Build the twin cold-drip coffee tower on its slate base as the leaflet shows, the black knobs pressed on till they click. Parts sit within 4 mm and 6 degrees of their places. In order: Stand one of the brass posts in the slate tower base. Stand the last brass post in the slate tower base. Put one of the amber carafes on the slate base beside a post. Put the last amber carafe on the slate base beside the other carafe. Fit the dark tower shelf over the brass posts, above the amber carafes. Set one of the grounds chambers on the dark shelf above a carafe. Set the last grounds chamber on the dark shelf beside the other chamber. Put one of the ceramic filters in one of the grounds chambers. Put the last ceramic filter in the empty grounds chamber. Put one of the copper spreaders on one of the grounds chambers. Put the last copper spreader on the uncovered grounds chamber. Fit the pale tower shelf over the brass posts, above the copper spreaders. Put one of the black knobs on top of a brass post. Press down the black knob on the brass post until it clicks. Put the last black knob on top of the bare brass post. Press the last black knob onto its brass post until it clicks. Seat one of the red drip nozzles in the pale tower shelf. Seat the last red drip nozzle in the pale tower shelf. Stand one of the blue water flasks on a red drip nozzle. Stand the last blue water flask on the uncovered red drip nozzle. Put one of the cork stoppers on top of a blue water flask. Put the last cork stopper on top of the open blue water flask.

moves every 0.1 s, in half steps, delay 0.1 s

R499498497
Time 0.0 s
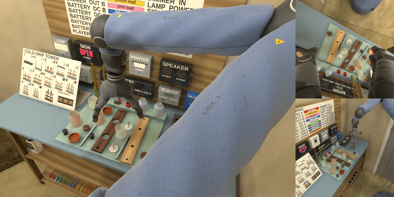C540 R476636388500600500400500493152t500408677i515590678m485590678e563524329

B502502498
R496496498 B506507494
B513514489
B519522484
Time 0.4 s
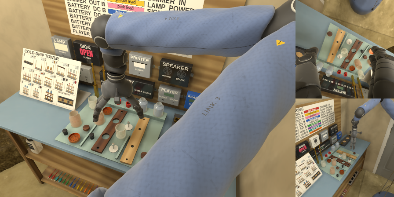C540 R476636388500600500400500494152t500408677i515590678m485590678e563524329

B525529478
R496498498 B531535473
B537540468
B541544465
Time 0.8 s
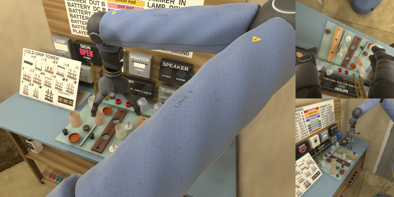C540 R473636394500600499400500500152t500408677i515590678m485590678e556523329

B545548462
B547551461
B548552460
B549553459
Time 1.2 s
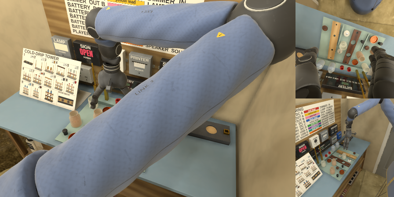C540 R470636404500600500401500512152t500408677i515590678m485590678e546524329

B548552459
B546550460
B544547463
B540543466
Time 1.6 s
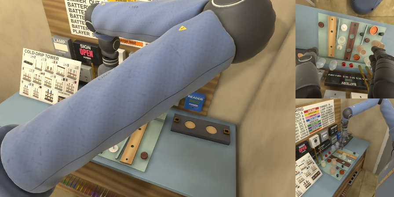C540 R468636414500600499403500523152t500408677i515590678m485590678e535524331

B536539469
B530534474
B524528479
B518520485
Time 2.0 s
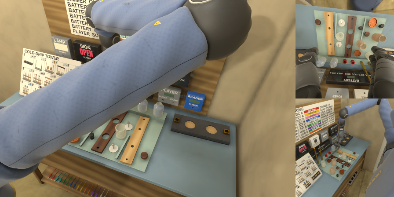C540 R467636422500600499405500531152t500408677i515590678m485590678e526524333

B512513490
hold
hold
hold
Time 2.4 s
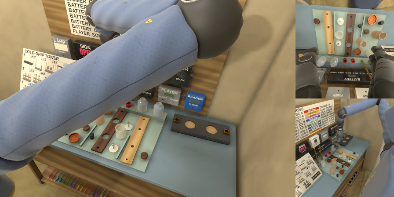C540 R467636424500600499406500534152t500408677i515590678m485590678e523524334

hold
hold
hold
hold
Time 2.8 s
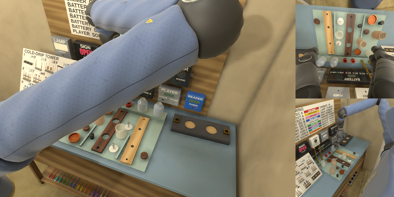C540 R467636424500600499406500534152t500408677i515590678m485590678e523524335

hold
hold
R496492498
R496484500e503492499
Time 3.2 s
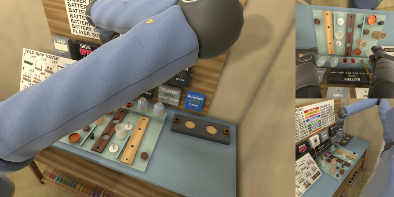C540 R467636424500600500406500534152t500408677i515590678m485590678e523524335

R497476501e503482499
R498468499e504472500
R496460498e505468498
R496450498e504460497
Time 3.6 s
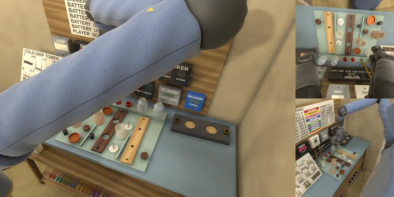C540 R467631424500600500406500534152t500408677i515590678m485590678e523519335

R496444498e502458496
R496440498e500456496
R496450498e502462496
R498456499e503464499
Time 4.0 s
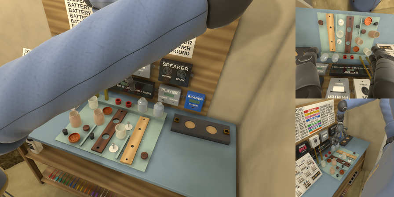C540 R467620424500600500406500534152t500408677i515590678m485590678e523510334

R498458499e504464500
R498454499e503460499
R496452498e504460497
R496450498e504460497
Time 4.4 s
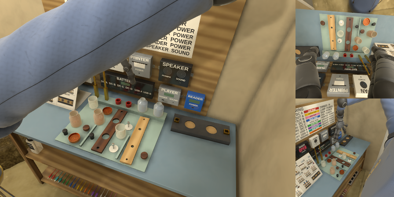C540 R467611424500600500406500534152t500408677i515590678m485590678e523501334

R496450498e503460499
R496454498e503460499
R496454498e503460499
R496452498e503460499
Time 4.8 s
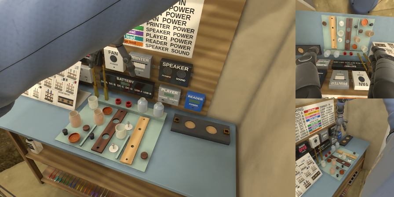C540 R467602424500600500406500534152t500408677i515590678m485590678e523491334

R498450499e504460497
R496450498e504460497
R496450498e503460499
R496452500e503460499
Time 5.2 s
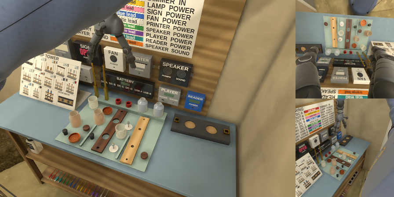C540 R467592424500600500406500534152t500408677i515590678m485590678e523482334

R496454500e503462499
R496456498e504462497
R496456498e504462497
R496456498e504462497
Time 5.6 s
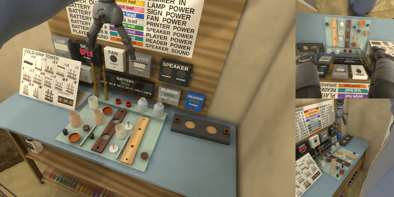C540 R467583424500600500406500534152t500408677i515590678m485590678e523472334

R496454498e504464497
R496454498e504464497
R496456498e504464497
R496458498e503464499
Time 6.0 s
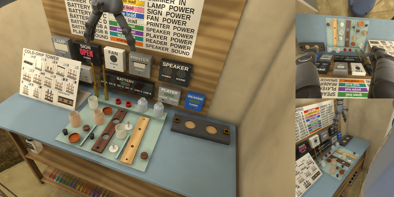C540 R467574424500600500406500534152t500408677i515590678m485590678e523463334

R496462498e504466500
R496468500e506470501
R496478498e504482500
R496488498
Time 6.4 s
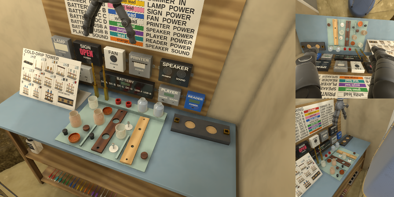C540 R467567424500600500406500534152t500408677i515590678m485590678e523455335

hold
hold
hold
hold
R496478500500498500500t500506500i500494500m500494500
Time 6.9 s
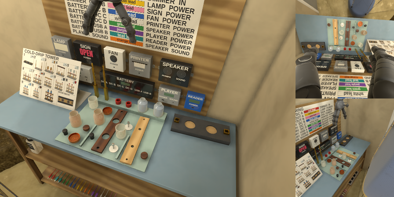C540 R467567424500600500406500534152t500408677i515590678m485590678e523454335

R495466502503494499500t500512500i500488500m500488500
R491482513505484498500t500511500i500489500m500489500
R488516527507476499500t500509499i500490499m500490499
R485556540509474500500t500507499i500490499m500490499e506528531
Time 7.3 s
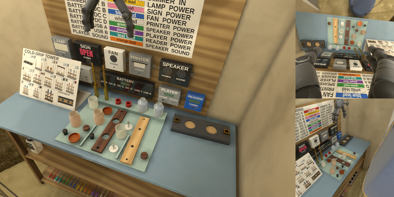C540 R466563425500600502404499528137t500419677i515579679m485579679e523453334

R483586545511474501500t500506500i500489500m500489500e509540539
R482602547511474501500t500506500i500488500m500488500e509550546
R482602547511474501500t500507500i500488500m500488500e511558547
R483600545511474501500t500508500i500488500m500488500e508558548
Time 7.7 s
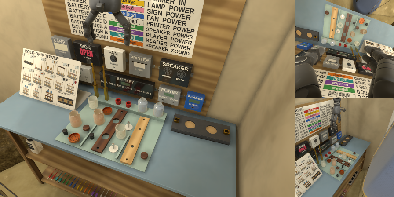C540 R463579435498600507400498509116t500427677i515566678m485566678e523459344

R481600544511476501500t500508500i500488500m500488500e507558547
R481600544512476499500t500509500i500488500m500488500e503558549
R481600544512476499500t500509500i500488500m500488500e505564546
R483600545512474502500t500509500i500488500m500488500e505568541
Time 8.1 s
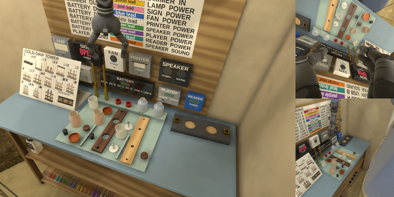C540 R460601445496599512400497491091t500437677i515551678m485551678e522469356

R484602546512474504500t500509500i500488500m500488500e507574538
R484600546512474504500t500510500i500488500m500488500e501570539
R483602545511474506500t500512500i500490500m500490500e499574540
R482602547511474506500t500512500i500495500m500495500e497576539
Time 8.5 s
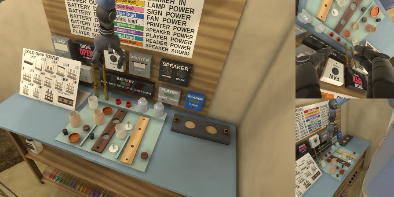C540 R457622455491598517404496472065t500449677i515536678m485536678e522482366

R484600546511474506500t500512500i500497500m500497500e496576537
R484602546511472506500t500512500i500498500m500498500e493578537
R484600546511474506500t500504499i500494499m500494499e487576541
R484600546511474506500t500503500i500499500m500499500e485576540
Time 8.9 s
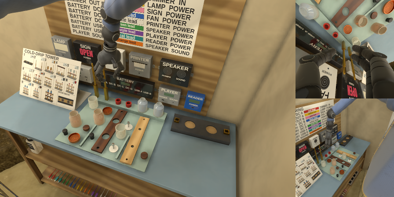C540 R453644465484597520411495454044t500464677i515530678m485530678e520496376

R484596542511474506500t500505499i500497499m500497499e482578538
R489580533510478503500t500512497i500494498m500494498e497586514
R490566522508484502500t500502500i500502500m500502500e506598497
R496542512505490503500
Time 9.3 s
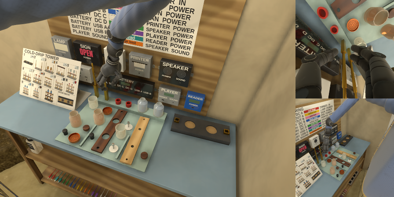C540 R450664474477595521422494438032t500471675i515526677m485526677e516512384

R495528504504494502500t500495502e505554491
R496508503i500502501m500502501
R496504498
hold
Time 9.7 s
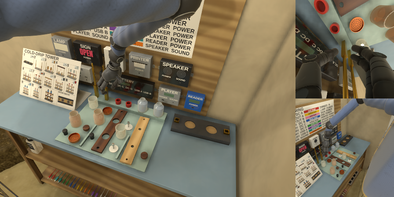C540 R450671476474594522425495434037t500469677i515529678m485529678e517522382

hold
hold
hold
R496496498
R496494498
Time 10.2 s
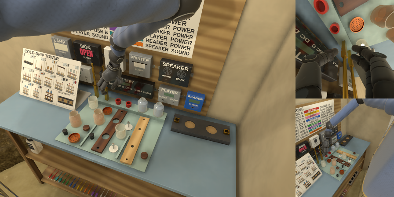C540 R450671476474594522425495434038t500469677i515530678m485530678e517523382

R496494498
hold
hold
R491506509
R483516516
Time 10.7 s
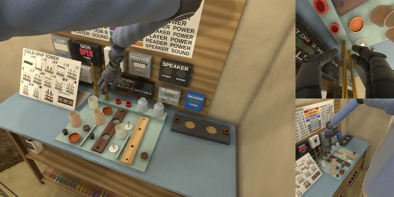C540 R450670476474594523425495434038t500469677i515530678m485530678e517522382

R475526525
R475530530
R479524523502500501500
R485514515
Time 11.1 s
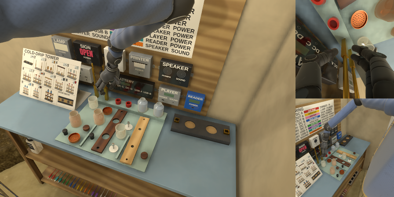C540 R446676480474594522425495434038t500469677i515530678m485530678e513527387

hold
hold
hold
R496498498
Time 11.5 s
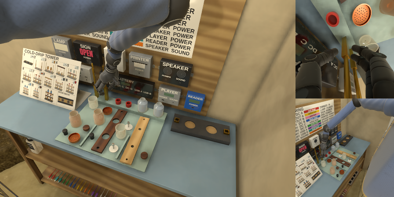C540 R444678483474594523425495434038t500469677i515530678m485530678e512529389

hold
hold
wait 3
Rt500505500i500495500m500495500
hold
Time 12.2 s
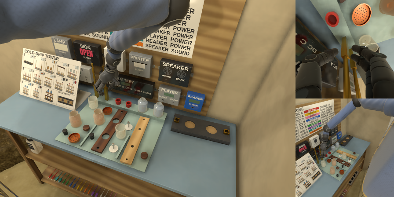C540 R444678482474594523425495434038t500469677i515530678m485530678e512529389

Rt500505500i500495500m500495500
Rt500505500i500495500m500495500
Rt500505500i500495500m500495500
Rt500505500i500495500m500495500
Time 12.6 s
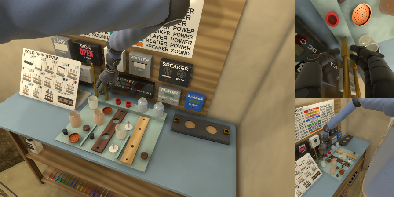C540 R444678482474594523425495434026t500475677i515524678m485524678e512529389

Rt500505500i500495500m500495500
Rt500505500i500495500m500495500
Rt500505500i500495500m500495500
Rt500501500i500499500m500495500
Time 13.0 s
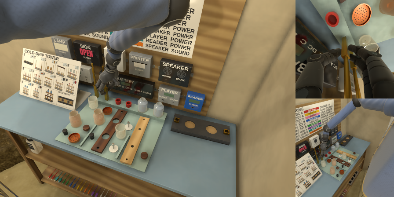C540 R444678482474594523425495434014t500481677i515518678m485518678e512529389

Rm500495500
Rm500495500
Rm500495500
R496498500t500502499i500498499m500498499
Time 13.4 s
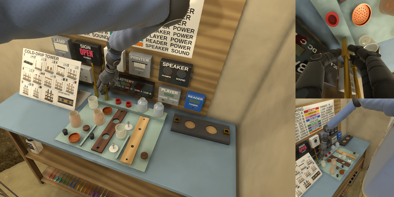C540 R444678482474594523425495434011t500482677i515518679m485512678e512529389

Rt500508497i500493498m500496498
Rt500515494i500488496m500491496
Rt500519491i500484493m500488494
Ri500483493m500490495
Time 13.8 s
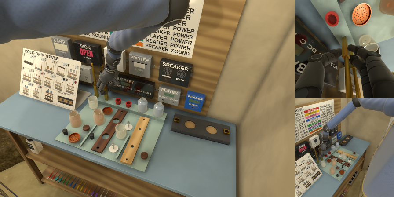C540 R444678483474594523425495434005t500484676i515517678m485507677e512529389

R498488499i500482493
R498472499t500511496i500485495m500497499
R498450499e507472495
R498432499t500514494i500483494m500495498e509456491
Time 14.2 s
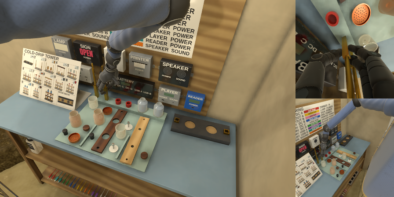C540 R444676482474594523425495434003t500486675i515517678m485505676e512528388

R507414495498498499500t500516493i500482493m500493497
R521398491i500481492m500492497
R540404481497496501500t500516493i500480492
R564414473497496501500e536444447
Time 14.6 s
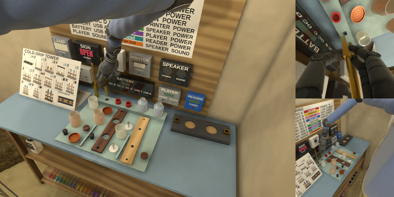C540 R446660482474594522425495434002t500487675i515518679m485504676e516517385

R584436466496496500500
R596460461i500479491
R603476460496498500500e540508431
R605486457496498500500e537516431
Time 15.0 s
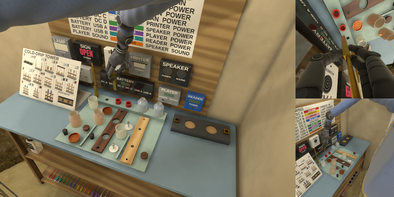C540 R463647475473594520427494432001t500487675i515518679m485503676e523507372

R605486457496496500500
R604486458
R604486458497498501500e522508446
R602488458497498501500e522516446
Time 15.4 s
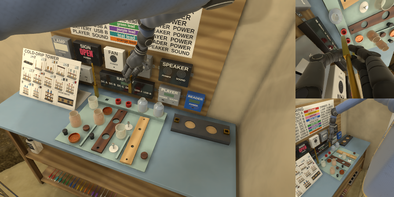C540 R485645467473595518428492431001t500487675i515518679m485503676e531508357

R605486457496496500500e517514457
R606486459e511500467
R604490458496498500500
R603486460496496498500
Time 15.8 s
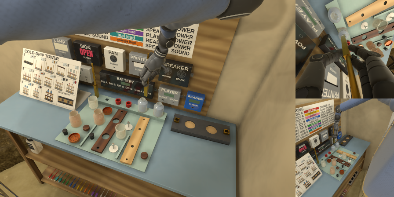C540 R508643458471595515430490429001t500487675i515518679m485503676e535509346

R601486459496496498500e508514477
R601490457496496500500i500478490m500495497
R601504457496496500500
R597520464496496498500
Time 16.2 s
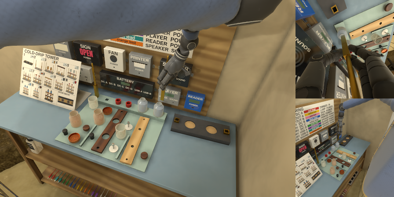C540 R530641450471595512432488428001t500487675i515518679m485503676e537510340

R581550468496498498500
R558574477
R534582484
R514574491499500497500e492564527
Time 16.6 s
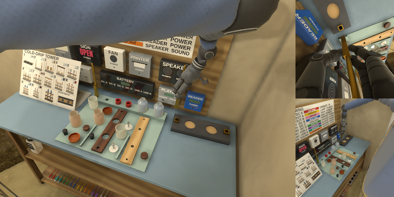C540 R548651443470595510433487427001t500487675i515518679m485503675e537515342

R502554496e493552526
R496536498
R496516500
hold
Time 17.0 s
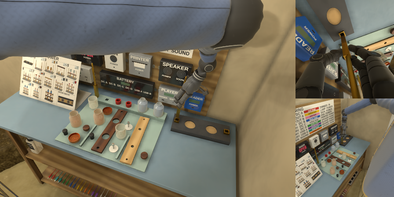C540 R550664442471595509433486427001t500487675i515518679m485503675e536524345

hold
hold
hold
Rt500515494i500477490m500496499
hold
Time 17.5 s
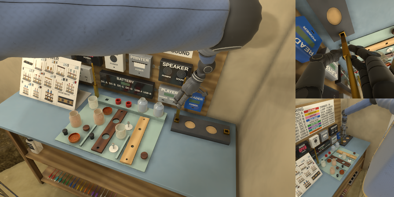C540 R550665442471595509433487427001t500487675i515518679m485503675e536525345

hold
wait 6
R497494496
hold
hold
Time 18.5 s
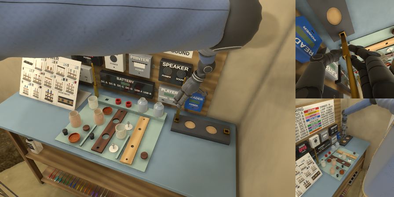C540 R550665442471595509433487427001t500487676i515518679m485504676e536525345

hold
R500506500500498500500
R502516501502496501500
R500518500i500476489
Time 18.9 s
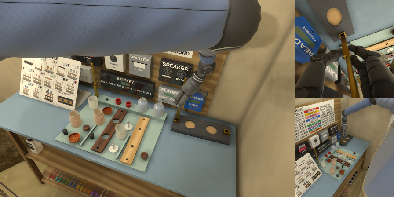C540 R551667442471595509434487426001t500487676i515518679m485504676e535525346

R498516499
R498514499
R496518498
R496526498
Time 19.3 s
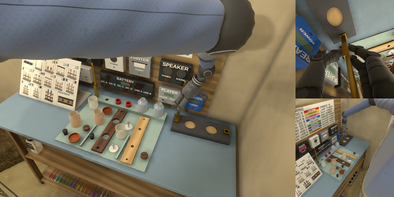C540 R551671443470595510434487426001t500487676i515518679m485504676e535528347

R496534498
R498530499
R498520499
R498506499
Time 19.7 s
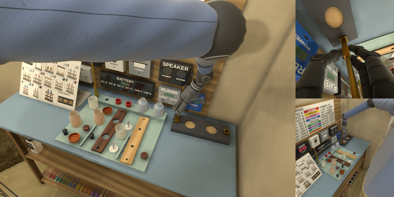C540 R551678443470595509435487425001t500487676i515518679m485504676e533532350

hold
hold
R496498498t500507497i500487495m500498499
Rt500501500i500499500m500499500
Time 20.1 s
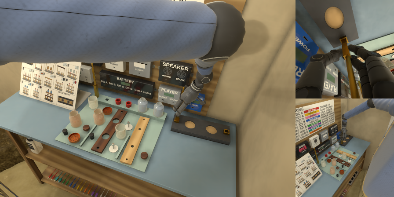C540 R551679443470595510434487426001t500487676i515518679m485504676e533533350

Rt500498500i500501500m500502500
Rt500497500i500502500m500503500
Rt500496500i500503500m500505500
Rt500492500i500507499m500514501
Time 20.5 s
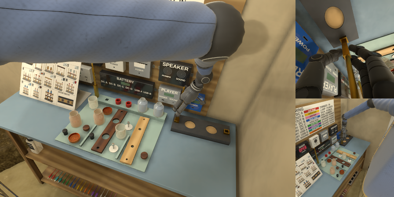C540 R551679443470595510434487426007t500484676i515520679m485506676e533533350

Rt500486500i500513499m500522501
Ri500509499m500519501
Ri500503500m500512501
hold
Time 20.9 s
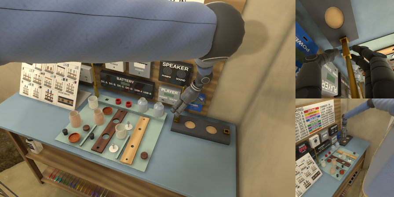C540 R551679443470595510434487426036t500471676i515531678m485526677e533533350

R504490493
R513482484
R522468471
R532456458
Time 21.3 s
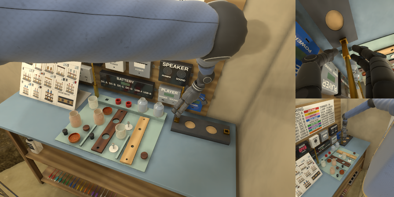C540 R553677441471595510434487426038t500469676i515530678m485529678e534532349

R526448444500504500500
R506452421501510498500
R478458411504514497500
R454462409504516497500e524480375
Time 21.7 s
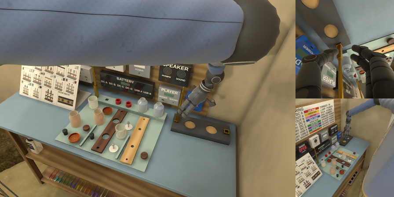C540 R557668427472595512431489429038t500469676i515530678m485529678e539526334

R430466433504520497500e514484389
R405472469504522497500e507496420
R390482502504522497500e504502459
R387488528504520497500
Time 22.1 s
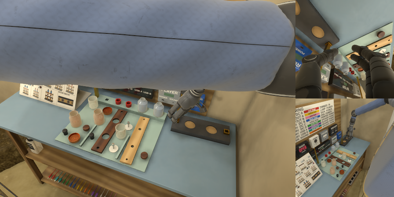C540 R541662417478596519421493439038t500469676i515530678m485529678e542522309

R389492538504518497500
R392492540505516498500
R394494536505516498500e498508524
R391492537505516498500e497508539
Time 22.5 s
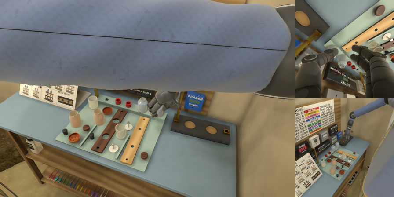C540 R519661424483596524413497450038t500469676i515530678m485529678e542523308

R391490541504516497500e496508550
R390492540504518497500e495512552
R391494541505518498500e493514555
R392494540505516498500e489516562
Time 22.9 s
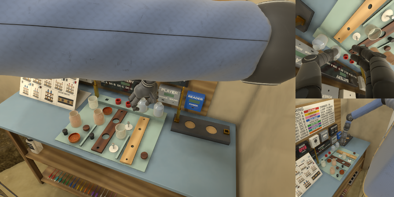C540 R497660433488595528407500462038t500469676i515530678m485529678e542525318

R392494540504516497500e487512575
R391492541504516497500
R392496544504518497500
R395500548505518496500e472520598
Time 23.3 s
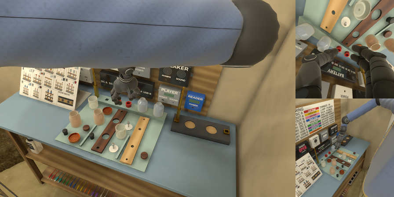C540 R475659442494594532404502474038t500469676i515530678m485529678e539527334

R399506552504514497500e464520605
R402508559504510497500e458520607
R408514562501506498500
R409518567
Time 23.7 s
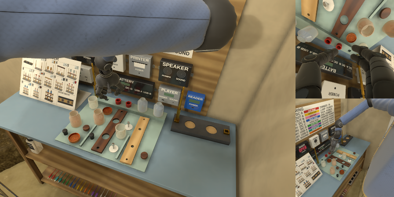C540 R454661453499594535402505483038t500469676i515530678m485529678e531531356

R415522570e446528596
R422524569e446526587
R434522564e448522576
R445518552
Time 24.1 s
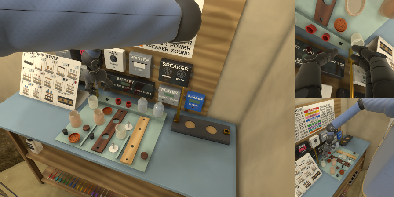C540 R437667468499594534401505484038t500469676i515530678m485529678e519537378

R459512537
R473508524
R484502512
hold
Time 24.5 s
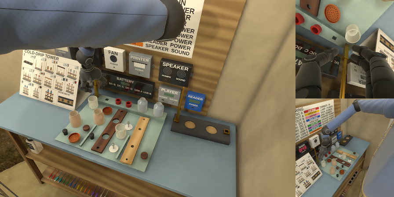C540 R430670476499594534401505484038t500469676i515530678m485529678e511540388

R497496501
hold
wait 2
R496504507
R494512515
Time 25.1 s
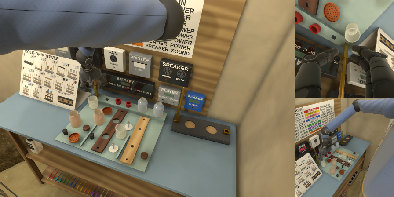C540 R430670476499594534401505484038t500469676i515530678m485529678e510541388

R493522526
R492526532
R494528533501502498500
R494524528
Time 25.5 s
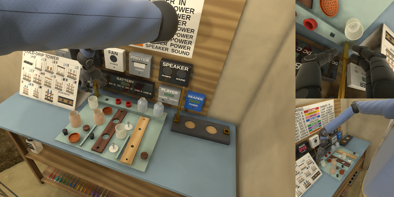C540 R429675482499594534401505484038t500469676i515530678m485529678e507544391

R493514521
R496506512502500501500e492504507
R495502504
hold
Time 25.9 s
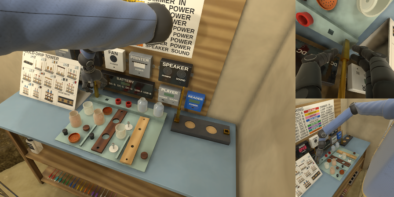C540 R428679486499594535401505484038t500469676i515530678m485529678e504546394

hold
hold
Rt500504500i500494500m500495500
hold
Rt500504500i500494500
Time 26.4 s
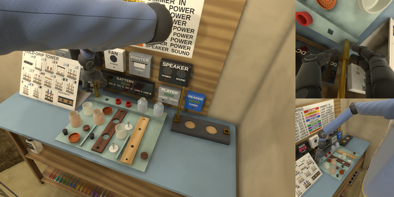C540 R428679486499594535401505484033t500471676i515527678m485527678e504546395

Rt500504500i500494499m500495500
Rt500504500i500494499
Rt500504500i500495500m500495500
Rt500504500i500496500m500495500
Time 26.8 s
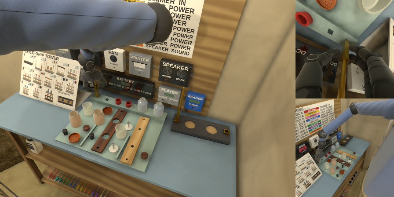C540 R428679486499594535401505484022t500476676i515520678m485521678e504546395

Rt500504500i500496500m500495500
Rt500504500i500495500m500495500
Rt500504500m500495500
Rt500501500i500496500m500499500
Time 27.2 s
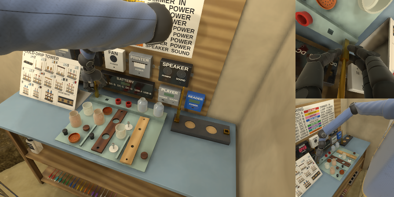C540 R428679486499594535401505484012t500481676i515515678m485516678e504546394

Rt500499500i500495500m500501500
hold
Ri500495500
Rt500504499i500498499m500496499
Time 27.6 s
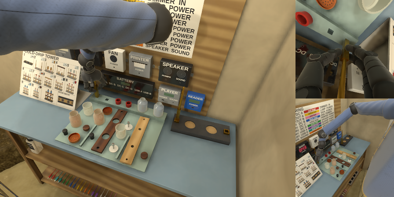C540 R428679486499594535401505484011t500480676i515510678m485517679e504546394

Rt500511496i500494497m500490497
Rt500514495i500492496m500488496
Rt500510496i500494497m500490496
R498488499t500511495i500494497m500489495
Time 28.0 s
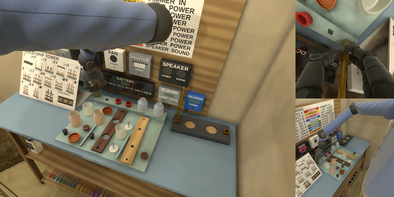C540 R428679486499594535401505484005t500484676i515507677m485516678e504546395

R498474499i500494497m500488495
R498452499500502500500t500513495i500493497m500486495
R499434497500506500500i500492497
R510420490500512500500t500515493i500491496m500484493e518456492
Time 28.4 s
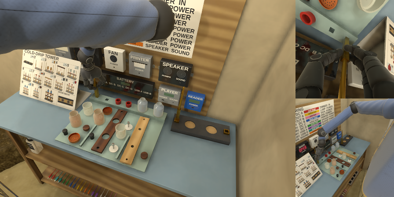C540 R428673486499594535401505485004t500484675i515506676m485516678e505544394

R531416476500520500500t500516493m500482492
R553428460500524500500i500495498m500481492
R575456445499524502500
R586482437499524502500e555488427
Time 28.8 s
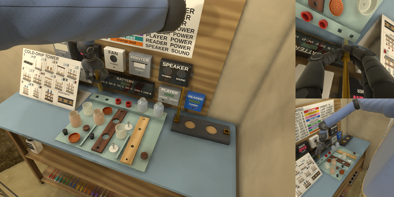C540 R436658480504594535400504499002t500485675i515503675m485516678e511535389

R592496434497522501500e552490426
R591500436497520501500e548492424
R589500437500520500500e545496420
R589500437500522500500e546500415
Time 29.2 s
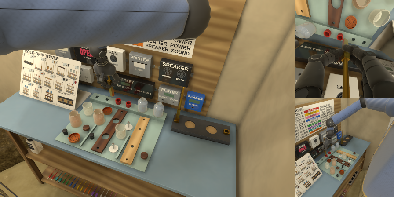C540 R456657467508594533401503515002t500485675i515503675m485516678e522532373

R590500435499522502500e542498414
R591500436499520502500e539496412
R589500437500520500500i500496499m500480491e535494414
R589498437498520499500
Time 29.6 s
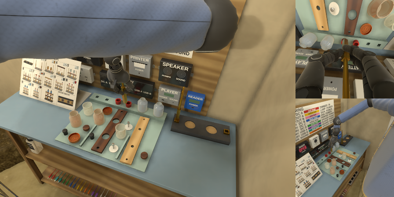C540 R476658454512594532405502530002t500485675i515503675m485516678e531531355

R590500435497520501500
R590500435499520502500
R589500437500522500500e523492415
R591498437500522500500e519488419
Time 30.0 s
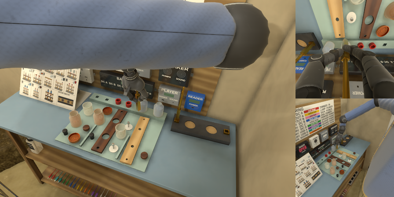C540 R496659441515595529410501543002t500485675i515502676m485516678e538530337

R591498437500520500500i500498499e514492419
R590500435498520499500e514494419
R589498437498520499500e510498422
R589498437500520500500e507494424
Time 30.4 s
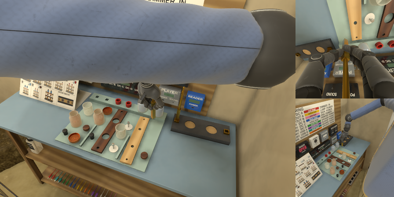C540 R515659428519595526417502556002t500485675i515502676m485516678e541528320

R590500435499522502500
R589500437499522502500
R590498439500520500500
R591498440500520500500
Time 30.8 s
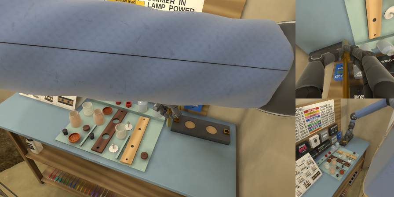C540 R535660415522595522427501568002t500485675i515502676m485516678e542527304

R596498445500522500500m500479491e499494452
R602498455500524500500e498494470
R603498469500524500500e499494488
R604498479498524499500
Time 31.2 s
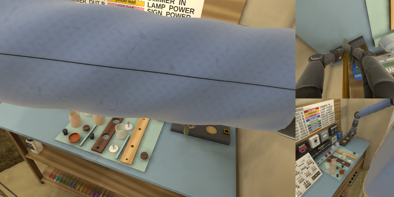C540 R556661404524595518439500579002t500485675i515502676m485516678e542525293

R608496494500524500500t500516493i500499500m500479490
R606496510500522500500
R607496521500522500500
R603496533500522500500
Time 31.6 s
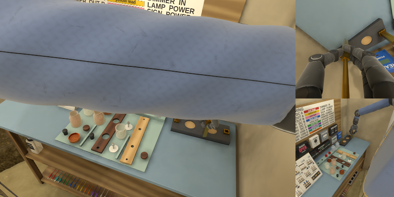C540 R579661404526596514453500588002t500485675i515503676m485516678e542526296

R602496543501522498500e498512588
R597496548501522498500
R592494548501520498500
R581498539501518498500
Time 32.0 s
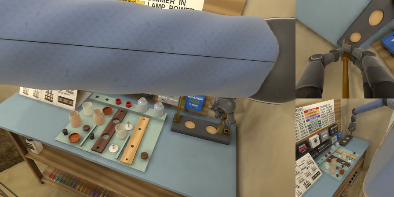C540 R601662413526596510468499595002t500485675i515503676m485516678e542528311

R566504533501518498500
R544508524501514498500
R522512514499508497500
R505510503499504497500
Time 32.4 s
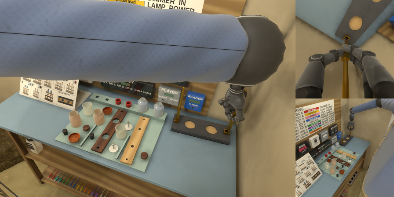C540 R614664419526596507478499598002t500485675i515503676m485516678e540532327

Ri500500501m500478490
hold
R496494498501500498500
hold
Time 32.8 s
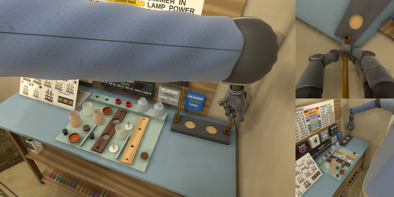C540 R615666420527596507479499598002t500485675i515503677m485516678e539533329

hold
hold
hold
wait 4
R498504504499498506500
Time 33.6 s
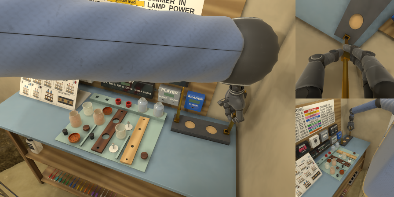C540 R615666420528596507479499598002t500485675i515503677m485516678e539534329

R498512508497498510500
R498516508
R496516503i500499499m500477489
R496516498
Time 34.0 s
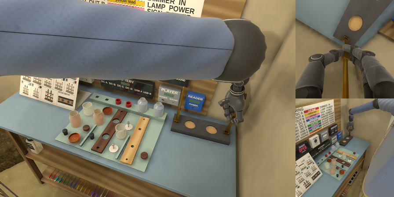C540 R615670421523597505479500598002t500485675i515503677m485516678e538536335

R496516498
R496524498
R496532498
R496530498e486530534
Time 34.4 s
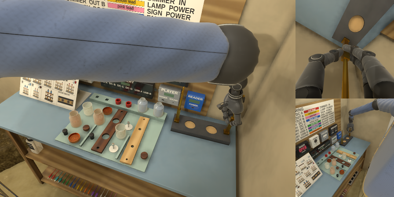C540 R615675421523597505479500598002t500485675i515503676m485516678e537539337

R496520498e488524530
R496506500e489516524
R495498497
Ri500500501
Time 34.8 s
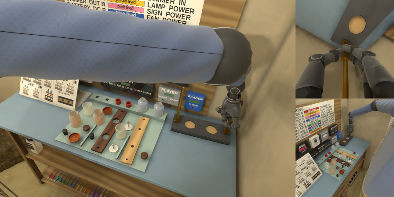C540 R615679421524597505479500598002t500485675i515503676m485516678e535542339

hold
Rt500512495m500482492
Rt500504499i500500499m500494498
R496496498t500499500i500501499m500501500
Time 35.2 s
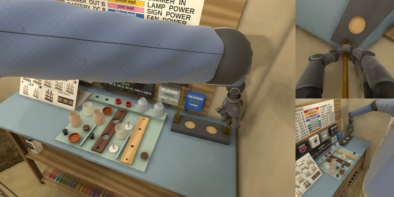C540 R615679421524597506479500598002t500485675i515503677m485516678e535541339

Rt500498500i500502500m500502500
Rt500497500i500504500m500503500
Rt500496500i500505500m500503500
Rt500486500i500520501m500511499
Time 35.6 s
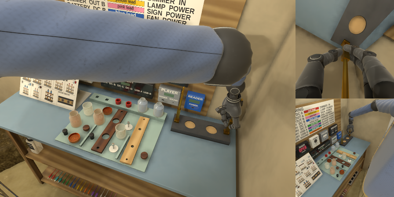C540 R615680421523597506479500598008t500482676i515506676m485519679e535542339

Ri500521501m500511499
Rt500492501i500517502m500507500
Ri500509501
R494494499
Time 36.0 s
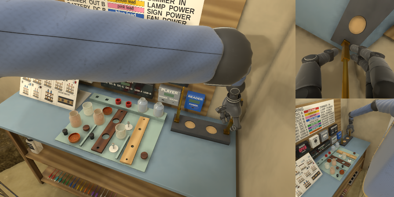C540 R615680421523597506479500598036t500470676i515527678m485529678e535542339

R486484497
R472472494
R457458488
R442446485t500496500i500504500m500503500
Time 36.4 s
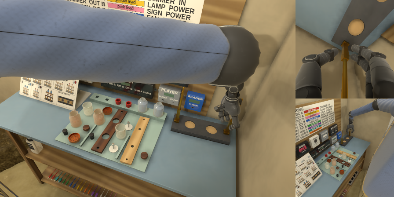C540 R611676420524597506478499598037t500470677i515529678m485530678e537539336

R436434488500500504500t500488500i500512500m500512500
R433432493499500506500t500488500i500512500
R418454497499500506500e507478479
R396482494497500505500
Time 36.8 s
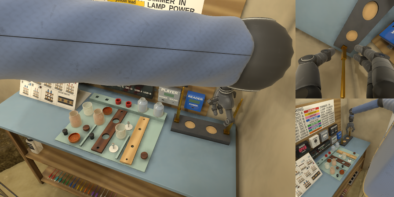C540 R598664418522597506478499598059t500459677i515540678m485540678e540532323

R386496493497500505500
R383496494499500506500
R384498492499500506500
R384498492499500506500e501498498
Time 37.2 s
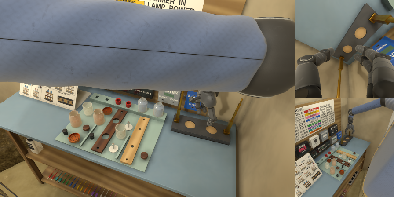C540 R575663417520598505478499598062t500457677i515542678m485541678e541529316

R386498493496500507500
R385496495
R384498496499500506500
R383498494499500506500
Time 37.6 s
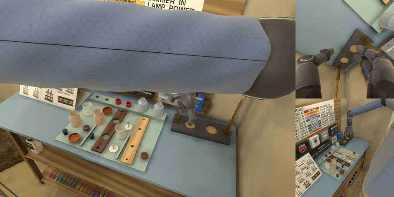C540 R552663416517598504479500598062t500457677i515542678m485541678e542529315

R384498492499498506500e498506512
R386498493497498505500e498502521
R383498494497500505500
R383498494499500506500
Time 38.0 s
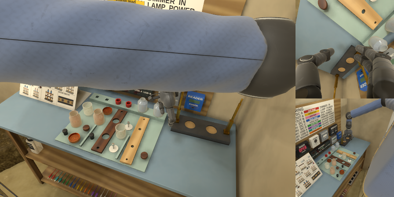C540 R528663414514599504478500597062t500457677i515542678m485541678e541529316

R385498495499500506500
R386496496499500506500e494512533
R384496496497500505500e494510540
R385498499497500505500e491510550
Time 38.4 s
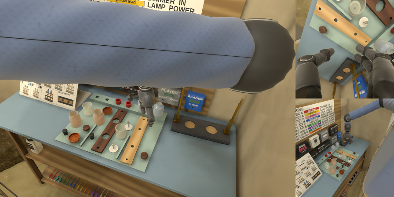C540 R504663413510599503478499598062t500457677i515542678m485541678e540532322

R387498507497500505500e488516557
R387496516499500506500e485516562
R387496523499500506500e480518571
R393498531497500505500e474520582
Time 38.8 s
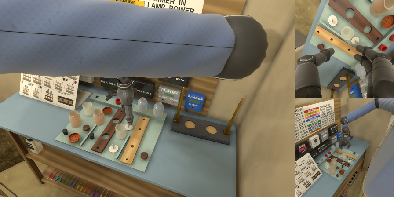C540 R481663415507600502478499598062t500457677i515542678m485541678e538534334

R394496541e470518589
R397496551500498504500e464516592
R402496559500498504500e461508593
R407498563500500504500e454490602
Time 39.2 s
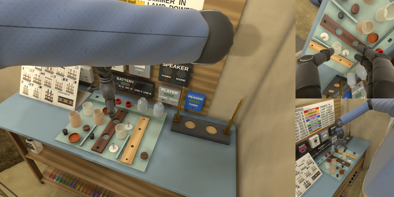C540 R459663424504600501477500597062t500457677i515542678m485541678e531538354

R410508561500500504500e452492597
R422518556500500504500e452510581
R446536537
R469546520500500504500
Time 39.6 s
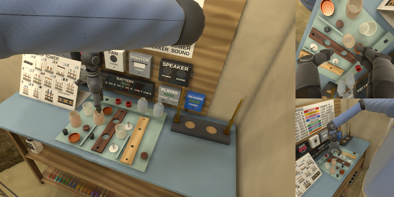C540 R442666437501600500478500597062t500457677i515542678m485541678e521538374

R488540505
R496526500
R498510499
hold
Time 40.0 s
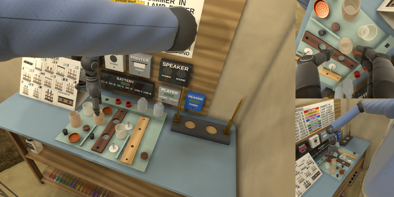C540 R440674438500600500478500597062t500457677i515542678m485541678e517543378

hold
hold
R496508500
R496520500
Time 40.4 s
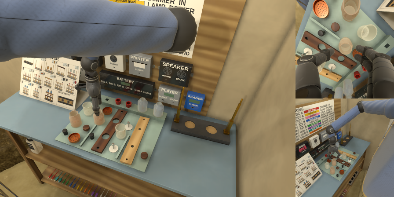C540 R440674439500600500477500597062t500457677i515542678m485541678e517544378

R496532500
R497536501501500498500
R497528501
R497516501e495506504
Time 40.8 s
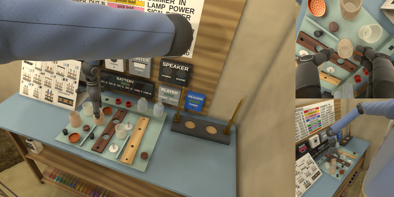C540 R439681439500600500477500597062t500457677i515542678m485541678e516548378

R498506499
hold
hold
hold
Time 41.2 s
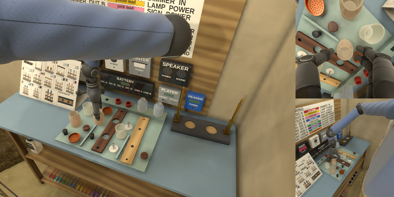C540 R439682439500600500477500597062t500457677i515542678m485541678e515548379

Rt500505500i500495500m500495500
hold
Rt500505500i500495500m500494500
Rt500505500i500494500m500494500
Rt500506500i500494500m500494500
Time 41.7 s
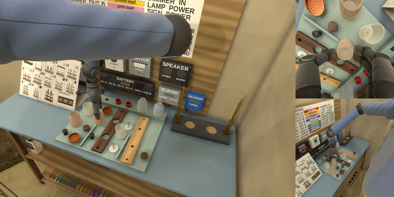C540 R439682439500600500477500597054t500461677i515538678m485538678e515548379

Rt500506500i500494500m500494500
Rt500506500i500494500m500494500
Rt500506500i500494500m500494500
Rt500501500i500494500m500494500
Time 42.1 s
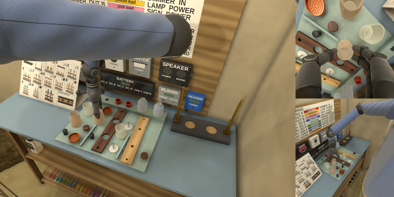C540 R439682439500600500477500597039t500469677i515530678m485530678e515548379

Ri500494500m500499500
Rt500506498i500497498m500496498
Rt500515495i500493497m500491497
Rt500517495i500491497m500489497
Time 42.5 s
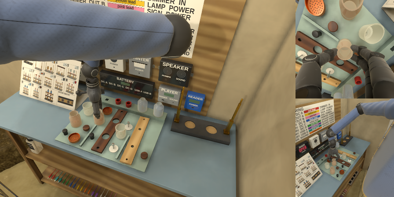C540 R439682439500600500477500597035t500470677i515526678m485527678e515548379

Ri500490497m500489497
R496488498
R496474498
R498456499i500489497m500488497
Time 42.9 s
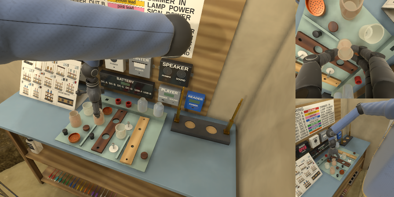C540 R439681439500600500477500597033t500472676i515527678m485527678e515548379

R498438499
R511424497t500516495i500487496m500486496
R531416489t500518494i500486496m500485495e530446470
R559426484t500519493i500485495m500484495
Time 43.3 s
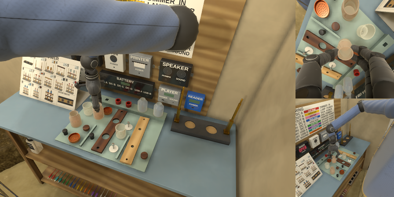C540 R441669438500600501477499597033t500472676i515527678m485527678e518542377

R583450477
R599478472
R605490470e542480418
R605496470e536484421
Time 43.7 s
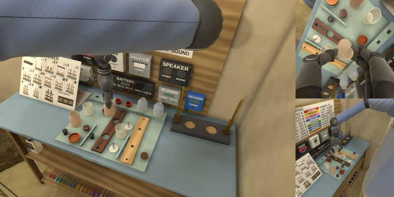C540 R459660434500600501477499597032t500472676i515527678m485527678e527534363

R604496472e533484422
R604498472498500499500
R605496470
R605496470
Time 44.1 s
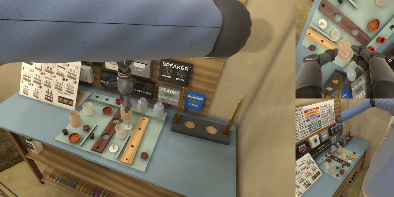C540 R482660428500600500477500597032t500472676i515527678m485527678e534530347

R603496469e520490429
R604496472e516488436
R603496474e514488440
R604496472e512494445
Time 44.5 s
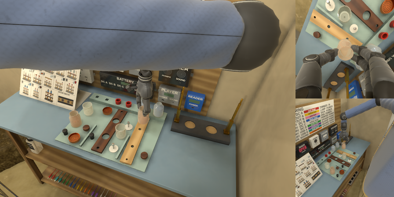C540 R505660422500600500477500597032t500472676i515527678m485527678e539528332

R605496470e510494448
R604494472e508492452
R602496471e506494460
R603496474e504498468
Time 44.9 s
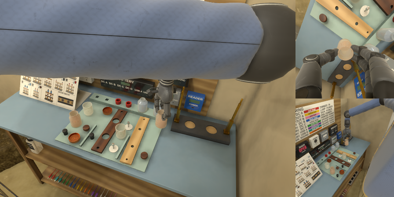C540 R527660417500600500477500597032t500472676i515527678m485527678e541526321

R605496477e502496479
R604494484
R606494489
R607494496
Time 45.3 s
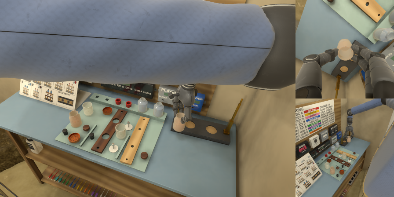C540 R550660413500600500477500597032t500472676i515527678m485527678e542525316

R608496506
R604496518e493502551
R603494528
R600492538
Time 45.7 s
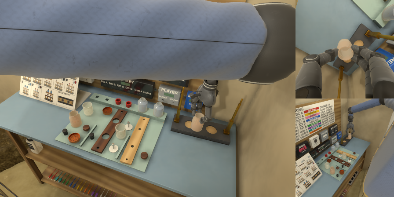C540 R572660415499600500477500597032t500472676i515527678m485527678e541526320

R597494543
R593500543
R585512541
R566528533e457544618
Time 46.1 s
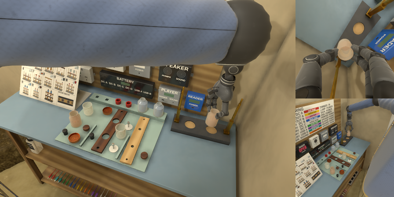C540 R593661424499600500477500597032t500472676i515527678m485527678e538528338

R540542522e458548598
R518540509
R502530501
R495514497
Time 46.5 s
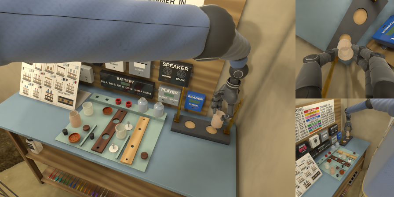C540 R602670428499600500477500597032t500472676i515527678m485527678e531536355

hold
hold
R496496500501500498500
hold
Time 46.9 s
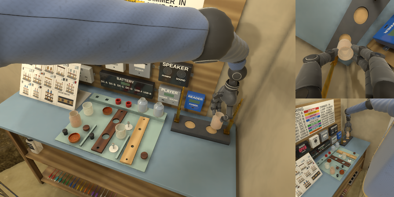C540 R602671428500600500477500597032t500472676i515527678m485527678e531537355

hold
hold
hold
hold
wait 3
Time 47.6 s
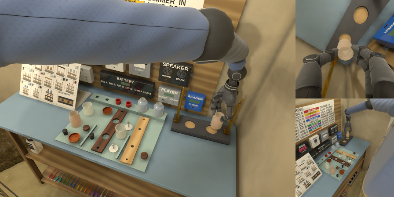C540 R602671428501600500477500597032t500472676i515527678m485527678e531537354

hold
hold
R496494495
R494494494
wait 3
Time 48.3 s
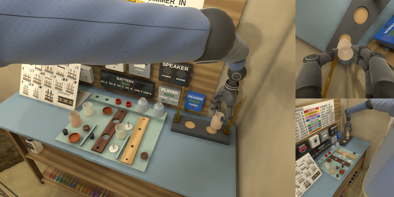C540 R602671428501600500477500597032t500472676i515527678m485527678e531537354

R485502494504500502500
R476506489505500503500
R478512486505500503500
R482516491
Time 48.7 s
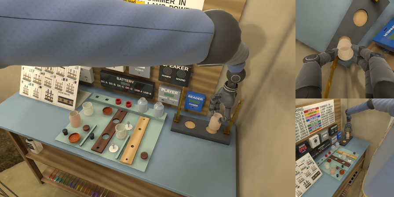C540 R599673427499600502477497597032t500472676i515527678m485527678e533537350

R488522496
R494522499
R496518498t500518494i500484495m500483494
R497512496t500514496i500488496m500487496
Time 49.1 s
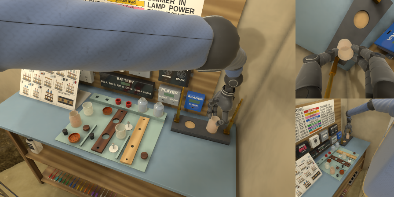C540 R598678427499600503477497597032t500472676i515527678m485527678e532540349

R495506497t500505499i500496499m500496499
Rt500499500i500501500m500501500
Rt500498500i500502500m500502500
Rt500497500i500503500m500503500
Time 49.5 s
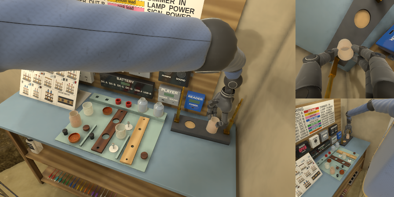C540 R598680427499600503477496597035t500471676i515528678m485529678e532541350

R496498498t500496500i500504500m500504500
Rt500489500i500511500m500511500
Rm500509500
hold
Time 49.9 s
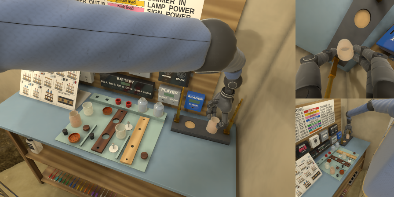C540 R598680427499600503477496597051t500463676i515535678m485536678e532541350

hold
hold
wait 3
R496478498
R496458498t500498500i500502500m500502500
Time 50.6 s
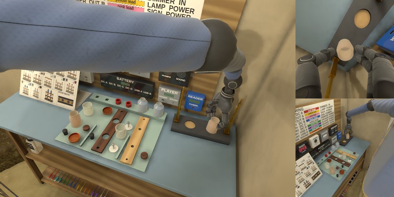C540 R598680427499600503477496597059t500459676i515540678m485540678e532541350

R497428496
R496404495499498502500
R495386497e508446493
R496382500499498502500e505444496
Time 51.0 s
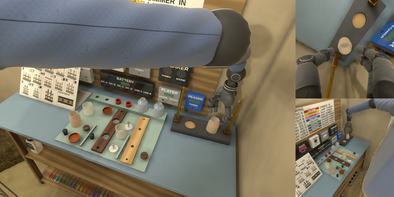C540 R598667427499600504477496597062t500457676i515541678m485541678e535533345

R496380498e505446496
R496380498497498501500e502452501
R494380499497496501500e503452504
R487382500e503452499
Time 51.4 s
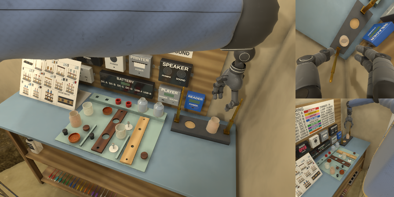C540 R597643427499600504475496597062t500457676i515541678m485542678e538520338

R463392501499496502500
R438410501497496501500
R410444502497496501500e503476477
R392480506e502478479
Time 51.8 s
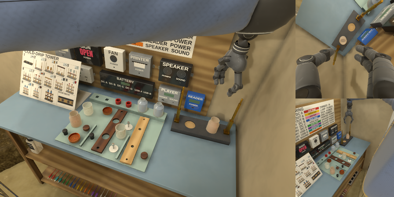C540 R591622427499600503472497596062t500457676i515542678m485542678e539509330

R384512504499496502500e502490483
R384526505e502506492
R384532504499498502500e501512498
R383532503499498502500
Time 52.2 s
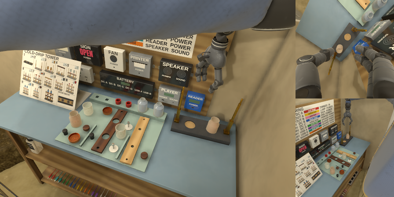C540 R569622428500600503470497595062t500457676i515542678m485542678e540506324

R384530505499496502500
R384530504
R384530504501498503500
R384532504501498503500e499512515
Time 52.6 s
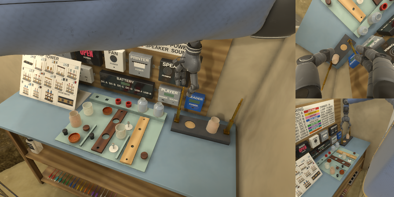C540 R546629429500600502468498595062t500457676i515542678m485542678e541509324

R384532504499496502500e496510528
R386530505e495512534
R384530504499496502500e494516533
R387530503e493516537
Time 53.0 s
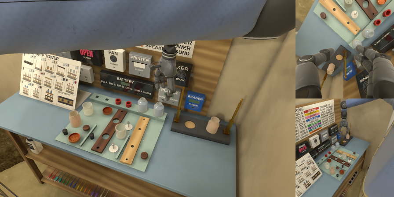C540 R522636429499600501467499594062t500457676i515542678m485542678e540511329

R387530503502496501500e490520540
R386526505502496501500e489518546
R385534502499496502500e488522552
R385526506499496502500
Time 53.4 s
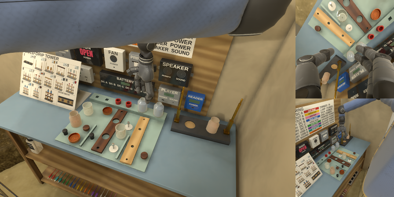C540 R499643430500600501464499593062t500457676i515542678m485542678e538514338

R386532505500496500500
R385532502500496500500
R387530503500496500500e476522566
R387530503500496500500e469520574
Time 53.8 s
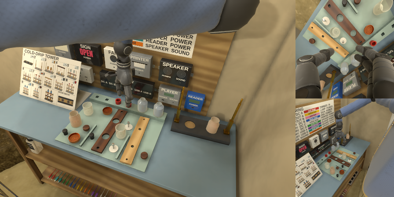C540 R475650431500600501462499592062t500457676i515542678m485542678e534519351

R389528504500496500500e465528574
R386530505499496502500e462530575
R386532505499496502500
R386530505500494500500
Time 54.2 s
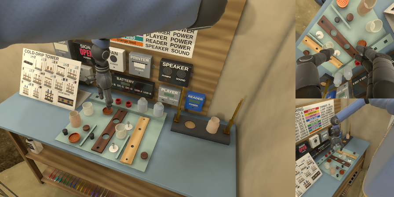C540 R452657432500600500459500591062t500457676i515542678m485542678e525523369

R385530502
R387530503502496501500e444536574
R390530502500496500500e440536574
R394528502500496500500e441536568
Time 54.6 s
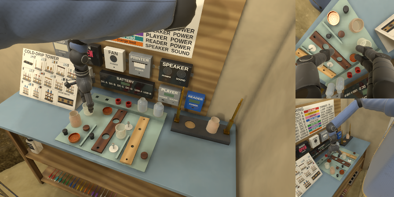C540 R429664433500600500456500590062t500457676i515542678m485542678e514531386

R410530502500496500500e445536556
R433530502500496500500e458530541
R459526501
R480520498
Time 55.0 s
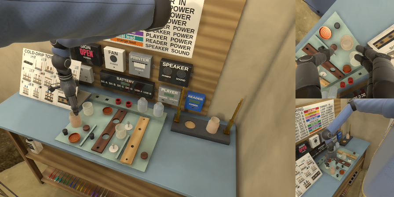C540 R410671433500600500454501589062t500457676i515542678m485542678e501538399

R494508499
hold
R498498499
hold
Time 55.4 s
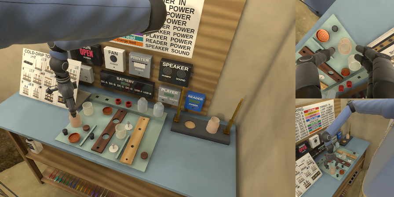C540 R408673434500600500453500589062t500457676i515542678m485542678e499540401

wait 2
R498498499
R500500500
hold
R498498499
hold
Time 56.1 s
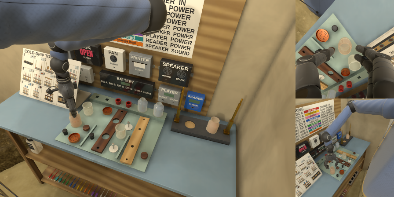C540 R408674434500600500453500589062t500457676i515542678m485542678e499541401

hold
R498508499
R499520497
R499532497500498500500
R498534499
R498528499
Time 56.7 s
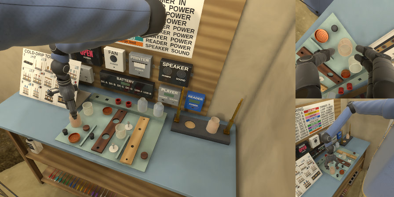C540 R409678434500600499453500588062t500457676i515542678m485542678e499543400

R497518496
R497506496503500499500
R498500499
hold
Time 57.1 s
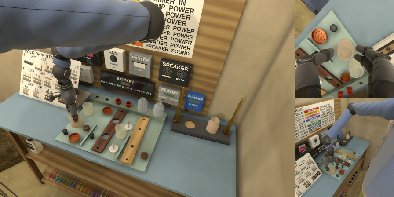C540 R409683433500600500453500588062t500457676i515542678m485542678e498547400

hold
Rt500504500i500496500m500495500
Rt500505500i500495500
Ri500495500m500495500
Rt500505500i500495500m500494500
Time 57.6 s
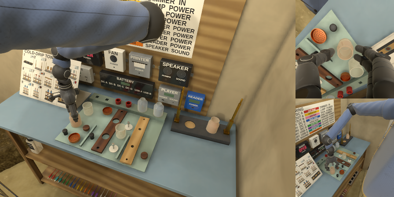C540 R409683434500600500453500588056t500460676i515539678m485539678e499547400

Rt500505500i500495500m500494500
Rt500505500i500495500m500494500
Rt500505500i500495500m500494500
Rt500505500i500495500m500494500
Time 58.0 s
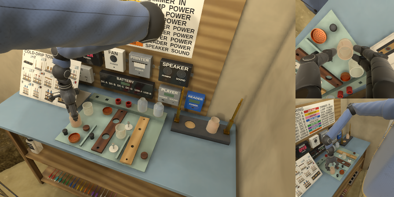C540 R409683434500600500453500588044t500466676i515533678m485532678e498547400

Rt500505500i500495500m500494500
Rt500505500i500495500m500494500
Rt500499500i500499500m500500499
Rt500507498i500495499m500494498
Rt500515495i500490497m500488496
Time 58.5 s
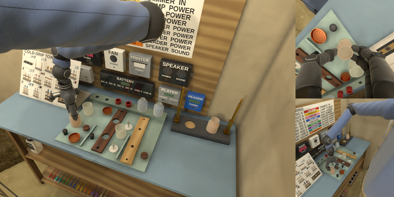C540 R409682434500600501453500588036t500469677i515528678m485527678e499547400

Rt500521493i500485495m500484495
R496494498t500519493
R496482498i500484495m500483495e504484502
R498464499
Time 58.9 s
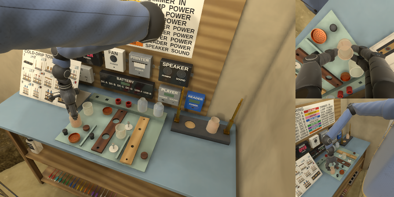C540 R409682433500600500453500588032t500472676i515527678m485526678e499547400

R501442498t500518494
R509428496
R541428492
R574440485e564448441
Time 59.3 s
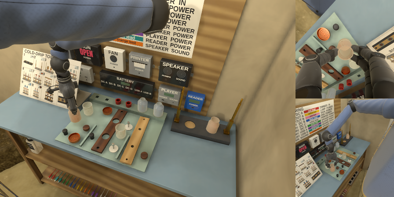C540 R411670433500600501453499588032t500472676i515527678m485526678e501539399

R598452482e573450424
R607462483e571460415
R608468481e566468411
R605468482e563468409
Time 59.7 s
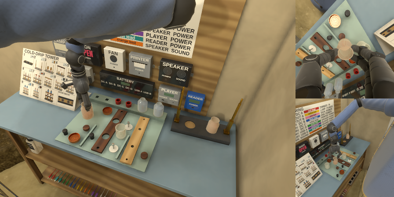C540 R432661430500600501453499588032t500472676i515527678m485526678e515530385

R605468482e556470410
R605468482e552472408
R608466481e549472404
R608468481e544474406
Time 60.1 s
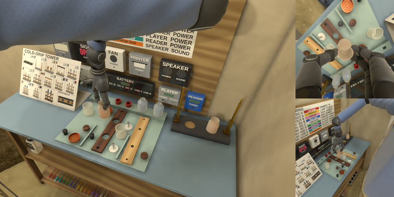C540 R454655426500600501453499588032t500472676i515527678m485526678e527523366

R608466481e534478412
R605466482498500499500e532480415
R607468483e528484418
R608468481e524482418
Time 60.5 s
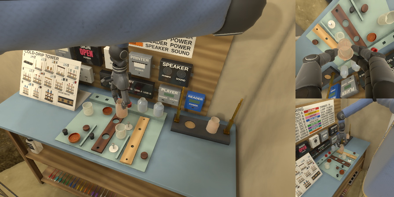C540 R478649423499600500452499588032t500472676i515527678m485526678e535517346

R608466481e520486420
R605466482e517490427
R607466483e514488432
R606466484e510486444
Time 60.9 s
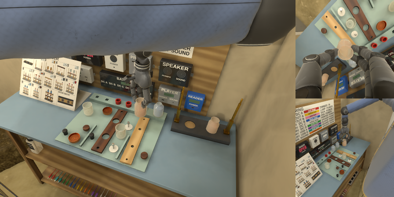C540 R501643419499600500452499588032t500472676i515527678m485526678e540514329

R607468487e507490454
R609466493
R608466502
R607468508
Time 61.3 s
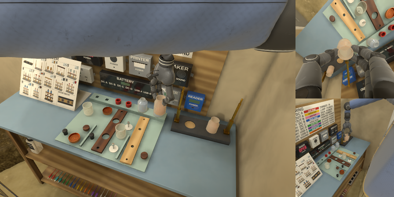C540 R524637417499600500452499588032t500472676i515527678m485526678e542511319

R606466518
R603466528e496484525
R599466540
R596468549
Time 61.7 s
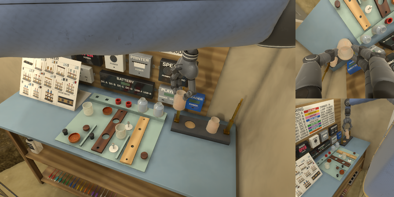C540 R547631422499600500452499588032t500472676i515527678m485526678e542509318

R593484555
R589508555
R573544546
R554574534e484538576
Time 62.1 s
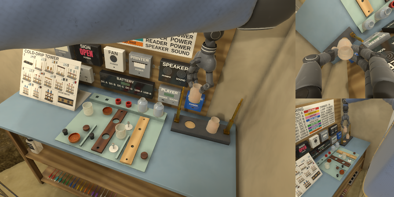C540 R567630434499600500453499588032t500472676i515527678m485526678e539509332

R529598518e486550560
R510608507e486558547
R498612499e487564536
R496602500e485558533
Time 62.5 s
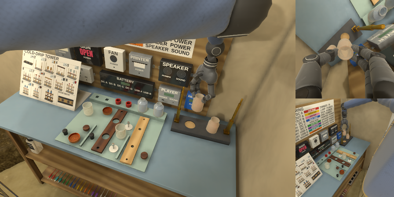C540 R573651438499600499453500588032t500472676i515527678m485526678e536517344

R494588499
R494570499
R492550498
R495528497
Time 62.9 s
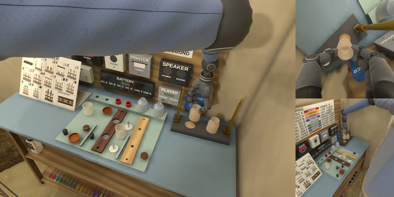C540 R573669438499600500453500588032t500472676i515527678m485526678e534527349

R495510497
hold
hold
hold
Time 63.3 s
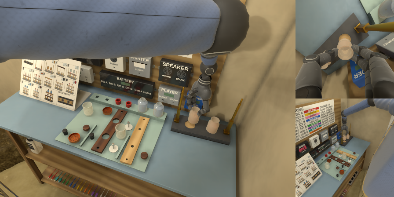C540 R572672438500600500453500588032t500472676i515527678m485526678e534529350

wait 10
R496494498
hold
hold
hold
R490500493502500501500
R483506486505500503500
R483512484505500503500
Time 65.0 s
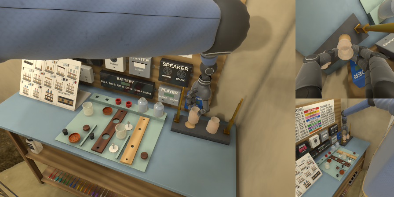C540 R572672437500600501453499588032t500472676i515527678m485526678e534529349

R488516489
R491518495502500501500
R495518497
R496516498502500501500
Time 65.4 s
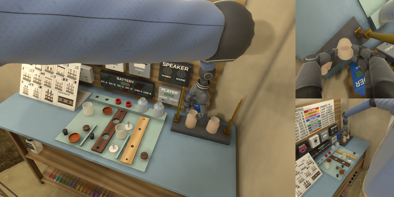C540 R570676435498600503452497588032t500472676i515527678m485526678e535532345

R499514497t500513496i500488496m500487496
Rt500504499i500496499m500496499
R496498498t500499500i500501500m500501500
Rt500498500i500502500m500502500
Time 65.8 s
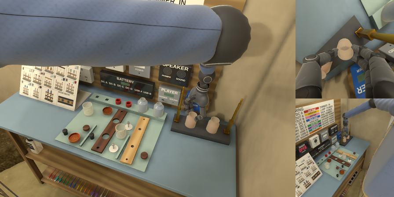C540 R570680435498600504453496588033t500472676i515527678m485526678e535534346

Rt500497500i500503500m500503500
Rt500496500i500504500m500504500
Rt500489500i500511500m500512500
hold
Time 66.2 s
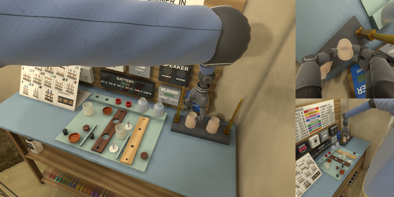C540 R570680435498600504452496588040t500468676i515531678m485530678e535534346

hold
Ri500502500m500502500
hold
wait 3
R496478498
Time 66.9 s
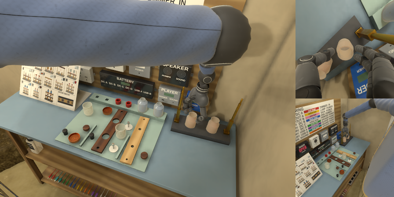C540 R570680435498600504452496588059t500459676i515540678m485540679e535534346

R496458498t500496501i500504500m500504500
R498428499500498500500e505466496
R496406498500494500500e507452490
R496386500500490500500t500499500e509446487
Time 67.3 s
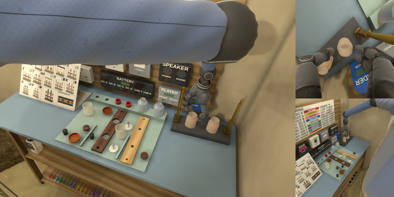C540 R570673435498600504452496588064t500456677i515542678m485542679e536529343

R496382498498490499500e507450488
R496380500497490501500e504452493
R494382499497488501500e501452494
R480386498497486501500e501452489
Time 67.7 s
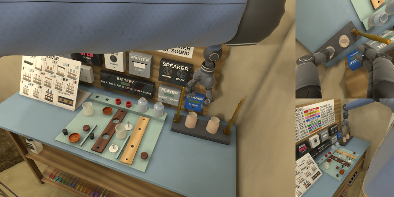C540 R569649435498600504446496584066t500455677i515544678m485544678e538517336

R460396499497484501500
R427430497497484501500
R399470498497484501500
R388512497497486501500
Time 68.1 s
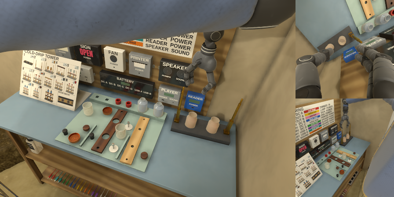C540 R562629435498600503437496578066t500455677i515544678m485544678e539508331

R390536498497488501500e499510511
R391548496497488501500
R390548498500488500500
R391546496500488500500
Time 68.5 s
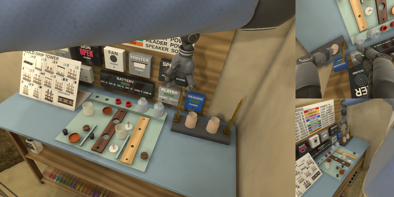C540 R540635434499600502430498572066t500455677i515544678m485544678e539509331

R391544496500488500500e496522525
R391546496499488502500e494520533
R391546496499486502500e494520536
R393546497500482500500e493522539
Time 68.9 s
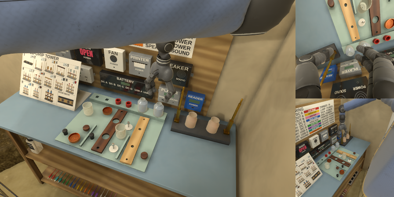C540 R517645433499600501424499565066t500455677i515544678m485544678e538513336

R394548495500480500500e490524544
R394548495500480500500e485528549
R394544495500480500500e483526552
R393546497500480500500
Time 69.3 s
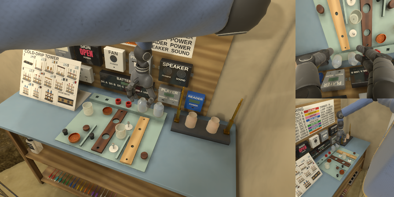C540 R495656432500600500416499555066t500455677i515544678m485544678e535517346

R393548497500480500500
R400552496500480500500
R405564494500478500500e469544563
R420576496500482500500e470546556
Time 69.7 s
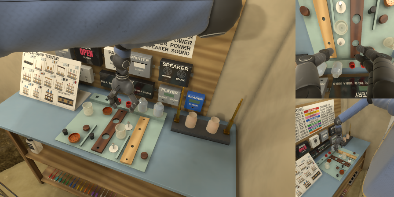C540 R474667432500600500409500542066t500455677i515544678m485544678e530524359

R437584498500490500500e469556549
R463582496502496501500e478556529
R480566498e486546513
R492544498
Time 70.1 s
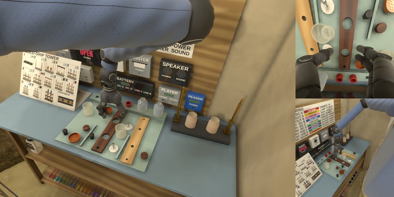C540 R461684431500600499406501533066t500455677i515544678m485544678e523534370

R496526498
R498510499
hold
hold
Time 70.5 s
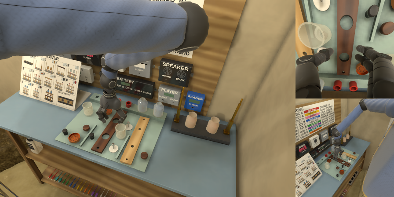C540 R460691431500600500406500533066t500455677i515544678m485544678e522539371

hold
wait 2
R500498500
hold
hold
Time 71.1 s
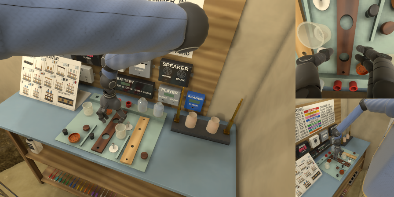C540 R460692431500600500406500533066t500455677i515544678m485544678e522539371

hold
R498508499
R498520499
R496528498499500497500
R498526499
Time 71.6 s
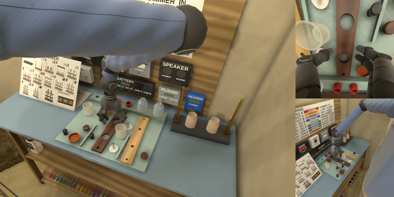C540 R460695431500600500406500533066t500455677i515544678m485544678e522541371

R498522499
R499516497
hold
R497506496500500500500
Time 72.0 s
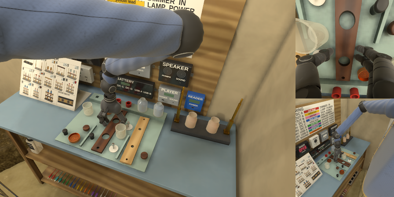C540 R460698432500600500406500533066t500455677i515543678m485543678e521544372

hold
Ri500502500m500502500
Rt500504499i500496500m500496500
Rt500505499m500495500
Rt500505500
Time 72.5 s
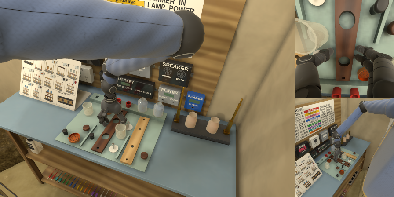C540 R460699432500600500406500533065t500455677i515543677m485543678e521544372

Rt500504501i500496501m500496501
Rt500504500m500495500
Rt500505500i500495500m500495500
Rt500500499m500495500
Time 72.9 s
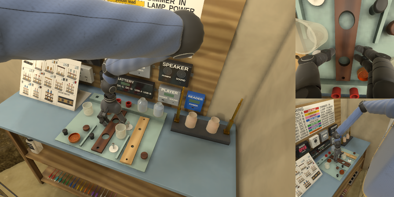C540 R460699432499600500406499533056t500461677i515540678m485539678e521544372

Rt500499500m500500501
Ri500495500m500500501
Rm500501500
Rt500504500i500498500m500497500
Rt500513497i500491498m500490498
Rt500522494i500484496m500483496
Rt500523494i500482496m500481496
Rt500523494i500481496m500481496
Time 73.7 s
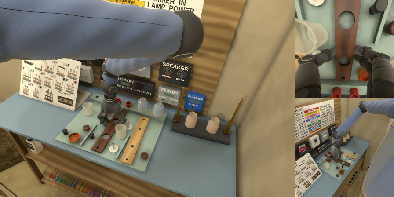C540 R460699432499600500406499533052t500462676i515537677m485537677e521544372

R499498493
R497490489
R496474491m500481496e505482498
R496458495
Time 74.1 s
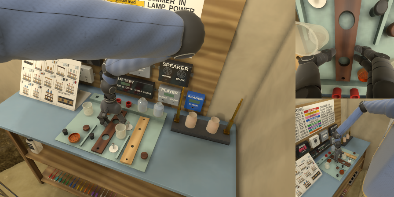C540 R460698430500600500406500533052t500462676i515537677m485537677e521544371

R496448498498498499500
R496442498498494499500
R499422502500484500500e511452492
R503404499500476500500e517436484
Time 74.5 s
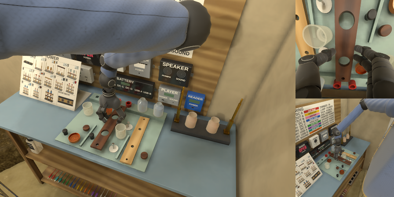C540 R460687430500600500405500530052t500462676i515536677m485537677e523538370

R513392500500472500500e520430476
R526394498498470499500e522432468
R545398501498468499500e525432459
R563410502497468501500e525442450
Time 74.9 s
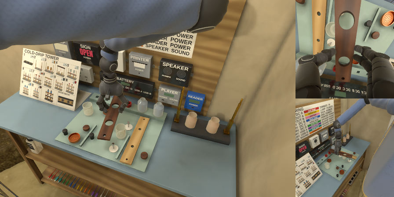C540 R464666430500600501400500510052t500462676i515536677m485537677e527523365

R579424502497470501500e523452444
R589436500498472499500e523460444
R596446499498472499500e521466443
R598448503498472499500e518464450
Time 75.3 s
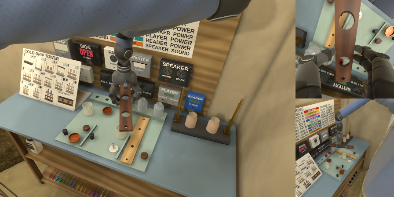C540 R481651431500600500401500488052t500462676i515536677m485537677e533513353

R598458500498472499500
R598452503499474497500
R599450501499474497500
R598452500500472500500e507480465
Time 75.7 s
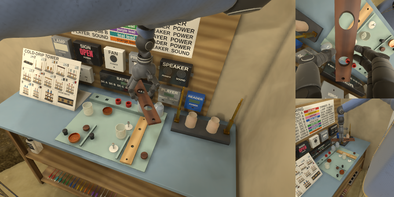C540 R503642431500600500405500468052t500462676i515536677m485537677e536506343

R598454500500470500500e505478469
R597452502499470497500e502478479
R595452501499468497500e501484485
R590454501499464497500e500484491
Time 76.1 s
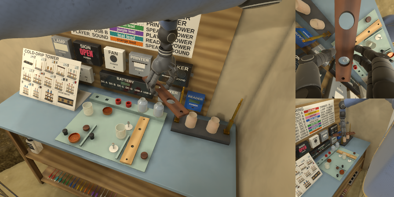C540 R524633432499600500414499448052t500462676i515536677m485537677e538501335

R590456501499462497500e499482493
R590454501499464497500e497482501
R590456501498464499500e496482503
R590454501500462500500e498494504
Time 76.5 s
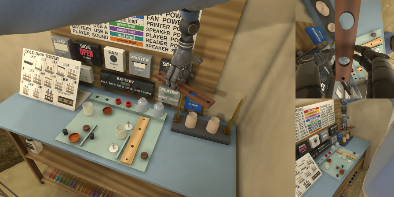C540 R543624432500600499431499427052t500462676i515536677m485537677e538497332

R590456501501464498500e500506504
R589458500499464497500
R581468501499464497500
R574480501499464497500
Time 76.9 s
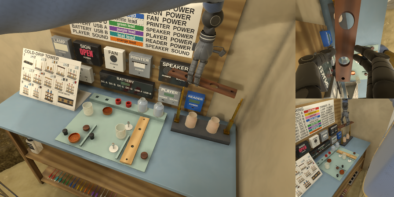C540 R563616433499600499454499411052t500462676i515536677m485537677e538496332

R563506502499470497500
R552530501499478497500
R535548498499488497500e498542529
R519552499e501550519
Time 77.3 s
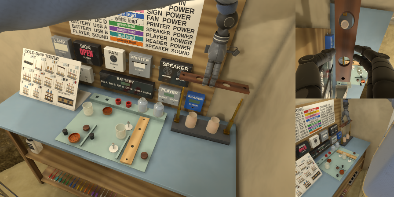C540 R576620434499600499472498404052t500462676i515536677m485537677e536496337

R506542497
R497524496
R494506499
R494498499
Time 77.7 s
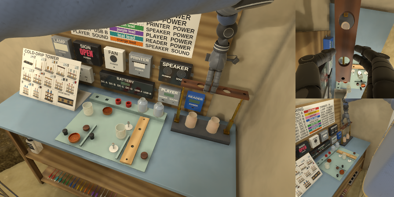C540 R578628434500600499472499404052t500462676i515536677m485537677e537503339

hold
hold
hold
hold
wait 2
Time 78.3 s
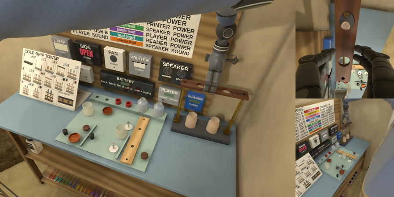C540 R578628434500600499472499404052t500462676i515536677m485537677e537503339

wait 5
R495494497
hold
hold
hold
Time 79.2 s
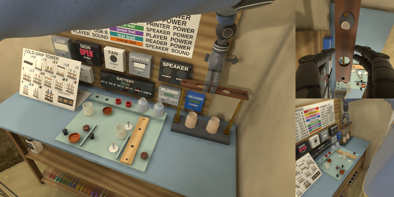C540 R578628434500600499472499404052t500462676i515536677m485537677e537503339

R496504498503500499500
R497512496
R497520494
R496520498501502498500
R496524498
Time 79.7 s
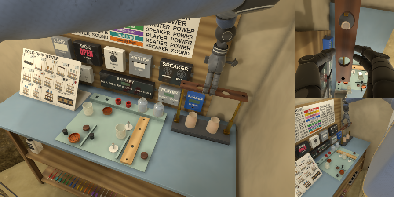C540 R578631433500600500472500404052t500462676i515536677m485537677e537504338

R496522498501500498500e500528509
R496520498e500532509
R497516496e500528509
Re499518511
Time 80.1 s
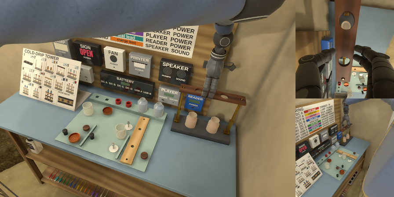C540 R578637433501600500472501404052t500462676i515536677m485537677e538508338

R496498498
hold
hold
hold
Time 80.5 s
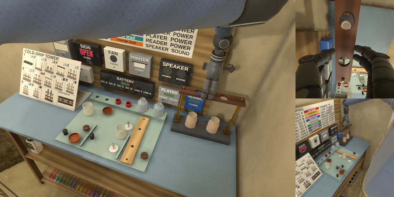C540 R578638433501600500472501404052t500462676i515536677m485537677e538510338

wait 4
R496500498
R498504499
R498508499
R498508499
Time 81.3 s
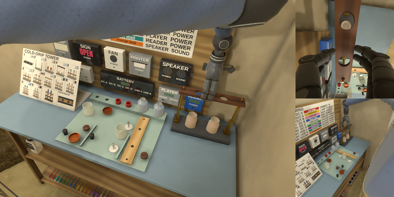C540 R578639433501600500472501404052t500462676i515536677m485537677e538510338

R496508498
R496504498
hold
hold
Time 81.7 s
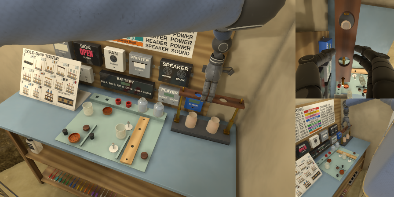C540 R578642433501600500472501404052t500462676i515536677m485537677e538511339

hold
R496510498
R498526499
R498542499
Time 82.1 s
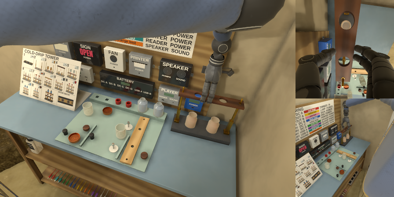C540 R578644433501600500472501404052t500462676i515536677m485537677e538512339

R498552499
R496556500
R496556498
R496554498
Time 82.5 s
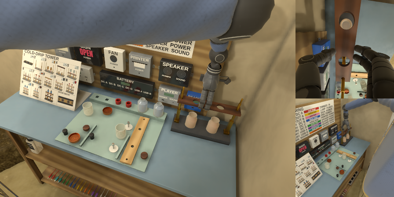C540 R578655434501600500472500404052t500462676i515536677m485537677e537518343

R497552496
R496544498
R496534498
R496522498
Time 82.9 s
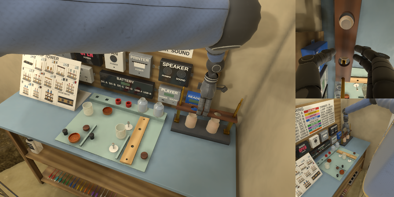C540 R578667433501600500472500404052t500462676i515536677m485537677e535524346

R496516498t500518495i500486497m500487498
R496506498t500506499i500495500m500495500
Rt500499500i500501500m500501500
Rt500498500i500502500m500502500
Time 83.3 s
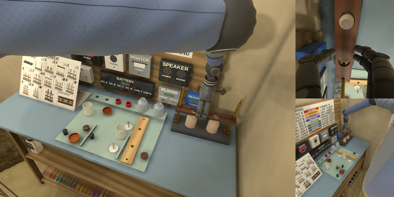C540 R578670433501600500472501404053t500461676i515537678m485537678e535527347

Rt500497500i500503500m500503500
Rt500497500i500504500m500504500
Rt500497500
hold
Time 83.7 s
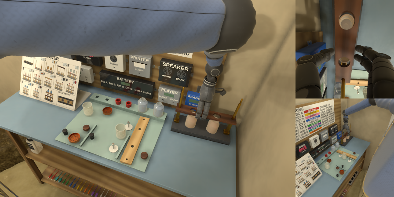C540 R578670433501600500472501404061t500458676i515541678m485541678e535527347

hold
Rt500499500i500501500
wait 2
R496480498
R495464497t500498500i500502500m500502500e499484502
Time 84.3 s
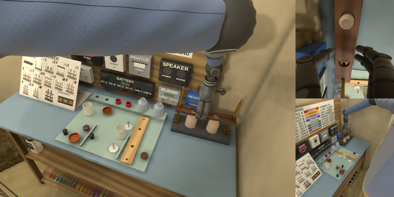C540 R578670433501600500472501404064t500456676i515542678m485542678e535527347

R479444484
R460442465
R438462446
R422492433
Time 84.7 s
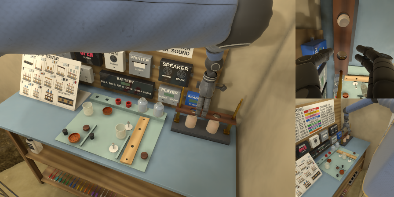C540 R574661430502600501472501404067t500454676i515544678m485544678e538520339

R416510428
R415514427
R414514428e508500439
R414512428
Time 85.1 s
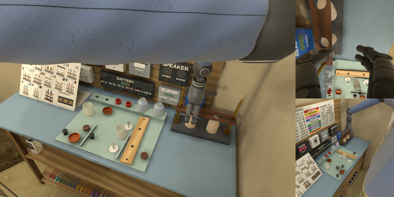C540 R558661416502600501472501404067t500454676i515544678m485544678e541519322

R414510428
R414512428
R410512435500502504500
R405514444
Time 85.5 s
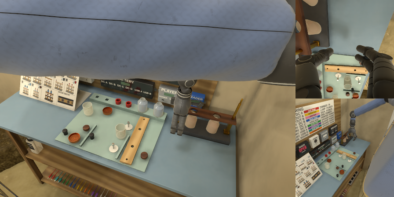C540 R541664401502600501472501404067t500454676i515544678m485544678e542520308

R399514459e499508488
R394514473e500506504
R392512494e499510527
R392512510e498510551
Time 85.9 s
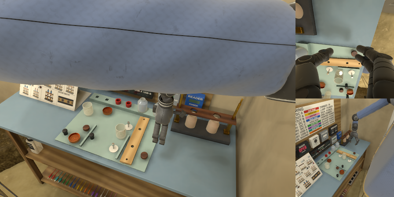C540 R520668392501600501471501404067t500454676i515544678m485544678e543521304

R397510531
R401510544
R404508555
R408506562
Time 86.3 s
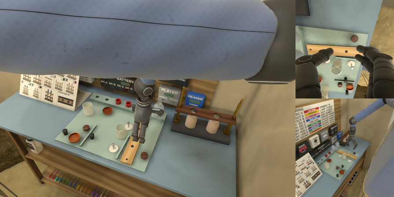C540 R499671397501600500471501404067t500454676i515544678m485544678e541524318

R410506561e479518598
R418508556e477512592
R431512547
R448516533
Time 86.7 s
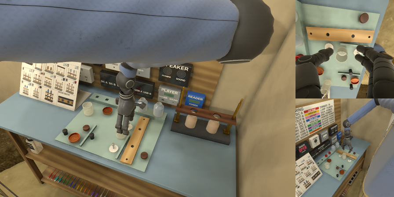C540 R481673410501600500471500404067t500454676i515544678m485544678e537527339

R468518517
R485514508
R494508503
hold
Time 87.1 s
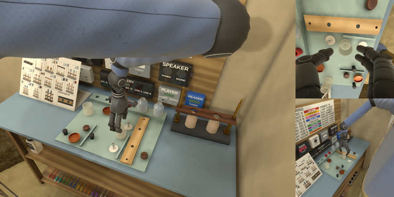C540 R473677415500600500471500404067t500454676i515544678m485544678e534530348

hold
hold
R496508498
R496522498
R497536496
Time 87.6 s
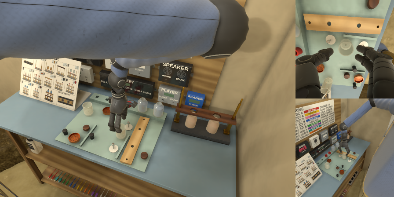C540 R473678415500600500471500404067t500454676i515544678m485544678e534531349

R496540498
R496532498
R496518498e498508504
hold
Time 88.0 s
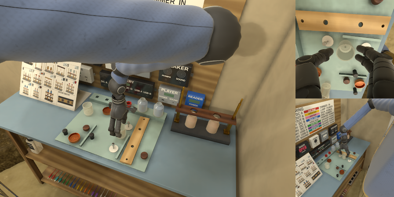C540 R473686415500600500471500404067t500454676i515544678m485544678e532536350

hold
hold
R499498497t500502500i500499500m500499500
Rt500506500i500496500m500496500
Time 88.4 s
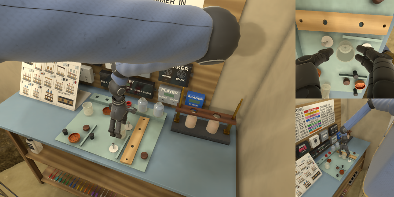C540 R473687415500600500471501404067t500454676i515544678m485544678e532536351

R499498497t500505500i500495500m500495500
Rt500505500i500495500m500495500
Rt500504500i500495500m500495500
Rt500504500i500496500m500496500
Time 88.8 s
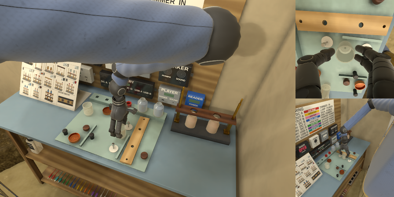C540 R473687415500600500471500404058t500460676i515540678m485540678e532536350

Rt500504500i500495500m500495500
Rt500504500i500496500m500495500
Rt500504500i500496500m500496500
Rt500499500i500496500m500501500
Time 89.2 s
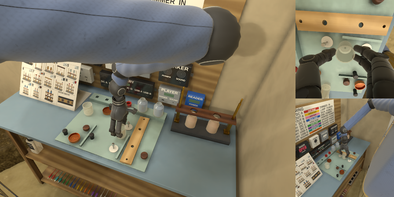C540 R473687415500600500471500404048t500464676i515534678m485534678e532536350

Rt500504499i500498499m500497499
Rt500510498i500494499m500493499
Rt500516496i500490498m500489498
R496494498m500489498
R496482498t500515496i500488497m500488497
R498466499
R501446498
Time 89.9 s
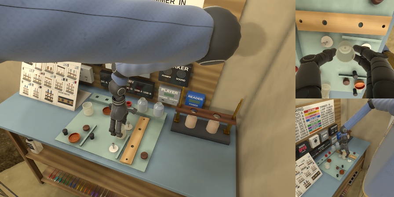C540 R473686414500600500471500404045t500466676i515533678m485534678e533535350

R507434495
R536432492
R565438489e522458442
R592452486e523460433
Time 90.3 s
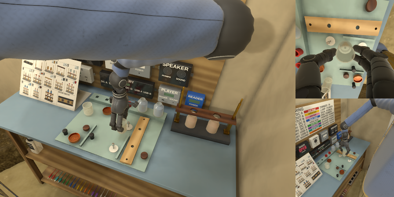C540 R476674414500600501471501404045t500466676i515533678m485533678e535529344

R602466484
R605474482
R603474483
R603472483e510482444
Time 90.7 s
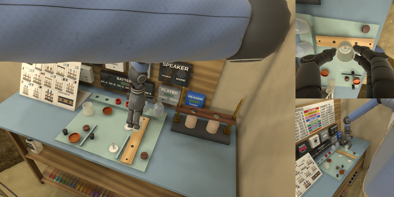C540 R497667411500600501471501404045t500466676i515533678m485533678e540523329

R603470483
R603470483500500500500
R603474481
R603472485
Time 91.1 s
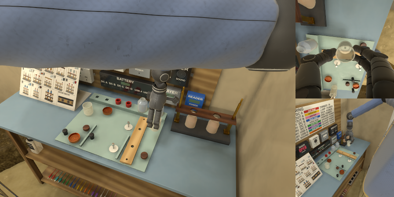C540 R519662408499600500471500404045t500466676i515533678m485533678e542519317

R602472487e503490477
R602472492e502488488
R605470500e503490499
R604470506e501492512
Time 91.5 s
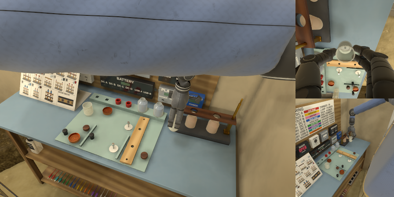C540 R542657405499600501471500404045t500466676i515533678m485533678e542517310

R601470516
R599470526
R596472536
R592472548
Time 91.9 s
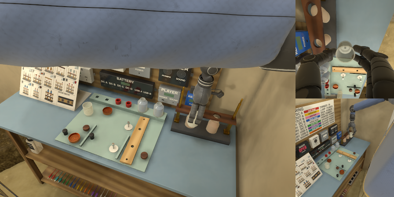C540 R564652409499600501471500404045t500466676i515533678m485533678e542515313

R585472557
R581474560
R574476556
R563484548
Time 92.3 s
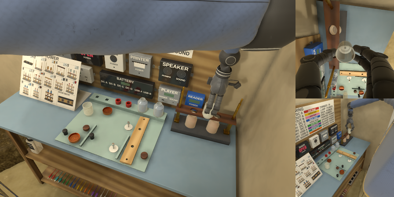C540 R583647420498600501471500404045t500466676i515533678m485533678e540515328

R548494537e478512588
R529504522e483516566
R512506511
R502504501
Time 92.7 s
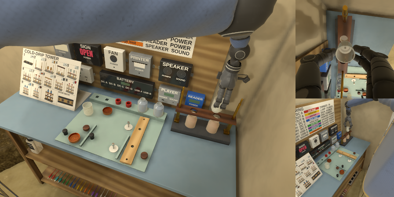C540 R594646428499600500471500404045t500466676i515533678m485533678e536516343

hold
hold
hold
hold
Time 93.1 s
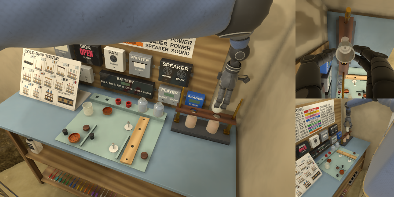C540 R595648429500600501471500404045t500466676i515533678m485533678e536517344

hold
hold
R495496497
hold
hold
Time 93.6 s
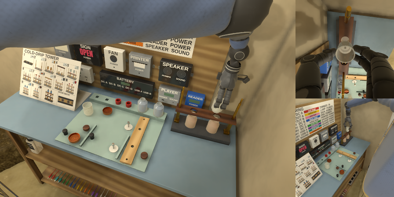C540 R595648429500600501471500404045t500466676i515533678m485533678e536517344

hold
R507502495
R517508493498500499500
R515516492
R507518495
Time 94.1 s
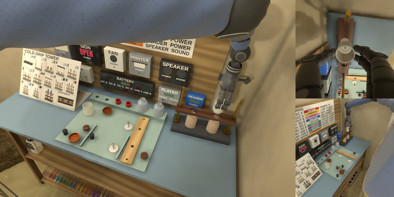C540 R597649428500600500471500404045t500466676i515533678m485533678e536518346

R501520494
R497520496
R495522497
R496522500
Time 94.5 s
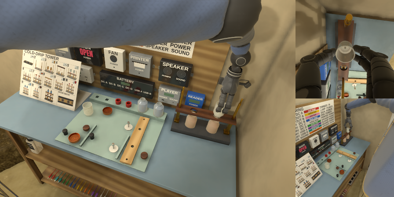C540 R598654428500600500471500404045t500466676i515533678m485533678e535521348

R496518500
R496516498t500511497i500491498m500491498
Rt500504499i500497499m500497499
Rt500499500i500501500m500501500
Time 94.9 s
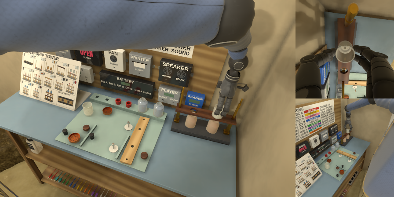C540 R598659428500600500471500404045t500466676i515533678m485533678e534525350

R497498496t500498500i500502500m500502500
Rt500497500i500503500m500503500
Rt500496500i500504500m500504500
Rt500492500i500507500m500507500
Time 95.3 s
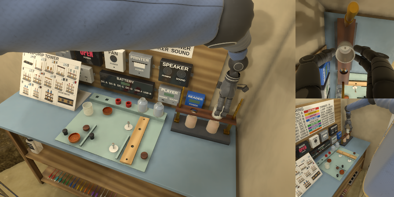C540 R598660428500600500471500404050t500463676i515535678m485536678e534525350

Ri500506500
hold
hold
hold
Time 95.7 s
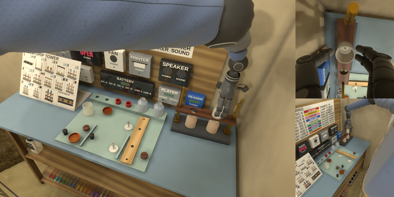C540 R598660428500600500471500404064t500456676i515542678m485542678e534525350

Ri500501500
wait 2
R496478498
R496458498t500498500i500502500m500502500
R496428498
R495410497
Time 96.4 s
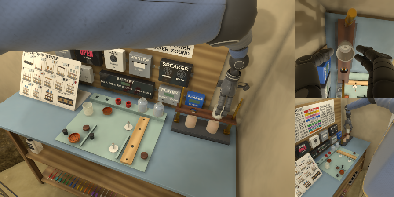C540 R598656428500600500471500404065t500455676i515543678m485543678e535523348

R496390498
R492384498
R478386502e499448497
R460394503e499448493
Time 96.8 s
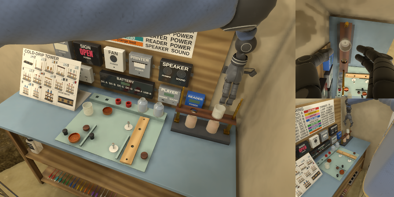C540 R598635428501600501471501404068t500454676i515544678m485544678e537511342

R429422509
R404456514
R389490515
R386514518
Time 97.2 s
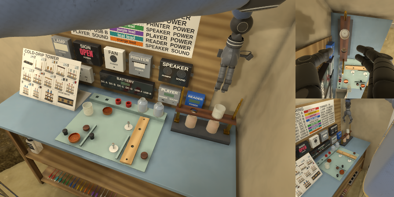C540 R585620430501600501471501404068t500454676i515544678m485544678e538502334

R386528518
R386530518e499514511
R387530516e498508512
R385530515
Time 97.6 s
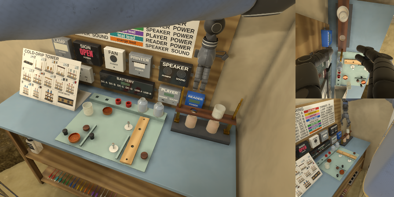C540 R563624434501600500471500404068t500454676i515544678m485544678e539504332

R385530515
R385530515
R387530516
R386532518e492514536
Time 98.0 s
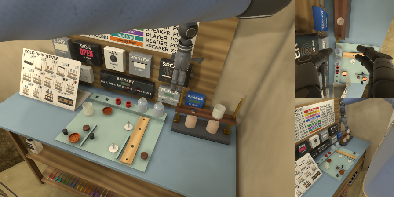C540 R539631437501600500471500404068t500454676i515544678m485544678e538506335

R388530519
R387528516
R387528516
R389528517e483518552
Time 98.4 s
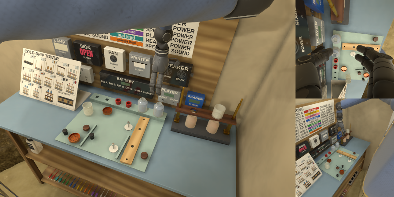C540 R516638441501600500471500404068t500454676i515544678m485544678e536509343

R387532516e480518558
R389530517e477522560
R389530515e478524558
R387528516e473524563
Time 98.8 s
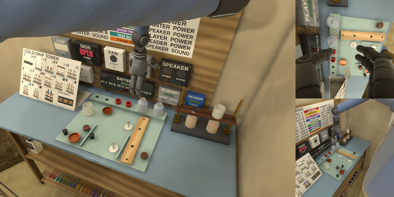C540 R493645444501600500471500404068t500454676i515544678m485544678e532512355

R388528519
R387532516
R389528517
R388530514e458528570
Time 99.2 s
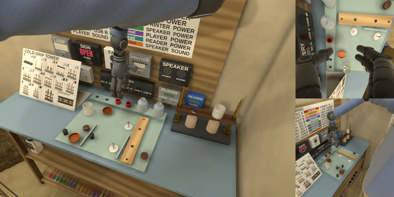C540 R470652448500600499471500404068t500454676i515544678m485544678e525517369

R389530517
R389530517
R387528516
R389530515e442532569
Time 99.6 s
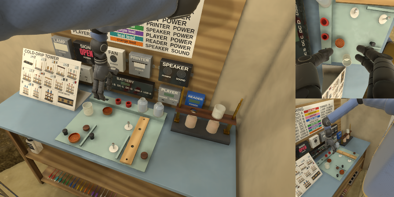C540 R447659452500600499471499404068t500454676i515544678m485544678e515523385

R397538515
R407548513
R436556509
R466554504
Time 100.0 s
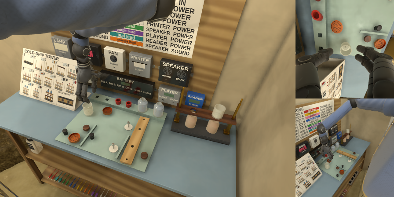C540 R425668455500600499471499404068t500454676i515544678m485544678e502531399

R487542500
R495526497
R496512498
hold
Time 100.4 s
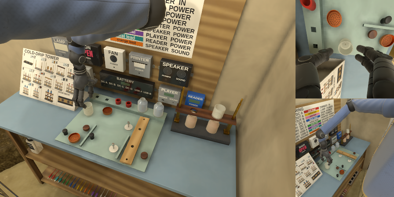C540 R421677455500600499471499404068t500454676i515544678m485544678e498538402

hold
R498496499
hold
hold
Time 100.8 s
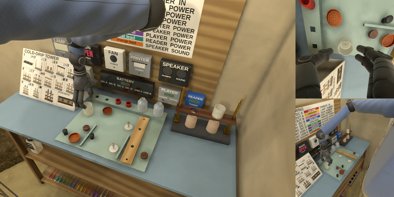C540 R421678455500600500471500404068t500454676i515544678m485544678e498539402

R498498499
hold
R498498499
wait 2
R499508497
R499522497
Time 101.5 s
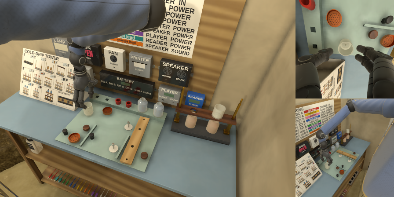C540 R421678455500600500471500404068t500454676i515544678m485544678e498539402

R498534495501500498500
R497538496e492522502
R497530496
R499518497
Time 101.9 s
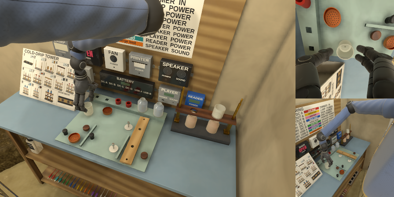C540 R421684455500600500471500404068t500454676i515544678m485544678e497542402

R499506497502502501500
hold
hold
hold
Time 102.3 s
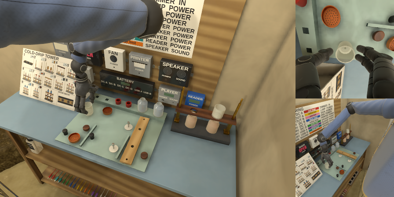C540 R422687455500600500470500405068t500454676i515544678m485544678e497544401

Rt500504500i500496500m500496500
Rt500505500i500495500m500495500
hold
Rt500504500i500495500m500495500
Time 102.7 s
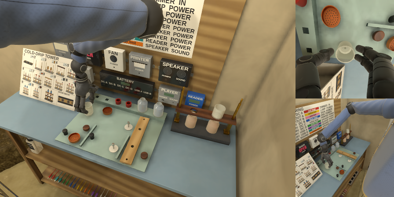C540 R421687455500600500470500405061t500457676i515541678m485541678e497544401

Rt500504500i500495500m500495500
Rt500504500m500495500
Rt500504500i500495500m500495500
Rt500504500i500495500m500495500
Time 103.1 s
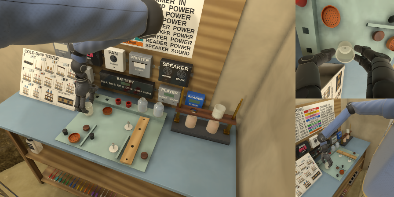C540 R421687455500600500470500405051t500462676i515536678m485535678e497544401

Rt500504500m500501500
Rt500499500i500496500m500501500
Rt500505499m500496499
Rt500510497i500493498m500491498
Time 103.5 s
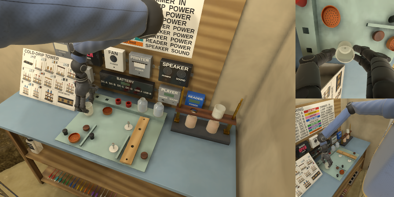C540 R421687455500600500470500405049t500463677i515533678m485535678e497544401

R498496499t500516496i500490497m500488497
R498482499i500490497
R498462499i500489498m500488498
R498442499
R506428497
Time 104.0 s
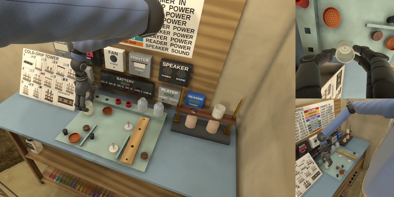C540 R422684455500600500470500405045t500465676i515532678m485533678e498542401

R538422493i500489497e532446479
R567426489
R589436487
R599446485
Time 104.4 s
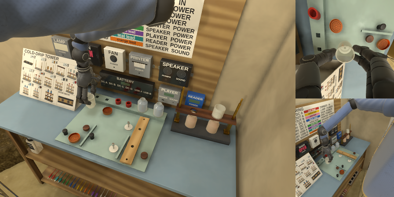C540 R429669454500600501470501405045t500465676i515532678m485533678e505531396

R602450484
R601448486e552458433
R601448486e546458436
R600448488e543462437
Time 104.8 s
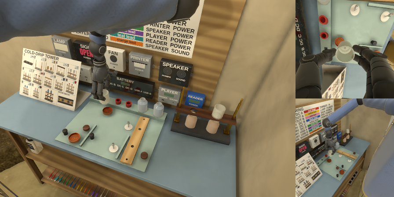C540 R451659451500600501470501405045t500465676i515532678m485533678e518523381

R601450486e541468433
R602450484e540472431
R602446484e533470434
R600452483e528474440
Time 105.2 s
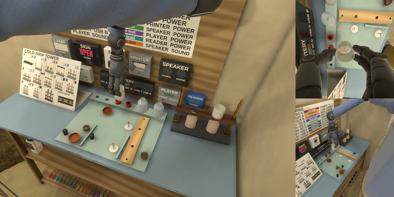C540 R472648448500600501470501405045t500465676i515532678m485533678e527515367

R599448485
R599448485
R600450483
R601448486
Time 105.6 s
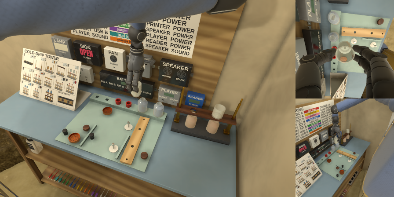C540 R494639445500600501470500405045t500465676i515532678m485533678e533509353

R601448486e513478459
R601448486e510478465
R599448485e509478462
R598452482e507484465
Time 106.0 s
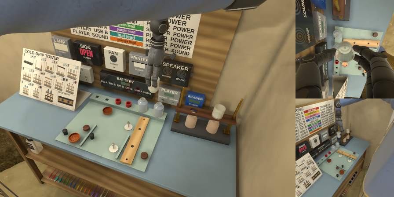C540 R516628443499600501470500405045t500465676i515532678m485533678e536504342

R601446486
R601446486
R600452483
R602456484
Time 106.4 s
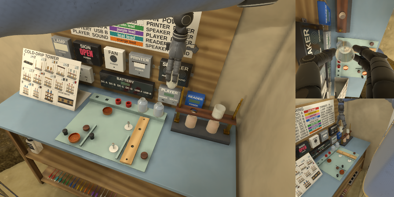C540 R538619440499600501470500405045t500465676i515532678m485533678e538501335

R602478484
R596506486e498506512
R574550490e497520523
R546584495
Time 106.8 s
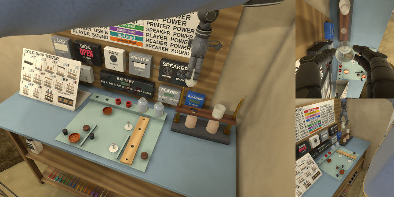C540 R559615437499600500470500405045t500465676i515532678m485533678e538500333

R518604496
R501602498
R495588497
R494570499
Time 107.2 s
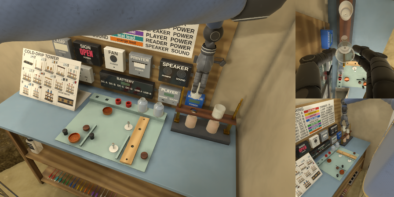C540 R566635437499600500470500405045t500465676i515532678m485533678e538508338

R494546499
R494526499
R496510498
R496500498
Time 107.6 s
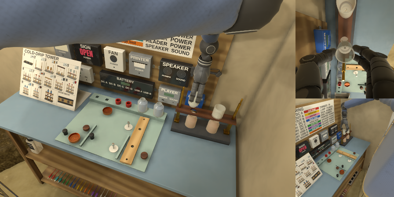C540 R566647436500600500470500405045t500465676i515532678m485533678e537514340

hold
hold
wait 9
R496494500
hold
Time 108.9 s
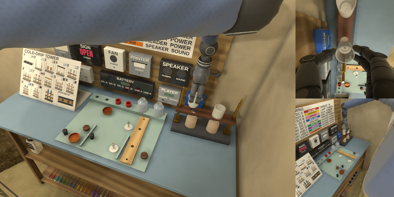C540 R566647436500600501470501405045t500465676i515532678m485533678e537514340

hold
R496496498
hold
R499496497
R509500496
R519508494499500502500
R516516495
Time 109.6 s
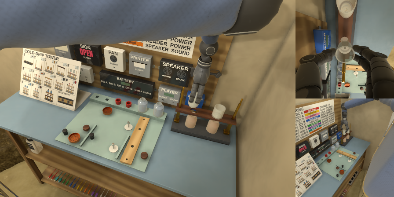C540 R567647436500600501470501405045t500465676i515532678m485533678e537515340

R511520497499500502500e492514527
R504522497
R498522499
R495524497
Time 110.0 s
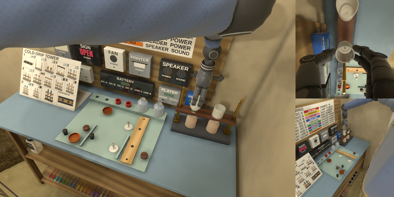C540 R570652436498600500470499405045t500465676i515532678m485533678e536516343

R496522498
R499520497
R498516499t500510498i500492498m500491498
Rt500503499i500497499m500497499
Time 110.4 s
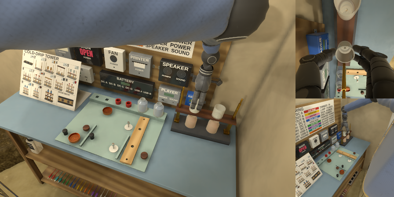C540 R570658436498600500470499405045t500465676i515532678m485533678e536519345

Rt500499500i500501500m500501500
Rt500498500i500502500m500502500
Rt500497500i500503500m500503500
R496498498t500496500i500504500m500504500
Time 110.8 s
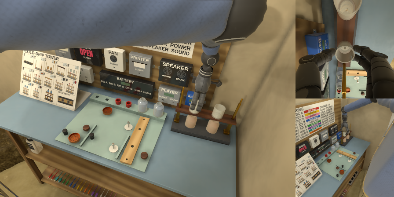C540 R570659436499600500470499405049t500463676i515533678m485535678e536520345

Rt500492500i500509500m500508500
Rt500495500
hold
hold
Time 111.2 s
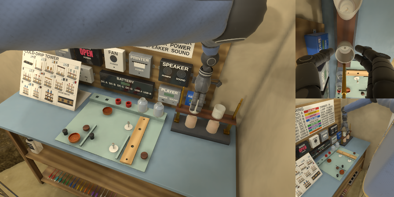C540 R570660436499600500470499405062t500456676i515541678m485541678e536520345

R496496498
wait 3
R496480498
R496460498t500504500i500496500m500496500
R496434498t500512500i500488500m500488500
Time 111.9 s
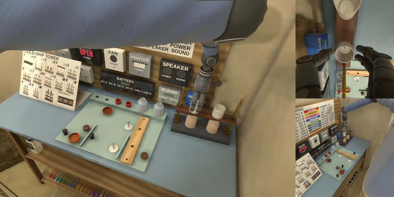C540 R570659436499600500470499405064t500456676i515543678m485543678e536520345

R496412498i500488500m500488500
R496396498t500511500i500488500m500488500e503456490
R494388499t500507500e501450489
R482386499t500503499i500497499m500497499
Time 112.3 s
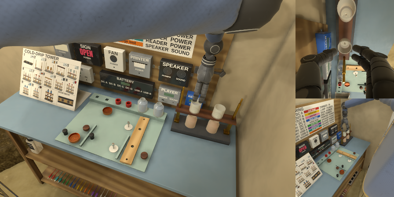C540 R570643436499600500470500405040t500468676i515531678m485531678e537512339

R465398497t500502500i500497500m500497500
R434432496t500503501i500496500m500495500
R406476493498500499500t500503501
R395516493t500501500i500500501m500499500
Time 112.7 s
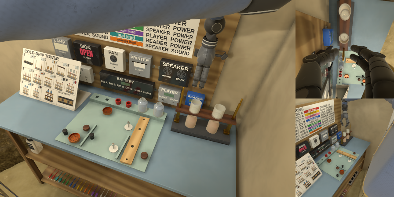C540 R563623436499600501470500405031t500472676i515526678m485526678e538503333

R396540494t500506498i500495499m500496499e501518507
R399554493t500501500i500499500m500499500e499518515
R399556493t500504499i500496499m500496499
R398554491t500498501i500501500m500501500
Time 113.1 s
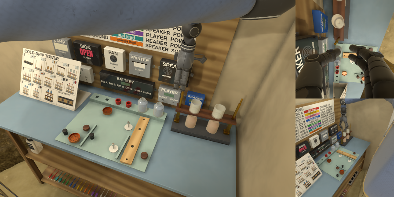C540 R542630434500600500470500405023t500477676i515522678m485522678e539505332

R402552492t500499501
R402552492
R401552494e495526527
R401552494500498500500e494524533
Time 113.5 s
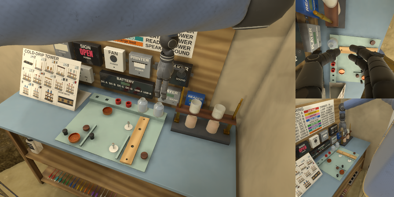C540 R521642433500600500470500405025t500476677i515523678m485523678e538511336

R401552494e492530536
R400554492e490532540
R402556492
R408562494502500501500
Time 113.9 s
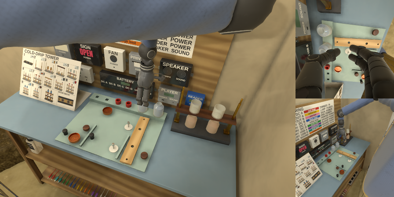C540 R501654432500600499471500404025t500476677i515523678m485523678e536516344

R417570494
R433580493e481546544
R450584496
R467578498
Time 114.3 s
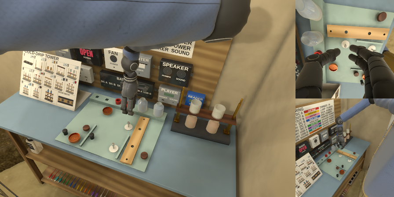C540 R484669430500600500471500404025t500476677i515523678m485523678e533524353

R483566498
R494542499
R497524496
hold
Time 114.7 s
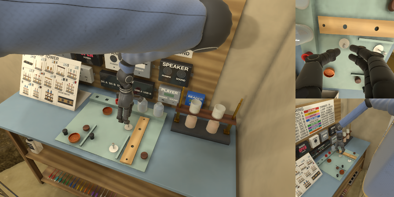C540 R480683430500600499471499404025t500476677i515523678m485523678e530533358

R498500499
R497496501
hold
R497498501
R497504501
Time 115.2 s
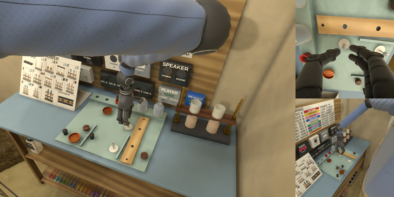C540 R480685430500600500471500404025t500476677i515523678m485523678e530534358

R497514501
R497522501
R499526502501500498500
R499520502
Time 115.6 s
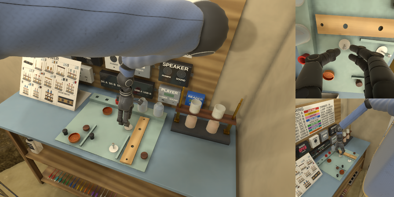C540 R480688431500600500471500404025t500476677i515523678m485523678e529536359

R497512501
hold
hold
hold
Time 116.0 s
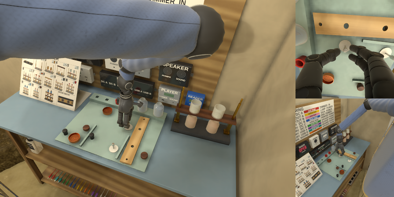C540 R480692431500600500471500404025t500476677i515523678m485523678e528538360

Rt500502499
R497498496t500505499i500498500m500498500
Rt500505500i500496500m500496500
hold
Rt500504500i500496500m500496500
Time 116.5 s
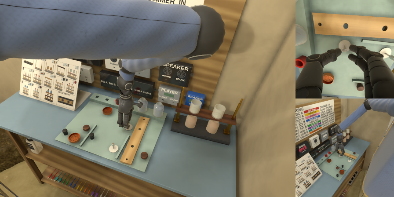C540 R480692431500600500471501404019t500480676i515521678m485521678e528538360

Rt500505500i500496500m500496500
Ri500496500
Rt500504500i500496500m500496500
Rt500505500i500496500m500496500
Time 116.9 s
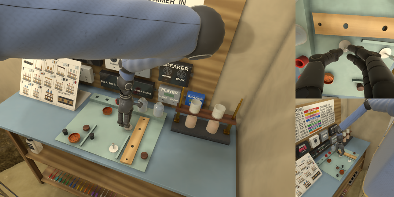C540 R480692431500600500471501404010t500485676i515517678m485517678e528538360

Rt500499500i500499500m500496500
Rt500499500i500501500m500496501
Rm500496501
Rm500495500
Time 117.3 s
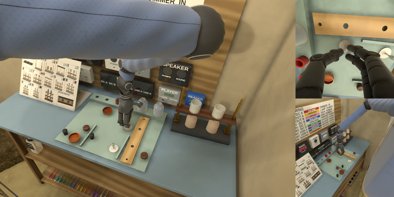C540 R480692431500600500471501404006t500485677i515516678m485512678e528538360

Rt500502499i500498499m500499499
Rt500506498i500495499m500497498
Rt500510496i500492497m500495497
Ri500492497
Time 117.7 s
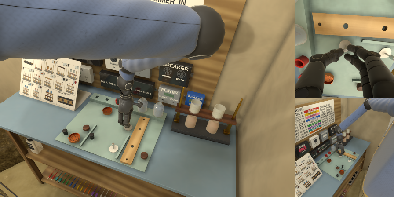C540 R480692431500600500471501404003t500487676i515515678m485509677e528538360

R498494499i500491497m500496499
R498480499
R498462499e505480496
R499442497e508464493
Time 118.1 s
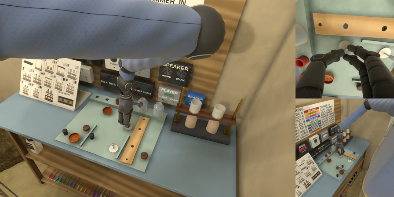C540 R480691431500600500471500404000t500489675i515515678m485504676e528537359

R507430495e514458483
R537428486e523460458
R570434476
R592446468
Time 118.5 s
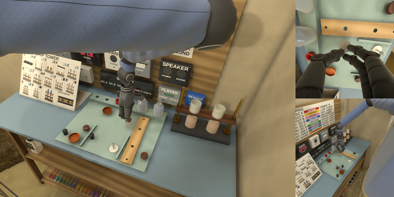C540 R483678430501600501471501404000t500489675i515515678m485504676e532529354

R599458465
R602462466e523472428
R601460468
R599460467
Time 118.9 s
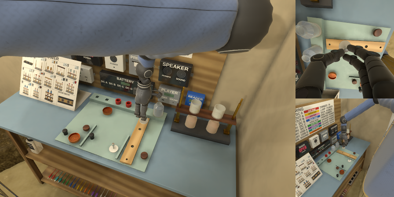C540 R504668423500600501471501404000t500489675i515515678m485504676e538522338

R600460466
R601460464
R602460466e509482450
R602460471e507482461
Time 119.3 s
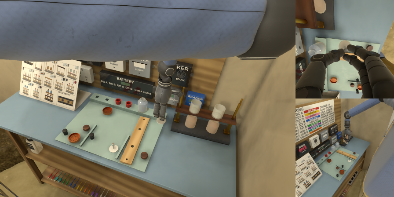C540 R525661416500600501471501404000t500489675i515515678m485504676e541518324

R602460480e504486471
R602460487t500506498i500490496e500490484
R605458495
R605458507
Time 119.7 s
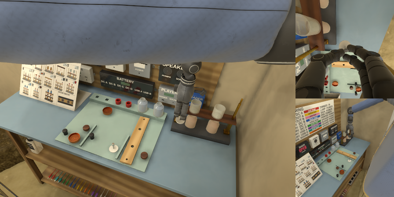C540 R548653412500600501471501404000t500489675i515515678m485504676e542514315

R602460517
R601460532
R597460543
R590462548
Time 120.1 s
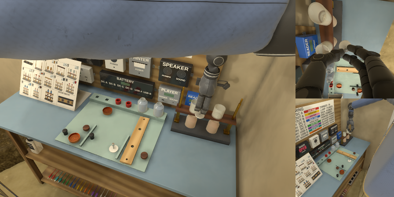C540 R570645415500600501471501404000t500489676i515515678m485504676e542513320

R585464548499500497500e481494594
R573474542
R556484535
R534500521
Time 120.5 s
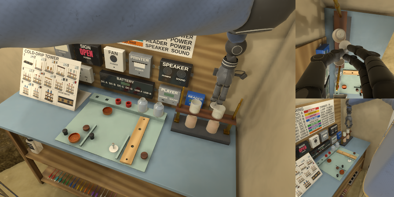C540 R589639425499600500471500404000t500489676i515515678m485504676e538511335

R516508509
R504506502
hold
hold
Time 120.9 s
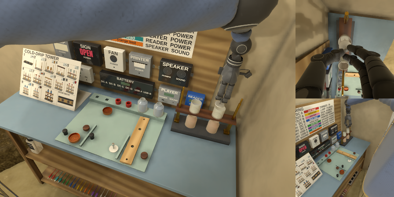C540 R594641429500600500471500404000t500489676i515515678m485504676e537513342

hold
hold
hold
hold
hold
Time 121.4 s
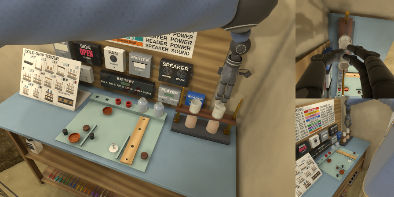C540 R594641429500600500471500404000t500489676i515515678m485504676e537513342

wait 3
R505502496
R513512493
R511522492
R504528497
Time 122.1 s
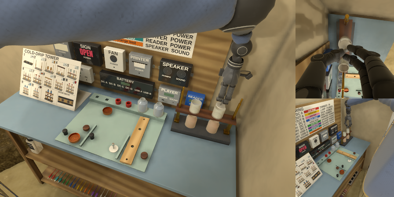C540 R596643428500600500471500404000t500489676i515515678m485504676e536514343

R498530499i500489496
R496530498
R496524498
R496514498t500505498i500492497
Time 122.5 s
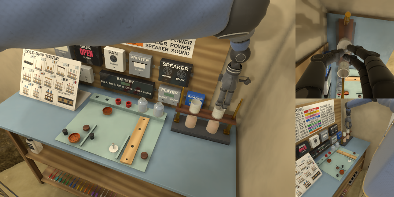C540 R597650428500600500471500404000t500489676i515515678m485504676e536518345

R496506498t500502499i500497499
Rt500499500i500501500m500501500
Rt500498500i500502500m500503500
Rt500497500i500503500m500504500
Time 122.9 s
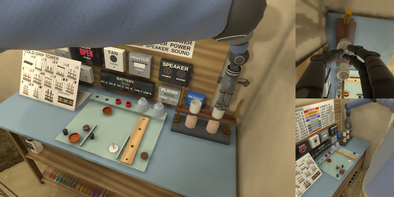C540 R597652428500600500471500404000t500487676i515517678m485504676e535519346

Rt500496500i500504500m500505501
Rt500493500i500506499m500512501
Rt500493501i500503500m500512502
Ri500501500
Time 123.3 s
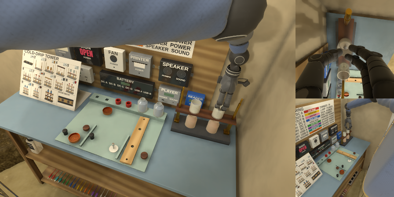C540 R597652428500600500471500404013t500482676i515521678m485513677e536519346

Rt500497500i500499500m500505501
Rt500497500i500499500
hold
Rt500499500m500501500
Rt500501500
hold
Rm500502500
hold
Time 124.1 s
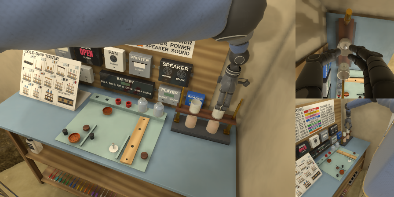C540 R597652428500600500471501404020t500478676i515521678m485521678e536519346

R496494498t500498500i500502500m500503500
R496480498m500502500
R493460496
R476434494
R452424488
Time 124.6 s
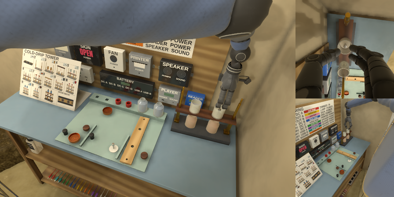C540 R596647428501600500471501404024t500476676i515522678m485523678e536517344

R423450479
R400492471
R391522471
R391534475e505508469
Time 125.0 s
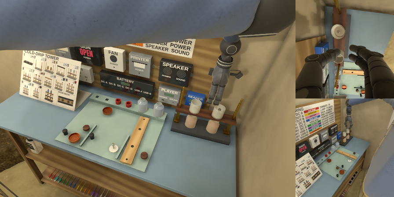C540 R580640424502600501471501404024t500476676i515523678m485523678e540511330

R389540474e505508473
R389536474
R391536471
R391534471
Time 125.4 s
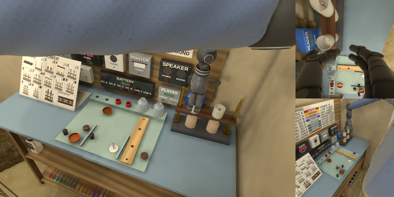C540 R558648418502600500471501404024t500476676i515523678m485523678e541512322

R393534472
R391534471e503514495
R392534473
R391534475
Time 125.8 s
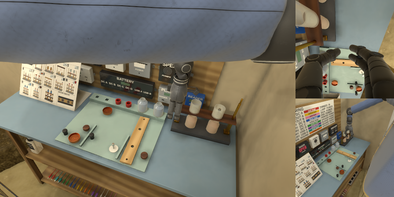C540 R536656412501600500471501404024t500476676i515523678m485523678e542515318

R392536473
R393534472
R394534473e498518517
R392534473e497520523
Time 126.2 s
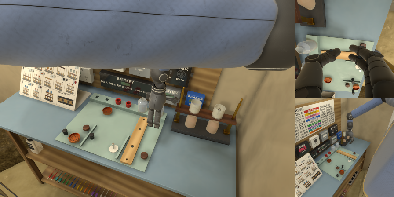C540 R514664407501600500471501404024t500476676i515523678m485523678e542519319

R392534473e496520529
R392534473
R393532474
R394534470
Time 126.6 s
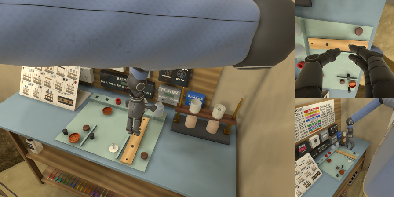C540 R491671402501600500471500404024t500476676i515523678m485523678e540523326

R396534474
R400534475e488530548
R416532480
R438530485
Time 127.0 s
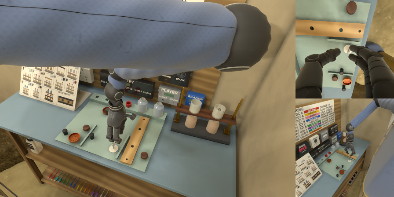C540 R471679396501600500471501404024t500476676i515523678m485523678e538530336

R463526489
R482518495
R493510496
hold
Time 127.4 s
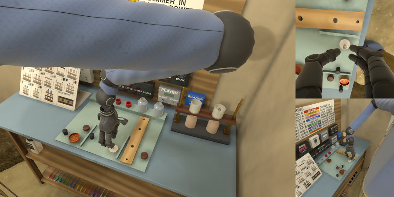C540 R464684394501600500471500404024t500476676i515523678m485523678e536535341

hold
hold
R497506501
R497516501
R496524498499500502500
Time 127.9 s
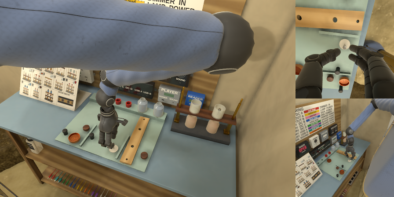C540 R464685394500600500471500404024t500476676i515523678m485523678e535536342

R496526498
R496522498
R496512500
R498504499
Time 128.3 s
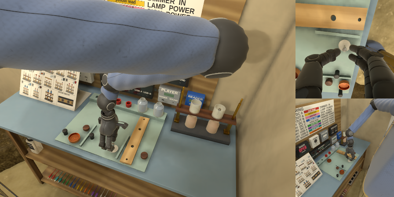C540 R464691394500600499471499404024t500476676i515523678m485523678e534539343

R498500499
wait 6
R498498499
hold
hold
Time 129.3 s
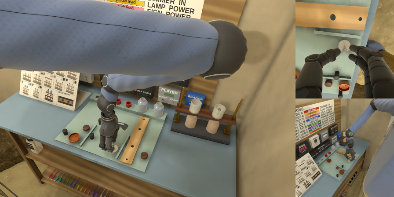C540 R464692394500600500471500404024t500476676i515523678m485523678e534540343

hold
Rt500504500i500495500m500496500
hold
Rt500504500i500495500m500496500
Rt500504500i500495500m500496500
Rt500504500i500495500m500496500
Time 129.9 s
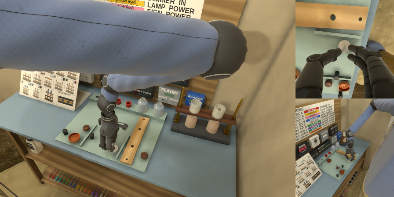C540 R464692394500600500471500404017t500480676i515518678m485519678e534540343

Rt500504500i500495500m500496500
Rt500504500i500495500m500496500
Rt500501500i500495500m500496500
Rt500499500i500500499m500496500
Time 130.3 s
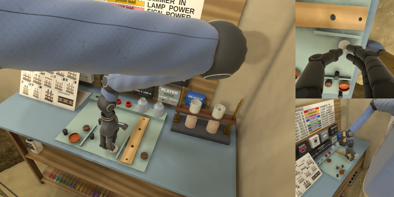C540 R464692394500600500471500404008t500484677i515513678m485515678e534540343

Ri500501499m500496500
Rm500496501
Rm500496500
Rt500503499i500498499m500499499
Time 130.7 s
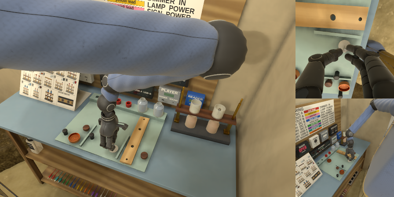C540 R464692394500600500471500404007t500483677i515514678m485510678e534540343

Rt500507498i500495499m500497498
Rt500510496i500492497m500495497
hold
R498488499i500491497
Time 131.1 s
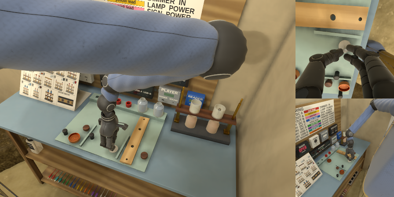C540 R464692394500600500471500404001t500486676i515513678m485506676e534540343

R498474499e506482494
R500454500t500506498
R500436500
R520430502
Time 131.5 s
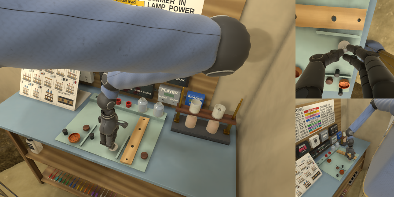C540 R464687395499600500471500404000t500487675i515513678m485504675e535537342

R552430505
R581440505e522454430
R596452507e520456429
R604460509e516464432
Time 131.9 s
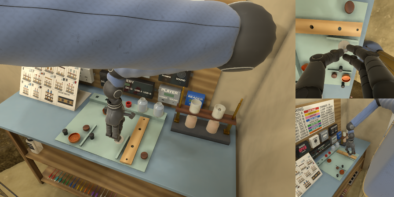C540 R474674395499600500471500404000t500487675i515513678m485504675e539528331

R604462509e513474434
R602462509e510480439
R602460509i500490496m500499500e507478449
R603460510e505480457
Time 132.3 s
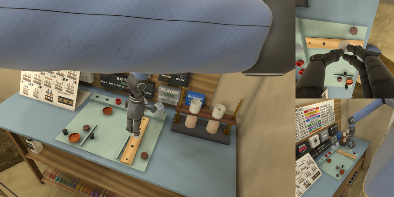C540 R496666398499600500471500404000t500487675i515513678m485504675e542522318

R604460509e503484461
R603462512e502488471
R601460518e501484482
R597460527e500488500
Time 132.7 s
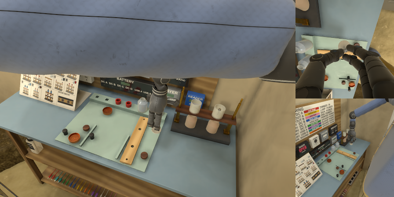C540 R519658400499600500471500404000t500487676i515513678m485503675e542518309

R596458536e499486515
R592460545e500488530
R587460554e500486543
R579462565e495490559
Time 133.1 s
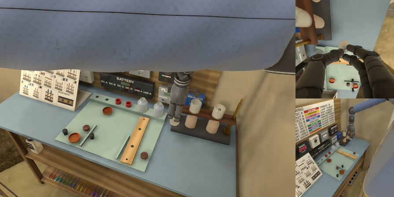C540 R539651407499600500471500404000t500487676i515513678m485503675e542514311

R571460575e492488573
R564462580e489488583
R559462580
R551472573i500489496
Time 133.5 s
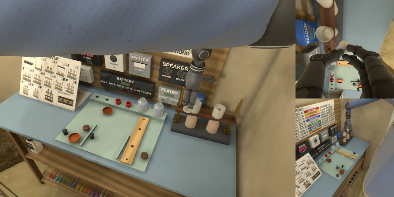C540 R555643423499600500471499404000t500487676i515513678m485503675e541511324

R542482561
R530494541
R515504522
R505508507
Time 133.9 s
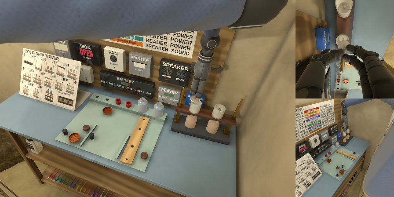C540 R565640436499600499471499404000t500487676i515513678m485503675e538511339

hold
hold
hold
hold
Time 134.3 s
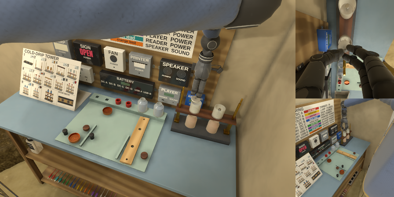C540 R566642437499600500471500404000t500487676i515513678m485503675e537512340

hold
hold
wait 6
R504502493t500505498i500488495
R508510489
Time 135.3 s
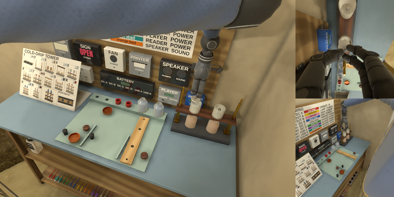C540 R566642437500600500471500404000t500487676i515513678m485503675e537512340

R507520490
R503526495
R498528499
R496528498
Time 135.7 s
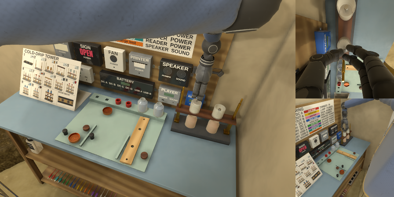C540 R568646436499600500471500404000t500487676i515513678m485503675e537514341

R496522498
R496514498t500504499i500492497
Rt500501500i500497499
Rt500499500i500501500m500501500
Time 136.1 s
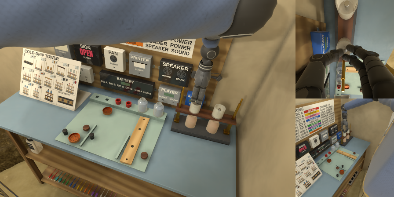C540 R568652436499600500471500404000t500486676i515513678m485503675e537517342

Rt500498499i500502500m500503500
Rt500497499i500503499m500504500
Rt500496500i500504500m500505501
Rt500494501i500506500m500512502
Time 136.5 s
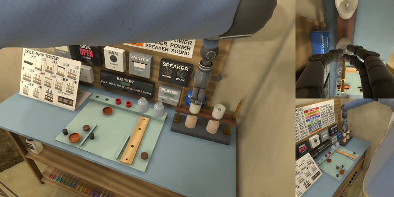C540 R568652436500600500471500404004t500484676i515515678m485505675e537517342

Rt500496500i500504500m500512502
Rt500498500m500510502
Rt500498500i500502500
Rt500499501m500503501
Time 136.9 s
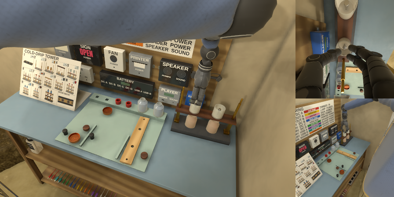C540 R568652436500600500471500404017t500479676i515520678m485517677e537517342

hold
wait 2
R496482498t500490500i500508500m500509500
R496462498500502500500t500479500i500517500m500518500
R496430498500508500500t500475500i500523501m500524500e503472495
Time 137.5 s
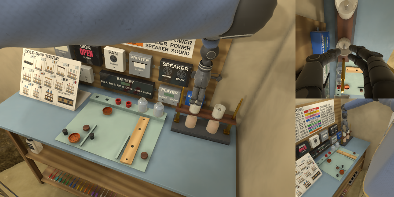C540 R568651436500600500471500404024t500476677i515522678m485522678e537516341

R496406498500514500500i500518500m500519500e504462488
R494390499500516500500t500492500i500511500e501458489
R484390500500518500500
R458410507499524502500
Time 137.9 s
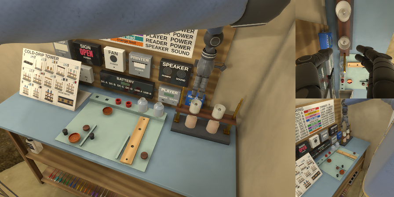C540 R568634436500600501463501407070t500452677i515545678m485545678e538508336

R432434513499528502500
R411480518497526501500
R403520520497522501500
R401546519499518502500e494524533
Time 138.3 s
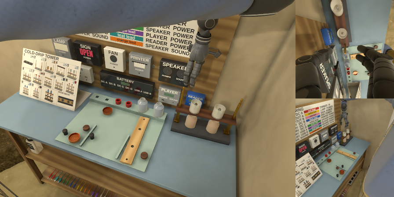C540 R556621438500600501447501415072t500452677i515546678m485546678e539504334

R405554517500516500500e494522528
R405554517500516500500
R404554514499516502500
R405550517502516501500
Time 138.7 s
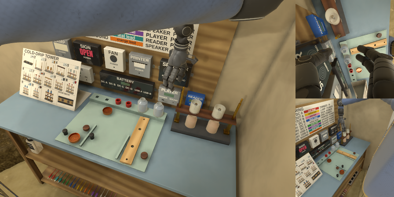C540 R536632442501600500437500423072t500452677i515546678m485546678e537508339

R405554517502516501500
R406554518502516501500e486532543
R406554518502516501500e485530549
R405556517502518501500
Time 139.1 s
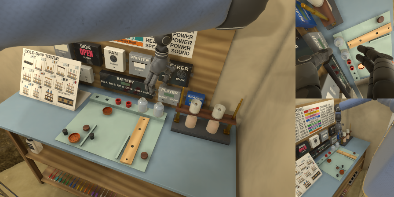C540 R517644446500600500428500431072t500452677i515546678m485546678e535515347

R405556517502522501500
R406554515500524500500
R406552518500524500500
R406554518502522501500e472540556
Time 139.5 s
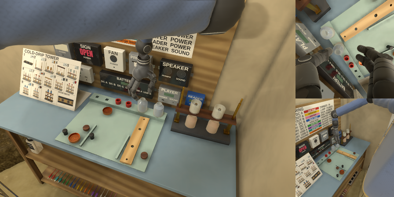C540 R497656449500600500418500443072t500452677i515546678m485546678e531522358

R406554518502522501500e470544552
R407552516502522501500e468548551
R407552516502524501500e465546552
R406556515502524501500e463552553
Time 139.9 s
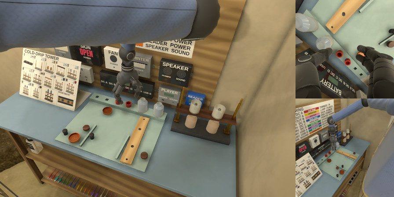C540 R478668453500600500410500457072t500452677i515546678m485546678e524531369

R409552517500524500500
R409552517500522500500
R416550516502522501500
R433546511502518501500
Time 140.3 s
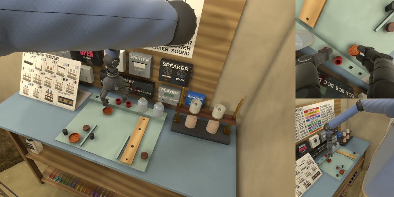C540 R459680457500600500403500474072t500452677i515546678m485546678e515541381

R451540507502514501500
R470530504500510500500
R487522500500506500500
hold
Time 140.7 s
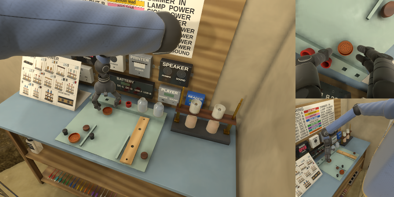C540 R448689459500600500401500485072t500452677i515546678m485546678e509550386

R498500499
hold
hold
R497506501
R497516501501502498500
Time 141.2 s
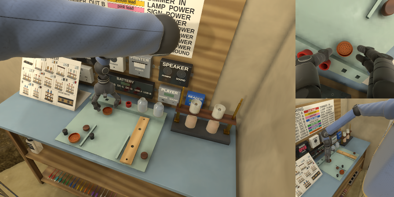C540 R448691459500600500401500486072t500452677i515546678m485546678e509551386

R497528501e490514506
R498530499
R498524499
R500514500
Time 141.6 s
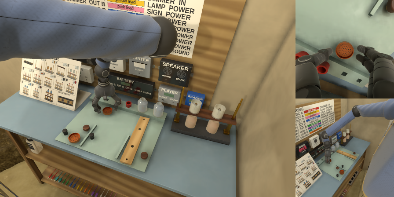C540 R448696459500600500401500487072t500452677i515546678m485546678e507553388

R500504500
hold
hold
Rt500504500i500496500m500496500
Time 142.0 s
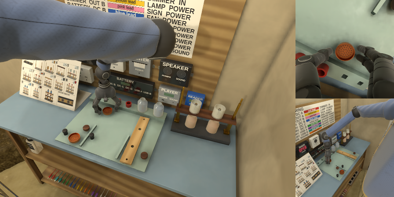C540 R448698459500600500401500487072t500452677i515547678m485547678e506555388

Rt500505500i500495500m500495500
Rt500505500m500495500
Rt500505500i500495500m500495500
Rt500505500i500495500m500495500
Rt500505500i500495500m500495500
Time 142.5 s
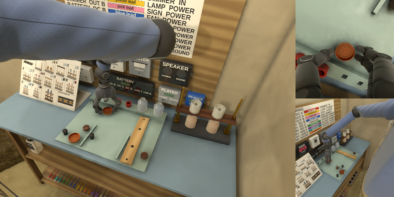C540 R448698459500600500401500487062t500457677i515543678m485542678e506555388

Rt500506500i500495500m500495500
Rt500506500i500495500m500495500
Rt500506500i500495500m500495500
Rt500503499i500498500m500498500
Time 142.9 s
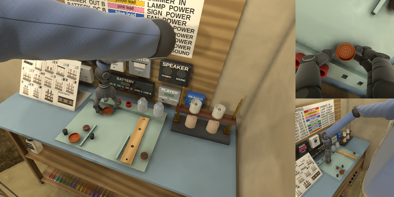C540 R448698459500600500401500487052t500463677i515538678m485537678e506555387

Rt500506498i500496499m500496499
Rt500510497i500493498m500493498
R496496498t500510497i500492498m500492498
R496482498t500510497i500491498m500491498
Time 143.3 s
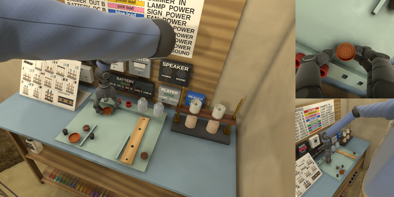C540 R448698459500600500401500487050t500465677i515537678m485536678e506555387

R498464499
R501442498t500510498i500492499
R508430493500498500500
R535430482e537452470
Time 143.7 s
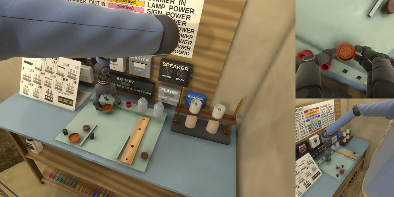C540 R449690459500600501401500486049t500465676i515537678m485536678e508551386

R568438471500498500500
R592450461500496500500
R598462457
R601466457498496499500
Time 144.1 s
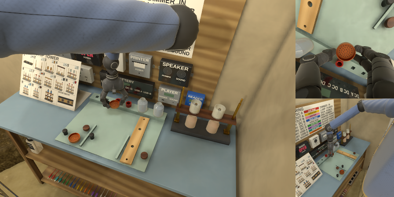C540 R464679453500600501401501484049t500465676i515537678m485536678e518542377

R598466457e543464432
R599466456498498499500
R599466456498496499500
R601466457
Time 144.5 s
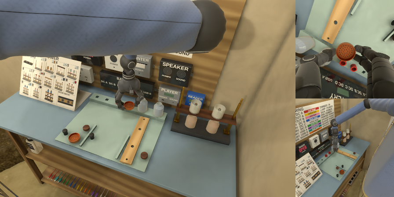C540 R485672444500600501402501482049t500465676i515537678m485536678e528535361

R601466457500496500500
R599466456e527470433
R600464454500498500500
R599464456498498499500
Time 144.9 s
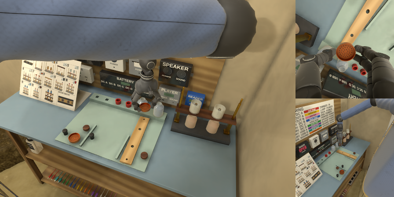C540 R507666435500600501402500479049t500465676i515537678m485536678e535529345

R601466457498496499500
R597466459
R599466460501496498500e512482448
R600464463e510480453
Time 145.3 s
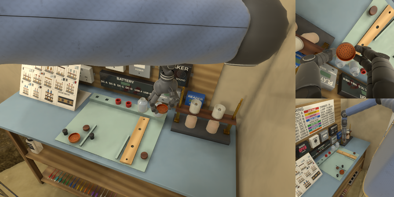C540 R528659427500600501403500477049t500465676i515537678m485536678e539525331

R602464466498498499500e506484464
R605466475498496499500e503486481
R604466484
R606464493501496498500
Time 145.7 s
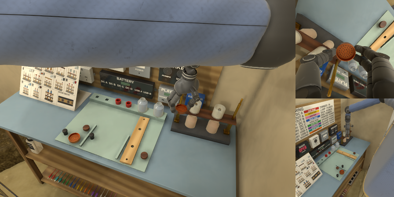C540 R551653420500600500403500474049t500465676i515537678m485536678e541520322

R607464503
R606466514499498497500
R603468524499498497500
R598468533499496497500
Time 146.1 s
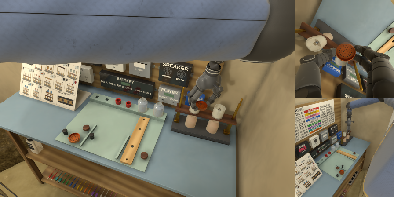C540 R574646422500600501404500472049t500465676i515537678m485536678e541519324

R594470532e480498587
R580478529499498497500
R563488523
R536500513499498497500
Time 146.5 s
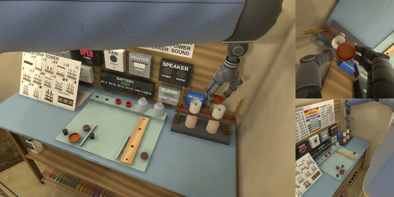C540 R593642429499600500404499470049t500465676i515537678m485536678e538518339

R517508507
R504506500
hold
R495496497501500498500
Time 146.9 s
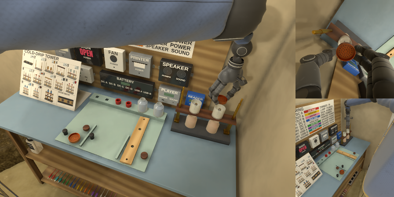C540 R597644430500600500405500470049t500465676i515537678m485536678e536520346

hold
hold
hold
hold
hold
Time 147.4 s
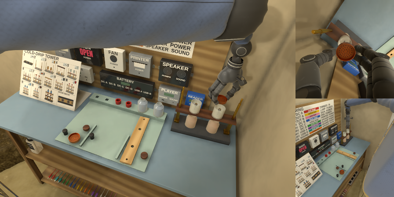C540 R597644430500600500405500470049t500465676i515537678m485536678e536519345

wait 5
R495496497
hold
hold
hold
R503502490
R507510483497500501500
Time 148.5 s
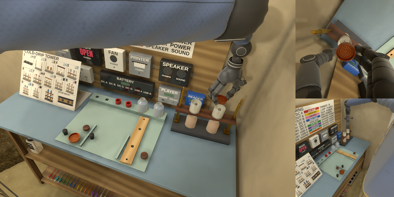C540 R597644430500600501405501470049t500465676i515537678m485536678e536519345

R507518483
R502520492
R498524495500500500500
R496524498
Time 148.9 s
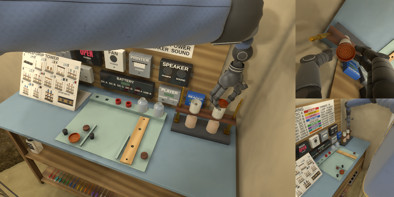C540 R599649428500600499405499470049t500465676i515537678m485536678e535522346

R496520498
R496514498t500507499i500493499m500494499
Rt500502500i500498500m500498500
R495500497t500499500i500501500m500501500
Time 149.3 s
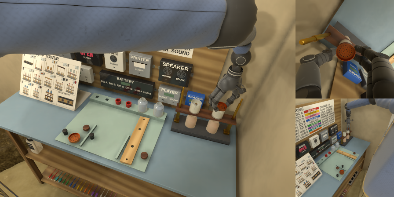C540 R599654428499600499405499470050t500464677i515537678m485536678e535525348

Rt500498500i500502500m500502500
Rt500497500i500504500m500504500
Rt500496500i500505500m500504500
Rt500492500i500506500m500507500
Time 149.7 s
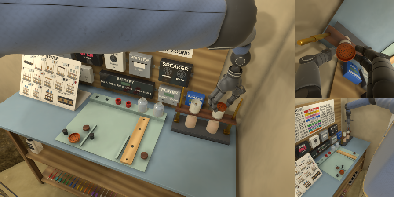C540 R599654428500600499405499470056t500461677i515540678m485539678e535525348

Ri500504500m500505500
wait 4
Rt500499500
hold
hold
R496478498
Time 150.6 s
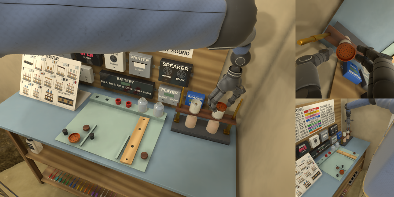C540 R599654428500600499405499470068t500454677i515545678m485544678e535525348

R495458497500498500500t500498500i500502500m500502500
R490428497500494500500
R482408495500488500500
R458406493500482500500
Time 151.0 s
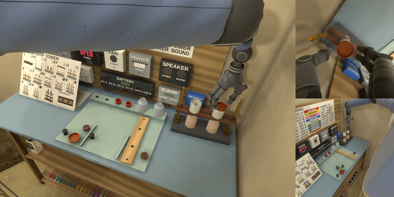C540 R598646428500600499405500468071t500452677i515546678m485546678e536521345

R431422490500476500500e512452457
R406458488499476502500e509474457
R392492490499478502500e509490462
R387524487499480502500
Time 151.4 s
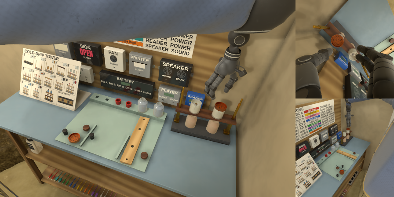C540 R586631427501600500411501454072t500452677i515546678m485546678e539510332

R389528490499482502500
R387538487499484502500
R386534488499484502500
R389534486501484503500
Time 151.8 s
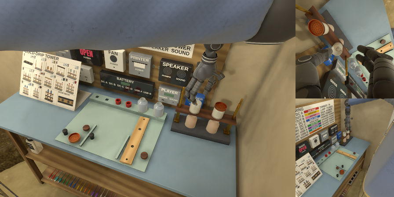C540 R563637424501600500418501442072t500452677i515546678m485546678e541512324

R389534488501482503500
R389534486501482503500
R390532489499484502500e499510511
R390534489499484502500e498508520
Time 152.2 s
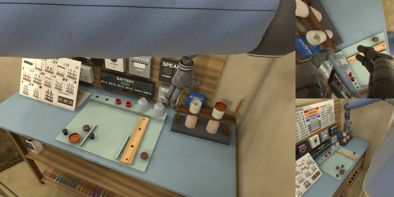C540 R540645421501600500426501432072t500452677i515546678m485546678e541515321

R388534489499484502500e496510520
R390532489501484503500
R391532487501482503500
R391532487500482500500
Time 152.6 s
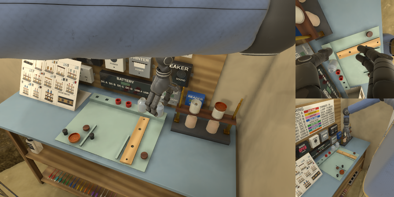C540 R518652419501600500435500424072t500452677i515546678m485546678e541517325

R389534488500482500500
R389534488499482502500e490522544
R391534487499480502500e490520544
R390532489502480501500e488520548
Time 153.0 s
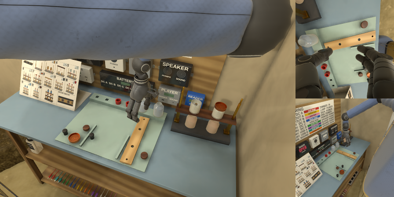C540 R495660416501600500445500416072t500452677i515546678m485546678e539521333

R389534488502480501500
R390532489499480502500
R391532487499480502500
R389534486500480500500e474532565
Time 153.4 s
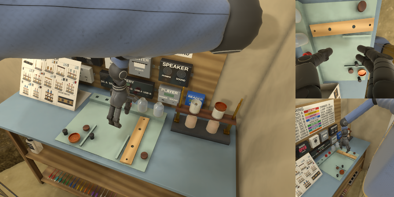C540 R473667414501600500458500409072t500452677i515546678m485546678e535526346

R389534488500480500500e469534570
R389534488500480500500e464540571
R390534489502480501500e460542569
R390534489502480501500e458542570
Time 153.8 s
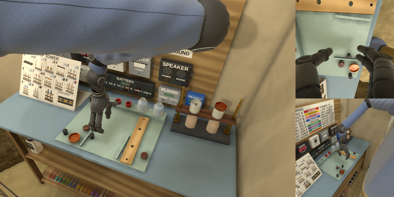C540 R450675411501600500472500404072t500452677i515546678m485546678e528534362

R391532487499482502500e449546573
R393532488499482502500e442548573
R399532489500482500500
R416532491502482501500
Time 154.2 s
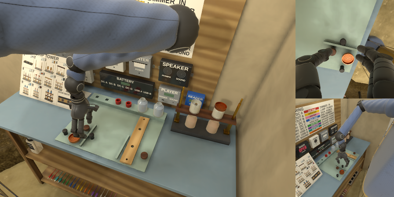C540 R428683409500600500485500401072t500452677i515546678m485546678e516543379

R437532491500486500500
R463526493500490500500
R481520497
R494510499502498501500
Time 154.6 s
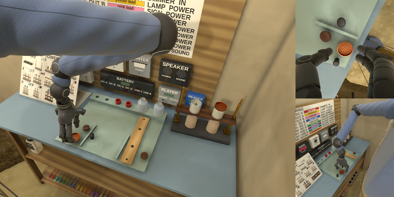C540 R414690407501600500496500400072t500452677i515546678m485546678e507551388

hold
hold
hold
hold
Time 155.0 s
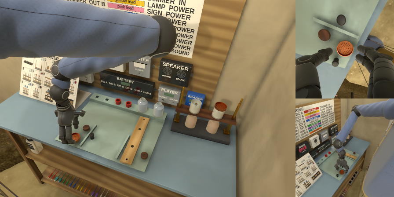C540 R413691407500600501497501400072t500452677i515546678m485546678e507553388

hold
R500498500
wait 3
R498508499
R498518499
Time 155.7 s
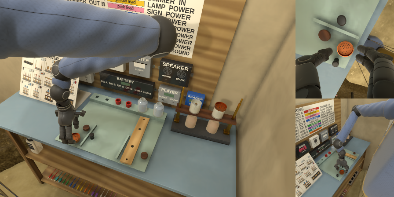C540 R414691408500600501497501400072t500452677i515546678m485546678e507553388

R499526497
R498528499
R498524499e496510498
R498514499498500499500e496504503
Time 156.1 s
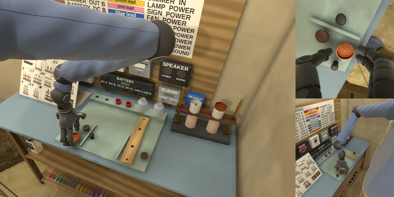C540 R414696408500600500496500400072t500452677i515546678m485546678e506556387

R496504498
R496500498500500500500
hold
hold
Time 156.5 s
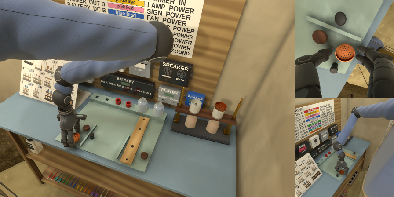C540 R414698407500600499497500400072t500452677i515546678m485546678e505557388

R496498500t500502500i500499500m500498500
R494498499t500506499i500496500m500495500
Rt500510498i500492499m500492499
R496496498t500511498i500491499m500492499
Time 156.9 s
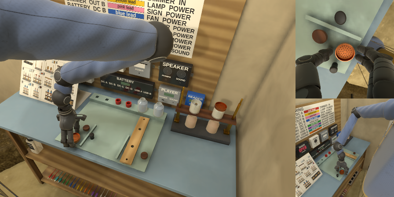C540 R413698407500600500497500400066t500456676i515544678m485543678e505557388

R498484499t500509499i500491499m500492499
R498466499t500508500i500492500m500493500
R500446500t500507500i500493500m500493500
R506432501t500508499i500493499m500493499
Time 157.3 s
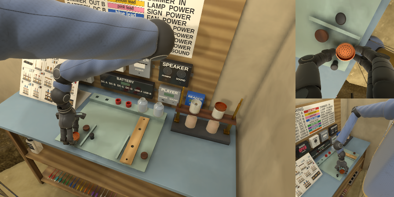C540 R413694407500600500497500400050t500464676i515536677m485536677e506555388

R531426505t500509498i500492499m500492499e536440479
R562428511e552432458
R585440514e564434437
R596450515e562442427
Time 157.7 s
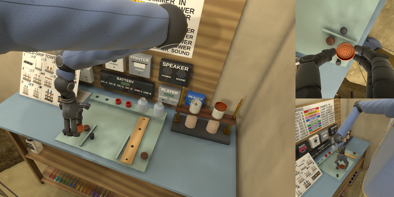C540 R423680409500600500497500400049t500464676i515536678m485535678e513544384

R599454519e556448426
R597454518e552450426
R597454518e547452425
R597452518e543454425
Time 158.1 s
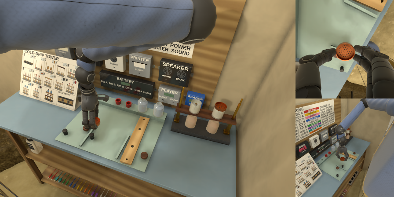C540 R444670413500600500497500400049t500464676i515536678m485535678e524532369

R597454518e536460429
R600454517e533460429
R598456516e527462437
R597454518
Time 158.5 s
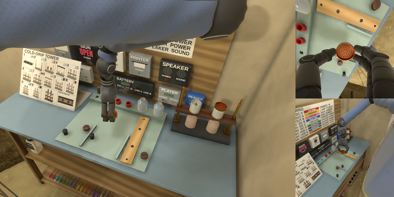C540 R465661417500600500497500400049t500464676i515536678m485535678e532523354

R597452518
R597454518
R598454516
R598454516
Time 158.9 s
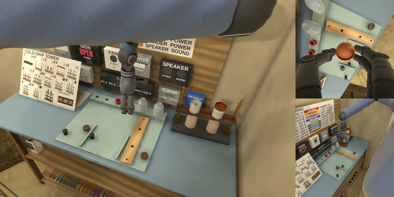C540 R486652421500600500497500400049t500464676i515536678m485535678e537516342

R599452519
R599452519e506476472
R597452518e504472480
R598452516
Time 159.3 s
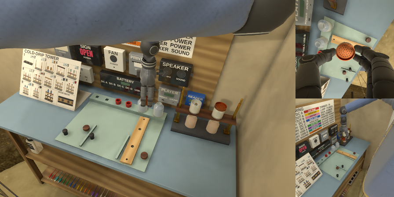C540 R507643426500600500497500400049t500464676i515536678m485535678e539512333

R598454516
R598456516
R597452518
R598452516
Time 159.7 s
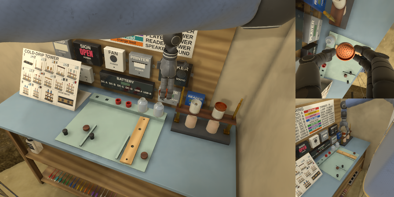C540 R529634429500600500497500400049t500464676i515536678m485535678e540508329

R597454518e495484513
R598458516e494486520
R599474519e492492532
R597496518
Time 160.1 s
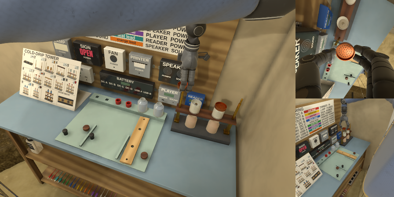C540 R550626434499600500497500400049t500464676i515536678m485535678e539504330

R577538514
R551568507
R523576503
R507564499
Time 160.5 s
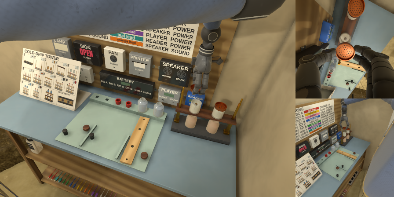C540 R565635437499600499497499400049t500464676i515536678m485535678e538507338

R496544498
R495526497
R494510499
hold
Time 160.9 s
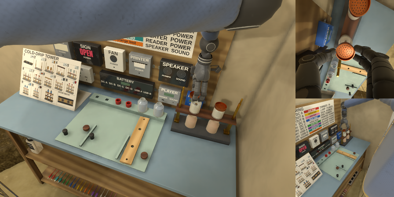C540 R566644437500600500497500400049t500464676i515536678m485535678e537512340

hold
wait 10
R496494498
hold
hold
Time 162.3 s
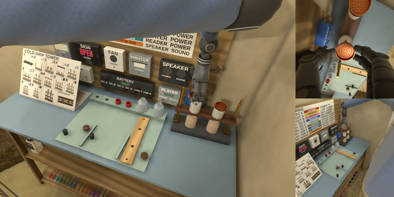C540 R565644437500600500497500400049t500464676i515536678m485535678e537512340

hold
R508502498
R518508496
R516514495
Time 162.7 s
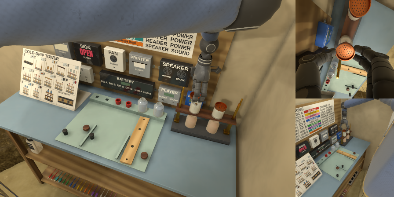C540 R567645436500600500497500400049t500464676i515536678m485535678e537513340

R509518496
R504520497498500499500
R498520499
R496518500500500500500
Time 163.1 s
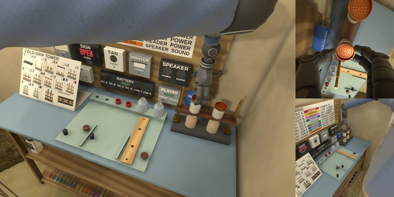C540 R569650436500600499497499400049t500464676i515536678m485535678e537515342

R496514498t500507498i500494499m500495499
R496506498t500502500i500498500m500498500
Rt500499500i500501500m500501500
Rt500498500i500502500m500502500
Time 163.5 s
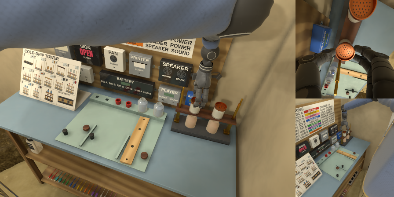C540 R569653436500600499497499400050t500463676i515536678m485536678e536517343

Rt500497500i500503500m500504500
Rt500496500i500504500m500504500
Rt500493500i500507500m500507500
Rm500506500
hold
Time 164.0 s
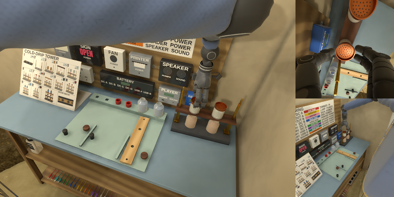C540 R569653436500600499497499400060t500458676i515541678m485541678e536517343

hold
hold
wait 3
R496480498
R496462498500502500500m500499500e499484506
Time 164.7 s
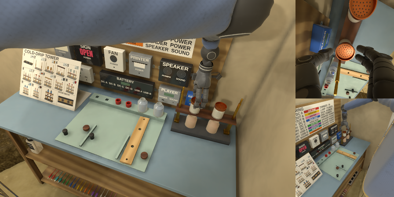C540 R569653436500600499497499400068t500454676i515544678m485544678e536517343

R496442495500512500500
R490434493500524500500
R483442486500532500500
R475460480500536500500
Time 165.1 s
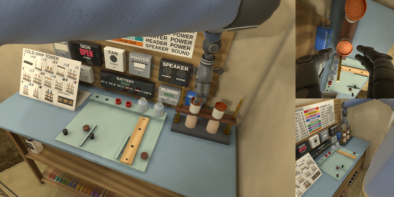C540 R568643436500600500488500401067t500454676i515544678m485544678e537512340

R466482470499538502500
R455502465499538502500
R448524458500536500500
R442540453500536500500
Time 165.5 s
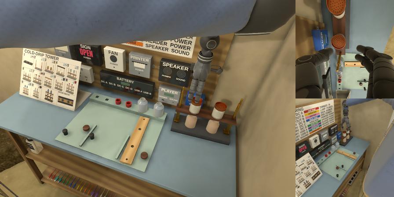C540 R562639430500600500462500407067t500454676i515544678m485544678e539512331

R439546449499536502500
R438546451499536502500e504522468
R437548452500536500500
R437546457500538500500
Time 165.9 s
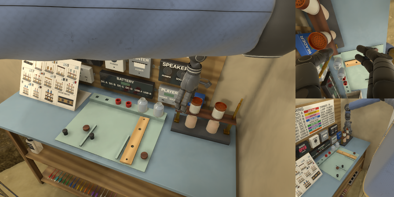C540 R550649420500600499439499421067t500454676i515544678m485544678e541516322

R439544462502538501500
R440544468502536501500
R439542474501536503500
R437542482499538502500
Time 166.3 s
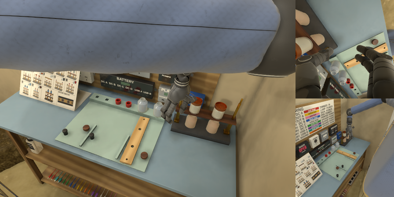C540 R538659412500600500420500440067t500454676i515544678m485544678e542521316

R436542488500538500500
R435542494500536500500e497520519
R434542501502536501500
R433540510502536501500
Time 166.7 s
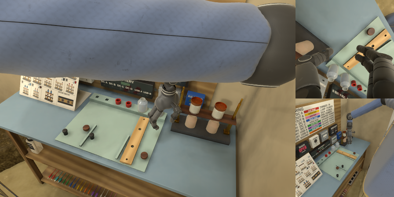C540 R525669409500600499407500464067t500454676i515544678m485544678e541526318

R434538517500536500500
R437538520500536500500
R435538524500536500500
R435538524502536501500e486532547
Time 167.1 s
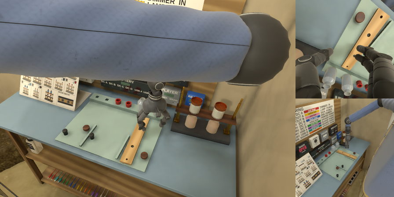C540 R512677413500600499400500490067t500454676i515544678m485544678e540532326

R440534522502536501500
R449532518500534500500
R459532512500528500500
R469530511500522500500
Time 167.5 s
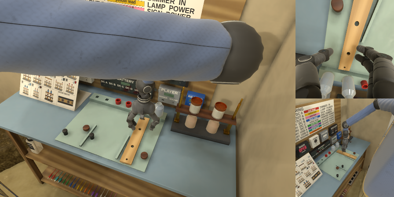C540 R500686417500600499401500516067t500454676i515544678m485544678e537538336

R481522506503516499500
R489514503503508499500
R496506498500504500500
hold
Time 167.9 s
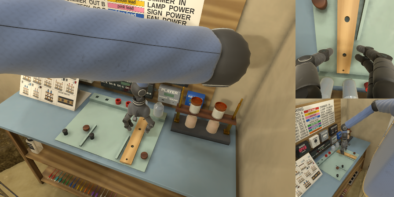C540 R496691419500600500404500528067t500454676i515544678m485544678e535543339

hold
hold
hold
R498508499
R497520501503500499500
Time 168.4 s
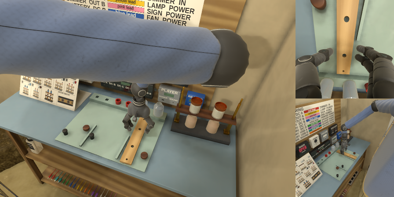C540 R496692419500600500404500529067t500454676i515544678m485544678e535543339

R496528500
R496526500
R496522498e494512511
R498516499e495504513
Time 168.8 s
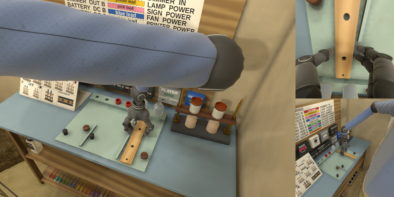C540 R495698419500600500404500529067t500454676i515544678m485544678e534546340

Re497506505
Ri500500501m500501501
R499506497499500497500
Rt500500501
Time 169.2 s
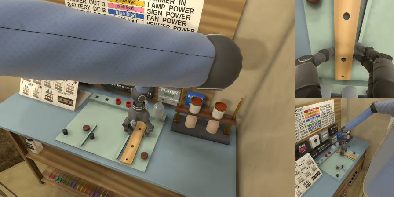C540 R495699419499600501404499528067t500454676i515544678m485543678e534546341

Rt500504501i500496501m500496501
Rt500505500i500495500m500495500
R499506497t500505500
Rt500505500i500495500m500495500
Rt500505500i500495500m500495500
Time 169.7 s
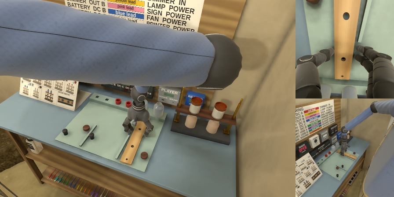C540 R495699420499600501404499528062t500457677i515542678m485541678e534546341

Rt500505500m500495500
Rt500505500i500495500m500495500
Rt500501500m500495500
Ri500495500m500500501
hold
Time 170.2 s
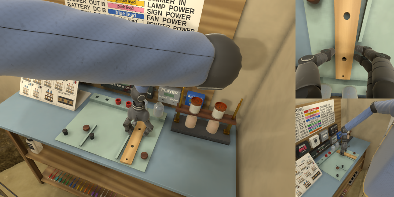C540 R495699420500600500404500528056t500459677i515538678m485538678e533546341

Ri500495500m500501500
Rt500509498i500495499m500494499
Rt500518495i500488497m500487497
Rt500525493i500482496m500481496
R500504496m500481496
R500496496i500481496m500480496
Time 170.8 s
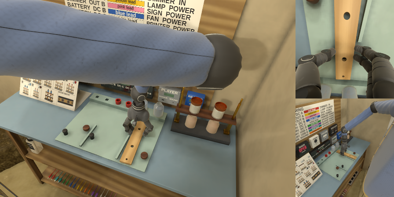C540 R495699420499600501404499528052t500462676i515537677m485537677e533546341

R500484496
R499466497
R496450498
R496438498500492500500
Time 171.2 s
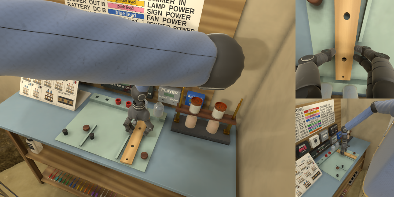C540 R496696419500600501404500529052t500462676i515536678m485536678e534545340

R500430500500484500500e511460488
R510414499500474500500
R520402502498466499500
R537402499498462499500
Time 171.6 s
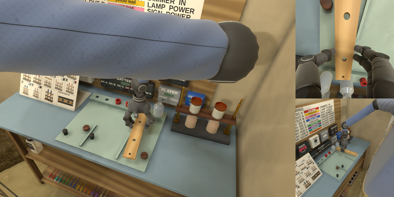C540 R496682419500600501402500518052t500462676i515536678m485536678e537537336

R547406501497460501500
R562412499497462501500e511454467
R572418502498462499500e509454471
R583426502498462499500e507464470
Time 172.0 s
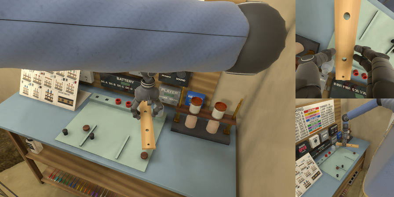C540 R506663419500600501401500490052t500462676i515536678m485536678e540527328

R589430503498462499500e506470472
R592432502498462499500e504470480
R592432502498462499500e504474484
R588434502500462500500e503470486
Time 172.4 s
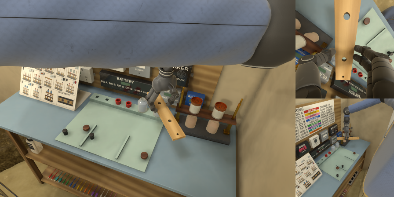C540 R525649420499600501407500463052t500462676i515536678m485536678e541519321

R582442499498462499500
R580440502499462497500
R577442501499462497500
R579440502499462497500
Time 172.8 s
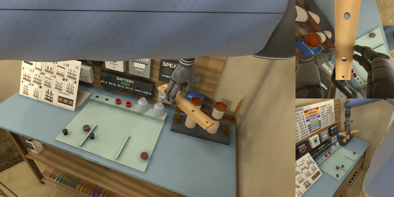C540 R544636421499600500421499438052t500462676i515536678m485536678e542513318

R580442500498462499500
R577444501498462499500
R572450500499462497500e497480519
R558470502499462497500e496482525
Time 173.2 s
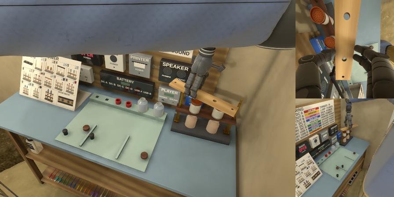C540 R561625421498600500442499419052t500462676i515536678m485536678e542509318

R545492501499464497500
R527516501499470497500
R514528499501476498500
R504528497501484498500
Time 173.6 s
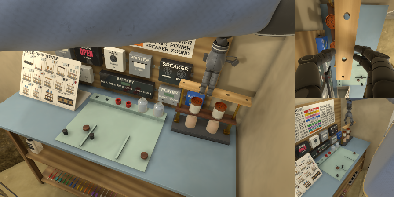C540 R572623422499600499464499407052t500462676i515536678m485536678e541507322

R499518497501490498500
R496506500
hold
hold
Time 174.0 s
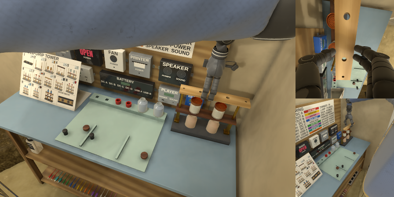C540 R573628422499600500473499404052t500462676i515536678m485536678e541509322

hold
R496496498
hold
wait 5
R500496509498500499500
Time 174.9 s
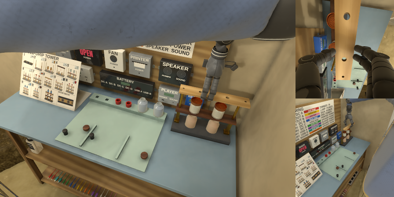C540 R572628422500600500472500404052t500462676i515536678m485536678e541509322

R502498522
R505500532
R506500535499500497500
R507498538
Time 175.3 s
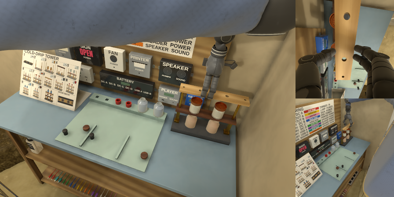C540 R573629426500600499472499404052t500462676i515536678m485536678e540509328

R506498535
R502502526
R500506513499500497500
R500510504
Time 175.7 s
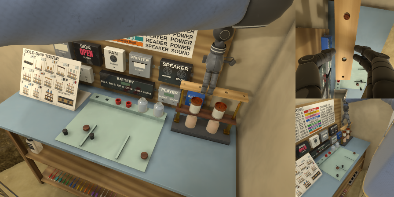C540 R575630433500600499472499404052t500462676i515536678m485536678e538510336

R498510499
R496510498
R496506498
R496502498
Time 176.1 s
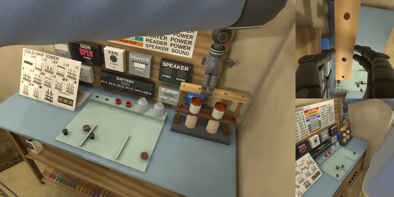C540 R576633434501600498472498404052t500462676i515536678m485536678e538511338

hold
hold
hold
R496504498
R496512498
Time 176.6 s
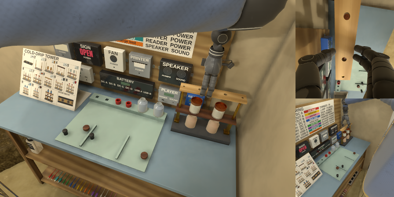C540 R575634434501600498472499404052t500462676i515536678m485536678e538511338

R496518498
R498518499
R498514499
R496508498t500517496i500486497m500485497e496506516
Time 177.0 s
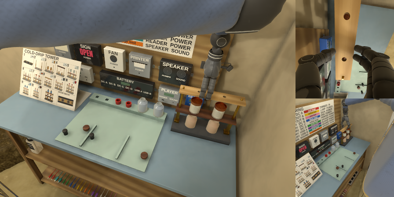C540 R576638434501600498472498404052t500462676i515536678m485536678e538513339

R496502498t500506499i500495499m500495499
Rt500499500i500501500m500501500
Rt500498500i500502500m500502500
R496498498t500497500i500503500m500503500
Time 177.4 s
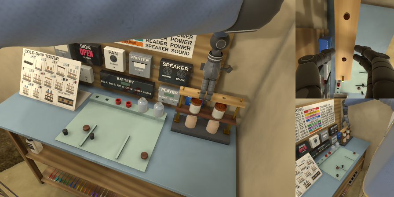C540 R576640434501600498472499404054t500460676i515537678m485537678e537513340

Rt500497500i500504500m500504500
Rt500495500i500506500m500506500
hold
hold
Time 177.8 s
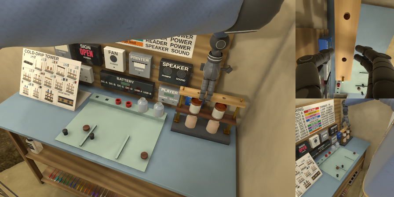C540 R576640434501600498472499404063t500457676i515541678m485542678e537513340

hold
hold
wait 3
R496478498500502500500t500508500i500492500m500492500
R496458498500504500500t500512500i500488500m500488500
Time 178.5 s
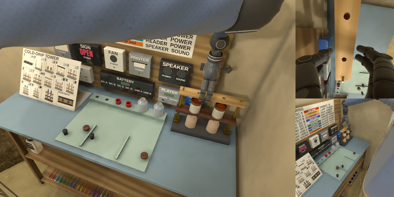C540 R576640434501600498472499404067t500454676i515544678m485544678e537513340

R490432497502516501500t500512500i500488500m500488500
R480418496500530500500t500502500i500498500m500498500
R468422496500538500500t500510498i500493499m500493499e501472489
R452440497500538500500t500502500i500499500m500498500e499464493
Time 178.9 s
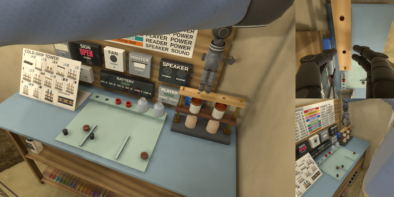C540 R573626434501600499458500409046t500465676i515534678m485534678e538509335

R436466493500538500500t500510498i500492499m500492499e501480489
R421486491499540502500t500498501i500500501m500500501e502496488
R408512489499540502500
R397528490499538502500
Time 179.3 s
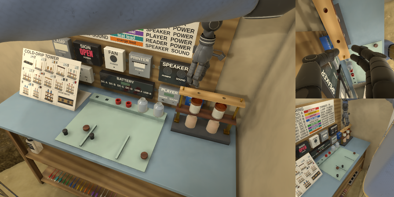C540 R560620432501600499434500425036t500471676i515529678m485529678e539504330

R390538489499536502500m500501500
R389540488499536502500
R390540489502536501500e500520504
R389542488502538501500e500524504
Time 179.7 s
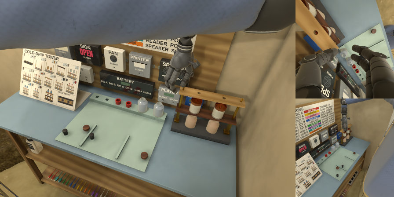C540 R538629430501600498416500445040t500468676i515530678m485530678e540508328

R389540488501538503500e500526509
R389542486501536503500e496532516
R392538490501536503500e496526520
R390542489499536502500e496528529
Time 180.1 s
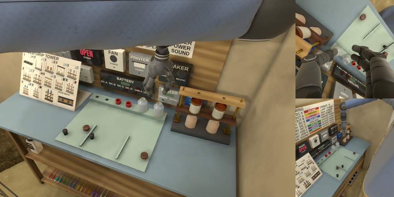C540 R515638427501600499405500469040t500468676i515530678m485530678e540512330

R390538489502538501500e494526528
R389540488502538501500e492532532
R393538488502538501500e491532534
R396540487499536502500e488534539
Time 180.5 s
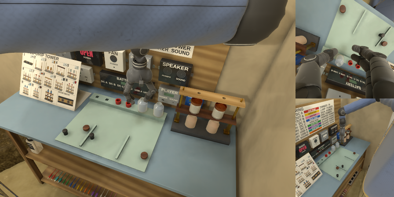C540 R493647425501600499400500497040t500468676i515530678m485530678e538518336

R399538489499538502500e488532543
R401536490502538501500e485530544
R402536488502538501500
R404530489502538501500
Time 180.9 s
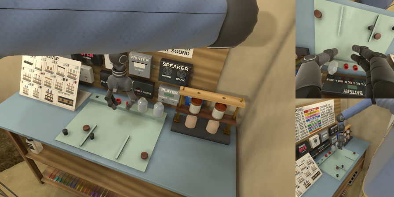C540 R472656423500600499403500524040t500468676i515530678m485530678e535525347

R402536488500540500500
R404536489500540500500
R403536491500538500500e471542555
R402536488500538500500e468542555
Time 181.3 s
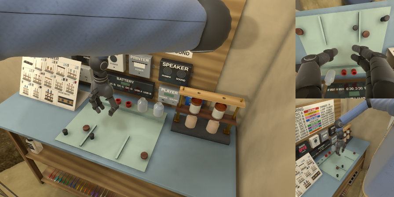C540 R452663421500600499414501551040t500468676i515530678m485530678e530533358

R402536488502538501500e464544553
R404536489502540501500e463546553
R404536489500538500500
R401536490500538500500
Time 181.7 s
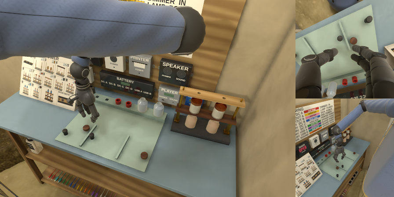C540 R432671419500600500432500573040t500468676i515530678m485530678e521542372

R401536490502540501500
R404534489502540501500
R408534489500538500500e447550548
R416534491500536500500e446544546
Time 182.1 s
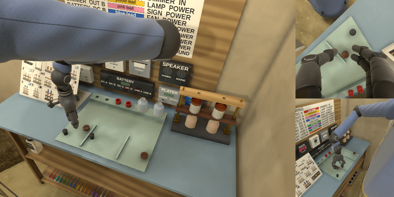C540 R412679416500600499455500589040t500468676i515530678m485530678e509554384

R434532492500530500500
R452530492502524501500
R473524495503516499500
R486518497500510500500
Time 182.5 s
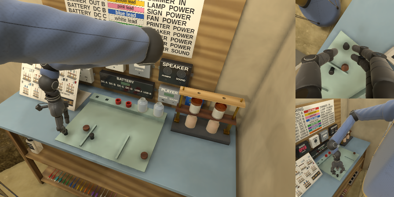C540 R400687415500600499475501597040t500468676i515530678m485530678e499563392

R494508499500504500500
R496502498
hold
hold
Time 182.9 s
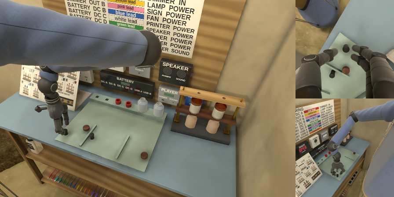C540 R399689415500600500477501597040t500468676i515530678m485530678e497565392

hold
hold
R498498499
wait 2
R497508501
R499518502
R499528502
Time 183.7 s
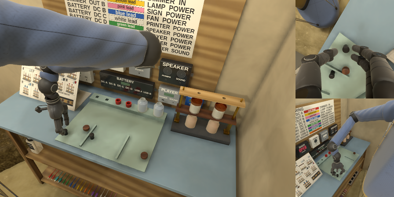C540 R399690415500600499477501597040t500468676i515530678m485530678e497566392

R499532502
R500526500502500501500
R500516500
hold
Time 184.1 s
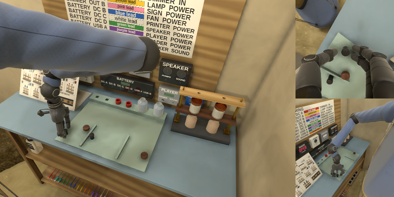C540 R400696416500600500477500597040t500468676i515530678m485530678e497570390

hold
hold
R496498500t500501500i500498500m500499500
R494498499t500505499i500495499m500495499
Rt500504500i500495500m500495500
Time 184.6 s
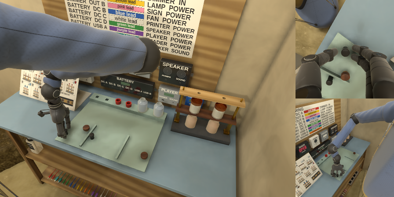C540 R399697416500600500477500597039t500468676i515530678m485530678e497570390

Rt500504500i500495500m500495500
Rt500503500i500496500m500496500
Rt500504500i500495500m500495500
Ri500495500m500495500
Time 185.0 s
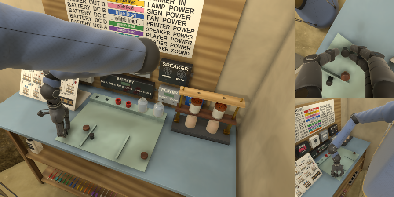C540 R399697416500600500477500597029t500473676i515524678m485525678e497571390

Rt500504500i500495500m500496500
Rt500504500i500495500m500495500
Ri500495500m500495500
Rt500499500i500495500m500501500
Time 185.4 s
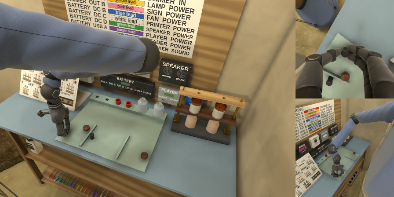C540 R399697416500600500477500597019t500478676i515518678m485520678e497571390

Rt500501500i500499500m500499500
Rt500508498i500495498m500494498
Rt500514495i500492496m500490496
Rt500510496i500493497m500492497
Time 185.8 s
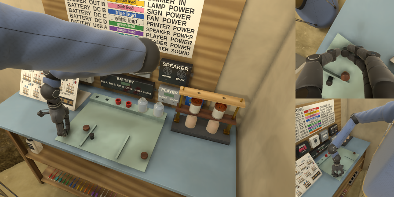C540 R399697416500600500477500597016t500478676i515516678m485518678e497571390

R498494499t500511496i500493497m500491497
R498482499
R498466499e505476507
R498446499
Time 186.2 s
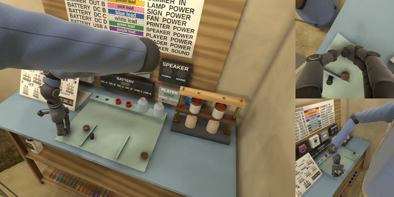C540 R399695416500600500477500597014t500480676i515515677m485517678e497570390

R503428499
R522414498t500511496m500490497
R541410499t500513495i500491497m500489496
R570422501t500515494i500490496m500488495e560432460
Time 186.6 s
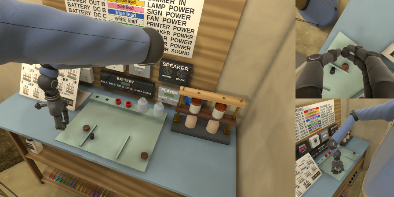C540 R401682416500600501477499597014t500480676i515515677m485518678e500561391

R591444499m500487495e569430444
R604460501t500516493i500489496e571414440
R606466501e566424433
R607468503e563442421
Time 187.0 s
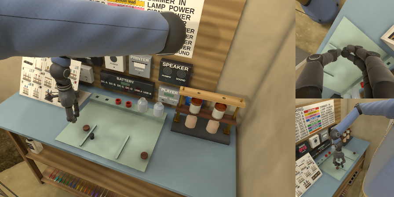C540 R419669416500600501477499597013t500480676i515514677m485517677e514546381

R606470501e559460411
R606470501e556460410
R608470502
R608468502
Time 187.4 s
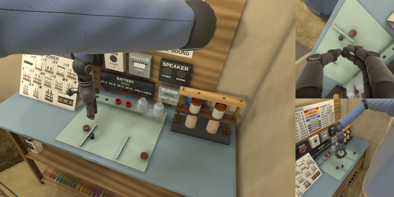C540 R442663417500600500477500597013t500481676i515514677m485517677e526535364

R606470502
R607470503e531472421
R606470501e526472426
R608468502e523474428
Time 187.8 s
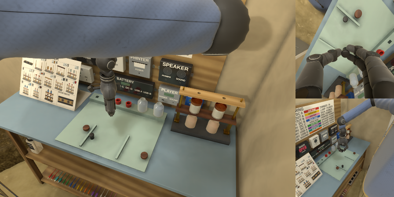C540 R465657417499600500477500597013t500481676i515514677m485517677e535529347

R606470501e519476435
R606470501e516476441
R606470501499502497500
R606468501
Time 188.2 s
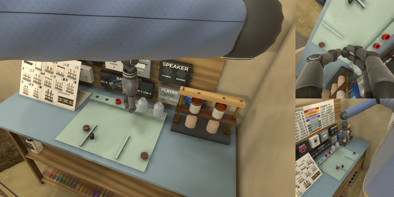C540 R488652418499600500477500597013t500481676i515514677m485517677e539523333

R606468501
R606468501e508482456
R606468501e505484469
R606468502e503486474
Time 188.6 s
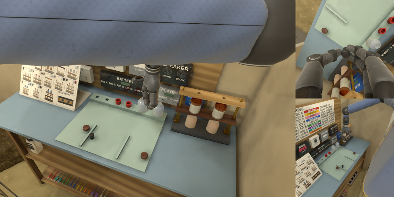C540 R511646418500600500478500598013t500481676i515514677m485517677e541519323

R606468501e503490481
R606470502e502490488
R606470501e502496492
R606468501e501494498
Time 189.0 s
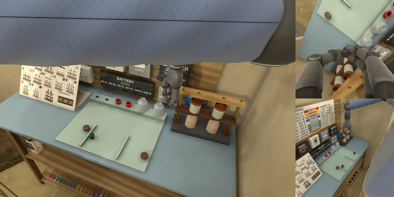C540 R534640419500600500478500598013t500481676i515514677m485517677e542516318

R606466501e502488505
R606470501e500490513
R606468502
R606468501
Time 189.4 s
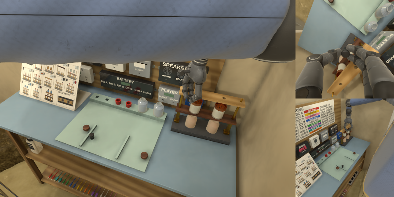C540 R557634420499600500478500598013t500481676i515514677m485517677e542514318

R606468502
R606468502
R606468502e490494556
R605468500e488492564
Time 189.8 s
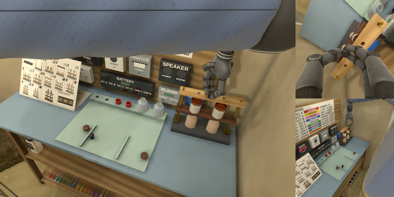C540 R581628421499600500478500598013t500481676i515514677m485517677e541513323

R604466501e486496577
R602468500e478504591
R595474501e470504611
R583482502e465512615
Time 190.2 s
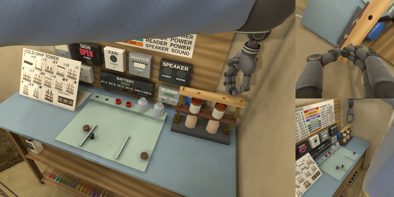C540 R603623421499600500478499598013t500481676i515514677m485517677e538511336

R566486504e457522618
R537502499
R516502500
R500508496
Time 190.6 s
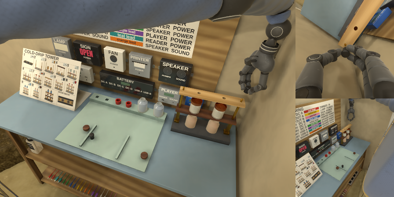C540 R618621422499600500478499598013t500481676i515514677m485517677e533512354

Ri500491497
hold
hold
hold
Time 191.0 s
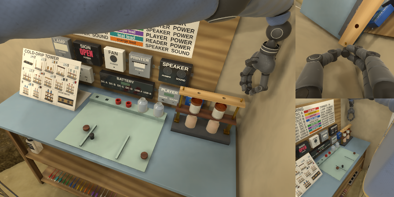C540 R620622422500600500478500598013t500481675i515514677m485517677e532514355

hold
hold
hold
hold
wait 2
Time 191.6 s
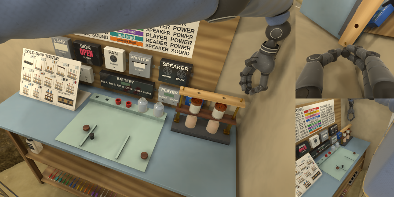C540 R620622422500600500478500598013t500481675i515514677m485517677e532514355

R482504491499500497500t500520491i500487495m500483494
R473510490498500495500t500521491i500486495
R477516488
R485520494499500497500m500482493
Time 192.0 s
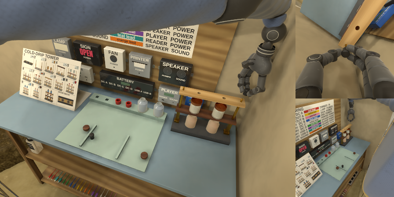C540 R617624421503600499478501597012t500481675i515514677m485517678e534512349

R490524497
R494526499
R495526497
R495524497
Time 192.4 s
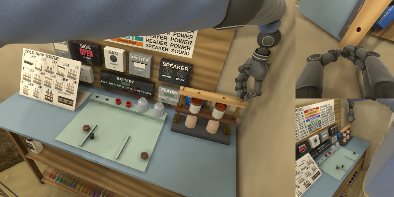C540 R616630421503600499478502597012t500481675i515514677m485517678e535515348

R495516497
R493512496t500515494i500490496m500487495
R495506497t500505498i500496499m500496499
R495500497t500499500i500501500m500501500
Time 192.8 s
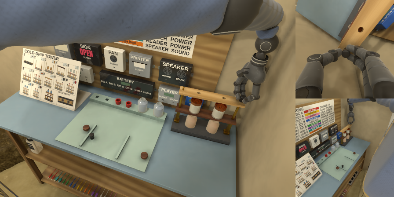C540 R616635421503600499478502597011t500482675i515514677m485516677e535518349

Rt500498500i500502500m500502500
Rt500497500i500503500m500503500
Rt500497500i500504500m500503500
Rt500497500
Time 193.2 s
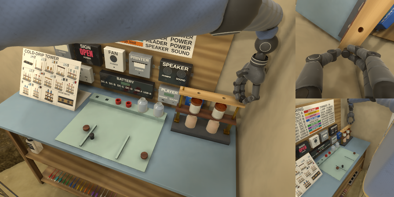C540 R616635421503600499478502597017t500479676i515516678m485520678e534518349

Rt500499500
R495494497t500501500
R496490498500500504500
R496488498502500508500t500502501i500496500m500496500
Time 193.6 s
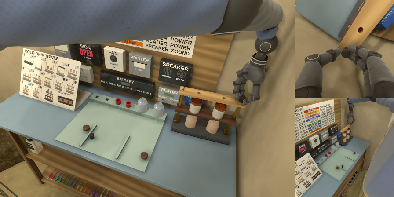C540 R616635421503600499478502597020t500478676i515519678m485521678e535518349

R496490500t500502501m500495500
Rt500503501i500496500m500495500
R492496493t500504499i500498499m500498499
Rt500512495i500492497m500492497
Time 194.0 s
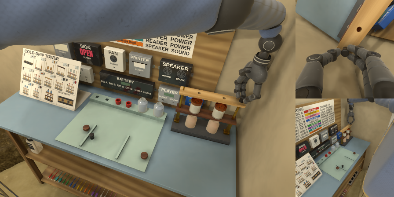C540 R617634421500600500478500597017t500478677i515517678m485519679e533519353

Rt500520491i500485494m500485494
Rt500521490i500484493m500483493
R493504496t500521491i500483493m500481493
R493510496
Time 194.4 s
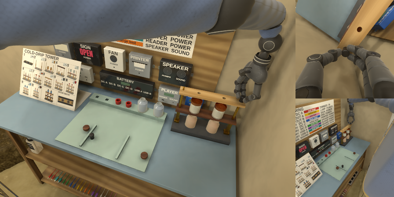C540 R617634421500600500478500597013t500481675i515515677m485518678e533519353

R493514496m500482493
R492518493
R494518494
R494514494
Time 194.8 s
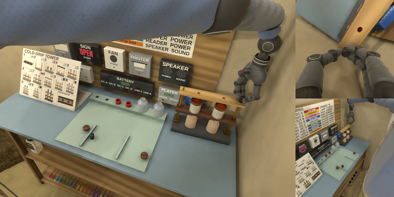C540 R617635421500600500478500597012t500481675i515515677m485518678e533520354

R495506497
R494498494
R494492494
R494488494
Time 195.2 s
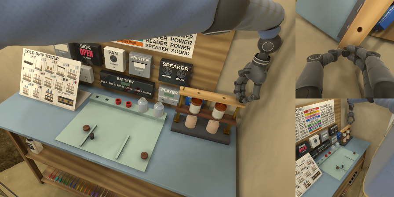C540 R617634421500600500478500597013t500481675i515515677m485518678e532520354

R491484495
R491482495
hold
hold
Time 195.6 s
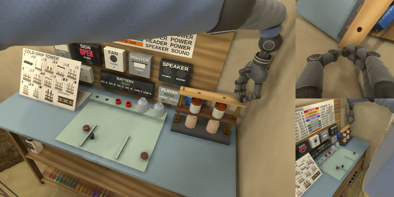C540 R617633421500600500478500597013t500481676i515515678m485518678e533519352

hold
R491490495
hold
R494492494
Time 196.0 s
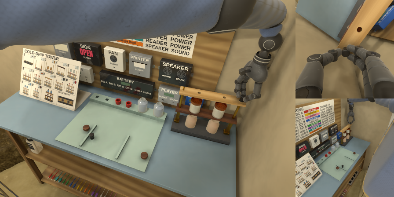C540 R617632421500600500478500597013t500481676i515515678m485518678e533518352

hold
hold
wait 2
R490492493
R489492492
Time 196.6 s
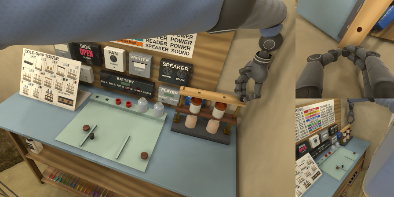C540 R617633421500600500478500597013t500481676i515515678m485518678e533518352

hold
hold
hold
R491498495
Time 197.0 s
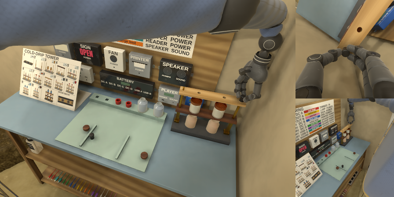C540 R616632421500600500478500597013t500481676i515515678m485518678e534518351

R491502495
R492504493
R494504494t500516493i500488495m500486495
Rt500505498i500496498m500495498
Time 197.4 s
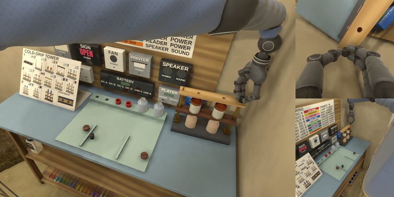C540 R616634421500600500478500597013t500481676i515515678m485518678e534519351

Rt500499500i500501500m500501500
R491498495t500498500i500502500m500502500
Rt500497500i500503500m500503500
Rt500497500i500503500m500503500
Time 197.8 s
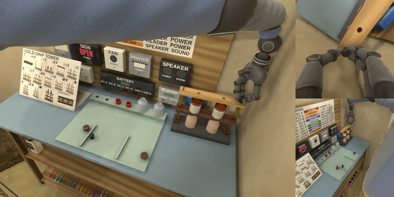C540 R616634421500600500478500597017t500479676i515517678m485520678e534519351

Ri500503500
hold
Rt500501500
R493492496
R493488496t500502501i500496501m500495500
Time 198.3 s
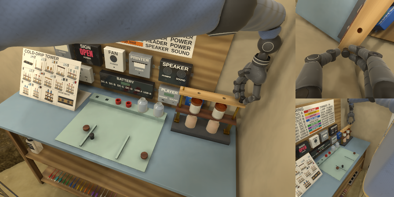C540 R616634421500600500478500597022t500477676i515520678m485523678e534519351

Rt500503501m500494500
Rt500504501i500495500m500494500
Rt500501500i500494500m500499500
Ri500494499m500499499
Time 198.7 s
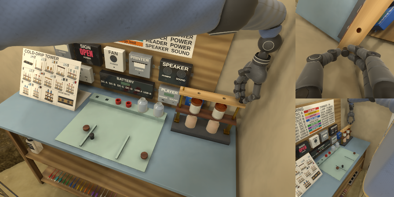C540 R616633421500600500478500597017t500479677i515516679m485520679e534519351

Ri500494500
Rt500507498i500497498m500494498
Rt500515494i500492496m500488496
Rt500519493i500489495m500485495
R494500494t500517493i500489495
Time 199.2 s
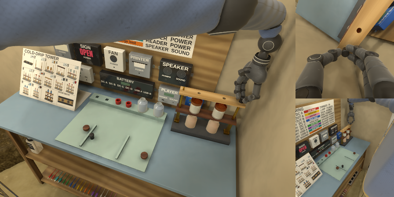C540 R616633421500600500478500597012t500481676i515512678m485519678e534519351

R494506494
R494512494t500517493i500489495m500483494
R493518496t500519491i500487494m500481493
R494522494t500522490i500486494m500480492
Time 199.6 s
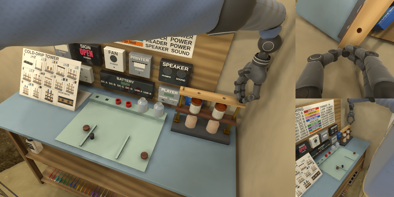C540 R616634421500600500478500597011t500482676i515511677m485519678e534519351

R494524494i500485494
R496524495m500480493
R496522495
R494514494
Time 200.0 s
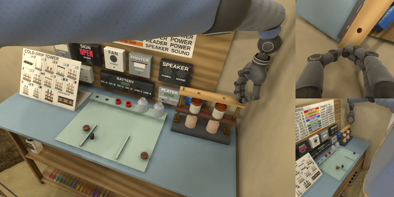C540 R616634421500600501478499598010t500482675i515510676m485519678e533520353

R494504494
R494496494
R493492496
R491488495
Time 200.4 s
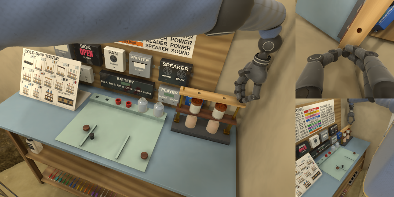C540 R616634421500600500478500597010t500482676i515510677m485519678e533520352

R491486495
hold
R491488495
hold
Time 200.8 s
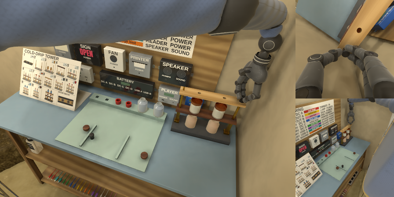C540 R616633421500600500478500597009t500482676i515509677m485519678e534519351

hold
hold
R494500494
R494506494t500517493i500490496m500484495
Rt500506498i500497499m500495499
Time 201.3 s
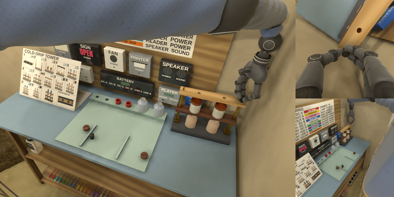C540 R616633421500600500478500597009t500482676i515509677m485519678e534519351

Rt500499500i500501500m500501500
R492500493t500498500i500502500m500502500
Rt500497500i500503500m500503500
Rt500496500i500504500m500504500
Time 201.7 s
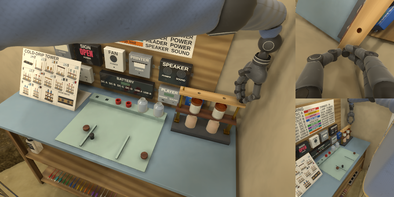C540 R616634421500600500478500597013t500480676i515510677m485521679e534519351

Rt500489500i500517500m500510499
Rt500492500i500521501m500510499
Ri500519501m500506499
Ri500507501m500499500
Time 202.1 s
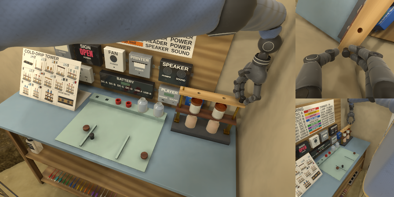C540 R616634421500600500478500597033t500471676i515524677m485530678e534519351

R493492496i500500501
R493478496i500497500
R493462496500498500500t500498500i500499500m500501500
R488440496500486500500m500501500
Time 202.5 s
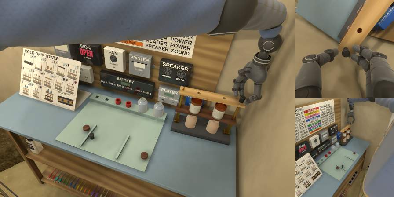C540 R616633421500600500478500597037t500470676i515530678m485529678e534518351

R480426496500474500500e505460496
R463434493500466500500e505458478
R447456492500462500500e510468465
R429486493499460502500
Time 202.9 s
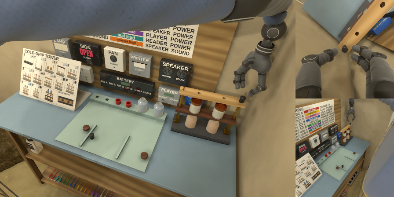C540 R613620420500600500462500593039t500468677i515530678m485530678e536509343

R412512494499460502500
R401530494499462502500
R396534494501462503500
R393536492501460503500e507508463
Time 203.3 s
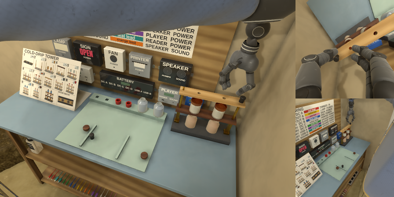C540 R597621419501600500438501578039t500468677i515530678m485530678e540506329

R393536492502460501500e504508471
R393536492500462500500e503510477
R395534493499462502500
R395538493501460503500
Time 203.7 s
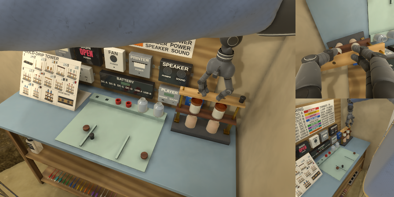C540 R575630418501600500418501557040t500468677i515530678m485530678e541506320

R395538493501460503500
R396536494501462503500e501510498
R395536493499462502500e500508509
R394536495499460502500e500510513
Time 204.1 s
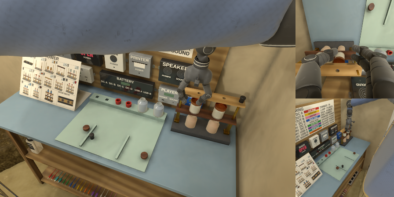C540 R554638417501600500405501532040t500468677i515530678m485530678e542509317

R395536493502460501500e498516512
R396536494502462501500e498512517
R397536492501462503500
R401532494501462503500
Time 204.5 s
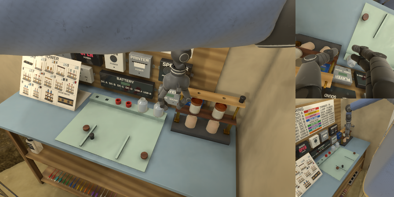C540 R532647415501600500400501504040t500468677i515530678m485530678e541510319

R402536492499460502500
R405532494500460500500
R405532494502460501500e497534526
R408532494502462501500
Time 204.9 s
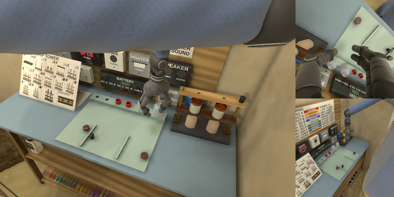C540 R512654414500600500403500475040t500468677i515530678m485530678e541513326

R406532493500462500500
R405530494500462500500
R405534494499462502500
R405534494499460502500e487518554
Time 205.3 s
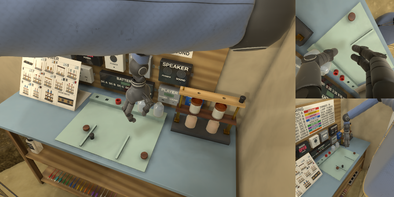C540 R493661413501600500414501449040t500468677i515530678m485530678e539519334

R407532495500460500500
R405532492500460500500
R406532493502462501500
R407532495502462501500e478526558
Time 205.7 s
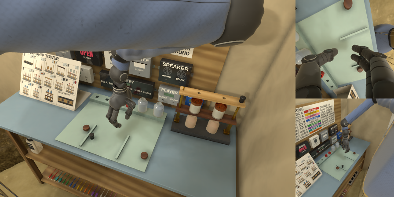C540 R473669412501600500432500427040t500468677i515530678m485530678e535523347

R405532494500462500500e473526567
R404532496500462500500e466530572
R406534493500462500500e464536567
R411532493499462502500e463532564
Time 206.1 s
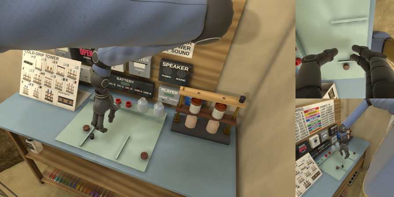C540 R454677411500600500455500411040t500468677i515530678m485530678e528529362

R420530493499464502500
R437528495502468501500
R454528498502476501500
R472524496500484500500
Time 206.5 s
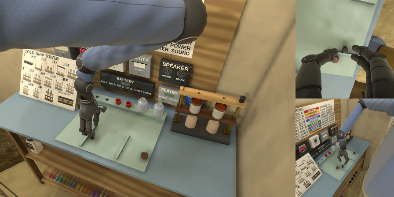C540 R438684410500600500480500402040t500468677i515530678m485530678e520535375

R488518498500490500500e496530495
R494508499
hold
hold
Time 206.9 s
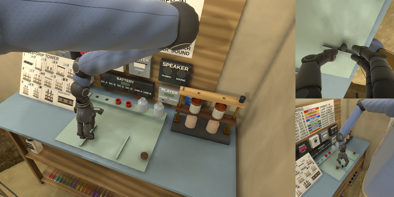C540 R434688410500600500488500401040t500468677i515530678m485530678e518541377

hold
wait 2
R500498500
R502498501
hold
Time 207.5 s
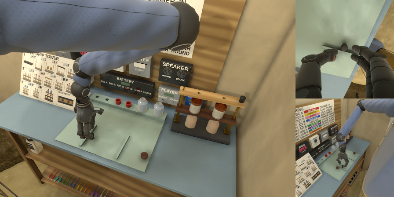C540 R434688410500600500488500401040t500468677i515530678m485530678e518541377

hold
R498500499
R500508500
R501520503
R501530503
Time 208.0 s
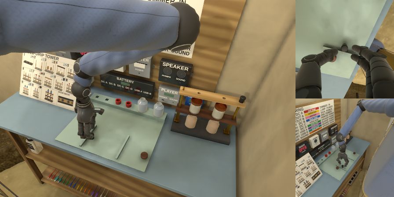C540 R435689410500600500488500401040t500468677i515530678m485530678e518541376

R501534503
R501526503501500498500
R502516501
hold
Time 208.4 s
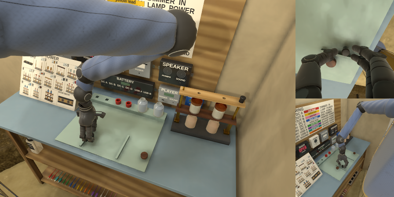C540 R436695411500600500488500401040t500468677i515530678m485530678e517545377

hold
hold
Rt500502500i500498500m500499500
R496498498t500506499i500495499m500495499
Rt500505500i500495500m500495500
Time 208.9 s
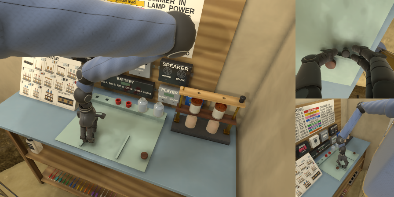C540 R436696411500600500488500401039t500469676i515530678m485530678e517546377

Rt500504500i500495500m500495500
Rt500504500i500496500m500496500
Rt500504500i500495500m500495500
Rt500504500i500496500m500496500
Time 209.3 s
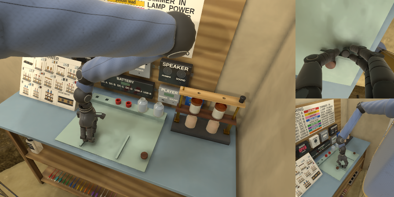C540 R436697411500600500488500401027t500475676i515524678m485524678e517546377

Rt500504500i500496500m500496500
Rt500504500i500496500m500496500
Rt500501500i500496500m500495500
Rt500499500i500496500m500501500
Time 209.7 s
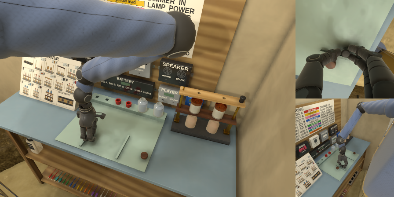C540 R436697411500600500488500401018t500479676i515519678m485520678e517546377

Ri500495500m500501500
Rt500504499i500499499m500497499
Rt500511497i500495498m500491498
Rt500511496m500491497
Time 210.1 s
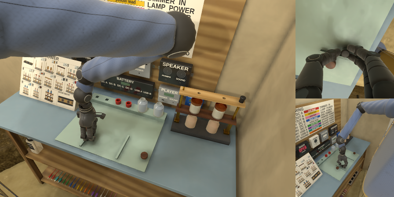C540 R436697411500600500488500401018t500478677i515516678m485520678e517546377

R496494498t500511496i500493497m500491497
R496482498t500511496i500492497m500490497
R498466499t500512496i500491497m500489497
R500448500m500489496e512464495
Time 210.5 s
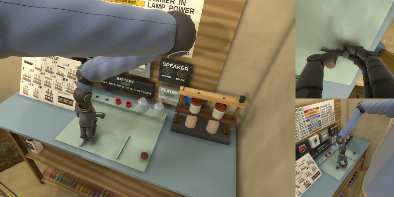C540 R436695411500600500488500401014t500481676i515516677m485519678e517546377

R506434501500498500500t500512495e516452491
R527424508t500513495i500491497m500488496
R556424514498496499500t500515494i500490496
R578430519t500516493i500489496m500487495
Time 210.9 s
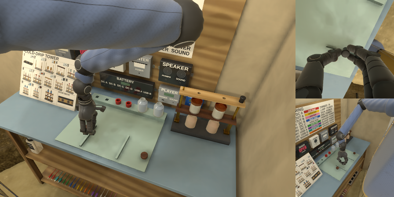C540 R438683412500600501489501401014t500481676i515515677m485518678e521536374

R588440522500496500500m500486495
R590444526500496500500e535448439
R590444526e530448444
R590444526498496499500e528454444
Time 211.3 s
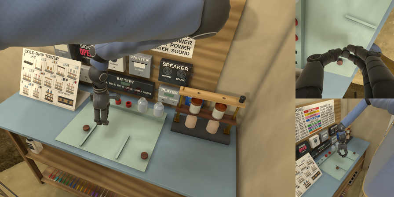C540 R456670416500600501492501400013t500481676i515515677m485518678e529525362

R591446524e524460447
R591446524500496500500
R591444524501496498500
R591444524499496497500
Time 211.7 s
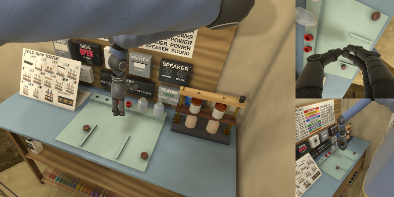C540 R476659422499600500494500400013t500481676i515515677m485518678e534516350

R589446525
R589444525500496500500e508472468
R590444526500496500500e506470472
R591444524499496497500e505474478
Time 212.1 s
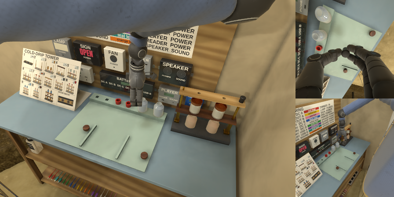C540 R495648428500600500497500400013t500481676i515515677m485518678e537509342

R590444523499496497500e502478488
R591444524501496498500e502478488
R590446523501496498500e499484497
R591444524e498482499
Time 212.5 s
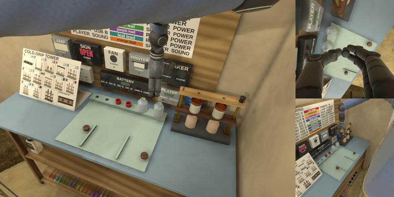C540 R515637433500600500500500400013t500481676i515515677m485518678e538503337

R589444525501496498500
R587446524498496499500
R582448521498496499500
R571460520
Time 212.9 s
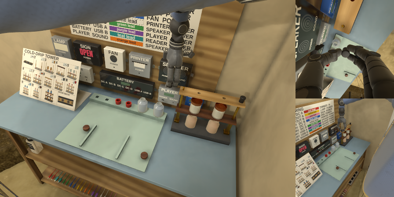C540 R535626438499600500503500400013t500481676i515515677m485518678e537499337

R556474514501498498500
R534492509
R516504504499498497500
R504506500
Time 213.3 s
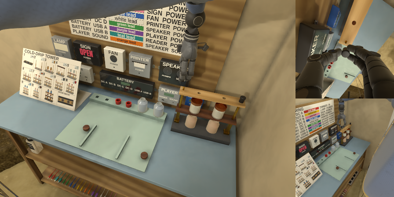C540 R547621442499600500505500400013t500481676i515515677m485518678e536498339

hold
R496496498
hold
hold
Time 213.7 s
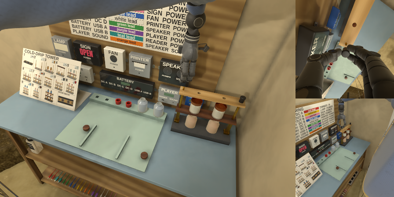C540 R548622442500600500506500400013t500481676i515515677m485518678e536498340

hold
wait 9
R504502497502500501500t500520491i500486494m500482492
R510510494504500502500t500521491i500485494m500481492
R510518494
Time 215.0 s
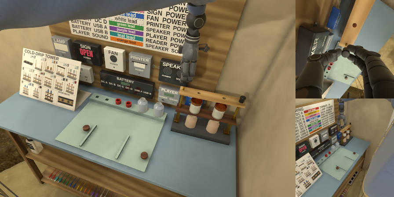C540 R549623442500600500505500400013t500481676i515515677m485518678e536498340

R506520497e499510506
R500522500
R497522501
R496524498
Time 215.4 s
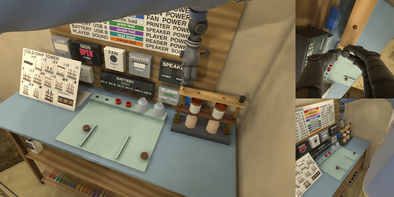C540 R551628442499600501506501400012t500481676i515515677m485517678e536500340

R496524498
R496518498
R496512498t500516493i500489496m500486495
R496506498t500506498i500496499m500495499
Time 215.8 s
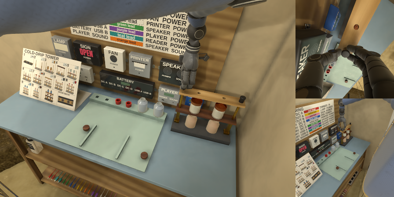C540 R551633442499600501505501400013t500481676i515515677m485517678e536503341

Rt500499500i500501500m500501500
Rt500498500i500502500m500502500
Rt500497500i500503500m500503500
Rt500497500i500503500m500503500
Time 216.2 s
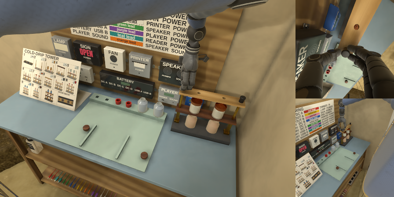C540 R551634442499600501505501400017t500479676i515517677m485520678e536503341

Ri500503500
Rt500499500
Ri500503500
R495492497
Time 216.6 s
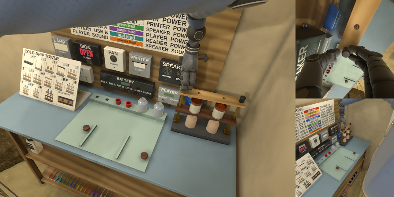C540 R551634442499600501505501400023t500476676i515520678m485522678e536503341

R495488497499500497500t500504500i500497500m500496500
R495490497t500505500m500495500
Rm500495500
R496496498t500499500i500500501m500495500
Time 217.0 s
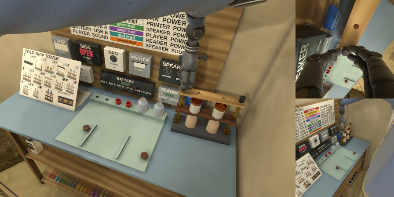C540 R550633442500600501506501400017t500479677i515519678m485519678e536503341

Rt500504499i500498500m500497499
Rt500513495i500491497m500491496
Rt500518493i500488495m500489495
Rt500515493
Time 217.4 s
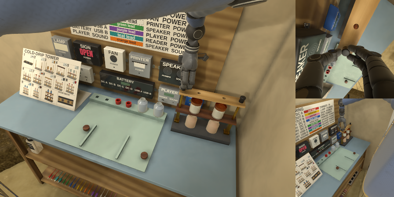C540 R550633442500600501506501400014t500481676i515518678m485517678e536503341

Rt500515494i500488496m500488496
R496504498
R498512499t500515494i500487495
R496516498t500517493i500486495m500486495
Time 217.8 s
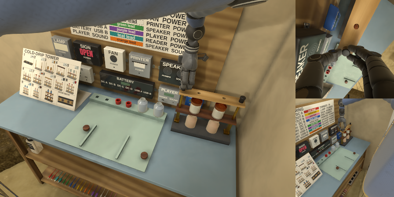C540 R550634442500600501506501400013t500482676i515518678m485517678e536503341

R497520496t500519492i500485494m500485494
R499520497t500521490i500483493m500483493
R499516497
R497508496
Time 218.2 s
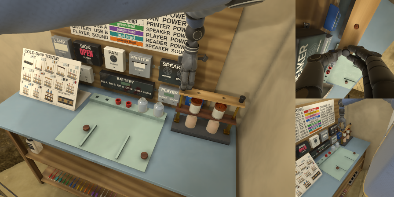C540 R550634442500600501505501400012t500482675i515517677m485516677e536503342

R497500496
R497494496
R496490495
R495486497500500500500
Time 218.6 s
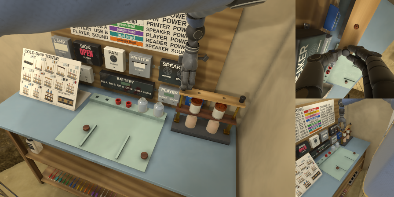C540 R551634442500600501505501400012t500482675i515517677m485516677e536503342

R495484497
hold
hold
hold
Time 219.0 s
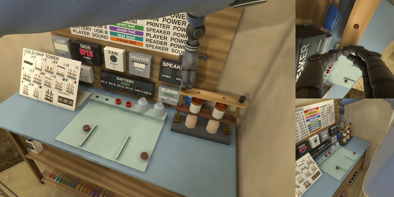C540 R550633442500600500506500400012t500482675i515517677m485516677e536503341

hold
R496500498
R496504498t500516493i500487495m500487495
R496502498t500506498i500496499m500496499
Rt500499500i500501500m500501500
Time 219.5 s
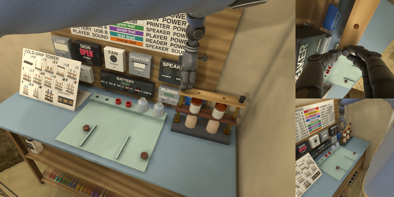C540 R550634442500600500505500400012t500482675i515517677m485516677e536503341

Rt500498500i500502500m500502500
Rt500497500i500503500m500503500
Rt500496500i500504500m500504500
Rt500491500i500510500m500511500
Ri500508500m500509500
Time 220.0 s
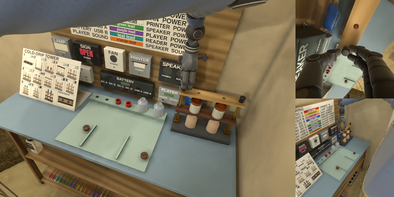C540 R550634442500600501506501400020t500478676i515521678m485520678e536503341

hold
hold
R498494499
R498482499e497494510
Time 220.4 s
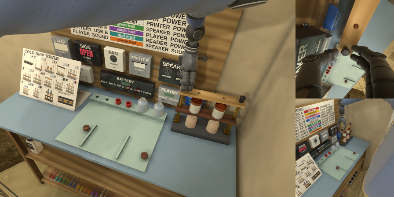C540 R550634442500600501505501400036t500470676i515529678m485529678e536503341

R493466501t500494500i500505500m500505500e497486505
R477450506500496500500i500506500m500506500e496482507
R457452513500492500500e495484509
R435484524500492500500e491498529
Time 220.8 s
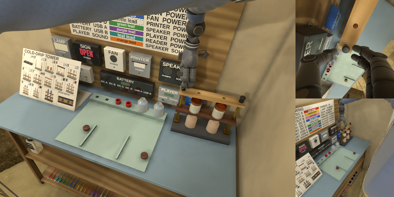C540 R549628442500600501507501400044t500466676i515532678m485532678e536500341

R419528532500492500500e487512545
R410550536500492500500
R411552534500492500500
R411550534500492500500
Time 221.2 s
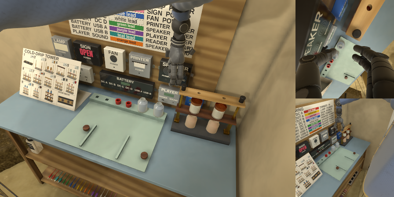C540 R534631448500600501512501401048t500464676i515535678m485535678e534500348

R411550529500492500500
R408550532502492501500
R409550533502492501500e472528564
R411550534500492500500e472528564
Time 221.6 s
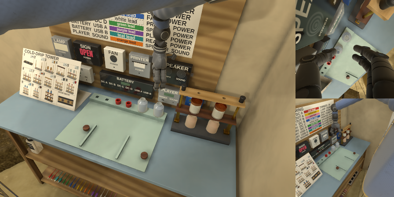C540 R515643456500600500518500402048t500464676i515535678m485535678e530506359

R410550536500490500500e469532565
R411552534502490501500
R412558532502490501500
R420558530502492501500
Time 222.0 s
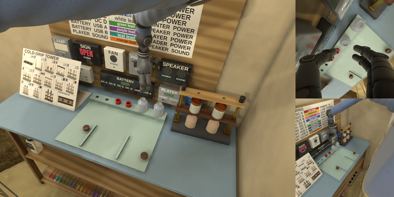C540 R497655463500600500525500403048t500464676i515535678m485535678e523512373

R427568526500492500500
R441578521501494498500
R457580516503496499500
R473574508e475552530
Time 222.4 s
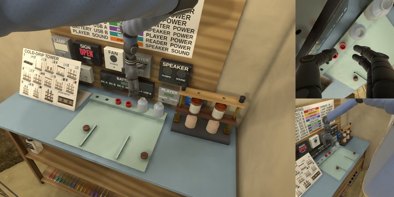C540 R482669469500600500530500405048t500464676i515535678m485535678e515521385

R486560504
R495538502
R499522497
R496508498
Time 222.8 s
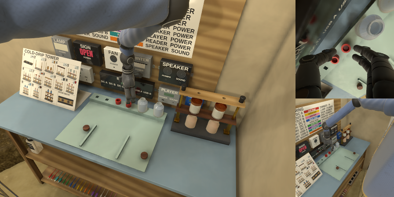C540 R479683470500600500531500405048t500464676i515535678m485535678e511530389

hold
hold
hold
R498506499
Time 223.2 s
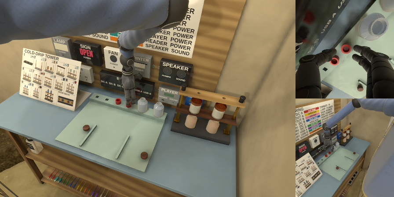C540 R479684470500600501531501405048t500464676i515535678m485535678e511531389

R499518497
R497528496498500499500
R497532496
R497526496
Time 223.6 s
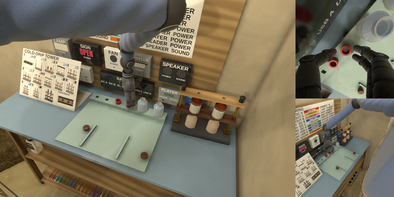C540 R479689470500600500531500405048t500464676i515535678m485535678e510533390

R499514497500500500500
hold
hold
hold
Rt500504500i500496500m500496500
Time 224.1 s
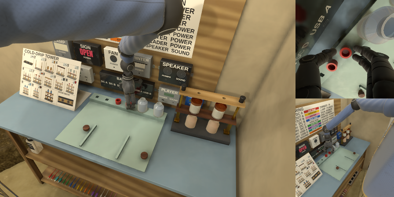C540 R479692470500600500531500405048t500464676i515535678m485535678e509536391

R498498499
Ri500496500m500496500
Rt500504500i500496500m500496500
Ri500496500m500496500
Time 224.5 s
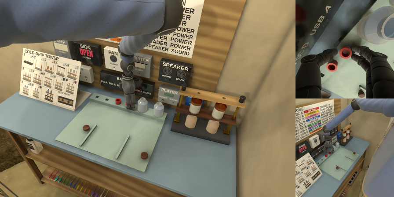C540 R479692470500600500531500405040t500468676i515531678m485531678e509536391

Rt500503500i500496500m500496500
Rt500503501i500496501m500496501
Rt500503501i500496501m500496501
Rt500504500i500495500m500495500
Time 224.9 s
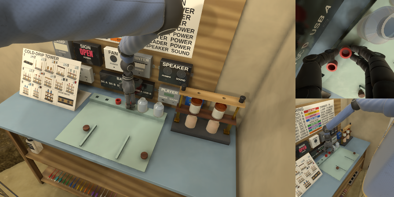C540 R479692470500600500531500405031t500472676i515526678m485526678e509536391

Rt500505500i500494500m500494500
Rt500501499i500499499m500498499
Rt500505498i500496498m500496498
Rt500510496i500493497m500493497
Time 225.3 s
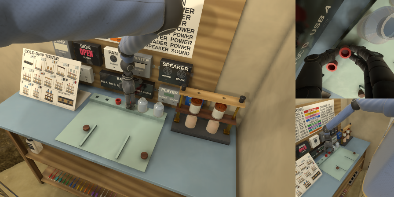C540 R479692470500600500531500405028t500473677i515524678m485524679e509536391

Rt500513496i500491497m500491497
R496488498
R496472498m500491497
R498454499
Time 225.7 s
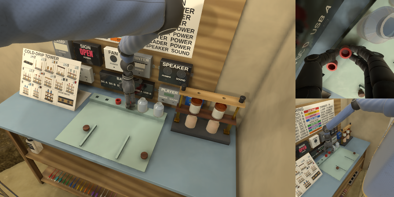C540 R479691470500600500531500405025t500475676i515523678m485523678e509536391

R498436499
R496416498e512448491
R496400498
R502388496
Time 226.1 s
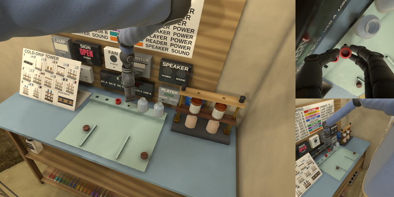C540 R479677470500600501531501405025t500475676i515523678m485523678e512528388

R507388490
R523390483
R538400471
R557418458e536452442
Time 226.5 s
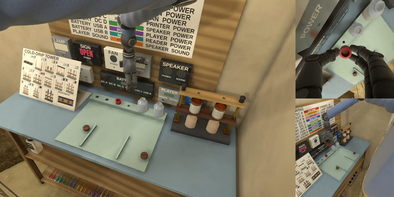C540 R482654467500600501531501405025t500475676i515523678m485523678e518514381

R569436448e538462434
R580452441e535470430
R586464437
R587472436
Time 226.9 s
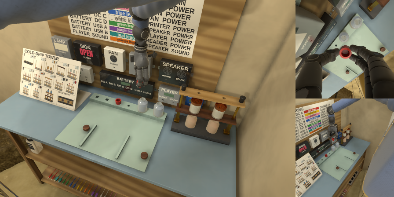C540 R498643457500600501531501405025t500475676i515523678m485523678e526505367

R587470436
R585474435
R587474436e526490427
R587474436
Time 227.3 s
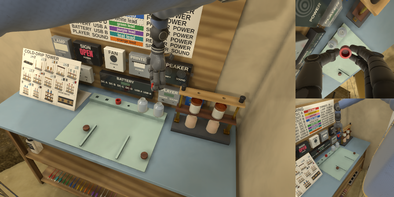C540 R517637443500600500531500405025t500475676i515523678m485523678e534502349

R586474437
R590474439
R591472445e512496443
R596472452e509494455
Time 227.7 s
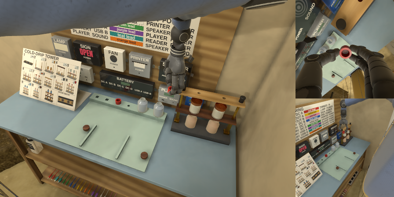C540 R536632431500600500531500405025t500475676i515523678m485523678e538501333

R599472460e505496469
R601472468
R604472479
R604474492
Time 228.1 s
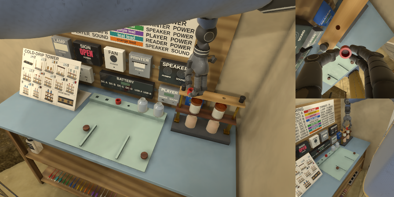C540 R558627423499600500531500405025t500475676i515523678m485523678e540499323

R605474504e496516532
R603474510
R600476513
R590480514
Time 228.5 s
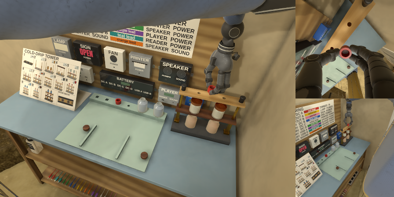C540 R581623424499600500531501405025t500475676i515523678m485523678e540501327

R573490512
R550500509
R525508504
R509508500
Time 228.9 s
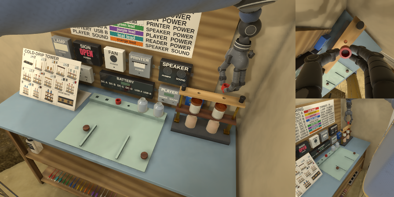C540 R595622427499600500531500405025t500475676i515523678m485523678e537502338

hold
hold
hold
hold
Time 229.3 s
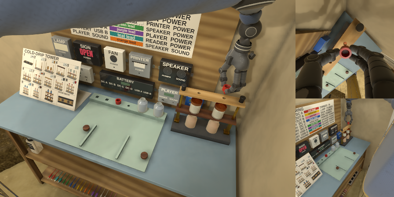C540 R596623427500600500531500405025t500475676i515523678m485523678e537503339

hold
hold
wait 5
R504504500
R510514503498500499500
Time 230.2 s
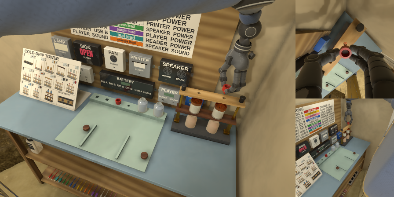C540 R596623427500600500531500405025t500475676i515523678m485523678e537503339

R508522502
R502522501
R499522497
R495522497
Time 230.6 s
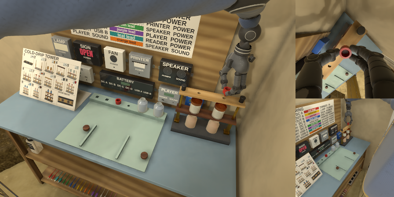C540 R598628428500600499531499405025t500475676i515523678m485523678e536505343

R495524497
R496522498
R496520498e497532519
R496516498t500508497i500493498m500493498e495532518
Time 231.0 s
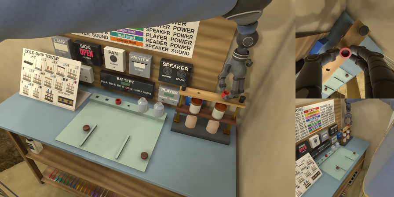C540 R598634428500600499531499405025t500475676i515523678m485523678e536508344

Rt500503499i500498499m500498499e496526516
R496500498t500499500i500501500m500501500
Rt500498500i500502500m500502500
Rt500497500i500503500m500503500
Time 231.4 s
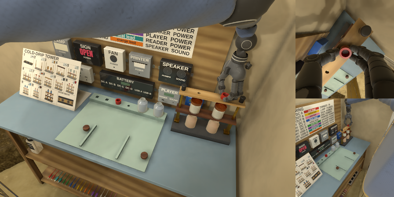C540 R598636428500600499531499405027t500474676i515524678m485524678e536511344

Rt500496500i500504500m500504500
Rt500491500i500508500m500509500
Rt500490500m500509500
Rt500492501m500508500
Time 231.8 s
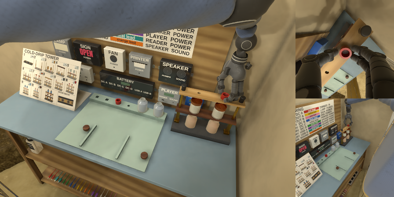C540 R598637428500600499531499405040t500468676i515530678m485530678e536512344

Rt500495501m500505500
Rt500501500m500500501
Rt500503500m500498500
Rm500497500
hold
Ri500501501
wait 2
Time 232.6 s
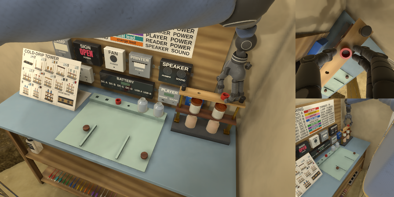C540 R598637428500600499531499405046t500465677i515533678m485534678e536512344

hold
R496480498i500501500
R495462497500502500500t500499500i500503500m500501500
R483436502500510500500i500502500
R467426507500520500500
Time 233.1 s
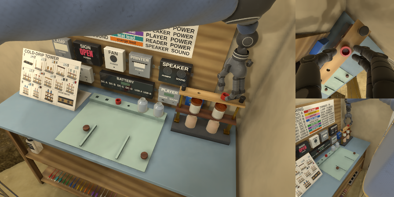C540 R598632428501600499530499405047t500465677i515534678m485534678e536510343

R435440519500526500500
R408470528499528502500
R391490537499530502500
R391498539499530502500
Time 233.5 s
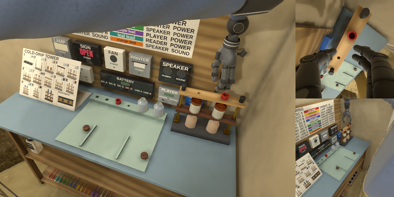C540 R584622433501600500512499401048t500464677i515535678m485534678e538505338

R391498537499528502500e496504516
R390496536499528502500e495500518
R392492535502528501500e493498526
R391494537502528501500e490488531
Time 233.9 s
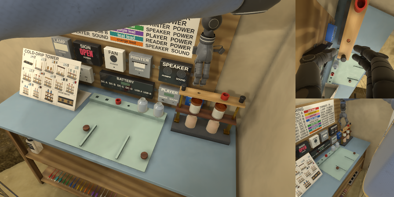C540 R561622441501600499490499400048t500464677i515535678m485534678e537505339

R391494537501528503500e488490539
R389496538499528502500e487496541
R394496536499528502500
R391496537502528501500
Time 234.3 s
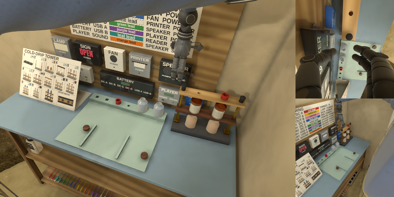C540 R539622448501600499470499405048t500464677i515535678m485534678e535502344

R394494536502530501500e483494543
R391496534499530502500e478480554
R391492537499530502500e477488556
R389494538502532501500e478502554
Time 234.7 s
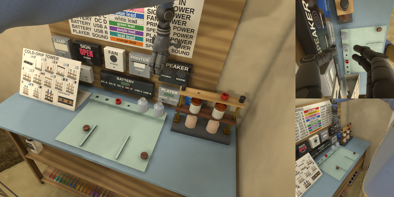C540 R517621456500600499450500413048t500464677i515535678m485534678e532500353

R392498535500532500500
R393494538500532500500e472506560
R393496538501530503500e465486565
R391496537502530501500e463486564
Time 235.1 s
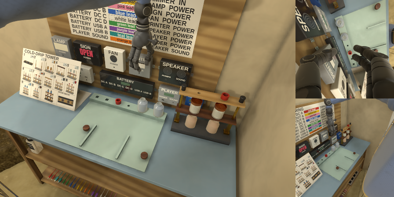C540 R495621464501600500431500427048t500464677i515535678m485534678e527500365

R392502535500532500500e463502564
R396514533500534500500e463520564
R409534530502532501500e466536559
R422556526502526501500e470548552
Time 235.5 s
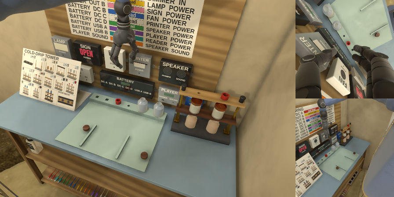C540 R473623472501600500416500445048t500464677i515535678m485534678e518499379

R445580518e475558543
R465596511500504500500e478562536
R482606504e483568527
R494608499
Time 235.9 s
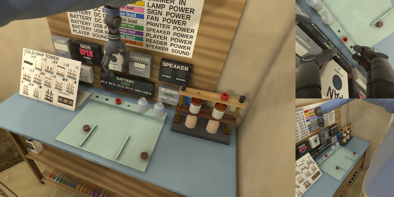C540 R463641475500600499412500453048t500464677i515535678m485534678e512509389

R497608496
R499604497
R499602497
R499600497
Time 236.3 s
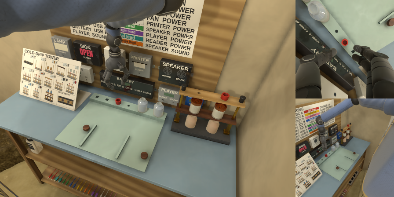C540 R463664476500600499411500453048t500464677i515535678m485534678e509523393

R499586497
R499570497
R501546498
R499526497
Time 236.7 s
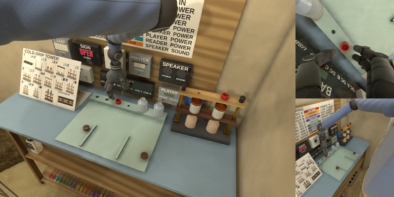C540 R463682475500600499412500453048t500464677i515535678m485534678e506536395

R500510500
hold
hold
R496496498
hold
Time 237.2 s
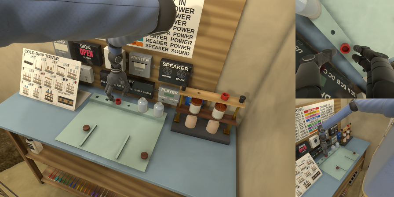C540 R463684475500600500412500453048t500464677i515535678m485534678e505538395

R498504499
R498516499
R499526497
R497530496502500501500
R498524499
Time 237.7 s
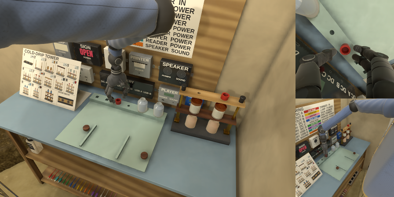C540 R463688475500600500412500453048t500464677i515535678m485534678e504541395

R498516499
hold
hold
hold
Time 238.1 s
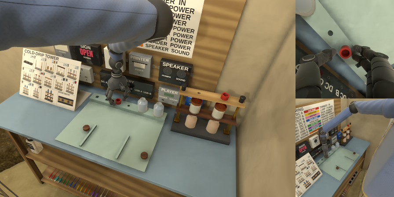C540 R463692475500600500412500453048t500464677i515535678m485534678e504543395

hold
Rt500503500i500496500m500497500
Rt500505500i500494500m500495500
Rt500505500m500495500
Rt500505500i500494500m500495500
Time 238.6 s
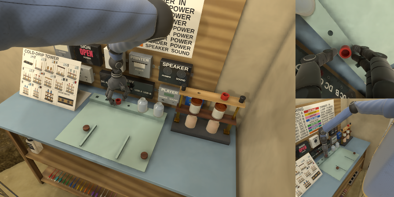C540 R463692475500600501412500453041t500468677i515531678m485531678e504543395

Rt500505500i500494500m500495500
Rt500505500i500494500m500495500
Rt500505500i500494500m500495500
Rt500505500i500494500m500495500
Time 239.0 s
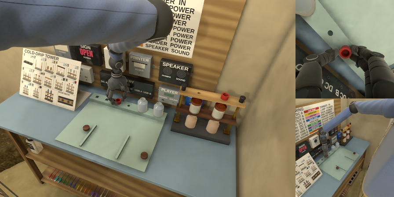C540 R463692475500600501412500453029t500473677i515525679m485525678e504543395

Rt500499500i500499499m500495500
Rt500504498i500496498m500497499
Rt500509497i500493497m500495498
Rt500510497
hold
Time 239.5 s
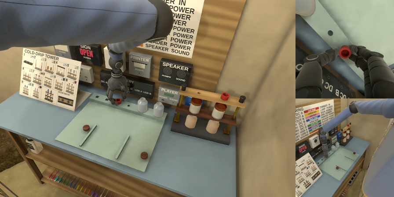C540 R463692475500600501412500453026t500474676i515523678m485523678e504543395

R498482499i500493498m500495498
R498464499
R498442499e509466500
R496426498
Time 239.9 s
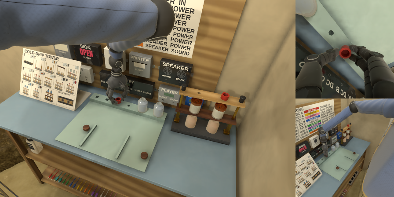C540 R463689475500600501412500453026t500475676i515523678m485523678e505541394

R498404499500498500500t500509497m500494498
R498390499t500510497i500492498m500493498
R499382497t500511496i500491497e516436491
R502380496t500512496i500490497m500492497e517430486
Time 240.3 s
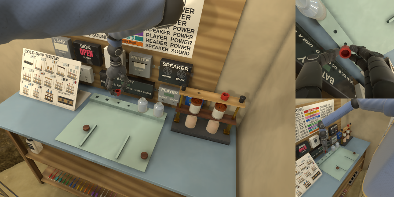C540 R463671475500600501412500452026t500475676i515523678m485523678e509530391

R515384492498498499500
R533390486
R555406478497498501500
R576420473
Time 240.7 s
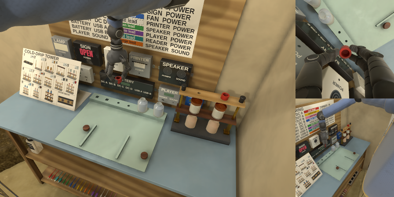C540 R467647474500600501413501452025t500475676i515523678m485523677e515516386

R591440467497498501500e536466442
R600454463498498499500e534470441
R601464459
R603464460
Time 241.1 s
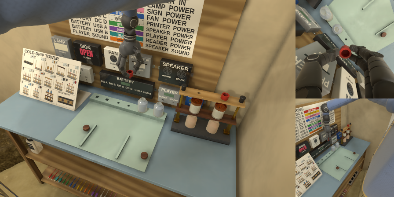C540 R485635467500600501413500450025t500475676i515523678m485523677e523508373

R601472459498498499500
R602470462e526486444
R602470462e523488449
R603470460500498500500e520488450
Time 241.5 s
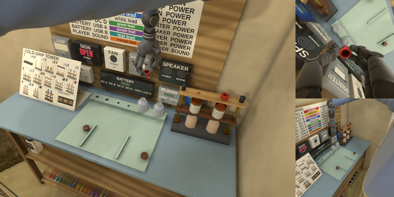C540 R507628460500600501414500449025t500475676i515523678m485523677e530504359

R604470458
R604470458
R602466462499498497500
R602470462
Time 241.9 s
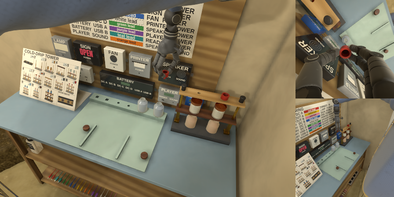C540 R530622451499600501414499449025t500475676i515523678m485523677e534502347

R603468460499498497500e507490474
R601470461e506492476
R601476461501498498500e505496482
R595486463e503502490
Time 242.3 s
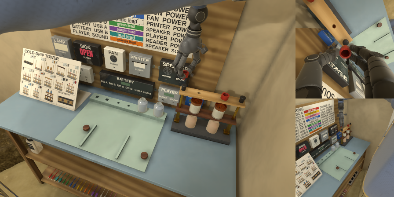C540 R552617444499600501415500447025t500475676i515523678m485523677e537500339

R570512472498498499500
R541536483
R515542492499498497500
R504528497
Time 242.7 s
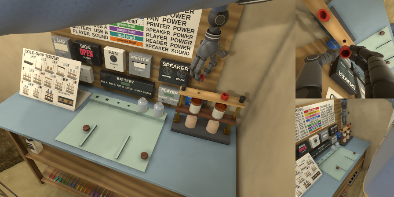C540 R568619438499600500416499446025t500475676i515523678m485523677e537501338

R496510498
R495500497
hold
hold
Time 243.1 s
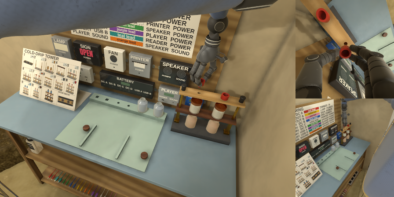C540 R569624438500600500416500445025t500475676i515523678m485523677e537503338

hold
hold
hold
R496496498
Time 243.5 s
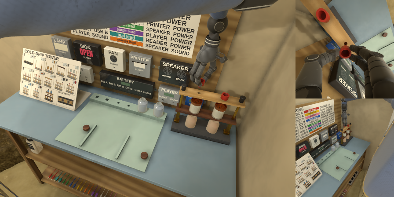C540 R569624438500600500416500445025t500475676i515523678m485523677e537503338

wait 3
R500504491
R503514486
R503520486498500499500
R499522493
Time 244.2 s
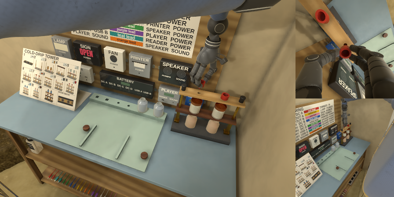C540 R569626437500600500416500445025t500475676i515523678m485523677e538504337

R496522498
R496524498
R496522498
R496522498
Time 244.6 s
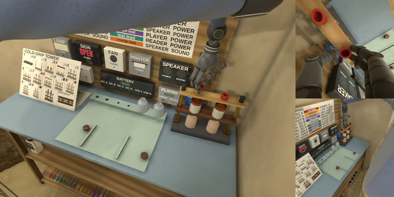C540 R570631436500600499416500445025t500475676i515523678m485523677e537506338

R496520500
R496516498t500509497i500493498m500494499
R496506498t500503499i500498499m500498499
Rt500499500i500501500m500501500
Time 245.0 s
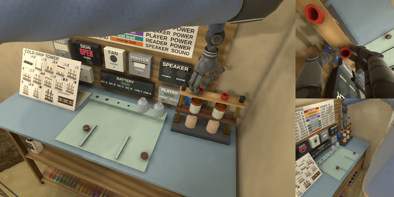C540 R570636436500600499416500445025t500475676i515523678m485523677e537509339

Rt500498500i500502500m500502500
Rt500497500i500503500m500503500
Rt500496500i500504500m500504500
Rt500491500i500510500m500509500
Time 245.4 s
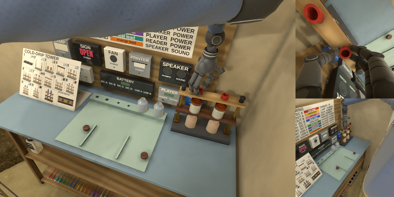C540 R570636436500600499416500445030t500473676i515525678m485525678e537509339

Rt500491500i500511500
Rt500492500i500509500m500507500
Rt500498500i500506500m500505500
Rt500502500i500500501m500503501
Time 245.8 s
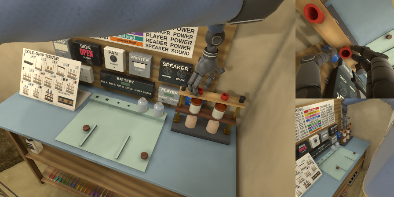C540 R570636436500600499416500445048t500463676i515535678m485533677e537509339

Ri500497500
hold
Rt500501500m500500501
Rt500506499i500496499m500495499
R496498498500500500500t500510498i500493499m500492499
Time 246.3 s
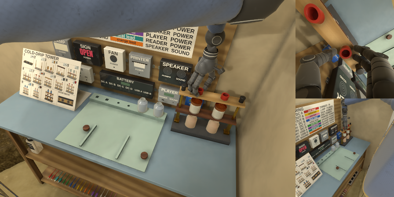C540 R570636436500600499416500445047t500465676i515534678m485535678e537509339

Rt500499500i500500501m500499500
Rt500495501i500502501
Rm500504501
Rt500497501i500503500
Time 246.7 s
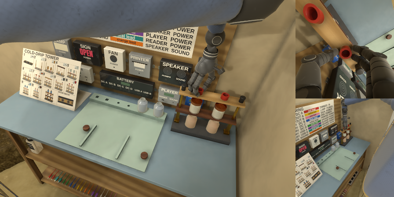C540 R570636436500600499416500445041t500468676i515531678m485531678e537509339

R496490498
R496476498
R491456500502502501500t500493500i500507500m500507500e498482504
R479432505502504501500t500487500i500513500m500513500
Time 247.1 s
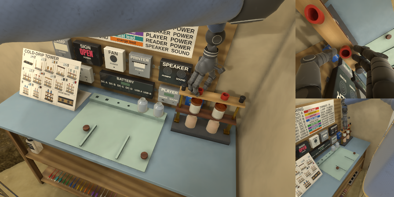C540 R570635436500600499416500445046t500465677i515534678m485534678e537508339

R457430513500506500500t500488500
R427458526500508500500
R400492537500510500500
R393508542500510500500
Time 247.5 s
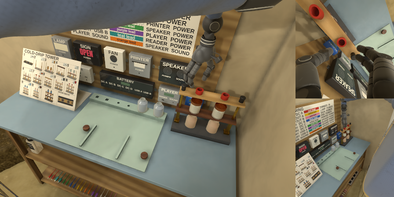C540 R562623439500600501414500449070t500453677i515545678m485545678e538503337

R394512541500510500500e488506543
R395520539499512502500
R401534535499512502500
R413554530502510501500
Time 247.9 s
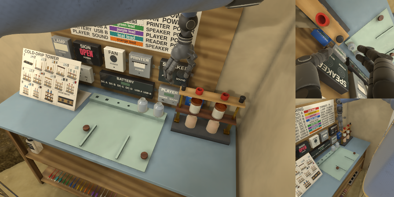C540 R540627448500600500410500456072t500452677i515546678m485546678e536504344

R432576525502508501500
R453594516e486548543
R473602508
R487602502
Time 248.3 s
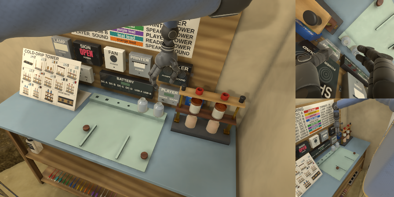C540 R526642453500600500408500461072t500452677i515546678m485546678e533512354

R496596498
R499578497
R499558497
R499536497e493524512
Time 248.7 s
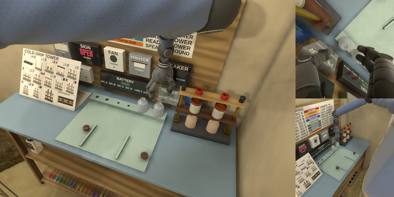C540 R524663454499600500408499461072t500452677i515546678m485546678e530522359

R499520497e494510511
Re496504507
hold
hold
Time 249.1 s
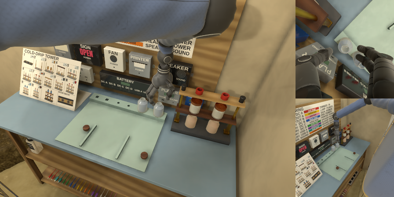C540 R524669453500600500408500461072t500452677i515546678m485546678e530525360

hold
R497510501
R497524501
R496540498
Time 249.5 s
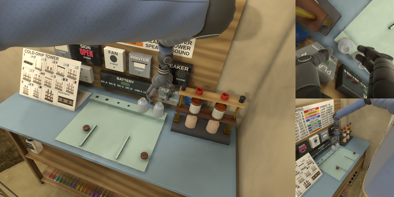C540 R524670454500600500408500461072t500452677i515546678m485546678e530525360

R496548498
R496550498501498498500
R496546498
R497532496501500498500
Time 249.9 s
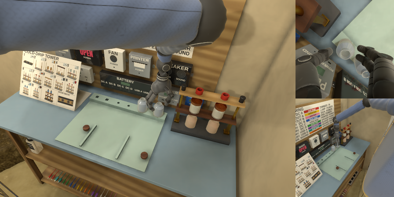C540 R524681454500600500408500460072t500452677i515546678m485546678e528531363

R496518498
hold
R498498499
hold
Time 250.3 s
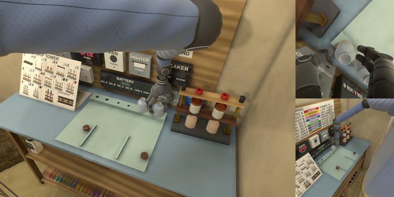C540 R524685454500600500408500461072t500452677i515546678m485546678e527534364

hold
R496496498
R497496496t500504500i500497500m500497500
R497496496
Rt500505500i500495500m500495500
Rt500505500i500495500m500495500
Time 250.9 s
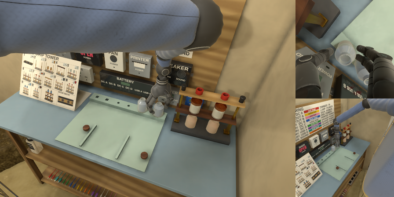C540 R524685453500600501408500461066t500455677i515544678m485544678e527534364

Rt500505500i500495500m500495500
Rt500505500i500495500m500495500
Rt500505500i500495500m500495500
Rt500505500i500495500m500495500
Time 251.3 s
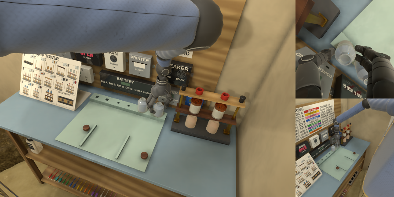C540 R524685453500600501408500461055t500461677i515538678m485538678e527534364

Rt500505500i500495500m500495500
Rt500502500i500499500m500498500
Rt500509497i500493498m500493498
Rt500517495i500488497m500488497
R496494498t500521494i500485496m500484496
R496480498
R496462498i500484496m500484496
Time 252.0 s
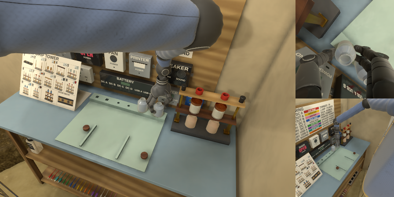C540 R524685453500600500408500461048t500465676i515535678m485535678e527534363

R498438499
R498420499e509462491
R496402498e510448490
R496388498
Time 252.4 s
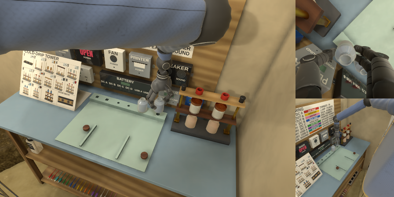C540 R524674453500600501408501461047t500465676i515535678m485535678e529528360

R496380498
R496380498
R496380498
R498378499e501446489
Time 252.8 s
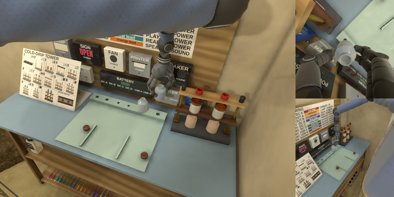C540 R524651453501600501408501461047t500465676i515535678m485535678e532516354

R501380498e502444492
R507380495e500452491
R528384490e503452481
R548404483e502458479
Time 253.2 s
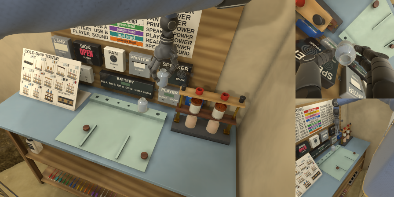C540 R525626453501600501408501461047t500465676i515535678m485535678e534504349

R574424476e500452484
R593446471e501462482
R607470467e503484481
R608486468
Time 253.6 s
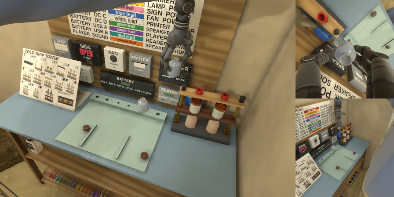C540 R540611448500600501408500461047t500465676i515535678m485535678e535494343

R609492466
R607492467
R608492465e500506504
R607492467e497504514
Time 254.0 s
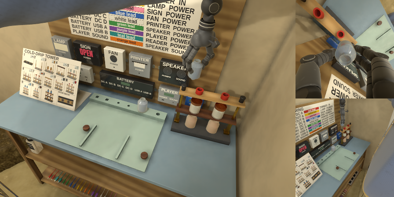C540 R563609442499600501408500461047t500465676i515535678m485535678e536495339

R606490468
R600494470
R585500473
R564506478
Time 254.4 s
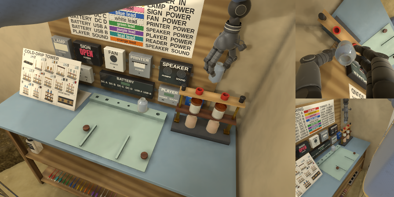C540 R586608436499600501408500461047t500465676i515535678m485535678e536496340

R539510487
R515512492
R501506498
hold
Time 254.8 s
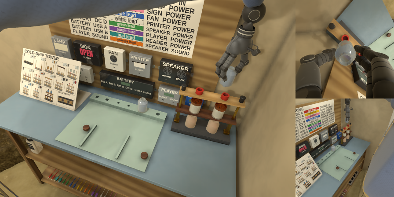C540 R596611433500600501408500461047t500465676i515535678m485535678e535498343

R495496497
hold
hold
hold
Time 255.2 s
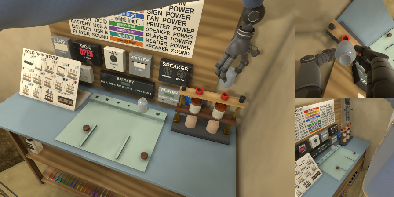C540 R596612433500600501408501461047t500465676i515535678m485535678e535498343

hold
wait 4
R499498488
R504504480
R508508473499500502500
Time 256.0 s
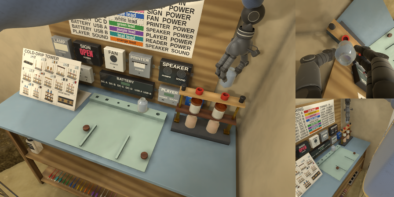C540 R597612432500600501408501461047t500465676i515535678m485535678e536498342

R507512474
R502516483
R498518492
R496518498
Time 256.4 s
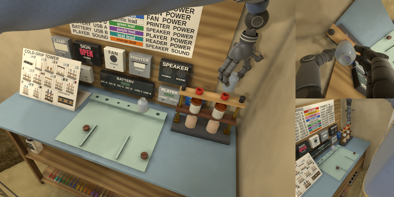C540 R599615428499600500408500461047t500465676i515535678m485535678e536500340

R496518498
R496518498
R495518497
R495516497
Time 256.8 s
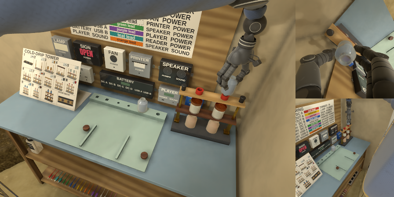C540 R599620428499600500408500461047t500465676i515535678m485535678e536503341

R496512498t500515496i500488497m500487497
R496504498t500505499i500496499m500496499
Rt500499500i500501500m500501500
Rt500498500i500502500m500502500
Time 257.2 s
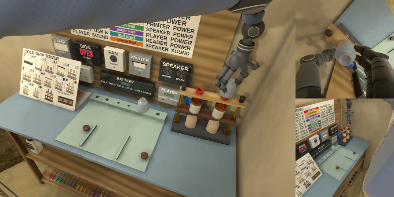C540 R599623428500600500408500461048t500465676i515535678m485535678e536504341

Rt500497500i500503500m500503500
Rt500496500i500504500m500504500
Rt500490500i500509500m500508500
R496496498t500492500i500507500
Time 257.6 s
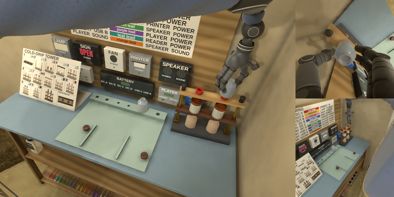C540 R599624428500600500408500461057t500460676i515539678m485539678e537505341

Rt500495500i500504500
hold
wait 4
R496480498
R496462498
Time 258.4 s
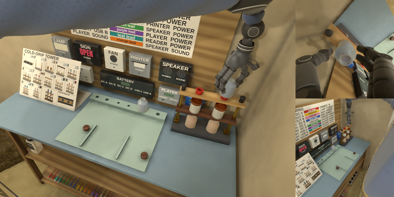C540 R599624428500600500408500461069t500454676i515545678m485545678e537505341

R496438498
R491424500t500498500i500502500m500502500
R476420503
R458434511
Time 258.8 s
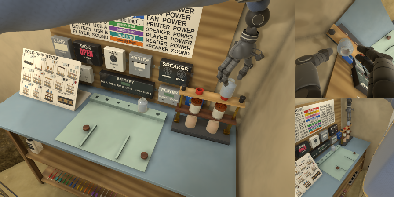C540 R598611428500600501408500461070t500453676i515545678m485546678e537500339

R433476523
R411520529
R403544532e499516515
R402546531
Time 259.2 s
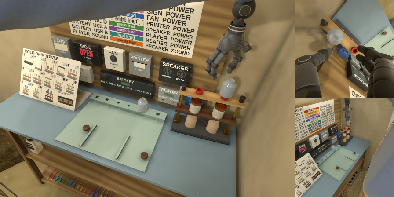C540 R584609433500600500408500461072t500452676i515546678m485547678e537497336

R402544531
R402542529
R402542531
R402542531e493520535
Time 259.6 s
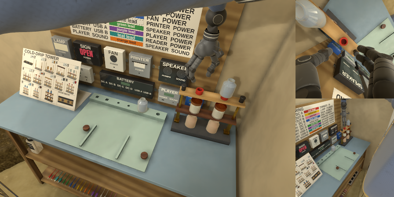C540 R564619440500600500408500461072t500452676i515546678m485547678e537500338

R401544533e491518538
R402542534
R403544532
R402542531
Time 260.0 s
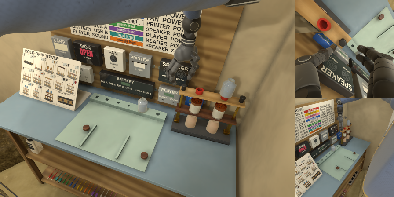C540 R544629447500600500408500461072t500452676i515546678m485547678e536503344

R402544531
R403542532e482520550
R402542531
R405544533
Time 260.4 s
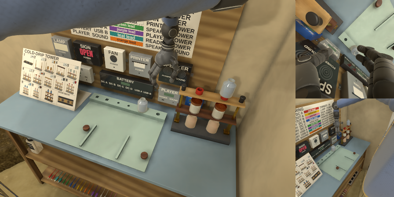C540 R524639454500600500408500461072t500452676i515546678m485547678e533508353

R409552530500500500500
R416564525
R434574521
R451580515e477548542
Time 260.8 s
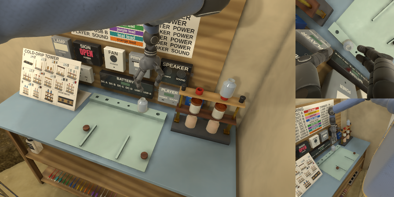C540 R506651460500600499408500461072t500452676i515546678m485547678e528514364

R468574508e481542531
R482560504
R492544498
R496522498
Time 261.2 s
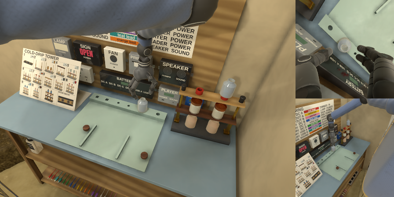C540 R500667462500600499408499461072t500452676i515546678m485547678e524523372

R496508498
hold
hold
hold
R498510499
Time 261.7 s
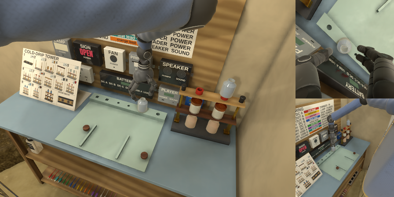C540 R500669462500600500408500461072t500452676i515546678m485547678e523525372

R500524500
R500540500501500498500
R500548500
R498550499
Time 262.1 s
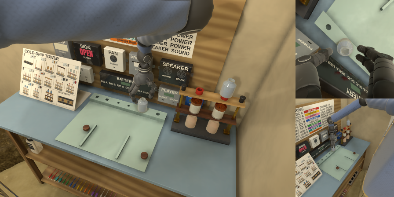C540 R500676462500600500408500461072t500452676i515546678m485547678e522528373

R498544499
R498532499503502499500e492522507
R498518499
hold
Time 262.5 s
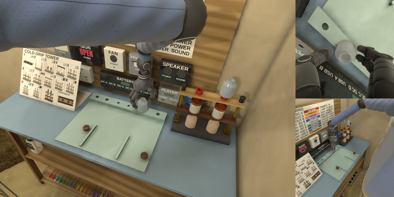C540 R501684462500600500408501461072t500452676i515546678m485547678e521534375

R496500498
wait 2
R497498496t500502500i500499500m500498500
Rt500507500i500495500m500495500
R497496496t500505500
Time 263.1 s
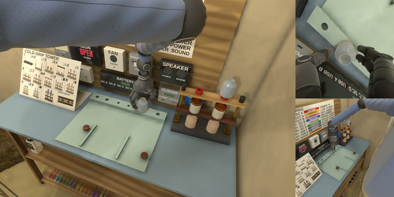C540 R501685462501600501408501461072t500452676i515546678m485546678e521534375

Rt500505500i500495500m500495500
Rt500505500i500495500m500495500
Rt500505500i500495500m500495500
Rt500505500i500495500m500495500
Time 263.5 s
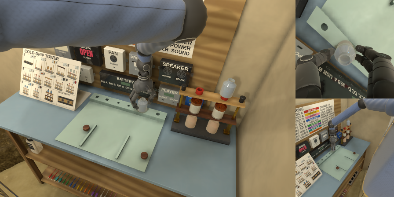C540 R501685462501600501408501461059t500459677i515541678m485540678e521534375

Rt500505500i500495500m500495500
Rt500505500i500495500m500495500
Rt500502500i500499500m500498500
Rt500509498i500494499m500493499
Rt500517495i500488497m500488497
Rt500520494i500485496m500485496
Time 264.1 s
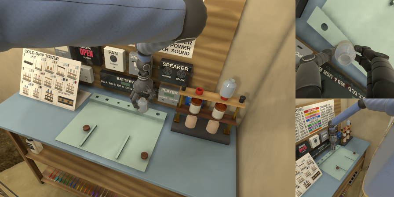C540 R501685462501600501408501461050t500464677i515536678m485536678e521534375

R496494498m500485496
R496480498t500520494i500484496m500484496
R496462498
R496440498
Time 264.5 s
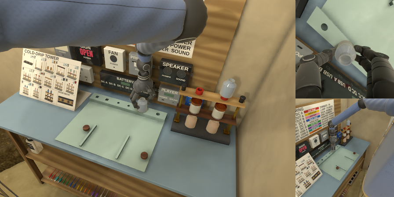C540 R500684462501600501408501461047t500465676i515535678m485535678e521534374

R496422498
R498400499e512446491
R496388498
R498380499
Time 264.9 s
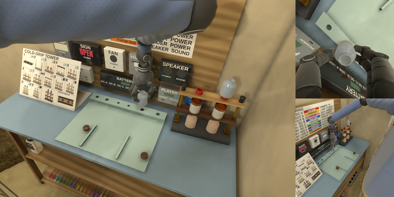C540 R500669461501600501408501461047t500465676i515535678m485535678e524525371

R502380496
R513384493e512442477
R529388488497500501500
R548396483
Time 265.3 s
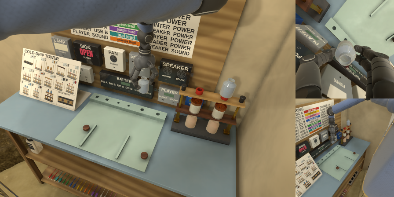C540 R502645461501600502408501461047t500465676i515535678m485535678e528512365

R564408478
R579422472
R590434469e515472456
R593444466e512476461
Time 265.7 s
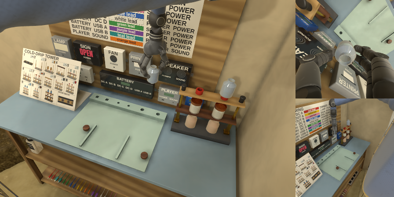C540 R515626457500600501408501461047t500465676i515535678m485535678e532503355

R597444468e511480463
R597446468e510484465
R598448466e508486468
R595446467e506490476
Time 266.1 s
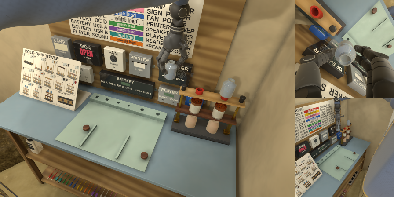C540 R536616450500600501408500461047t500465676i515535678m485535678e535498345

R595448467e504488480
R594454469e501488489
R590468469e500494496
R567498477
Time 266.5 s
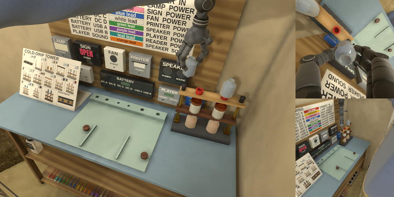C540 R556606444500600501408500461047t500465676i515535678m485535678e536495338

R537530486
R514538494
R502526496
R496508498
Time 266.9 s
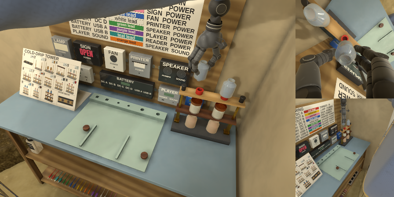C540 R567610441500600500408500461047t500465676i515535678m485535678e537497338

hold
hold
hold
hold
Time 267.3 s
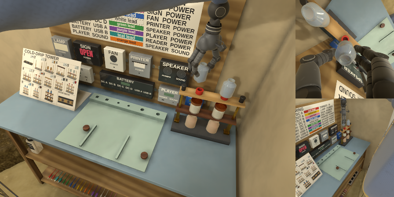C540 R567612440500600500408501461047t500465676i515535678m485535678e537498338

hold
hold
hold
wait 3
R501500489
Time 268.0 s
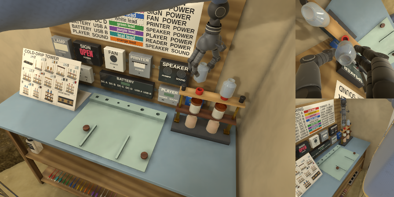C540 R567612440500600500408501461047t500465676i515535678m485535678e537498338

R506504480
R509510475
R508512477
R502516483
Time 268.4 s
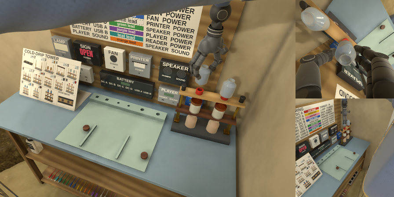C540 R569614437500600500408501461047t500465676i515535678m485535678e537499336

R499516493
R496518498
R496520500
R496520498
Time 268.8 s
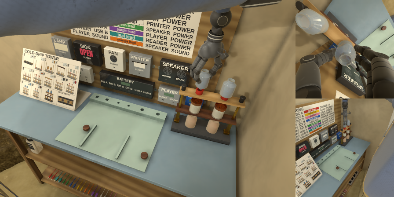C540 R570618436500600500408501461047t500465676i515535678m485535678e538501335

R496518498
R496514498
R496512498t500515496i500488497m500487497
R496506498t500505499i500496499m500496499
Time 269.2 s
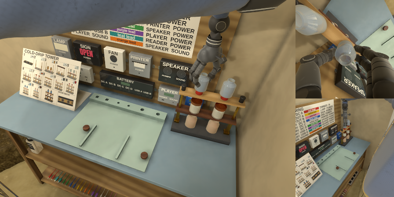C540 R570623436500600500408501461047t500465676i515535678m485535678e538503335

Rt500499500i500501500m500501500
Rt500498500i500502500m500502500
Rt500497500i500503500m500503500
Rt500496500i500504500m500504500
Rt500491500i500509500m500508500
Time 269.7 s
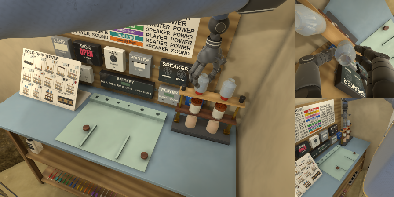C540 R570624436500600500408501461053t500462676i515537678m485537678e538504335

Ri500507500
Rt500495500i500504500
hold
hold
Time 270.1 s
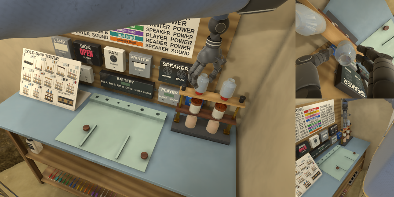C540 R570624436500600500408501461068t500454676i515545678m485545678e538504335

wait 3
R496480498e497494510
R496460498e497484505
R496436500e496474503
R493418496t500504500i500496500m500496500
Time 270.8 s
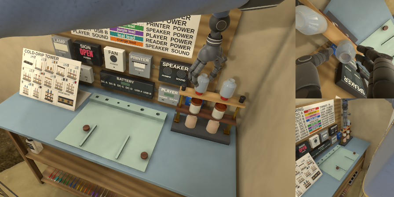C540 R570620436500600501408501461068t500454676i515545678m485545678e538501335

R487406491t500505500i500495500m500495500
R476410480t500505500m500495500
R452456463t500505500i500495500m500495500
R432508445t500505500i500495500m500495500
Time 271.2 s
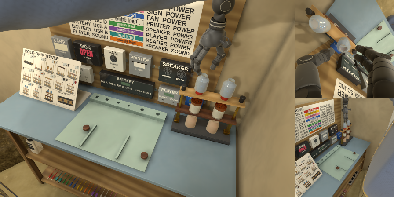C540 R567603434501600501408501461060t500458676i515541678m485541678e538495330

R422548438t500502500i500499500m500498500
R422562438t500508499i500494499m500494499e511528447
R423568440t500503500i500498500m500497500
R422568442t500508499i500494500m500493499
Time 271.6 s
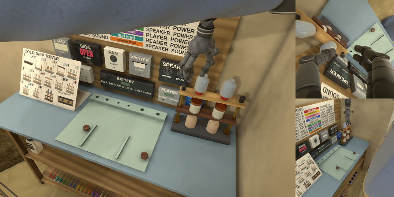C540 R553610423501600501408502461051t500463676i515537678m485536678e541499317

R423568440t500497501i500501501m500501501
R425566441m500502500
R426566440
R425566441e503524465
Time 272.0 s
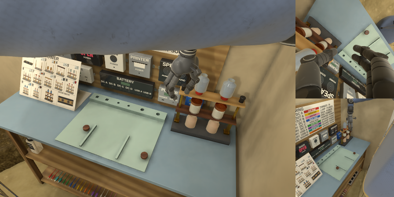C540 R538625410501600500408501461047t500465677i515534678m485534678e542505307

R425566441m500501500e501520473
R425566441
R425568441
R429568446
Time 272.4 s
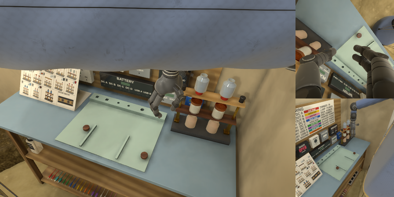C540 R523639398501600500408501461050t500463677i515535678m485535678e543510301

R436578450501498503500
R443588454
R454596464e500528516
R464600474e498528533
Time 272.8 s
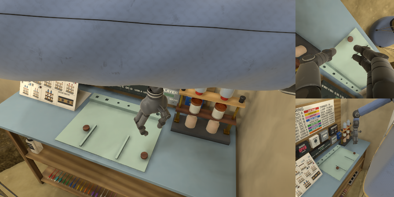C540 R510656388500600500408500461050t500463677i515535678m485535678e543516300

R477602483
R488602489
R496588495e497548523
R498570499e495554509
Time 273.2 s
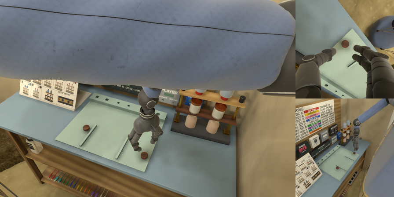C540 R504678384500600500408500461050t500463677i515535678m485535678e542523308

R499546497e496546495
R499526497e497530494
R498508499e497516496
R498500499e499506497
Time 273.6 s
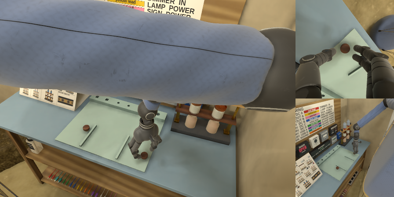C540 R504690383500600500408500461050t500463677i515535678m485535678e542532310

Re499504497
hold
hold
hold
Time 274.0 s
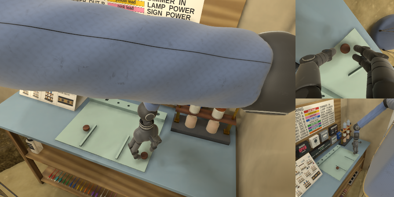C540 R504690384500600500408500461050t500463677i515535678m485535678e541532309

hold
R498506499
R498516499
R498526499498500499500
R496528498
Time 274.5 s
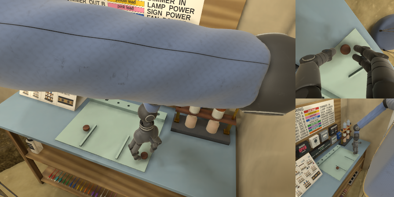C540 R505693383500600500408500461050t500463677i515535678m485535678e541533310

R496522500
R498514499
hold
hold
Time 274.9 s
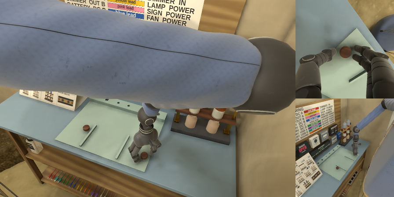C540 R505698384500600500408500461050t500463677i515535678m485535678e541536313

hold
Rt500506500i500495500m500495500
hold
Rt500506500i500494500
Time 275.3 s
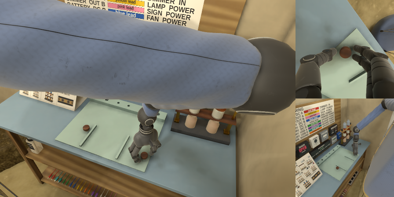C540 R505698383500600500408500461045t500466677i515533678m485533678e541536313

Rt500506500i500495500m500495500
Rt500506500i500495500
Rt500506500i500494500m500496500
Rt500506500i500495500m500496500
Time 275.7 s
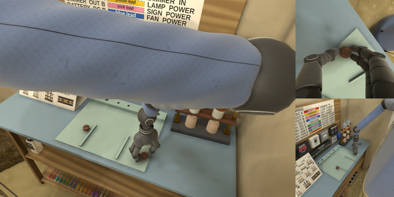C540 R505698384500600500408500461031t500474677i515527678m485528678e541536313

Rt500503500i500498500m500496501
Rt500500499i500500499m500495500
Rt500508497i500493498m500496498
Rt500516494i500488496m500491496
Ri500488497
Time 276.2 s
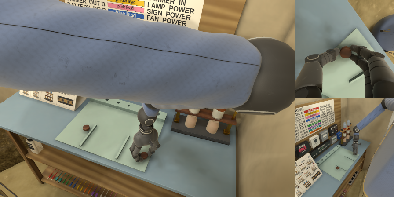C540 R505698384500600500408500461027t500475677i515525678m485525678e541536313

R498488499m500491497
R496472498m500490497
R496452498
R496434498
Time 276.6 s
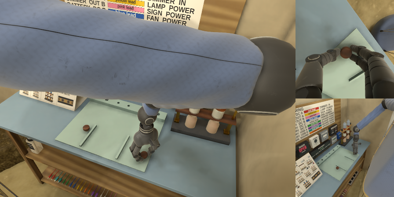C540 R505695383500600500408500461025t500477676i515524678m485525678e541535312

R499414502t500515495i500488496m500489497e505464469
R503396504500502500500t500517494i500486496m500488496e505458462
R511386508t500519493i500485495m500486496e504456459
R523388512m500485495
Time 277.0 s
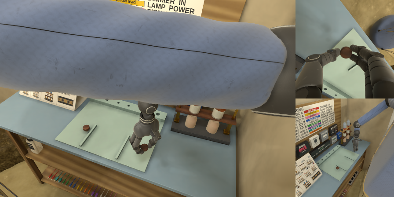C540 R505679384500600501408500461024t500478676i515524678m485525678e542528304

R540394519i500484494
R556402528
R568414534
R577424539
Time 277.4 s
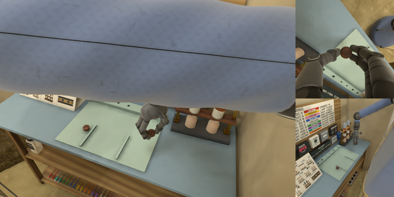C540 R513657388500600501408500461024t500478676i515524678m485525678e542521296

R582432542e502476513
R585436544
R585436544
R585436544
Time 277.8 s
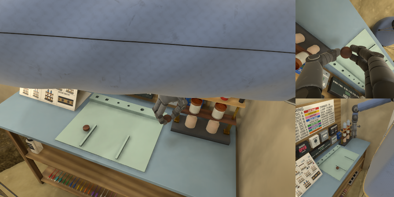C540 R531643396500600500408500461024t500478676i515524678m485525678e543516297

R586436542
R586436542
R586436542
R584436543e498478549
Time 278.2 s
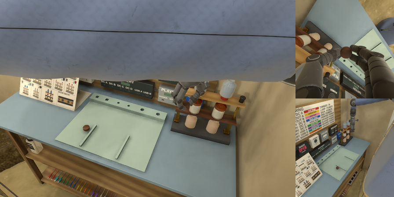C540 R549630406499600500408499461024t500478676i515524678m485525678e543513302

R584436543e496470557
R585436544e493456567
R585438541e491452572
R586434542e487450579
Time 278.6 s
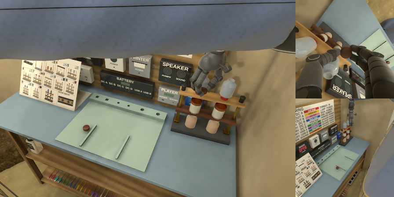C540 R568618415499600500408499461024t500478676i515524678m485525678e542506312

R585434541e485464583
R583436540e482474588
R574448535e480482592
R563460531
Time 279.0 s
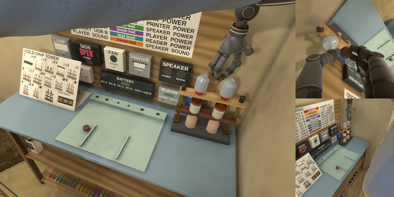C540 R586605424499600500408499461024t500478676i515524678m485525678e539497327

R545478522
R526496512
R510506503
hold
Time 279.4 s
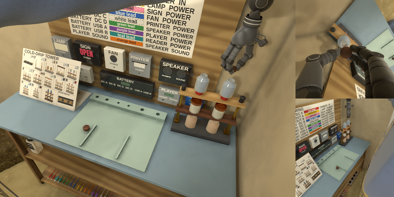C540 R597600430499600500408499461024t500478676i515524678m485525678e536495339

hold
hold
hold
hold
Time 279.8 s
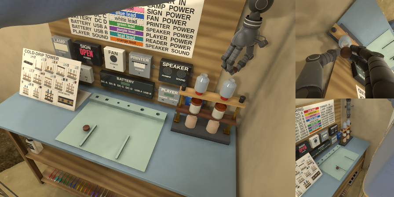C540 R598601430500600500408500461024t500478676i515524678m485525678e536495340

hold
hold
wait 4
R500502491
R506510485499500502500
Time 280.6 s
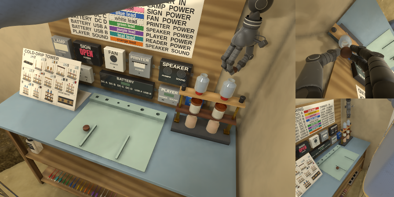C540 R598601430500600500408500461024t500478676i515524678m485525678e536495340

R507516483
R503520490499500502500
R498522495
R495520497
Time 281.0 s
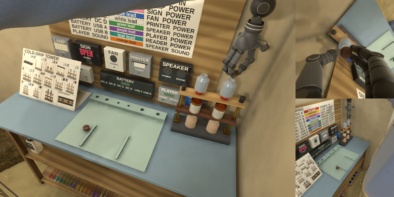C540 R599605428499600499408499461024t500478676i515524678m485525678e536497340

R495518497
R495520497
R496518498
R496514498t500514495i500489497m500488496
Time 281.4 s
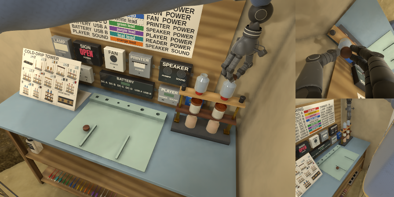C540 R599610428499600499408499461024t500478676i515524678m485525678e536500341

Rt500505499i500496499m500496499
Rt500499500i500501500m500501500
Rt500498500i500502500m500502500
Rt500497500i500503500m500503500
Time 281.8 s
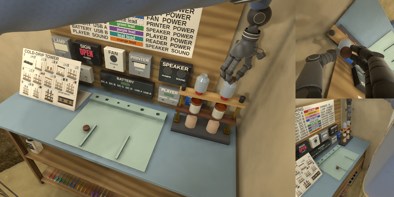C540 R599612428499600499408499461026t500476677i515525678m485526678e536501341

R496498498t500496500i500504500m500504500
Rt500489500i500509500m500509500
Rt500491500i500507500m500507500
Ri500504500m500503500
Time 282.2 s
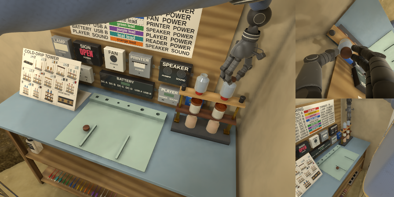C540 R599612428499600499408499461038t500470677i515530678m485531678e536501341

hold
hold
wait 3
R495480497
R495460497t500498500i500502500m500501500
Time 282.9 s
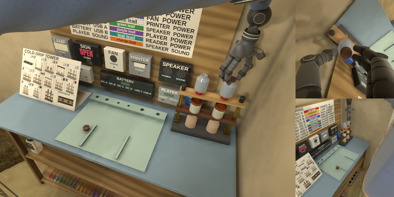C540 R599612428499600499408499461047t500465677i515534678m485534678e536501341

R492428498500496500500
R481410497500494500500
R455410499500490500500
R427430497498488499500e500464475
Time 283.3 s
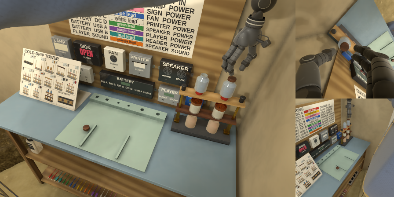C540 R597598427499600500409499459050t500463677i515535678m485535678e536496338

R406470497498488499500e501466469
R394510498499488502500e503484470
R392538498499490502500e506508476
R394548498499492502500e508522481
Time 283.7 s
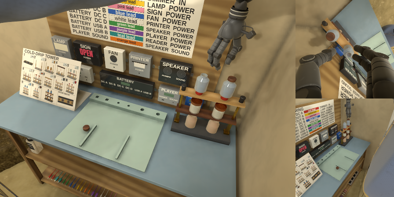C540 R578594427500600500413500450050t500463677i515536678m485535678e537488328

R395552496499492502500e508526486
R394550498501492503500e506522489
R394548498501492503500
R393548497501490503500
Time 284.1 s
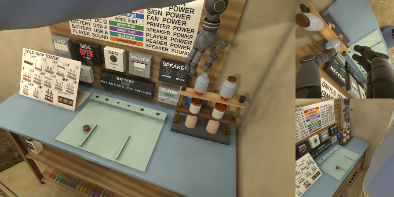C540 R557605427501600499416500446050t500463677i515536678m485535678e539492323

R394550498501490503500
R394550498501492503500
R396550499501492503500
R394548498501492503500
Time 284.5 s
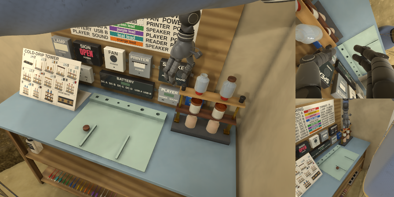C540 R536616426500600499420500440050t500463677i515536678m485535678e540496323

R395550496500492500500
R395548496500492500500
R394548498502490501500
R396548499501490503500e494516536
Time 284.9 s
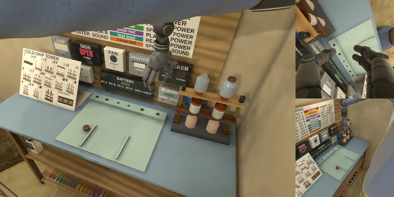C540 R514627426501600499423500436050t500463677i515536678m485535678e539501328

R397548497501490503500
R396548499502490501500
R395548496500490500500
R397548497499490502500e488522557
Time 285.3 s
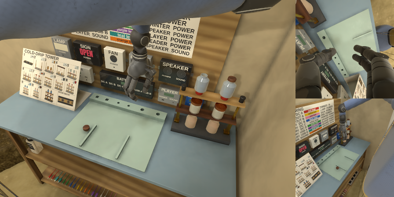C540 R493637425501600500428500430050t500463677i515536678m485535678e537504337

R396548499501490503500e484522559
R396548499502490501500
R395550496500490500500
R397546497502490501500
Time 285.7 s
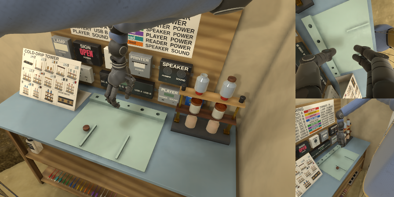C540 R472648425501600499434500425050t500463677i515536678m485535678e533509352

R397548497502488501500e471536571
R397548497502488501500e466534572
R396548499500490500500
R399550498500490500500
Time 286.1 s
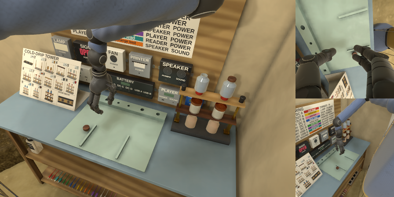C540 R451659425500600500440500420050t500463677i515536678m485535678e526516368

R402558497500490500500
R412566495502490501500e452556563
R427576497502492501500
R446582498502494501500
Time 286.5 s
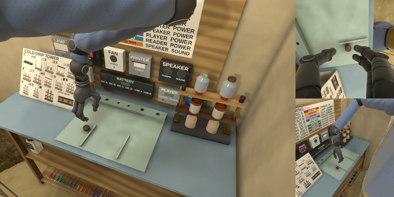C540 R431672424501600500446500416050t500463677i515536678m485535678e515527384

R467578498
R481566497
R492544498
R496526498
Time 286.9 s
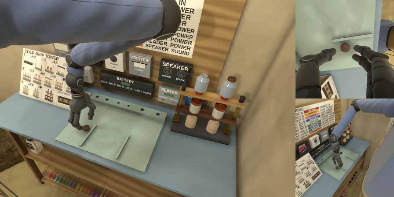C540 R425688424500600500447500415050t500463677i515536678m485535678e508540391

R498510499
Re500498500
hold
hold
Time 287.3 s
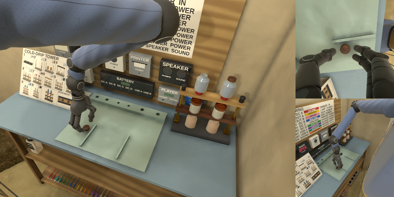C540 R425691424500600500447500415050t500463677i515536678m485535678e508542391

R498506499
R498516499
R498526499
R496528500
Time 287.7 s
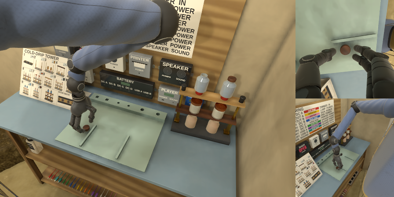C540 R425693424500600500447500415050t500463677i515536678m485535678e507543391

R496522500
R497512501
R498504499
hold
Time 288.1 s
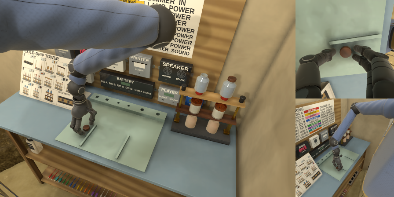C540 R425698424500600500447500415050t500463677i515536678m485535678e506547391

hold
hold
R498498499
R498500499
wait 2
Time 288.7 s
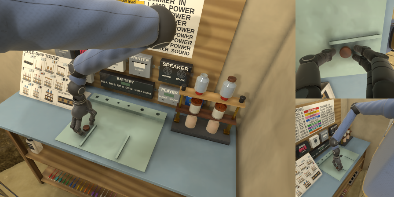C540 R425698424500600500447500415050t500463677i515536678m485535678e506547391

hold
Rt500506500i500495500m500495500
hold
Rt500506500i500495500m500495500
Rt500506500i500495500m500495500
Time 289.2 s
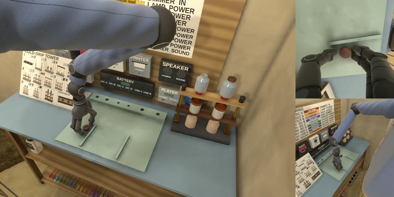C540 R425698424500600500447500415041t500468677i515532678m485531678e506547391

R498498499t500506500i500495500m500495500
Rt500506500i500495500m500495500
Rt500506500i500495500m500495500
Rt500506500i500495500m500495500
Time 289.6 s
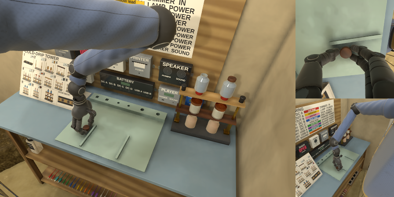C540 R425698424500600500447500415029t500475677i515526678m485526678e506547391

Rt500504498i500497499m500498499
Rt500511495i500492497m500493497
R498498499t500518492i500487495m500487495
Rt500519492i500485495m500485495
R498488499
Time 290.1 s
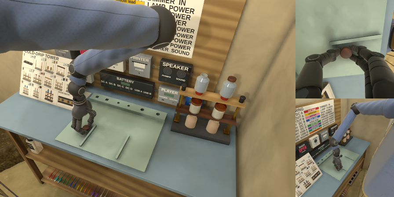C540 R425698424500600500447500415025t500477676i515525678m485525678e506547391

R498472499t500518493
R500452500
R503434499e516454495
R520422502
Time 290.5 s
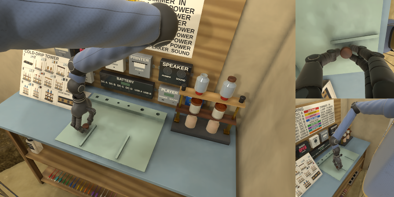C540 R425693424500600500447500415024t500478676i515525678m485524678e507544390

R550420504
R577424505
R592430506e557436433
R596436507e550442432
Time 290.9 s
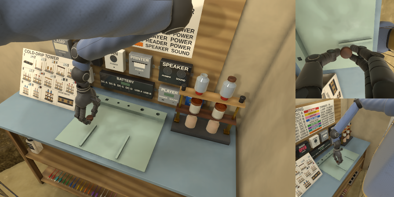C540 R435677425500600501447501415024t500478676i515525678m485524677e516531383

R598438508e547446430
R595438508e542452430
R595438508e540454431
R595438508e533460434
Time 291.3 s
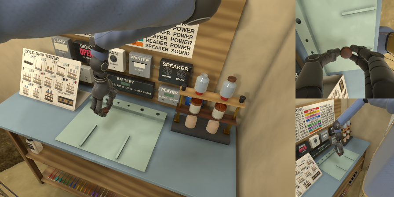C540 R456665427500600501447500415024t500478676i515525678m485524677e526519368

R596438507e531464430
R598436508e528462436
R596438507e522466439
R595436508e518468446
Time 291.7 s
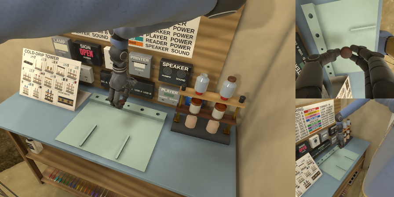C540 R477652429500600500447500415024t500478676i515525678m485524677e533511354

R595442506e516476449
R597434509e512470457
R596440507e510476456
R596440507e508478459
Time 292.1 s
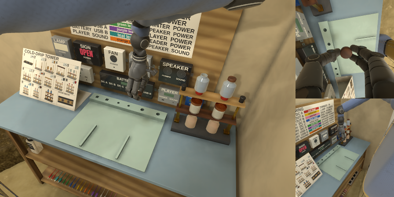C540 R498639431500600500447500415024t500478676i515525678m485524677e536504342

R596436507
R595434508
R596438507498502499500
R595438508
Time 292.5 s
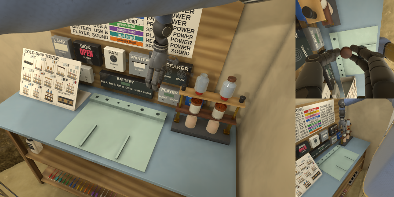C540 R519627433500600501447500415024t500478676i515525678m485524678e538499334

R595438508e498478495
R595438508e496476503
R595436508e495476504
R595438506
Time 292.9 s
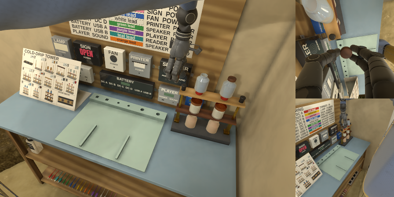C540 R539615435499600500447500415024t500478676i515525678m485524678e538494331

R593438505
R583446506
R571458507
R550478504
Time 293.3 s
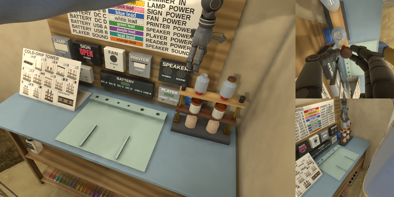C540 R559603436499600500447500415024t500478676i515525678m485524678e537490332

R529496502
R510506499
R501502498
Rt500517494i500485495m500485495
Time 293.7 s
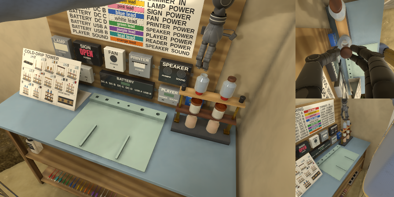C540 R567602437499600500447500415024t500478676i515525678m485524677e536490335

hold
hold
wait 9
R494494499
hold
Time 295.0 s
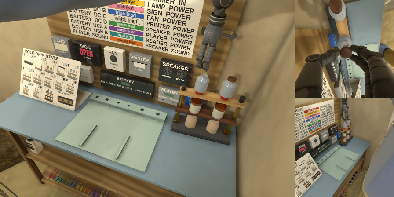C540 R568602437500600500447500415024t500478676i515524678m485524677e536490335

hold
hold
R505504496498500499500
R510510494496500500500
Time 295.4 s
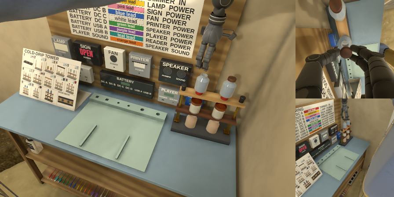C540 R567601437500600500447500415024t500478676i515524678m485524677e536490335

R508516493
R504518497498500499500
R499520497e498510512
R496520498e497506514
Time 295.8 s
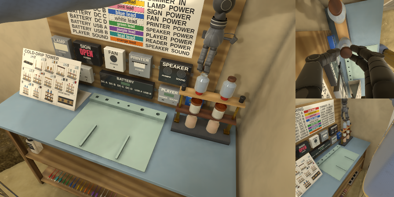C540 R570606437500600498447498415024t500478676i515524678m485524677e536491337

R497520496e499514515
R496518498
R496516498
R496512498t500513495i500488496m500488496
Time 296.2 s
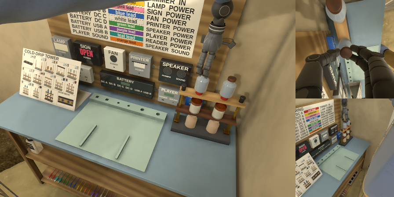C540 R570611436500600498447498415024t500478676i515524678m485524677e536493338

R496506498t500504499i500496499m500496499
Rt500499500i500501500m500501500
Rt500498500i500502500m500502500
Rt500497500i500503500m500503500
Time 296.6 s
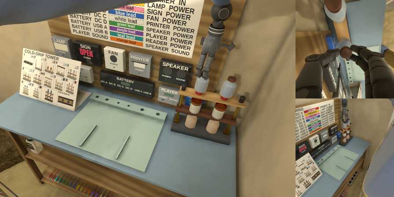C540 R570612436500600498447498415027t500476676i515526678m485525678e536494338

Rt500496500i500504500m500504500
Rt500490500i500509500m500509500
Ri500506500m500506500
hold
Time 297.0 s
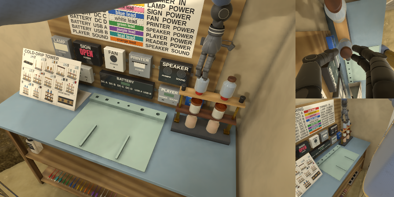C540 R570613436500600498447498415042t500468677i515532678m485532678e536494338

hold
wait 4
R496480498
R496464495t500496500i500505500m500505500
R491446486t500487500i500513500m500513500
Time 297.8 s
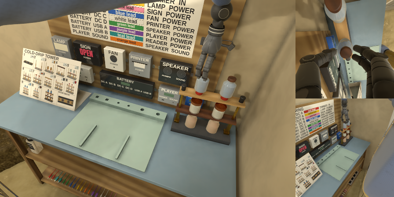C540 R570612436500600498447498415047t500464676i515534678m485534678e536493338

R487440470t500480500i500520500m500521500
R476446444t500475500i500525500m500525500
R466460416t500480500i500520500m500520500e515496417
R464470403e514498407
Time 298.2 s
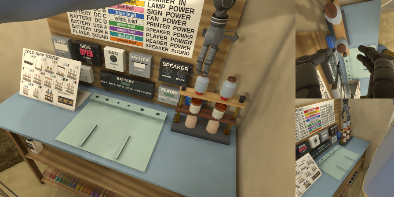C540 R567601431501600498447499415087t500444677i515553679m485554678e538490329

R464472406
R468476421t500499500
R474480438
R481486460
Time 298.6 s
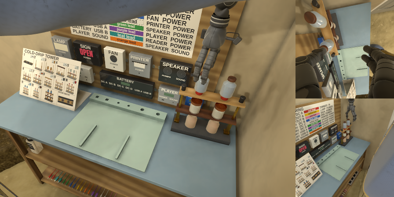C540 R561595412501600499447500415109t500433677i515565678m485565678e540491308

R486492475
hold
hold
hold
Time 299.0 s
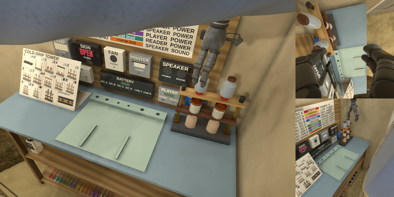C540 R559594406501600498447499415109t500433677i515565678m485565678e541493302

hold
hold
hold
hold
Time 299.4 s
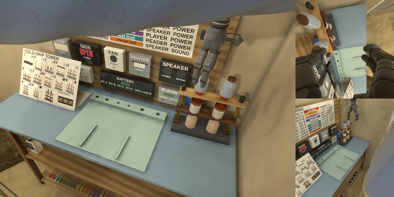C540 R559594406500600498447498415109t500433677i515565678m485565678e541493302

R496496498
hold
hold
hold
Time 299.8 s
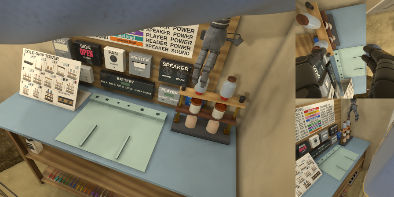C540 R559594406500600498447498415109t500433677i515565678m485565678e541493302

done
